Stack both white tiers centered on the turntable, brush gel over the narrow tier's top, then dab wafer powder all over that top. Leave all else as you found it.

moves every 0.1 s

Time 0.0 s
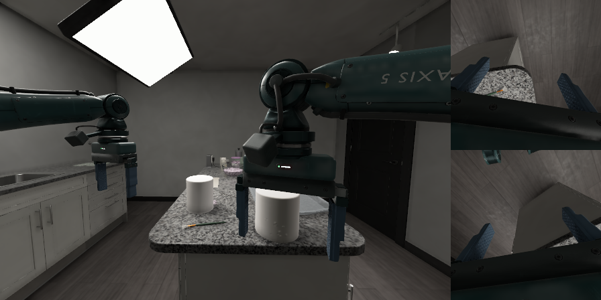C505 R522539304500600499409500541110e577497254 L428536349500600500409500541110e403500281 E524504

hold
R500498500 L500498500
R500494500e500494500 L500494500e500494500
R500488500e500487500 L500488500e500488500
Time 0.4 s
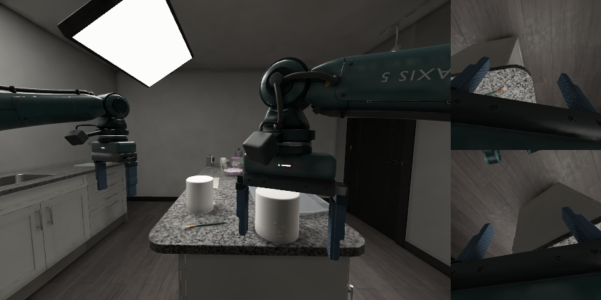C505 R522539304500600499409500541110e577498254 L428536349500600500409500541110e403500281 E524504

R500482500e500481500 L500482500e499481500
R500478500e500478500 L500478500e500478500
R500473500e499477500 L500473500e502476500
R500473500e499478500 L500473500e502477500
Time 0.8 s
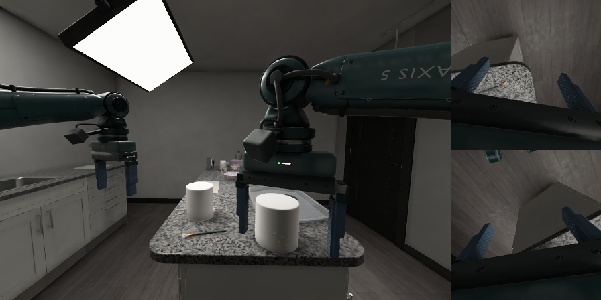C505 R522538304500600499409500541110e576498254 L428535349500600500409500541110e403500281 E524504

R500476500e499478500 L500476500e501478500
R500479500e500478500 L500479500e500479500
R500479500e500478500 L500479500e500479500
R500479500e500479500 L500480500e499479500
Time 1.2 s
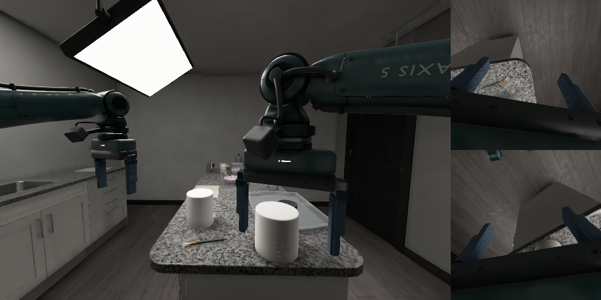C505 R522537304500600499409500541110e576498254 L428535349500600500409500541110e403500281 E524504

R500479500e500479500 L500479500e500479500
R500480500e500479500 L500480500e500479500
R500480500e500479500 L500479500e500479500
R500479500e500479500 L500480500e500479500
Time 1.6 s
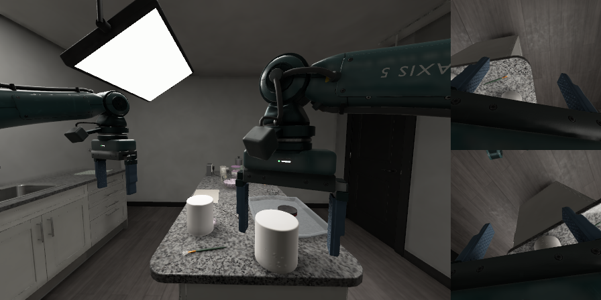C505 R522537304500600499409500541110e576498254 L428535349500600500409500541110e403500281 E524504

R500479500e500479500 L500479500e500479500
R500479500e500479500 L500479500e500479500
R500479500e500479500 L500479500e500479500
R500479500e500479500 L500479500e500479500
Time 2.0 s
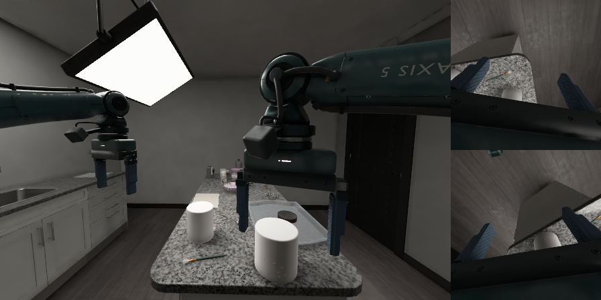C505 R522537304500600499409500541110e576498254 L428535349500600500409500541110e403500281 E524504

R500480500e500479500 L500480500e499479500
R500482500e501479501 L500482500e499479500
R500486500e502481501 L500486500e497481500
R500492500e502488501 L500492500e498488500
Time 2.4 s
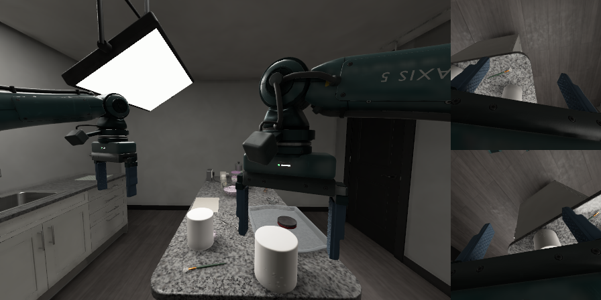C505 R522539304500600499409500541110e576498254 L428536349500600500409500541110e403500281 E524504

hold
hold
hold
hold
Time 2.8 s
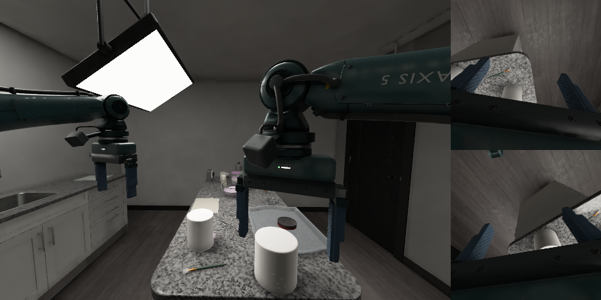C505 R522539304500600499409500541110e577498254 L428537349500600500409500541110e403500281 E524504

hold
E495507
E479529
E455562
E433592
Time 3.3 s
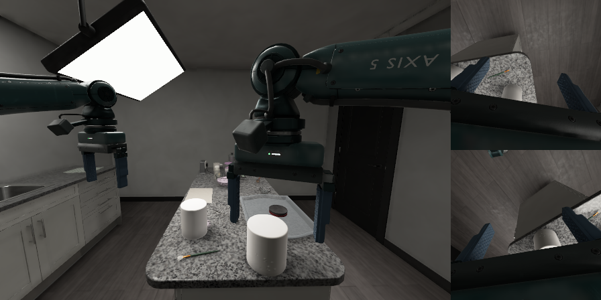C510 R517537305500600499406500535110e575495259 L420534343500600500406500535110e399497274 E520510

E421609
E425604
E444578
hold
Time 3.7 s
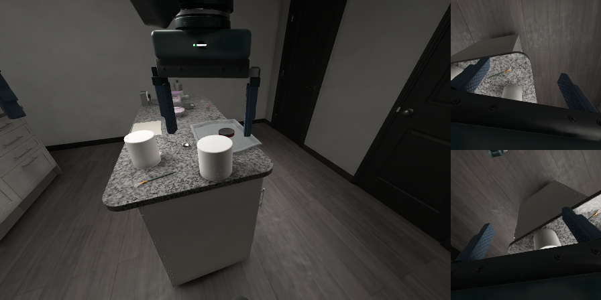C534 R492526307500600499400500506110e561485281 L388524315500600499400500505110e389487243 E503534

hold
hold
hold
hold
hold
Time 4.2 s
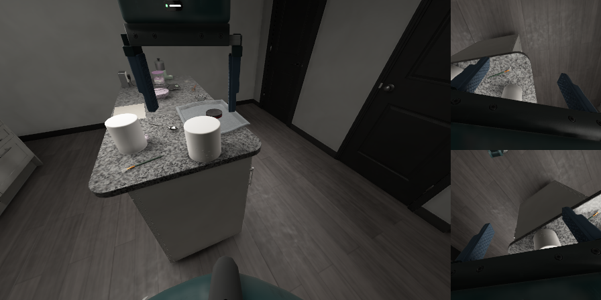C538 R488525307500600499400500501110e558483285 L384522310500600499400500500110e388485238 E500538

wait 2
L499501500500501500500
L497504500501503501500
L495508501501506502500
L494512502501508502500
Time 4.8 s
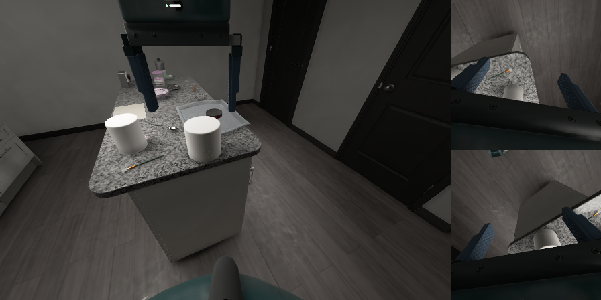C538 R488525307500600499400500501110e558483285 L383524311498600500400498506110e387486237 E500538

L493515503502511503500e488513498
L492518503502514504500e485517497
L492520504503516504500e485518497
L492522506504518505500e484520496
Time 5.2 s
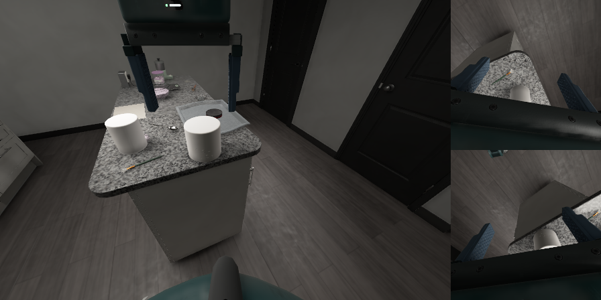C538 R488525307500600499400500501110e558483285 L380532312494600505404492526110e382492236 E500538

L494524509505521507500e483524496
L496525511506524508500e482527496
L498525514508527509500e482530497
L501523518511528510500e482534496
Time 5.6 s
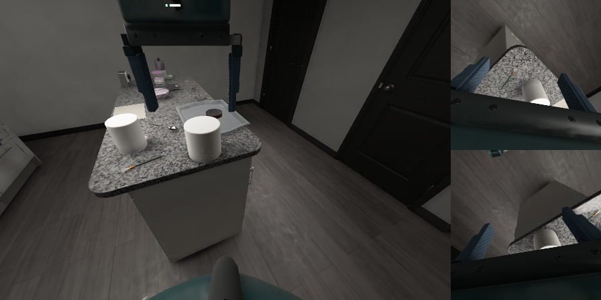C538 R488525307500600499400500501110e558483285 L378542317486597519421477556110e375503235 E500538

L504519526516528510500e483537496
L509511537523525509500
L517501545530523507500
L528489548536523506500e488546500
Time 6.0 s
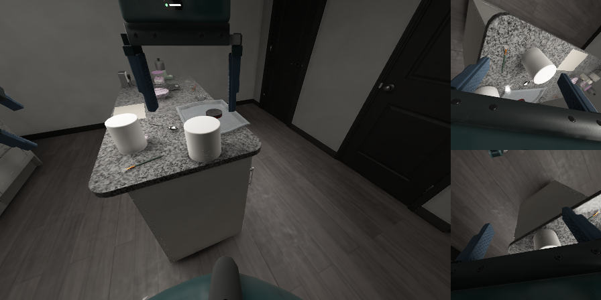C538 R488525307500600499400500501110e558483285 L383545333488581557448446566110e368519234 E500538

L540476547539525506500
L546461542541524507500
L540448535542519507500
L528438529542514507500e499527509
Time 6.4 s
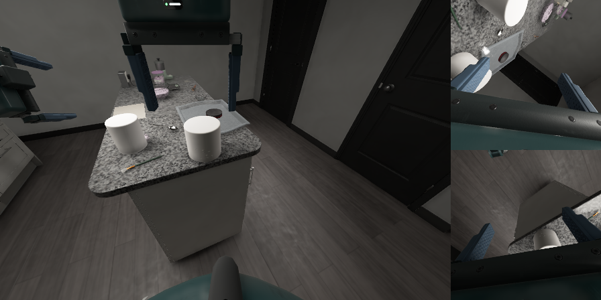C538 R488525307500600499400500501110e558483285 L400528349505535593473411535110e365536236 E500538

Re501499501 L520432521541512508500e500518509
L521431511540512509500e500515510
L528433501539514511500e500514511
L535437491538516514500e501511512
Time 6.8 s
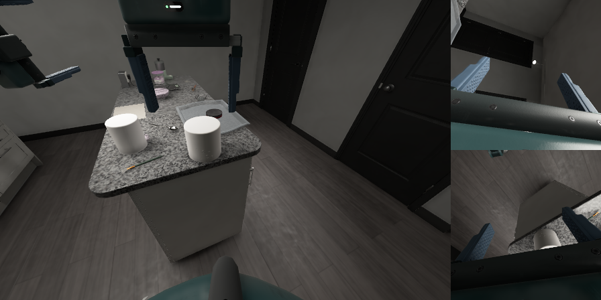C538 R488525308500600499400500501110e558483285 L411500353522482596489402484110e366543240 E500538

L538443482537516516500e502509513
L539453476536516517500e502507513
L540464473534516520500e503506516
L542477471531516524500
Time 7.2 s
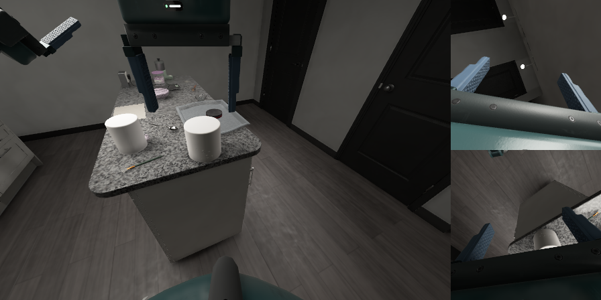C538 R488525307500600499400500501110e558483285 L428482343552450570505421439110e367546246 E500538

L543488469530516526500
L544502468527516528500
L544516470524516529500
L541527473521515531500
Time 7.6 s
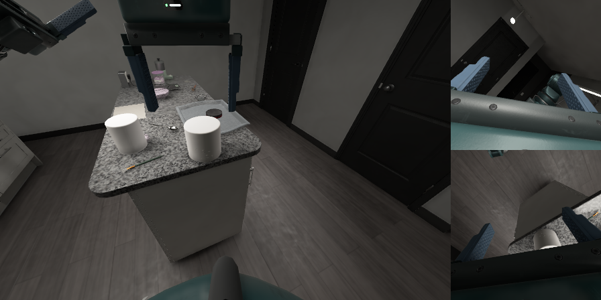C538 R488525308500600499400500501110e558483285 L446484330583458536514453413110e368546252 E500538

L536537477518514532500
L530544481515513533500
L522549485512512534500
L515551489510511534500
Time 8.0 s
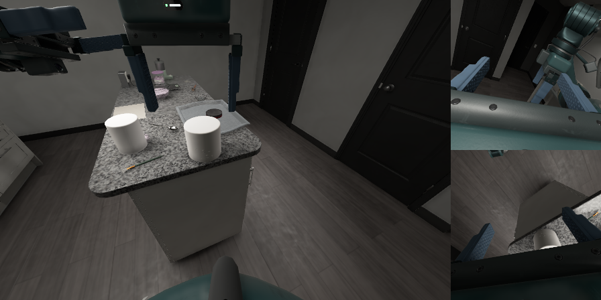C538 R488525307500600499400500501110e558483285 L457503323599497515514480403110e370545259 E500538

L507551494508510533500
L499550497506508533500
L492547499505507532500e504490511
L487543501504505530500e503489509
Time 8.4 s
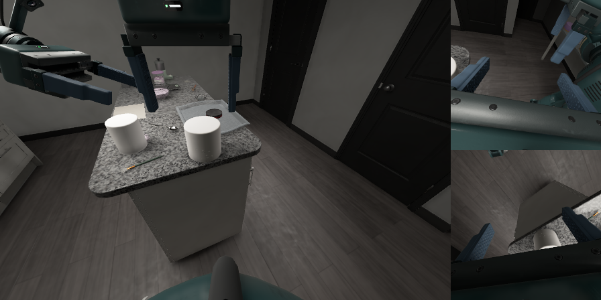C538 R488525307500600499400500501110e558483285 L457523322591540506509494401110e372542264 E500538

L483537503502504528500e504490510
L480532504501502526500e505491508
L479527503501502524500e504490507
L479522503500501521500e503491505
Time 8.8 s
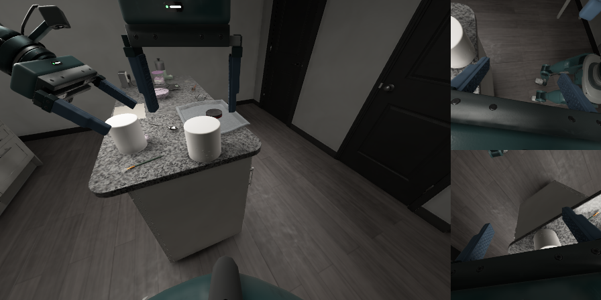C538 R488525308500600499400500501110e558483285 L449536324571570504507499400110e374538267 E500538

L480517503499500519500
L481513503499499516500
L484510502500499513500
L487507501500500510500
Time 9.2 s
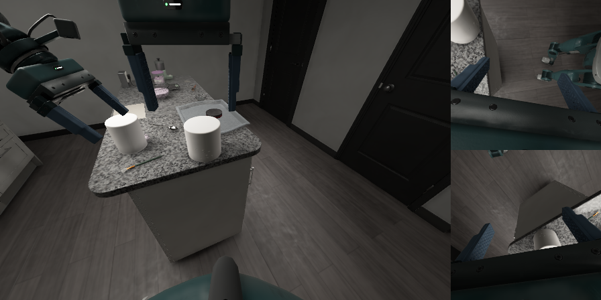C538 R488525308500600499400500501110e558483285 L441541325555584505508500400110e375535269 E500538

L491505501500500508500
L495503501
L498501500500500502500
hold
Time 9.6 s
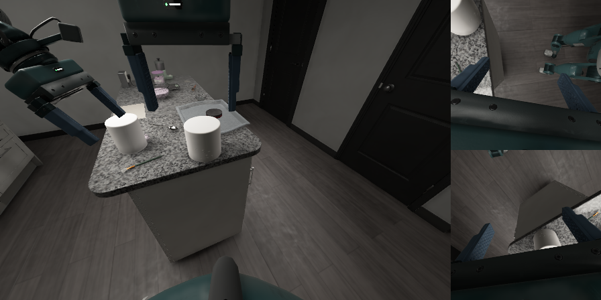C538 R488525307500600499400500501110e558483285 L439542325550587504508500400110e375535270 E500538

L500500500
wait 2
R504506507498506500500 L504504506499499500500
R509513515496514501500 L510510513
R514523526494524502500 L519518524499498501500
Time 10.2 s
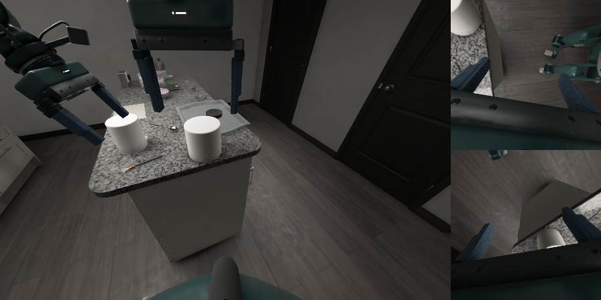C538 R490527310500600497400500510110e559485287 L441543328550587504509500400110e377535272 E500538

R518529534492530502500e513513512 L525525533500497501500
R519532538491534503500 L530530540500496501500
R519532539492535504500 L532533543500496501500
R519532538492534506500 L534534544500496501500
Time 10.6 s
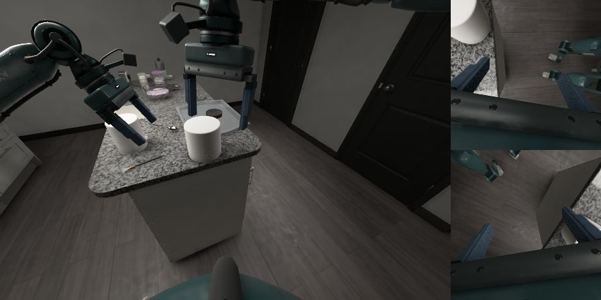C538 R497540325492599487415500553110e565491292 L453555342548587506513499401110e385538284 E500538

R519532539493534507500 L534534544501496501500
R519532540494535507500e519518509 L532532543501496501500
R518532541495535508500 L530530540501496501500
R518531541496534509500 L524523532501497501500
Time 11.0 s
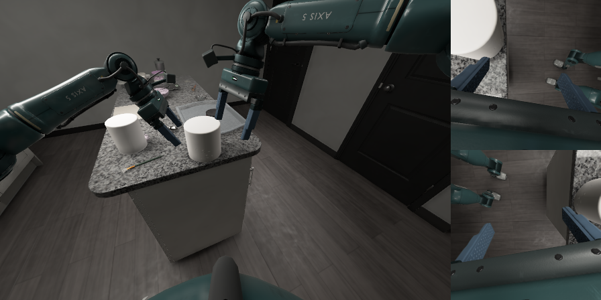C538 R505554341475596486451500587110e573500296 L466568360547588508519499402110e398541296 E500538

R518532541497534509500 L517517524500498501500
R518531542498534509500 L509509514500498500500
R518531542500534509500 L503504505
R517527537501530508500e513513502
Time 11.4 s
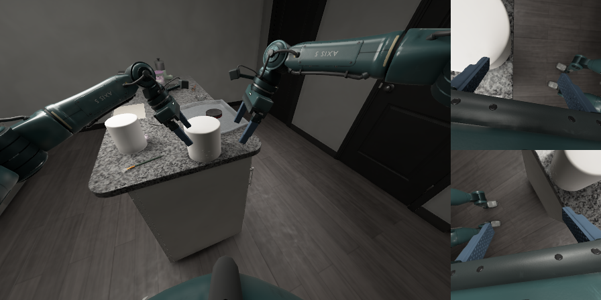C538 R513567358459591499499500600110e581509299 L471573366546588509521499402110e405543300 E500538

R513521529501523507500e509509501
R507511517501513504500
R503504507
R500500501500501500500
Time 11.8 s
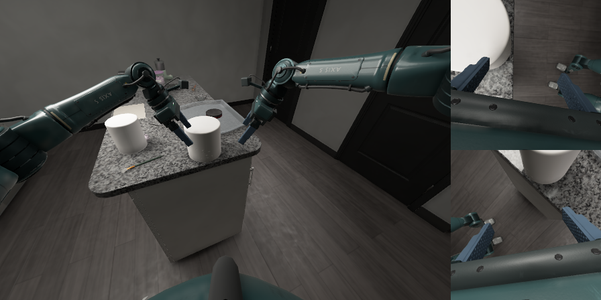C538 R517573366454588510521500598110e583511299 L471573366546588509521499402110e405543300 E500538

L500500500
hold
hold
B503498500
B509495500
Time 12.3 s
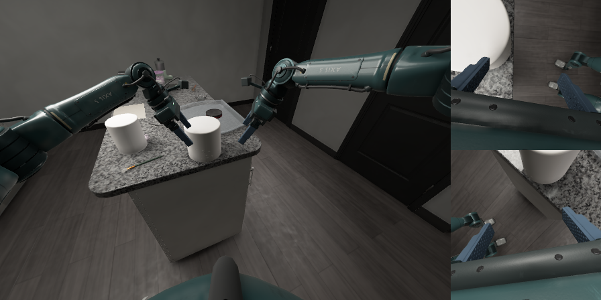C538 R517573366454588510521500598110e583511300 L471573366546588509521499402110e405543300 E500538

B517490501
B525485501
B533480502
B540476502
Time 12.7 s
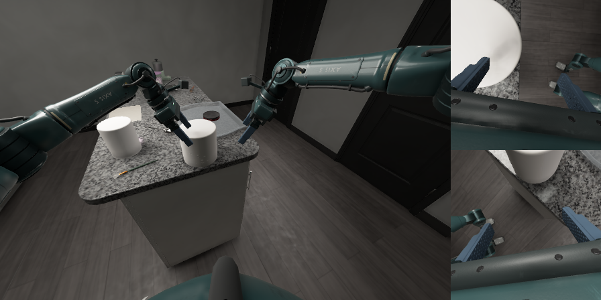C538 R517573366454588510521500598110e583511300 L471573366546588509521499402110e405543300 E500538

B546472502
B551469502
B555467503
B558465503
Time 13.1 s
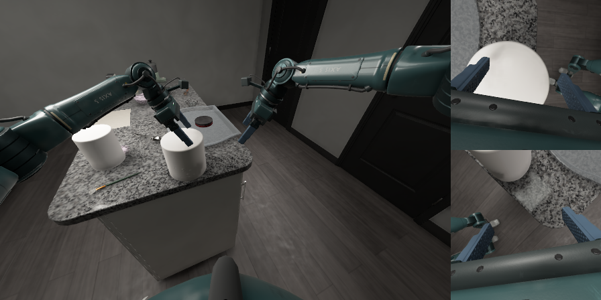C538 R517573366454588510521500598110e583511299 L471573366546588509521499402110e405543300 E500538

B560463503
B562462503
B563462503
B562463503
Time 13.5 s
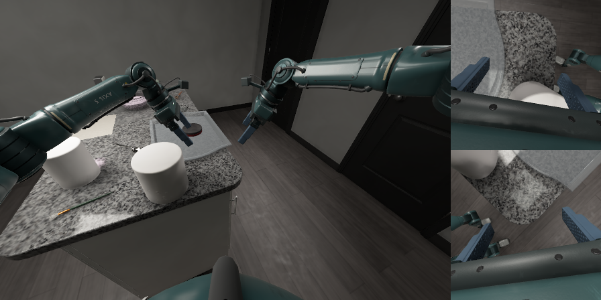C538 R516573366454588510521500598110e583511299 L471573366546588509521499402110e404543300 E500538

B560464503
B557466503
B554468503
B549471502
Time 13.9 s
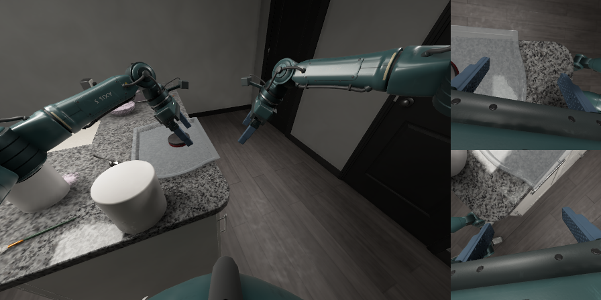C538 R516573366454588510521500598110e583511299 L471573366546588509521499402110e404543300 E500538

B543474502
B537477502
B530481502
B523486501
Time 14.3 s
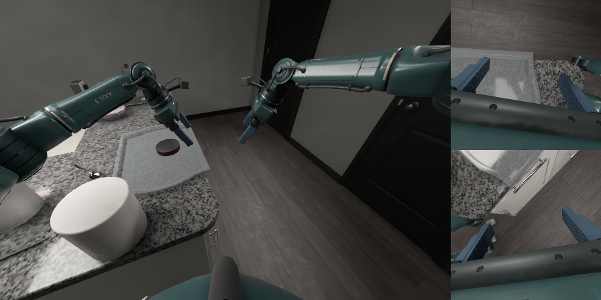C538 R516573366454588509521500598110e583511299 L471573366546588509521499402110e404543300 E500538

B515491500
hold
B501498503
B500496509
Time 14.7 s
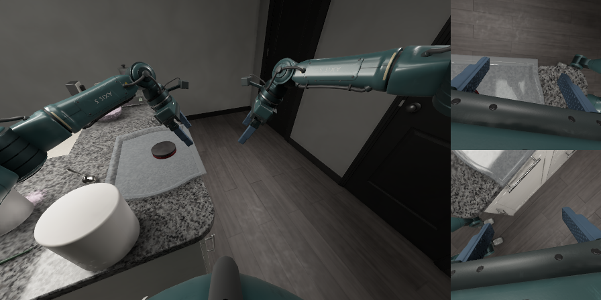C538 R517573366454588510521500598110e583511299 L471573366546588509521499402110e405543300 E500538

B501492516
R501501501 B501488523
B501485530
B501482537
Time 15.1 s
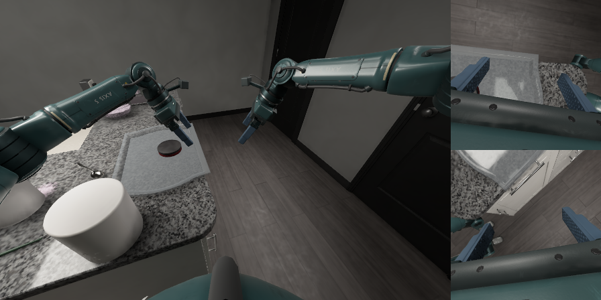C538 R517573366454588510521500598110e583511299 L471573366546588509521499402110e405543300 E500538

B502479544
B502476550
B503473556
B503470561
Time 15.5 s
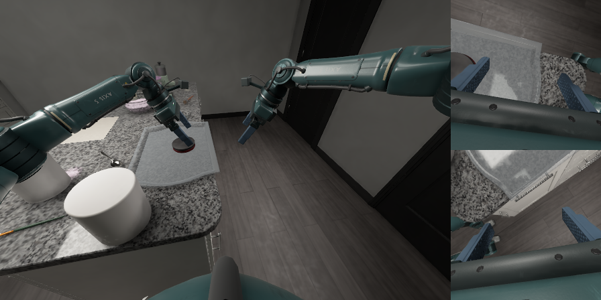C538 R517573366454588510521500598110e583511299 L471573366546588509521499402110e405543300 E500538

B503468567
B503466571
B504464575
B504462578
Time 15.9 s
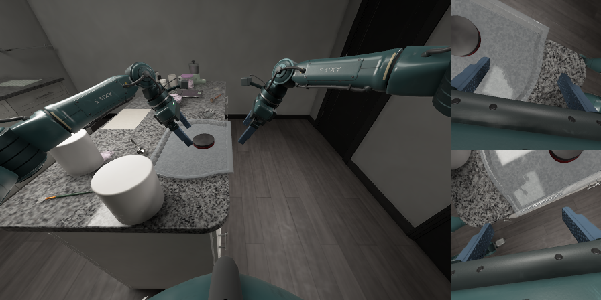C538 R517573366454588510521500598110e583511299 L471573366546588509521499402110e405543300 E500538

B504461581
B505460583
B505460585
B505460585
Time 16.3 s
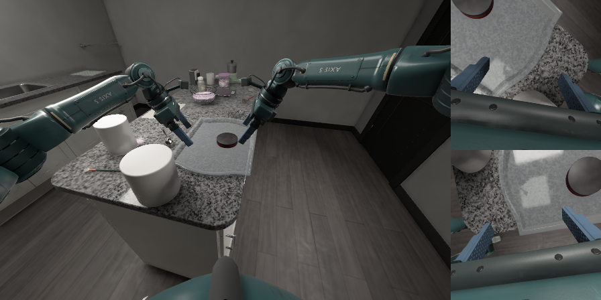C538 R517573366454588510521500598110e583511299 L471573366546588509521499402110e405543300 E500538

B504459585
B504459584
B504460583
B505461581
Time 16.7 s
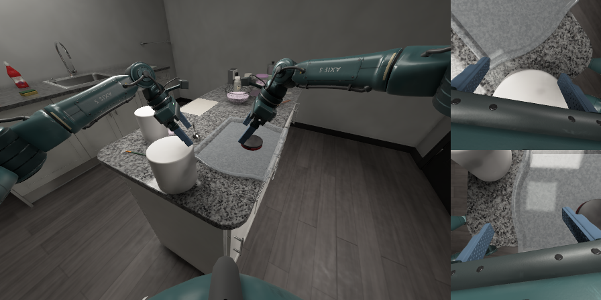C538 R517573366454588510521500598110e583511300 L471573366546588509521499402110e404543300 E500538

B505462579
B504464576
B503465572
B503467568
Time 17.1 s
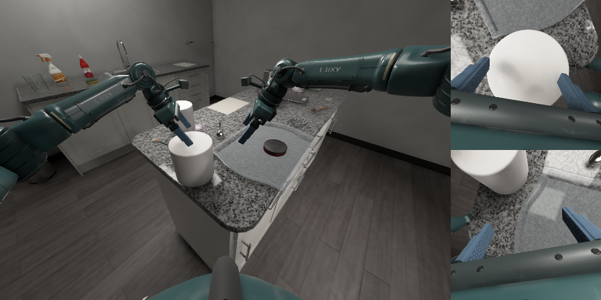C538 R517573366454588510521500598110e583511299 L471573366546588509521499402110e405543300 E500538

B503470563
B503473558
B502475552
B502477546
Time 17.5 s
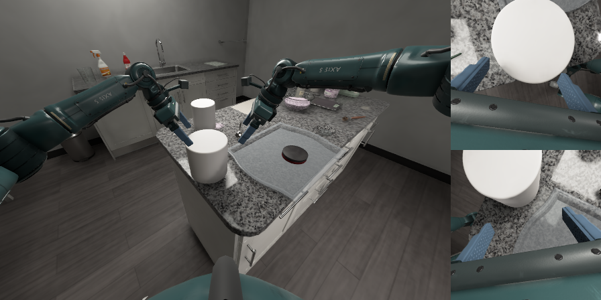C538 R517573366454588510521500598110e583511299 L471573366546588509521499402110e405543300 E500538

B501481539
B501485533
B501488526
B501491518
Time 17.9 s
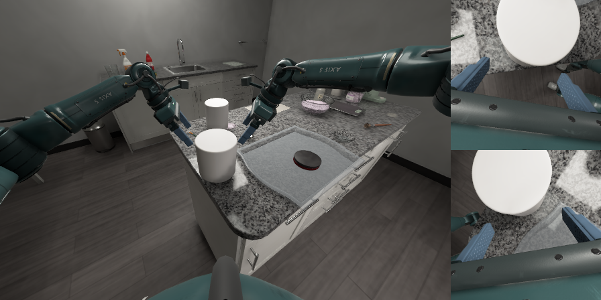C538 R517573366454588510521500598110e583511299 L471573366546588509521499402110e405543300 E500538

B500495511
hold
hold
hold
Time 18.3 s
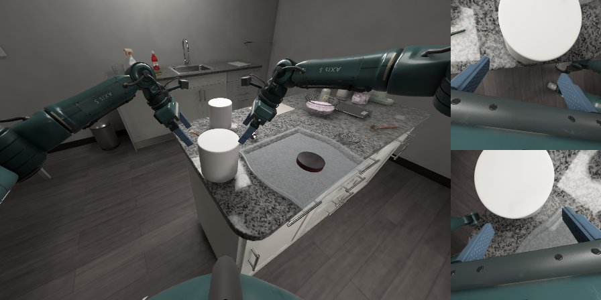C538 R517573366454588510521500598110e583511299 L471573366546588509521499402110e405543300 E500538

hold
hold
hold
R496510497 L508507499
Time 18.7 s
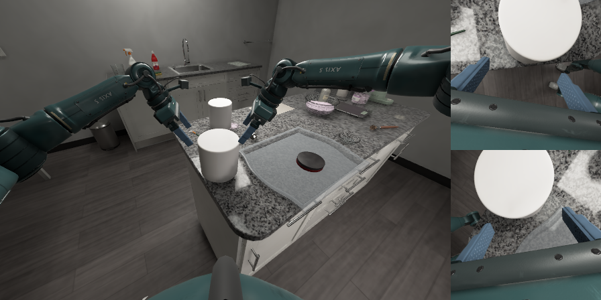C538 R517573366454588510521500598110e583511299 L471573366546588509521499402110e405543300 E500538

R493521495 L516516498501500500500
R492531495 L517525497
R494532498 L513529498
R495534498 L508532499500501500500
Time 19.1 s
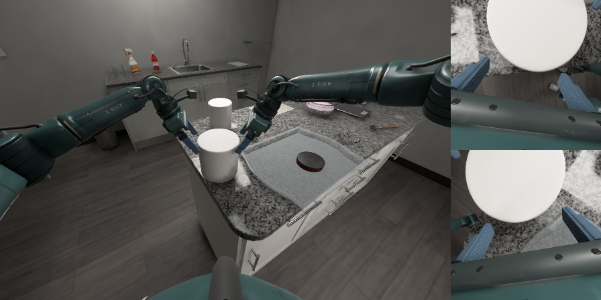C538 R514584364454588510521500598110e583515301 L477582365546588510521500402110e406547300 E500538

R496532500 L505532500
R495529500 L504529500
R494525500 L505525500
R492517500 L507517500
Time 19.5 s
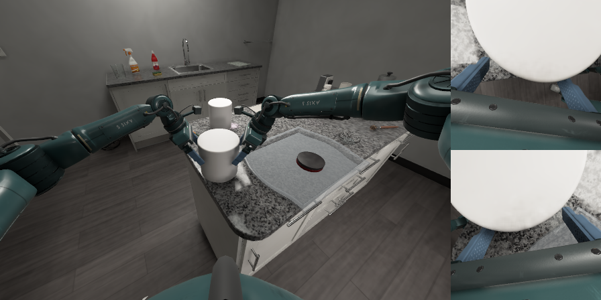C538 R512596364454588509521500598110e581521304 L479594365546588509520500402110e407552300 E500538

R492510501 L509509500
R491505500 L509505500
R490505500 L510505500
R489505500
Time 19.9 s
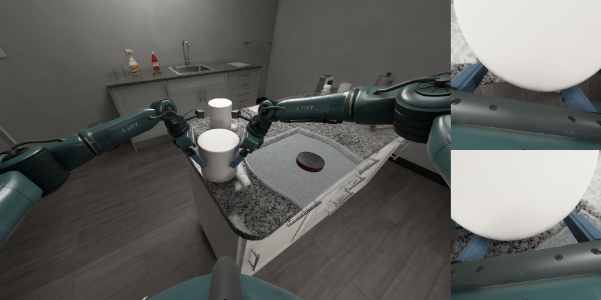C538 R510598365455589510521500598110e579523305 L481596366546588510520500402110e409553301 E500538

hold
R490505500 L510505500500500499500
hold
R491504500 L509504500
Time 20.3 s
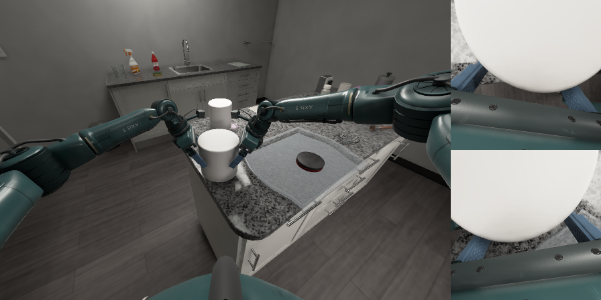C538 R510598365455589510522500598110e579523305 L481596366545589510521501402110e409553302 E500538

R491497500e495495500 L509497500
R491488500 L509488500
R491473500 L509473500
R492460499 L510460499
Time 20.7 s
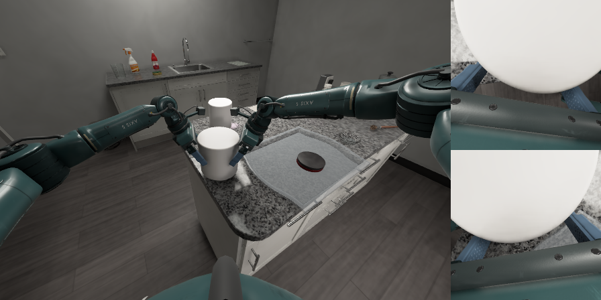C538 R510595364456589509522500598110e578519303 L481592365544589509521500402110e409551301 E500538

R494452502 L512452503
R497453508 L515453509
R504462515 L522462516
R509476518 L528475519
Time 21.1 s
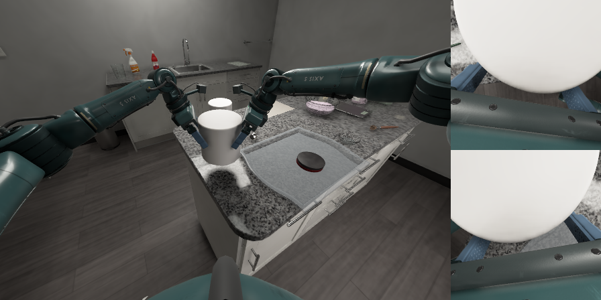C538 R512578368456589510522500598110e578514302 L484576369544589509521500402110e415543305 E500538

R510487517 L528486517
R505493512 L523492512
R498496505 L516495505
hold
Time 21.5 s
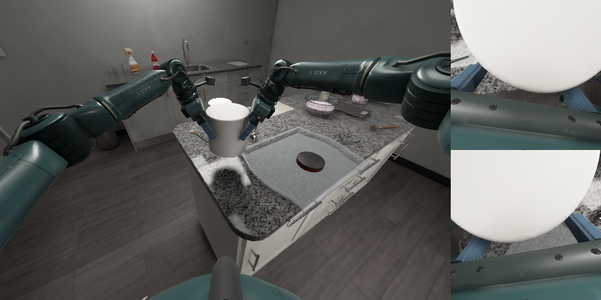C538 R518575374456589509522500598110e577516303 L489573375544589509521500402110e425540308 E500538

hold
hold
R491497498501499502497 L509497499501501497497
R491497498501499502496
R491497498501499503509 L509496498
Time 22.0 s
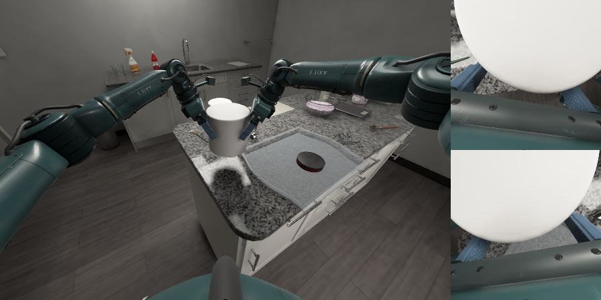C538 R518575374457589510522500598110e578516303 L490573375544589510521500402110e425540308 E500538

L509496498500501497496
L509496498500501498509
L509496497500501498497
L509496497500501497509
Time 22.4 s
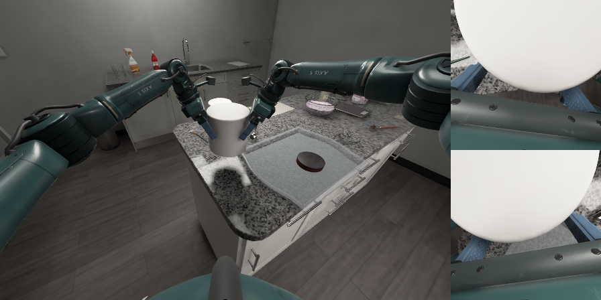C538 R518575374456589510522500597110e578516303 L490573375543590510521500402109e425540308 E500538

hold
hold
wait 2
B497498496
B487492486
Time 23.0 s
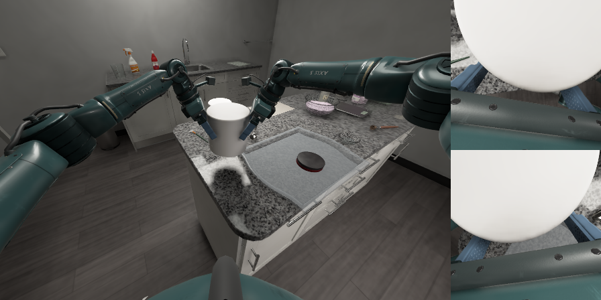C538 R518575374456589510522500597110e578516303 L490573375544589510522500402109e425540307 E500538

B473484471
B460477457
B452473448
B449472446
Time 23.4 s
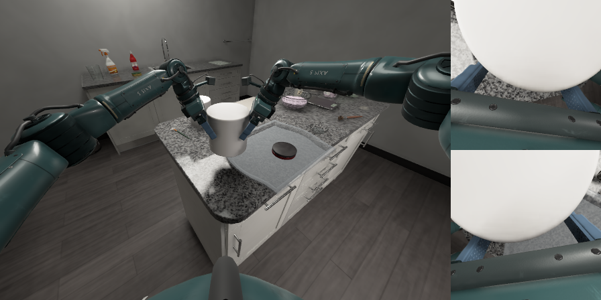C538 R518575374456589510522500597110e578516303 L490573375544589510522500402109e424540308 E500538

B452473450
B460477457
B473484470
B487493485
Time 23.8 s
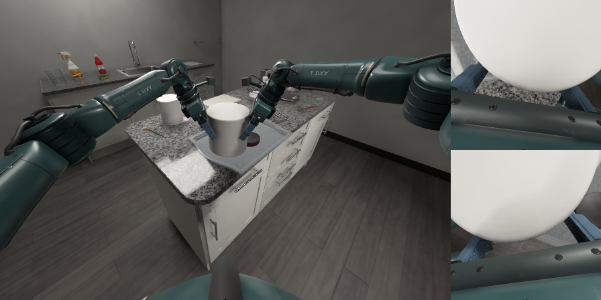C538 R518575374455589511522500597110e577516304 L489573375543589510522501402109e424540308 E500538

B502496496
B517493501
B530485501
B541478500
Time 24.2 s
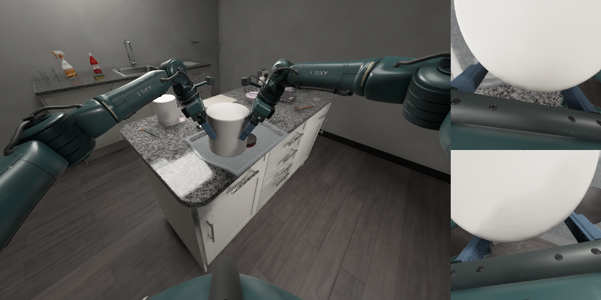C538 R518575374456589511522500597110e579516303 L490573375544589510522501402109e425540308 E500538

B549473499
B554470500
B555470500
B552471500
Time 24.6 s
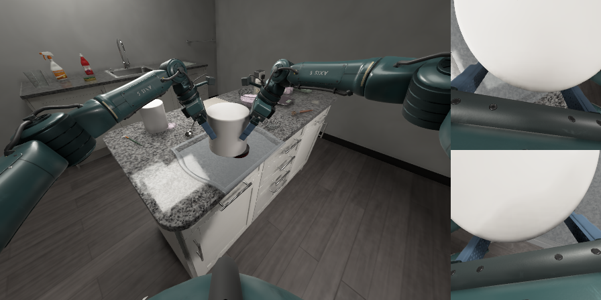C538 R518575374456589510522500597110e578516303 L490573375544589510522500402109e425540307 E500538

B546474500
B537479500
B526486500
B513493500
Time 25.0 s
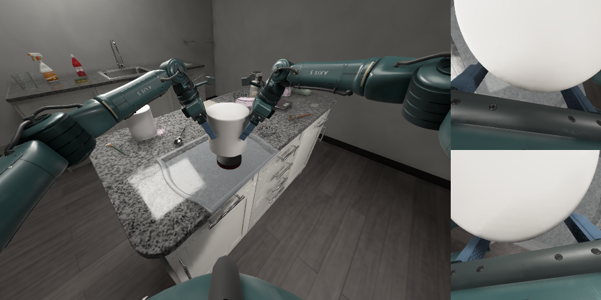C538 R518576374456589510522500597110e578516302 L489574375544589510522500402109e424540307 E500538

hold
hold
hold
hold
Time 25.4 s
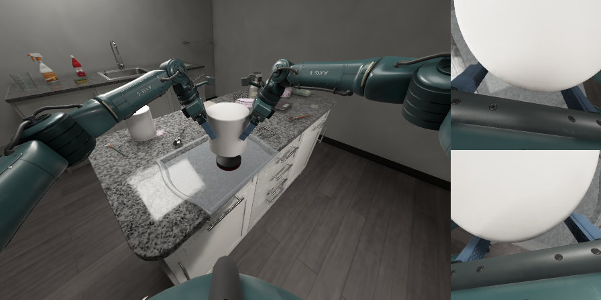C538 R518575374456589510522500597110e578516303 L490573375544589510522500402109e425540308 E500538

hold
hold
L509496497
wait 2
R492507497 L510506497
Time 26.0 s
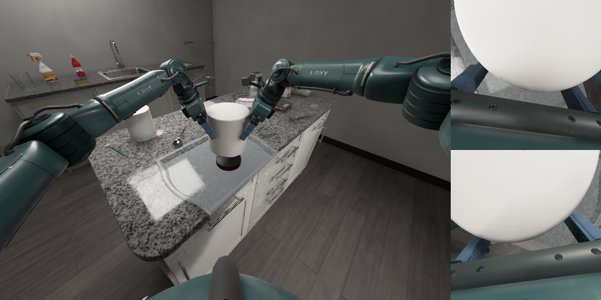C538 R518575374456589510522500597110e578516303 L490573375544589510522500402109e425540308 E500538

R493517496 L511516496
R494528496 L512527495
R494530496 L512530496
R494527497 L511526496
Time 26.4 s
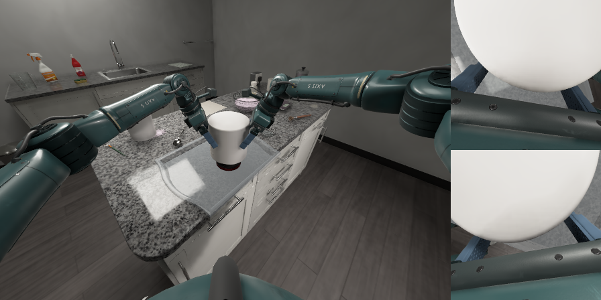C538 R519586373456589510522500597110e580521304 L491584374544589510522500402109e423545307 E500538

R492519498 L510518497
R492512498 L510510497
R491507498 L509506497
R491505498 L509504497
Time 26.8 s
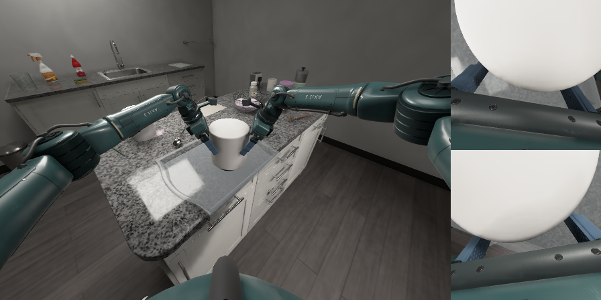C538 R520592373455589510522500598110e580524305 L491589375545589511522501402109e423549307 E500538

R491505498500499501500
hold
hold
R497504498500499501510 L504504498499502499510
R502504498 L498504498
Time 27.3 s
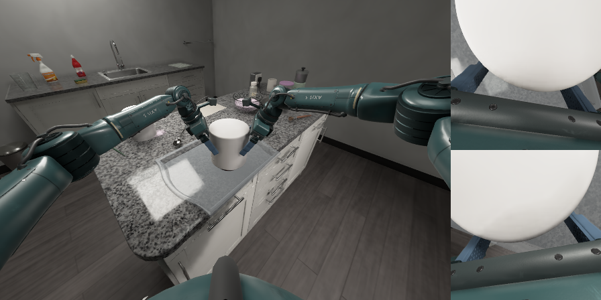C538 R520592374455589511523499597110e581524305 L491589375546588511522501402110e423549307 E500538

R508504498 L492503497
R513500499 L487499498
R514484500500499500500 L487486500
R512470500 L489473500
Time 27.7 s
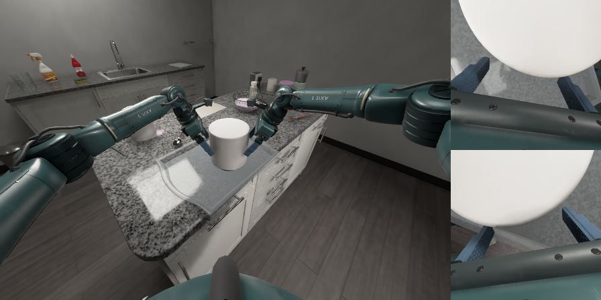C538 R524591373454588510521500598110e584524303 L487589374546588509520500402110e420549306 E500538

R511460500e505479492 L489461500
R510455500500501501500 L490457500500499499500
R504453505501503505500 L495456504501498496500
R498456511502504509500 L500459508502496493500
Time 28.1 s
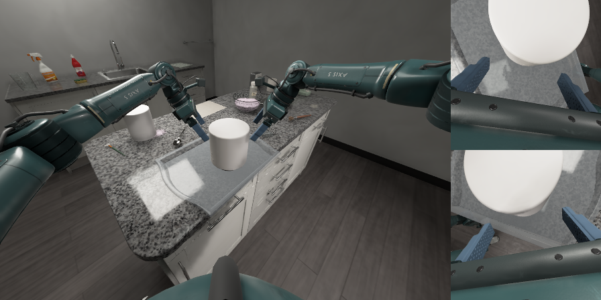C538 R527573374452587512523500597110e586516300 L483572374548587511522500402110e418541306 E500538

R493465513502505511500 L506469511503495490500
R491477512502505510500 L508480512503494489500
R493488508502503506500 L506490508502496493500
hold
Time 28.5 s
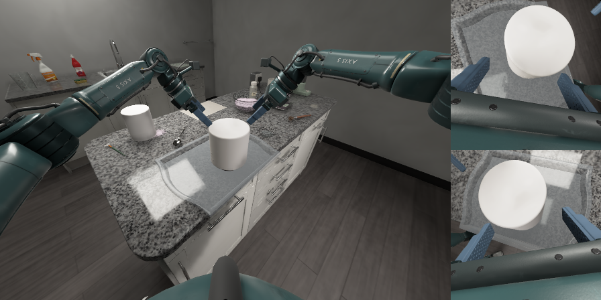C538 R525562378442580517529500596110e586516300 L485562378558580517528500404110e418540306 E500538

L501500500
hold
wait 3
L500501500
hold
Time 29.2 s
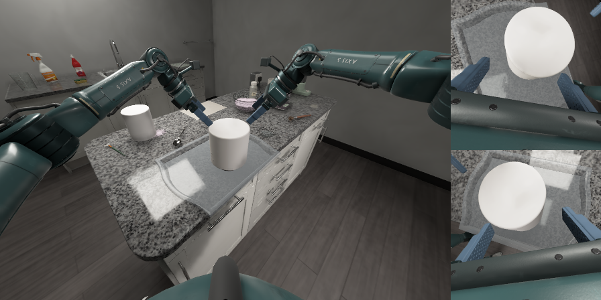C538 R524562378442580518529500596110e586516300 L486562378558580517528500404110e418540306 E500538

hold
hold
B499501500
B498504500
B495509500
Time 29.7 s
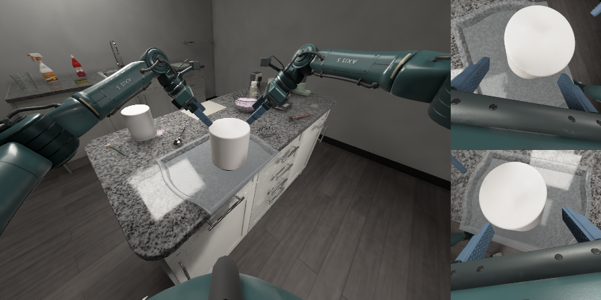C538 R524562378442580518529500596110e586516300 L486562378558580517528500404110e418540306 E500538

L499500500500500499500 B493515500
B491519500
B489524500
L500500500 B486527500
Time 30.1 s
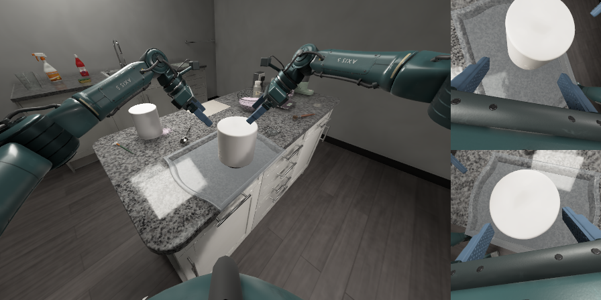C538 R524562378442580518529500596110e587516300 L486562378558579517528500404110e419540306 E500538

B484531500
B483533501
B483536501
B482537500
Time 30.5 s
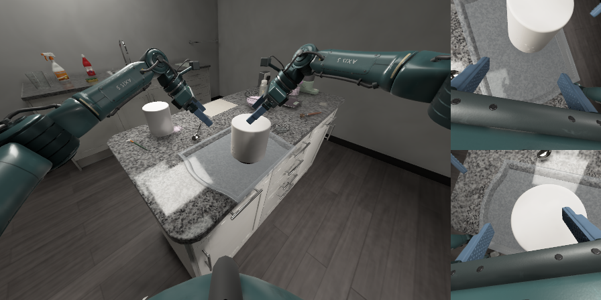C538 R524562378442580518529500596110e588516301 L486562378558579517528500404110e420540307 E500538

B481539500
B480539500
B481539501
B481538500
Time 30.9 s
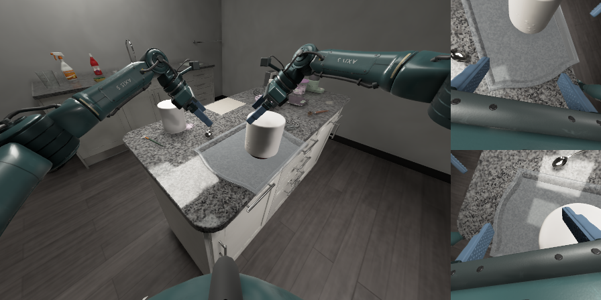C538 R524562378442580518529500596110e588516301 L486562378558579517528500404110e420540307 E500538

B482537500
B483535500
B485532501
B486528500
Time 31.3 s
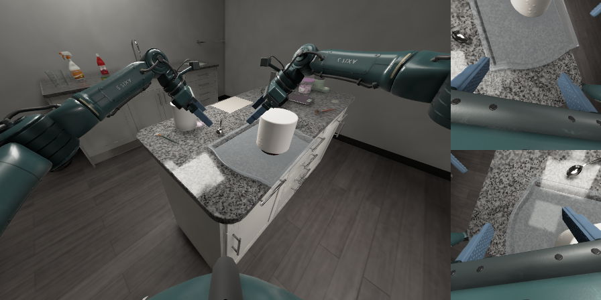C538 R524562378442580518529500596110e588516301 L486562378558579517528500404110e420540307 E500538

B488524500
B490520500
B492516500
B494512500
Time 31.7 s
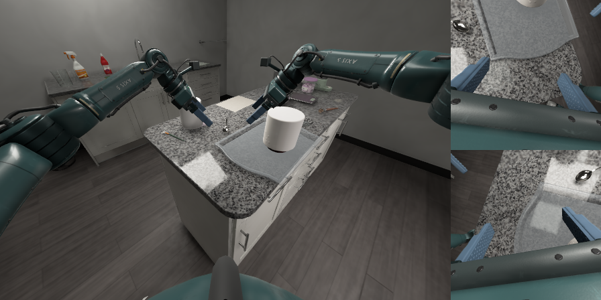C538 R524562378442580518529500596110e587516300 L486562378558579517528500404110e419540306 E500538

B497507500
hold
B502502499
B504505498
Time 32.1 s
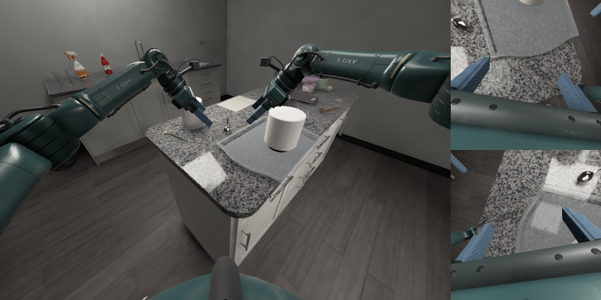C538 R524562378442580518529500596110e586516300 L486562378558579517528500404110e418540306 E500538

B506509497
B509513496
B511516495
B513519493
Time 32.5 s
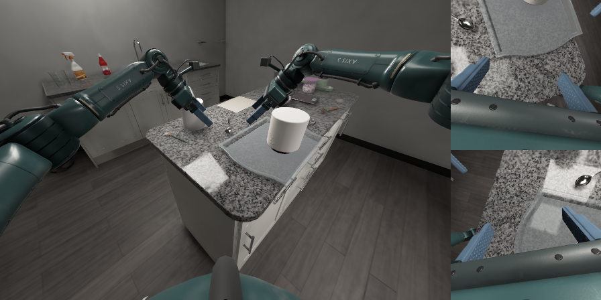C538 R524562378442580518529500596110e587516299 L486562378558579517528500404110e418540305 E500538

B515522492
B518524491
B520527491
B521529490
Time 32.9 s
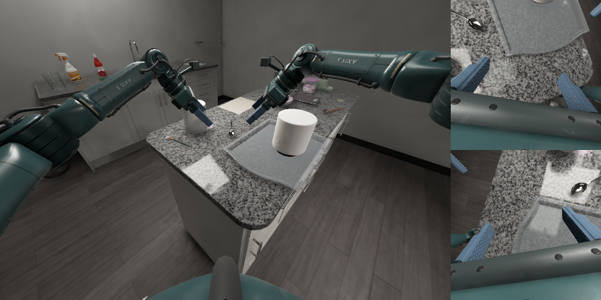C538 R524562378442580518529500596110e587516299 L486562378558579517528500404110e419540304 E500538

B523532489
B525534488
B526535488
B527537487
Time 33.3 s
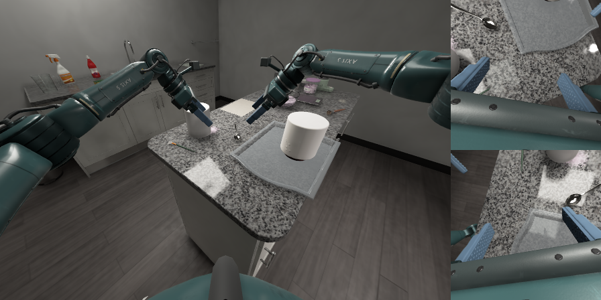C538 R524562378442580518529500596110e588516299 L486562378558579517528500404110e419540304 E500538

B527538487
B528539486
B530540486
B530540485
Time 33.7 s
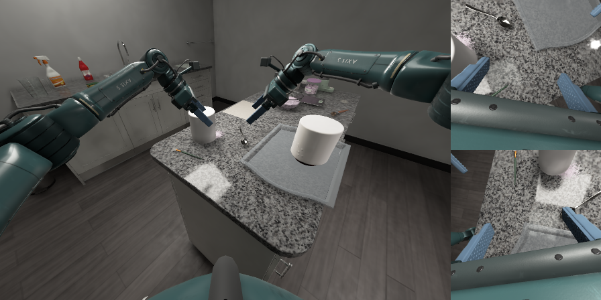C538 R524562378442580518529500596110e588516299 L486562378558579517528500404110e420540304 E500538

B530541486
B530541485
B530541486
B530540486
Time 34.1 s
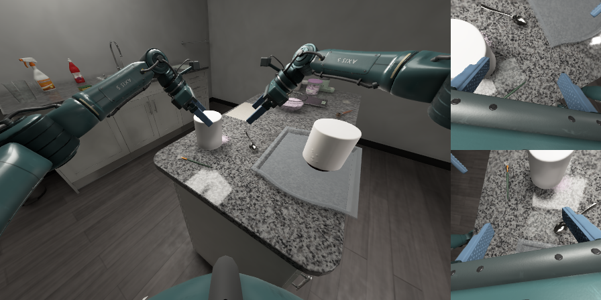C538 R524562378442580518529500596110e588516299 L486562378558579517528500404110e420540304 E500538

B529540486
B528539486
B527538487
B526536487
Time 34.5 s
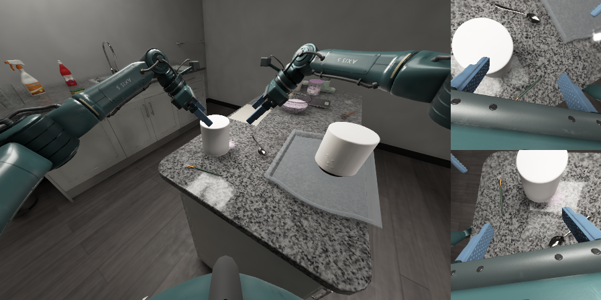C538 R524562378442580518529500596110e588516299 L486562378558579517528500404110e419540304 E500538

B525534488
B524532489
B522530490
B520527490
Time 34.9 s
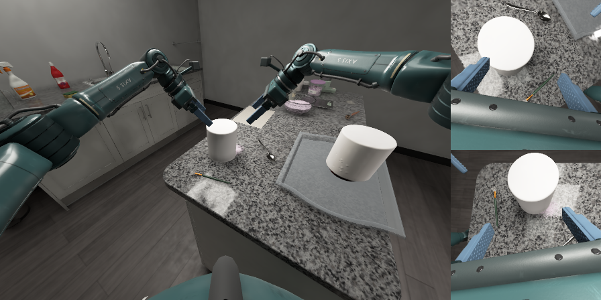C538 R524562378442580518529500596110e588516299 L486562378558579517528500404110e419540304 E500538

B518525491
B516523492
B514520493
B512517494
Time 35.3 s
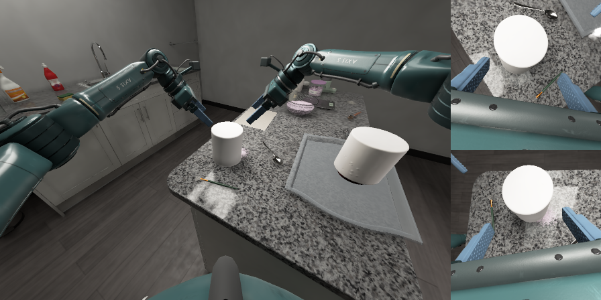C538 R524562378442580518529500596110e587516299 L486562378558579517528500404110e419540305 E500538

B510513495
B508510496
B505507497
B503504499
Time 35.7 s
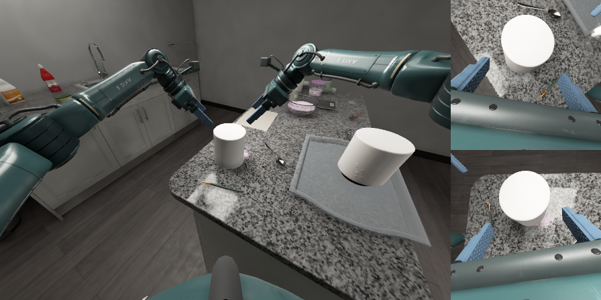C538 R524562378442580518529500596110e586516300 L486562378558579517528500404110e418540305 E500538

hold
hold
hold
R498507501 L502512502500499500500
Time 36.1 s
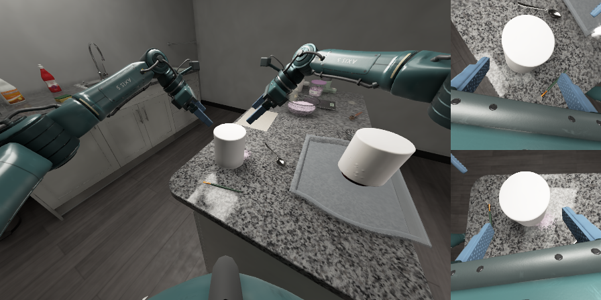C538 R524562378442580518529500596110e586516300 L486562379558579517528500404110e418540306 E500538

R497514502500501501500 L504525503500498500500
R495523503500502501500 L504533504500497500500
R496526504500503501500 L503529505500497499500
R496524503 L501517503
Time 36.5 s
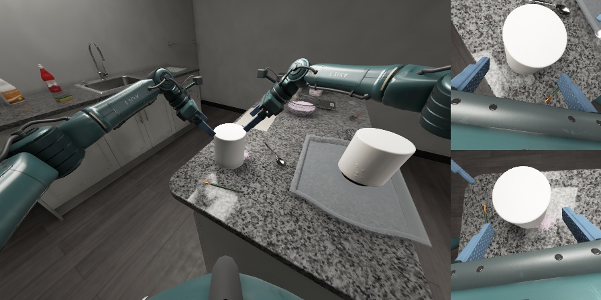C538 R523571380442579519532500595110e586520301 L487574380558579519532499405110e418545305 E500538

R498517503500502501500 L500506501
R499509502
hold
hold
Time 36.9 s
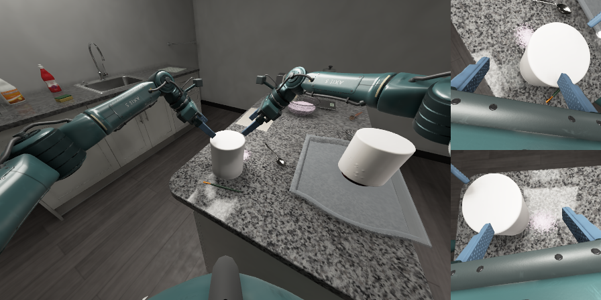C538 R522575380441579520533500595110e586522302 L487575380558579519532500405110e418546305 E500538

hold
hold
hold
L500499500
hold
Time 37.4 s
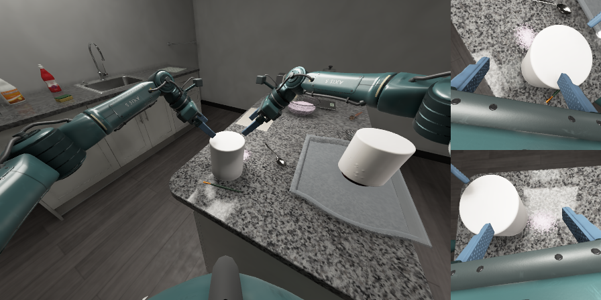C538 R522575380442579520533500595110e586522302 L487575380558579519532500405110e418546305 E500538

L500499500
hold
hold
R499500491 L499500492
R497500482 L498500482
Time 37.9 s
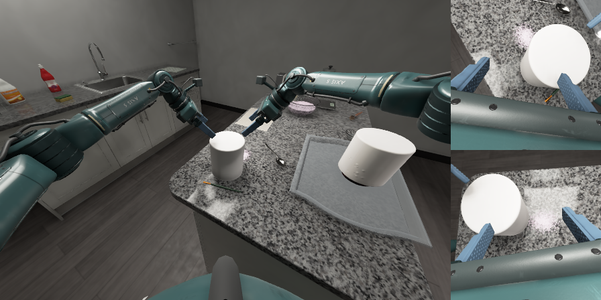C538 R522575378441579520533500595110e587522301 L487574378558579519532500405110e417546305 E500538

R496500473 L495500473
R496499469 L495500468
R496500471e515485487 L495500471
R497500477e510486489 L497500477
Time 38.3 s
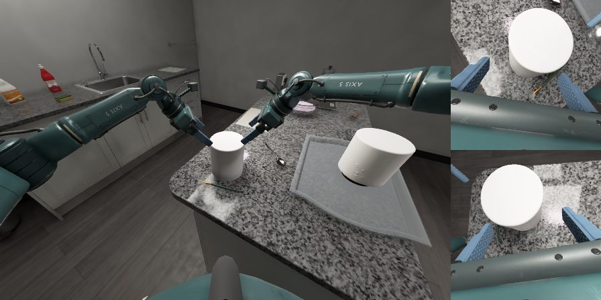C538 R520575366441578520533500594110e594517296 L485574367559579520532500405110e406548300 E500538

R498500487e505493494 L498500487
Re503500498
R500500500 L500500500500500500500
hold
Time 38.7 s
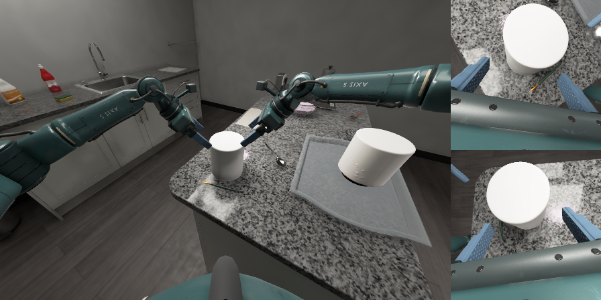C538 R520574364441579520533500594110e596515294 L485574364559578520532500405110e403549298 E500538

hold
R495511499 L509507500
R492522499 L516516501
R491532499 L517525501
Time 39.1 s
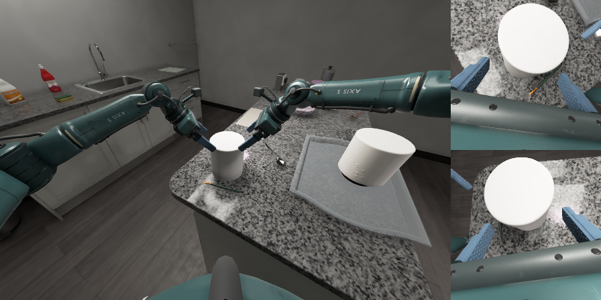C538 R518580364441579520533500595110e595517296 L489578365559578520532500405110e405550299 E500538

R493534500 L512530501
R495535500 L507533500
R496533500 L504533500
R495529500 L505529500
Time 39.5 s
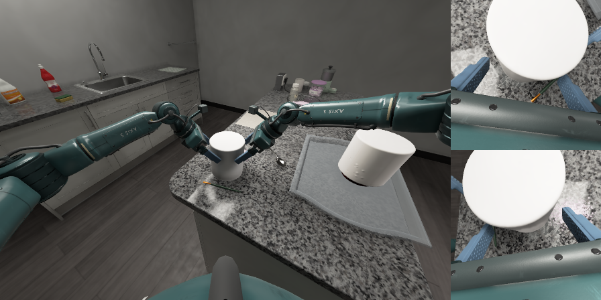C538 R515594364441579520532500595110e593524299 L492592364559578520532500405110e407556299 E500538

R493523500 L507523500
R491515501 L509514500
R491508500 L509508500
R491505500 L509505501500499501500
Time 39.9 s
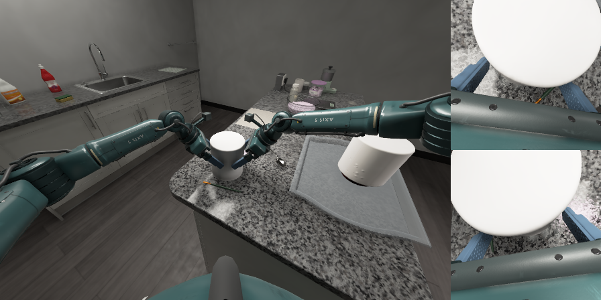C538 R513599364442579520533500595110e591527301 L494596365559578520532500405110e409559300 E500538

R489506500 L511506500
R488506500500500500500 L512506500500500500500
hold
L511506500
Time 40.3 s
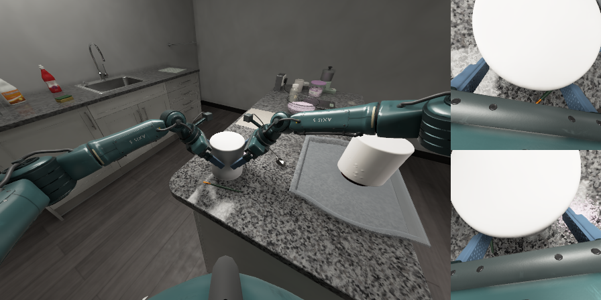C538 R512600365442579521534500594110e590527302 L495597365558579521533501406110e410559301 E500538

hold
R490504499 L510505500
R490497499 L510498500
R491487499 L509488500
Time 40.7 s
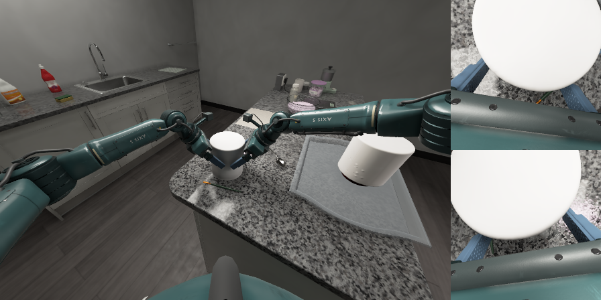C538 R512599364443579521534500594110e590526301 L495596365557580521534500406110e410558300 E500538

R491472499e496483498 L509473499
R490458497e498477495 L509458498
R488449497 L507450498
R485447498 L504446500
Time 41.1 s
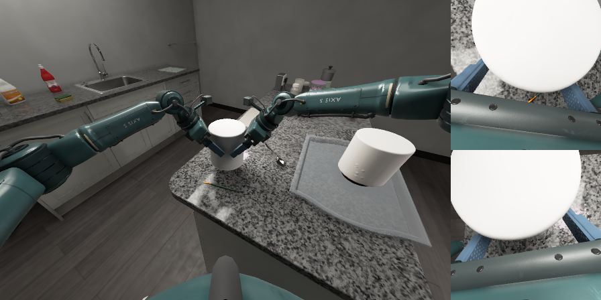C538 R512584365444580521534500594110e589518299 L494581365556580520534500406110e410552302 E500538

R481445499 L500445501
R479444499 L498444501
R477443499 L496443501
R477445499 L497444502
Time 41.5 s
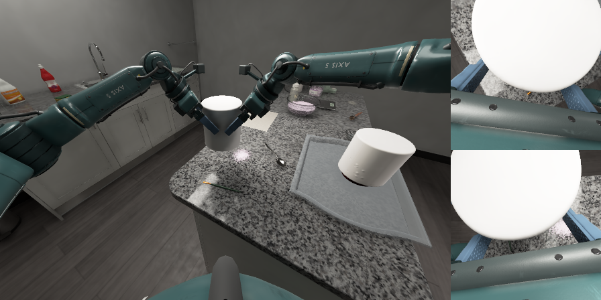C538 R507562366444580521535500594110e586509297 L490559366556580520534500406110e410542303 E500538

R478450499 L498449502
R480456498e483484498 L499454501
R482466497 L502465500
R485475497 L504474500
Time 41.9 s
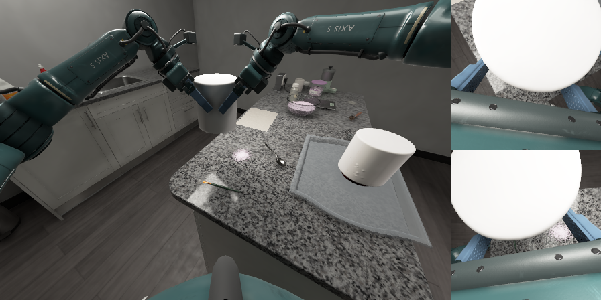C538 R503546367444580521535500594110e581503296 L486544367556580520534500406110e412533303 E500538

R487486497 L507485499
R489493496 L508492499
hold
hold
R490498495500497502497 L509497498501502497497
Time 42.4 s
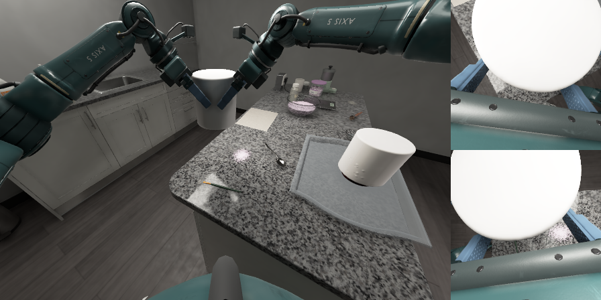C538 R503544367443580522535500594110e579502296 L485542368556580520534500406110e412531303 E500538

hold
hold
R490499495500497501496 L509497498500502498496
R491499495500497501509 L509497498500502498509
hold
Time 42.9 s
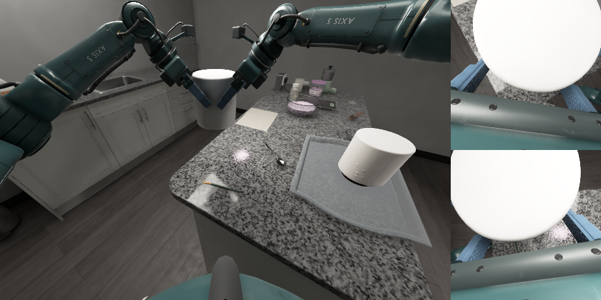C538 R503544367444580522536500593109e579501296 L485542368556580520534500406109e413531303 E500538

R491498496501496502500 L509497498501502497500
R491498496501496502509 L509497498501502497509
R491498495500496502509 L509498498501502497509
R491499495500497502509 L509498498500502498509
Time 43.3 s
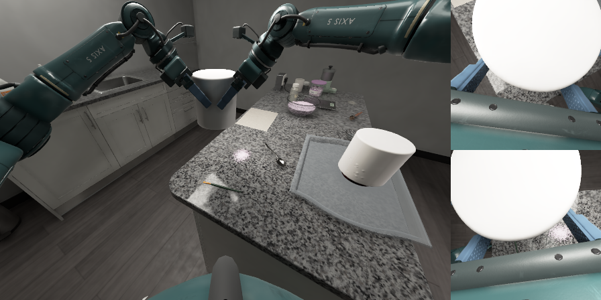C538 R503544367444580522536500593110e579502296 L486542368557580521534500406110e412531303 E500538

hold
L509497498501502498500
hold
R490498495
hold
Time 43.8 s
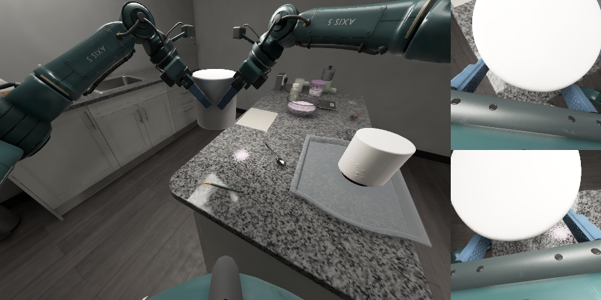C538 R503544367443579522536500593110e580502296 L486542368556580521534500406110e412531303 E500538

B499499500
B497496501
B495493502
B493489504
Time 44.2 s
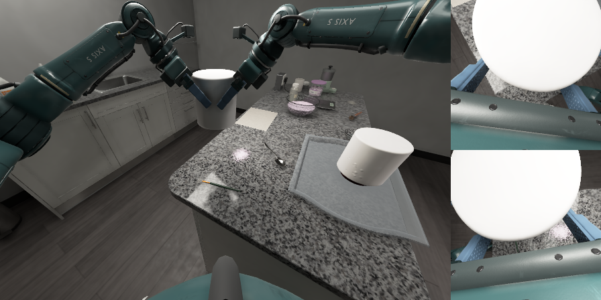C538 R503544367443580522536500593110e579502296 L486542368556580520534500406110e412531303 E500538

B491486505
B488483505
B486481506
B484478507
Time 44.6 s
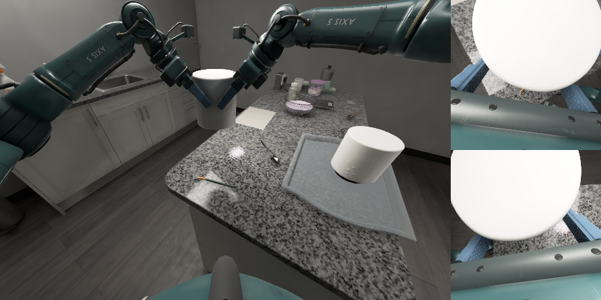C538 R503544367443580522536500593110e579502296 L486542368556580520534500406110e411531304 E500538

B483475508
B481473508
B480471509
B478469510
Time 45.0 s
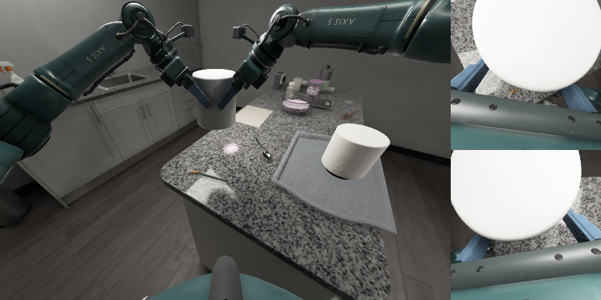C538 R503544367443580522536500593110e578502296 L486542368556580520534500406110e411531304 E500538

B476466510
B475464511
B474463511
B473461512
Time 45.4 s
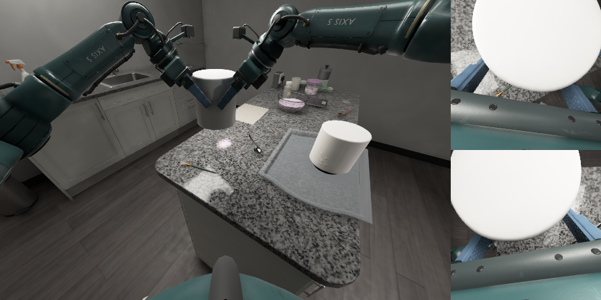C538 R503544367443579522536500593110e578502297 L485542368556580521534500406110e411531305 E500538

B473460512
B472459513
B472459513
B471459513
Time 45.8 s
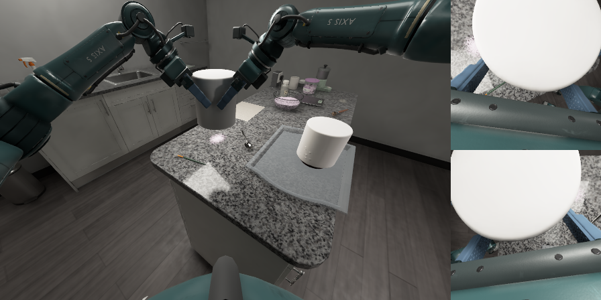C538 R503544367443580522536500593110e578502297 L485542368556580521534500406110e410531305 E500538

B471458513
B470458513
B471458513
B471458513
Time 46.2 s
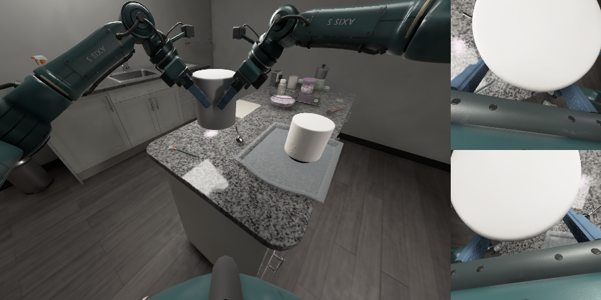C538 R503544367443579522536500593110e578502297 L485541368556580521534500406110e410531305 E500538

B472459513
B473460512
B474462512
B474463511
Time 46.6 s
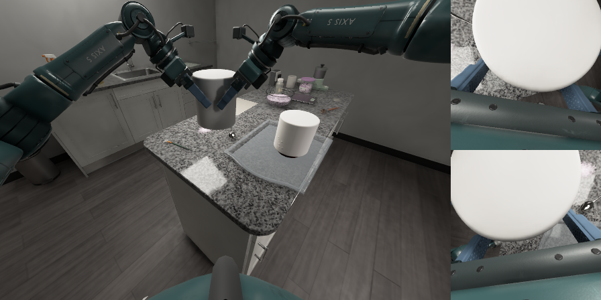C538 R503544367443579522536500593110e578502297 L485542368556580521534500406110e411531305 E500538

B475465511
B476467510
B478468510
B480470509
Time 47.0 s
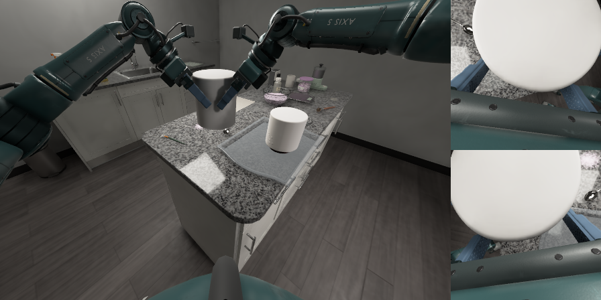C538 R503544367443579522536500593110e578502297 L486542368556580521534500406110e411531304 E500538

B481473509
B483476508
B484478507
B487480506
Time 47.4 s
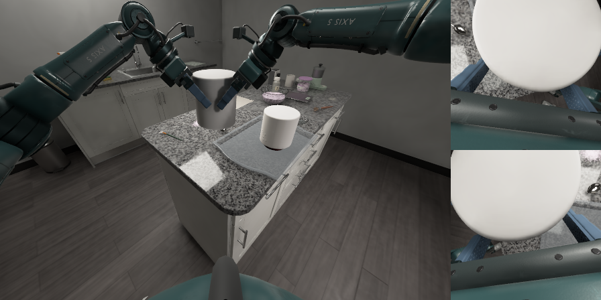C538 R503544367443580522536500593110e579502296 L486542368556580521534500406110e411531304 E500538

B488483505
B491487504
B492490503
B495493502
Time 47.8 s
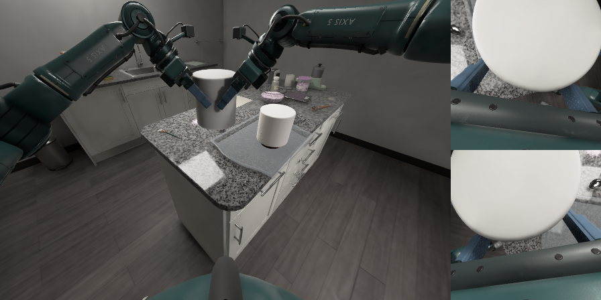C538 R503544367443580522536500593110e579502296 L486542368556580521534500406110e412531303 E500538

B497496501
B500498501
B502496500
B505492500
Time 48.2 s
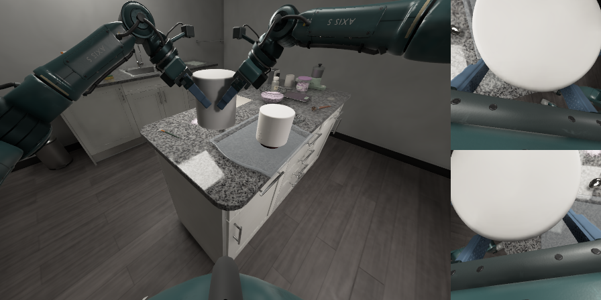C538 R503544367444580522536500593110e580502296 L486542368557580521534500406110e412531303 E500538

B508487500
B512482500
B515478500
B517474500
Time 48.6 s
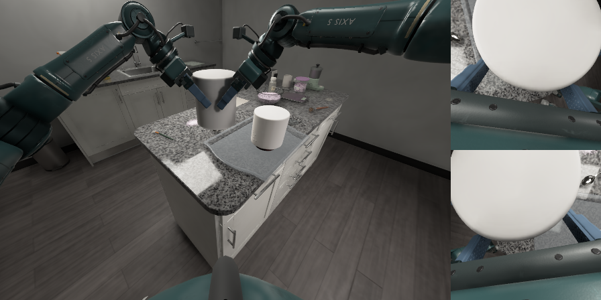C538 R503544367443580522536500593110e578502295 L485542368556580521534500406110e411531302 E500538

B519471500
B522467500
B524465500
B525463500
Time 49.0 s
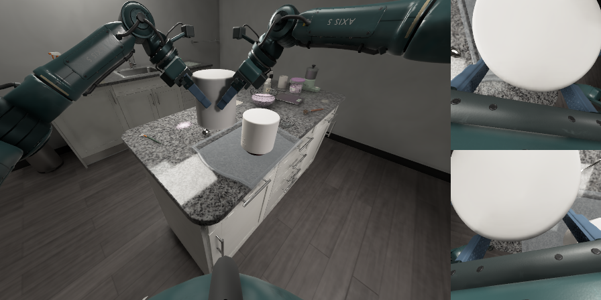C538 R503544367443580522536500593110e578502294 L485542368556580521534500406110e410531302 E500538

B526462500
B526461500
B527460500
B526461500
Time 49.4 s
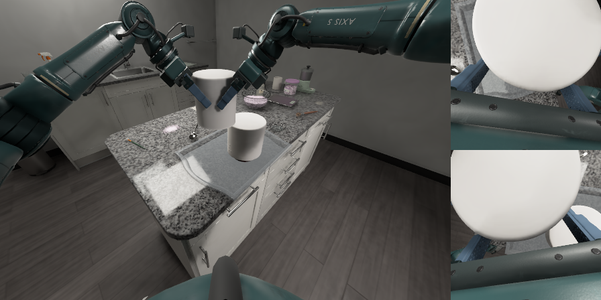C538 R503544367443580522536500593110e577502294 L485542368556580521534500406110e410531302 E500538

B526462500
B524464500
B523465501
B521468501
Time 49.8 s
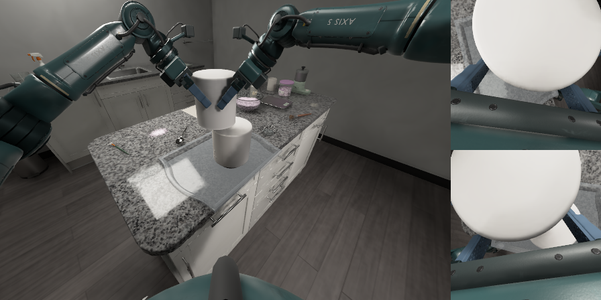C538 R503544367443580522536500593110e578502294 L485542368556580521534500406110e410531302 E500538

B519472500
B517476499
B514479500
B511483500
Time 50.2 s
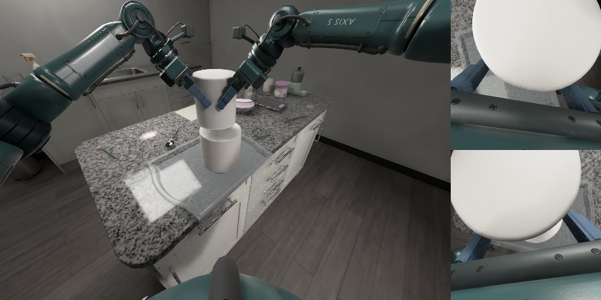C538 R503544367443580522536500593110e578502295 L485542368556580520534500406110e411531302 E500538

B508488500
B505493500
hold
hold
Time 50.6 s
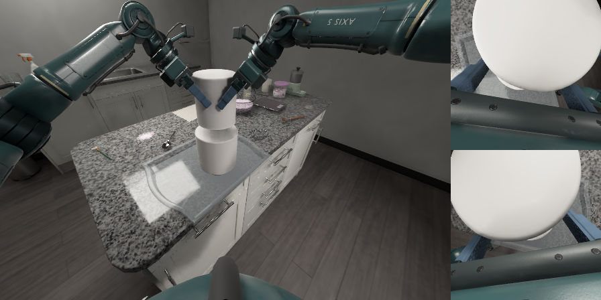C538 R503544367443580522536500593110e579502296 L486542368556580520534500406110e412531303 E500538

hold
hold
hold
R490506497 L508505500
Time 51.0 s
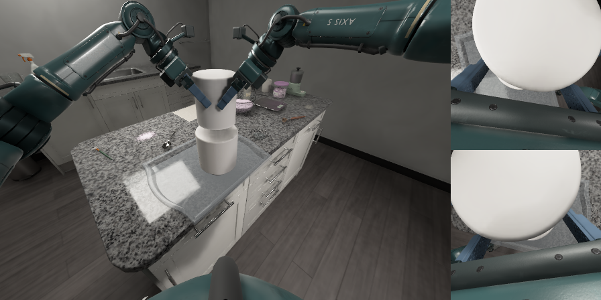C538 R503544367443579522536500593110e579502296 L485542368556580521534500406110e412531303 E500538

R489514499 L508513501
R489522500 L507521502
R490523499 L508523502
R490520497 L509519500
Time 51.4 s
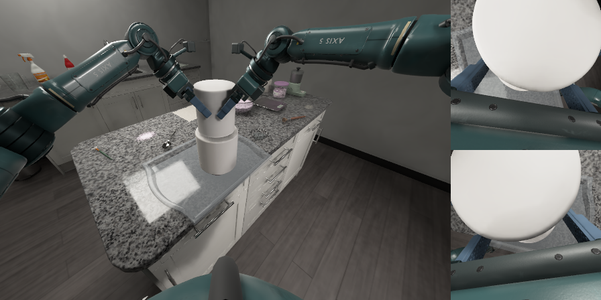C538 R502554369443580522536500593110e580505297 L485551369557580521534500406110e411536303 E500538

R491513496 L509513498
R490509495 L509509497
R491510496 L509509498
L509507499
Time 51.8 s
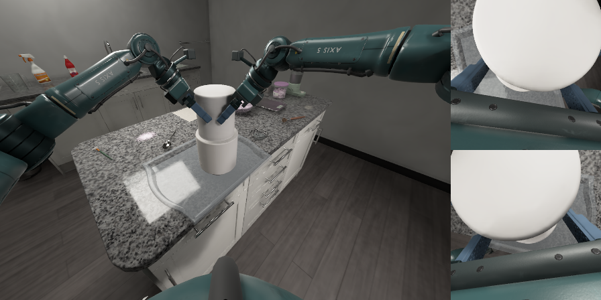C538 R502556369443579523536499593110e580507299 L485553369557579522534501406110e410538303 E500538

L509505499
R491505497
hold
R492505497499497500510 L508505499499502499510
R497505497 L503505499
R503505497 L496504499
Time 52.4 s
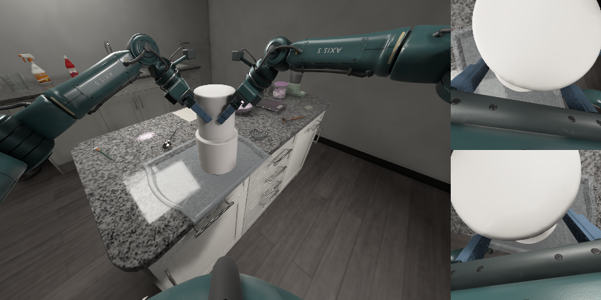C538 R502556369442578523535499593110e581507299 L485553369558579522534501406110e409539303 E500538

R510504497 L490503499
R514497499 L484499500
R514480499 L485479500
R512464499500499500500 L487462499500501500500
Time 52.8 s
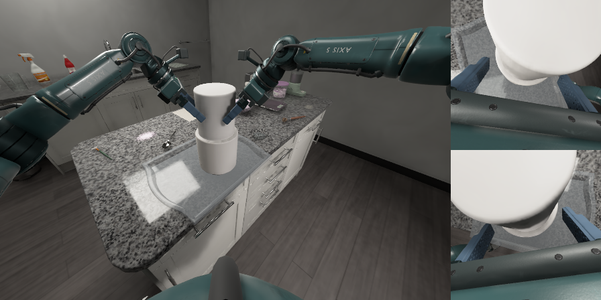C538 R507555368442579521533500594110e584507297 L480551369558579520533500406110e407538301 E500538

R513454498e501483491 L484454498500501502500
R516453494500498501500e504483488 L475459498499502504500
R526460482501495503500 L460487496497504508500
R538472468501493504500 L447519494496505512500
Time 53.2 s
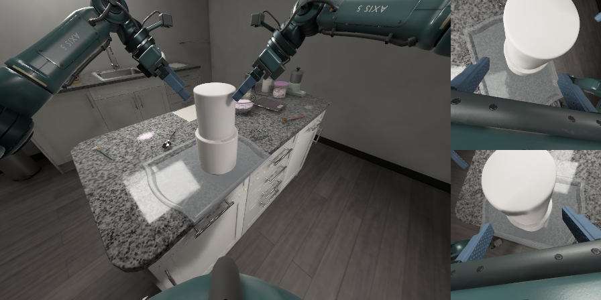C538 R514536365440578519530500595110e588501292 L470537368554582517530500405110e408529301 E500538

R545482459501492505500 L440538493495506515500
R546488454501492506500 L439541493495506516500
R546491451501494506500 L439541493496506516500
R547492450501496505500e548515454 L439541493497506516500
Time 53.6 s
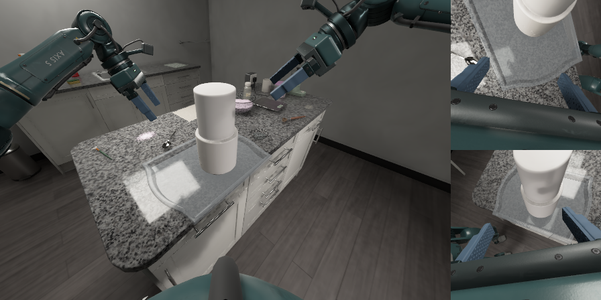C538 R533530347432572514521500598110e610505277 L444553366536593508522500402110e400532296 E500538

R546491449501498504500 L439540493497507516500
R546492449500500503500 L438540494497507516500
R547492451499503502500 L438540494497506516500
R548492453499505501500 L438540495498506516500
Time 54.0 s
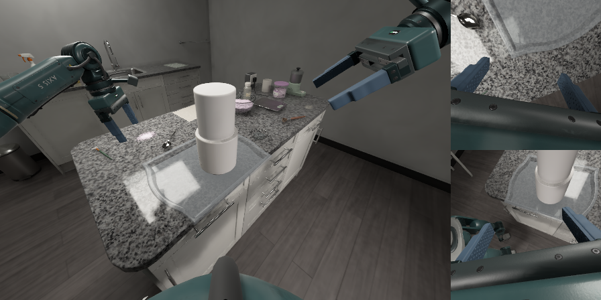C538 R551526326429568516521500598110e626514257 L419570363514599502512500401110e393536292 E500538

R548490454499508500500 L438538495499506517500
R549489455499511498500 L438538494499506517500
R549489459498515496500 L438538494499507517500
R548489464498518495500 L438538495499507517500
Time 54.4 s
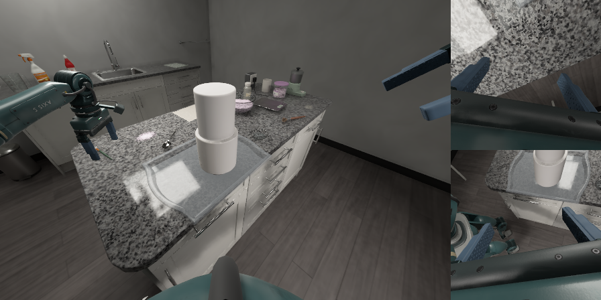C538 R571521308433570526536500593110e634529240 L393586361490600500503500400110e388540287 E500538

R539490473497517495500 L440536496500506516500
R529493482497514496500 L444533496500505515500
R515496491498508497500 L455526496501505512500
L467519497501504509500
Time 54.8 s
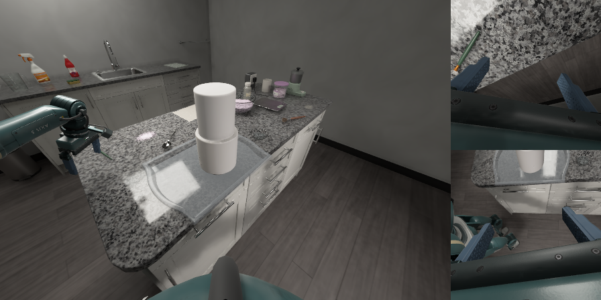C538 R584518299443574536553500585110e635535235 L370599360470595501495500400110e385544283 E500538

L483510499
L494503500500500502500
hold
hold
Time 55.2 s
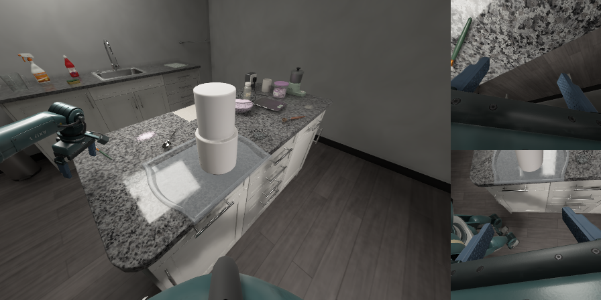C538 R584518299443574536553500585110e635534236 L366602359466594502493500400110e384545283 E500538

R500500500 E502500
E517500
E542500
E563500
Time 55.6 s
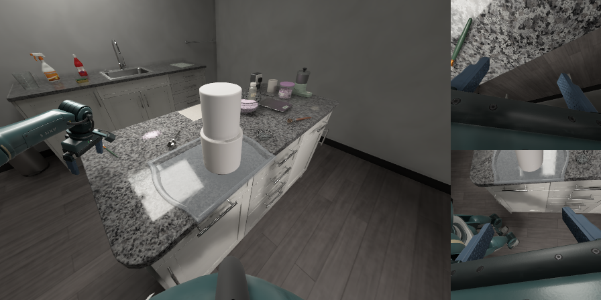C538 R588518294445574539558500582110e635534228 L373602367466594504488500401110e387545289 E503538

E567500
E548500
hold
hold
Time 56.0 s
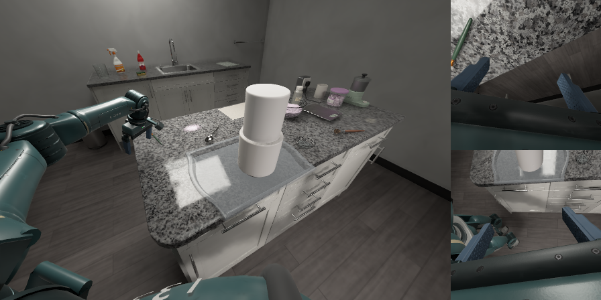C538 R601518273456574550575500566110e632534198 L408602392468594512466500406110e404545313 E516538

hold
hold
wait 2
B499501499
B495504492
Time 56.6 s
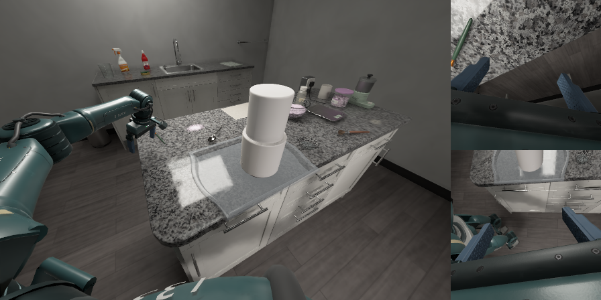C538 R601518272456574551576500566110e632534196 L410602393468594512465500406110e405545314 E517538

L500500500 B488510480
B480517464
B472525450
B466531439
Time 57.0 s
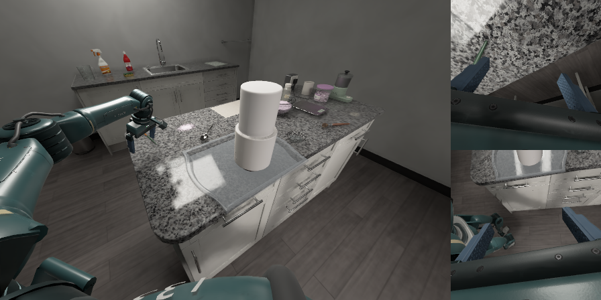C538 R601518272456574551575500566110e634534200 L410602393468594512465500406110e405545313 E517538

B461535431
B459538426
B458539425
B460538427
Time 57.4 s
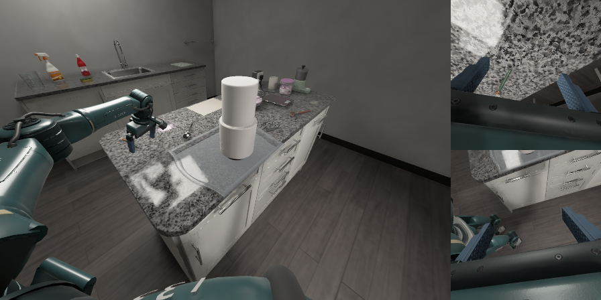C538 R601518272456574551576500566110e634534202 L410602393468594512465500406110e405545313 E517538

B462535431
B467530440
B473524451
B481517465
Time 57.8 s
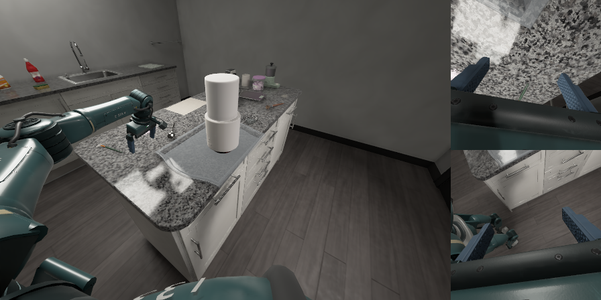C538 R601518272456574551576499565110e633534199 L410602393468594512465500406110e405545314 E517538

B489509480
B497504493
B500504500
B499508501
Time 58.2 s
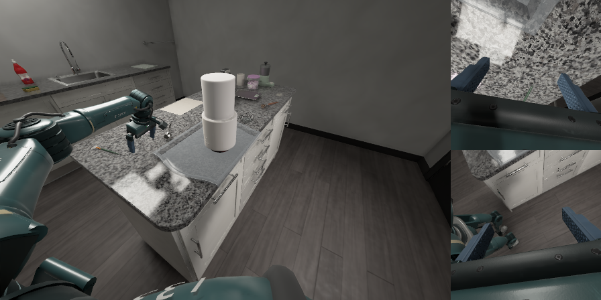C538 R601518272456574551576500566110e631534196 L410602393468594512465500406110e405545314 E517538

B497514501
B496520500
B496525500
B495529500
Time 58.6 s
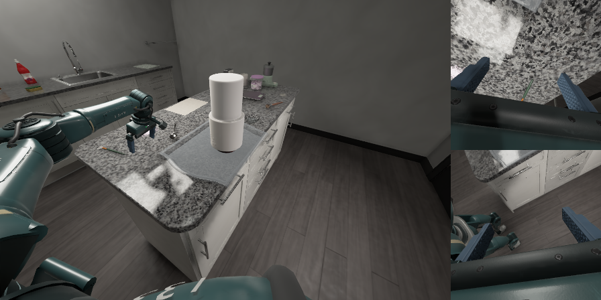C538 R601518272456574551575500566110e633534196 L410602393468594512465500406110e407545314 E517538

B494532500
B494535500
B494537500
B494538500
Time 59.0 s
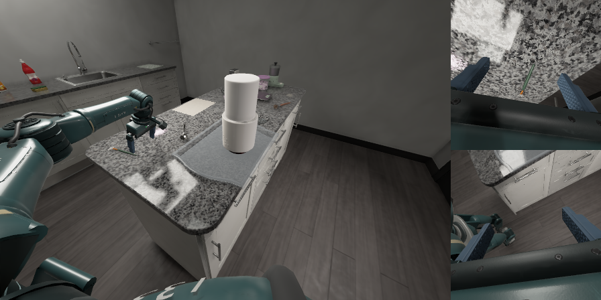C538 R601518272456574551575500566110e633534196 L410602393468594512465500406110e407545314 E517538

B493539500
B493539500
B494538500
B495536500
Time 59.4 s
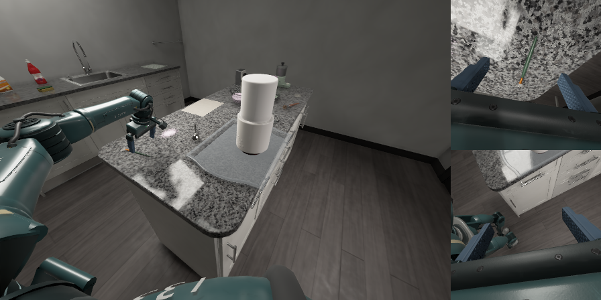C538 R601518272456574551576500566110e634534196 L410602393468594512465500406110e407545314 E517538

B495533500
B495530500
B495527500
B496522500
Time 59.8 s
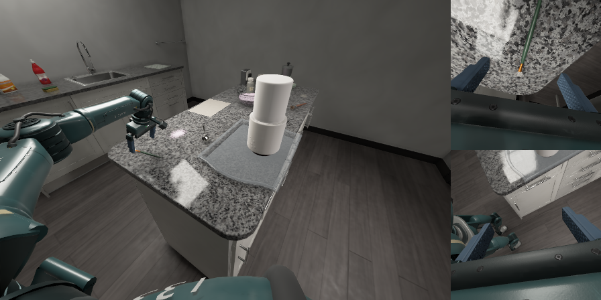C538 R601518272456574551576500566110e633534196 L410602393468594512465500406110e407545314 E517538

B497517500
B498513500
B499508500
hold
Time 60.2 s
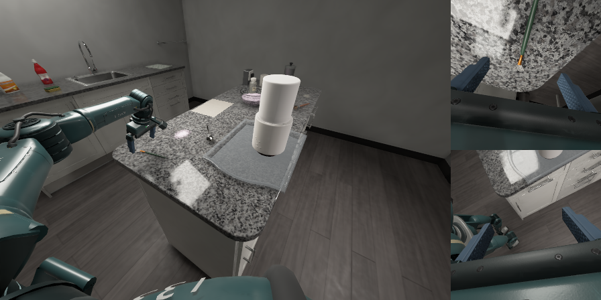C538 R601518272456574551576500566110e632534196 L410602393468594512465500406110e406545314 E517538

hold
hold
hold
hold
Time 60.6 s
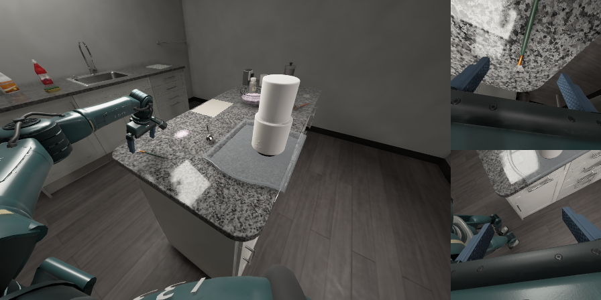C538 R601518272456574551575500566110e632534196 L410602393468594512465500406110e405545314 E517538

hold
hold
L500512503500501500460
L500525506500501500460
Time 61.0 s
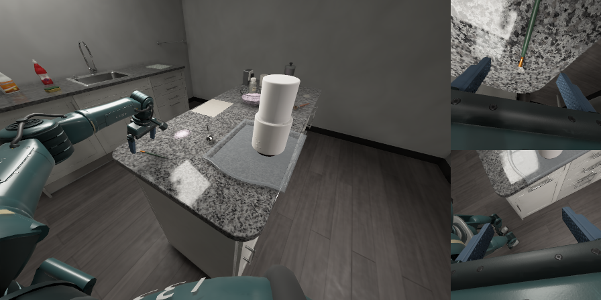C538 R601518272456574551576500566110e631534196 L410605394468594512464500407102e406546314 E517538

L500532506500501500460
L501530505500501500460
L500523502500500500460
L500514500500500500460
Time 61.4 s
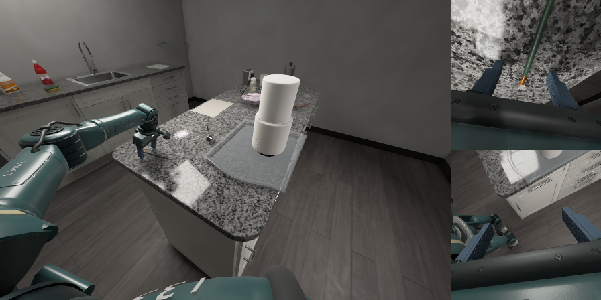C538 R601518272456574551576500566110e631534196 L410616395468594512464499407066e410551316 E517538

L500506500501500500460
hold
hold
hold
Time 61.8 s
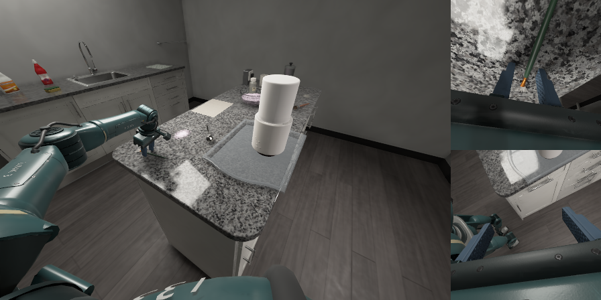C538 R601518272456574551575500566110e631534196 L411616396469594514463501407031e409551316 E517538

hold
L498503498499500500469
hold
hold
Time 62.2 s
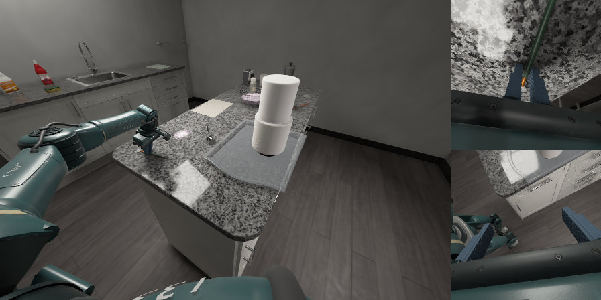C538 R601518272456574551576500566110e631534196 L411616395469594514463501407009e409551316 E517538

hold
hold
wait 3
L499490499
L499476499
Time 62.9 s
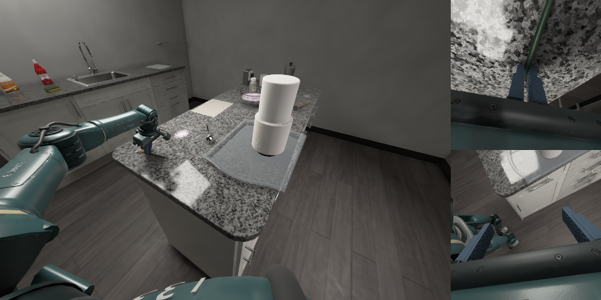C538 R601518272456574551576500566110e631534196 L410615395468594513463500407007e409551316 E517538

L502456498499500499500
L507444494499500498500
L515436488498499496500
L520436481497499494500
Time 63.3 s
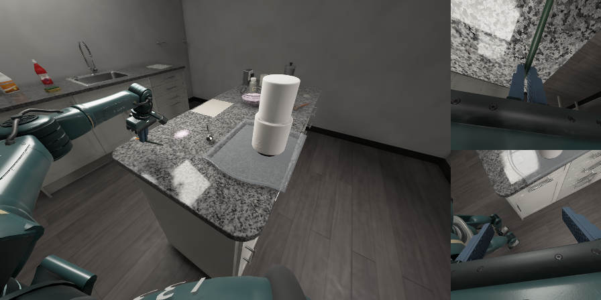C538 R601518272456574551575500566110e631534196 L413594393471595512464500407007e405542314 E517538

L526436477497498492500
L530438474496497492500
L535441471496496491500
L538444470496496491500e502474499
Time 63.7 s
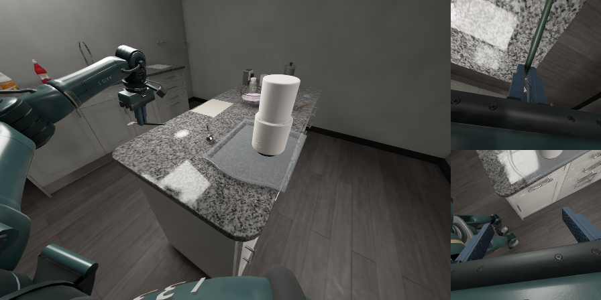C538 R601518272456574551575500566110e632534196 L425568382482598507467501406007e403534312 E517538

L540446469496495490500e502466496
L542447468496494490500e504460494
L544449467497493489500e505461493
L546449467497493489500e507460490
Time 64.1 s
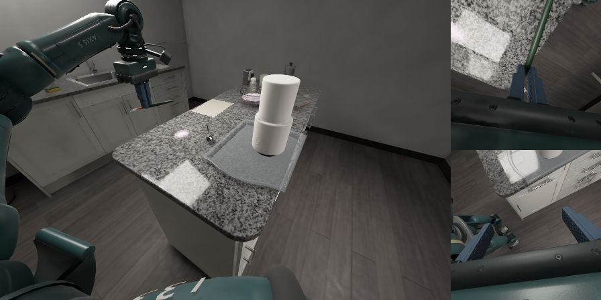C538 R601518272456574551576500566110e631534196 L442546369495600502475500403007e404519310 E517538

L546449468497493488500e509459489
L546449469497493488500e512458487
L545450471497492488500e513463487
L542451473498492489500e514472491
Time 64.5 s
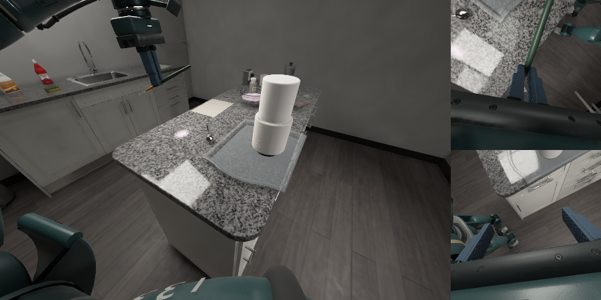C538 R601518272456574551575500566110e632534196 L460525356512599498485500401007e408503305 E517538

L532460480499494491500e512482495
L522472486499496494500
L512485493499498496500
hold
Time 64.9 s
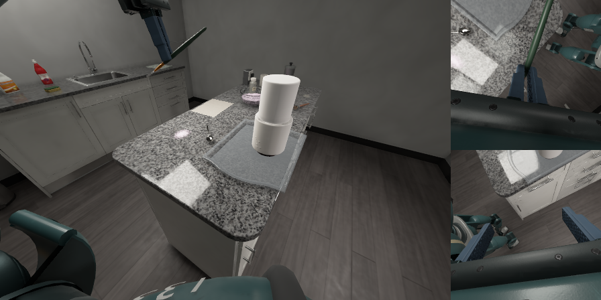C538 R601518272456574551575500566110e631534196 L470513349521598498491500400007e412497303 E517538

hold
hold
hold
hold
B500497498
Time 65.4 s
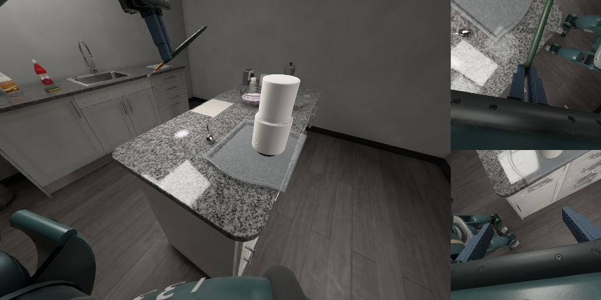C538 R601518272456574551576500566110e631534196 L471513349522598498491500400007e412497303 E517538

B501491494
B501484490
B501478486
B501473483
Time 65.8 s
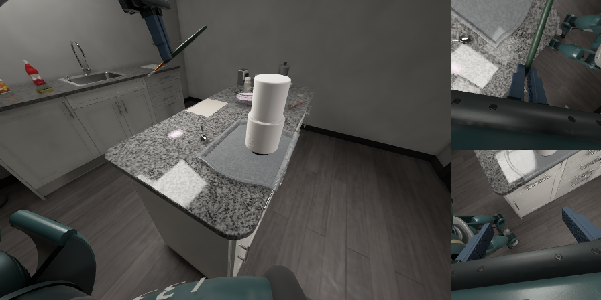C538 R601518272456574551576500566110e632534196 L471513349522598498491500400007e412497303 E517538

B502469480
B502466477
B502464476
B502463475
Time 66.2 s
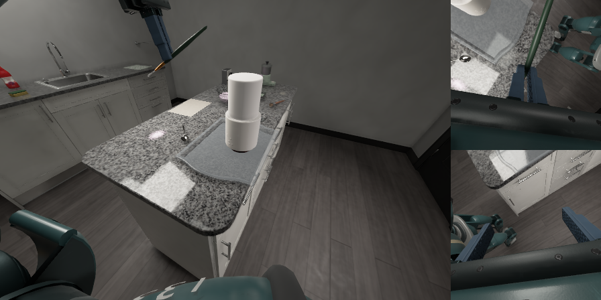C538 R601518272456574551576500566110e632534196 L471513349522598498491500400007e412497303 E517538

B502464476
B502466477
B502468479
B502472482
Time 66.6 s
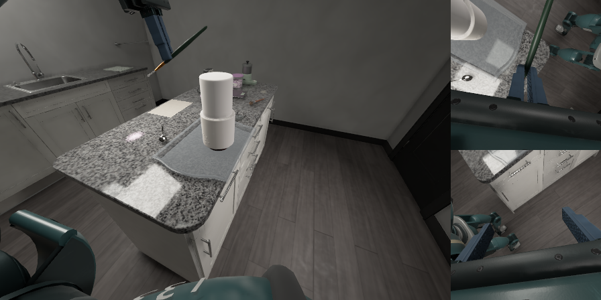C538 R601518272456574551576500566110e631534196 L471513349521598498491500400007e412497303 E517538

B501476485
B501482488
B501489492
B501495496
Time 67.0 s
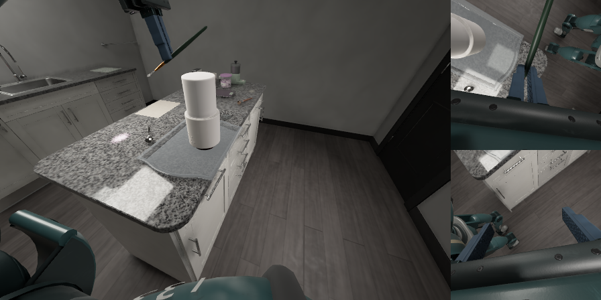C538 R601518272456574551575500566110e631534196 L471513349521598498491500400007e412497304 E517538

B502498500
B506497503
B512494505
B518490507
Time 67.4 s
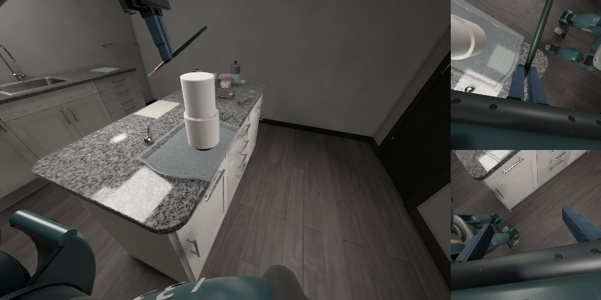C538 R601518272456574551576499566110e632534197 L471513349522598498491500400007e413497304 E517538

B523487509
B528484512
B533482514
B538480515
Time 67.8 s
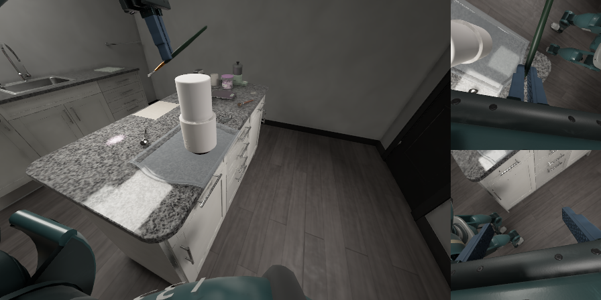C538 R601518272456574551576500566110e632534196 L471513349522598498491500400007e413497304 E517538

B542478517
B546476519
B549474521
B553471522
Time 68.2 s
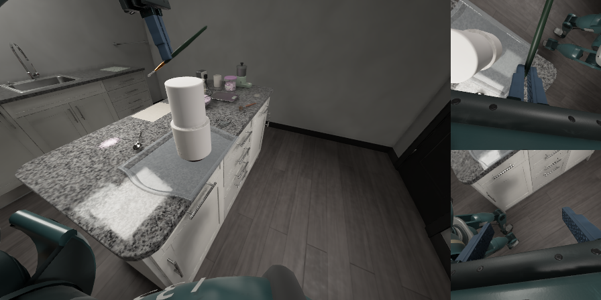C538 R601518272456574551576500566110e632534196 L471513349522598498491500400007e412497303 E517538

B557469523
B561468524
B563468525
B565467526
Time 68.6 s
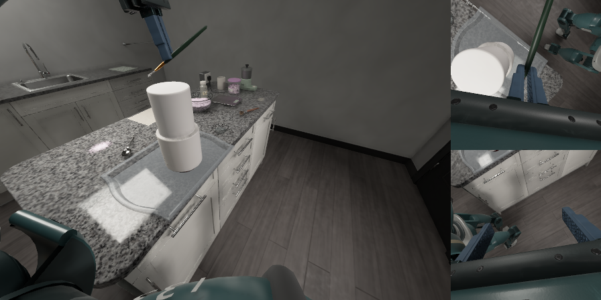C538 R601518272456574551576500566110e631534196 L471513349522598498491500400007e412497303 E517538

B566466527
B567465528
B568464528
B569464528
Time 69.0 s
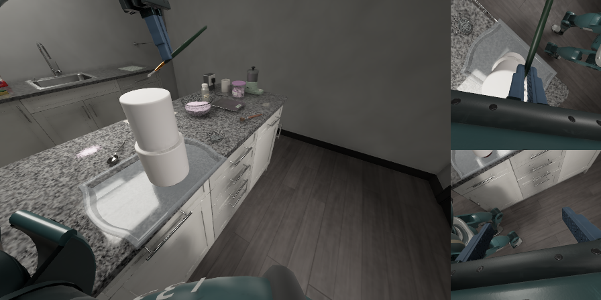C538 R601518272456574551575500566110e631534196 L471513349522598498491500400007e412497303 E517538

B568464528
B569464528
B567465527
B567466527
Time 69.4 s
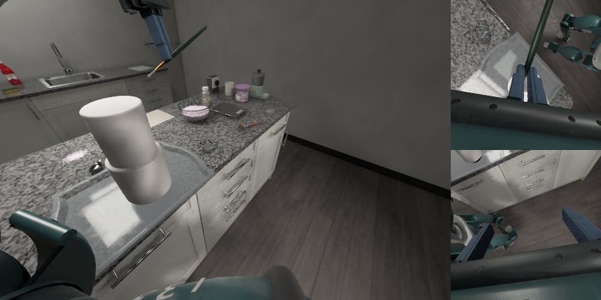C538 R601518272456574551575500566110e631534196 L471513349522598498491500400007e412497303 E517538

B564467526
B563467525
B560468524
B557470523
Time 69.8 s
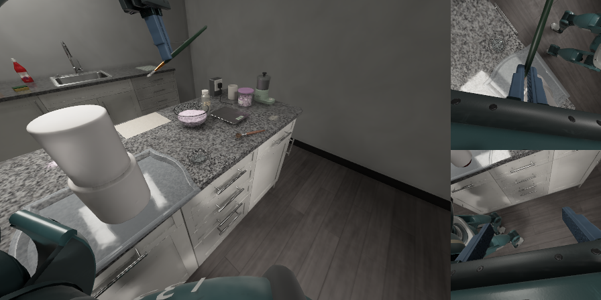C538 R601518272456574551575500566110e631534196 L471513349522598498491500400007e412497303 E517538

B553472522
B550474521
B546476519
B542478517
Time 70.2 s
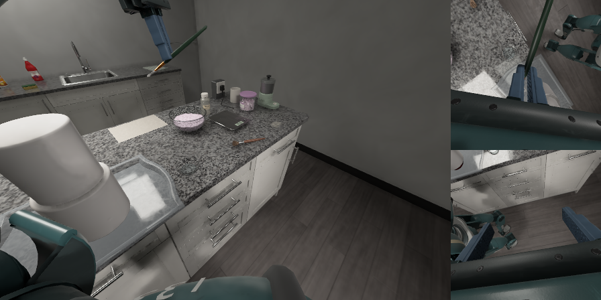C538 R601518272456574551575500566110e631534196 L471513349522598498491500400007e412497303 E517538

B537480515
B533482514
B527485512
B523488509
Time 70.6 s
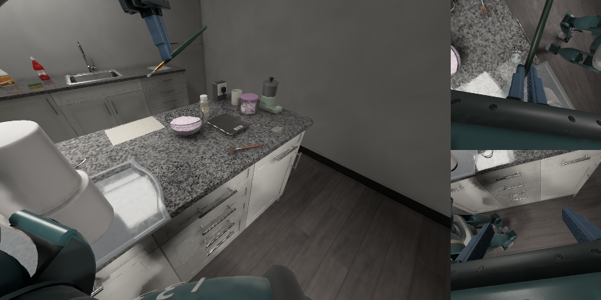C538 R601518272456574551575500566110e631534196 L471513349522598498491500400007e412497303 E517538

B517491507
B512493505
B507496503
B503498502
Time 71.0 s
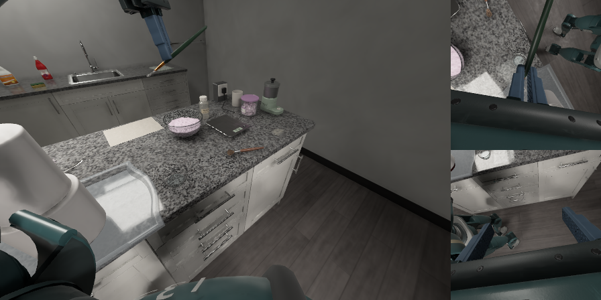C538 R601518272456574551575500566110e631534196 L471513349522598498491500400007e412497303 E517538

B503497507
B506492516
B511487527
B515483536
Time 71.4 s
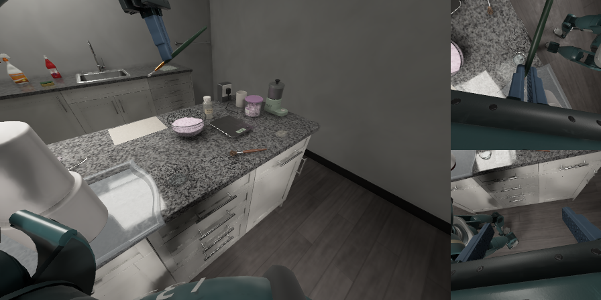C538 R601518272456574551576500566110e632534196 L471513349522598498491500400007e413497304 E517538

B518479544
B521476552
B525472560
B528470566
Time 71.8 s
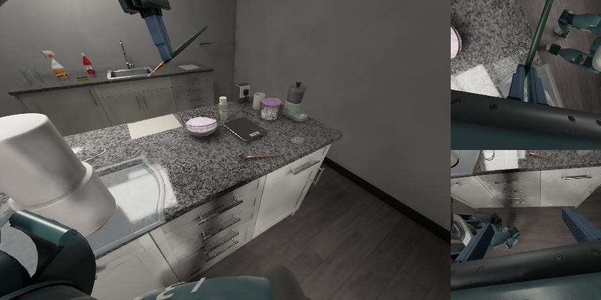C538 R601518272456574551576500566110e632534196 L471513349522598498491500400007e413497304 E517538

B530467572
B531466575
B533464580
B535464581
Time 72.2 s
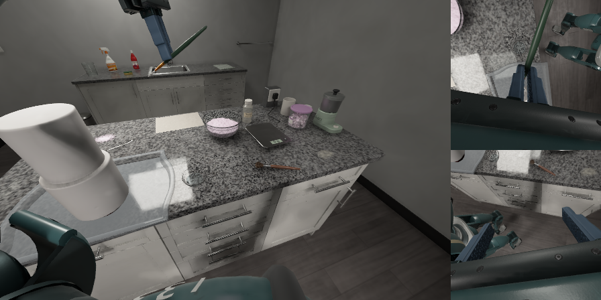C538 R601518272456574551575500566110e632534196 L471513349522598498491500400007e412497304 E517538

B535463583
B535463582
B534463582
B534465579
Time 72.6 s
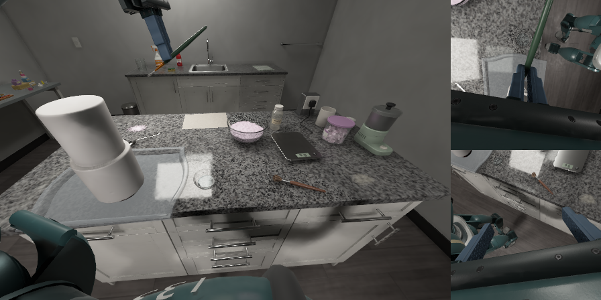C538 R601518272456574551575500566110e631534196 L471513349522598498491500400007e412497303 E517538

B532466576
B530468572
B527470566
B524473559
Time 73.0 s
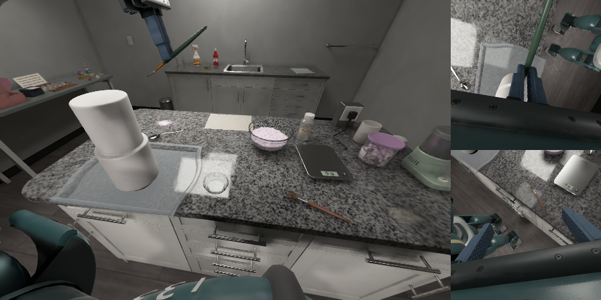C538 R601518272456574551575500566110e631534196 L471513349522598498491500400007e412497303 E517538

B521476552
B518480544
B515483536
B511487526
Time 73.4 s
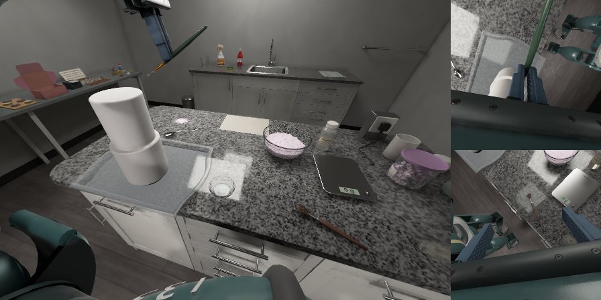C538 R601518272456574551575500566110e631534196 L471513349522598498491500400007e412497303 E517538

B506492517
hold
hold
hold
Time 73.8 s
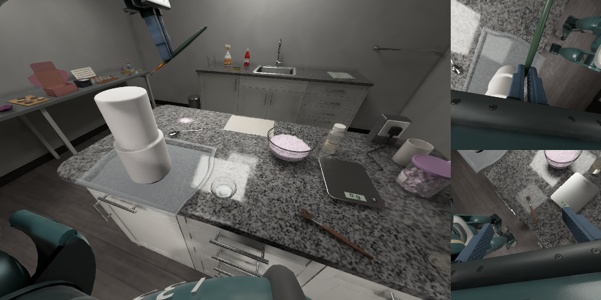C538 R601518272456574551575500566110e632534196 L471513349522598498491500400007e412497303 E517538

hold
hold
L503509498500499497500
L506520494500498493500
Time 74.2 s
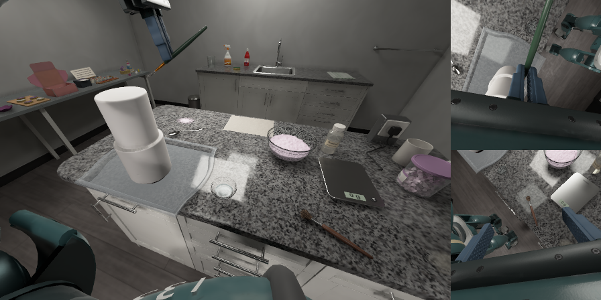C538 R601518272456574551576500566110e631534196 L471514349523597498492500400007e411498303 E517538

L509534491499497488500
L512544488499496485500
L513552486499494484500
L513556484500492484500e463536485
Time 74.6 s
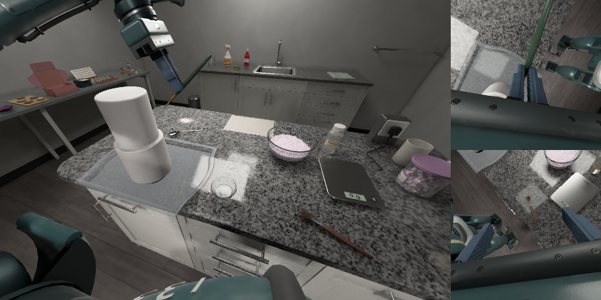C538 R601518272456574551575500566110e631534196 L476531344541591499497500400007e398510301 E517538

L512557483500491485500
L510557483500490487500
L508555485501489489500
L506550486501489491500
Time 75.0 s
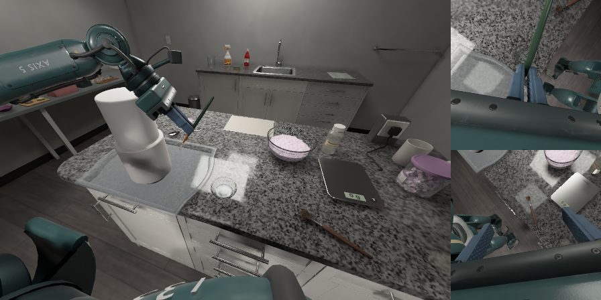C538 R601518272456574551575500566110e632534196 L480554337558582507511500401007e385525293 E517538

L504539488501491493500
L503528492501494495500
L502515496
L501505499500499499500
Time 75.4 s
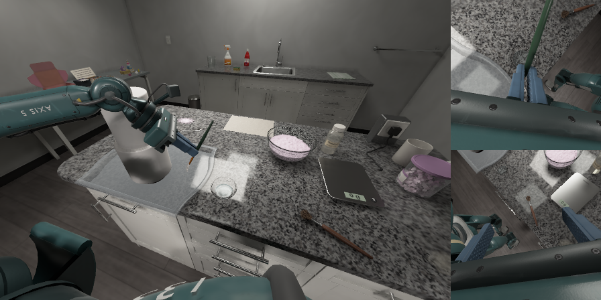C538 R601518272456574551575500566110e632534196 L481567334563577513520500402007e381532289 E517538

hold
L499500500
L501501500
L509506502
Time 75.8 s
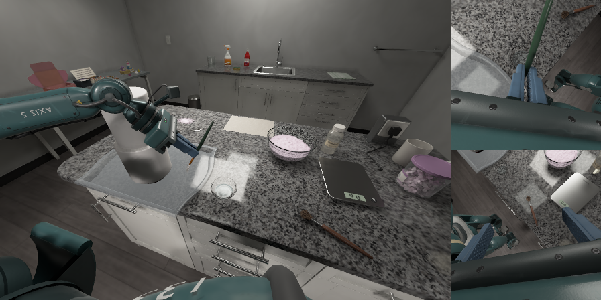C538 R601518272456574551575500566110e632534196 L482567334563576513520500402007e381532289 E517538

L518513504
L529520507500500501500e519489525
L537526509e527486532
L541528511e533487535
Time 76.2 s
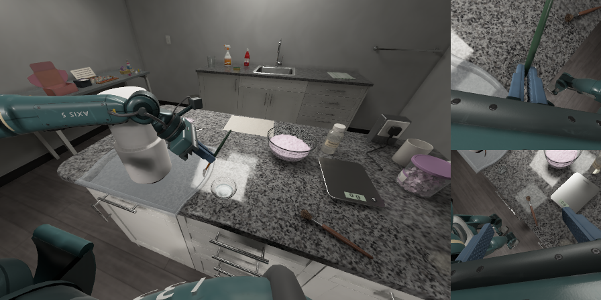C538 R601518272456574551576500566110e632534196 L495576336563577513520500402007e389528298 E517538

L541529510500499500500
L536531509
L529534507
L516534504
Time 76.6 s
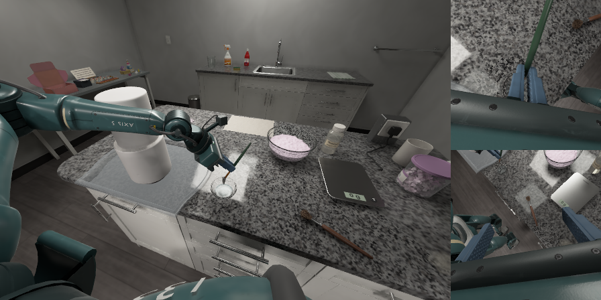C538 R601518272456574551576500566110e631534196 L509589339563577512520499402007e402526311 E517538

L505532502
L499526501501499500500
L499518500
L503510500
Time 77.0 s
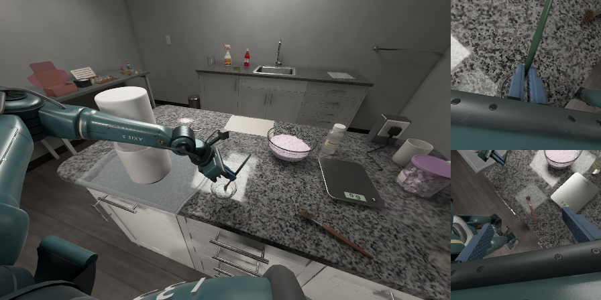C538 R601518272456574551576500566110e632534196 L509599339563577513521500402007e405531314 E517538

L506503502
L505500501
L502500501
hold
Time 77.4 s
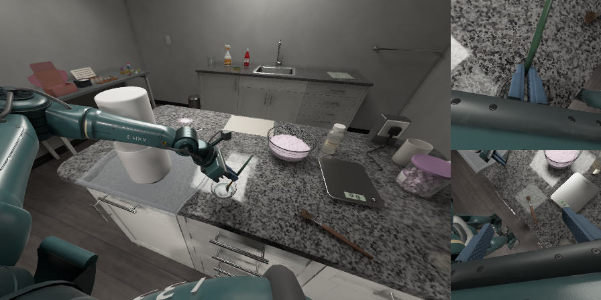C538 R601518272456574551576500566110e631534196 L511599340563577513521500402007e407531315 E517538

L500500500
L500498500
L499488499e497492497
L499475500e495488495
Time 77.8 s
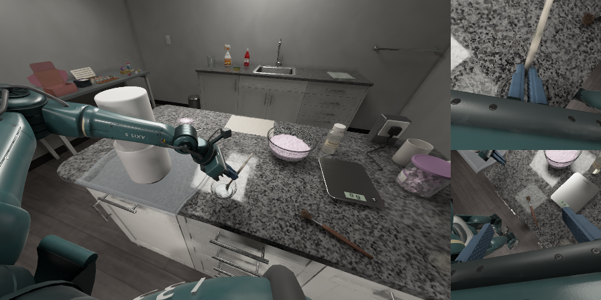C538 R601518272456574551576500566110e632534196 L510596340563576513521500402007e407530314 E517538

L502462502500499499500e495485494
L506452505501497497500e496483494
L514444511502493492500e499482495
L521439517504490487500
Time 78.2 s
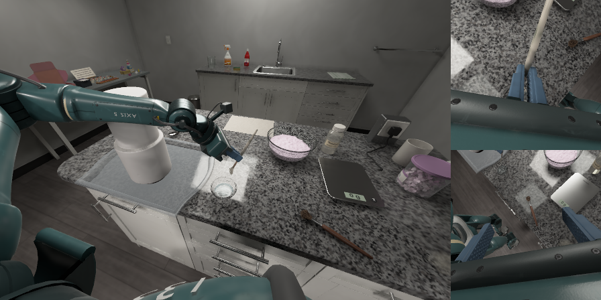C538 R601518272456574551575500566110e632534196 L514576343568571519527500404007e405523312 E517538

L523435520506491482500
L520432520508494478500
L514430518509497475500e490499493
L510428516510500472500e490502493
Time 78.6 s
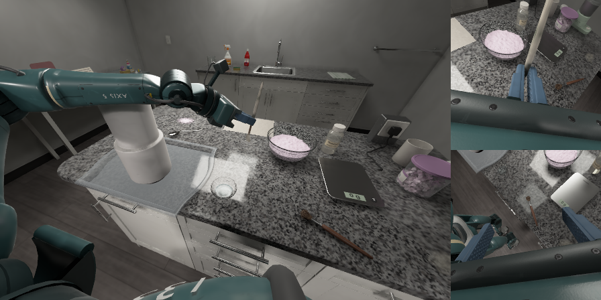C538 R601518272456574551575500566110e632534196 L522547350584544531534500406007e404520310 E517538

L505427512510502472500
L500428509509504474500
L496430506508505477500
L495437504507505481500
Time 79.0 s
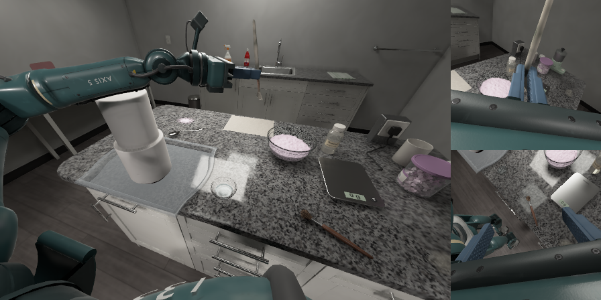C538 R601518272456574551576500566110e632534196 L521517353595508529529500404007e400526309 E517538

L496450502505503486500
L498464501503502490500
L499481500
hold
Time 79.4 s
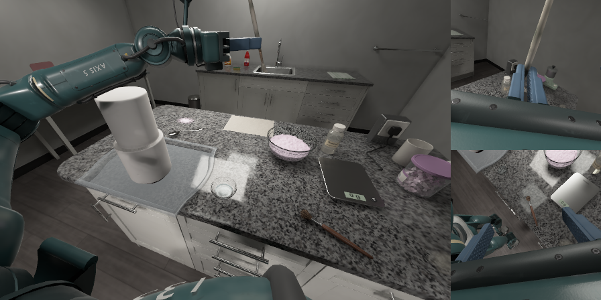C538 R601518272456574551576500566110e631534196 L520505354596496526526500404007e401530310 E517538

hold
hold
hold
hold
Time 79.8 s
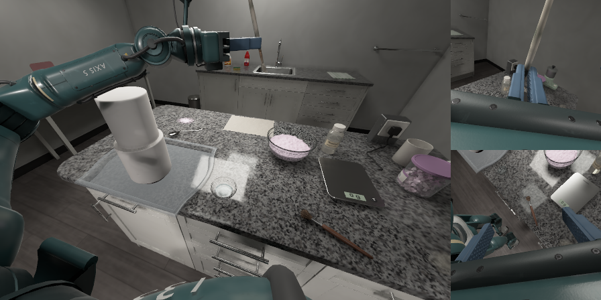C538 R601518272456574551576500566110e631534196 L520505354596496526526500404007e401530310 E517538

L500501500
hold
hold
hold
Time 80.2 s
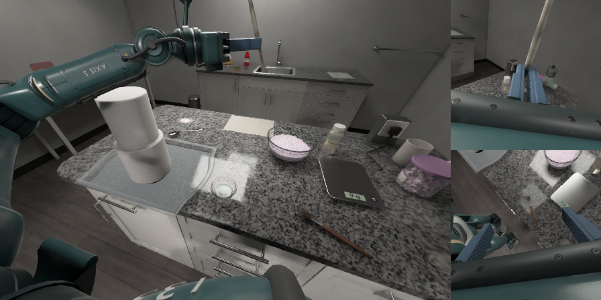C538 R601518272456574551576500566110e632534196 L520505354596496526526500404007e401530310 E517538

B500502503
B501506512
B501513525
B502520538
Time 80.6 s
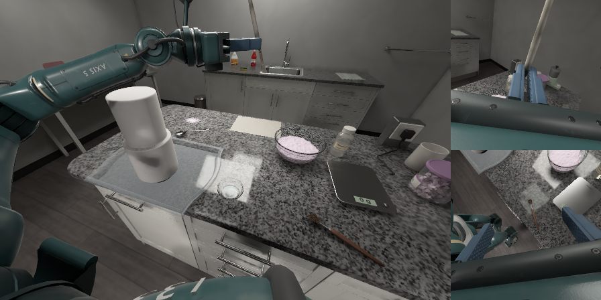C538 R601518272456574551575500566110e632534194 L520505354596496526526500404007e402530311 E517538

B502526550
B503531559
B503534566
B503536570
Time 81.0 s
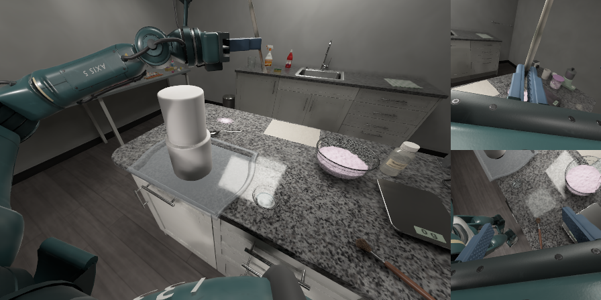C538 R601518272456574551575500566110e632534192 L520505354596496526526500404007e405530312 E517538

B502536571
B502535568
B503533563
L501500499 B503529556
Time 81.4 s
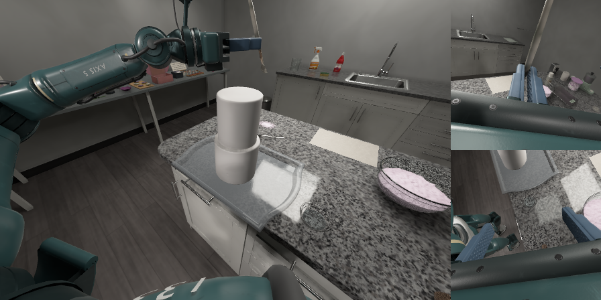C538 R601518272456574551575500566110e633534193 L520505354596496526526500404007e404530311 E517538

B502524547
B501518535
B501511522
hold
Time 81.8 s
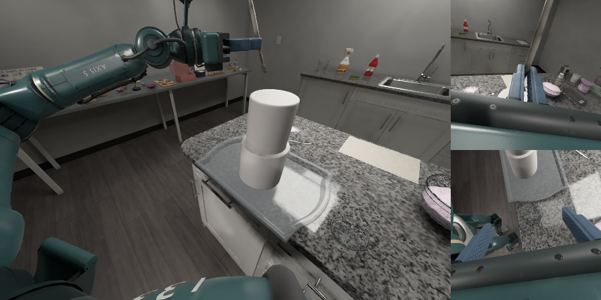C538 R601518272456574551575500566110e632534196 L520505354596496526526500404007e402530310 E517538

hold
hold
hold
hold
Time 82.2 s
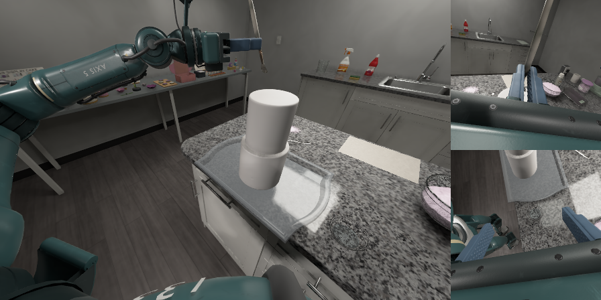C538 R601518272456574551575500566110e632534196 L520505354596496526526500404007e401530310 E517538

hold
hold
L499500500
L492503501499501503500
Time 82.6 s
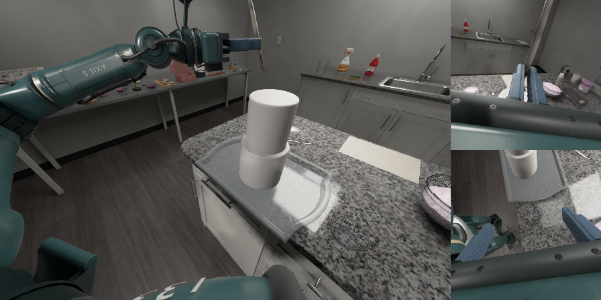C538 R601518272456574551576500566110e631534196 L520505354596496526526500404007e401530310 E517538

L482506502498502507500
L470510503497504511500
L462513503496505515500
L459513507495505519500
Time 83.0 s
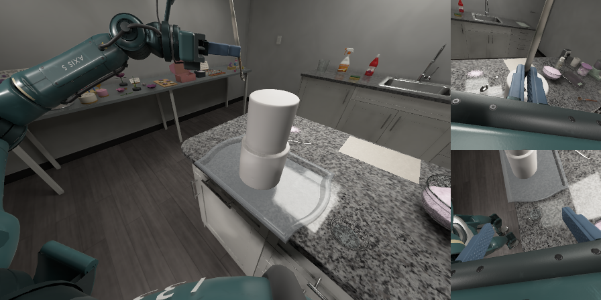C538 R601518272456574551575500566110e632534196 L507510356597515521522500402007e396533307 E517538

L464509509496503520500
L483501509497500516500
L502496507498498509500
L508495504499498504500
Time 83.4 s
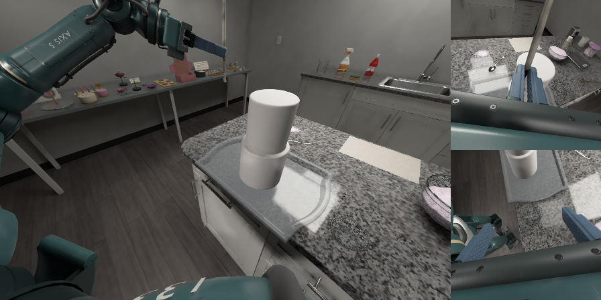C538 R601518272456574551576500566110e631534196 L502510359592534520522500402007e397528307 E517538

L504498502
hold
hold
L513502498
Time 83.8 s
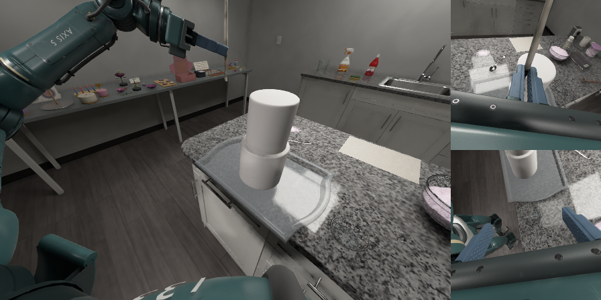C538 R601518272456574551576500566110e632534196 L502510359592534521522500403007e398527308 E517538

L526504496
L539506494
L545506494e523488513
L549506493
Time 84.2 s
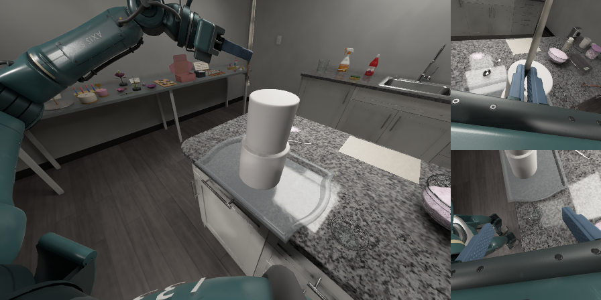C538 R601518272456574551576500566110e632534196 L519512357592534521522500402007e405524312 E517538

L548506493
L540510494
L529513496
L515513498
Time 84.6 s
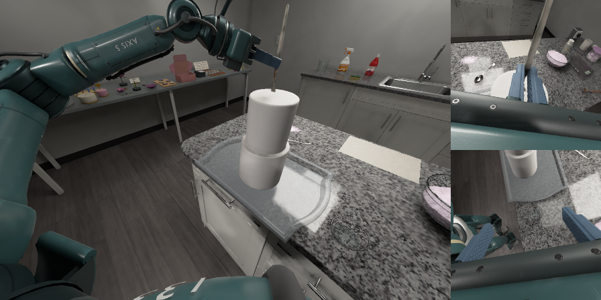C538 R601518272456574551576500566110e631534196 L534516354592534520522500402007e415521317 E517538

L505512499
L500507500
hold
hold
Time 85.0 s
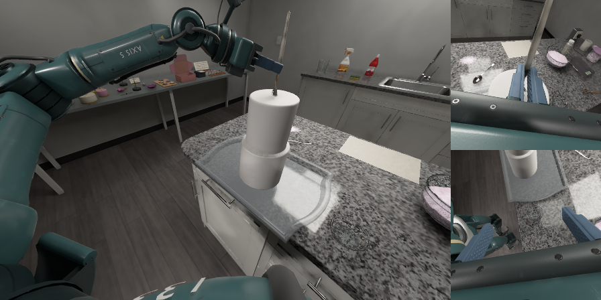C538 R601518272456574551576500566110e632534196 L535518354592533521522500402007e416522317 E517538

hold
L500500502501493499506
L500497503501486496500e493475489
L499495503502482494500
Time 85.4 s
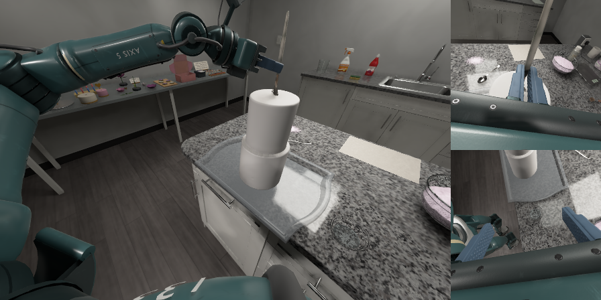C538 R601518272456574551575500566110e632534196 L535518355590529532533500406007e414518315 E517538

L499495502503483494500
L500499501503485494500
L500501501503485494500e504513507
L499501502503485494500e507525513
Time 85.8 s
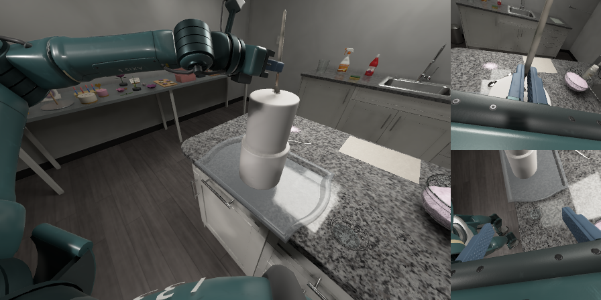C538 R601518272456574551576500566110e631534196 L535517355583520552553501415007e414514314 E517538

L495502498503485495500
L488503490503487496500
L481503481503491497500
L476504476
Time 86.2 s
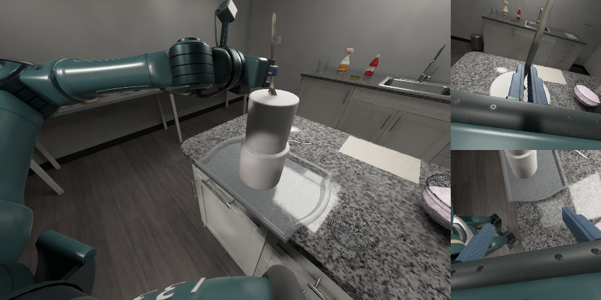C538 R601518272456574551575500566110e631534196 L529518349575513565565500424008e413521316 E517538

L474504474
L474504474
L475503474
L476503475
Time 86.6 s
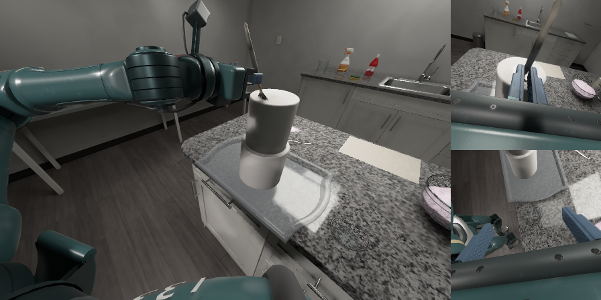C538 R601518272456574551575500566110e631534196 L518520339575513565565500424008e403523311 E517538

L483498482497500503500
L494490493492500509500e499477492
L509486507486500516500e518463501
L523489521480500522500e539457510
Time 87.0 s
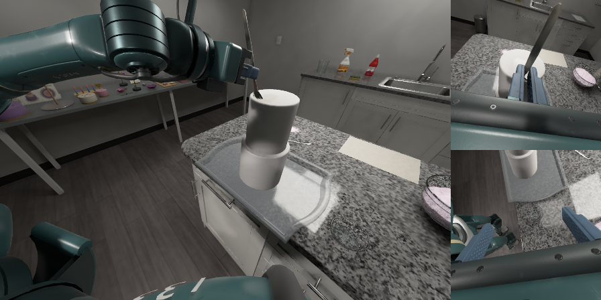C538 R601518272456574551576500566110e632534196 L518516338571534562566500425007e402516308 E517538

L532494528477501525500
L536500532478501524500
L537506534481501521500
L533509532487500514500
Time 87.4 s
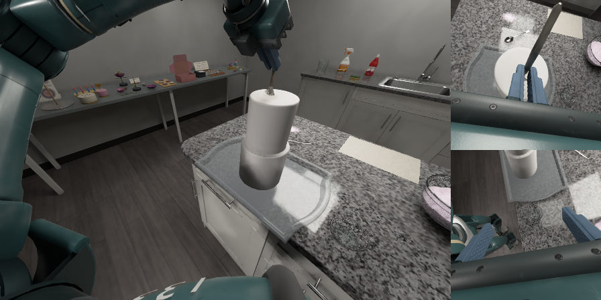C538 R601518272456574551576500566110e631534196 L532517352554571546565500424007e428503314 E517538

L528509528493500507500
L525506527
L525504527
L526504528
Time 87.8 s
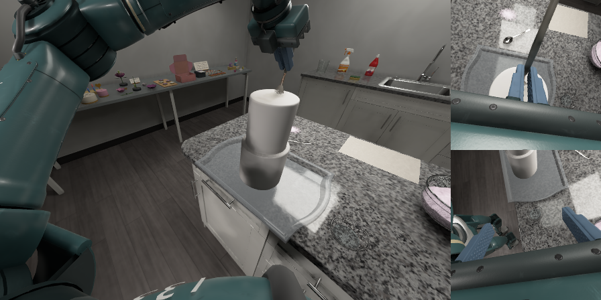C538 R601518272456574551576500566110e632534196 L543519362551575543565500424008e445503317 E517538

L526504528
L526503527
L524502525501500499500
L516496515505507495500
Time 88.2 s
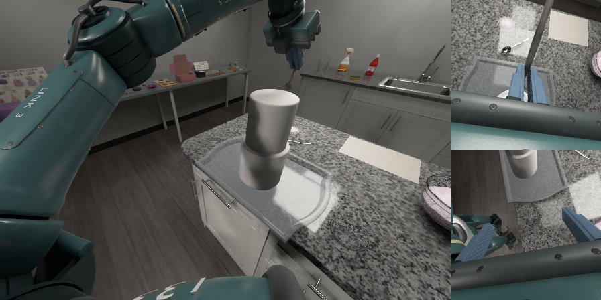C538 R601518272456574551576500566110e631534196 L553521373552574543564500424007e460506317 E517538

L505487503509515488500
L489486492512518482500
L479492483512515478500
L474497478512514477500
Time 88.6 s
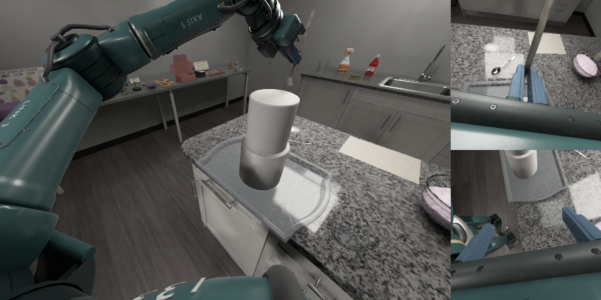C538 R601518272456574551575500566110e632534196 L549516368577550539546500411007e444513321 E517538

L473500473511515476500e432537500
L469505464510518475500
L465509461507519477500
L464508473504515484500
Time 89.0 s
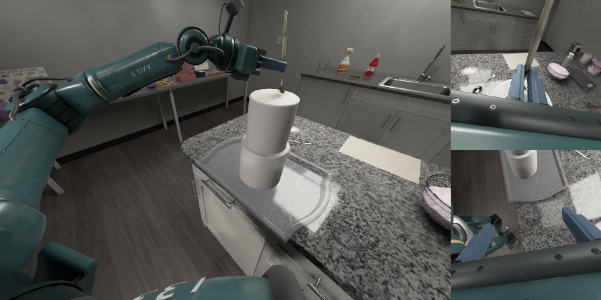C538 R601518272456574551575500566110e632534196 L535518355596517523523500403007e417531320 E517538

L465506486502509492500
L466504492
L464504493
L463504493499501501500
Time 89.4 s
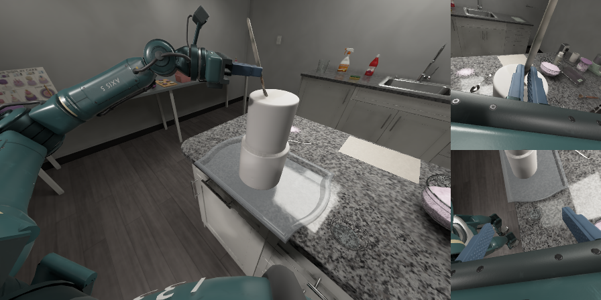C538 R601518272456574551575500566110e631534196 L520519352597513518518500402008e404540314 E517538

L464503493
L465503493
L472500494500501503500
L488492497498501510500
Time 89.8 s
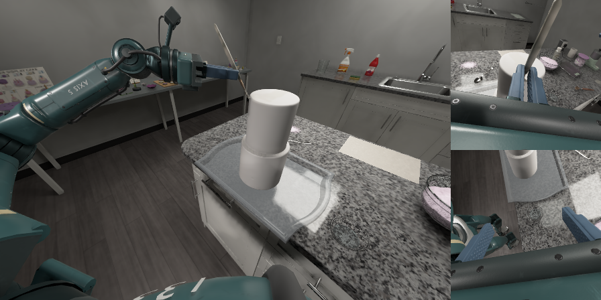C538 R601518272456574551575500566110e632534196 L508520349597516517517500402007e395543306 E517538

L500486501497500513500
L504490501498499509500
hold
hold
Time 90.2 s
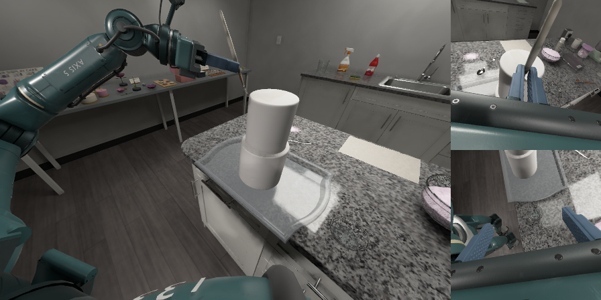C538 R601518272456574551575500566110e632534196 L508516350595527517518500402007e397537308 E517538

hold
L524498505497501517500
L546496509494501534500e568447536
L559499510493500539500e587437533
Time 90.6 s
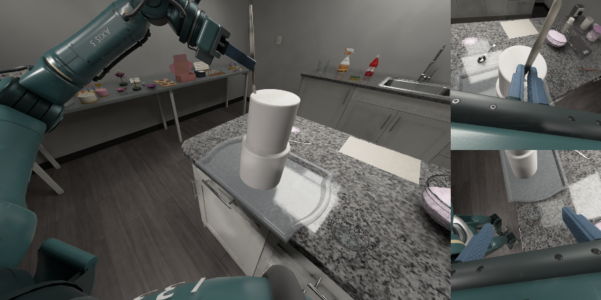C538 R601518272456574551576500566110e632534196 L520516352583554514517499401007e410528316 E517538

L556506510495499532500e585449518
L547508508497499520500
L539506507499500510500
L536505507
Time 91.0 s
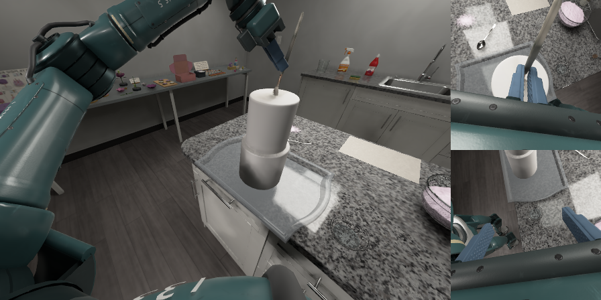C538 R601518272456574551576500566110e632534196 L539518355566574511517500401008e439513321 E517538

L537503507
L538503507
L537503507
L536503507
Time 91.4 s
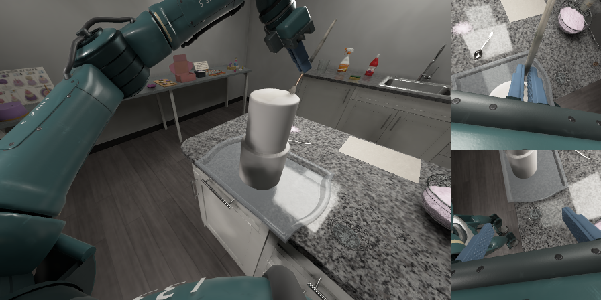C538 R601518272456574551576500566110e631534196 L554520358566574511517500401008e455512320 E517538

L533502507501499499500
L520495504502499493500
L504488501503499487500
L495488500502500488500
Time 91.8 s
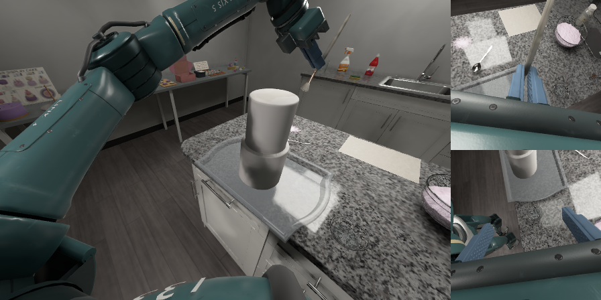C538 R601518272456574551575500566110e631534196 L561517359574566514518500402007e460513320 E517538

L496494500
hold
L501500500500500500500
hold
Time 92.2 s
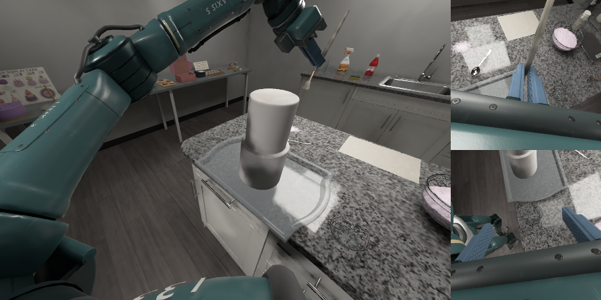C538 R601518272456574551575500566110e631534196 L560516359576564513517500402007e457514321 E517538

L499499500500500500490
L500494500
L501487498500500500500
L501483492500499499500
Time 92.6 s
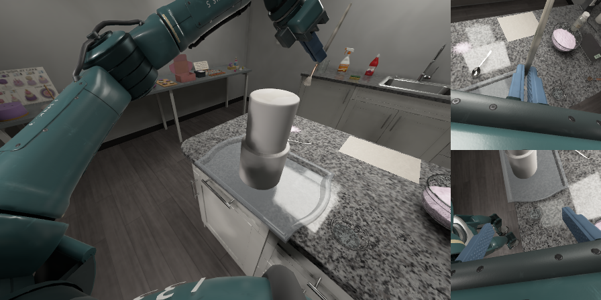C538 R601518272456574551576500566110e631534196 L560513358576564513518500402007e458512320 E517538

L501484486500498499500
L501491485501498499500
L502499486
L501504492
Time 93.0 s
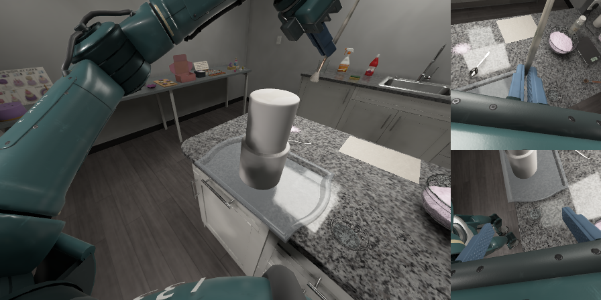C538 R601518272456574551575500566110e632534196 L561510352576563516520501402007e456510320 E517538

hold
L500501500
hold
hold
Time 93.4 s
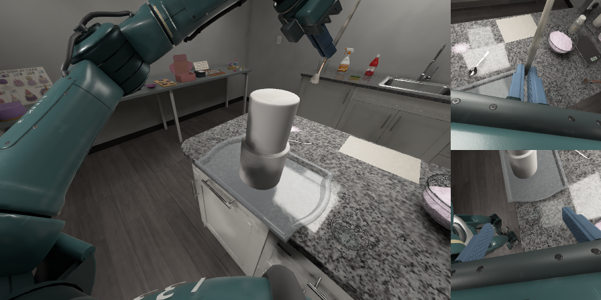C538 R601518272456574551576500566110e631534196 L561511352576563515520500402007e456510320 E517538

hold
B500499496
B498495484
B496490466
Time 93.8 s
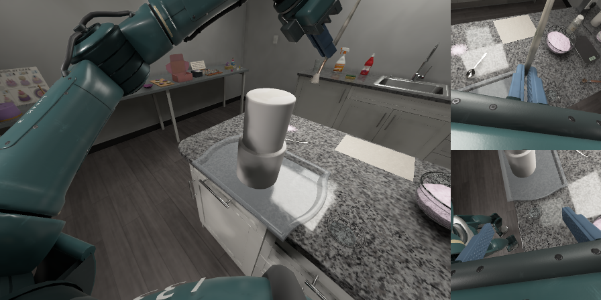C538 R601517272456574551576500566110e632534198 L561511352576563515520500402007e455510319 E517538

B493485449
B492482439
L501500499500499500500 B492481436
B493483442
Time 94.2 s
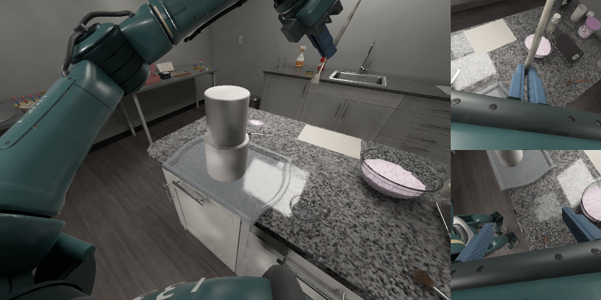C538 R601518272456574551576500566110e631534200 L561511352576563516520500402007e452510319 E517538

B494487455
B496493474
hold
hold
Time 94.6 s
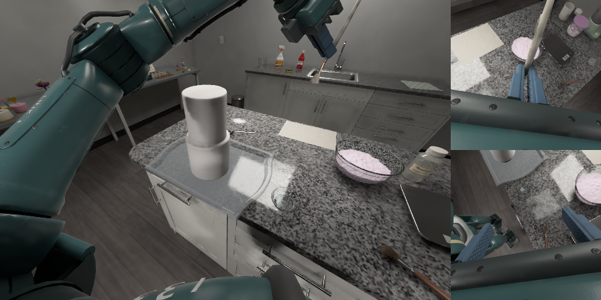C538 R601518272456574551576500566110e631534196 L561511352576563516520500402007e456510320 E517538

hold
hold
hold
hold
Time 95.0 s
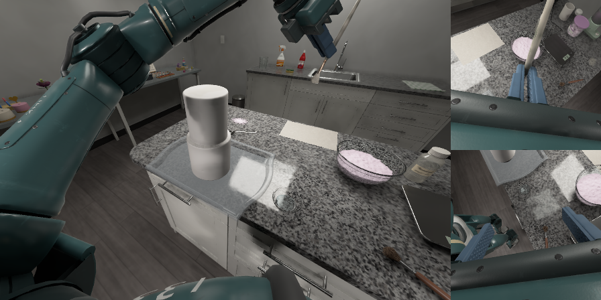C538 R601518272456574551576500566110e631534196 L561511352576563516520500402007e455510320 E517538

hold
L494510494
L487521487
L477535479
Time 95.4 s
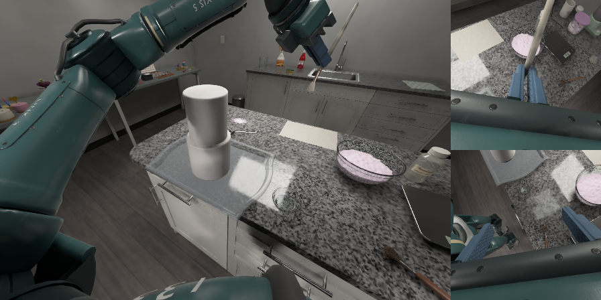C538 R601518272456574551575500566110e631534196 L558516349576563516520500402007e451512321 E517538

L471544472
L468552468
L468554466
L469556466499499501500
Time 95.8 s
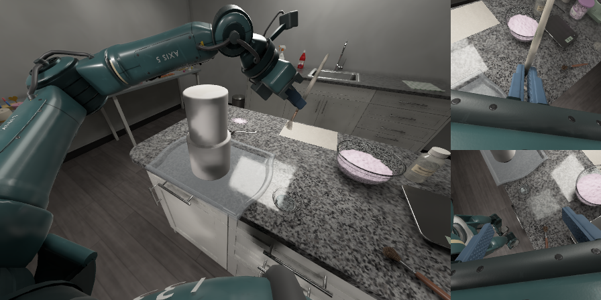C538 R601518272456574551575500566110e631534196 L544537336577562516520500402007e431521322 E517538

L470556466500499500500
L471556468500499499500
L472553470500499499500
L478542476
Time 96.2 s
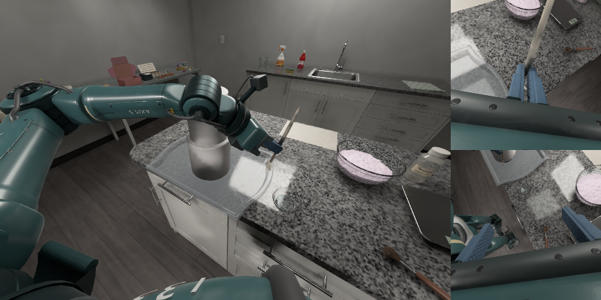C538 R601518272456574551575500566110e632534196 L533559323577561518522500403007e416531319 E517538

L485530482e485511494
L493516490500500500500
hold
hold
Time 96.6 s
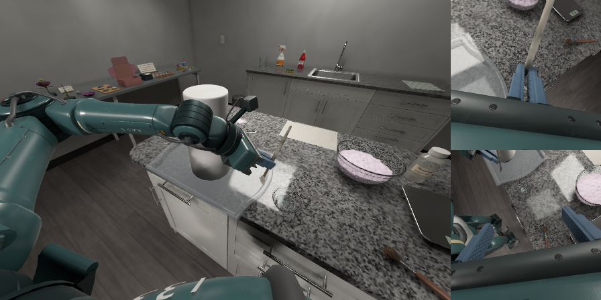C538 R601518272456574551576500566110e631534196 L530565320578561518522500403007e412534318 E517538

hold
hold
hold
L500499501
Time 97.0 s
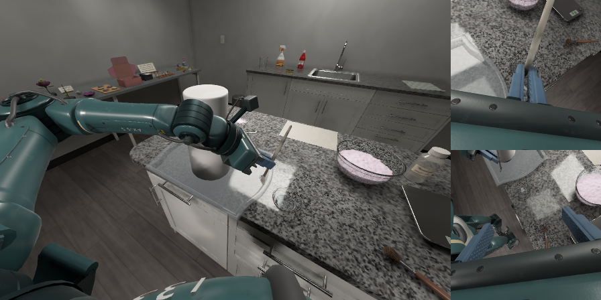C538 R601518272456574551576500566110e632534196 L530565320578561518522500403007e412534318 E517538

hold
hold
hold
L510508503
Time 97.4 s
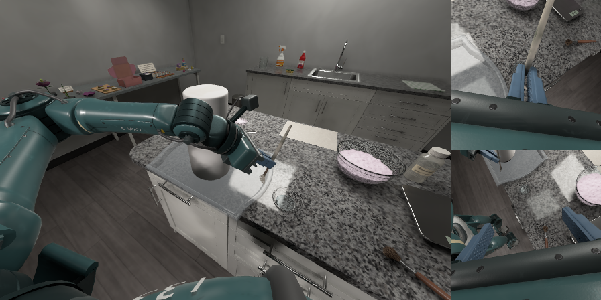C538 R601518272456574551575500566110e632534196 L530564320578561518522500403007e412534318 E517538

L523517506
L536527508
L543532510
L547536510
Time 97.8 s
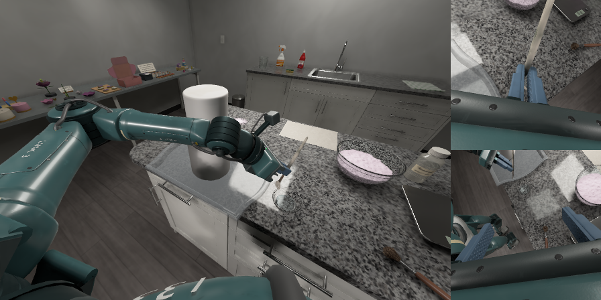C538 R601518272456574551576500566110e631534196 L545576323578561517522500402007e425540323 E517538

L544536510e544522509
L530539507e530522504
L514539503501499499500e514523500
L503534501e503522498
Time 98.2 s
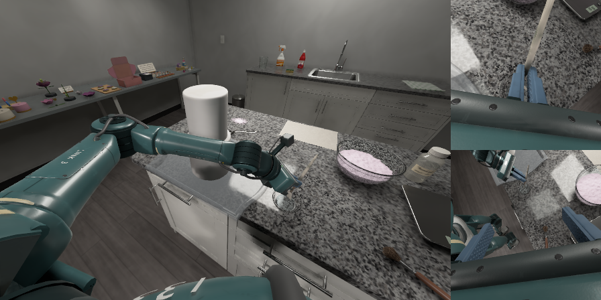C538 R601518272456574551576500566110e631534196 L556591325578560518523500403007e438549325 E517538

L500526500e502519497
L503516501
L506507502
L505501501
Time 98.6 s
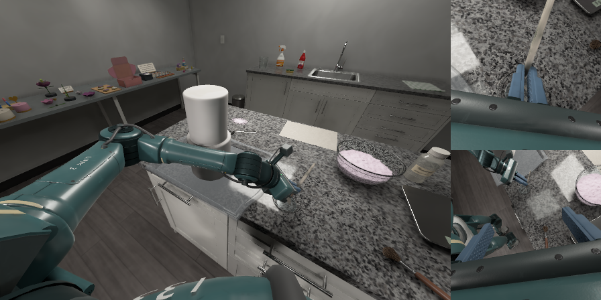C538 R601518272456574551576500566110e631534196 L558597326578560518523500403007e440555325 E517538

L502500501
hold
hold
hold
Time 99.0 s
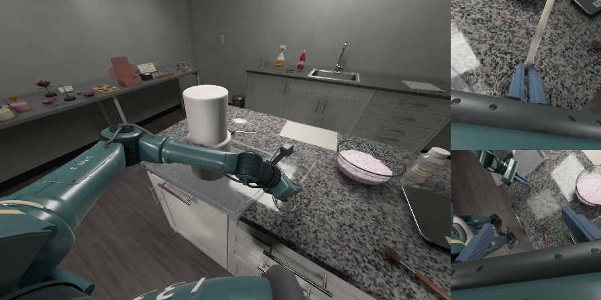C538 R601518272456574551576500566110e632534196 L558597326578560518523500403007e440555325 E517538

L499488499
L498474500
L495459503500501500500
L492451506e491464502
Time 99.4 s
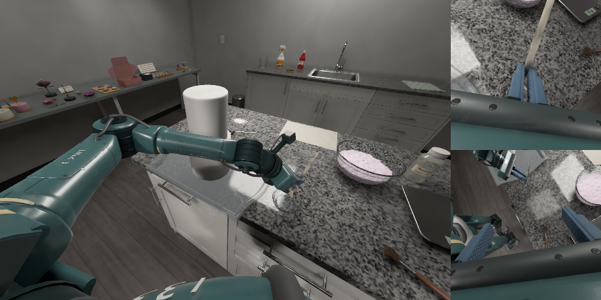C538 R601518272456574551576500566110e631534196 L556585327578560518522500403007e439549325 E517538

L486444512500501501500
L481441517499502501500
L479439520499503500500
L480438521500503500500
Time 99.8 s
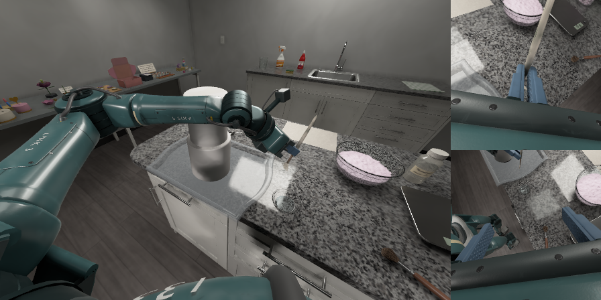C538 R601519272456574551576500566110e631535196 L549562334578561516520500402007e431535324 E517538

L480438521500502500500
L480439520499502500500
L480438520499502499500
L481438520500502499500
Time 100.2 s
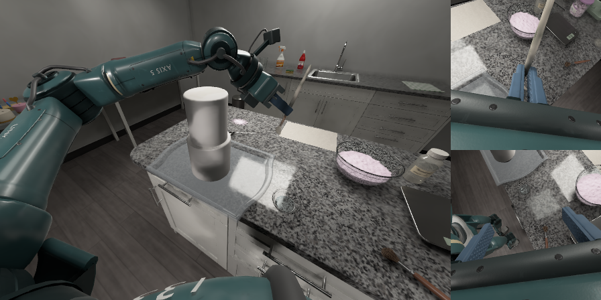C538 R601519272456574551576500566110e631535196 L540537343578561514517500402007e426526322 E517538

L481438519e500477493
L481437518500501500500
L481437518
L481436519
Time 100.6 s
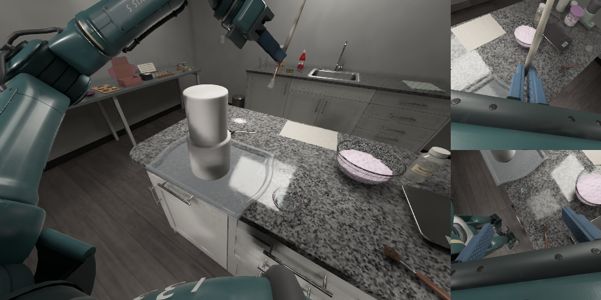C538 R601518272456574551575500566110e632534196 L532509351578561513516500401007e427515320 E517538

L480438519
L480438518501498499500
L480440516501497499500
L481444514500497500500
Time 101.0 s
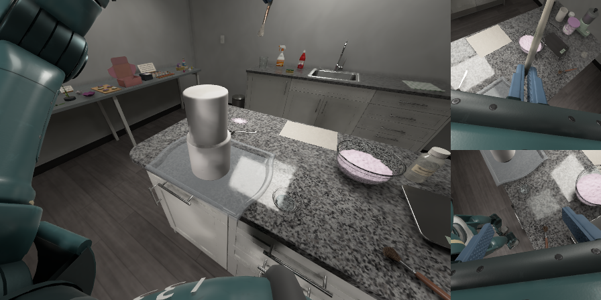C538 R601518272456574551576500566110e632534196 L524484358578561515518500402007e435503316 E517538

L485454511500497500500
L489467509
L494483506501498500500
hold
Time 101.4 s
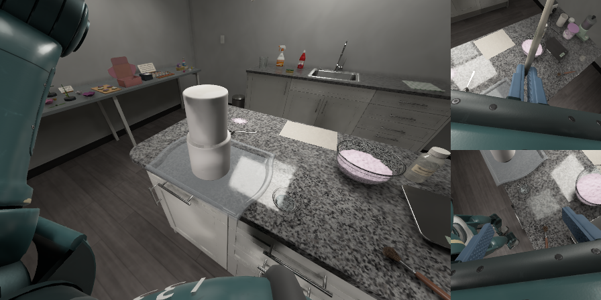C538 R601518272456574551576500566110e631534196 L520472360577561517521500402007e444494311 E517538

L500501501500499500500
hold
hold
hold
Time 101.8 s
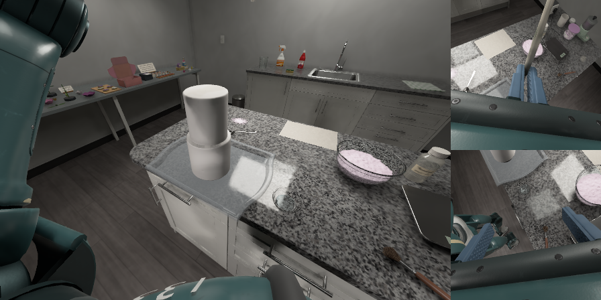C538 R601518272456574551576500566110e631534196 L520473361577561517521500402007e444494311 E517538

hold
B500501498
B499504492
B498508483
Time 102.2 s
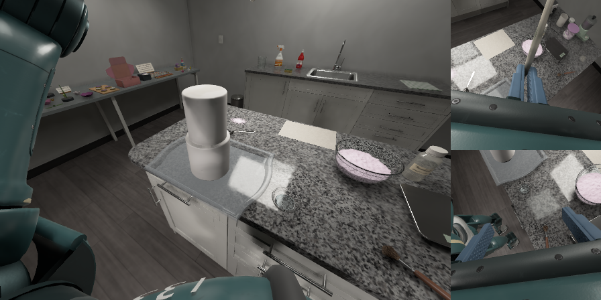C538 R601518272456574551575500566110e632534197 L520473361577561517521500402007e444494311 E517538

B497513473
B496517465
B496522456
B495525448
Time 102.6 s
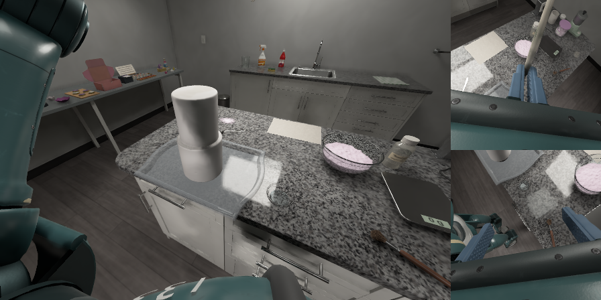C538 R601518272456574551576500566110e633534199 L520473361577561517521500402007e444494310 E517538

B495529440
B494532434
B494534430
B494536425
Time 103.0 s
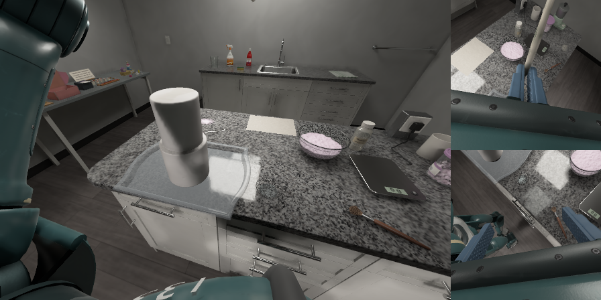C538 R601518272456574551576500566110e634534200 L520473361577561517521500402007e444494309 E517538

B494538421
B494540418
B493540416
B493540416
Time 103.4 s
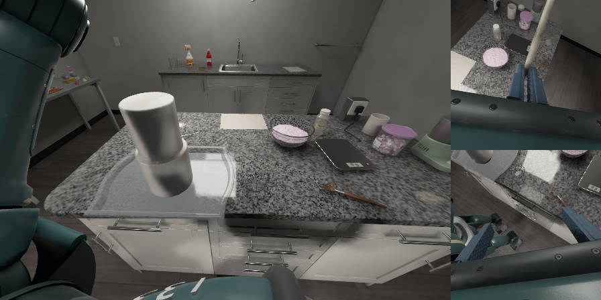C538 R601518272456574551576500566110e634534200 L520473361577561517521500402007e444494309 E517538

B494540417
B494540419
L499500501 B494538422
B494536426
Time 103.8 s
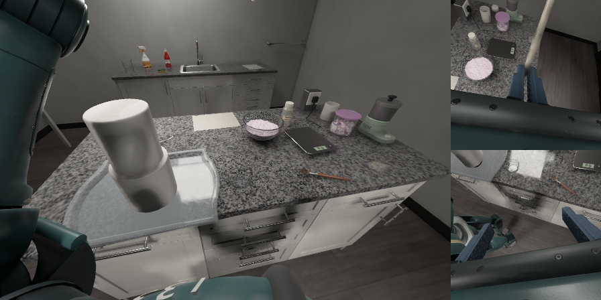C538 R601518272456574551576500566110e634534200 L520473361577561517521500402007e444494309 E517538

B494534430
B494530436
B495527442
B496524450
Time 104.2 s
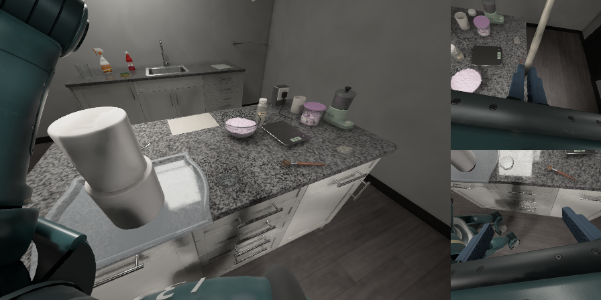C538 R601518272456574551576500566110e633534199 L520473361577561517521500402007e444494310 E517538

B496521457
B496516466
B497512475
B498507484
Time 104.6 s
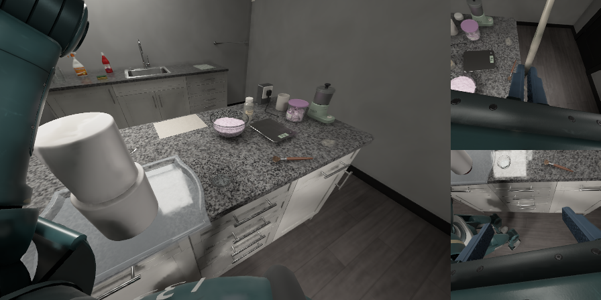C538 R601518272456574551576500566110e632534197 L520473360577561517521500402007e444494311 E517538

hold
B498503499
B495506501
B491510500
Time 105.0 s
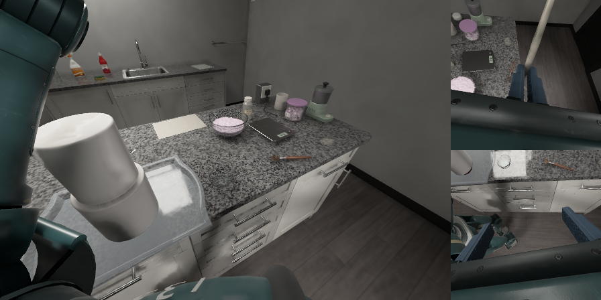C538 R601518272456574551575500566110e632534196 L520473361577561517521500402007e444494311 E517538

B486514500
B482519500
B479522500
B476525500
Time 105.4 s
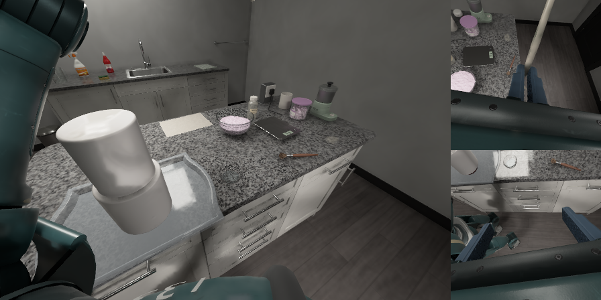C538 R601518272456574551575500566110e633534197 L520473361577561517521500402007e446494312 E517538

B473529500
B470532500
B468534500
B466536500
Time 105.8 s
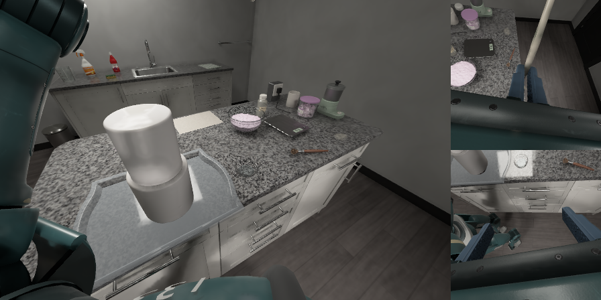C538 R601518272456574551575500566110e634534197 L520473361577561517521500402007e446494312 E517538

B464538500
B463539500
B462540500
B462540500
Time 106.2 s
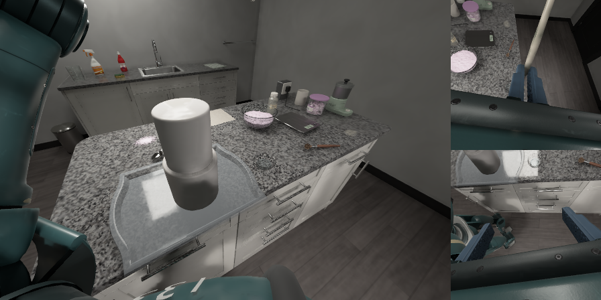C538 R601518272456574551575500566110e634534198 L520473361577561517521500402007e447494312 E517538

B462540500
B462539500
B463539500
B465537500
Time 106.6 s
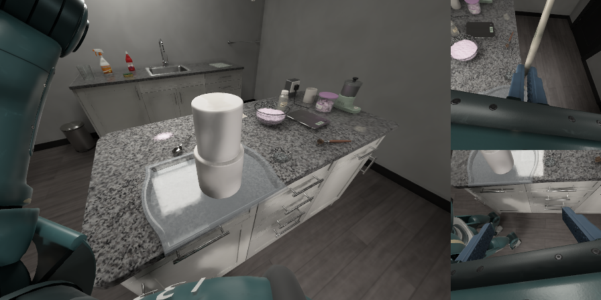C538 R601518272456574551576500566110e634534198 L520473361577561517521500402007e447494312 E517538

B467535500
B469532500
B471530500
B474527500
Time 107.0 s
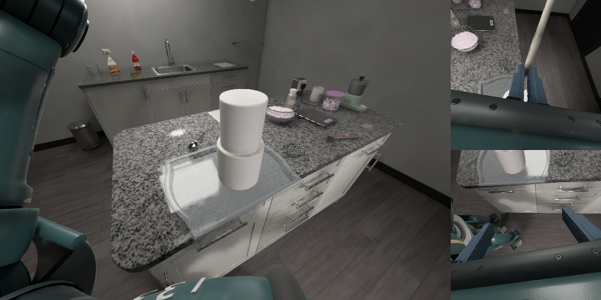C538 R601518272456574551576500566110e633534197 L520473361578561517521500402007e446494312 E517538

B477524500
B481520500
B485516500
B489512500
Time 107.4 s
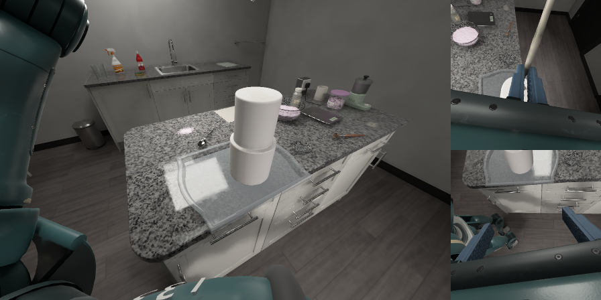C538 R601518272456574551576500566110e632534197 L520473361578561517521500402007e445494312 E517538

B493508500
B496504500
hold
hold
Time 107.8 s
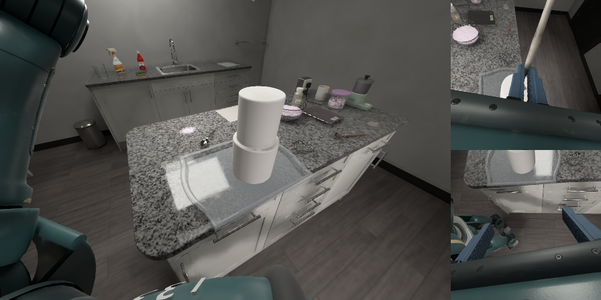C538 R601518272456574551576500566110e631534196 L520473361577561517521500402007e444494311 E517538

hold
hold
hold
hold
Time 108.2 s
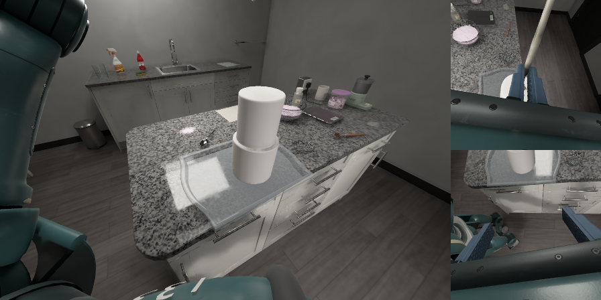C538 R601518272456574551576500566110e632534196 L520473361577561517521500402007e444494311 E517538

hold
L493507502500499498500
L485516505501498496500
L474528508501497494500
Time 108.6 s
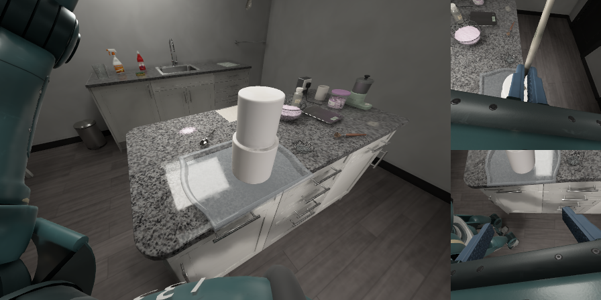C538 R601518272456574551575500566110e631534196 L516477362579558519523500403007e437498313 E517538

L468536509501497492500
L466544507502498491500
L467549505502499491500
L471551502502501491500
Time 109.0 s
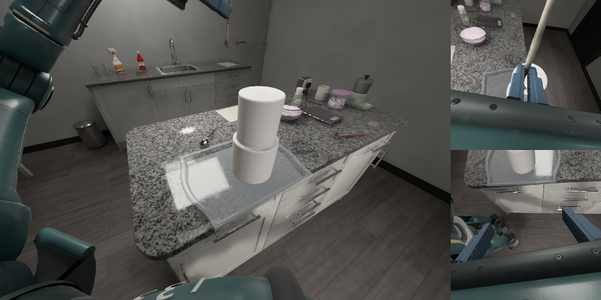C538 R601518272456574551575500566110e632534196 L502495365586546523527500404007e414516315 E517538

L476547501502502491500
L483538500502501493500
L488527499501501496500
L494514499501501498500
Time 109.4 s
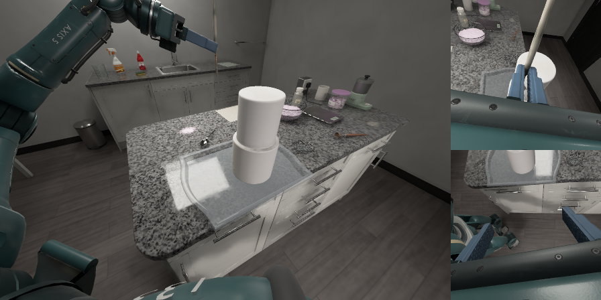C538 R601518272456574551575500566110e632534196 L495509365590538523525500403007e400530310 E517538

L498505500
hold
hold
L512502499
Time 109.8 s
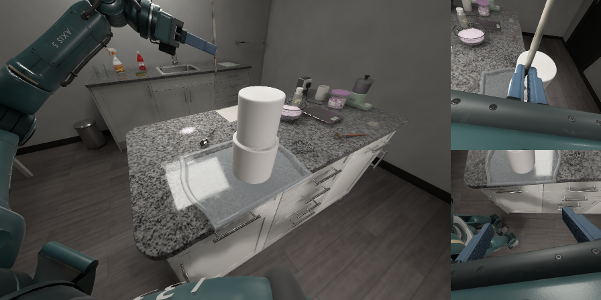C538 R601518272456574551576500566110e632534196 L495510365590537523524500403007e399532310 E517538

L525504497
L539505495
L546505495e521493513
L549506494e525490514
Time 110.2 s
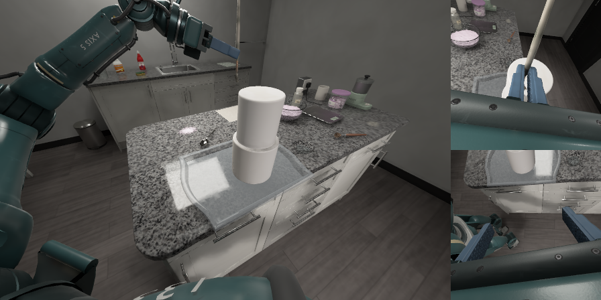C538 R601518272456574551576500566110e631534196 L512512363590537522524500403007e406530314 E517538

L547507494
L539510495
L529512497
L515513499
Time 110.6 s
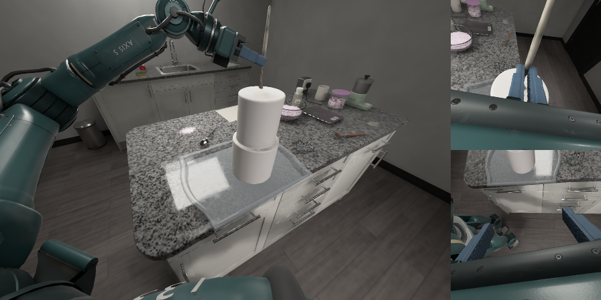C538 R601518272456574551576500566110e631534196 L527516361590537522524500403007e415528318 E517538

L505512499
hold
L499503500
hold
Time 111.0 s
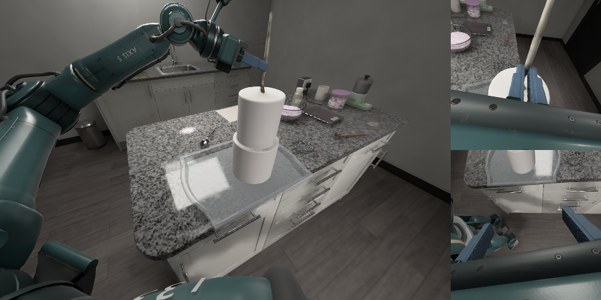C538 R601518272456574551575500566110e632534196 L527518361590536522524500403007e415530319 E517538

hold
hold
hold
L500499503501489497506
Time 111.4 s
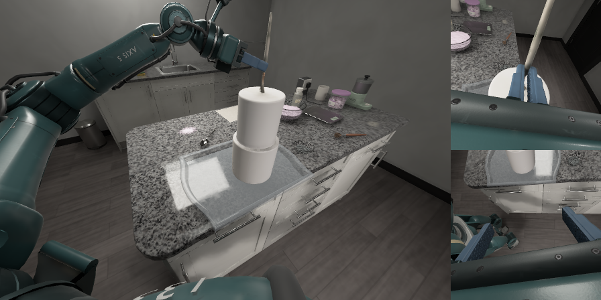C538 R601518272456574551576500566110e632534196 L527518361590536523525500403007e415530319 E517538

L500496504503479493500
L499496503505475490500
L499498502506477490500
L498501502506478491500
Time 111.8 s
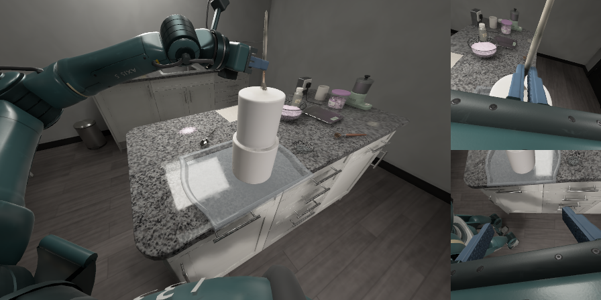C538 R601518272456574551575500566110e632534196 L527517362582522553555501416007e411526316 E517538

L495502497505480493500
L490502487504484494500
L484503478502490497500
L479504473501496499500
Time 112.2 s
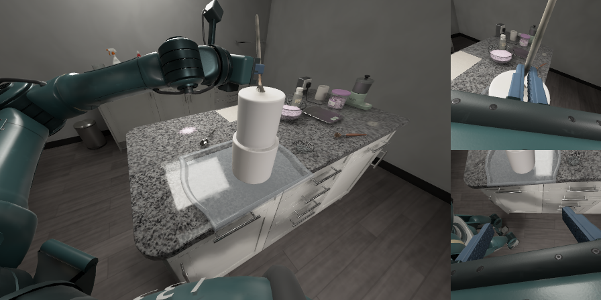C538 R601518272456574551575500566110e631534196 L522518355571514569570500428008e410529316 E517538

L478503470
L479503470
L480503470
L481503471e481497485
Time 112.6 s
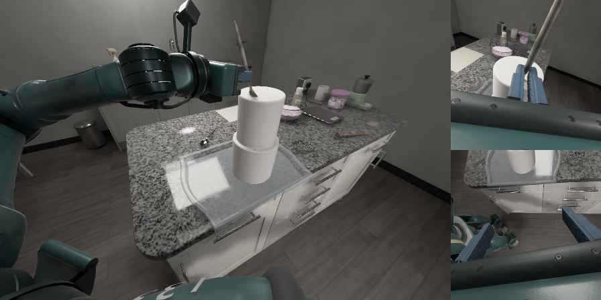C538 R601518272456574551575500566110e631534196 L513520343571514569570500428008e402531311 E517538

L487498480496500503500e490490490
L497489493491500509500e504479499
L510486510484500516500e523469510
L521489525479500521500e542462517
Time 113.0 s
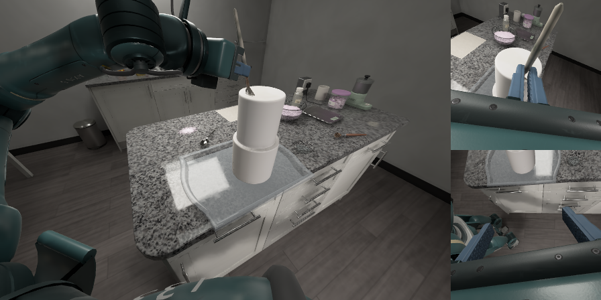C538 R601518272456574551576500566110e632534196 L514516342567535566570500429007e403523310 E517538

L528494533476501524500
L530501536478501522500
L530506538481501519500
L527509536487500512500
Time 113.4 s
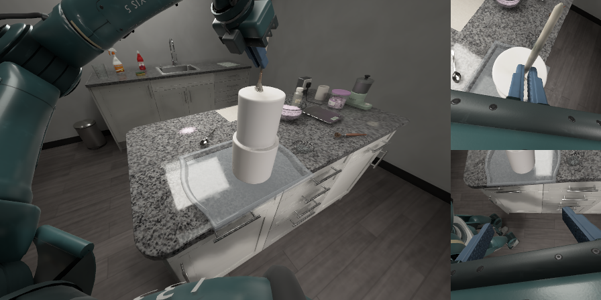C538 R601517272456574551576500566110e631534196 L526517358551571549569500428007e427511318 E517538

L522508532493500506500
L520506530
L520504531
L521504533501499500500
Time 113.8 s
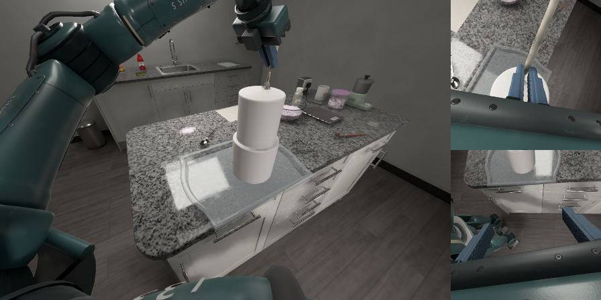C538 R601517272456574551576500566110e632534196 L535519370549574546569499428008e442510320 E517538

L521504532
L521504531
L519503529501500499500
L512496519505504495500
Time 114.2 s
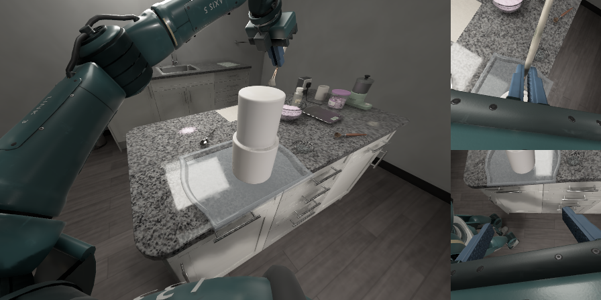C538 R601517272456574551576500566110e631534196 L543520382549574546569500428007e457511320 E517538

L503487505510509489500
L490486492513510484500
L482492482514508482500
L480498477514507481500
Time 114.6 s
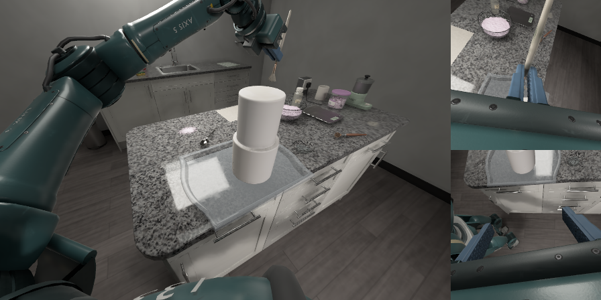C538 R601517272456574551575500566110e632534196 L539516378569551551559500420007e441517323 E517538

L480499474514507480500
L477503466514509478500e436533489
L474508457513511478500
L472510461509510485500
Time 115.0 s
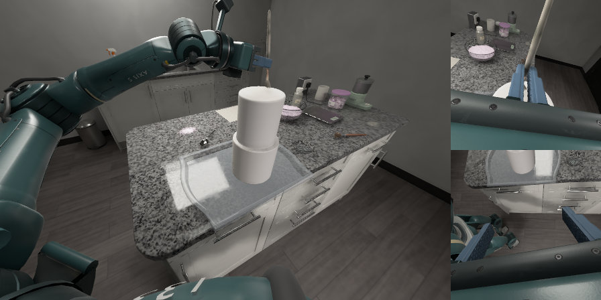C538 R601518272456574551575500566110e632534196 L529517363586518547548500412007e415531319 E517538

L471508474504507492500
L470505482
L468504483
L468503482
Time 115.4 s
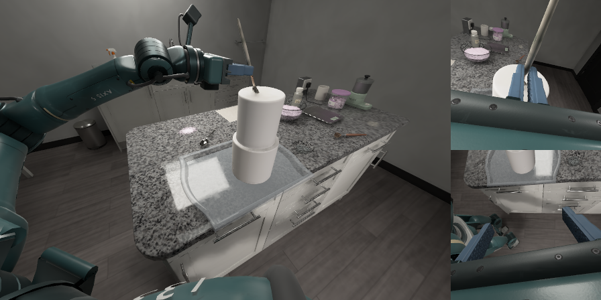C538 R601518272456574551575500566110e631534196 L515519355589513544545500411008e400536310 E517538

L468503482
L469503483
L472502485499500501500
L485495492496500507500
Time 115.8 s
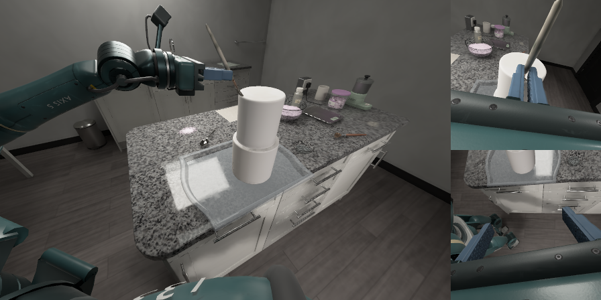C538 R601518272456574551575500566110e632534196 L503520348588515544545499411007e388537300 E517538

L498487498494501512500
L504488500495501510500
hold
L500499500500500501500
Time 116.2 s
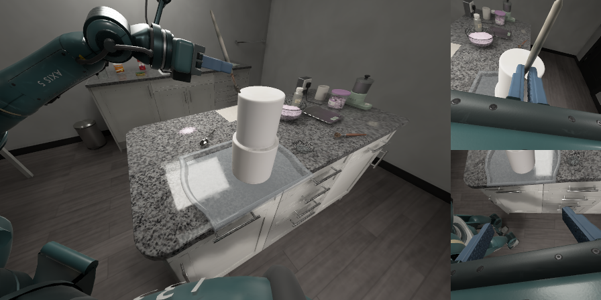C538 R601518272456574551576500566110e631534196 L504516348586528543545500410007e391533302 E517538

L499500500
hold
L504500502499500502500e504494503
L520498511492500514500e532474524
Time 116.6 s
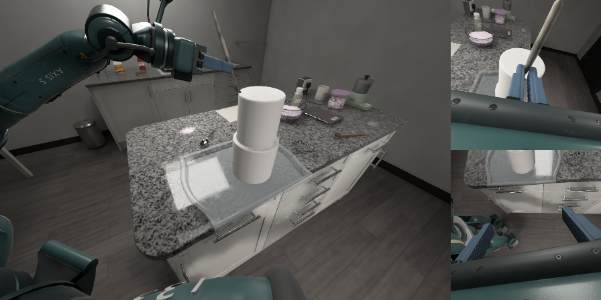C538 R601518272456574551576500566110e632534196 L505517349585531542544500410007e392533303 E517538

L537495521486500528500e564455541
L549499524484501533500e584449541
L551505525486500529500e587457529
L543508522491500519500e571472516
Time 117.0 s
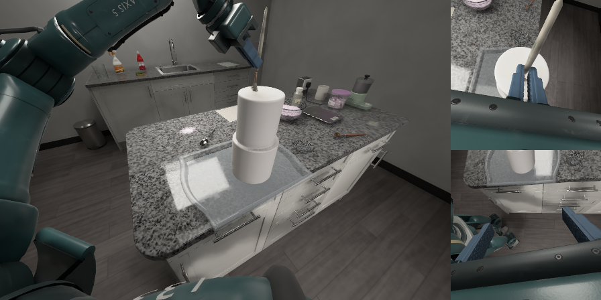C538 R601518272456574551576500566110e631534196 L524517359564570531544500410007e421515318 E517538

L535508519496500509500e552487509
L531506518499499503500
L532504518
L534503519
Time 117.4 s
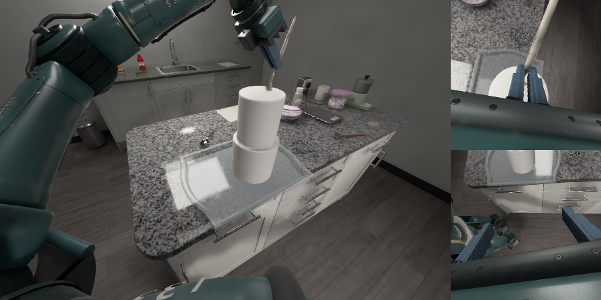C538 R601517272456574551576500566110e632534196 L538519366560575529545500410008e441511320 E517538

L533503519
L532503518
L530502517501501499500
L520496510503506494500
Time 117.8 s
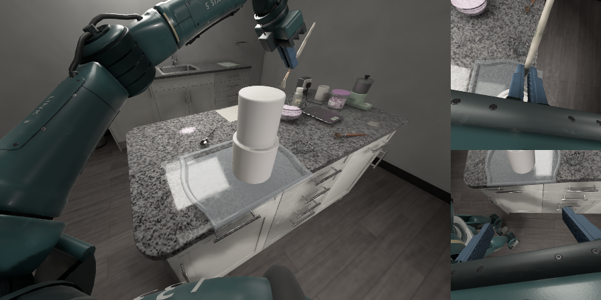C538 R601517272456574551576500566110e631534196 L551520373561574529543500410007e458510320 E517538

L506488501506512486500
L486487493508514479500
L472492488508513474500
L466496484507512472500
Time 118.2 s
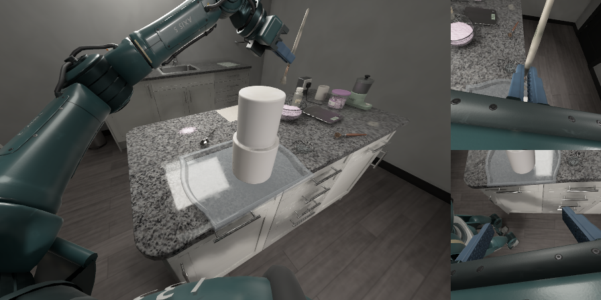C538 R601517272456574551575500566110e632534196 L545516370584549523526500403007e443520324 E517538

L462500478506514472500
L457506471505516472500
L455509475503515478500
L459508487502511487500
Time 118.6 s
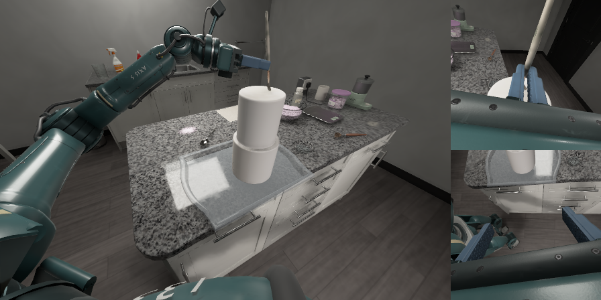C538 R601517272456574551575500566110e632534196 L527518361598516507507500400007e419543321 E517538

L464504496501507495500
L465504498
L463503499
L462503499499500500500
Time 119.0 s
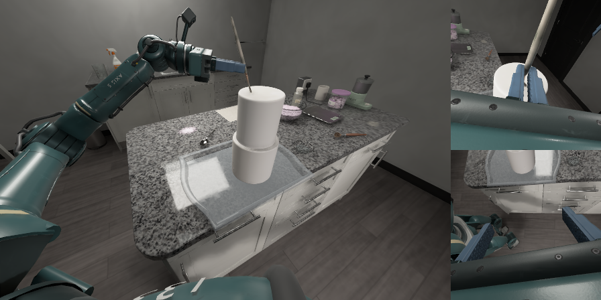C538 R601517272456574551575500566110e632534196 L512519361599514503503500400008e409549316 E517538

L464503500
L465503499
L476498500500501505500
L492489500500501512500
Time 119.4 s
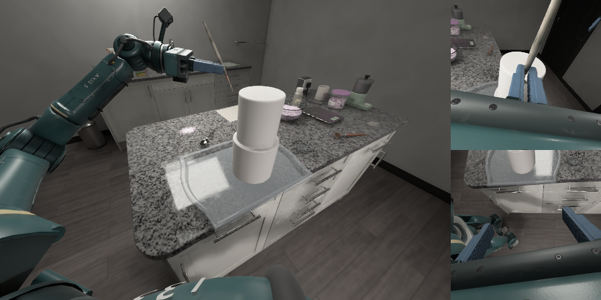C538 R601517272456574551575500566110e632534196 L500519361598518503503500400007e402550311 E517538

L517486501499500524500
L540490501499500535500
L554496501499500539500
L558503501499499535500
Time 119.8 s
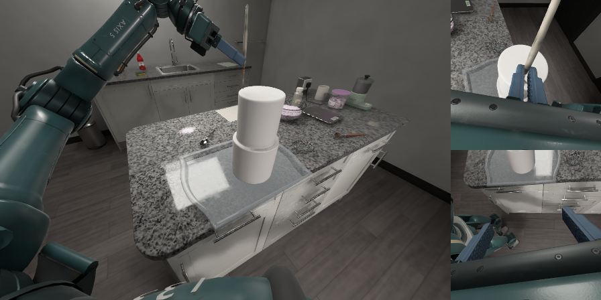C538 R601518272456574551576500566110e631534196 L516516361579561501502499400007e420530321 E517538

L553508501500499525500
L543508501500499514500
L537506501
L536504501500500501500
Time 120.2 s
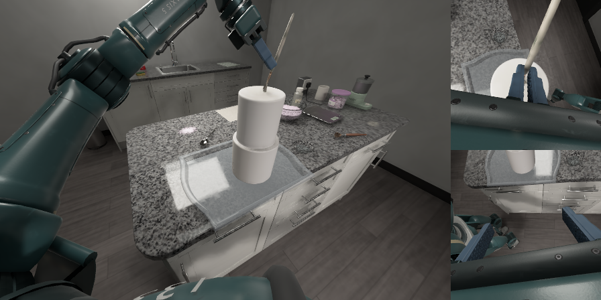C538 R601517272456574551576500566110e632534196 L534519361567574502503499400007e443518323 E517538

L538503501
L538503501
L537503500
L535503500
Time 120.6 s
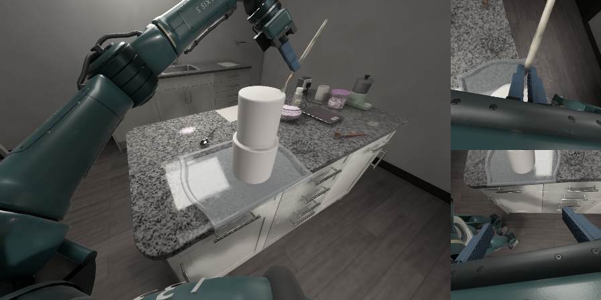C538 R601517272456574551576500566110e632534196 L550520361567574501503499400008e457516322 E517538

L526498500501502495500
L510490499501507488500
L498487499500508486500
L495492500
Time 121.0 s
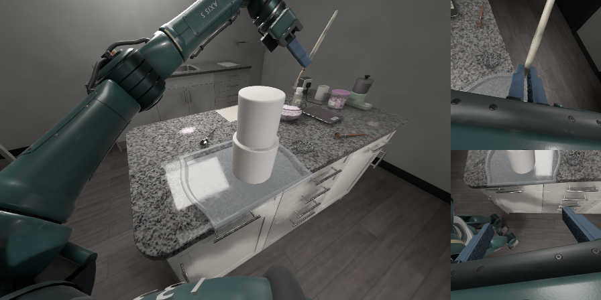C538 R601517272456574551575500566110e632534196 L554517360576564496495500400007e460518322 E517538

L499497499500502498500
hold
hold
L479499501498505483500
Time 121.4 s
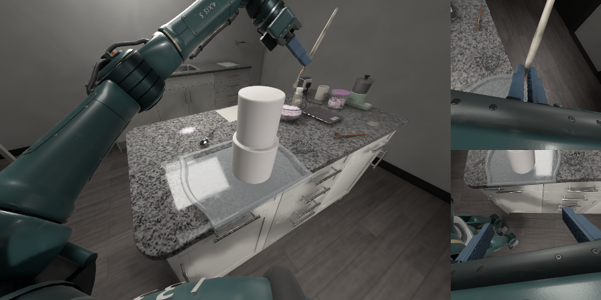C538 R601518272456574551575500566110e631534196 L553516360577563495493500400007e460519322 E517538

L457498500496510467500
L439502500494512463500
L439505496494512468500e446562497
L450507499496510478500e464541494
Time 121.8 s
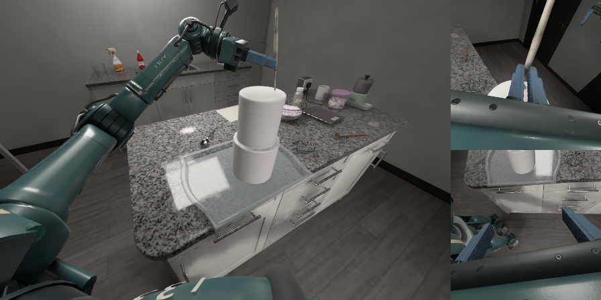C538 R601518272456574551575500566110e632534196 L530518360595520478477500403007e436543325 E517538

L461507507498507489500
L466505513499504496500
L467503516
L466502516
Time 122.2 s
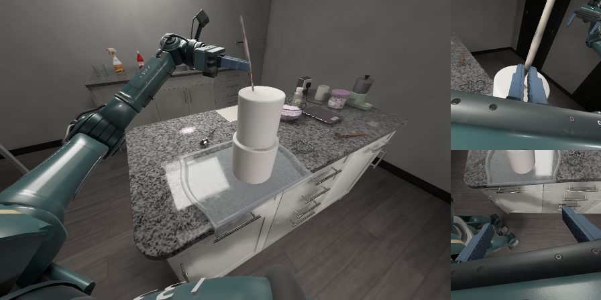C538 R601518272456574551576500566110e632534196 L516519365595514473473500404008e429548324 E517538

L467502516
L467503516
L470503515
L481496511502500506500
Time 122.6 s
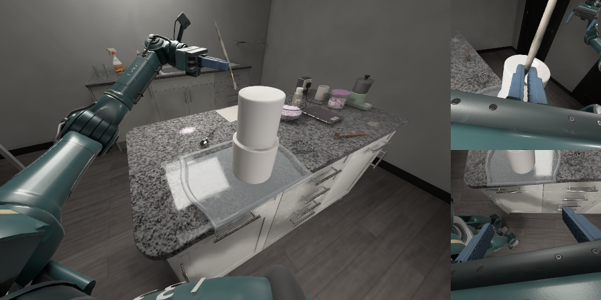C538 R601518272456574551576500566110e632534196 L503521372595515473473499404007e426546323 E517538

L497487504504500514500
L523485492508501526500
L544491482510500537500
L553499477511500538500
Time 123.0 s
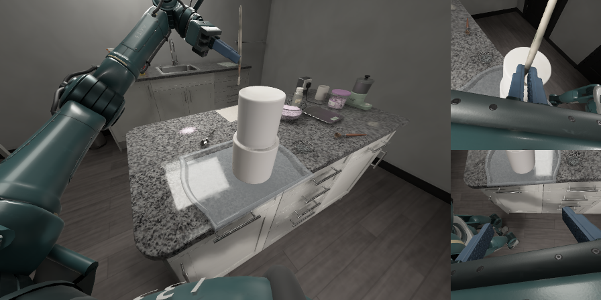C538 R601518272456574551576500566110e632534196 L514516368581554476472500404007e436529325 E517538

L552506477509499532500
L544509480506499521500
L536508483503500510500
L532506485501500503500
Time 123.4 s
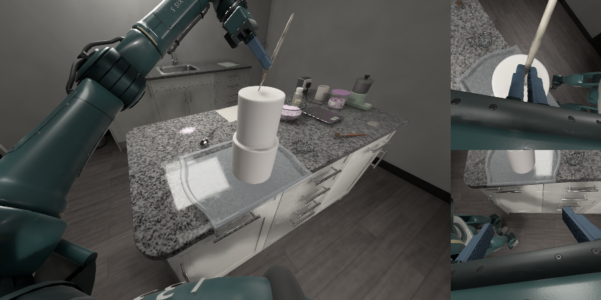C538 R601518272456574551576500566110e631534196 L531519359564574482473500404007e451518323 E517538

L533504485
L534502484
L533503484
L532503484
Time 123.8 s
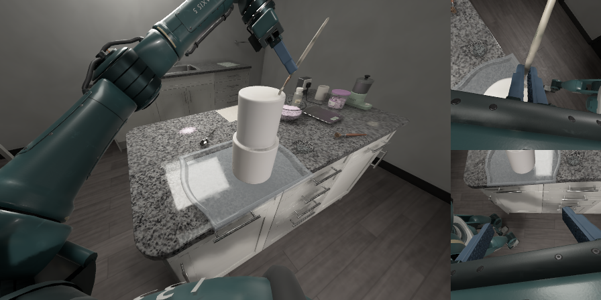C538 R601518272456574551576500566110e631534196 L545520353564575482473500404008e458518322 E517538

L530503485
L520496490498500494500
L505488496496500487500
L495488501497500487500
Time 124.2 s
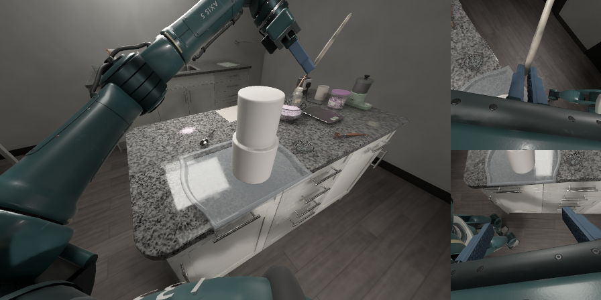C538 R601518272456574551576500566110e631534196 L551518349572566480473500404007e460520323 E517538

hold
hold
hold
L500499500
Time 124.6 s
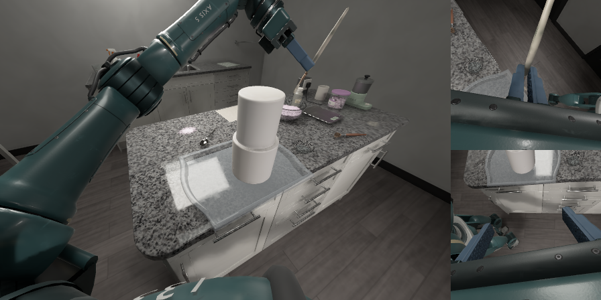C538 R601518272456574551576500566110e631534196 L551517349574564479472500404007e458522323 E517538

hold
L499496500500500500490
L496487501500500501500
L486480504501500504500
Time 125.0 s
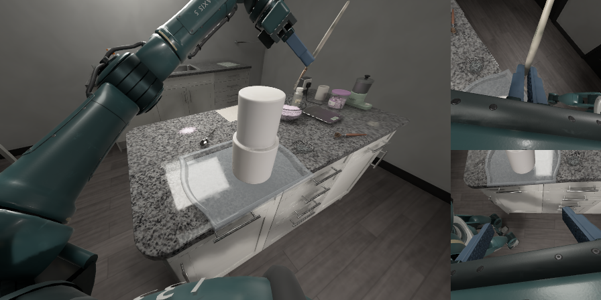C538 R601518272456574551576500566110e631534196 L549513350573565479473500404007e458520323 E517538

L466482511503501510500
L447490517504502515500
L435499521505502518500
L432507522506502519500
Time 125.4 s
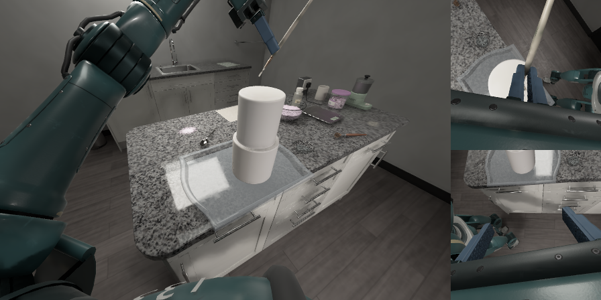C538 R601518272456574551575500566110e632534196 L528511357557580483471500404007e457510320 E517538

L431512522506502520500
L433518522506503519500
L434523522506503519500
L435528522506503518500
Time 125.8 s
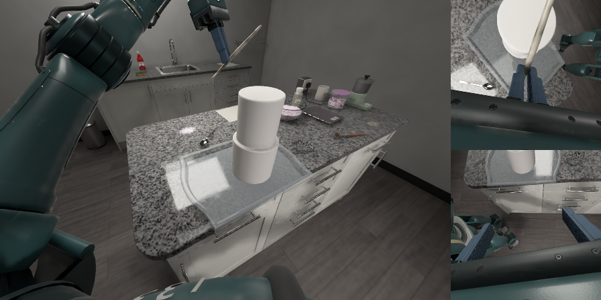C538 R601518272456574551575500566110e631534196 L500518366533594489467500406007e449508319 E517538

L438531522506503518500e469499499
L440534521506502517500e467498497
L442537520505502516500e467501496
L442540520505502516500
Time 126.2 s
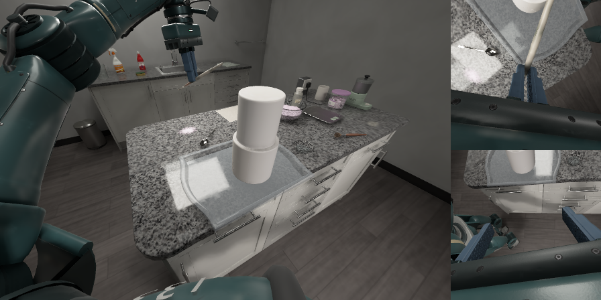C538 R601518272456574551575500566110e631534196 L475533375509599496464500407007e436508318 E517538

L444542520506502515500
L446544520506502515500
L448544519506502514500
L449545518506502514500
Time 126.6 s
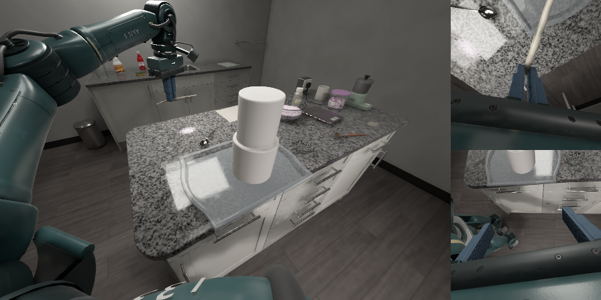C538 R601518272456574551575500566110e631534196 L453551384489599505461500408007e423515318 E517538

L450546518506501513500
L452547517505501513500
L454546516505501512500
L459541515505500511500
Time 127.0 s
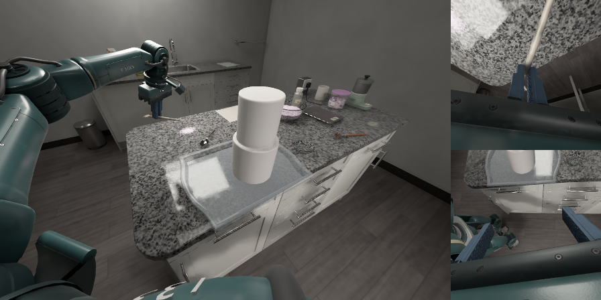C538 R601518272456574551576500566110e631534196 L433570391471595512459500409007e415522317 E517538

L468531512504500508500
L480521507503500506500
L490510503
hold
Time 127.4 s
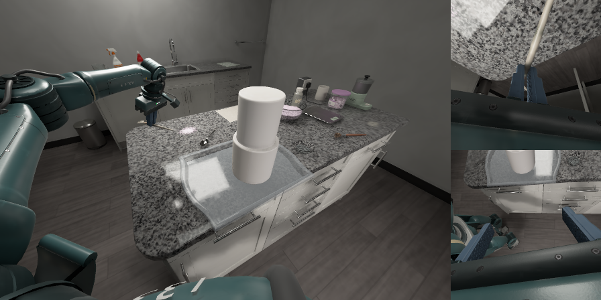C538 R601518272456574551576500566110e632534196 L426577394465592516460500409007e412527317 E517538

hold
hold
hold
hold
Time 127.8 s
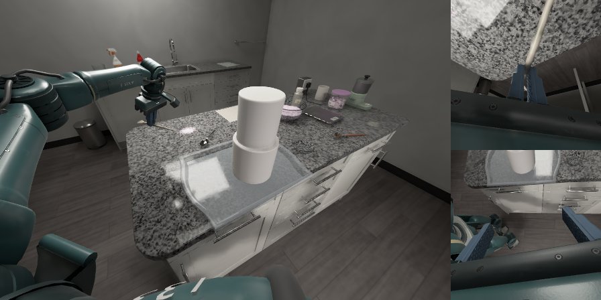C538 R601518272456574551576500566110e632534196 L426577394465592516460500409007e412527317 E517538

L501500500
hold
L501500500
hold
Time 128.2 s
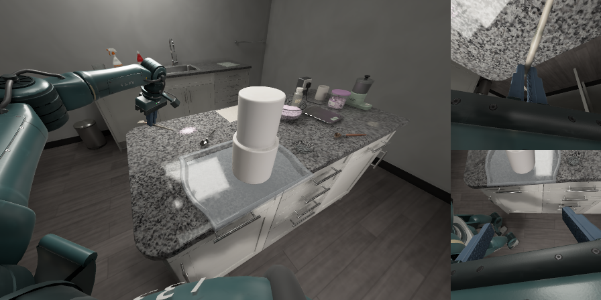C538 R601518272456574551576500566110e631534196 L426577394465592516460500409007e412527317 E517538

hold
hold
B496503495
B488508483
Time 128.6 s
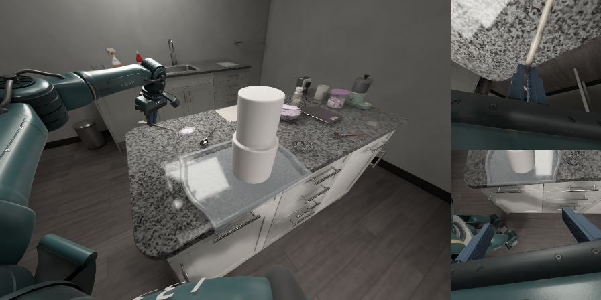C538 R601518272456574551575500566110e632534197 L426577394465592516460500409007e412527316 E517538

B477516468
B467523454
B458530443
B453535435
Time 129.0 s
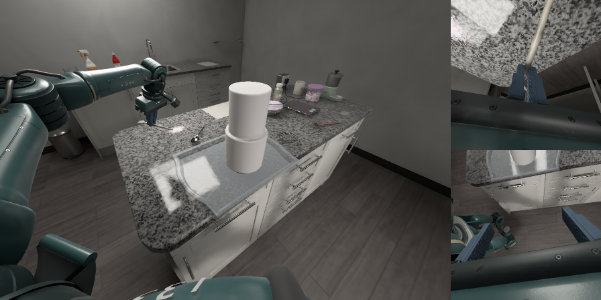C538 R601518272456574551575500566110e634534201 L426577394465592516460500409007e412527317 E517538

B450538430
B449539427
B449538428
B452536432
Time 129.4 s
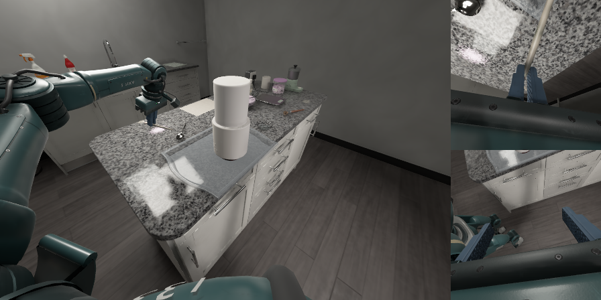C538 R601518272456574551576500566110e634534202 L426577394465592516460500409007e413527317 E517538

B457532439
B464526449
B473519462
B483512477
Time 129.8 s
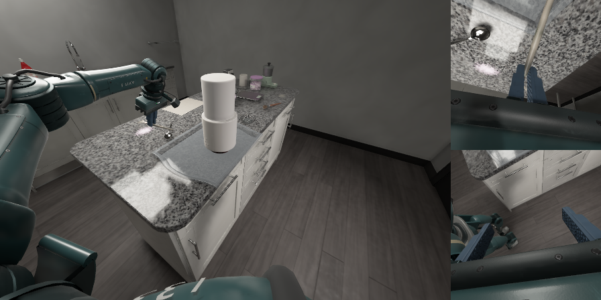C538 R601518272456574551576499565110e633534198 L426577394465592516460500409007e413527317 E517538

hold
B499503499
B500506501
B498512500
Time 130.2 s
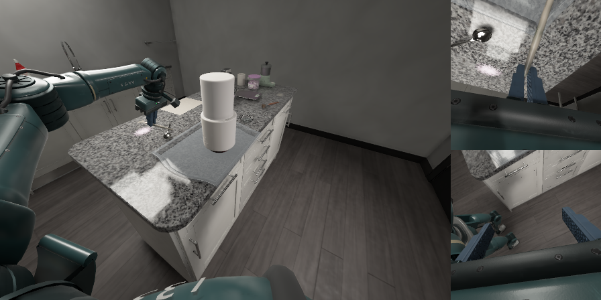C538 R601518272456574551576500566110e632534196 L426577394465592516460500409007e413527317 E517538

B497518500
B496523500
B495527500
B494530500
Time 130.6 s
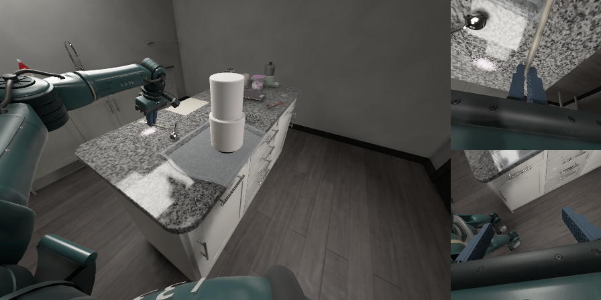C538 R601518272456574551575500566110e633534196 L426577394465592516460500409007e414527317 E517538

B494533500
B494535500
B494537500
B494538500
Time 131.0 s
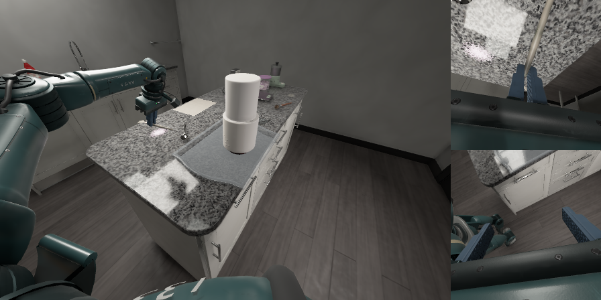C538 R601518272456574551575500566110e633534196 L426577394465592516460500409007e414527317 E517538

B493539500
B493539500
B494538500
B494536500
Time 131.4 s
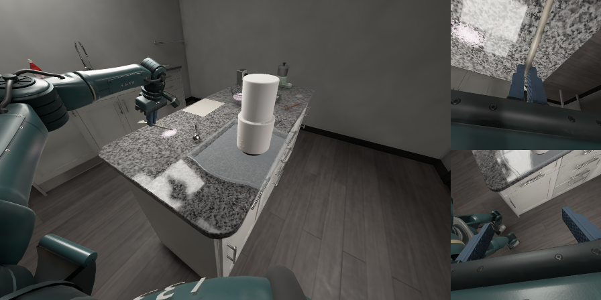C538 R601518272456574551576500566110e634534196 L426577394465592516460500409007e415527317 E517538

B494534501
B495531501
B496528500
B496523500
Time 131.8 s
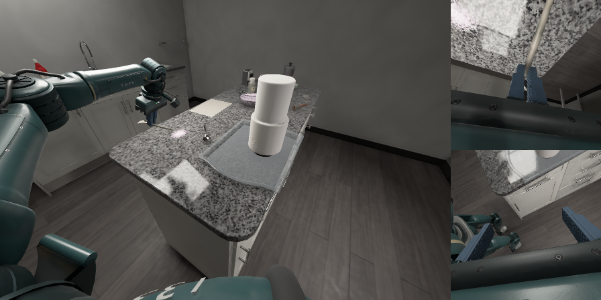C538 R601518272456574551576500566110e633534196 L426577394465592516460500409007e414527317 E517538

B496519500
B497514500
B499510500
hold
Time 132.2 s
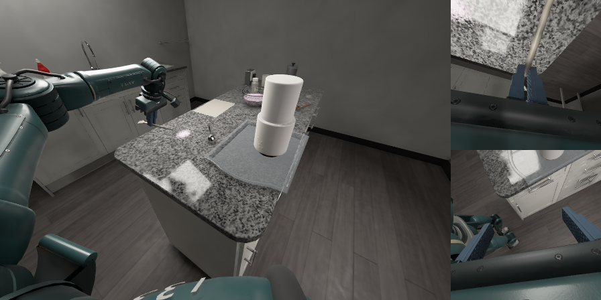C538 R601518272456574551576500566110e632534196 L426577394465592516460500409007e413527317 E517538

hold
hold
hold
hold
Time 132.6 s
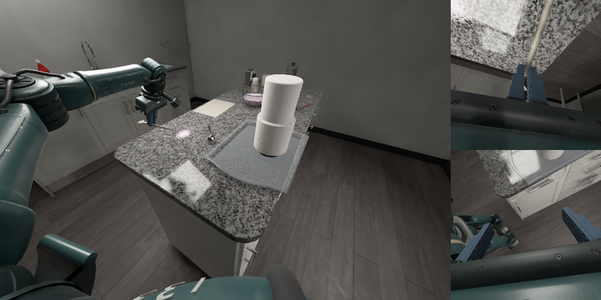C538 R601518272456574551575500566110e631534196 L426577394465592516460500409007e412527317 E517538

hold
hold
hold
L496510500
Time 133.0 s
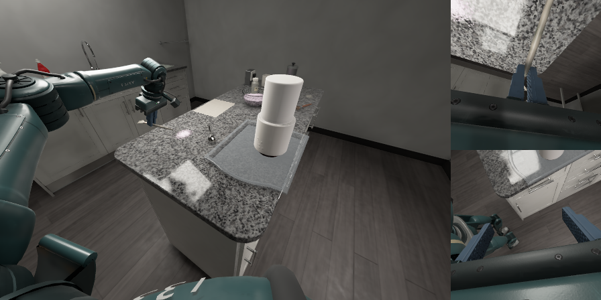C538 R601518272456574551576500566110e631534196 L426577394465592516460500409007e412527317 E517538

L491521501499499499500
L486532501
L484537501500499499500
L483542501500499499500
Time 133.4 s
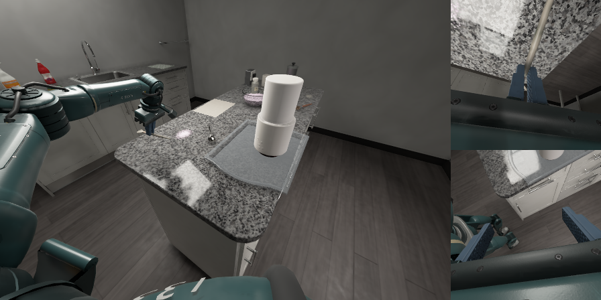C538 R601518272456574551576500566110e631534196 L420591394466593514461500408007e411532317 E517538

L482542501500499498500
L483541501499499498500
L484540501
L489535501500499499500
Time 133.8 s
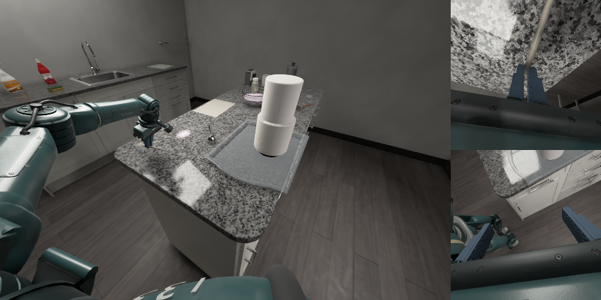C538 R601518272456574551576500566110e632534196 L414608395468594512462499407007e410539317 E517538

L494529501
L498519501
L499512500
L500506500
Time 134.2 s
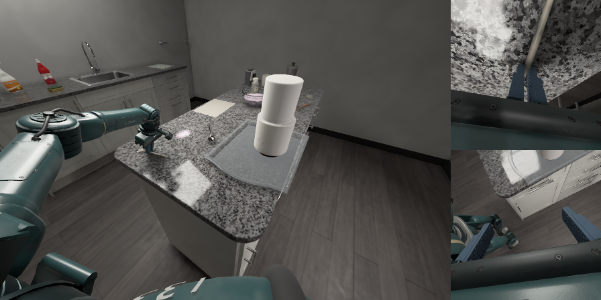C538 R601518272456574551576500566110e631534196 L413616395468594513462500407007e411544317 E517538

hold
hold
hold
L500500500500500500525
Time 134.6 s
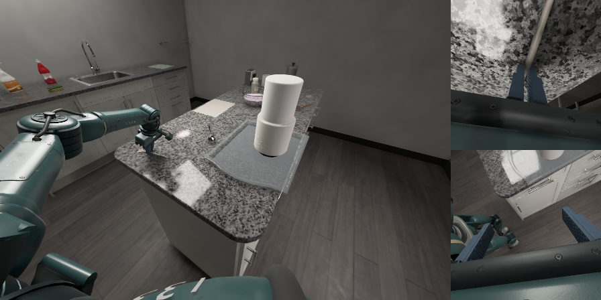C538 R601518272456574551576500566110e631534196 L413616395468594513462500407007e411544318 E517538

hold
hold
hold
hold
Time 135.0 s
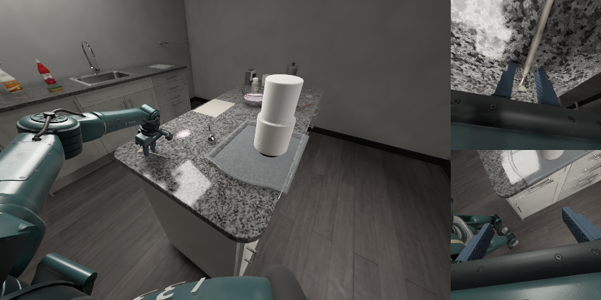C538 R601518272456574551576500566110e632534196 L413616395468594513462500407032e411544318 E517538

hold
hold
hold
hold
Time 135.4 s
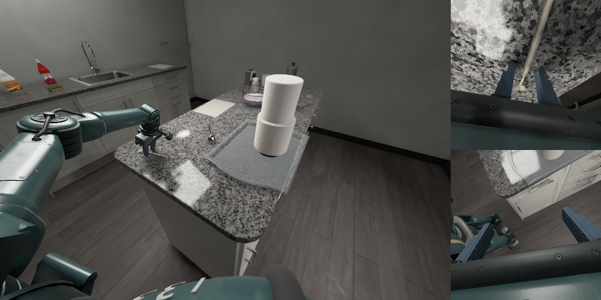C538 R601518272456574551576500566110e632534196 L413616395468594513462500407032e411544317 E517538

hold
L499501500
hold
hold
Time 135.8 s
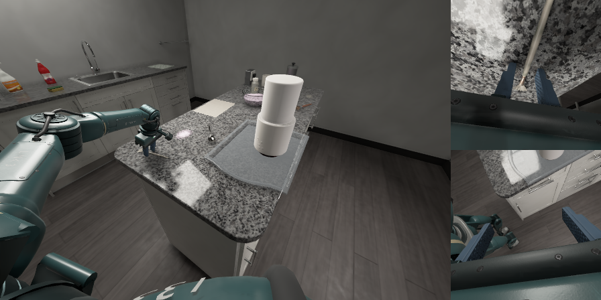C538 R601518272456574551576500566110e631534196 L413616395468594513462500407032e411544318 E517538

R504508505498507498497 L500488500
R509517511495515496500 L500474499499500499500
R513525516491523495500 L503457493499498496500
R516531519489529495497 L508448484497496492500
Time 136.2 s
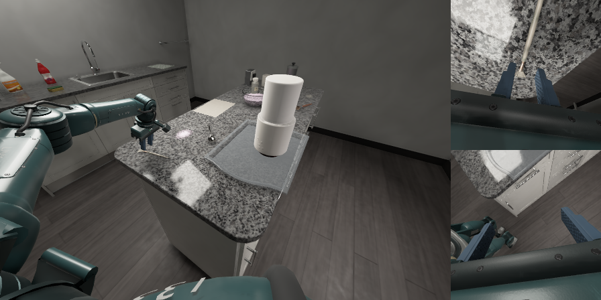C538 R605525277473581552589500546104e632534196 L413603393471595511464500407032e408540316 E517538

R517533520488531496500 L513445470495492485500
R517534519488531496497 L519447458493488480500
R517534518487531498500 L521448451494486478500e466484472
R516534517487531499497 L522447451495486478500
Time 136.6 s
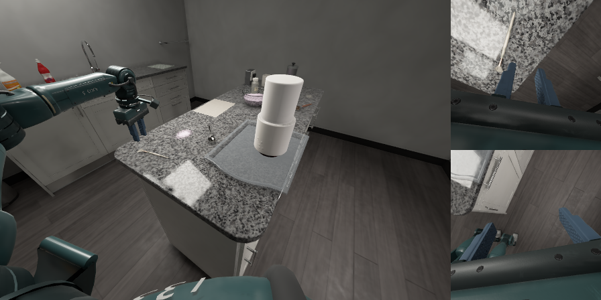C538 R612540284498591542600501503098e632531200 L420581376497600502480501402032e396532307 E517538

R515534517487532501500 L522446451496487478500
R514534517487532502497 L522446452496487479500
R514533516488531504500 L521446453497487480500
R514533516488531505497 L520445453498488481500
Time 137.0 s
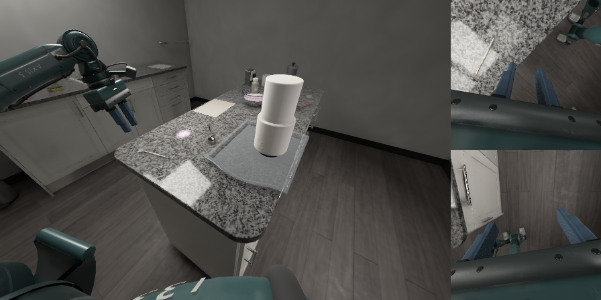C538 R618554291510597523591500459092e632525209 L428559357525597501498501400032e384531293 E517538

R513533516489531507500 L519444453499488481500
R511533516489531508497 L519444455500489482500
R510534517490532509500 L519443455501489482500
R510533518492532510497 L518443456501490483500
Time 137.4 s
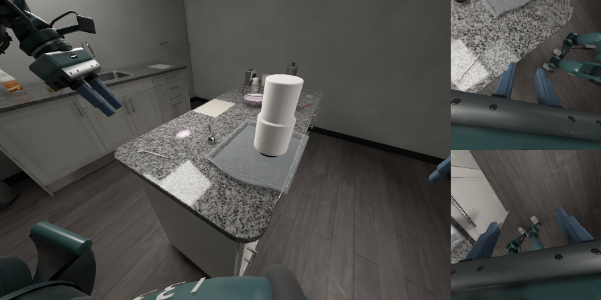C538 R623568298505600503564500423086e632522221 L436536338548587508514501401032e378533283 E517538

R510533518493531511500e497500524 L516443457502491483500
R510533518494531511497e496500525 L515446460502492485500
R509533519495531512500 L512456468502494488500
R509532520497531513497 L509469477501496491500
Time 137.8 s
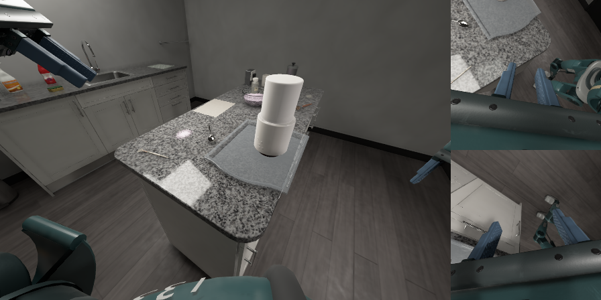C538 R627581305487599496524499403080e630522231 L441516323562576517525501403032e375533278 E517538

R509532521499531513500 L505483488
R509532521500531513497
R509531522501531513500
R509530522503530513497 L500500501500500499500
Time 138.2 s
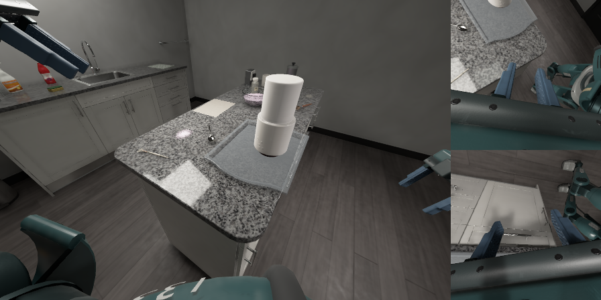C538 R631595314469595506479499402074e630529238 L442513321564575517526500403032e375533278 E517538

R508525520504525511500
R507520515503519508497
R504510509502511504500
R501504503501504501497
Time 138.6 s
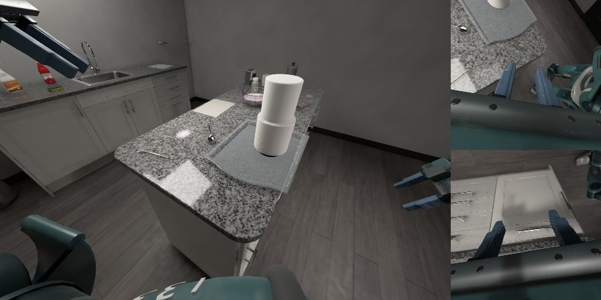C538 R633602319463591517456500410068e630534240 L442513321565574517526500403032e375533278 E517538

hold
R500500499500500500497
hold
R500500500500500500497
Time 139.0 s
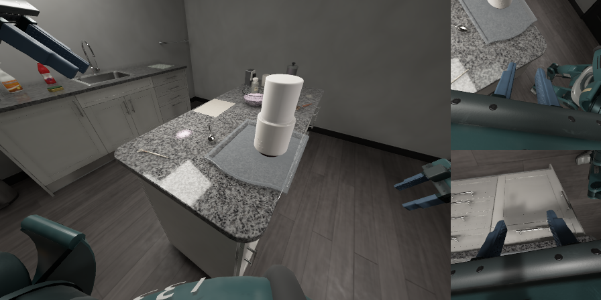C538 R633602319463591518456500410062e630534240 L442513321565574517526500403032e375533278 E517538

hold
R500500500500500500497
hold
R500500500500500500497
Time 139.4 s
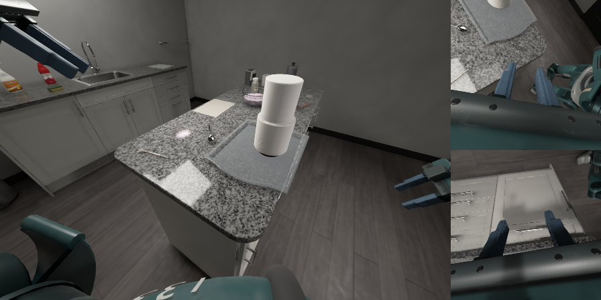C538 R633602319463591518456500410056e630534240 L442513321565574517526500403032e375533278 E517538

hold
R500500500500500500497
hold
R500500500500500500497
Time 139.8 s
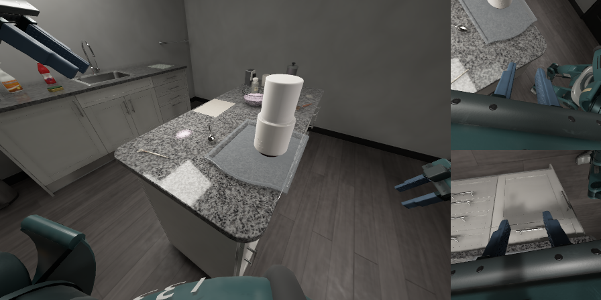C538 R633602319463591518456500410050e630534240 L442513321565574517526500403032e375533278 E517538

hold
R500500500500500500497
E486500
R500500500500500500497 E458500
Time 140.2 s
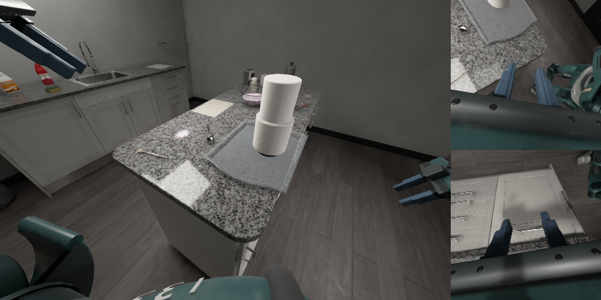C538 R631602322463591517458500409044e629534243 L439513320565574519528500404032e374533275 E516538

E423500
R500500500500500500497 E395500
E384500
R500500500500500500497 E393500
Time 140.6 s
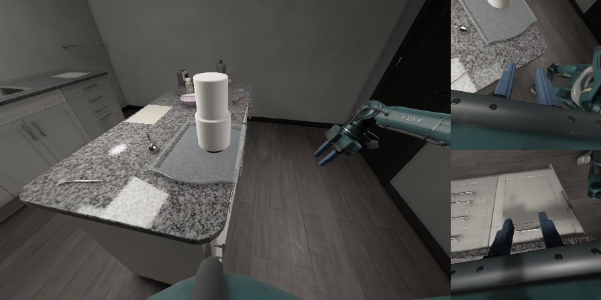C538 R582602366459591500498500400038e612534293 L407513287552574543564500423032e366533220 E492538

E421500
R500500500500500500497
hold
R500500500500500500497
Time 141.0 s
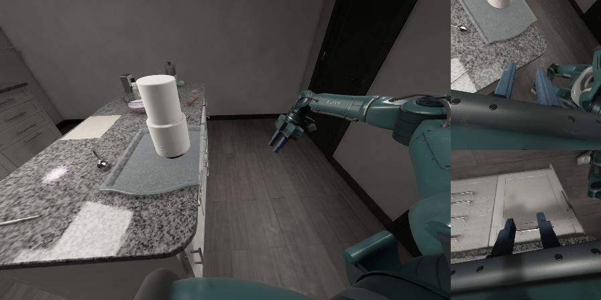C538 R551602380460591492519500402032e596534315 L397513267542574553579500438032e370533192 E480538

hold
R500500500500500500497
hold
hold
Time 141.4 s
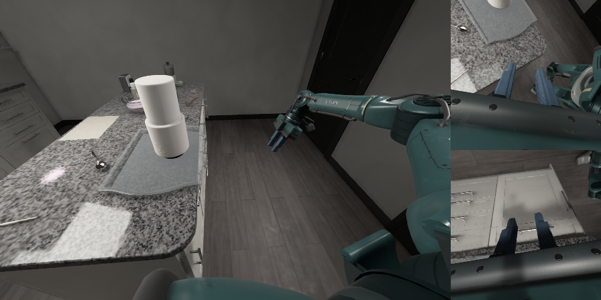C538 R550602380460591492519500402029e596534316 L397513266541574553579500438032e370533192 E480538

B500499499
B501495498
L501500500 B502489496
B503483493
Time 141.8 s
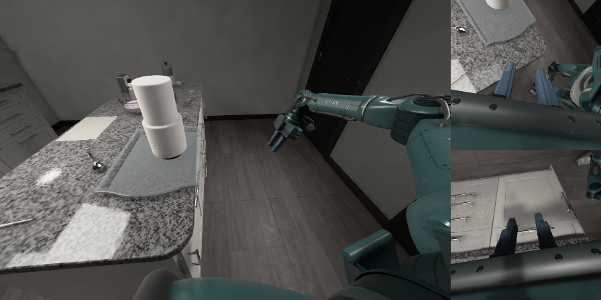C538 R551602380460591492519500402029e595535316 L397513266542574553579500438032e370533191 E480538

B504478490
B504474488
B505469487
B505466486
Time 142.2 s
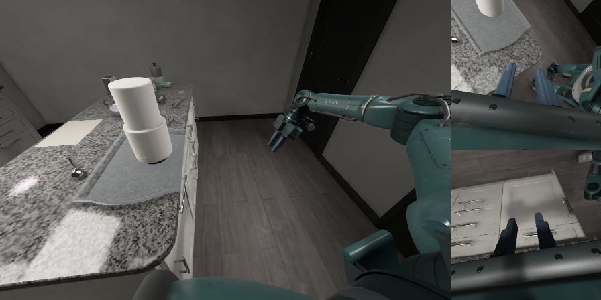C538 R551602380460591492519500402029e594535315 L397513266542574553579500438032e369533190 E480538

B506464485
B506463484
B506462484
B506462484
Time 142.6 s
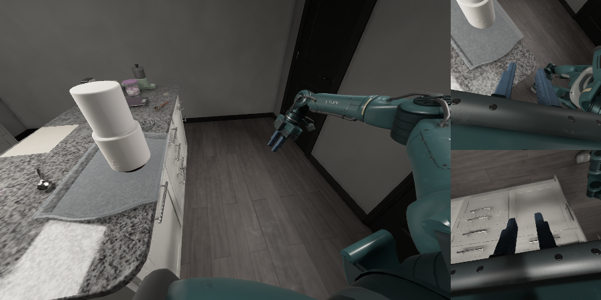C538 R550602380460591492519500402029e593534315 L397513266541574553579500438032e368533190 E480538

B506464484
B506466485
B505469487
B504473488
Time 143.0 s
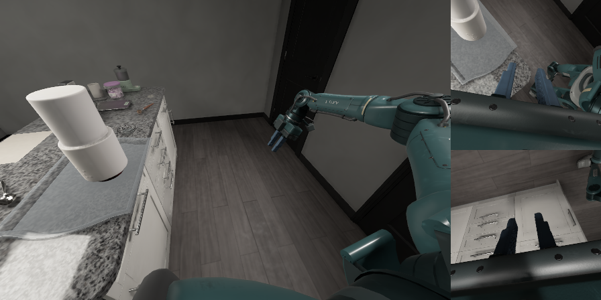C538 R550602380460591492519500402029e594534315 L397513266541574553579500438032e369533190 E480538

B504478490
B503483492
B502488495
B501493497
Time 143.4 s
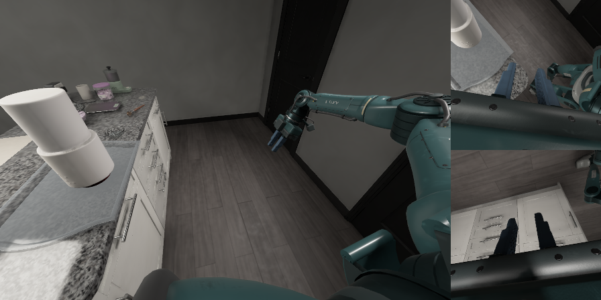C538 R550602380460591492519500402029e595534315 L397513266541574553579500438032e370533191 E480538

B503497500
B508496504
B516492508
B525486512
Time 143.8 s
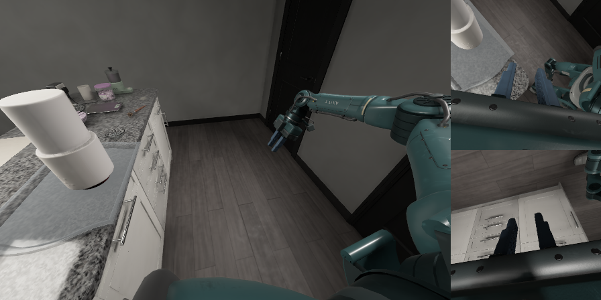C538 R550601381460591492519500402029e596535314 L397513266541574553579500439032e370533191 E480538

B534481516
B541477519
B547475522
B553472525
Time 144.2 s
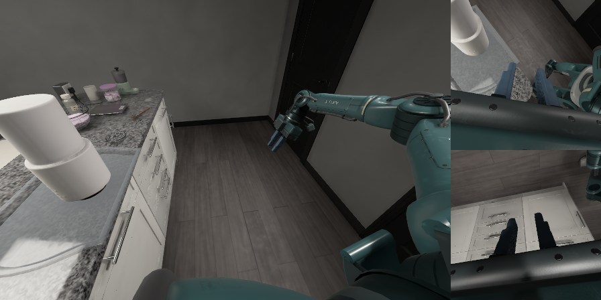C538 R550602380460591492519500402029e596535312 L397513266541574553579500439032e369533190 E480538

B558470528
B561468529
B563467529
B564466530
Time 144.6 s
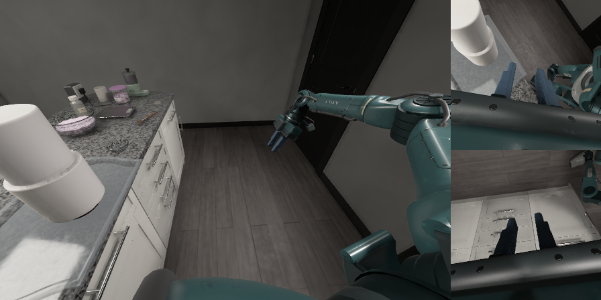C538 R550602380460591492519500402029e596535311 L397513266541574553579500439032e369533190 E480538

B564467530
B563468530
B560469529
B557470527
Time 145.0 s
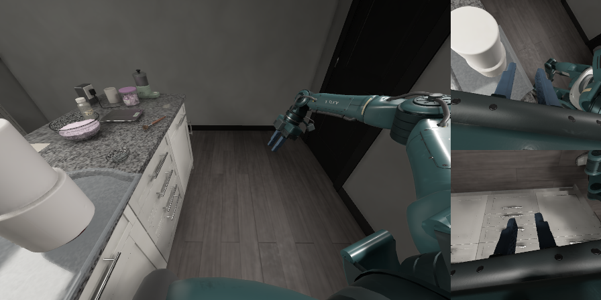C538 R550602380460591492519500402029e596534311 L397513266541574553579500438032e369533190 E480538

B552472524
B546475522
B539479519
B532483516
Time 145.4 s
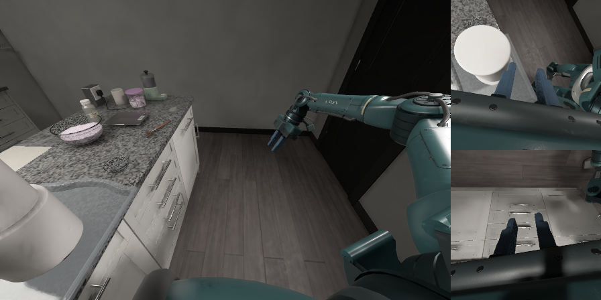C538 R550602380460591492519499402029e596534313 L397513266541574553579500438032e370533190 E480538

B525487512
B516491508
B508496503
B504497504
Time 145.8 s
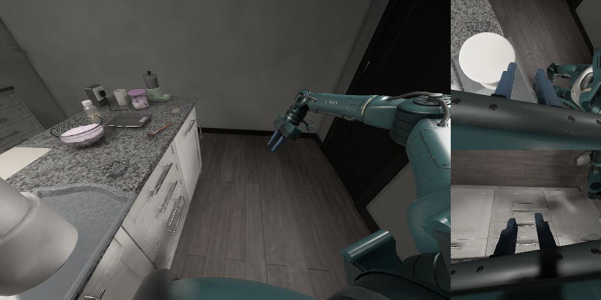C538 R550602380460591492519499402029e595534315 L397513266541574553579500438032e370533192 E480538

B506494512
B511489524
B518484535
B524480545
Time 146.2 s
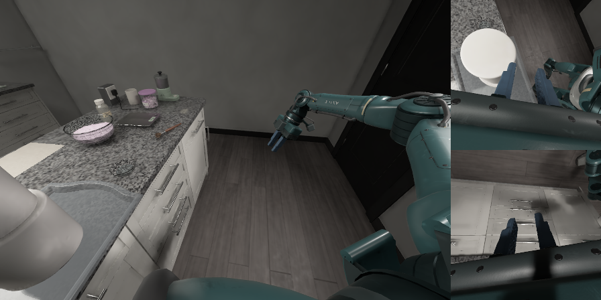C538 R550602380460591492519500402029e596535313 L397513266541574553579500438032e369533193 E480538

B529476554
B533473562
B536470569
B540467575
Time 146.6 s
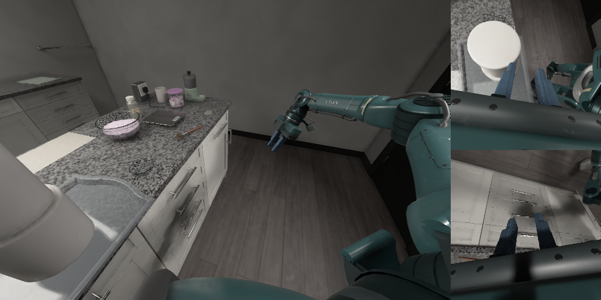C538 R550602380460591492519500402029e597535311 L397513266541574553579500439032e368533193 E480538

B542465579
B543465581
B544465584
B544465583
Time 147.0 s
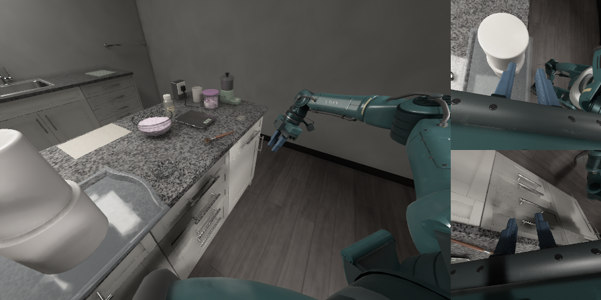C538 R550602380460591492520500402029e597535310 L397513266541574553579500439032e368533193 E480538

B544465582
B542466578
B539468574
B536471568
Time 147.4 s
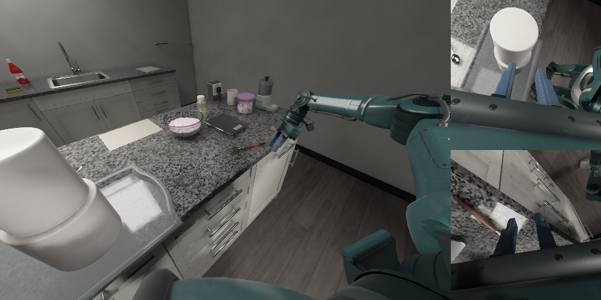C538 R550602380460591491520499402029e597534311 L397513266541574553579500439032e368533193 E480538

B532474560
B527477552
B521481542
B516485533
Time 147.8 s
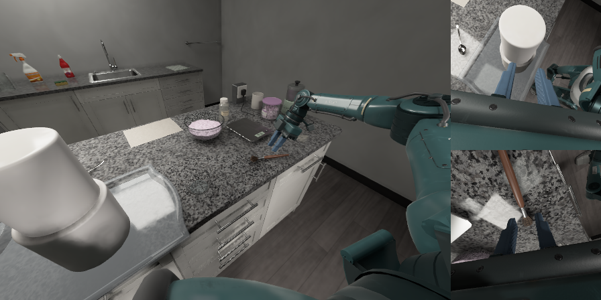C538 R550602380460591491520499402029e596534313 L397513266541574553579500438032e369533192 E480538

B511490522
B506495511
hold
hold
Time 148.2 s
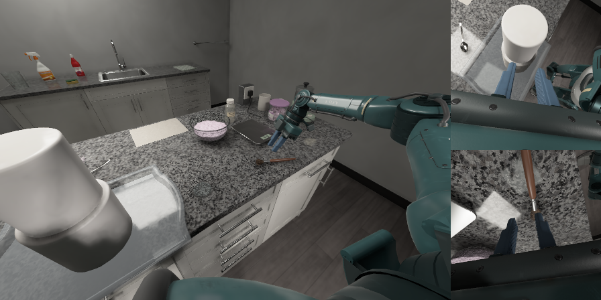C538 R550602380460591492519500402029e595534316 L397513266541574553579500438032e370533192 E480538

hold
hold
hold
R503508497
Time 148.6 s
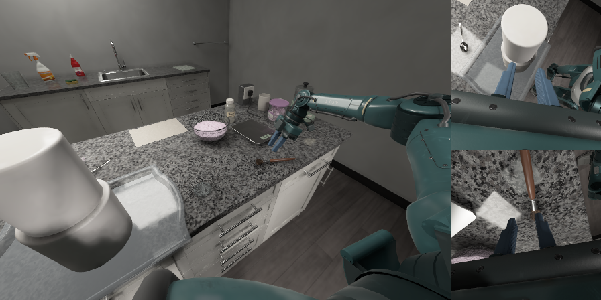C538 R550602380460591492519500402029e596534316 L397513266541574553579500438032e370533192 E480538

R506517494
R509526492500501500500
R509529492
R507527494
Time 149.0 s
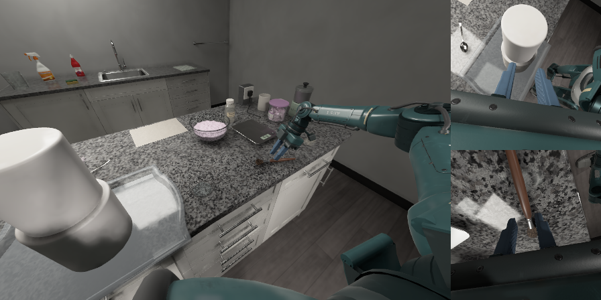C538 R554612377460591492519500402029e598538314 L397513266541574553579500438032e370533192 E480538

R502522497
R500515500
R500509500
R500504500
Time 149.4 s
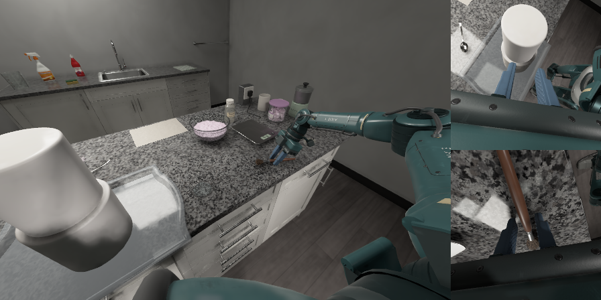C538 R554617377460591492519500402029e598541315 L397513266541574553579500438032e370533192 E480538

hold
hold
R500503500500500499471
hold
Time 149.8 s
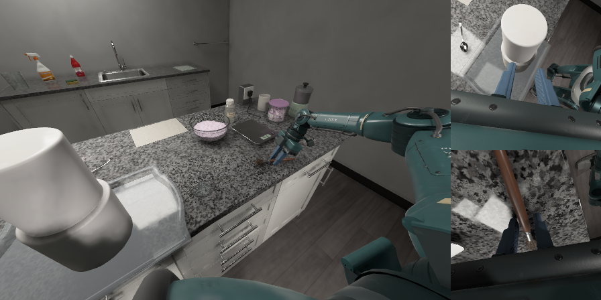C538 R554617376460591492519499402020e598541315 L397513266541574553579500438032e370533192 E480538

hold
hold
hold
R500503501
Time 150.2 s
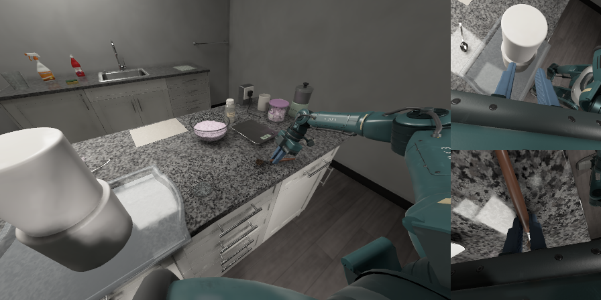C538 R554617377460591492519499402012e598540315 L397513266541574553579500438032e370533192 E480538

hold
hold
R500491501
R501477501
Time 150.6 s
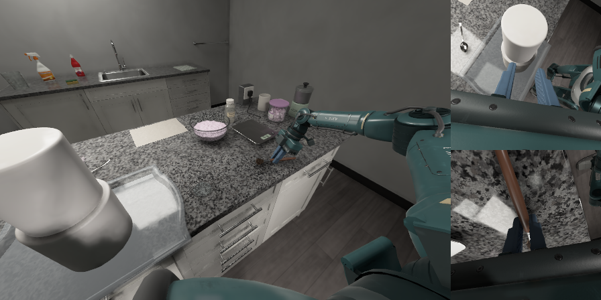C538 R554615377460591492519500402012e598540314 L397513266541574553579500438032e370533192 E480538

R505461505501496496500
R513455509502491490500
R522460518505485483500
R530472525508480478500
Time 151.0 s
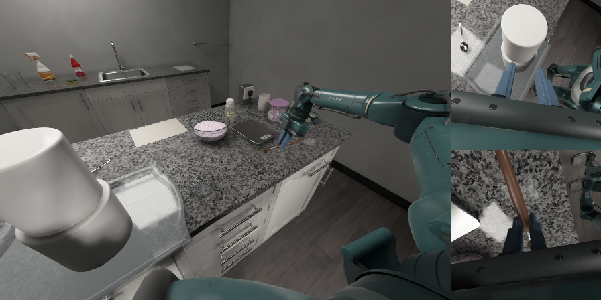C538 R561599382477597492534500406012e596533315 L397513266541574553579500438032e370533192 E480538

R533478529511477475500e478481511
R534478531513476475500
R534475532516476476500
R533475533518476478500
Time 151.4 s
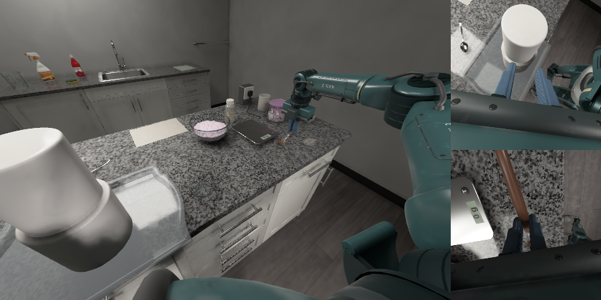C538 R575589395511599510564500423012e589526318 L397513266541574553579500438032e370533192 E480538

R532475534519476480500
R531475534521476482500e516498491
R529474534522477484500
R529473535524477485500
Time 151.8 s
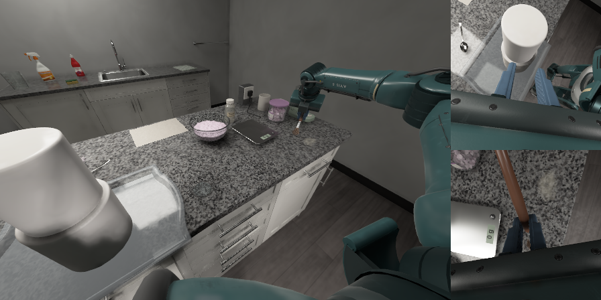C538 R587579409526586544586500449012e595524314 L397513266541574553579500438032e370533192 E480538

R527472535525477488500
R525473533525477490500
R521475528522480493500
R516481521518485495500
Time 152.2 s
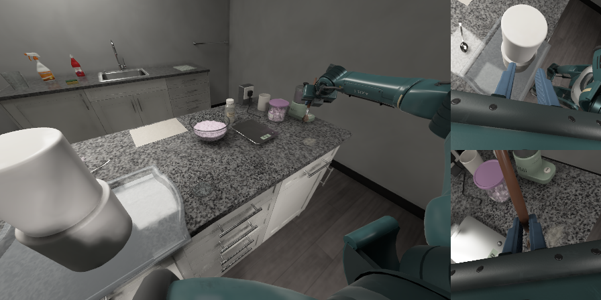C538 R597568422517563575598500478012e604527308 L397513266541574553579500438032e370533192 E480538

R509490512510492498500
hold
hold
R500500500500500500500
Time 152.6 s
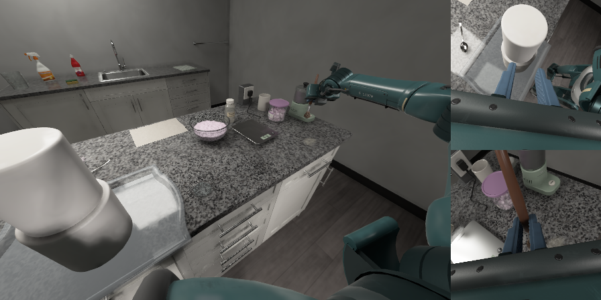C538 R598567424514559580598500482012e605528307 L397513266541574553579500438032e370533192 E480538

hold
hold
hold
B500502508
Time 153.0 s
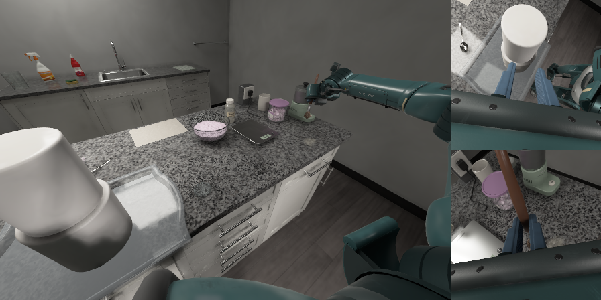C538 R598567424514559580598500483012e605528307 L397513266541574553579500438032e370533192 E480538

B499504521
B499506537
B499508550
B499511562
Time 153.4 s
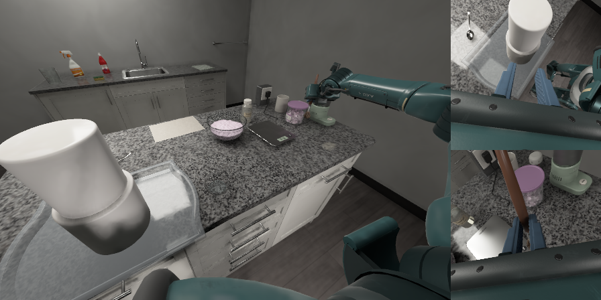C538 R598567424514559580598500483012e608528305 L397513266541574553579500439032e370533195 E480538

B499512570
R499499499 B499513575
B498513576
B498512574
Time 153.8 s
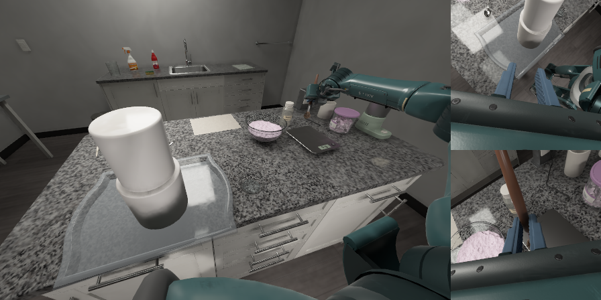C538 R598567424514559580598500482012e608528304 L397513266541574553579500439032e370533196 E480538

B498511567
B499510559
B500508547
B500505533
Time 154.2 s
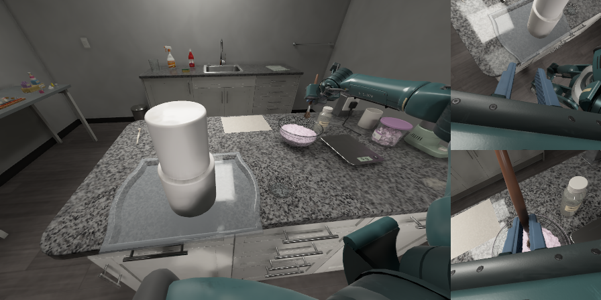C538 R598566424515559580598500482012e607528306 L397513266541574553579500439032e370533194 E480538

B500503517
hold
hold
hold
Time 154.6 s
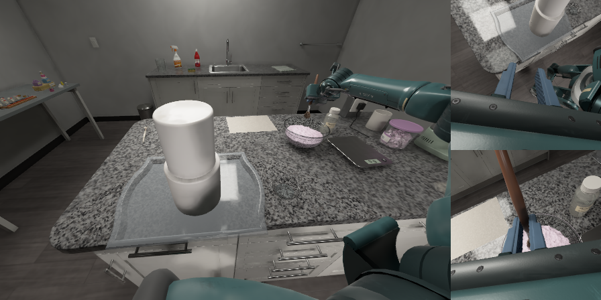C538 R598567424514559580598500482012e605528307 L397513266541574553579500438032e370533192 E480538

hold
hold
R504508497
R507517494
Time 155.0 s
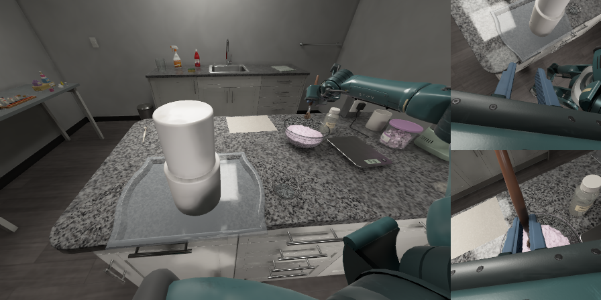C538 R600568423514559580598500482012e606528306 L397513266541574553579500438032e370533192 E480538

R507528495
R503534497
R500537498
R499536499
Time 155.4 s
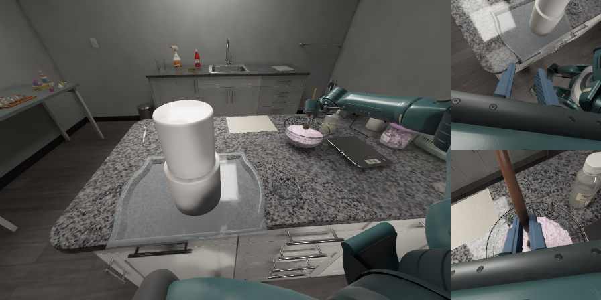C538 R601582421514559580598500482012e607533306 L397513266541574553579500438032e370533192 E480538

R499530499
R499522500
R500512504
R501504507
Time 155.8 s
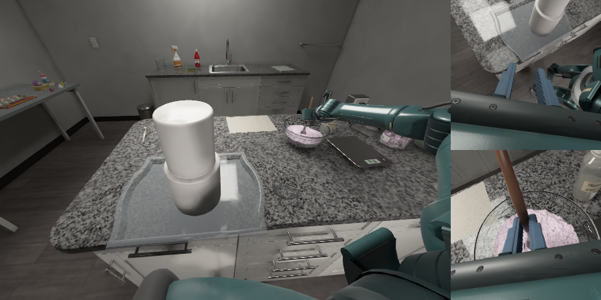C538 R601590422514559580598500483012e606536308 L397513266541574553579500438032e370533192 E480538

hold
R500500502
hold
hold
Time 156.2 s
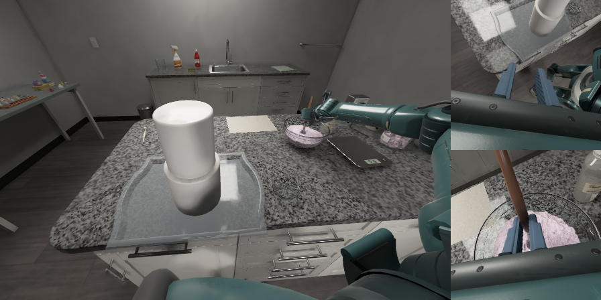C538 R601590423514559580598500483012e604536309 L397513266541574553579500438032e370533192 E480538

hold
hold
R501488499
R501474499
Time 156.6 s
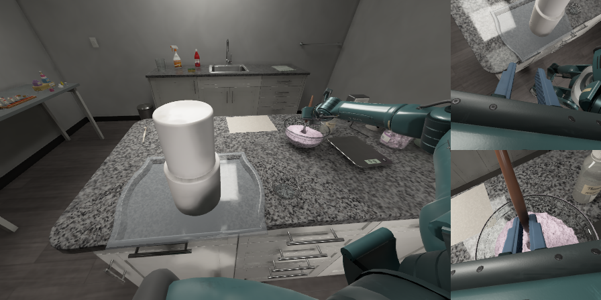C538 R601587423514559580598500483012e605535308 L397513266541574553579500438032e370533192 E480538

R500462498
R498457497
R494454494501497500500
R485453490501491500500
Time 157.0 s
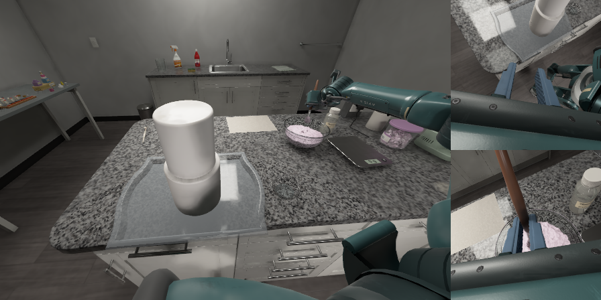C538 R599569421512558580599500485012e608531305 L397513266541574553579500438032e370533192 E480538

R469458480502481500500
R453463471504472500500
R445466465505467500500
R443466464504466501500
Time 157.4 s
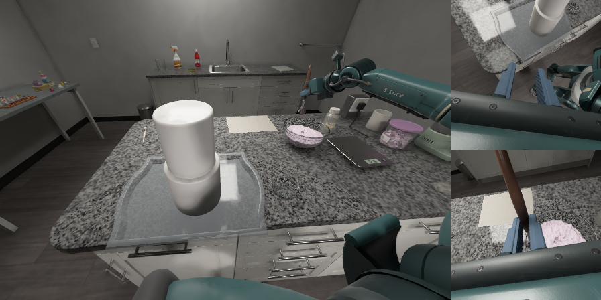C538 R580554410480554582597500524012e615532296 L397513266541574553579500438032e370533192 E480538

R443466463504466501500
R443466462504465502500
R444466461504465502500
R443466461503465503500e496491504
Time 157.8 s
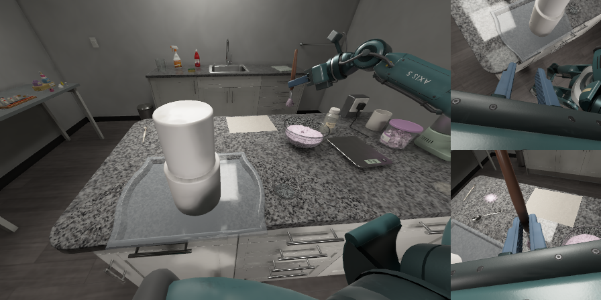C538 R557540394442549565574499567012e618533292 L397513266541574553579500438032e370533192 E480538

R443467460503465503500
R444466459502465504500
R445467458502465504500
R447467459501466504500
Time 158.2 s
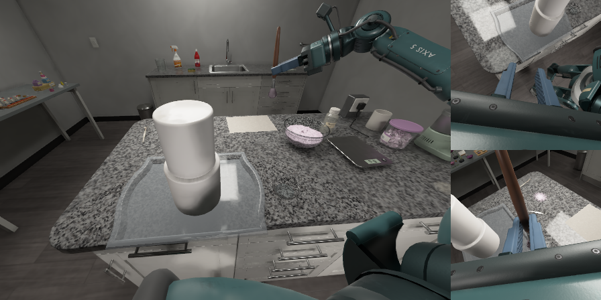C538 R534525378415544531534500594012e614528297 L397513266541574553579500438032e370533192 E480538

R447466458501466504500
R449466458500466504500e471482526
R451468458500467504500e467481526
R455469461500469504500
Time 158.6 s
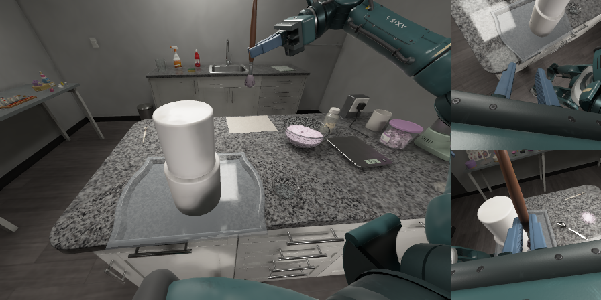C538 R513512361408538488487500599012e602521308 L397513266541574553579500438032e370533192 E480538

R465476469499476503500
R476483478499482502500
R488492488
R496497496500497501500
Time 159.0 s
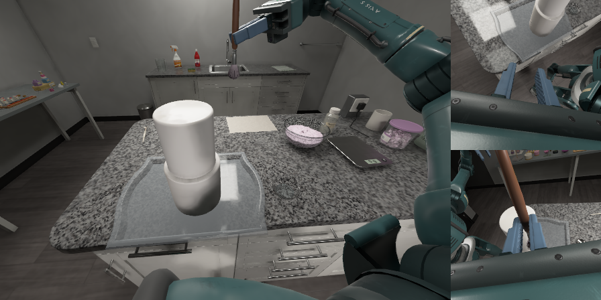C538 R505506353412536468466500594012e592517314 L397513266541574553579500438032e370533192 E480538

hold
hold
R493503493
R486506484
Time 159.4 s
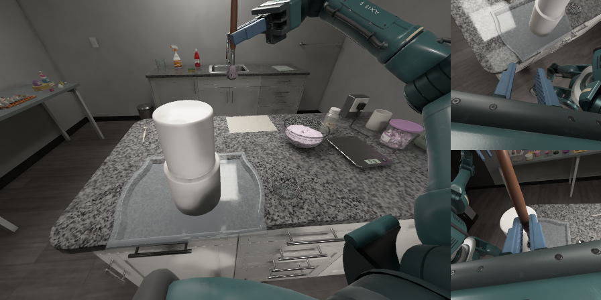C538 R503506351412535468466500594012e592518314 L397513266541574553579500438032e370533192 E480538

R478509475
R474510470e507501496
R472511468e505498496
R475511471
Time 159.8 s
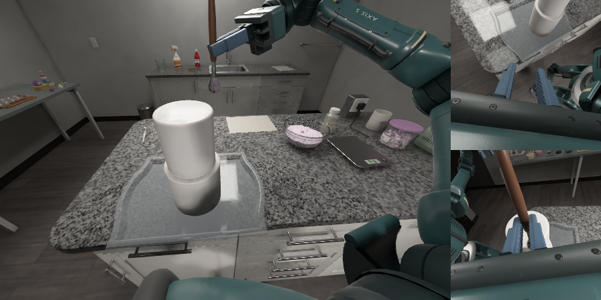C538 R492510339412536468466500594012e595518313 L397513266541574553579500438032e370533192 E480538

R482514480
R490515490
R497514497
R500511499
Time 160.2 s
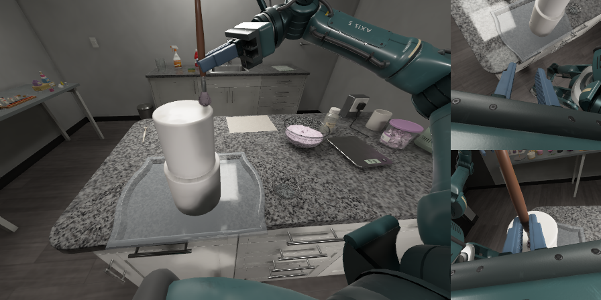C538 R488516335412535468466500594012e595520313 L397513266541574553579500438032e370533192 E480538

R500506500
hold
R499502501500500499500
hold
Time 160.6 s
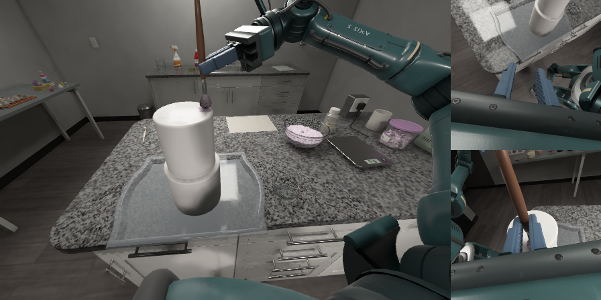C538 R488517335412536468466500594012e596520313 L397513266541574553579500438032e370533192 E480538

R500500500
R499492501
R497484504
R492488511
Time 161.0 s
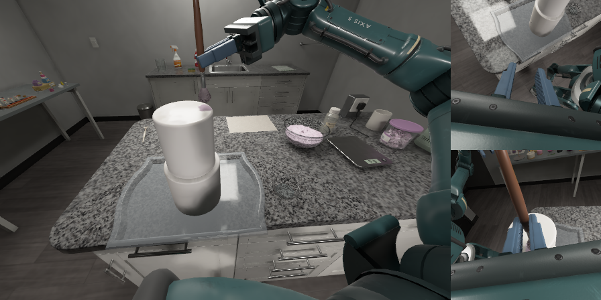C538 R487513336412536468466500594012e594519313 L397513266541574553579500438032e370533192 E480538

R488500516
R491510514
R496512507
R500508501
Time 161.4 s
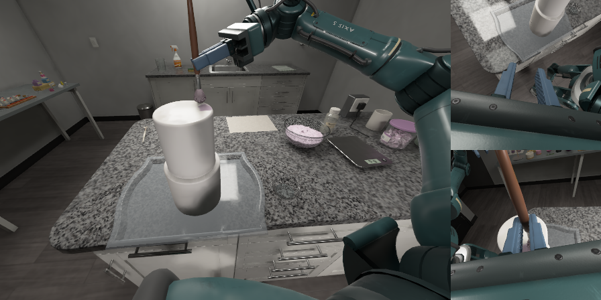C538 R484516340412536468466500594012e590519316 L397513266541574553579500438032e370533192 E480538

R500501499
R499493500
R495486501
R487490505
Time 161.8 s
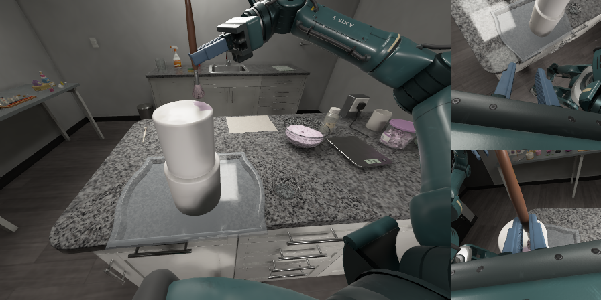C538 R483513340412536468466500594012e589518316 L397513266541574553579500438032e370533192 E480538

R481500508e483494507
R485510508
R494512504
R501508500
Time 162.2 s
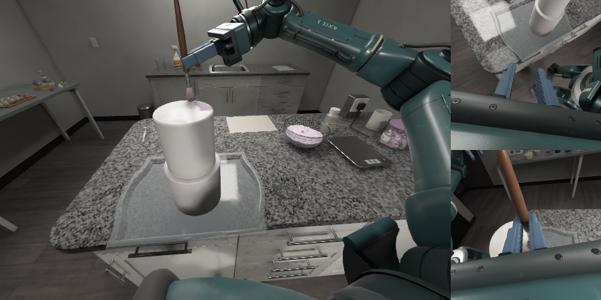C538 R478516343412536468466500594012e585518318 L397513266541574553579500438032e370533192 E480538

R502502499
R501493498
R502486494
R506490482
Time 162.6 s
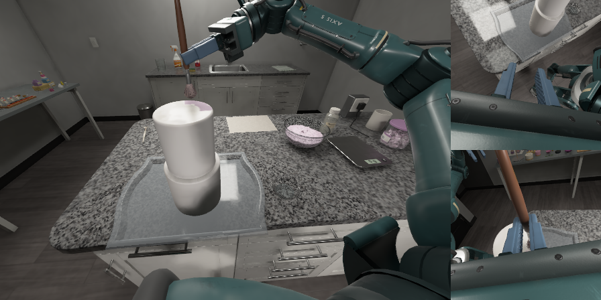C538 R479513341412536468466500594012e585517318 L397513266541574553579500438032e370533192 E480538

R511501472
R509509479
R504512491
hold
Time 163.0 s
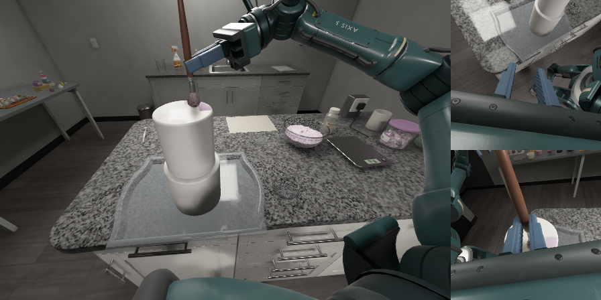C538 R482516334412535469466500594012e591519315 L397513266541574553579500438032e370533192 E480538

hold
R499494499
R496486498e495491500
R488489492e492489501
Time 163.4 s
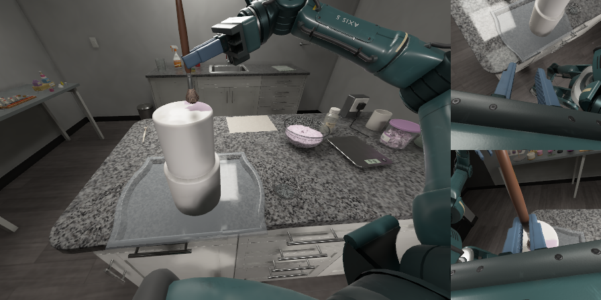C538 R481513333412536468466500594012e591518315 L397513266541574553579500438032e370533192 E480538

R482501488e493494502
R486510490
R495512497
R500508500
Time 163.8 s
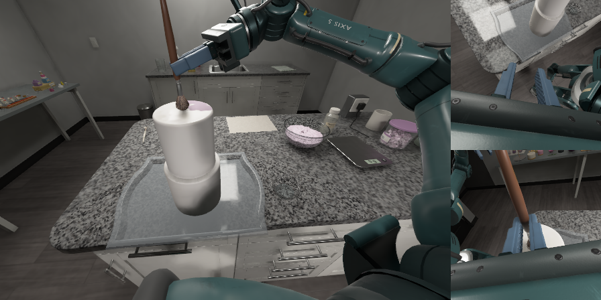C538 R476516330412535468466500594012e589517316 L397513266541574553579500438032e370533192 E480538

hold
R500497500
R500491500
R500491500
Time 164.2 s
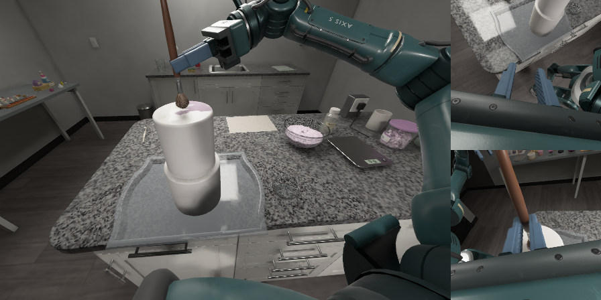C538 R476514330412536469466500594012e589517316 L397513266541574553579500438032e370533192 E480538

hold
R500499500
hold
hold
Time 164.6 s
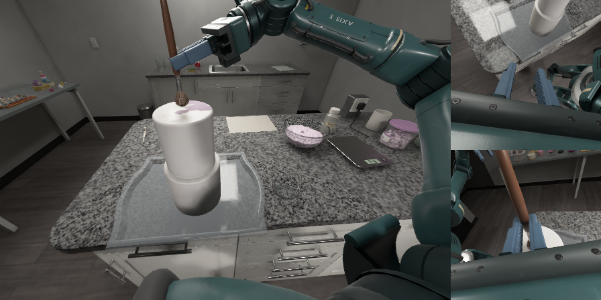C538 R476514330412536468466500594012e589516316 L397513266541574553579500438032e370533192 E480538

hold
hold
hold
hold
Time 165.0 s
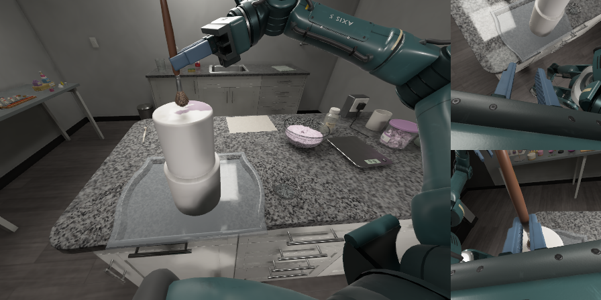C538 R476514330412536468466500594012e588516316 L397513266541574553579500438032e370533192 E480538

hold
hold
R501498500
R504489502500501500500
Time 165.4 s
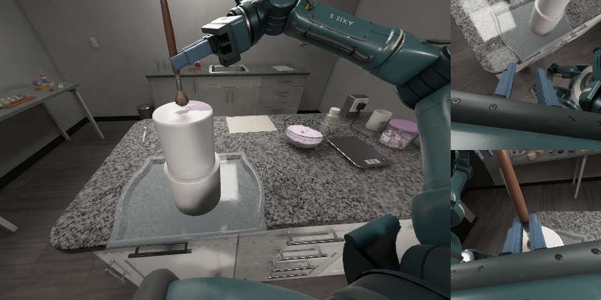C538 R477513330412536468466500594012e589516316 L397513266541574553579500438032e370533192 E480538

R510481507500503500500
R527485519500509500500
R545496531500516499500e533505480
R557506540500521499500e541509473
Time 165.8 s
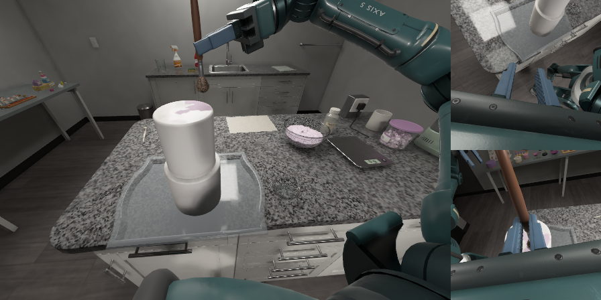C538 R490509339408536483482500598012e595516311 L397513266541574553579500438032e370533192 E480538

R560511543500522499500
R559517544500523498500
R558521544500524498500
R557524544500525498500
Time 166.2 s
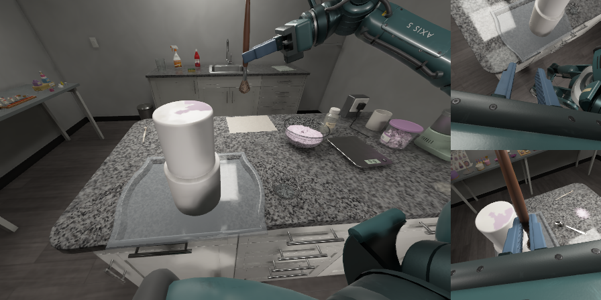C538 R514516357409538514515500599012e610523300 L397513266541574553579500438032e370533192 E480538

R557527544499525497500
R555530544499525497500
R555532544499526497500
R555533544498526497500
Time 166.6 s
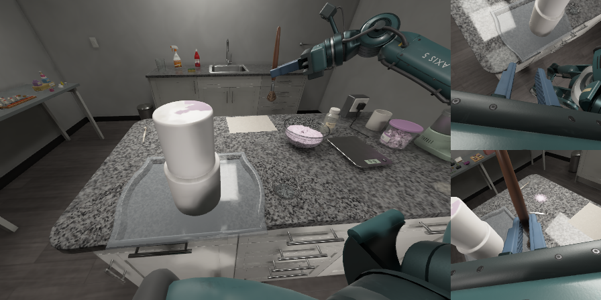C538 R538529375421542545549500587012e618531292 L397513266541574553579500438032e370533192 E480538

R555533543498526497500
R554535543498526497500
R554535543497526497500
R554535543496525497500
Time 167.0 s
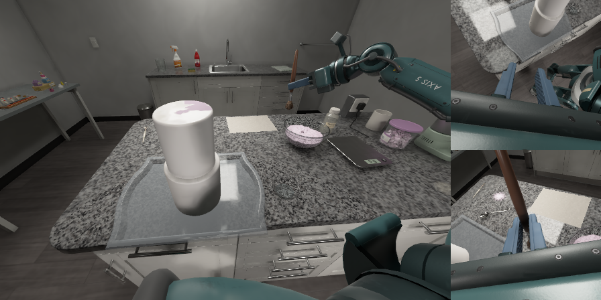C538 R561543393444548568577500563012e620535289 L397513266541574553579500438032e370533192 E480538

R554535543496525497500e496497505
R553535544496526498500e493494511
R553532544496526498500e489491516
R552532543495524498500
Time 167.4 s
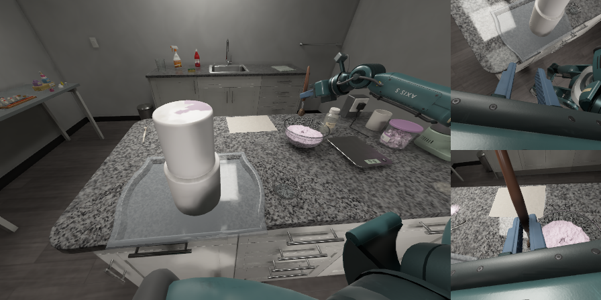C538 R583558410473554580595501532012e618533293 L397513266541574553579500438032e370533192 E480538

R550528541495522498500
R540523533496518499500
R529515524497514499500
R515507513
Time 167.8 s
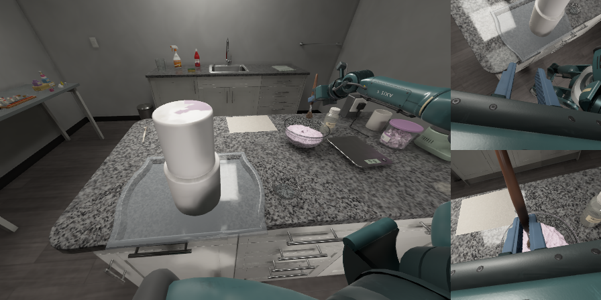C538 R599566422492559581600500509012e610531302 L397513266541574553579500438032e370533192 E480538

R504502505499503500500
hold
hold
R499510498
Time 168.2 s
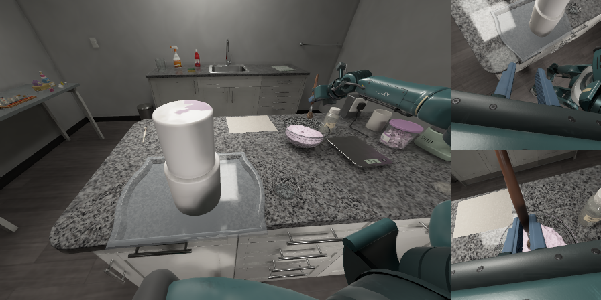C538 R599566422493559581600500508012e609531304 L397513266541574553579500438032e370533192 E480538

R499520497501500500500
R500530497
R500533499
R500536499
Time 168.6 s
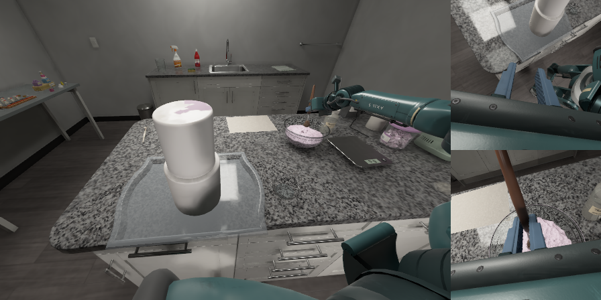C538 R599579421493558581600500508012e610534303 L397513266541574553579500438032e370533192 E480538

R500534499
R500529499e497505503
R500521500e496502505
R499511504
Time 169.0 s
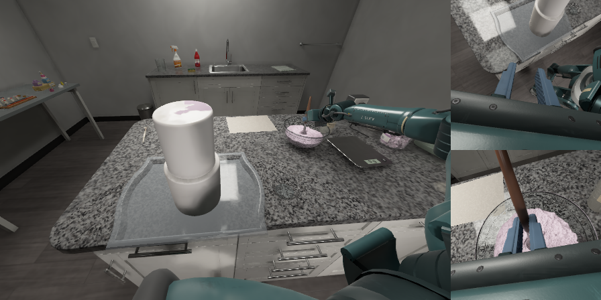C538 R599590421493558581600500508012e609537305 L397513266541574553579500438032e370533192 E480538

R499504506
R499501505
hold
hold
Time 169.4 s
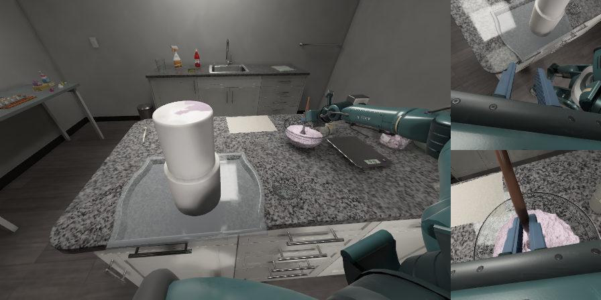C538 R599591423493558581600500508012e607537307 L397513266541574553579500438032e370533192 E480538

hold
hold
hold
hold
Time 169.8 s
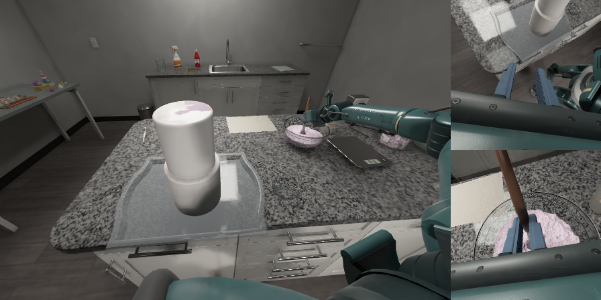C538 R599590423493558581600500508012e607537307 L397513266541574553579500438032e370533192 E480538

R500487500
R500474499
R500462498
R500457497500499500500
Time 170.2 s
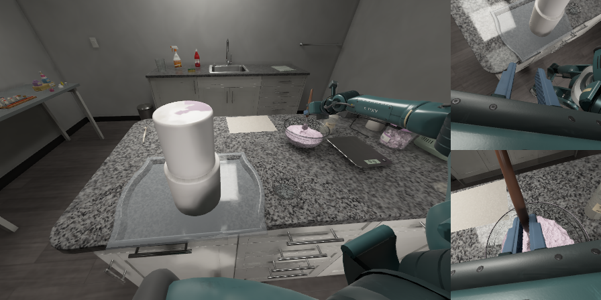C538 R599579422493558581600500508012e608535305 L397513266541574553579500438032e370533192 E480538

R495454494500496500500
R486454489501492500500
R470458479502484500500
R454463470504476501500
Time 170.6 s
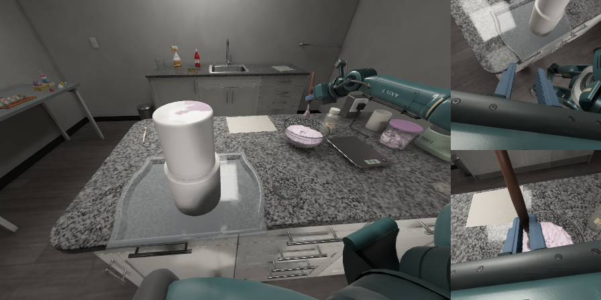C538 R590561416480557580597500524012e613532300 L397513266541574553579500438032e370533192 E480538

R446465465504471501500
R444466463504470502500
R443466462504469502500
R444467461503469503500e501495497
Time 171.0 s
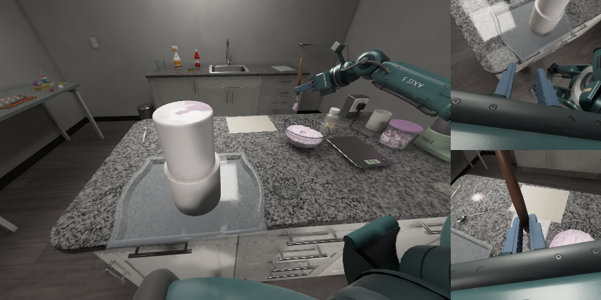C538 R567547401447551568579499562012e617533294 L397513266541574553579500438032e370533192 E480538

R445466461503470503500
R445466461503470503500
R445467460502470503500
R446467460502469504500
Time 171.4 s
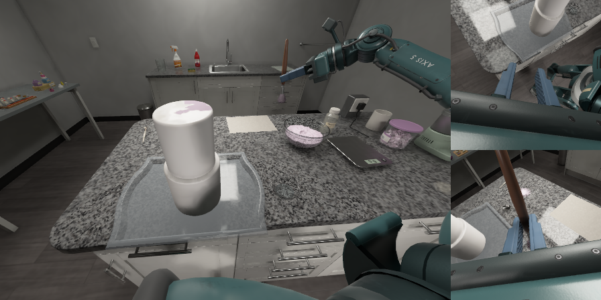C538 R545533385422546541546500589012e615530296 L397513266541574553579500438032e370533192 E480538

R446466459501469504500
R447467459501470504500e481484519
R448466458501470504500
R451466459500471505500
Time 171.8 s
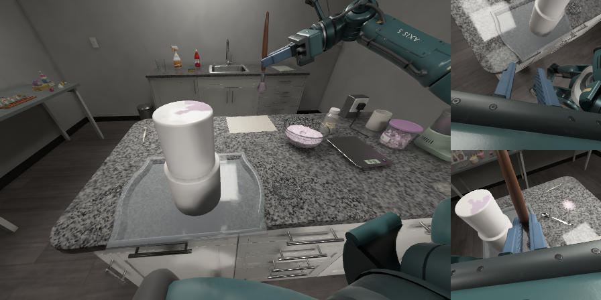C538 R523518368409541504504500600012e608524303 L397513266541574553579500438032e370533192 E480538

R452468460499471504500
R456470463499473504500
R465476470500479503500
R476483478500485502500e478489511
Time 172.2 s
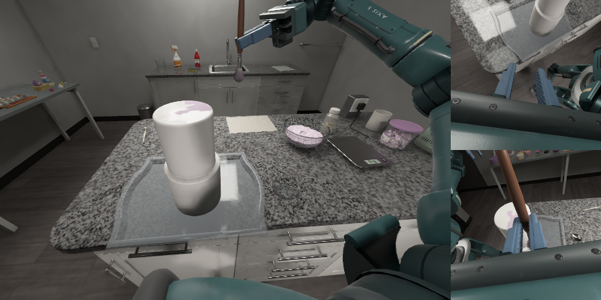C538 R507507355411536473471500596012e595519313 L397513266541574553579500439032e370533192 E480538

R488491489499492501500
R496496496499497501500
hold
hold
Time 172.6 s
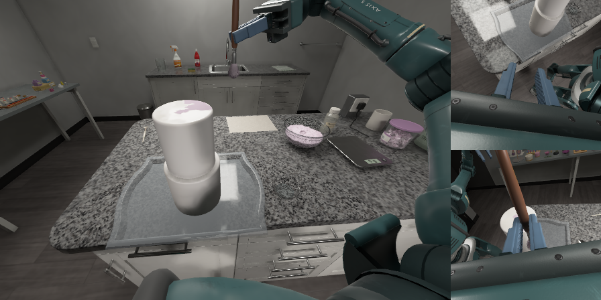C538 R505505353412535468466500594012e591517314 L397513266541574553579500438032e370533192 E480538

hold
R491503494
R482505486
R472506478
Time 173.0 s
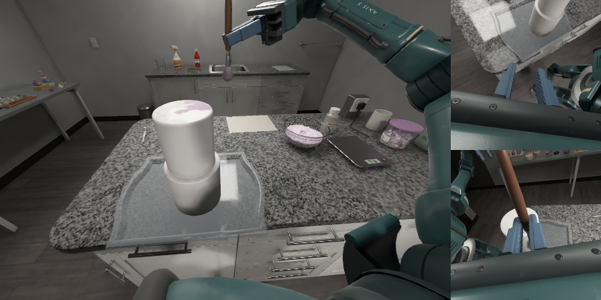C538 R500506349412535468466500594012e592517314 L397513266541574553579500438032e370533192 E480538

R467507473
R464509471e499498500
R464509471e496495501
R465508472
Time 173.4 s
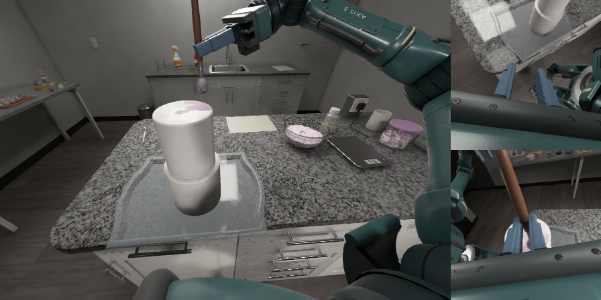C538 R485510337412535468466500594012e591517314 L397513266541574553579500438032e370533192 E480538

R467509473
R477512481
R487514490
R496514497
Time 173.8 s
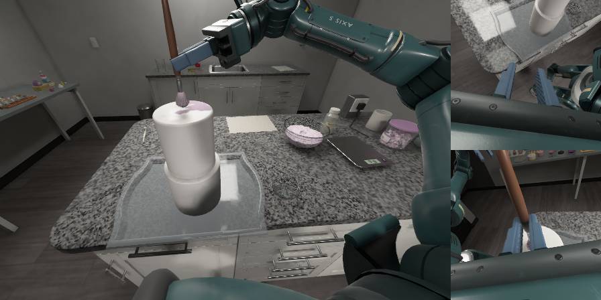C538 R476515330412535468466500594012e589516316 L397513266541574553579500438032e370533192 E480538

R499511499
R500506500
hold
hold
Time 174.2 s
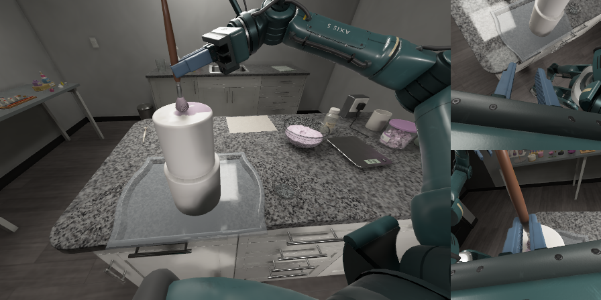C538 R476517330412534468466500594012e589518316 L397513266541574553579500438032e370533192 E480538

hold
hold
R500492502
R500484505
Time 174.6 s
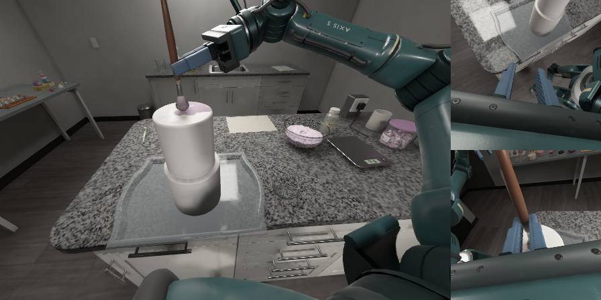C538 R476515331412535468466500594012e589517316 L397513266541574553579500438032e370533192 E480538

R499487514
R498499520e489497505
R498509517
R499512508
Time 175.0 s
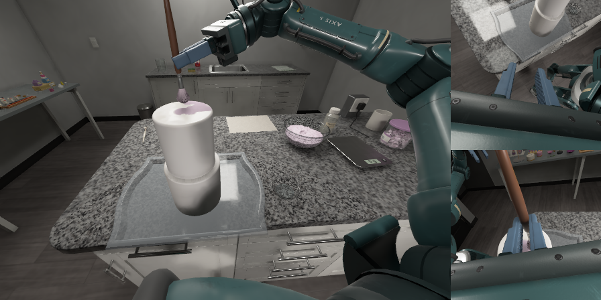C538 R476515337412535468466500594012e586516317 L397513266541574553579500438032e370533192 E480538

R500508501
R500501500
R499493501
R497486503
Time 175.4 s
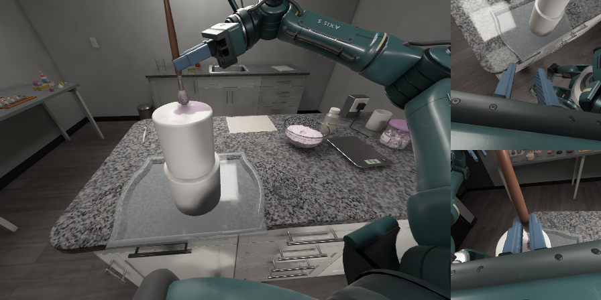C538 R475514337412535468466500594012e585517318 L397513266541574553579500438032e370533192 E480538

R492489510
R488501516
R491510514
R496512506
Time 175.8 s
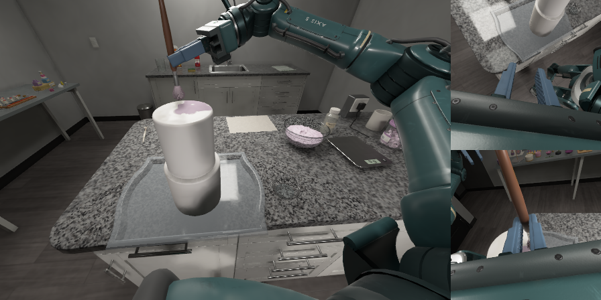C538 R472515342412535468466500594012e580516320 L397513266541574553579500439032e370533192 E480538

R500508500
R500502499
R499493499
R496486498
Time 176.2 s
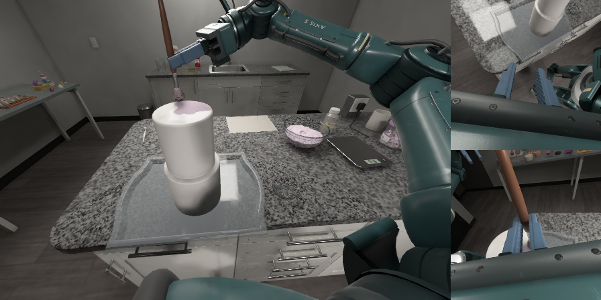C538 R472514342412535468466500594012e580517320 L397513266541574553579500438032e370533192 E480538

R489490492
R483501487
R487509490e497498500
R495512497
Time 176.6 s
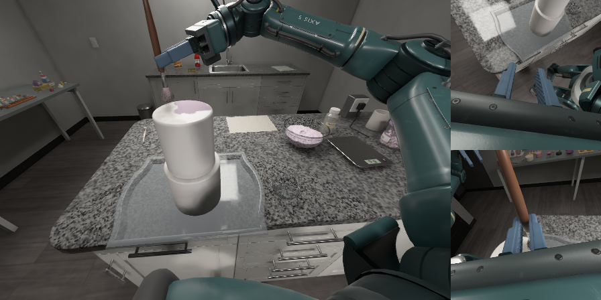C538 R466515338412535468466500594012e578515320 L397513266541574553579500438032e370533192 E480538

R500508500
R501502500
R501494499
R502486496
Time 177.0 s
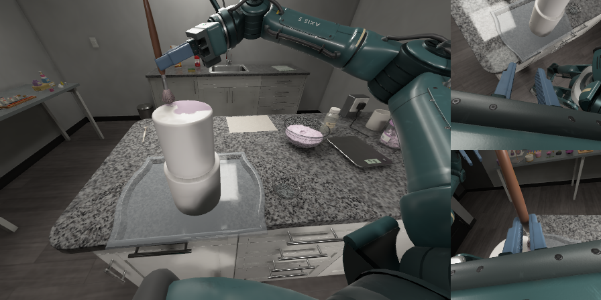C538 R467514338412535468466500594012e578515320 L397512266541574553579500438032e370533192 E480538

R507490488
R512501483
R510509488
R504511495
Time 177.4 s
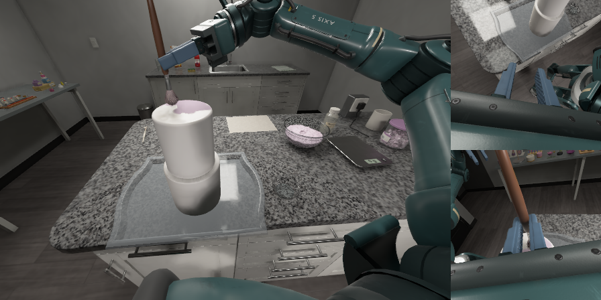C538 R470515333412535468466500594012e583515318 L397512266541574553579500438032e370533192 E480538

R500509499
R499503500
R498494500
R495487500
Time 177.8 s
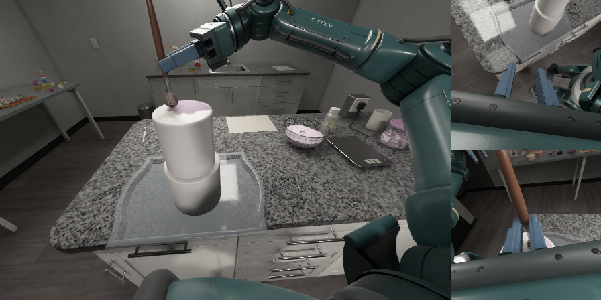C538 R470514333412535468466500594012e583516318 L397512266541574553579500438032e370533192 E480538

R487490499
R480500498
R484509499
R493512500
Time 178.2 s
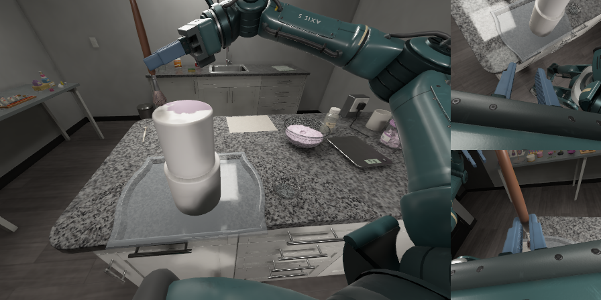C538 R464515333412535468466500594012e578514320 L397513266541574553579500438032e370533192 E480538

R500509500
R501502500
R500497500e499493498
R500491500
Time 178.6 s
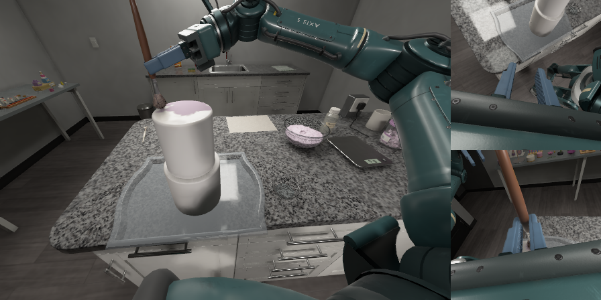C538 R464515333412535468466500594012e578515320 L397513266541574553579500438032e370533192 E480538

R500491499
hold
R500499500
hold
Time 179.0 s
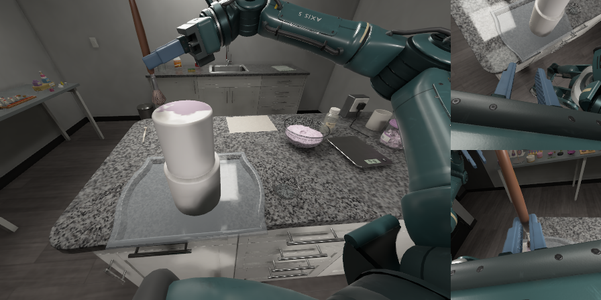C538 R464514332412535468466500594012e578513320 L397513266541574553579500438032e370533192 E480538

hold
hold
R503490502500501500500
R510481505500503500500
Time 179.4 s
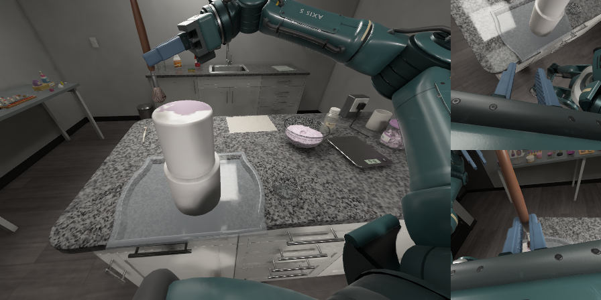C538 R464511333412535469467500594012e578513319 L397513266541574553579500438032e370533192 E480538

R527483515500507499500
R545494525500512499500
R557504533500516499500
R560510536501518499500e545512477
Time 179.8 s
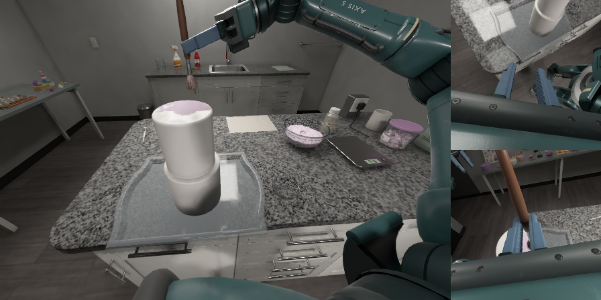C538 R483509344408536486485500599012e590514314 L397513266541574553579500438032e370533192 E480538

R559515537501519498500e543513474
R558519537500520497500e538514474
R558522538499521497500e533516475
R557524538499521497500e529517476
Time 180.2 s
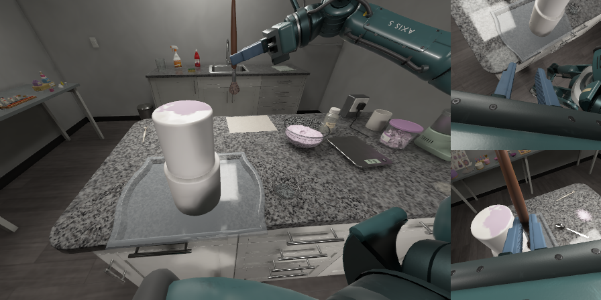C538 R508517359409539513514500599012e606519303 L397513266541574553579500438032e370533192 E480538

R556527538500522497500
R556529538499522497500
R556531539499523497500
R555531540498523497500
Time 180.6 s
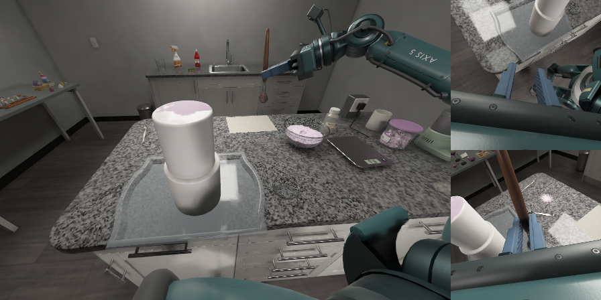C538 R531530374419543540544500590012e615528295 L397513266541574553579500438032e370533192 E480538

R554532539498523496500
R555532539498524496500
R554533539498524497500
R554533539497524498500
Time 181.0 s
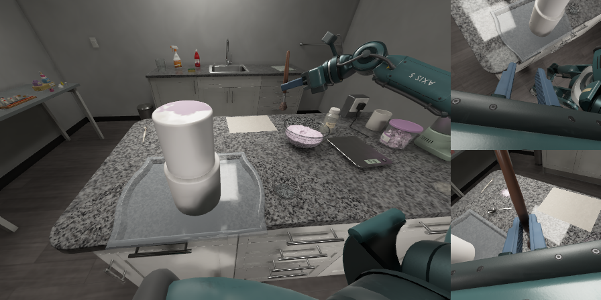C538 R554543390439548562571500570012e619533291 L397513266541574553579500438032e370533192 E480538

R555532540497525498500
R555531540497525497500e497497504
R555530540497525498500e494493509
R555528540496525498500
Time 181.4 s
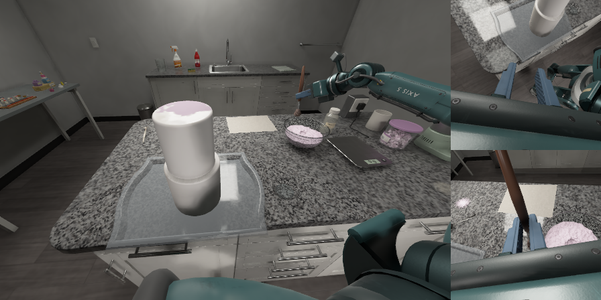C538 R577557406465553577591500541012e618533292 L397513266541574553579500438032e370533192 E480538

R554527539496524498500
R551524538496523499500
R541517531497519500500
R529511522498514500500
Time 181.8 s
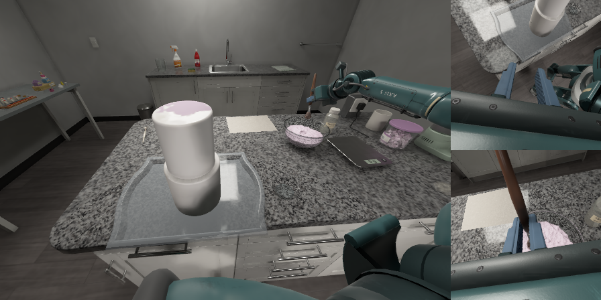C538 R596566420489558581599501513012e612530300 L397513266541574553579500439032e370533192 E480538

R515505511
R505502504
hold
R499499500500500500500
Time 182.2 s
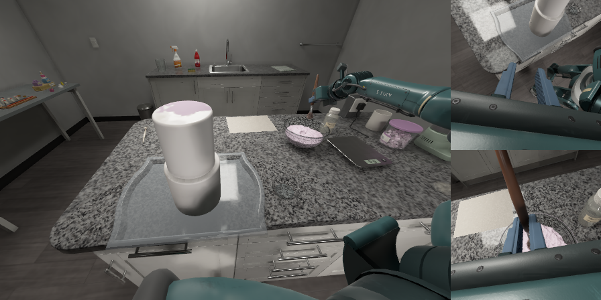C538 R599567422493558581600500509012e610530303 L397513266541574553579500438032e370533192 E480538

hold
hold
R499510499
R500521499
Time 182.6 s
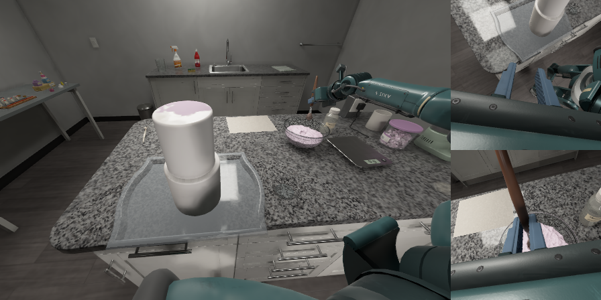C538 R599569422493558581600500509012e610530303 L397513266541574553579500438032e370533192 E480538

R501531499
R501534499
R500536498
R500534498
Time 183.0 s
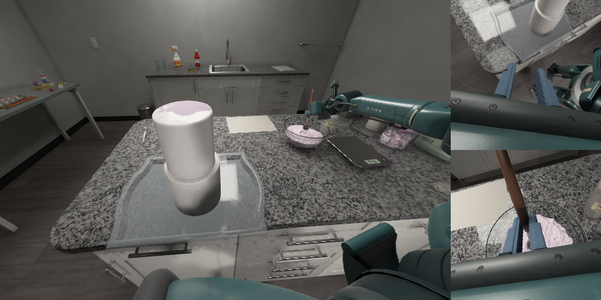C538 R599583421493558581600500509012e610534303 L397513266541574553579500438032e370533192 E480538

R499528499
R500521501
R499511504
R499505506
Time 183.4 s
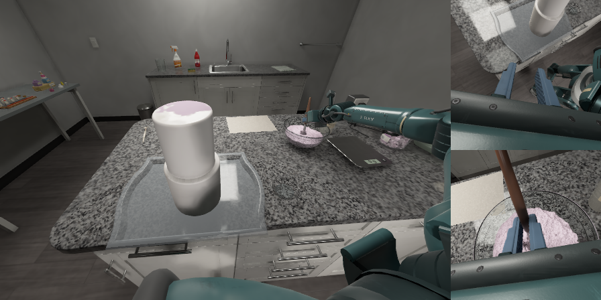C538 R599590422493558581600500509012e608537305 L397513266541574553579500438032e370533192 E480538

R499500505
R500500502
hold
hold
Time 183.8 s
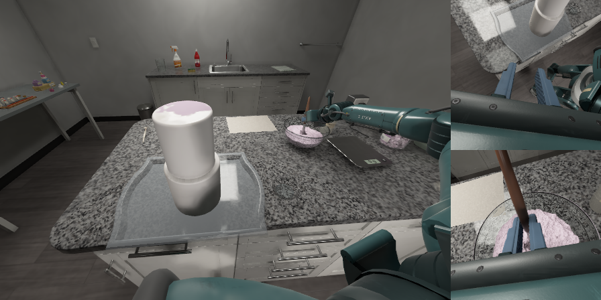C538 R599590423493558581600500509012e607537306 L397513266541574553579500438032e370533192 E480538

hold
hold
R501488500
R501474499
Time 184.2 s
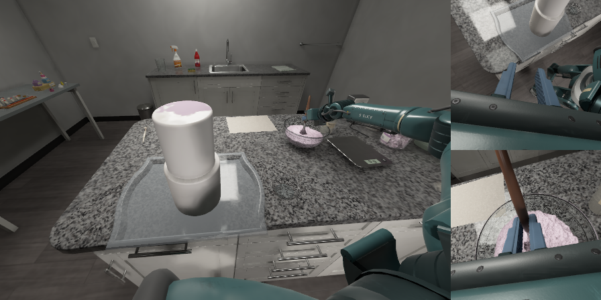C538 R599587423493558581600500509012e607537306 L397513266541574553579500438032e370533192 E480538

R500462498
R499457497
R495454494500497500500
R487454489501493500500
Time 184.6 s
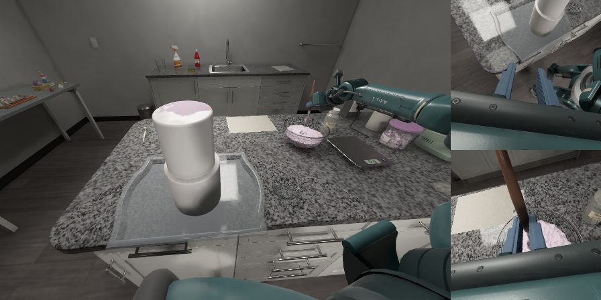C538 R597570421491558581599500511012e610532303 L397513266541574553579500438032e370533192 E480538

R470458479503484500500
R454462470504475500500
R446466465504471501500
R444466463504470502500
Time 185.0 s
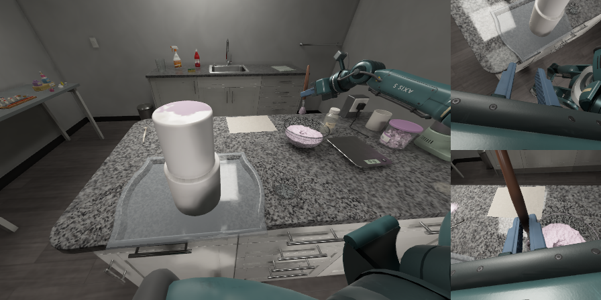C538 R579554409463554576590500544012e616533296 L397513266541574553579500438032e370533192 E480538

R443467462503470502500
R444466461503469502500e501495497
R444466461503469503500e498492501
R445466461503469504500
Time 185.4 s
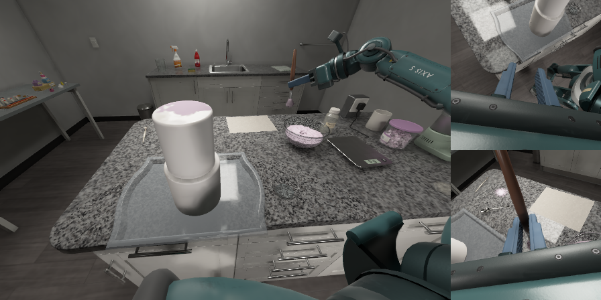C538 R556540393433549556564500577012e617531294 L397513266541574553579500438032e370533192 E480538

R444467460502469504500
R446467460502470504500
R446466459502470504500
R448466459501470504500
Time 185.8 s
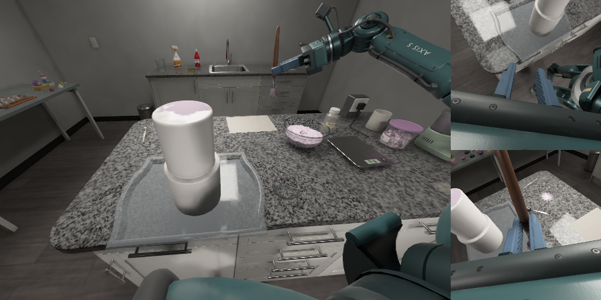C538 R534525377413543524526499597012e612528299 L397513266541574553579500438032e370533192 E480538

R449467459500470504500e476482522
R450467459500470504500
R452467460500471504500
R456470463500473504500
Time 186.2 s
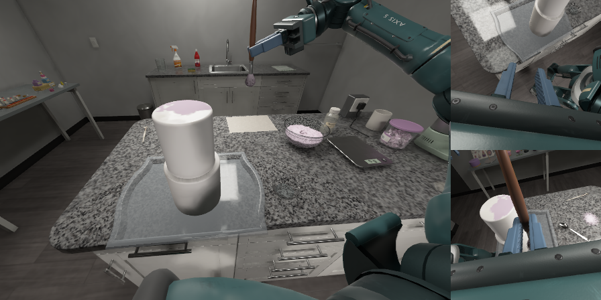C538 R513511360409538485484500599012e601520308 L397512266541574553579500438032e370533192 E480538

R465476470499479503500
R476483479499485502500
R488491489
R496497496500497501500
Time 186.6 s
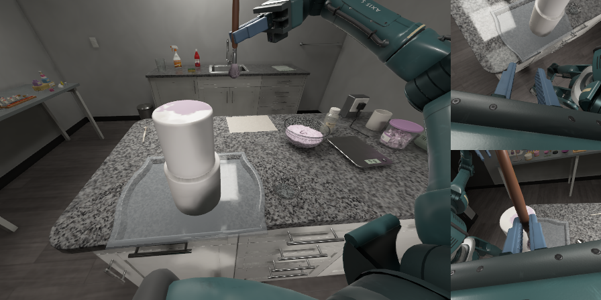C538 R505505353412536468466500594012e592517314 L397513266541574553579500438032e370533192 E480538

hold
hold
R493503490e506498496
R485505478
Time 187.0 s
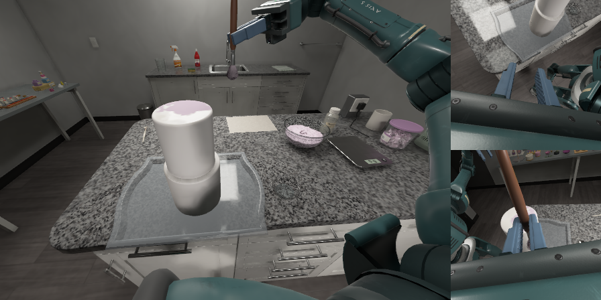C538 R503506350412535468465500594012e592517314 L397513266541574553579500438032e370533192 E480538

R477506467
R473507461
R471508458499500501500
R471508457
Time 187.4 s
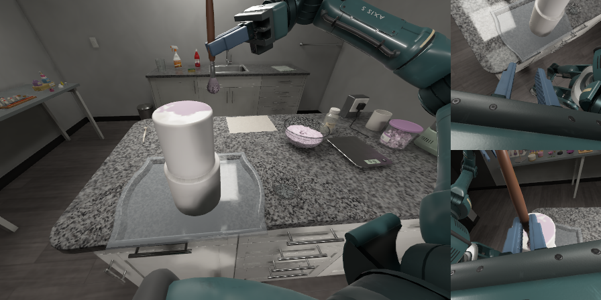C538 R491509334412534468466500594012e596518312 L397513266541574553579500438032e370533192 E480538

R471508458e503496496
R472508460500500501500
R479511469
R487514480
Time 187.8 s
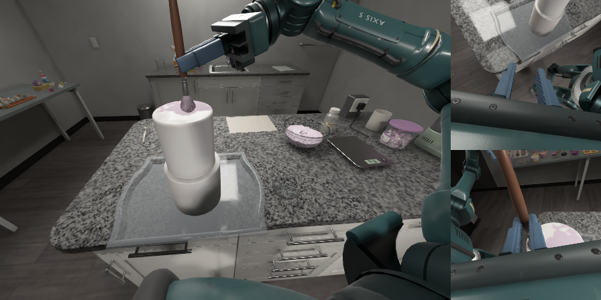C538 R481513319411534468466500594012e596516311 L397513266541574553579500438032e370533192 E480538

R494515492
R498513498
R500507500
hold
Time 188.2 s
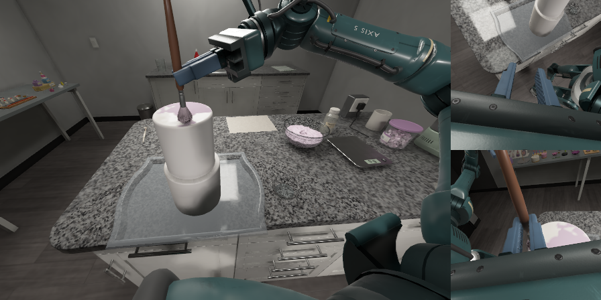C538 R480517318411533468466500594012e597518311 L397513266541574553579500438032e370533192 E480538

hold
hold
hold
R500502501
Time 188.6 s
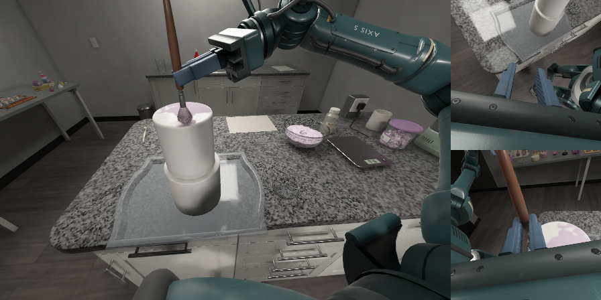C538 R480517318411533468466500594012e597518311 L397513266541574553579500438032e370533192 E480538

hold
hold
hold
hold
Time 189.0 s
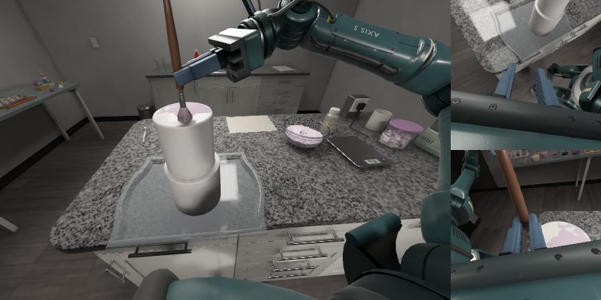C538 R480517318411533468466500594012e597518311 L397513266541574553579500438032e370533192 E480538

hold
hold
hold
hold
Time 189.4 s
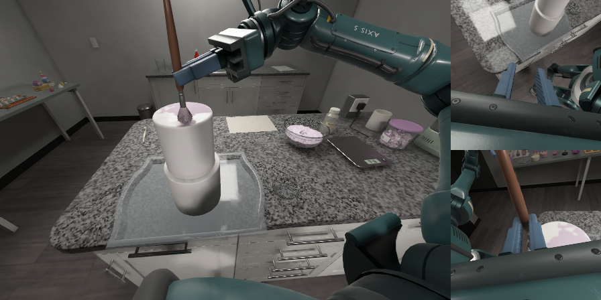C538 R480517318411533468466500594012e597518311 L397513266541574553579500438032e370533192 E480538

hold
hold
hold
hold
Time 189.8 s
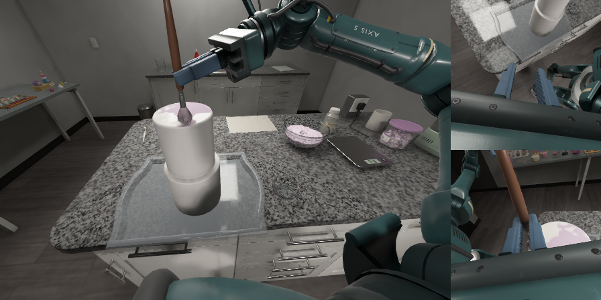C538 R480517318411533468466500594012e597518311 L397513266541574553579500438032e370533192 E480538

R498492501
R495483500
R486486499
R480499498
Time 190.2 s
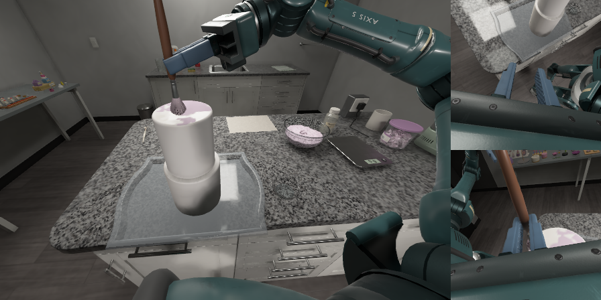C538 R476512318412534468466500594012e594516312 L397513266541574553579500438032e370533192 E480538

R484510499
R494512500
R500508500
R501503500
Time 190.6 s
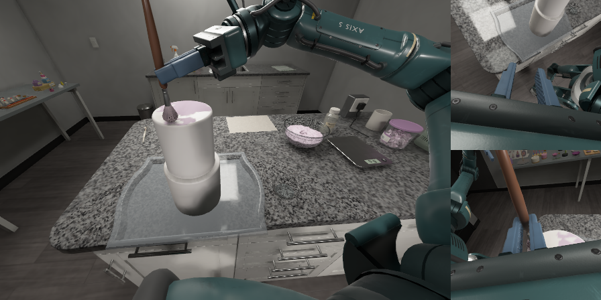C538 R474516317411533468466500594012e592516314 L397513266541574553579500438032e370533192 E480538

hold
hold
hold
hold
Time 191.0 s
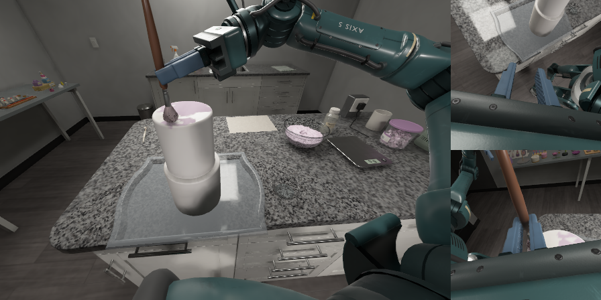C538 R474516317411533468466500594012e592516314 L397513266541574553579500438032e370533192 E480538

hold
R500500501
R501493502e499493498
R502486504
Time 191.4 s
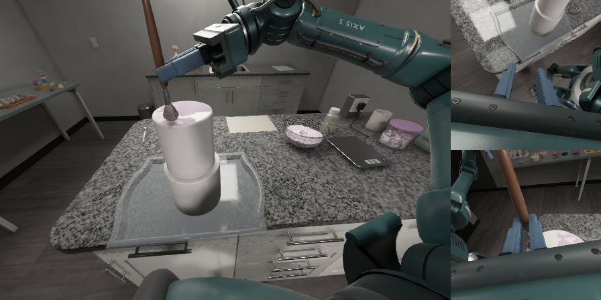C538 R474514318411533468466500594012e592516314 L397513266541574553579500438032e370533192 E480538

R506489511
R508500518
R507509515
R503512506
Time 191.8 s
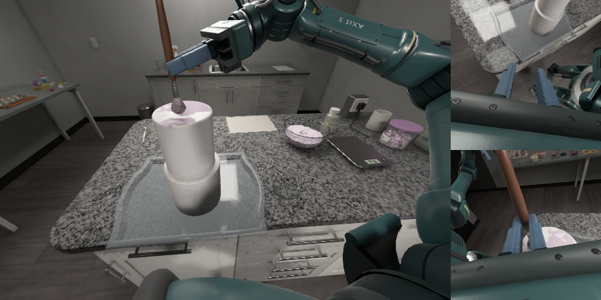C538 R476515323412533468466500594012e592516314 L397513266541574553579500438032e370533192 E480538

R500509500
R499502500
R498494501
R496486502
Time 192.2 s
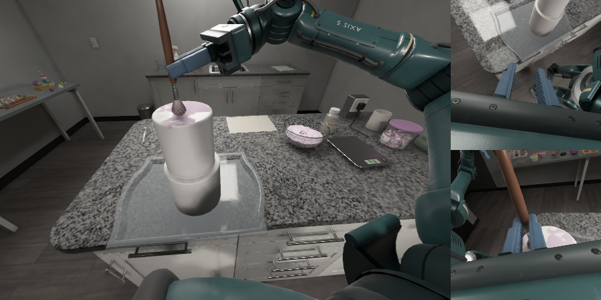C538 R476514323412534468466500594012e592517314 L397513266541574553579500438032e370533192 E480538

R488490505
R480500509
R484510508
R493512504
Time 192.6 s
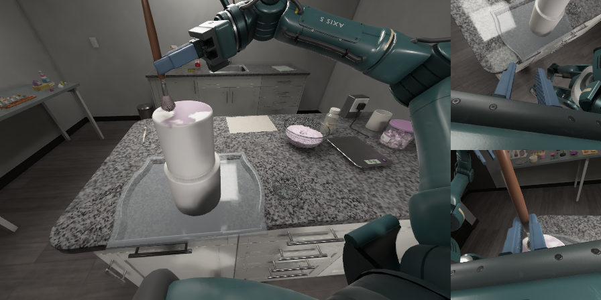C538 R470515326412534468466500594012e586515317 L397513266541574553579500438032e370533192 E480538

R500508500
R501501499
R500494498
R498487496
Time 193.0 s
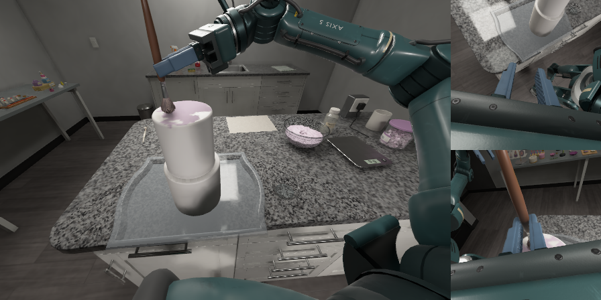C538 R470514326411534468466500594012e586516317 L397513266541574553579500438032e370533192 E480538

R495490488e498490497
R492500481
R494510485
R498512494
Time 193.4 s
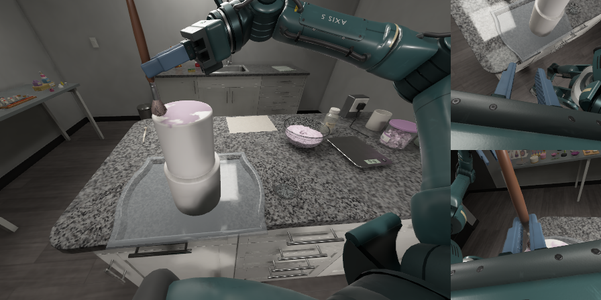C538 R468515320412534468466500594012e586513316 L397513266541574553579500438032e370533192 E480538

R500509500
R500502501
R499494501500500499500
R497486504
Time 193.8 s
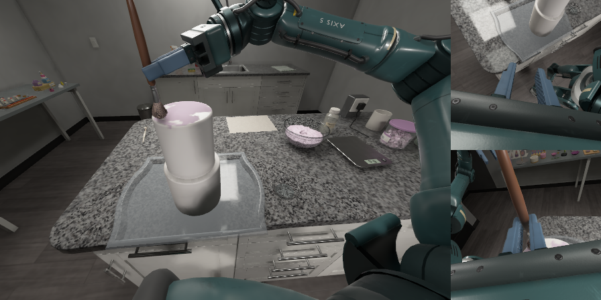C538 R467514320411534468466500594012e586514316 L397513266541574553579500438032e370533192 E480538

R492489511
R488500517
R490510514
R496512506
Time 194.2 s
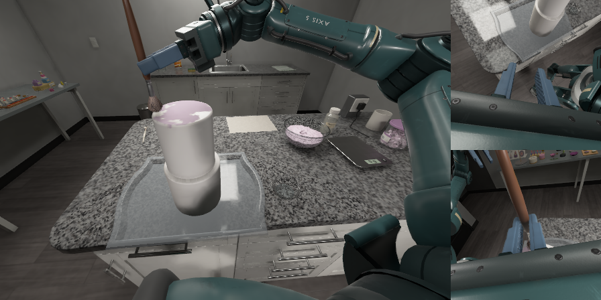C538 R464515326412534468466500594012e581514319 L397513266541574553579500438032e370533192 E480538

R500508500
R501502500
R500494501
R500487503
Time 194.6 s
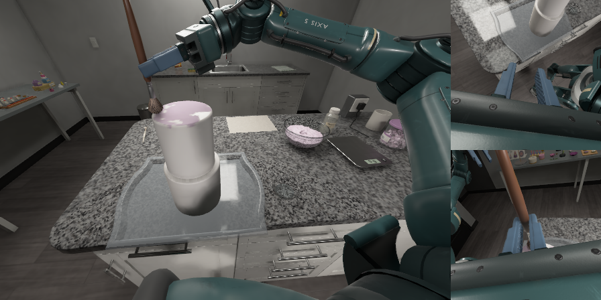C538 R464514326411533468466500594012e581515319 L397513266541574553579500438032e370533192 E480538

R501489509
R501500515e497500501
R501509513
R500512505
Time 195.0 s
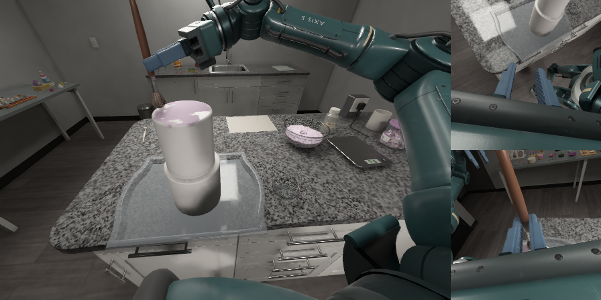C538 R464515331411534468466500594012e579514319 L397513266541574553579500438032e370533192 E480538

R500508500
R500503499
R500497500
R500491500
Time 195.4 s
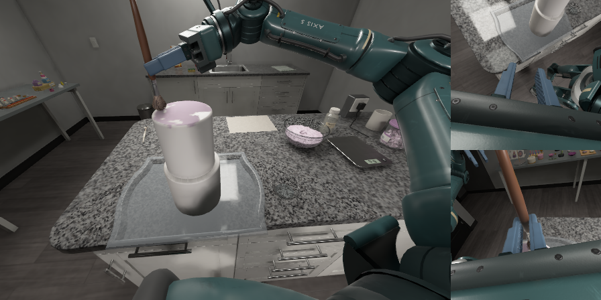C538 R464515330411534468466500594012e580515319 L397513266541574553579500438032e370533192 E480538

R500491500
hold
R500499500
hold
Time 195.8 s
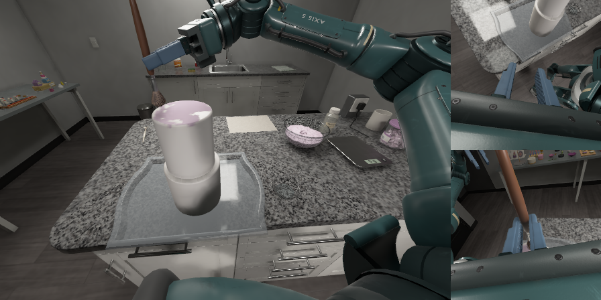C538 R464514330411534468466500594012e579514319 L397513266541574553579500438032e370533192 E480538

R500498500
R503489502500501500500
R510481505500503500500
R527484515500507501500
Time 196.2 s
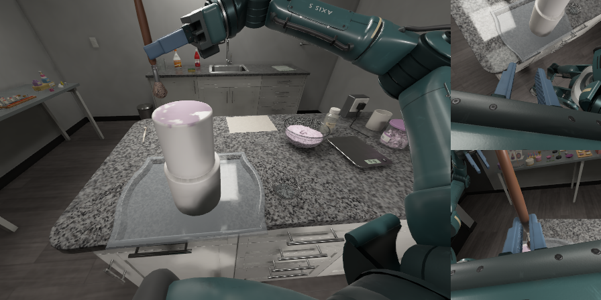C538 R467508332411534470469500595012e580512318 L397513266541574553579500438032e370533192 E480538

R545495526500511501500
R557504534500515501500e545511479
R560509536500517500500e545511475
R559513536500519499500
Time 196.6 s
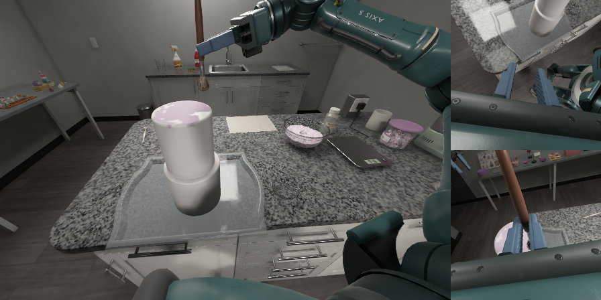C538 R490511345406533491490500600012e597516310 L397513266541574553579500438032e370533192 E480538

R558517538500520498500
R558521539500520498500
R558524540499521497500
R557526540499522497500
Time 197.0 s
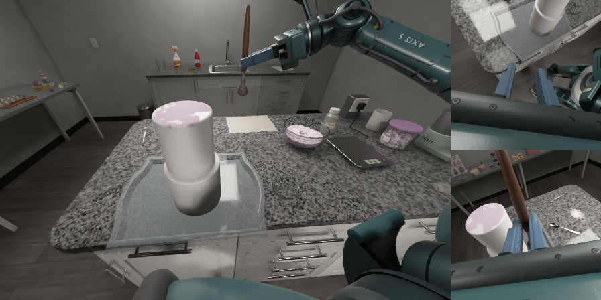C538 R514520361409536518520500598012e610524300 L397513266541574553579500438032e370533192 E480538

R555527539499523497500
R555529540499523496500
R555531540498523496500
R555532541498524496500
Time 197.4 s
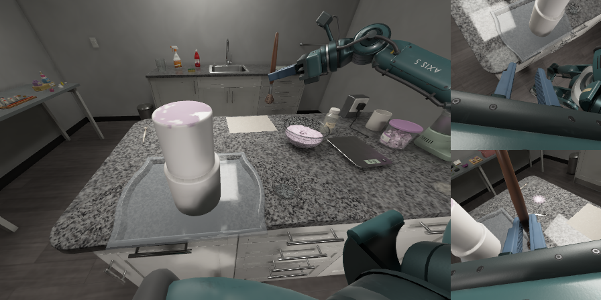C538 R537532377421541546550500586012e618531292 L397513266541574553579500438032e370533192 E480538

R555532541497525496500
R554532540497525496500
R554533540496525496500
R554533540496525497500e499499500
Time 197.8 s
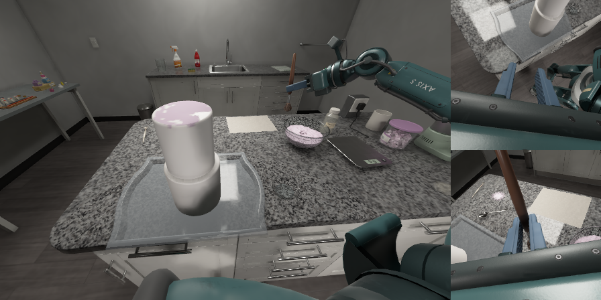C538 R560546394444548568577500563012e620535289 L397513266541574553579500438032e370533192 E480538

R555533541495525497500e496495505
R555531541495525497500
R554530541495525497500
R553528540495525498500
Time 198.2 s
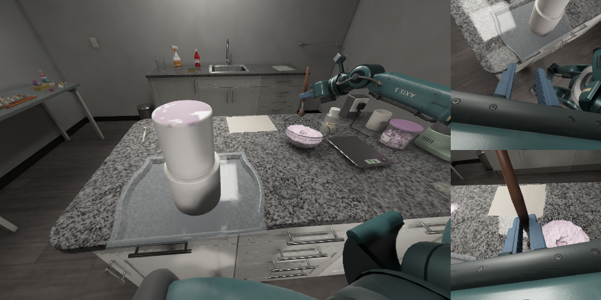C538 R583558410472555579594500533012e617532293 L397513266541574553579500438032e370533192 E480538

R550525537495523499500
R540520530496518499500
R528514522497513499500
R515506512498508499500
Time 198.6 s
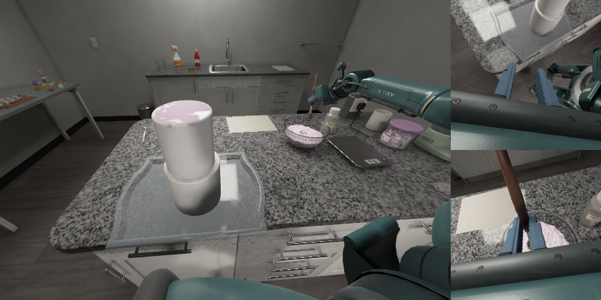C538 R598566421492559580600500510012e610530302 L397513266541574553579500438032e370533192 E480538

R505501505
hold
hold
R499510500501500501500
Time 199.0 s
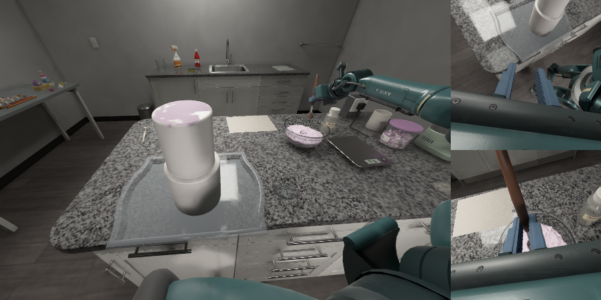C538 R599566422494560580600500508012e609530303 L397513266541574553579500438032e370533192 E480538

R500520500502500501500e501502500
R501530499
R500532499
R500536499
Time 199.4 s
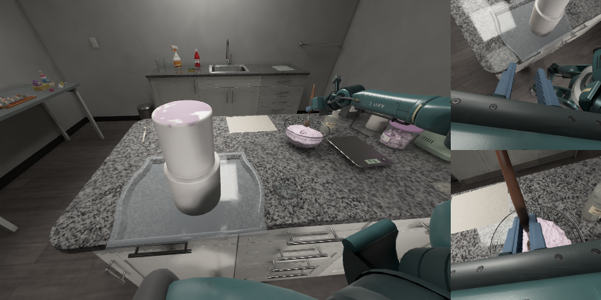C538 R599579421493558581600500508012e609532303 L397513266541574553579500438032e370533192 E480538

R500535499
R500529499
R500521500e498509504
R499511504e496507504
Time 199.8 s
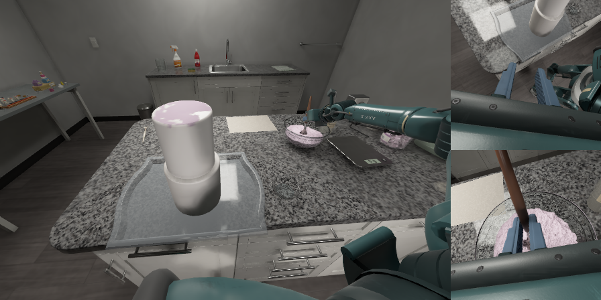C538 R599590421493558581600500508012e609536305 L397513266541574553579500438032e370533192 E480538

R499504507
hold
R500500502
hold
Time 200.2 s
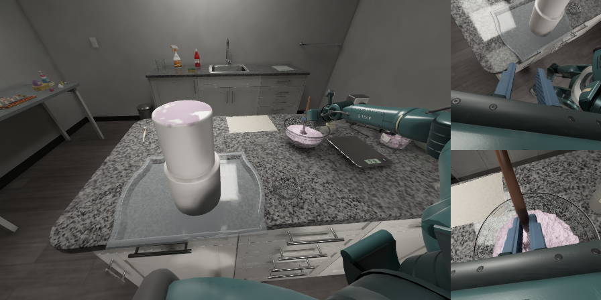C538 R599590423493558581600500508012e607537306 L397513266541574553579500438032e370533192 E480538

hold
hold
hold
hold
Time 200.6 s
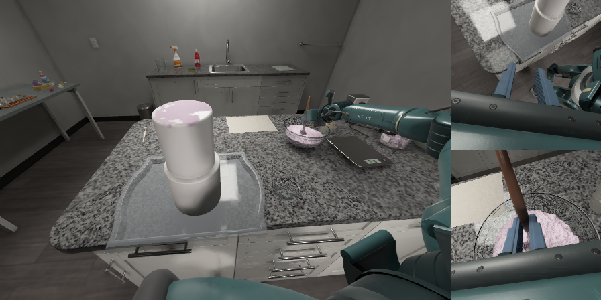C538 R599590423493558581600500508012e607537307 L397513266541574553579500438032e370533192 E480538

hold
R500488499
R500474499
R501462498
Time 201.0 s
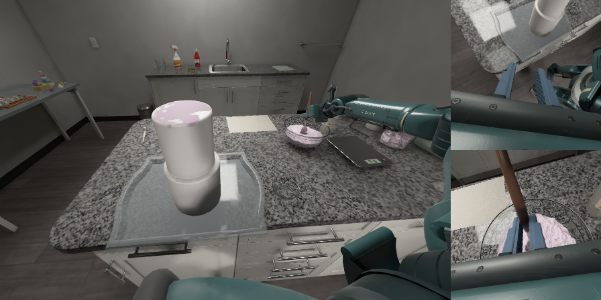C538 R599583423493558581600500508012e608536305 L397513266541574553579500438032e370533192 E480538

R500457497500499500500
R495454494500496500500
R486454489501492500500
R469458479502484500500
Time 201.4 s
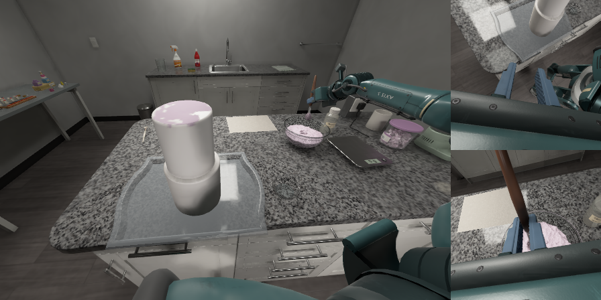C538 R595564419487557581599500516012e611532302 L397513266541574553579500438032e370533192 E480538

R454463470504476500500
R446466465504471501500
R444466463504470502500
R443466462504469503500
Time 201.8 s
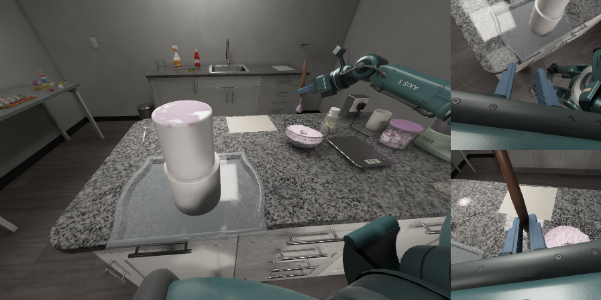C538 R573550405455553572585500553012e616533295 L397513266541574553579500438032e370533192 E480538

R444466461503470503500e502497496
R444467461503470503500e498492502
R445466461503469503500
R445467460502469503500
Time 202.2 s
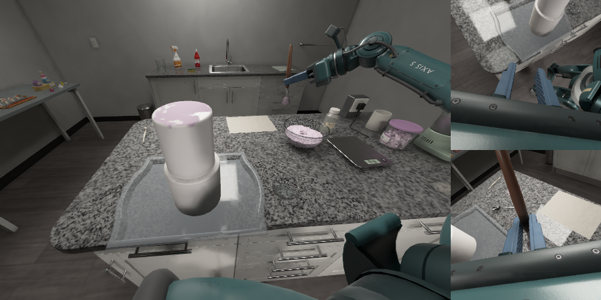C538 R551536389427547549555500584012e616531295 L397513266541574553579500438032e370533192 E480538

R445467459502470504500
R446467459501470504500
R448466459501470504500
R448466459501470504500e476482522
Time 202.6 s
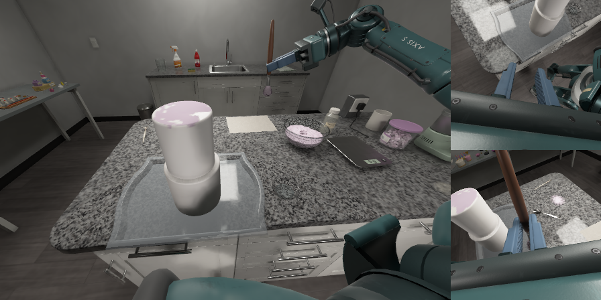C538 R528522373410542514515500599012e610527302 L397513266541574553579500438032e370533192 E480538

R450467459500470504500
R453467460500471504500
R456470462499473504500
R465476470499479503500
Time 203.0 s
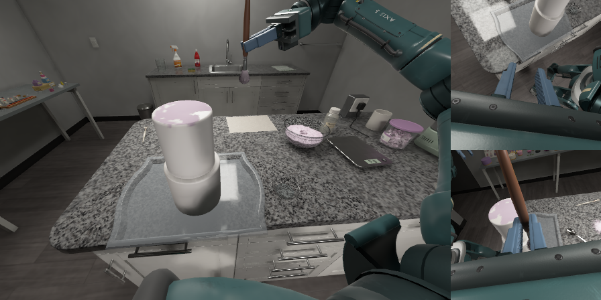C538 R509509357410537477475500597012e598520311 L397513266541574553579500438032e370533192 E480538

R475483479499485502500
R488491489500492502500
R496497496
hold
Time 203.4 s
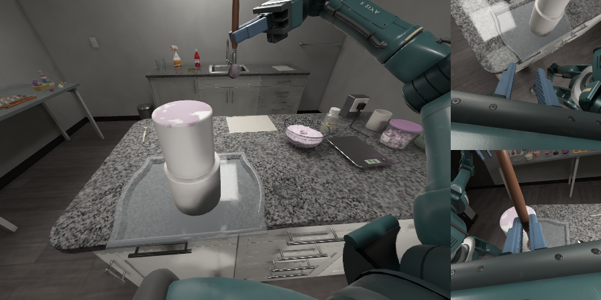C538 R505505353412535468466499594012e591518315 L397513266541574553579500438032e370533192 E480538

hold
hold
hold
R494502493
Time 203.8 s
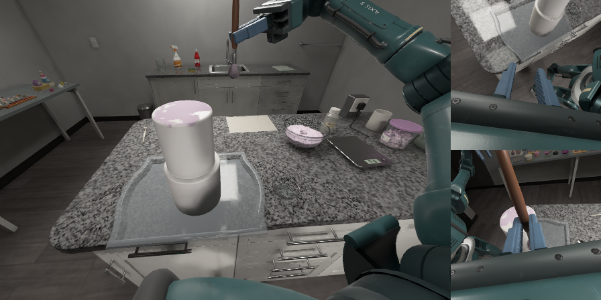C538 R504505353412535468466500594012e592518315 L397513266541574553579500438032e370533192 E480538

R487504484e506499496
R479507474e508499495
R475508469
R472509466
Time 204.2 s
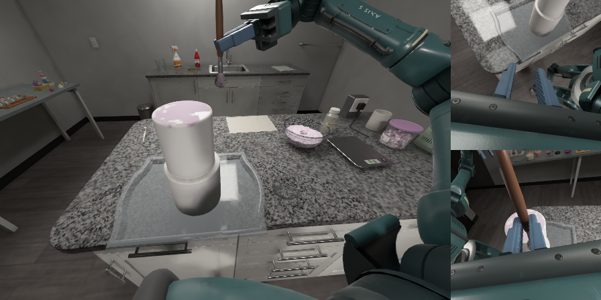C538 R495508342412535469466499594012e594518313 L397513266541574553579500438032e370533192 E480538

R472509467499500500500
R473509467
R475510470
R483512479
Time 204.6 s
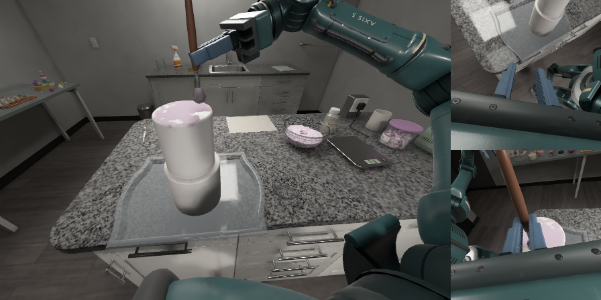C538 R484512329412535468466500594012e595519313 L397513266541574553579500438032e370533192 E480538

R491513489
R498513497e503501498
R500511500
R500506500
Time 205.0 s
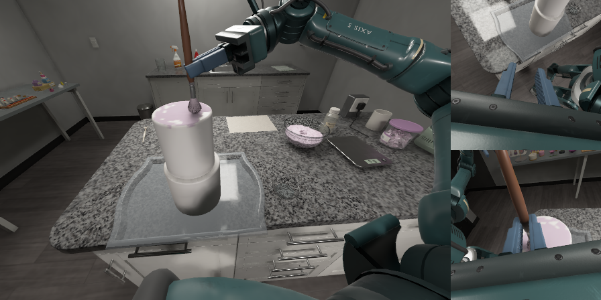C538 R483516327412534468466500594012e595519313 L397513266541574553579500438032e370533192 E480538

hold
hold
hold
R501492500
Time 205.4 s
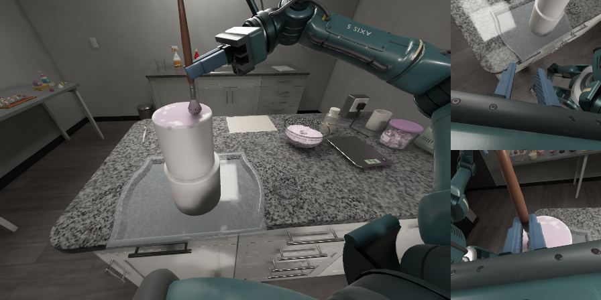C538 R483517327412535468466500594012e596519313 L397513266541574553579500438032e370533192 E480538

R504484501
R510486501
R516498501
R513508501
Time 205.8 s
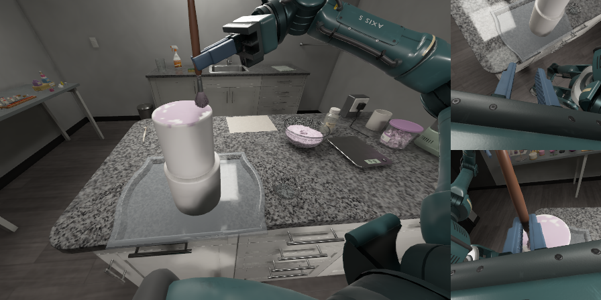C538 R488513328412535468466500594012e597519311 L397513266541574553579500438032e370533192 E480538

R506512501
R500509500
R499502500
R499493499
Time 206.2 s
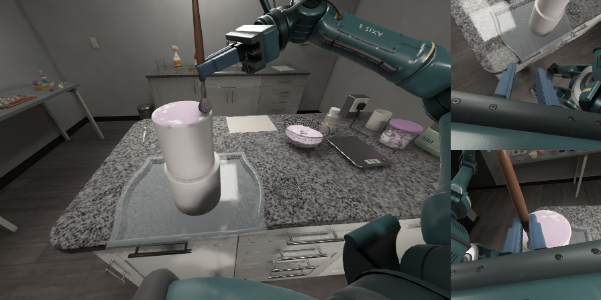C538 R488516328412535468466500594012e599521311 L397513266541574553579500438032e370533192 E480538

R498486497
R495490489
R493501484
R495509488
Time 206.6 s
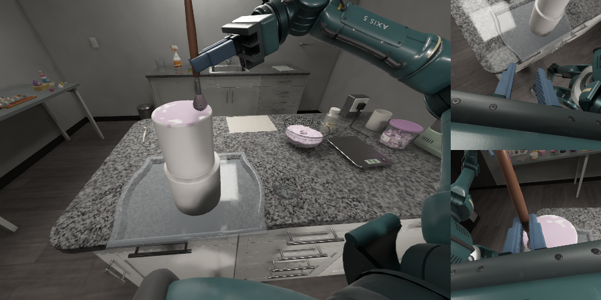C538 R486513323412535468466500594012e598519311 L397513266541574553579500438032e370533192 E480538

R499512496
R500509500
R500503500
R497493499
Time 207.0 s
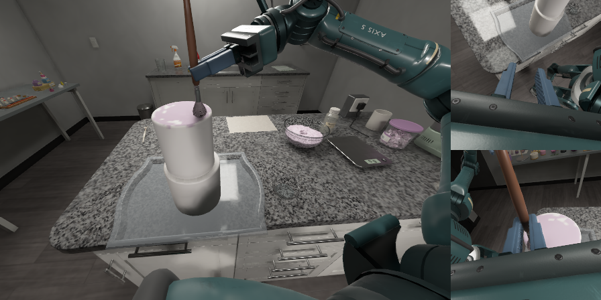C538 R486516323412535468466500594012e599521310 L397513266541574553579500438032e370533192 E480538

R492486497
R478490490e486485505
R468501484
R475509488
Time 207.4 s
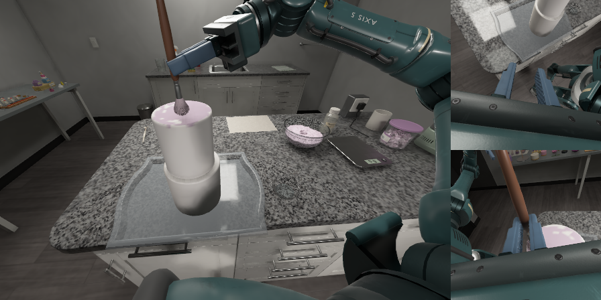C538 R477514318412535468466500594012e594516312 L397513266541574553579500438032e370533192 E480538

R490512495
R500508500
R501502501
R497493503
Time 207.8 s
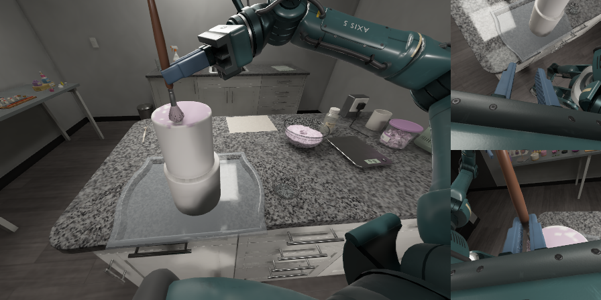C538 R476516318412535468466500594012e593517313 L397513266541574553579500438032e370533192 E480538

R491486509
R477489526
R465500539
R472510531
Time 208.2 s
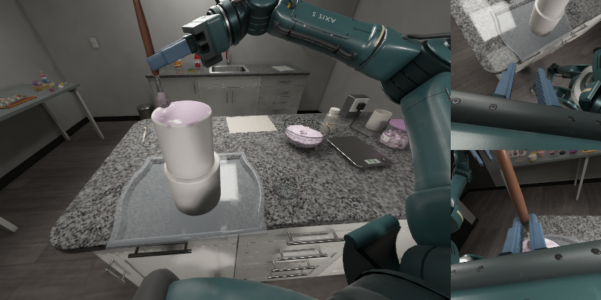C538 R466514329412535468465500594012e582515318 L397513266541574553579500439032e370533192 E480538

R489512513
R500507501
R502502499
R500494501e499493498
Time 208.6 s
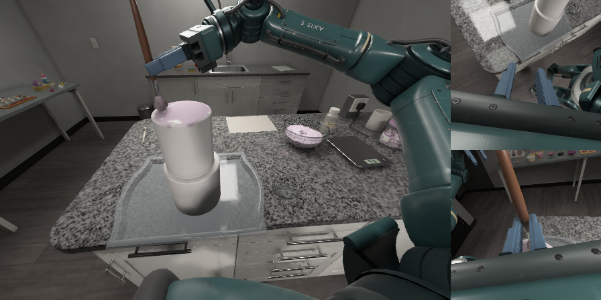C538 R465516331412535468466500594012e580516320 L397513266541574553579500438032e370533192 E480538

R500487505
R502490512
R504500519
R503509516
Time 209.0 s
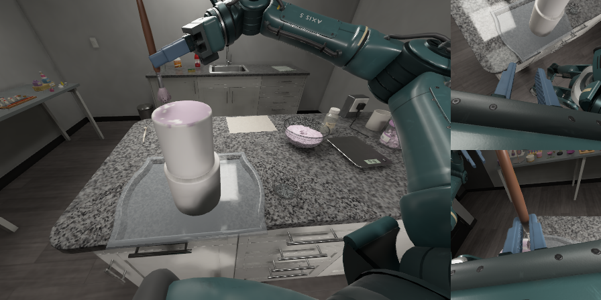C538 R466514336412535468466500594012e578515320 L397513266541574553579500438032e370533192 E480538

R501512507
R500509500
R500502499
R500497500
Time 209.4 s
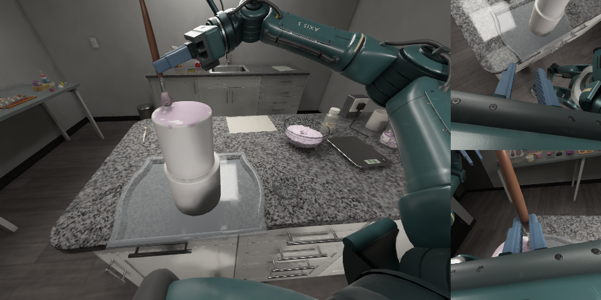C538 R466516337412535468466500594012e578517321 L397513266541574553579500438032e370533192 E480538

R500491500
R500491500
hold
R500500500
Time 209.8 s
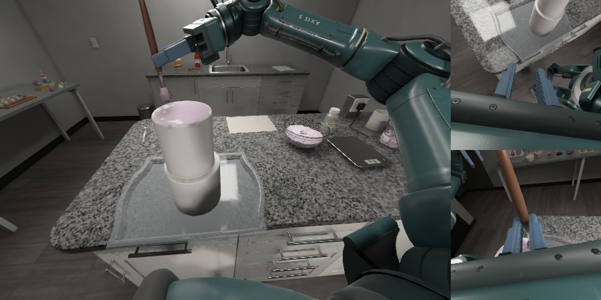C538 R466514337412535468466500594012e578515321 L397513266541574553579500438032e370533192 E480538

R500500500
hold
hold
R500490500
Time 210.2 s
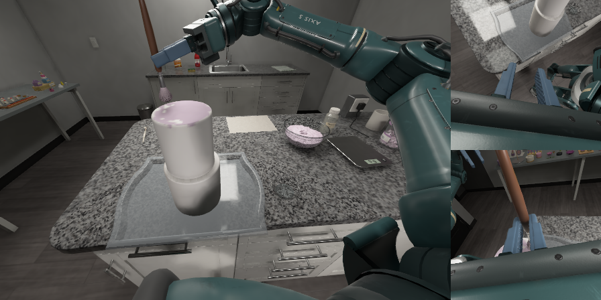C538 R466514337412535468466500594012e578516321 L397513266541574553579500438032e370533192 E480538

R500481500
R500475499
R500477499
R500485500
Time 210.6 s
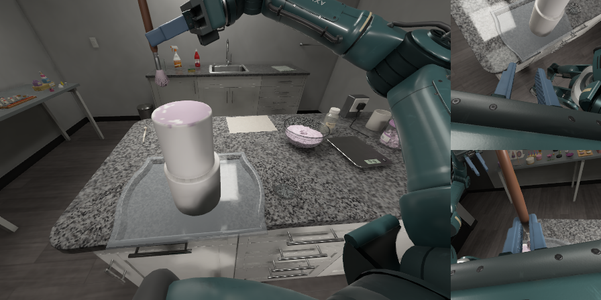C538 R466504337412535468466500594012e575512320 L397513266541574553579500438032e370533192 E480538

hold
hold
hold
R509501507501507497500e512492492
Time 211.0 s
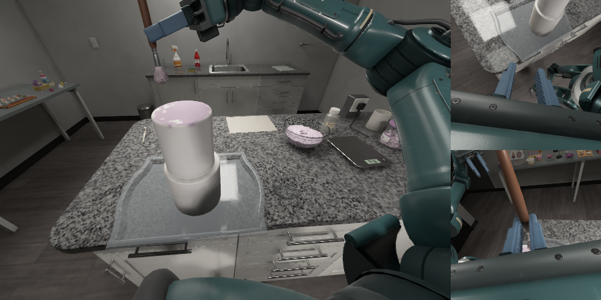C538 R466504337412535469467500594012e575511320 L397513266541574553579500438032e370533192 E480538

R520501514502516494500
R531502520502524491500
R537504522501529489500
R539506523500531488500
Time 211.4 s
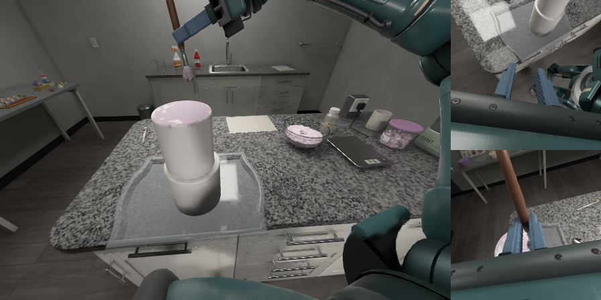C538 R479505345412548501502500600012e587505311 L397513266541574553579500438032e370533192 E480538

R538508521499532487500
R537511519497532487500e517477470
R537513517496532487500e512478472
R537515514494532488500e507487482
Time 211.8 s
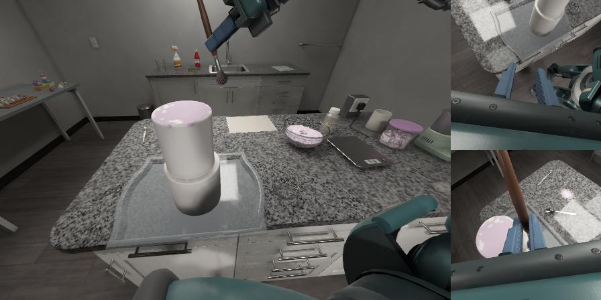C538 R495510353431563535545500589012e595497300 L397513266541574553579500438032e370533192 E480538

R536517512492532489500e504496492
R535520511491532490500e500500500
R534521509491532490500e497497500
R533523507490532491500e495498503
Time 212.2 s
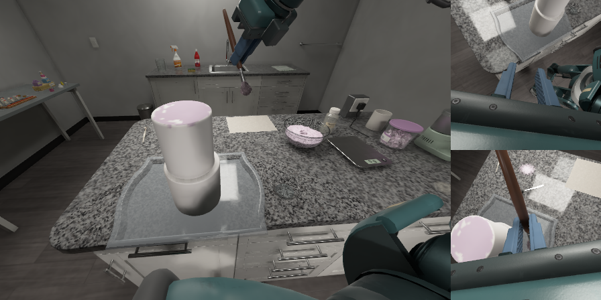C538 R509518357461577551580500560012e596496297 L397513266541574553579500438032e370533192 E480538

R532524505488532493500
R532526504487532495500e494499505
R531528502487532496500e495502507
R530530501487532497500
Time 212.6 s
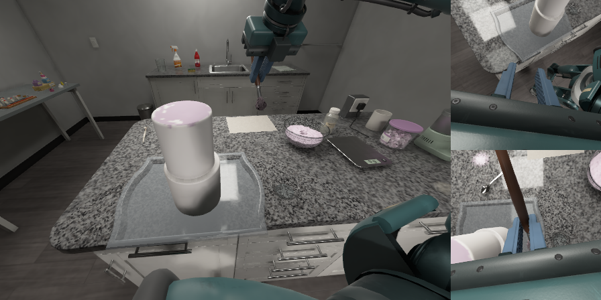C538 R522529358491587548598501518012e594496299 L397513266541574553579500438032e370533192 E480538

R529532500487532498500
R528533500487531500500
R527536499488532502500
R527538499488532503500
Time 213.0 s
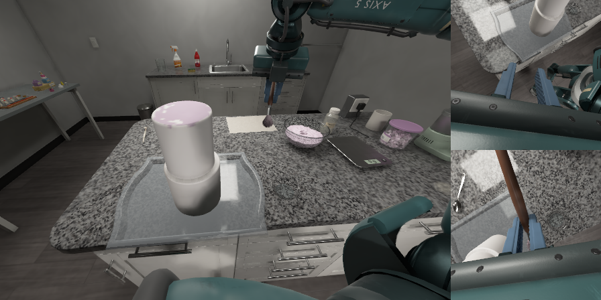C538 R534543357508595531596500473012e594498302 L397513266541574553579500438032e370533192 E480538

R526539499488532505500e508520509
R524541499489532506500
R524544500490532507500
R523546501491532508500e515529504
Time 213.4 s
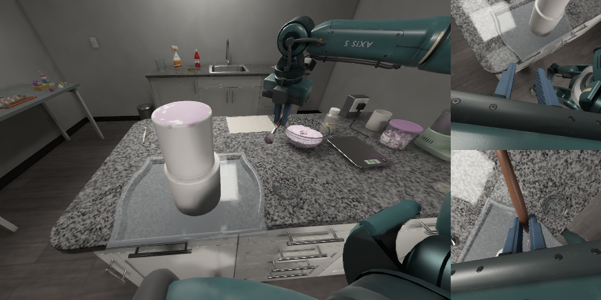C538 R544561357510599512574500433012e598507305 L397513266541574553579500438032e370533192 E480538

R522547501492531509500e518533502
R522549502493531509500e520537499
R521548503494530509500
R517541503496526508500
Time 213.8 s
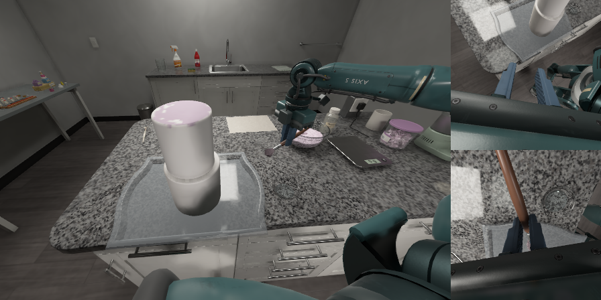C538 R553580357500600499538500408012e605520305 L397513266541574553579500438032e370533192 E480538

R512530503498519506500
R507516501499510503500
R503506500
hold
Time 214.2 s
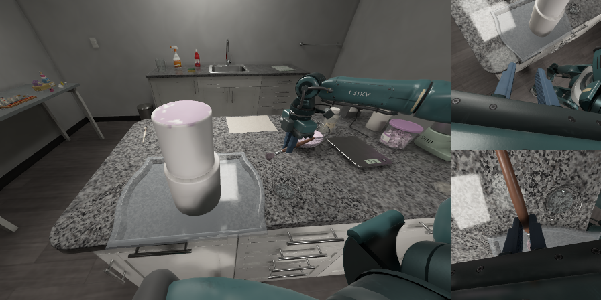C538 R556587358496600499526500403012e608525303 L397513266541574553579500438032e370533192 E480538

R499500500500500500500
hold
B500500499
B500498492
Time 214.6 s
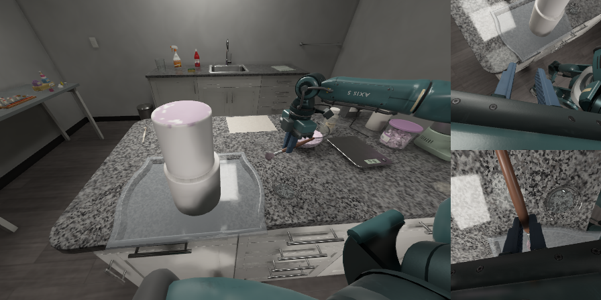C538 R556586358496600499525500403012e608525303 L397513266541574553579500438032e370533192 E480538

B499494480
B498489465
B498484451
B497481439
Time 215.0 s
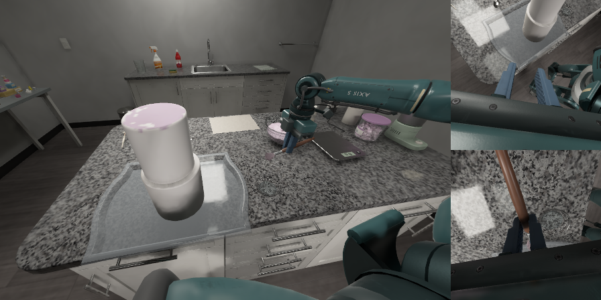C538 R556586358496600499525500403012e605525305 L397513266541574553579500438032e370533189 E480538

B496479431
B496478426
B496477423
B496477424
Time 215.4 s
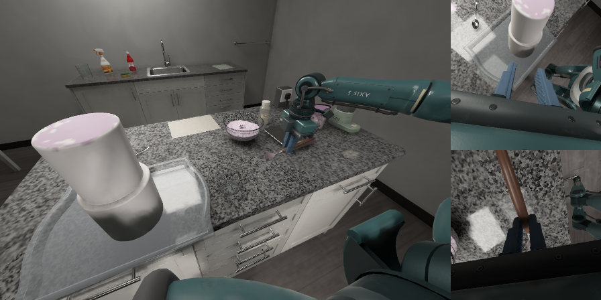C538 R556587358495600499526500403012e605525306 L397513266541574553579500438032e370533188 E480538

B496479429
B497481436
B497484447
B498488460
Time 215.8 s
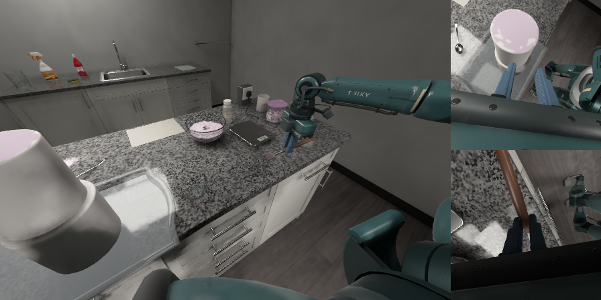C538 R555587358495600499526500403012e606525304 L397513266541574553579500438032e370533190 E480538

B499492474
hold
hold
hold
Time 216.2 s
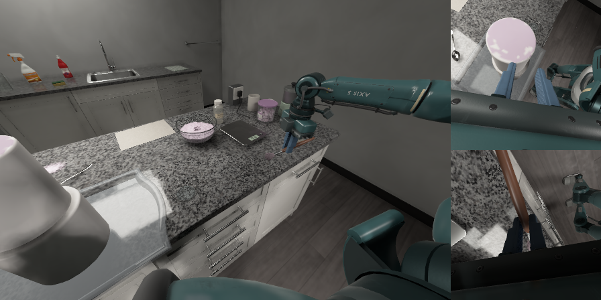C538 R556586358496600499526500403012e608525303 L397513266541574553579500438032e370533192 E480538

hold
hold
hold
hold
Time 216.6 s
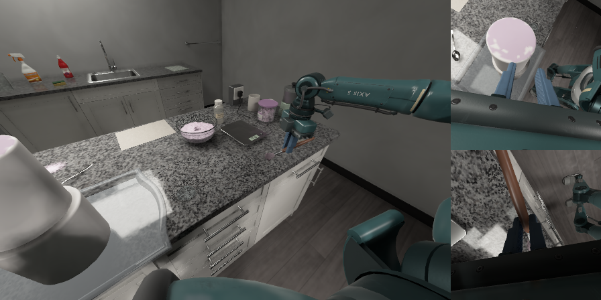C538 R556586358496600499526500403012e608525303 L397513266541574553579500438032e370533192 E480538

hold
R494510507499500504500
R487521514498501509500
R480531521497502513500
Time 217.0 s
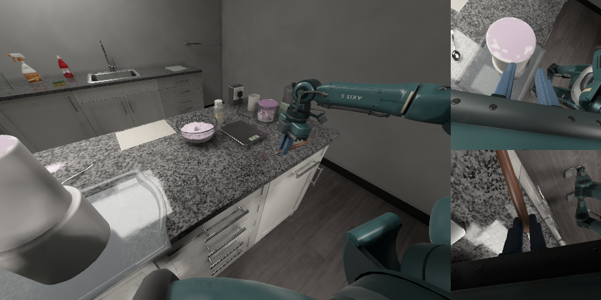C538 R552592361488599496525499403012e606526305 L397513266541574553579500438032e370533192 E480538

R476535525497502515500
R474538526497502516500
R475538525497502516500
R480536521498502513500
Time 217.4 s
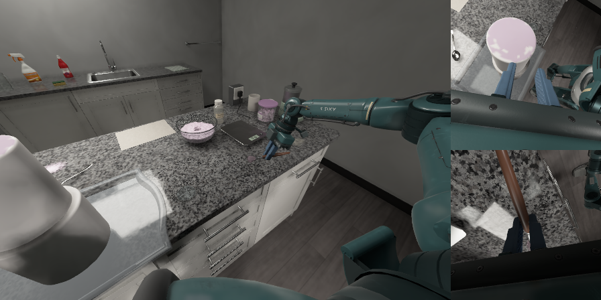C538 R542608371467594492522499402012e598532313 L397513266541574553579500439032e370533192 E480538

R486533515499501509500
R493525508499501505500
R497516503
R500507500
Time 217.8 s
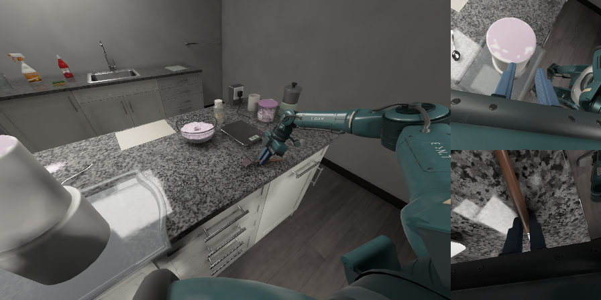C538 R540617374461592491521500402012e593539317 L397513266541574553579500438032e370533192 E480538

hold
hold
R500501500500500500520
hold
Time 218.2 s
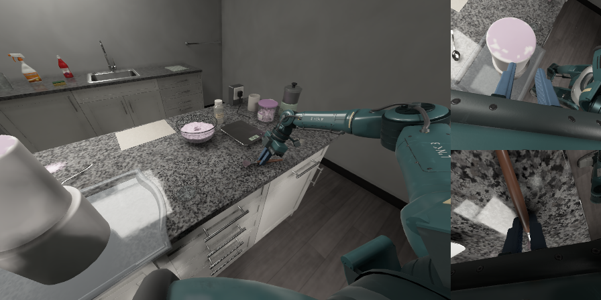C538 R540617374461592492521500402017e593539317 L397513266541574553579500438032e370533192 E480538

hold
hold
hold
hold
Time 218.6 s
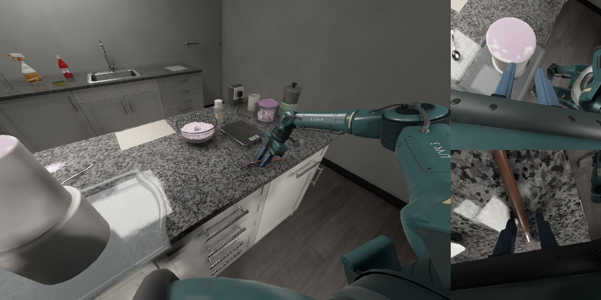C538 R540617374461592492521500402032e593539317 L397513266541574553579500438032e370533192 E480538

hold
hold
R500491499
R500481499
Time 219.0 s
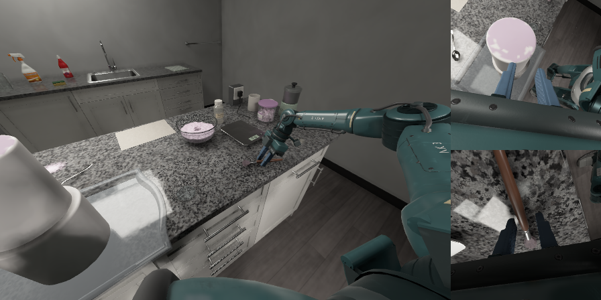C538 R540615374461592492521500402032e594539317 L397513266541574553579500438032e370533192 E480538

R500469500
R500461500e505481495
R500456500
R500456499
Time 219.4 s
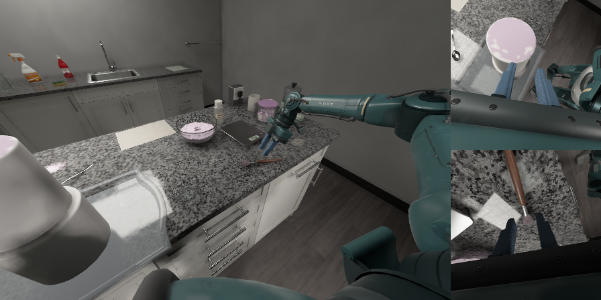C538 R540599374461592492521500402032e596532315 L397513266541574553579500438032e370533192 E480538

R500464500
R500474500
R500486500
hold
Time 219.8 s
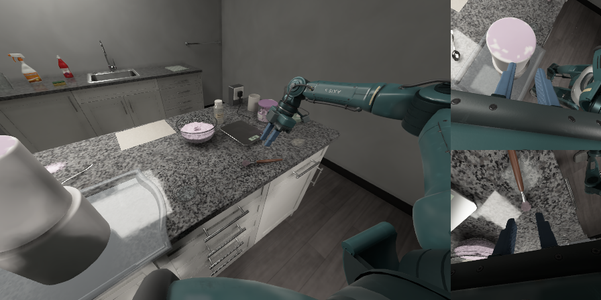C538 R540590374461592492521500402032e597528314 L397513266541574553579500438032e370533192 E480538

hold
hold
hold
hold
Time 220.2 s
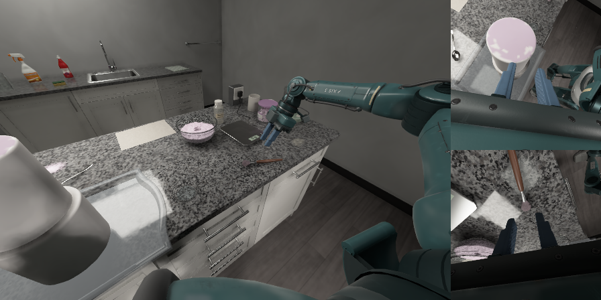C538 R540590374461592492521500402032e597528314 L397513266541574553579500438032e370533192 E480538

hold
hold
hold
hold
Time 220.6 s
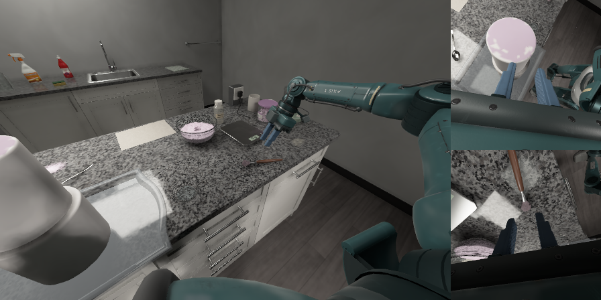C538 R540590374461592492521500402032e597528314 L397513266541574553579500438032e370533192 E480538

hold
hold
hold
hold
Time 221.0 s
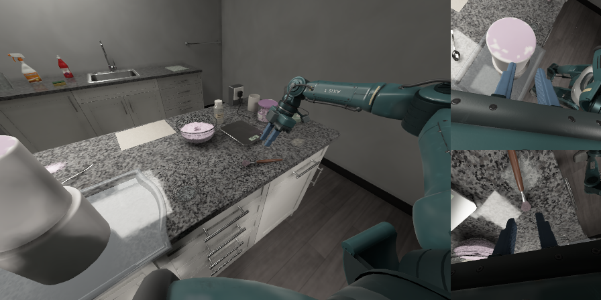C538 R540590374461592492521500402032e597528314 L397513266541574553579500438032e370533192 E480538

hold
hold
hold
hold
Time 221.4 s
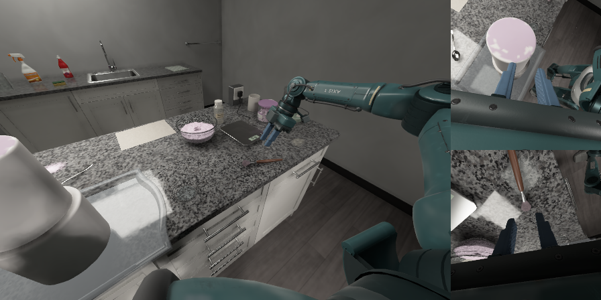C538 R540590374461592492521500402032e597528314 L397513266541574553579500438032e370533192 E480538

done
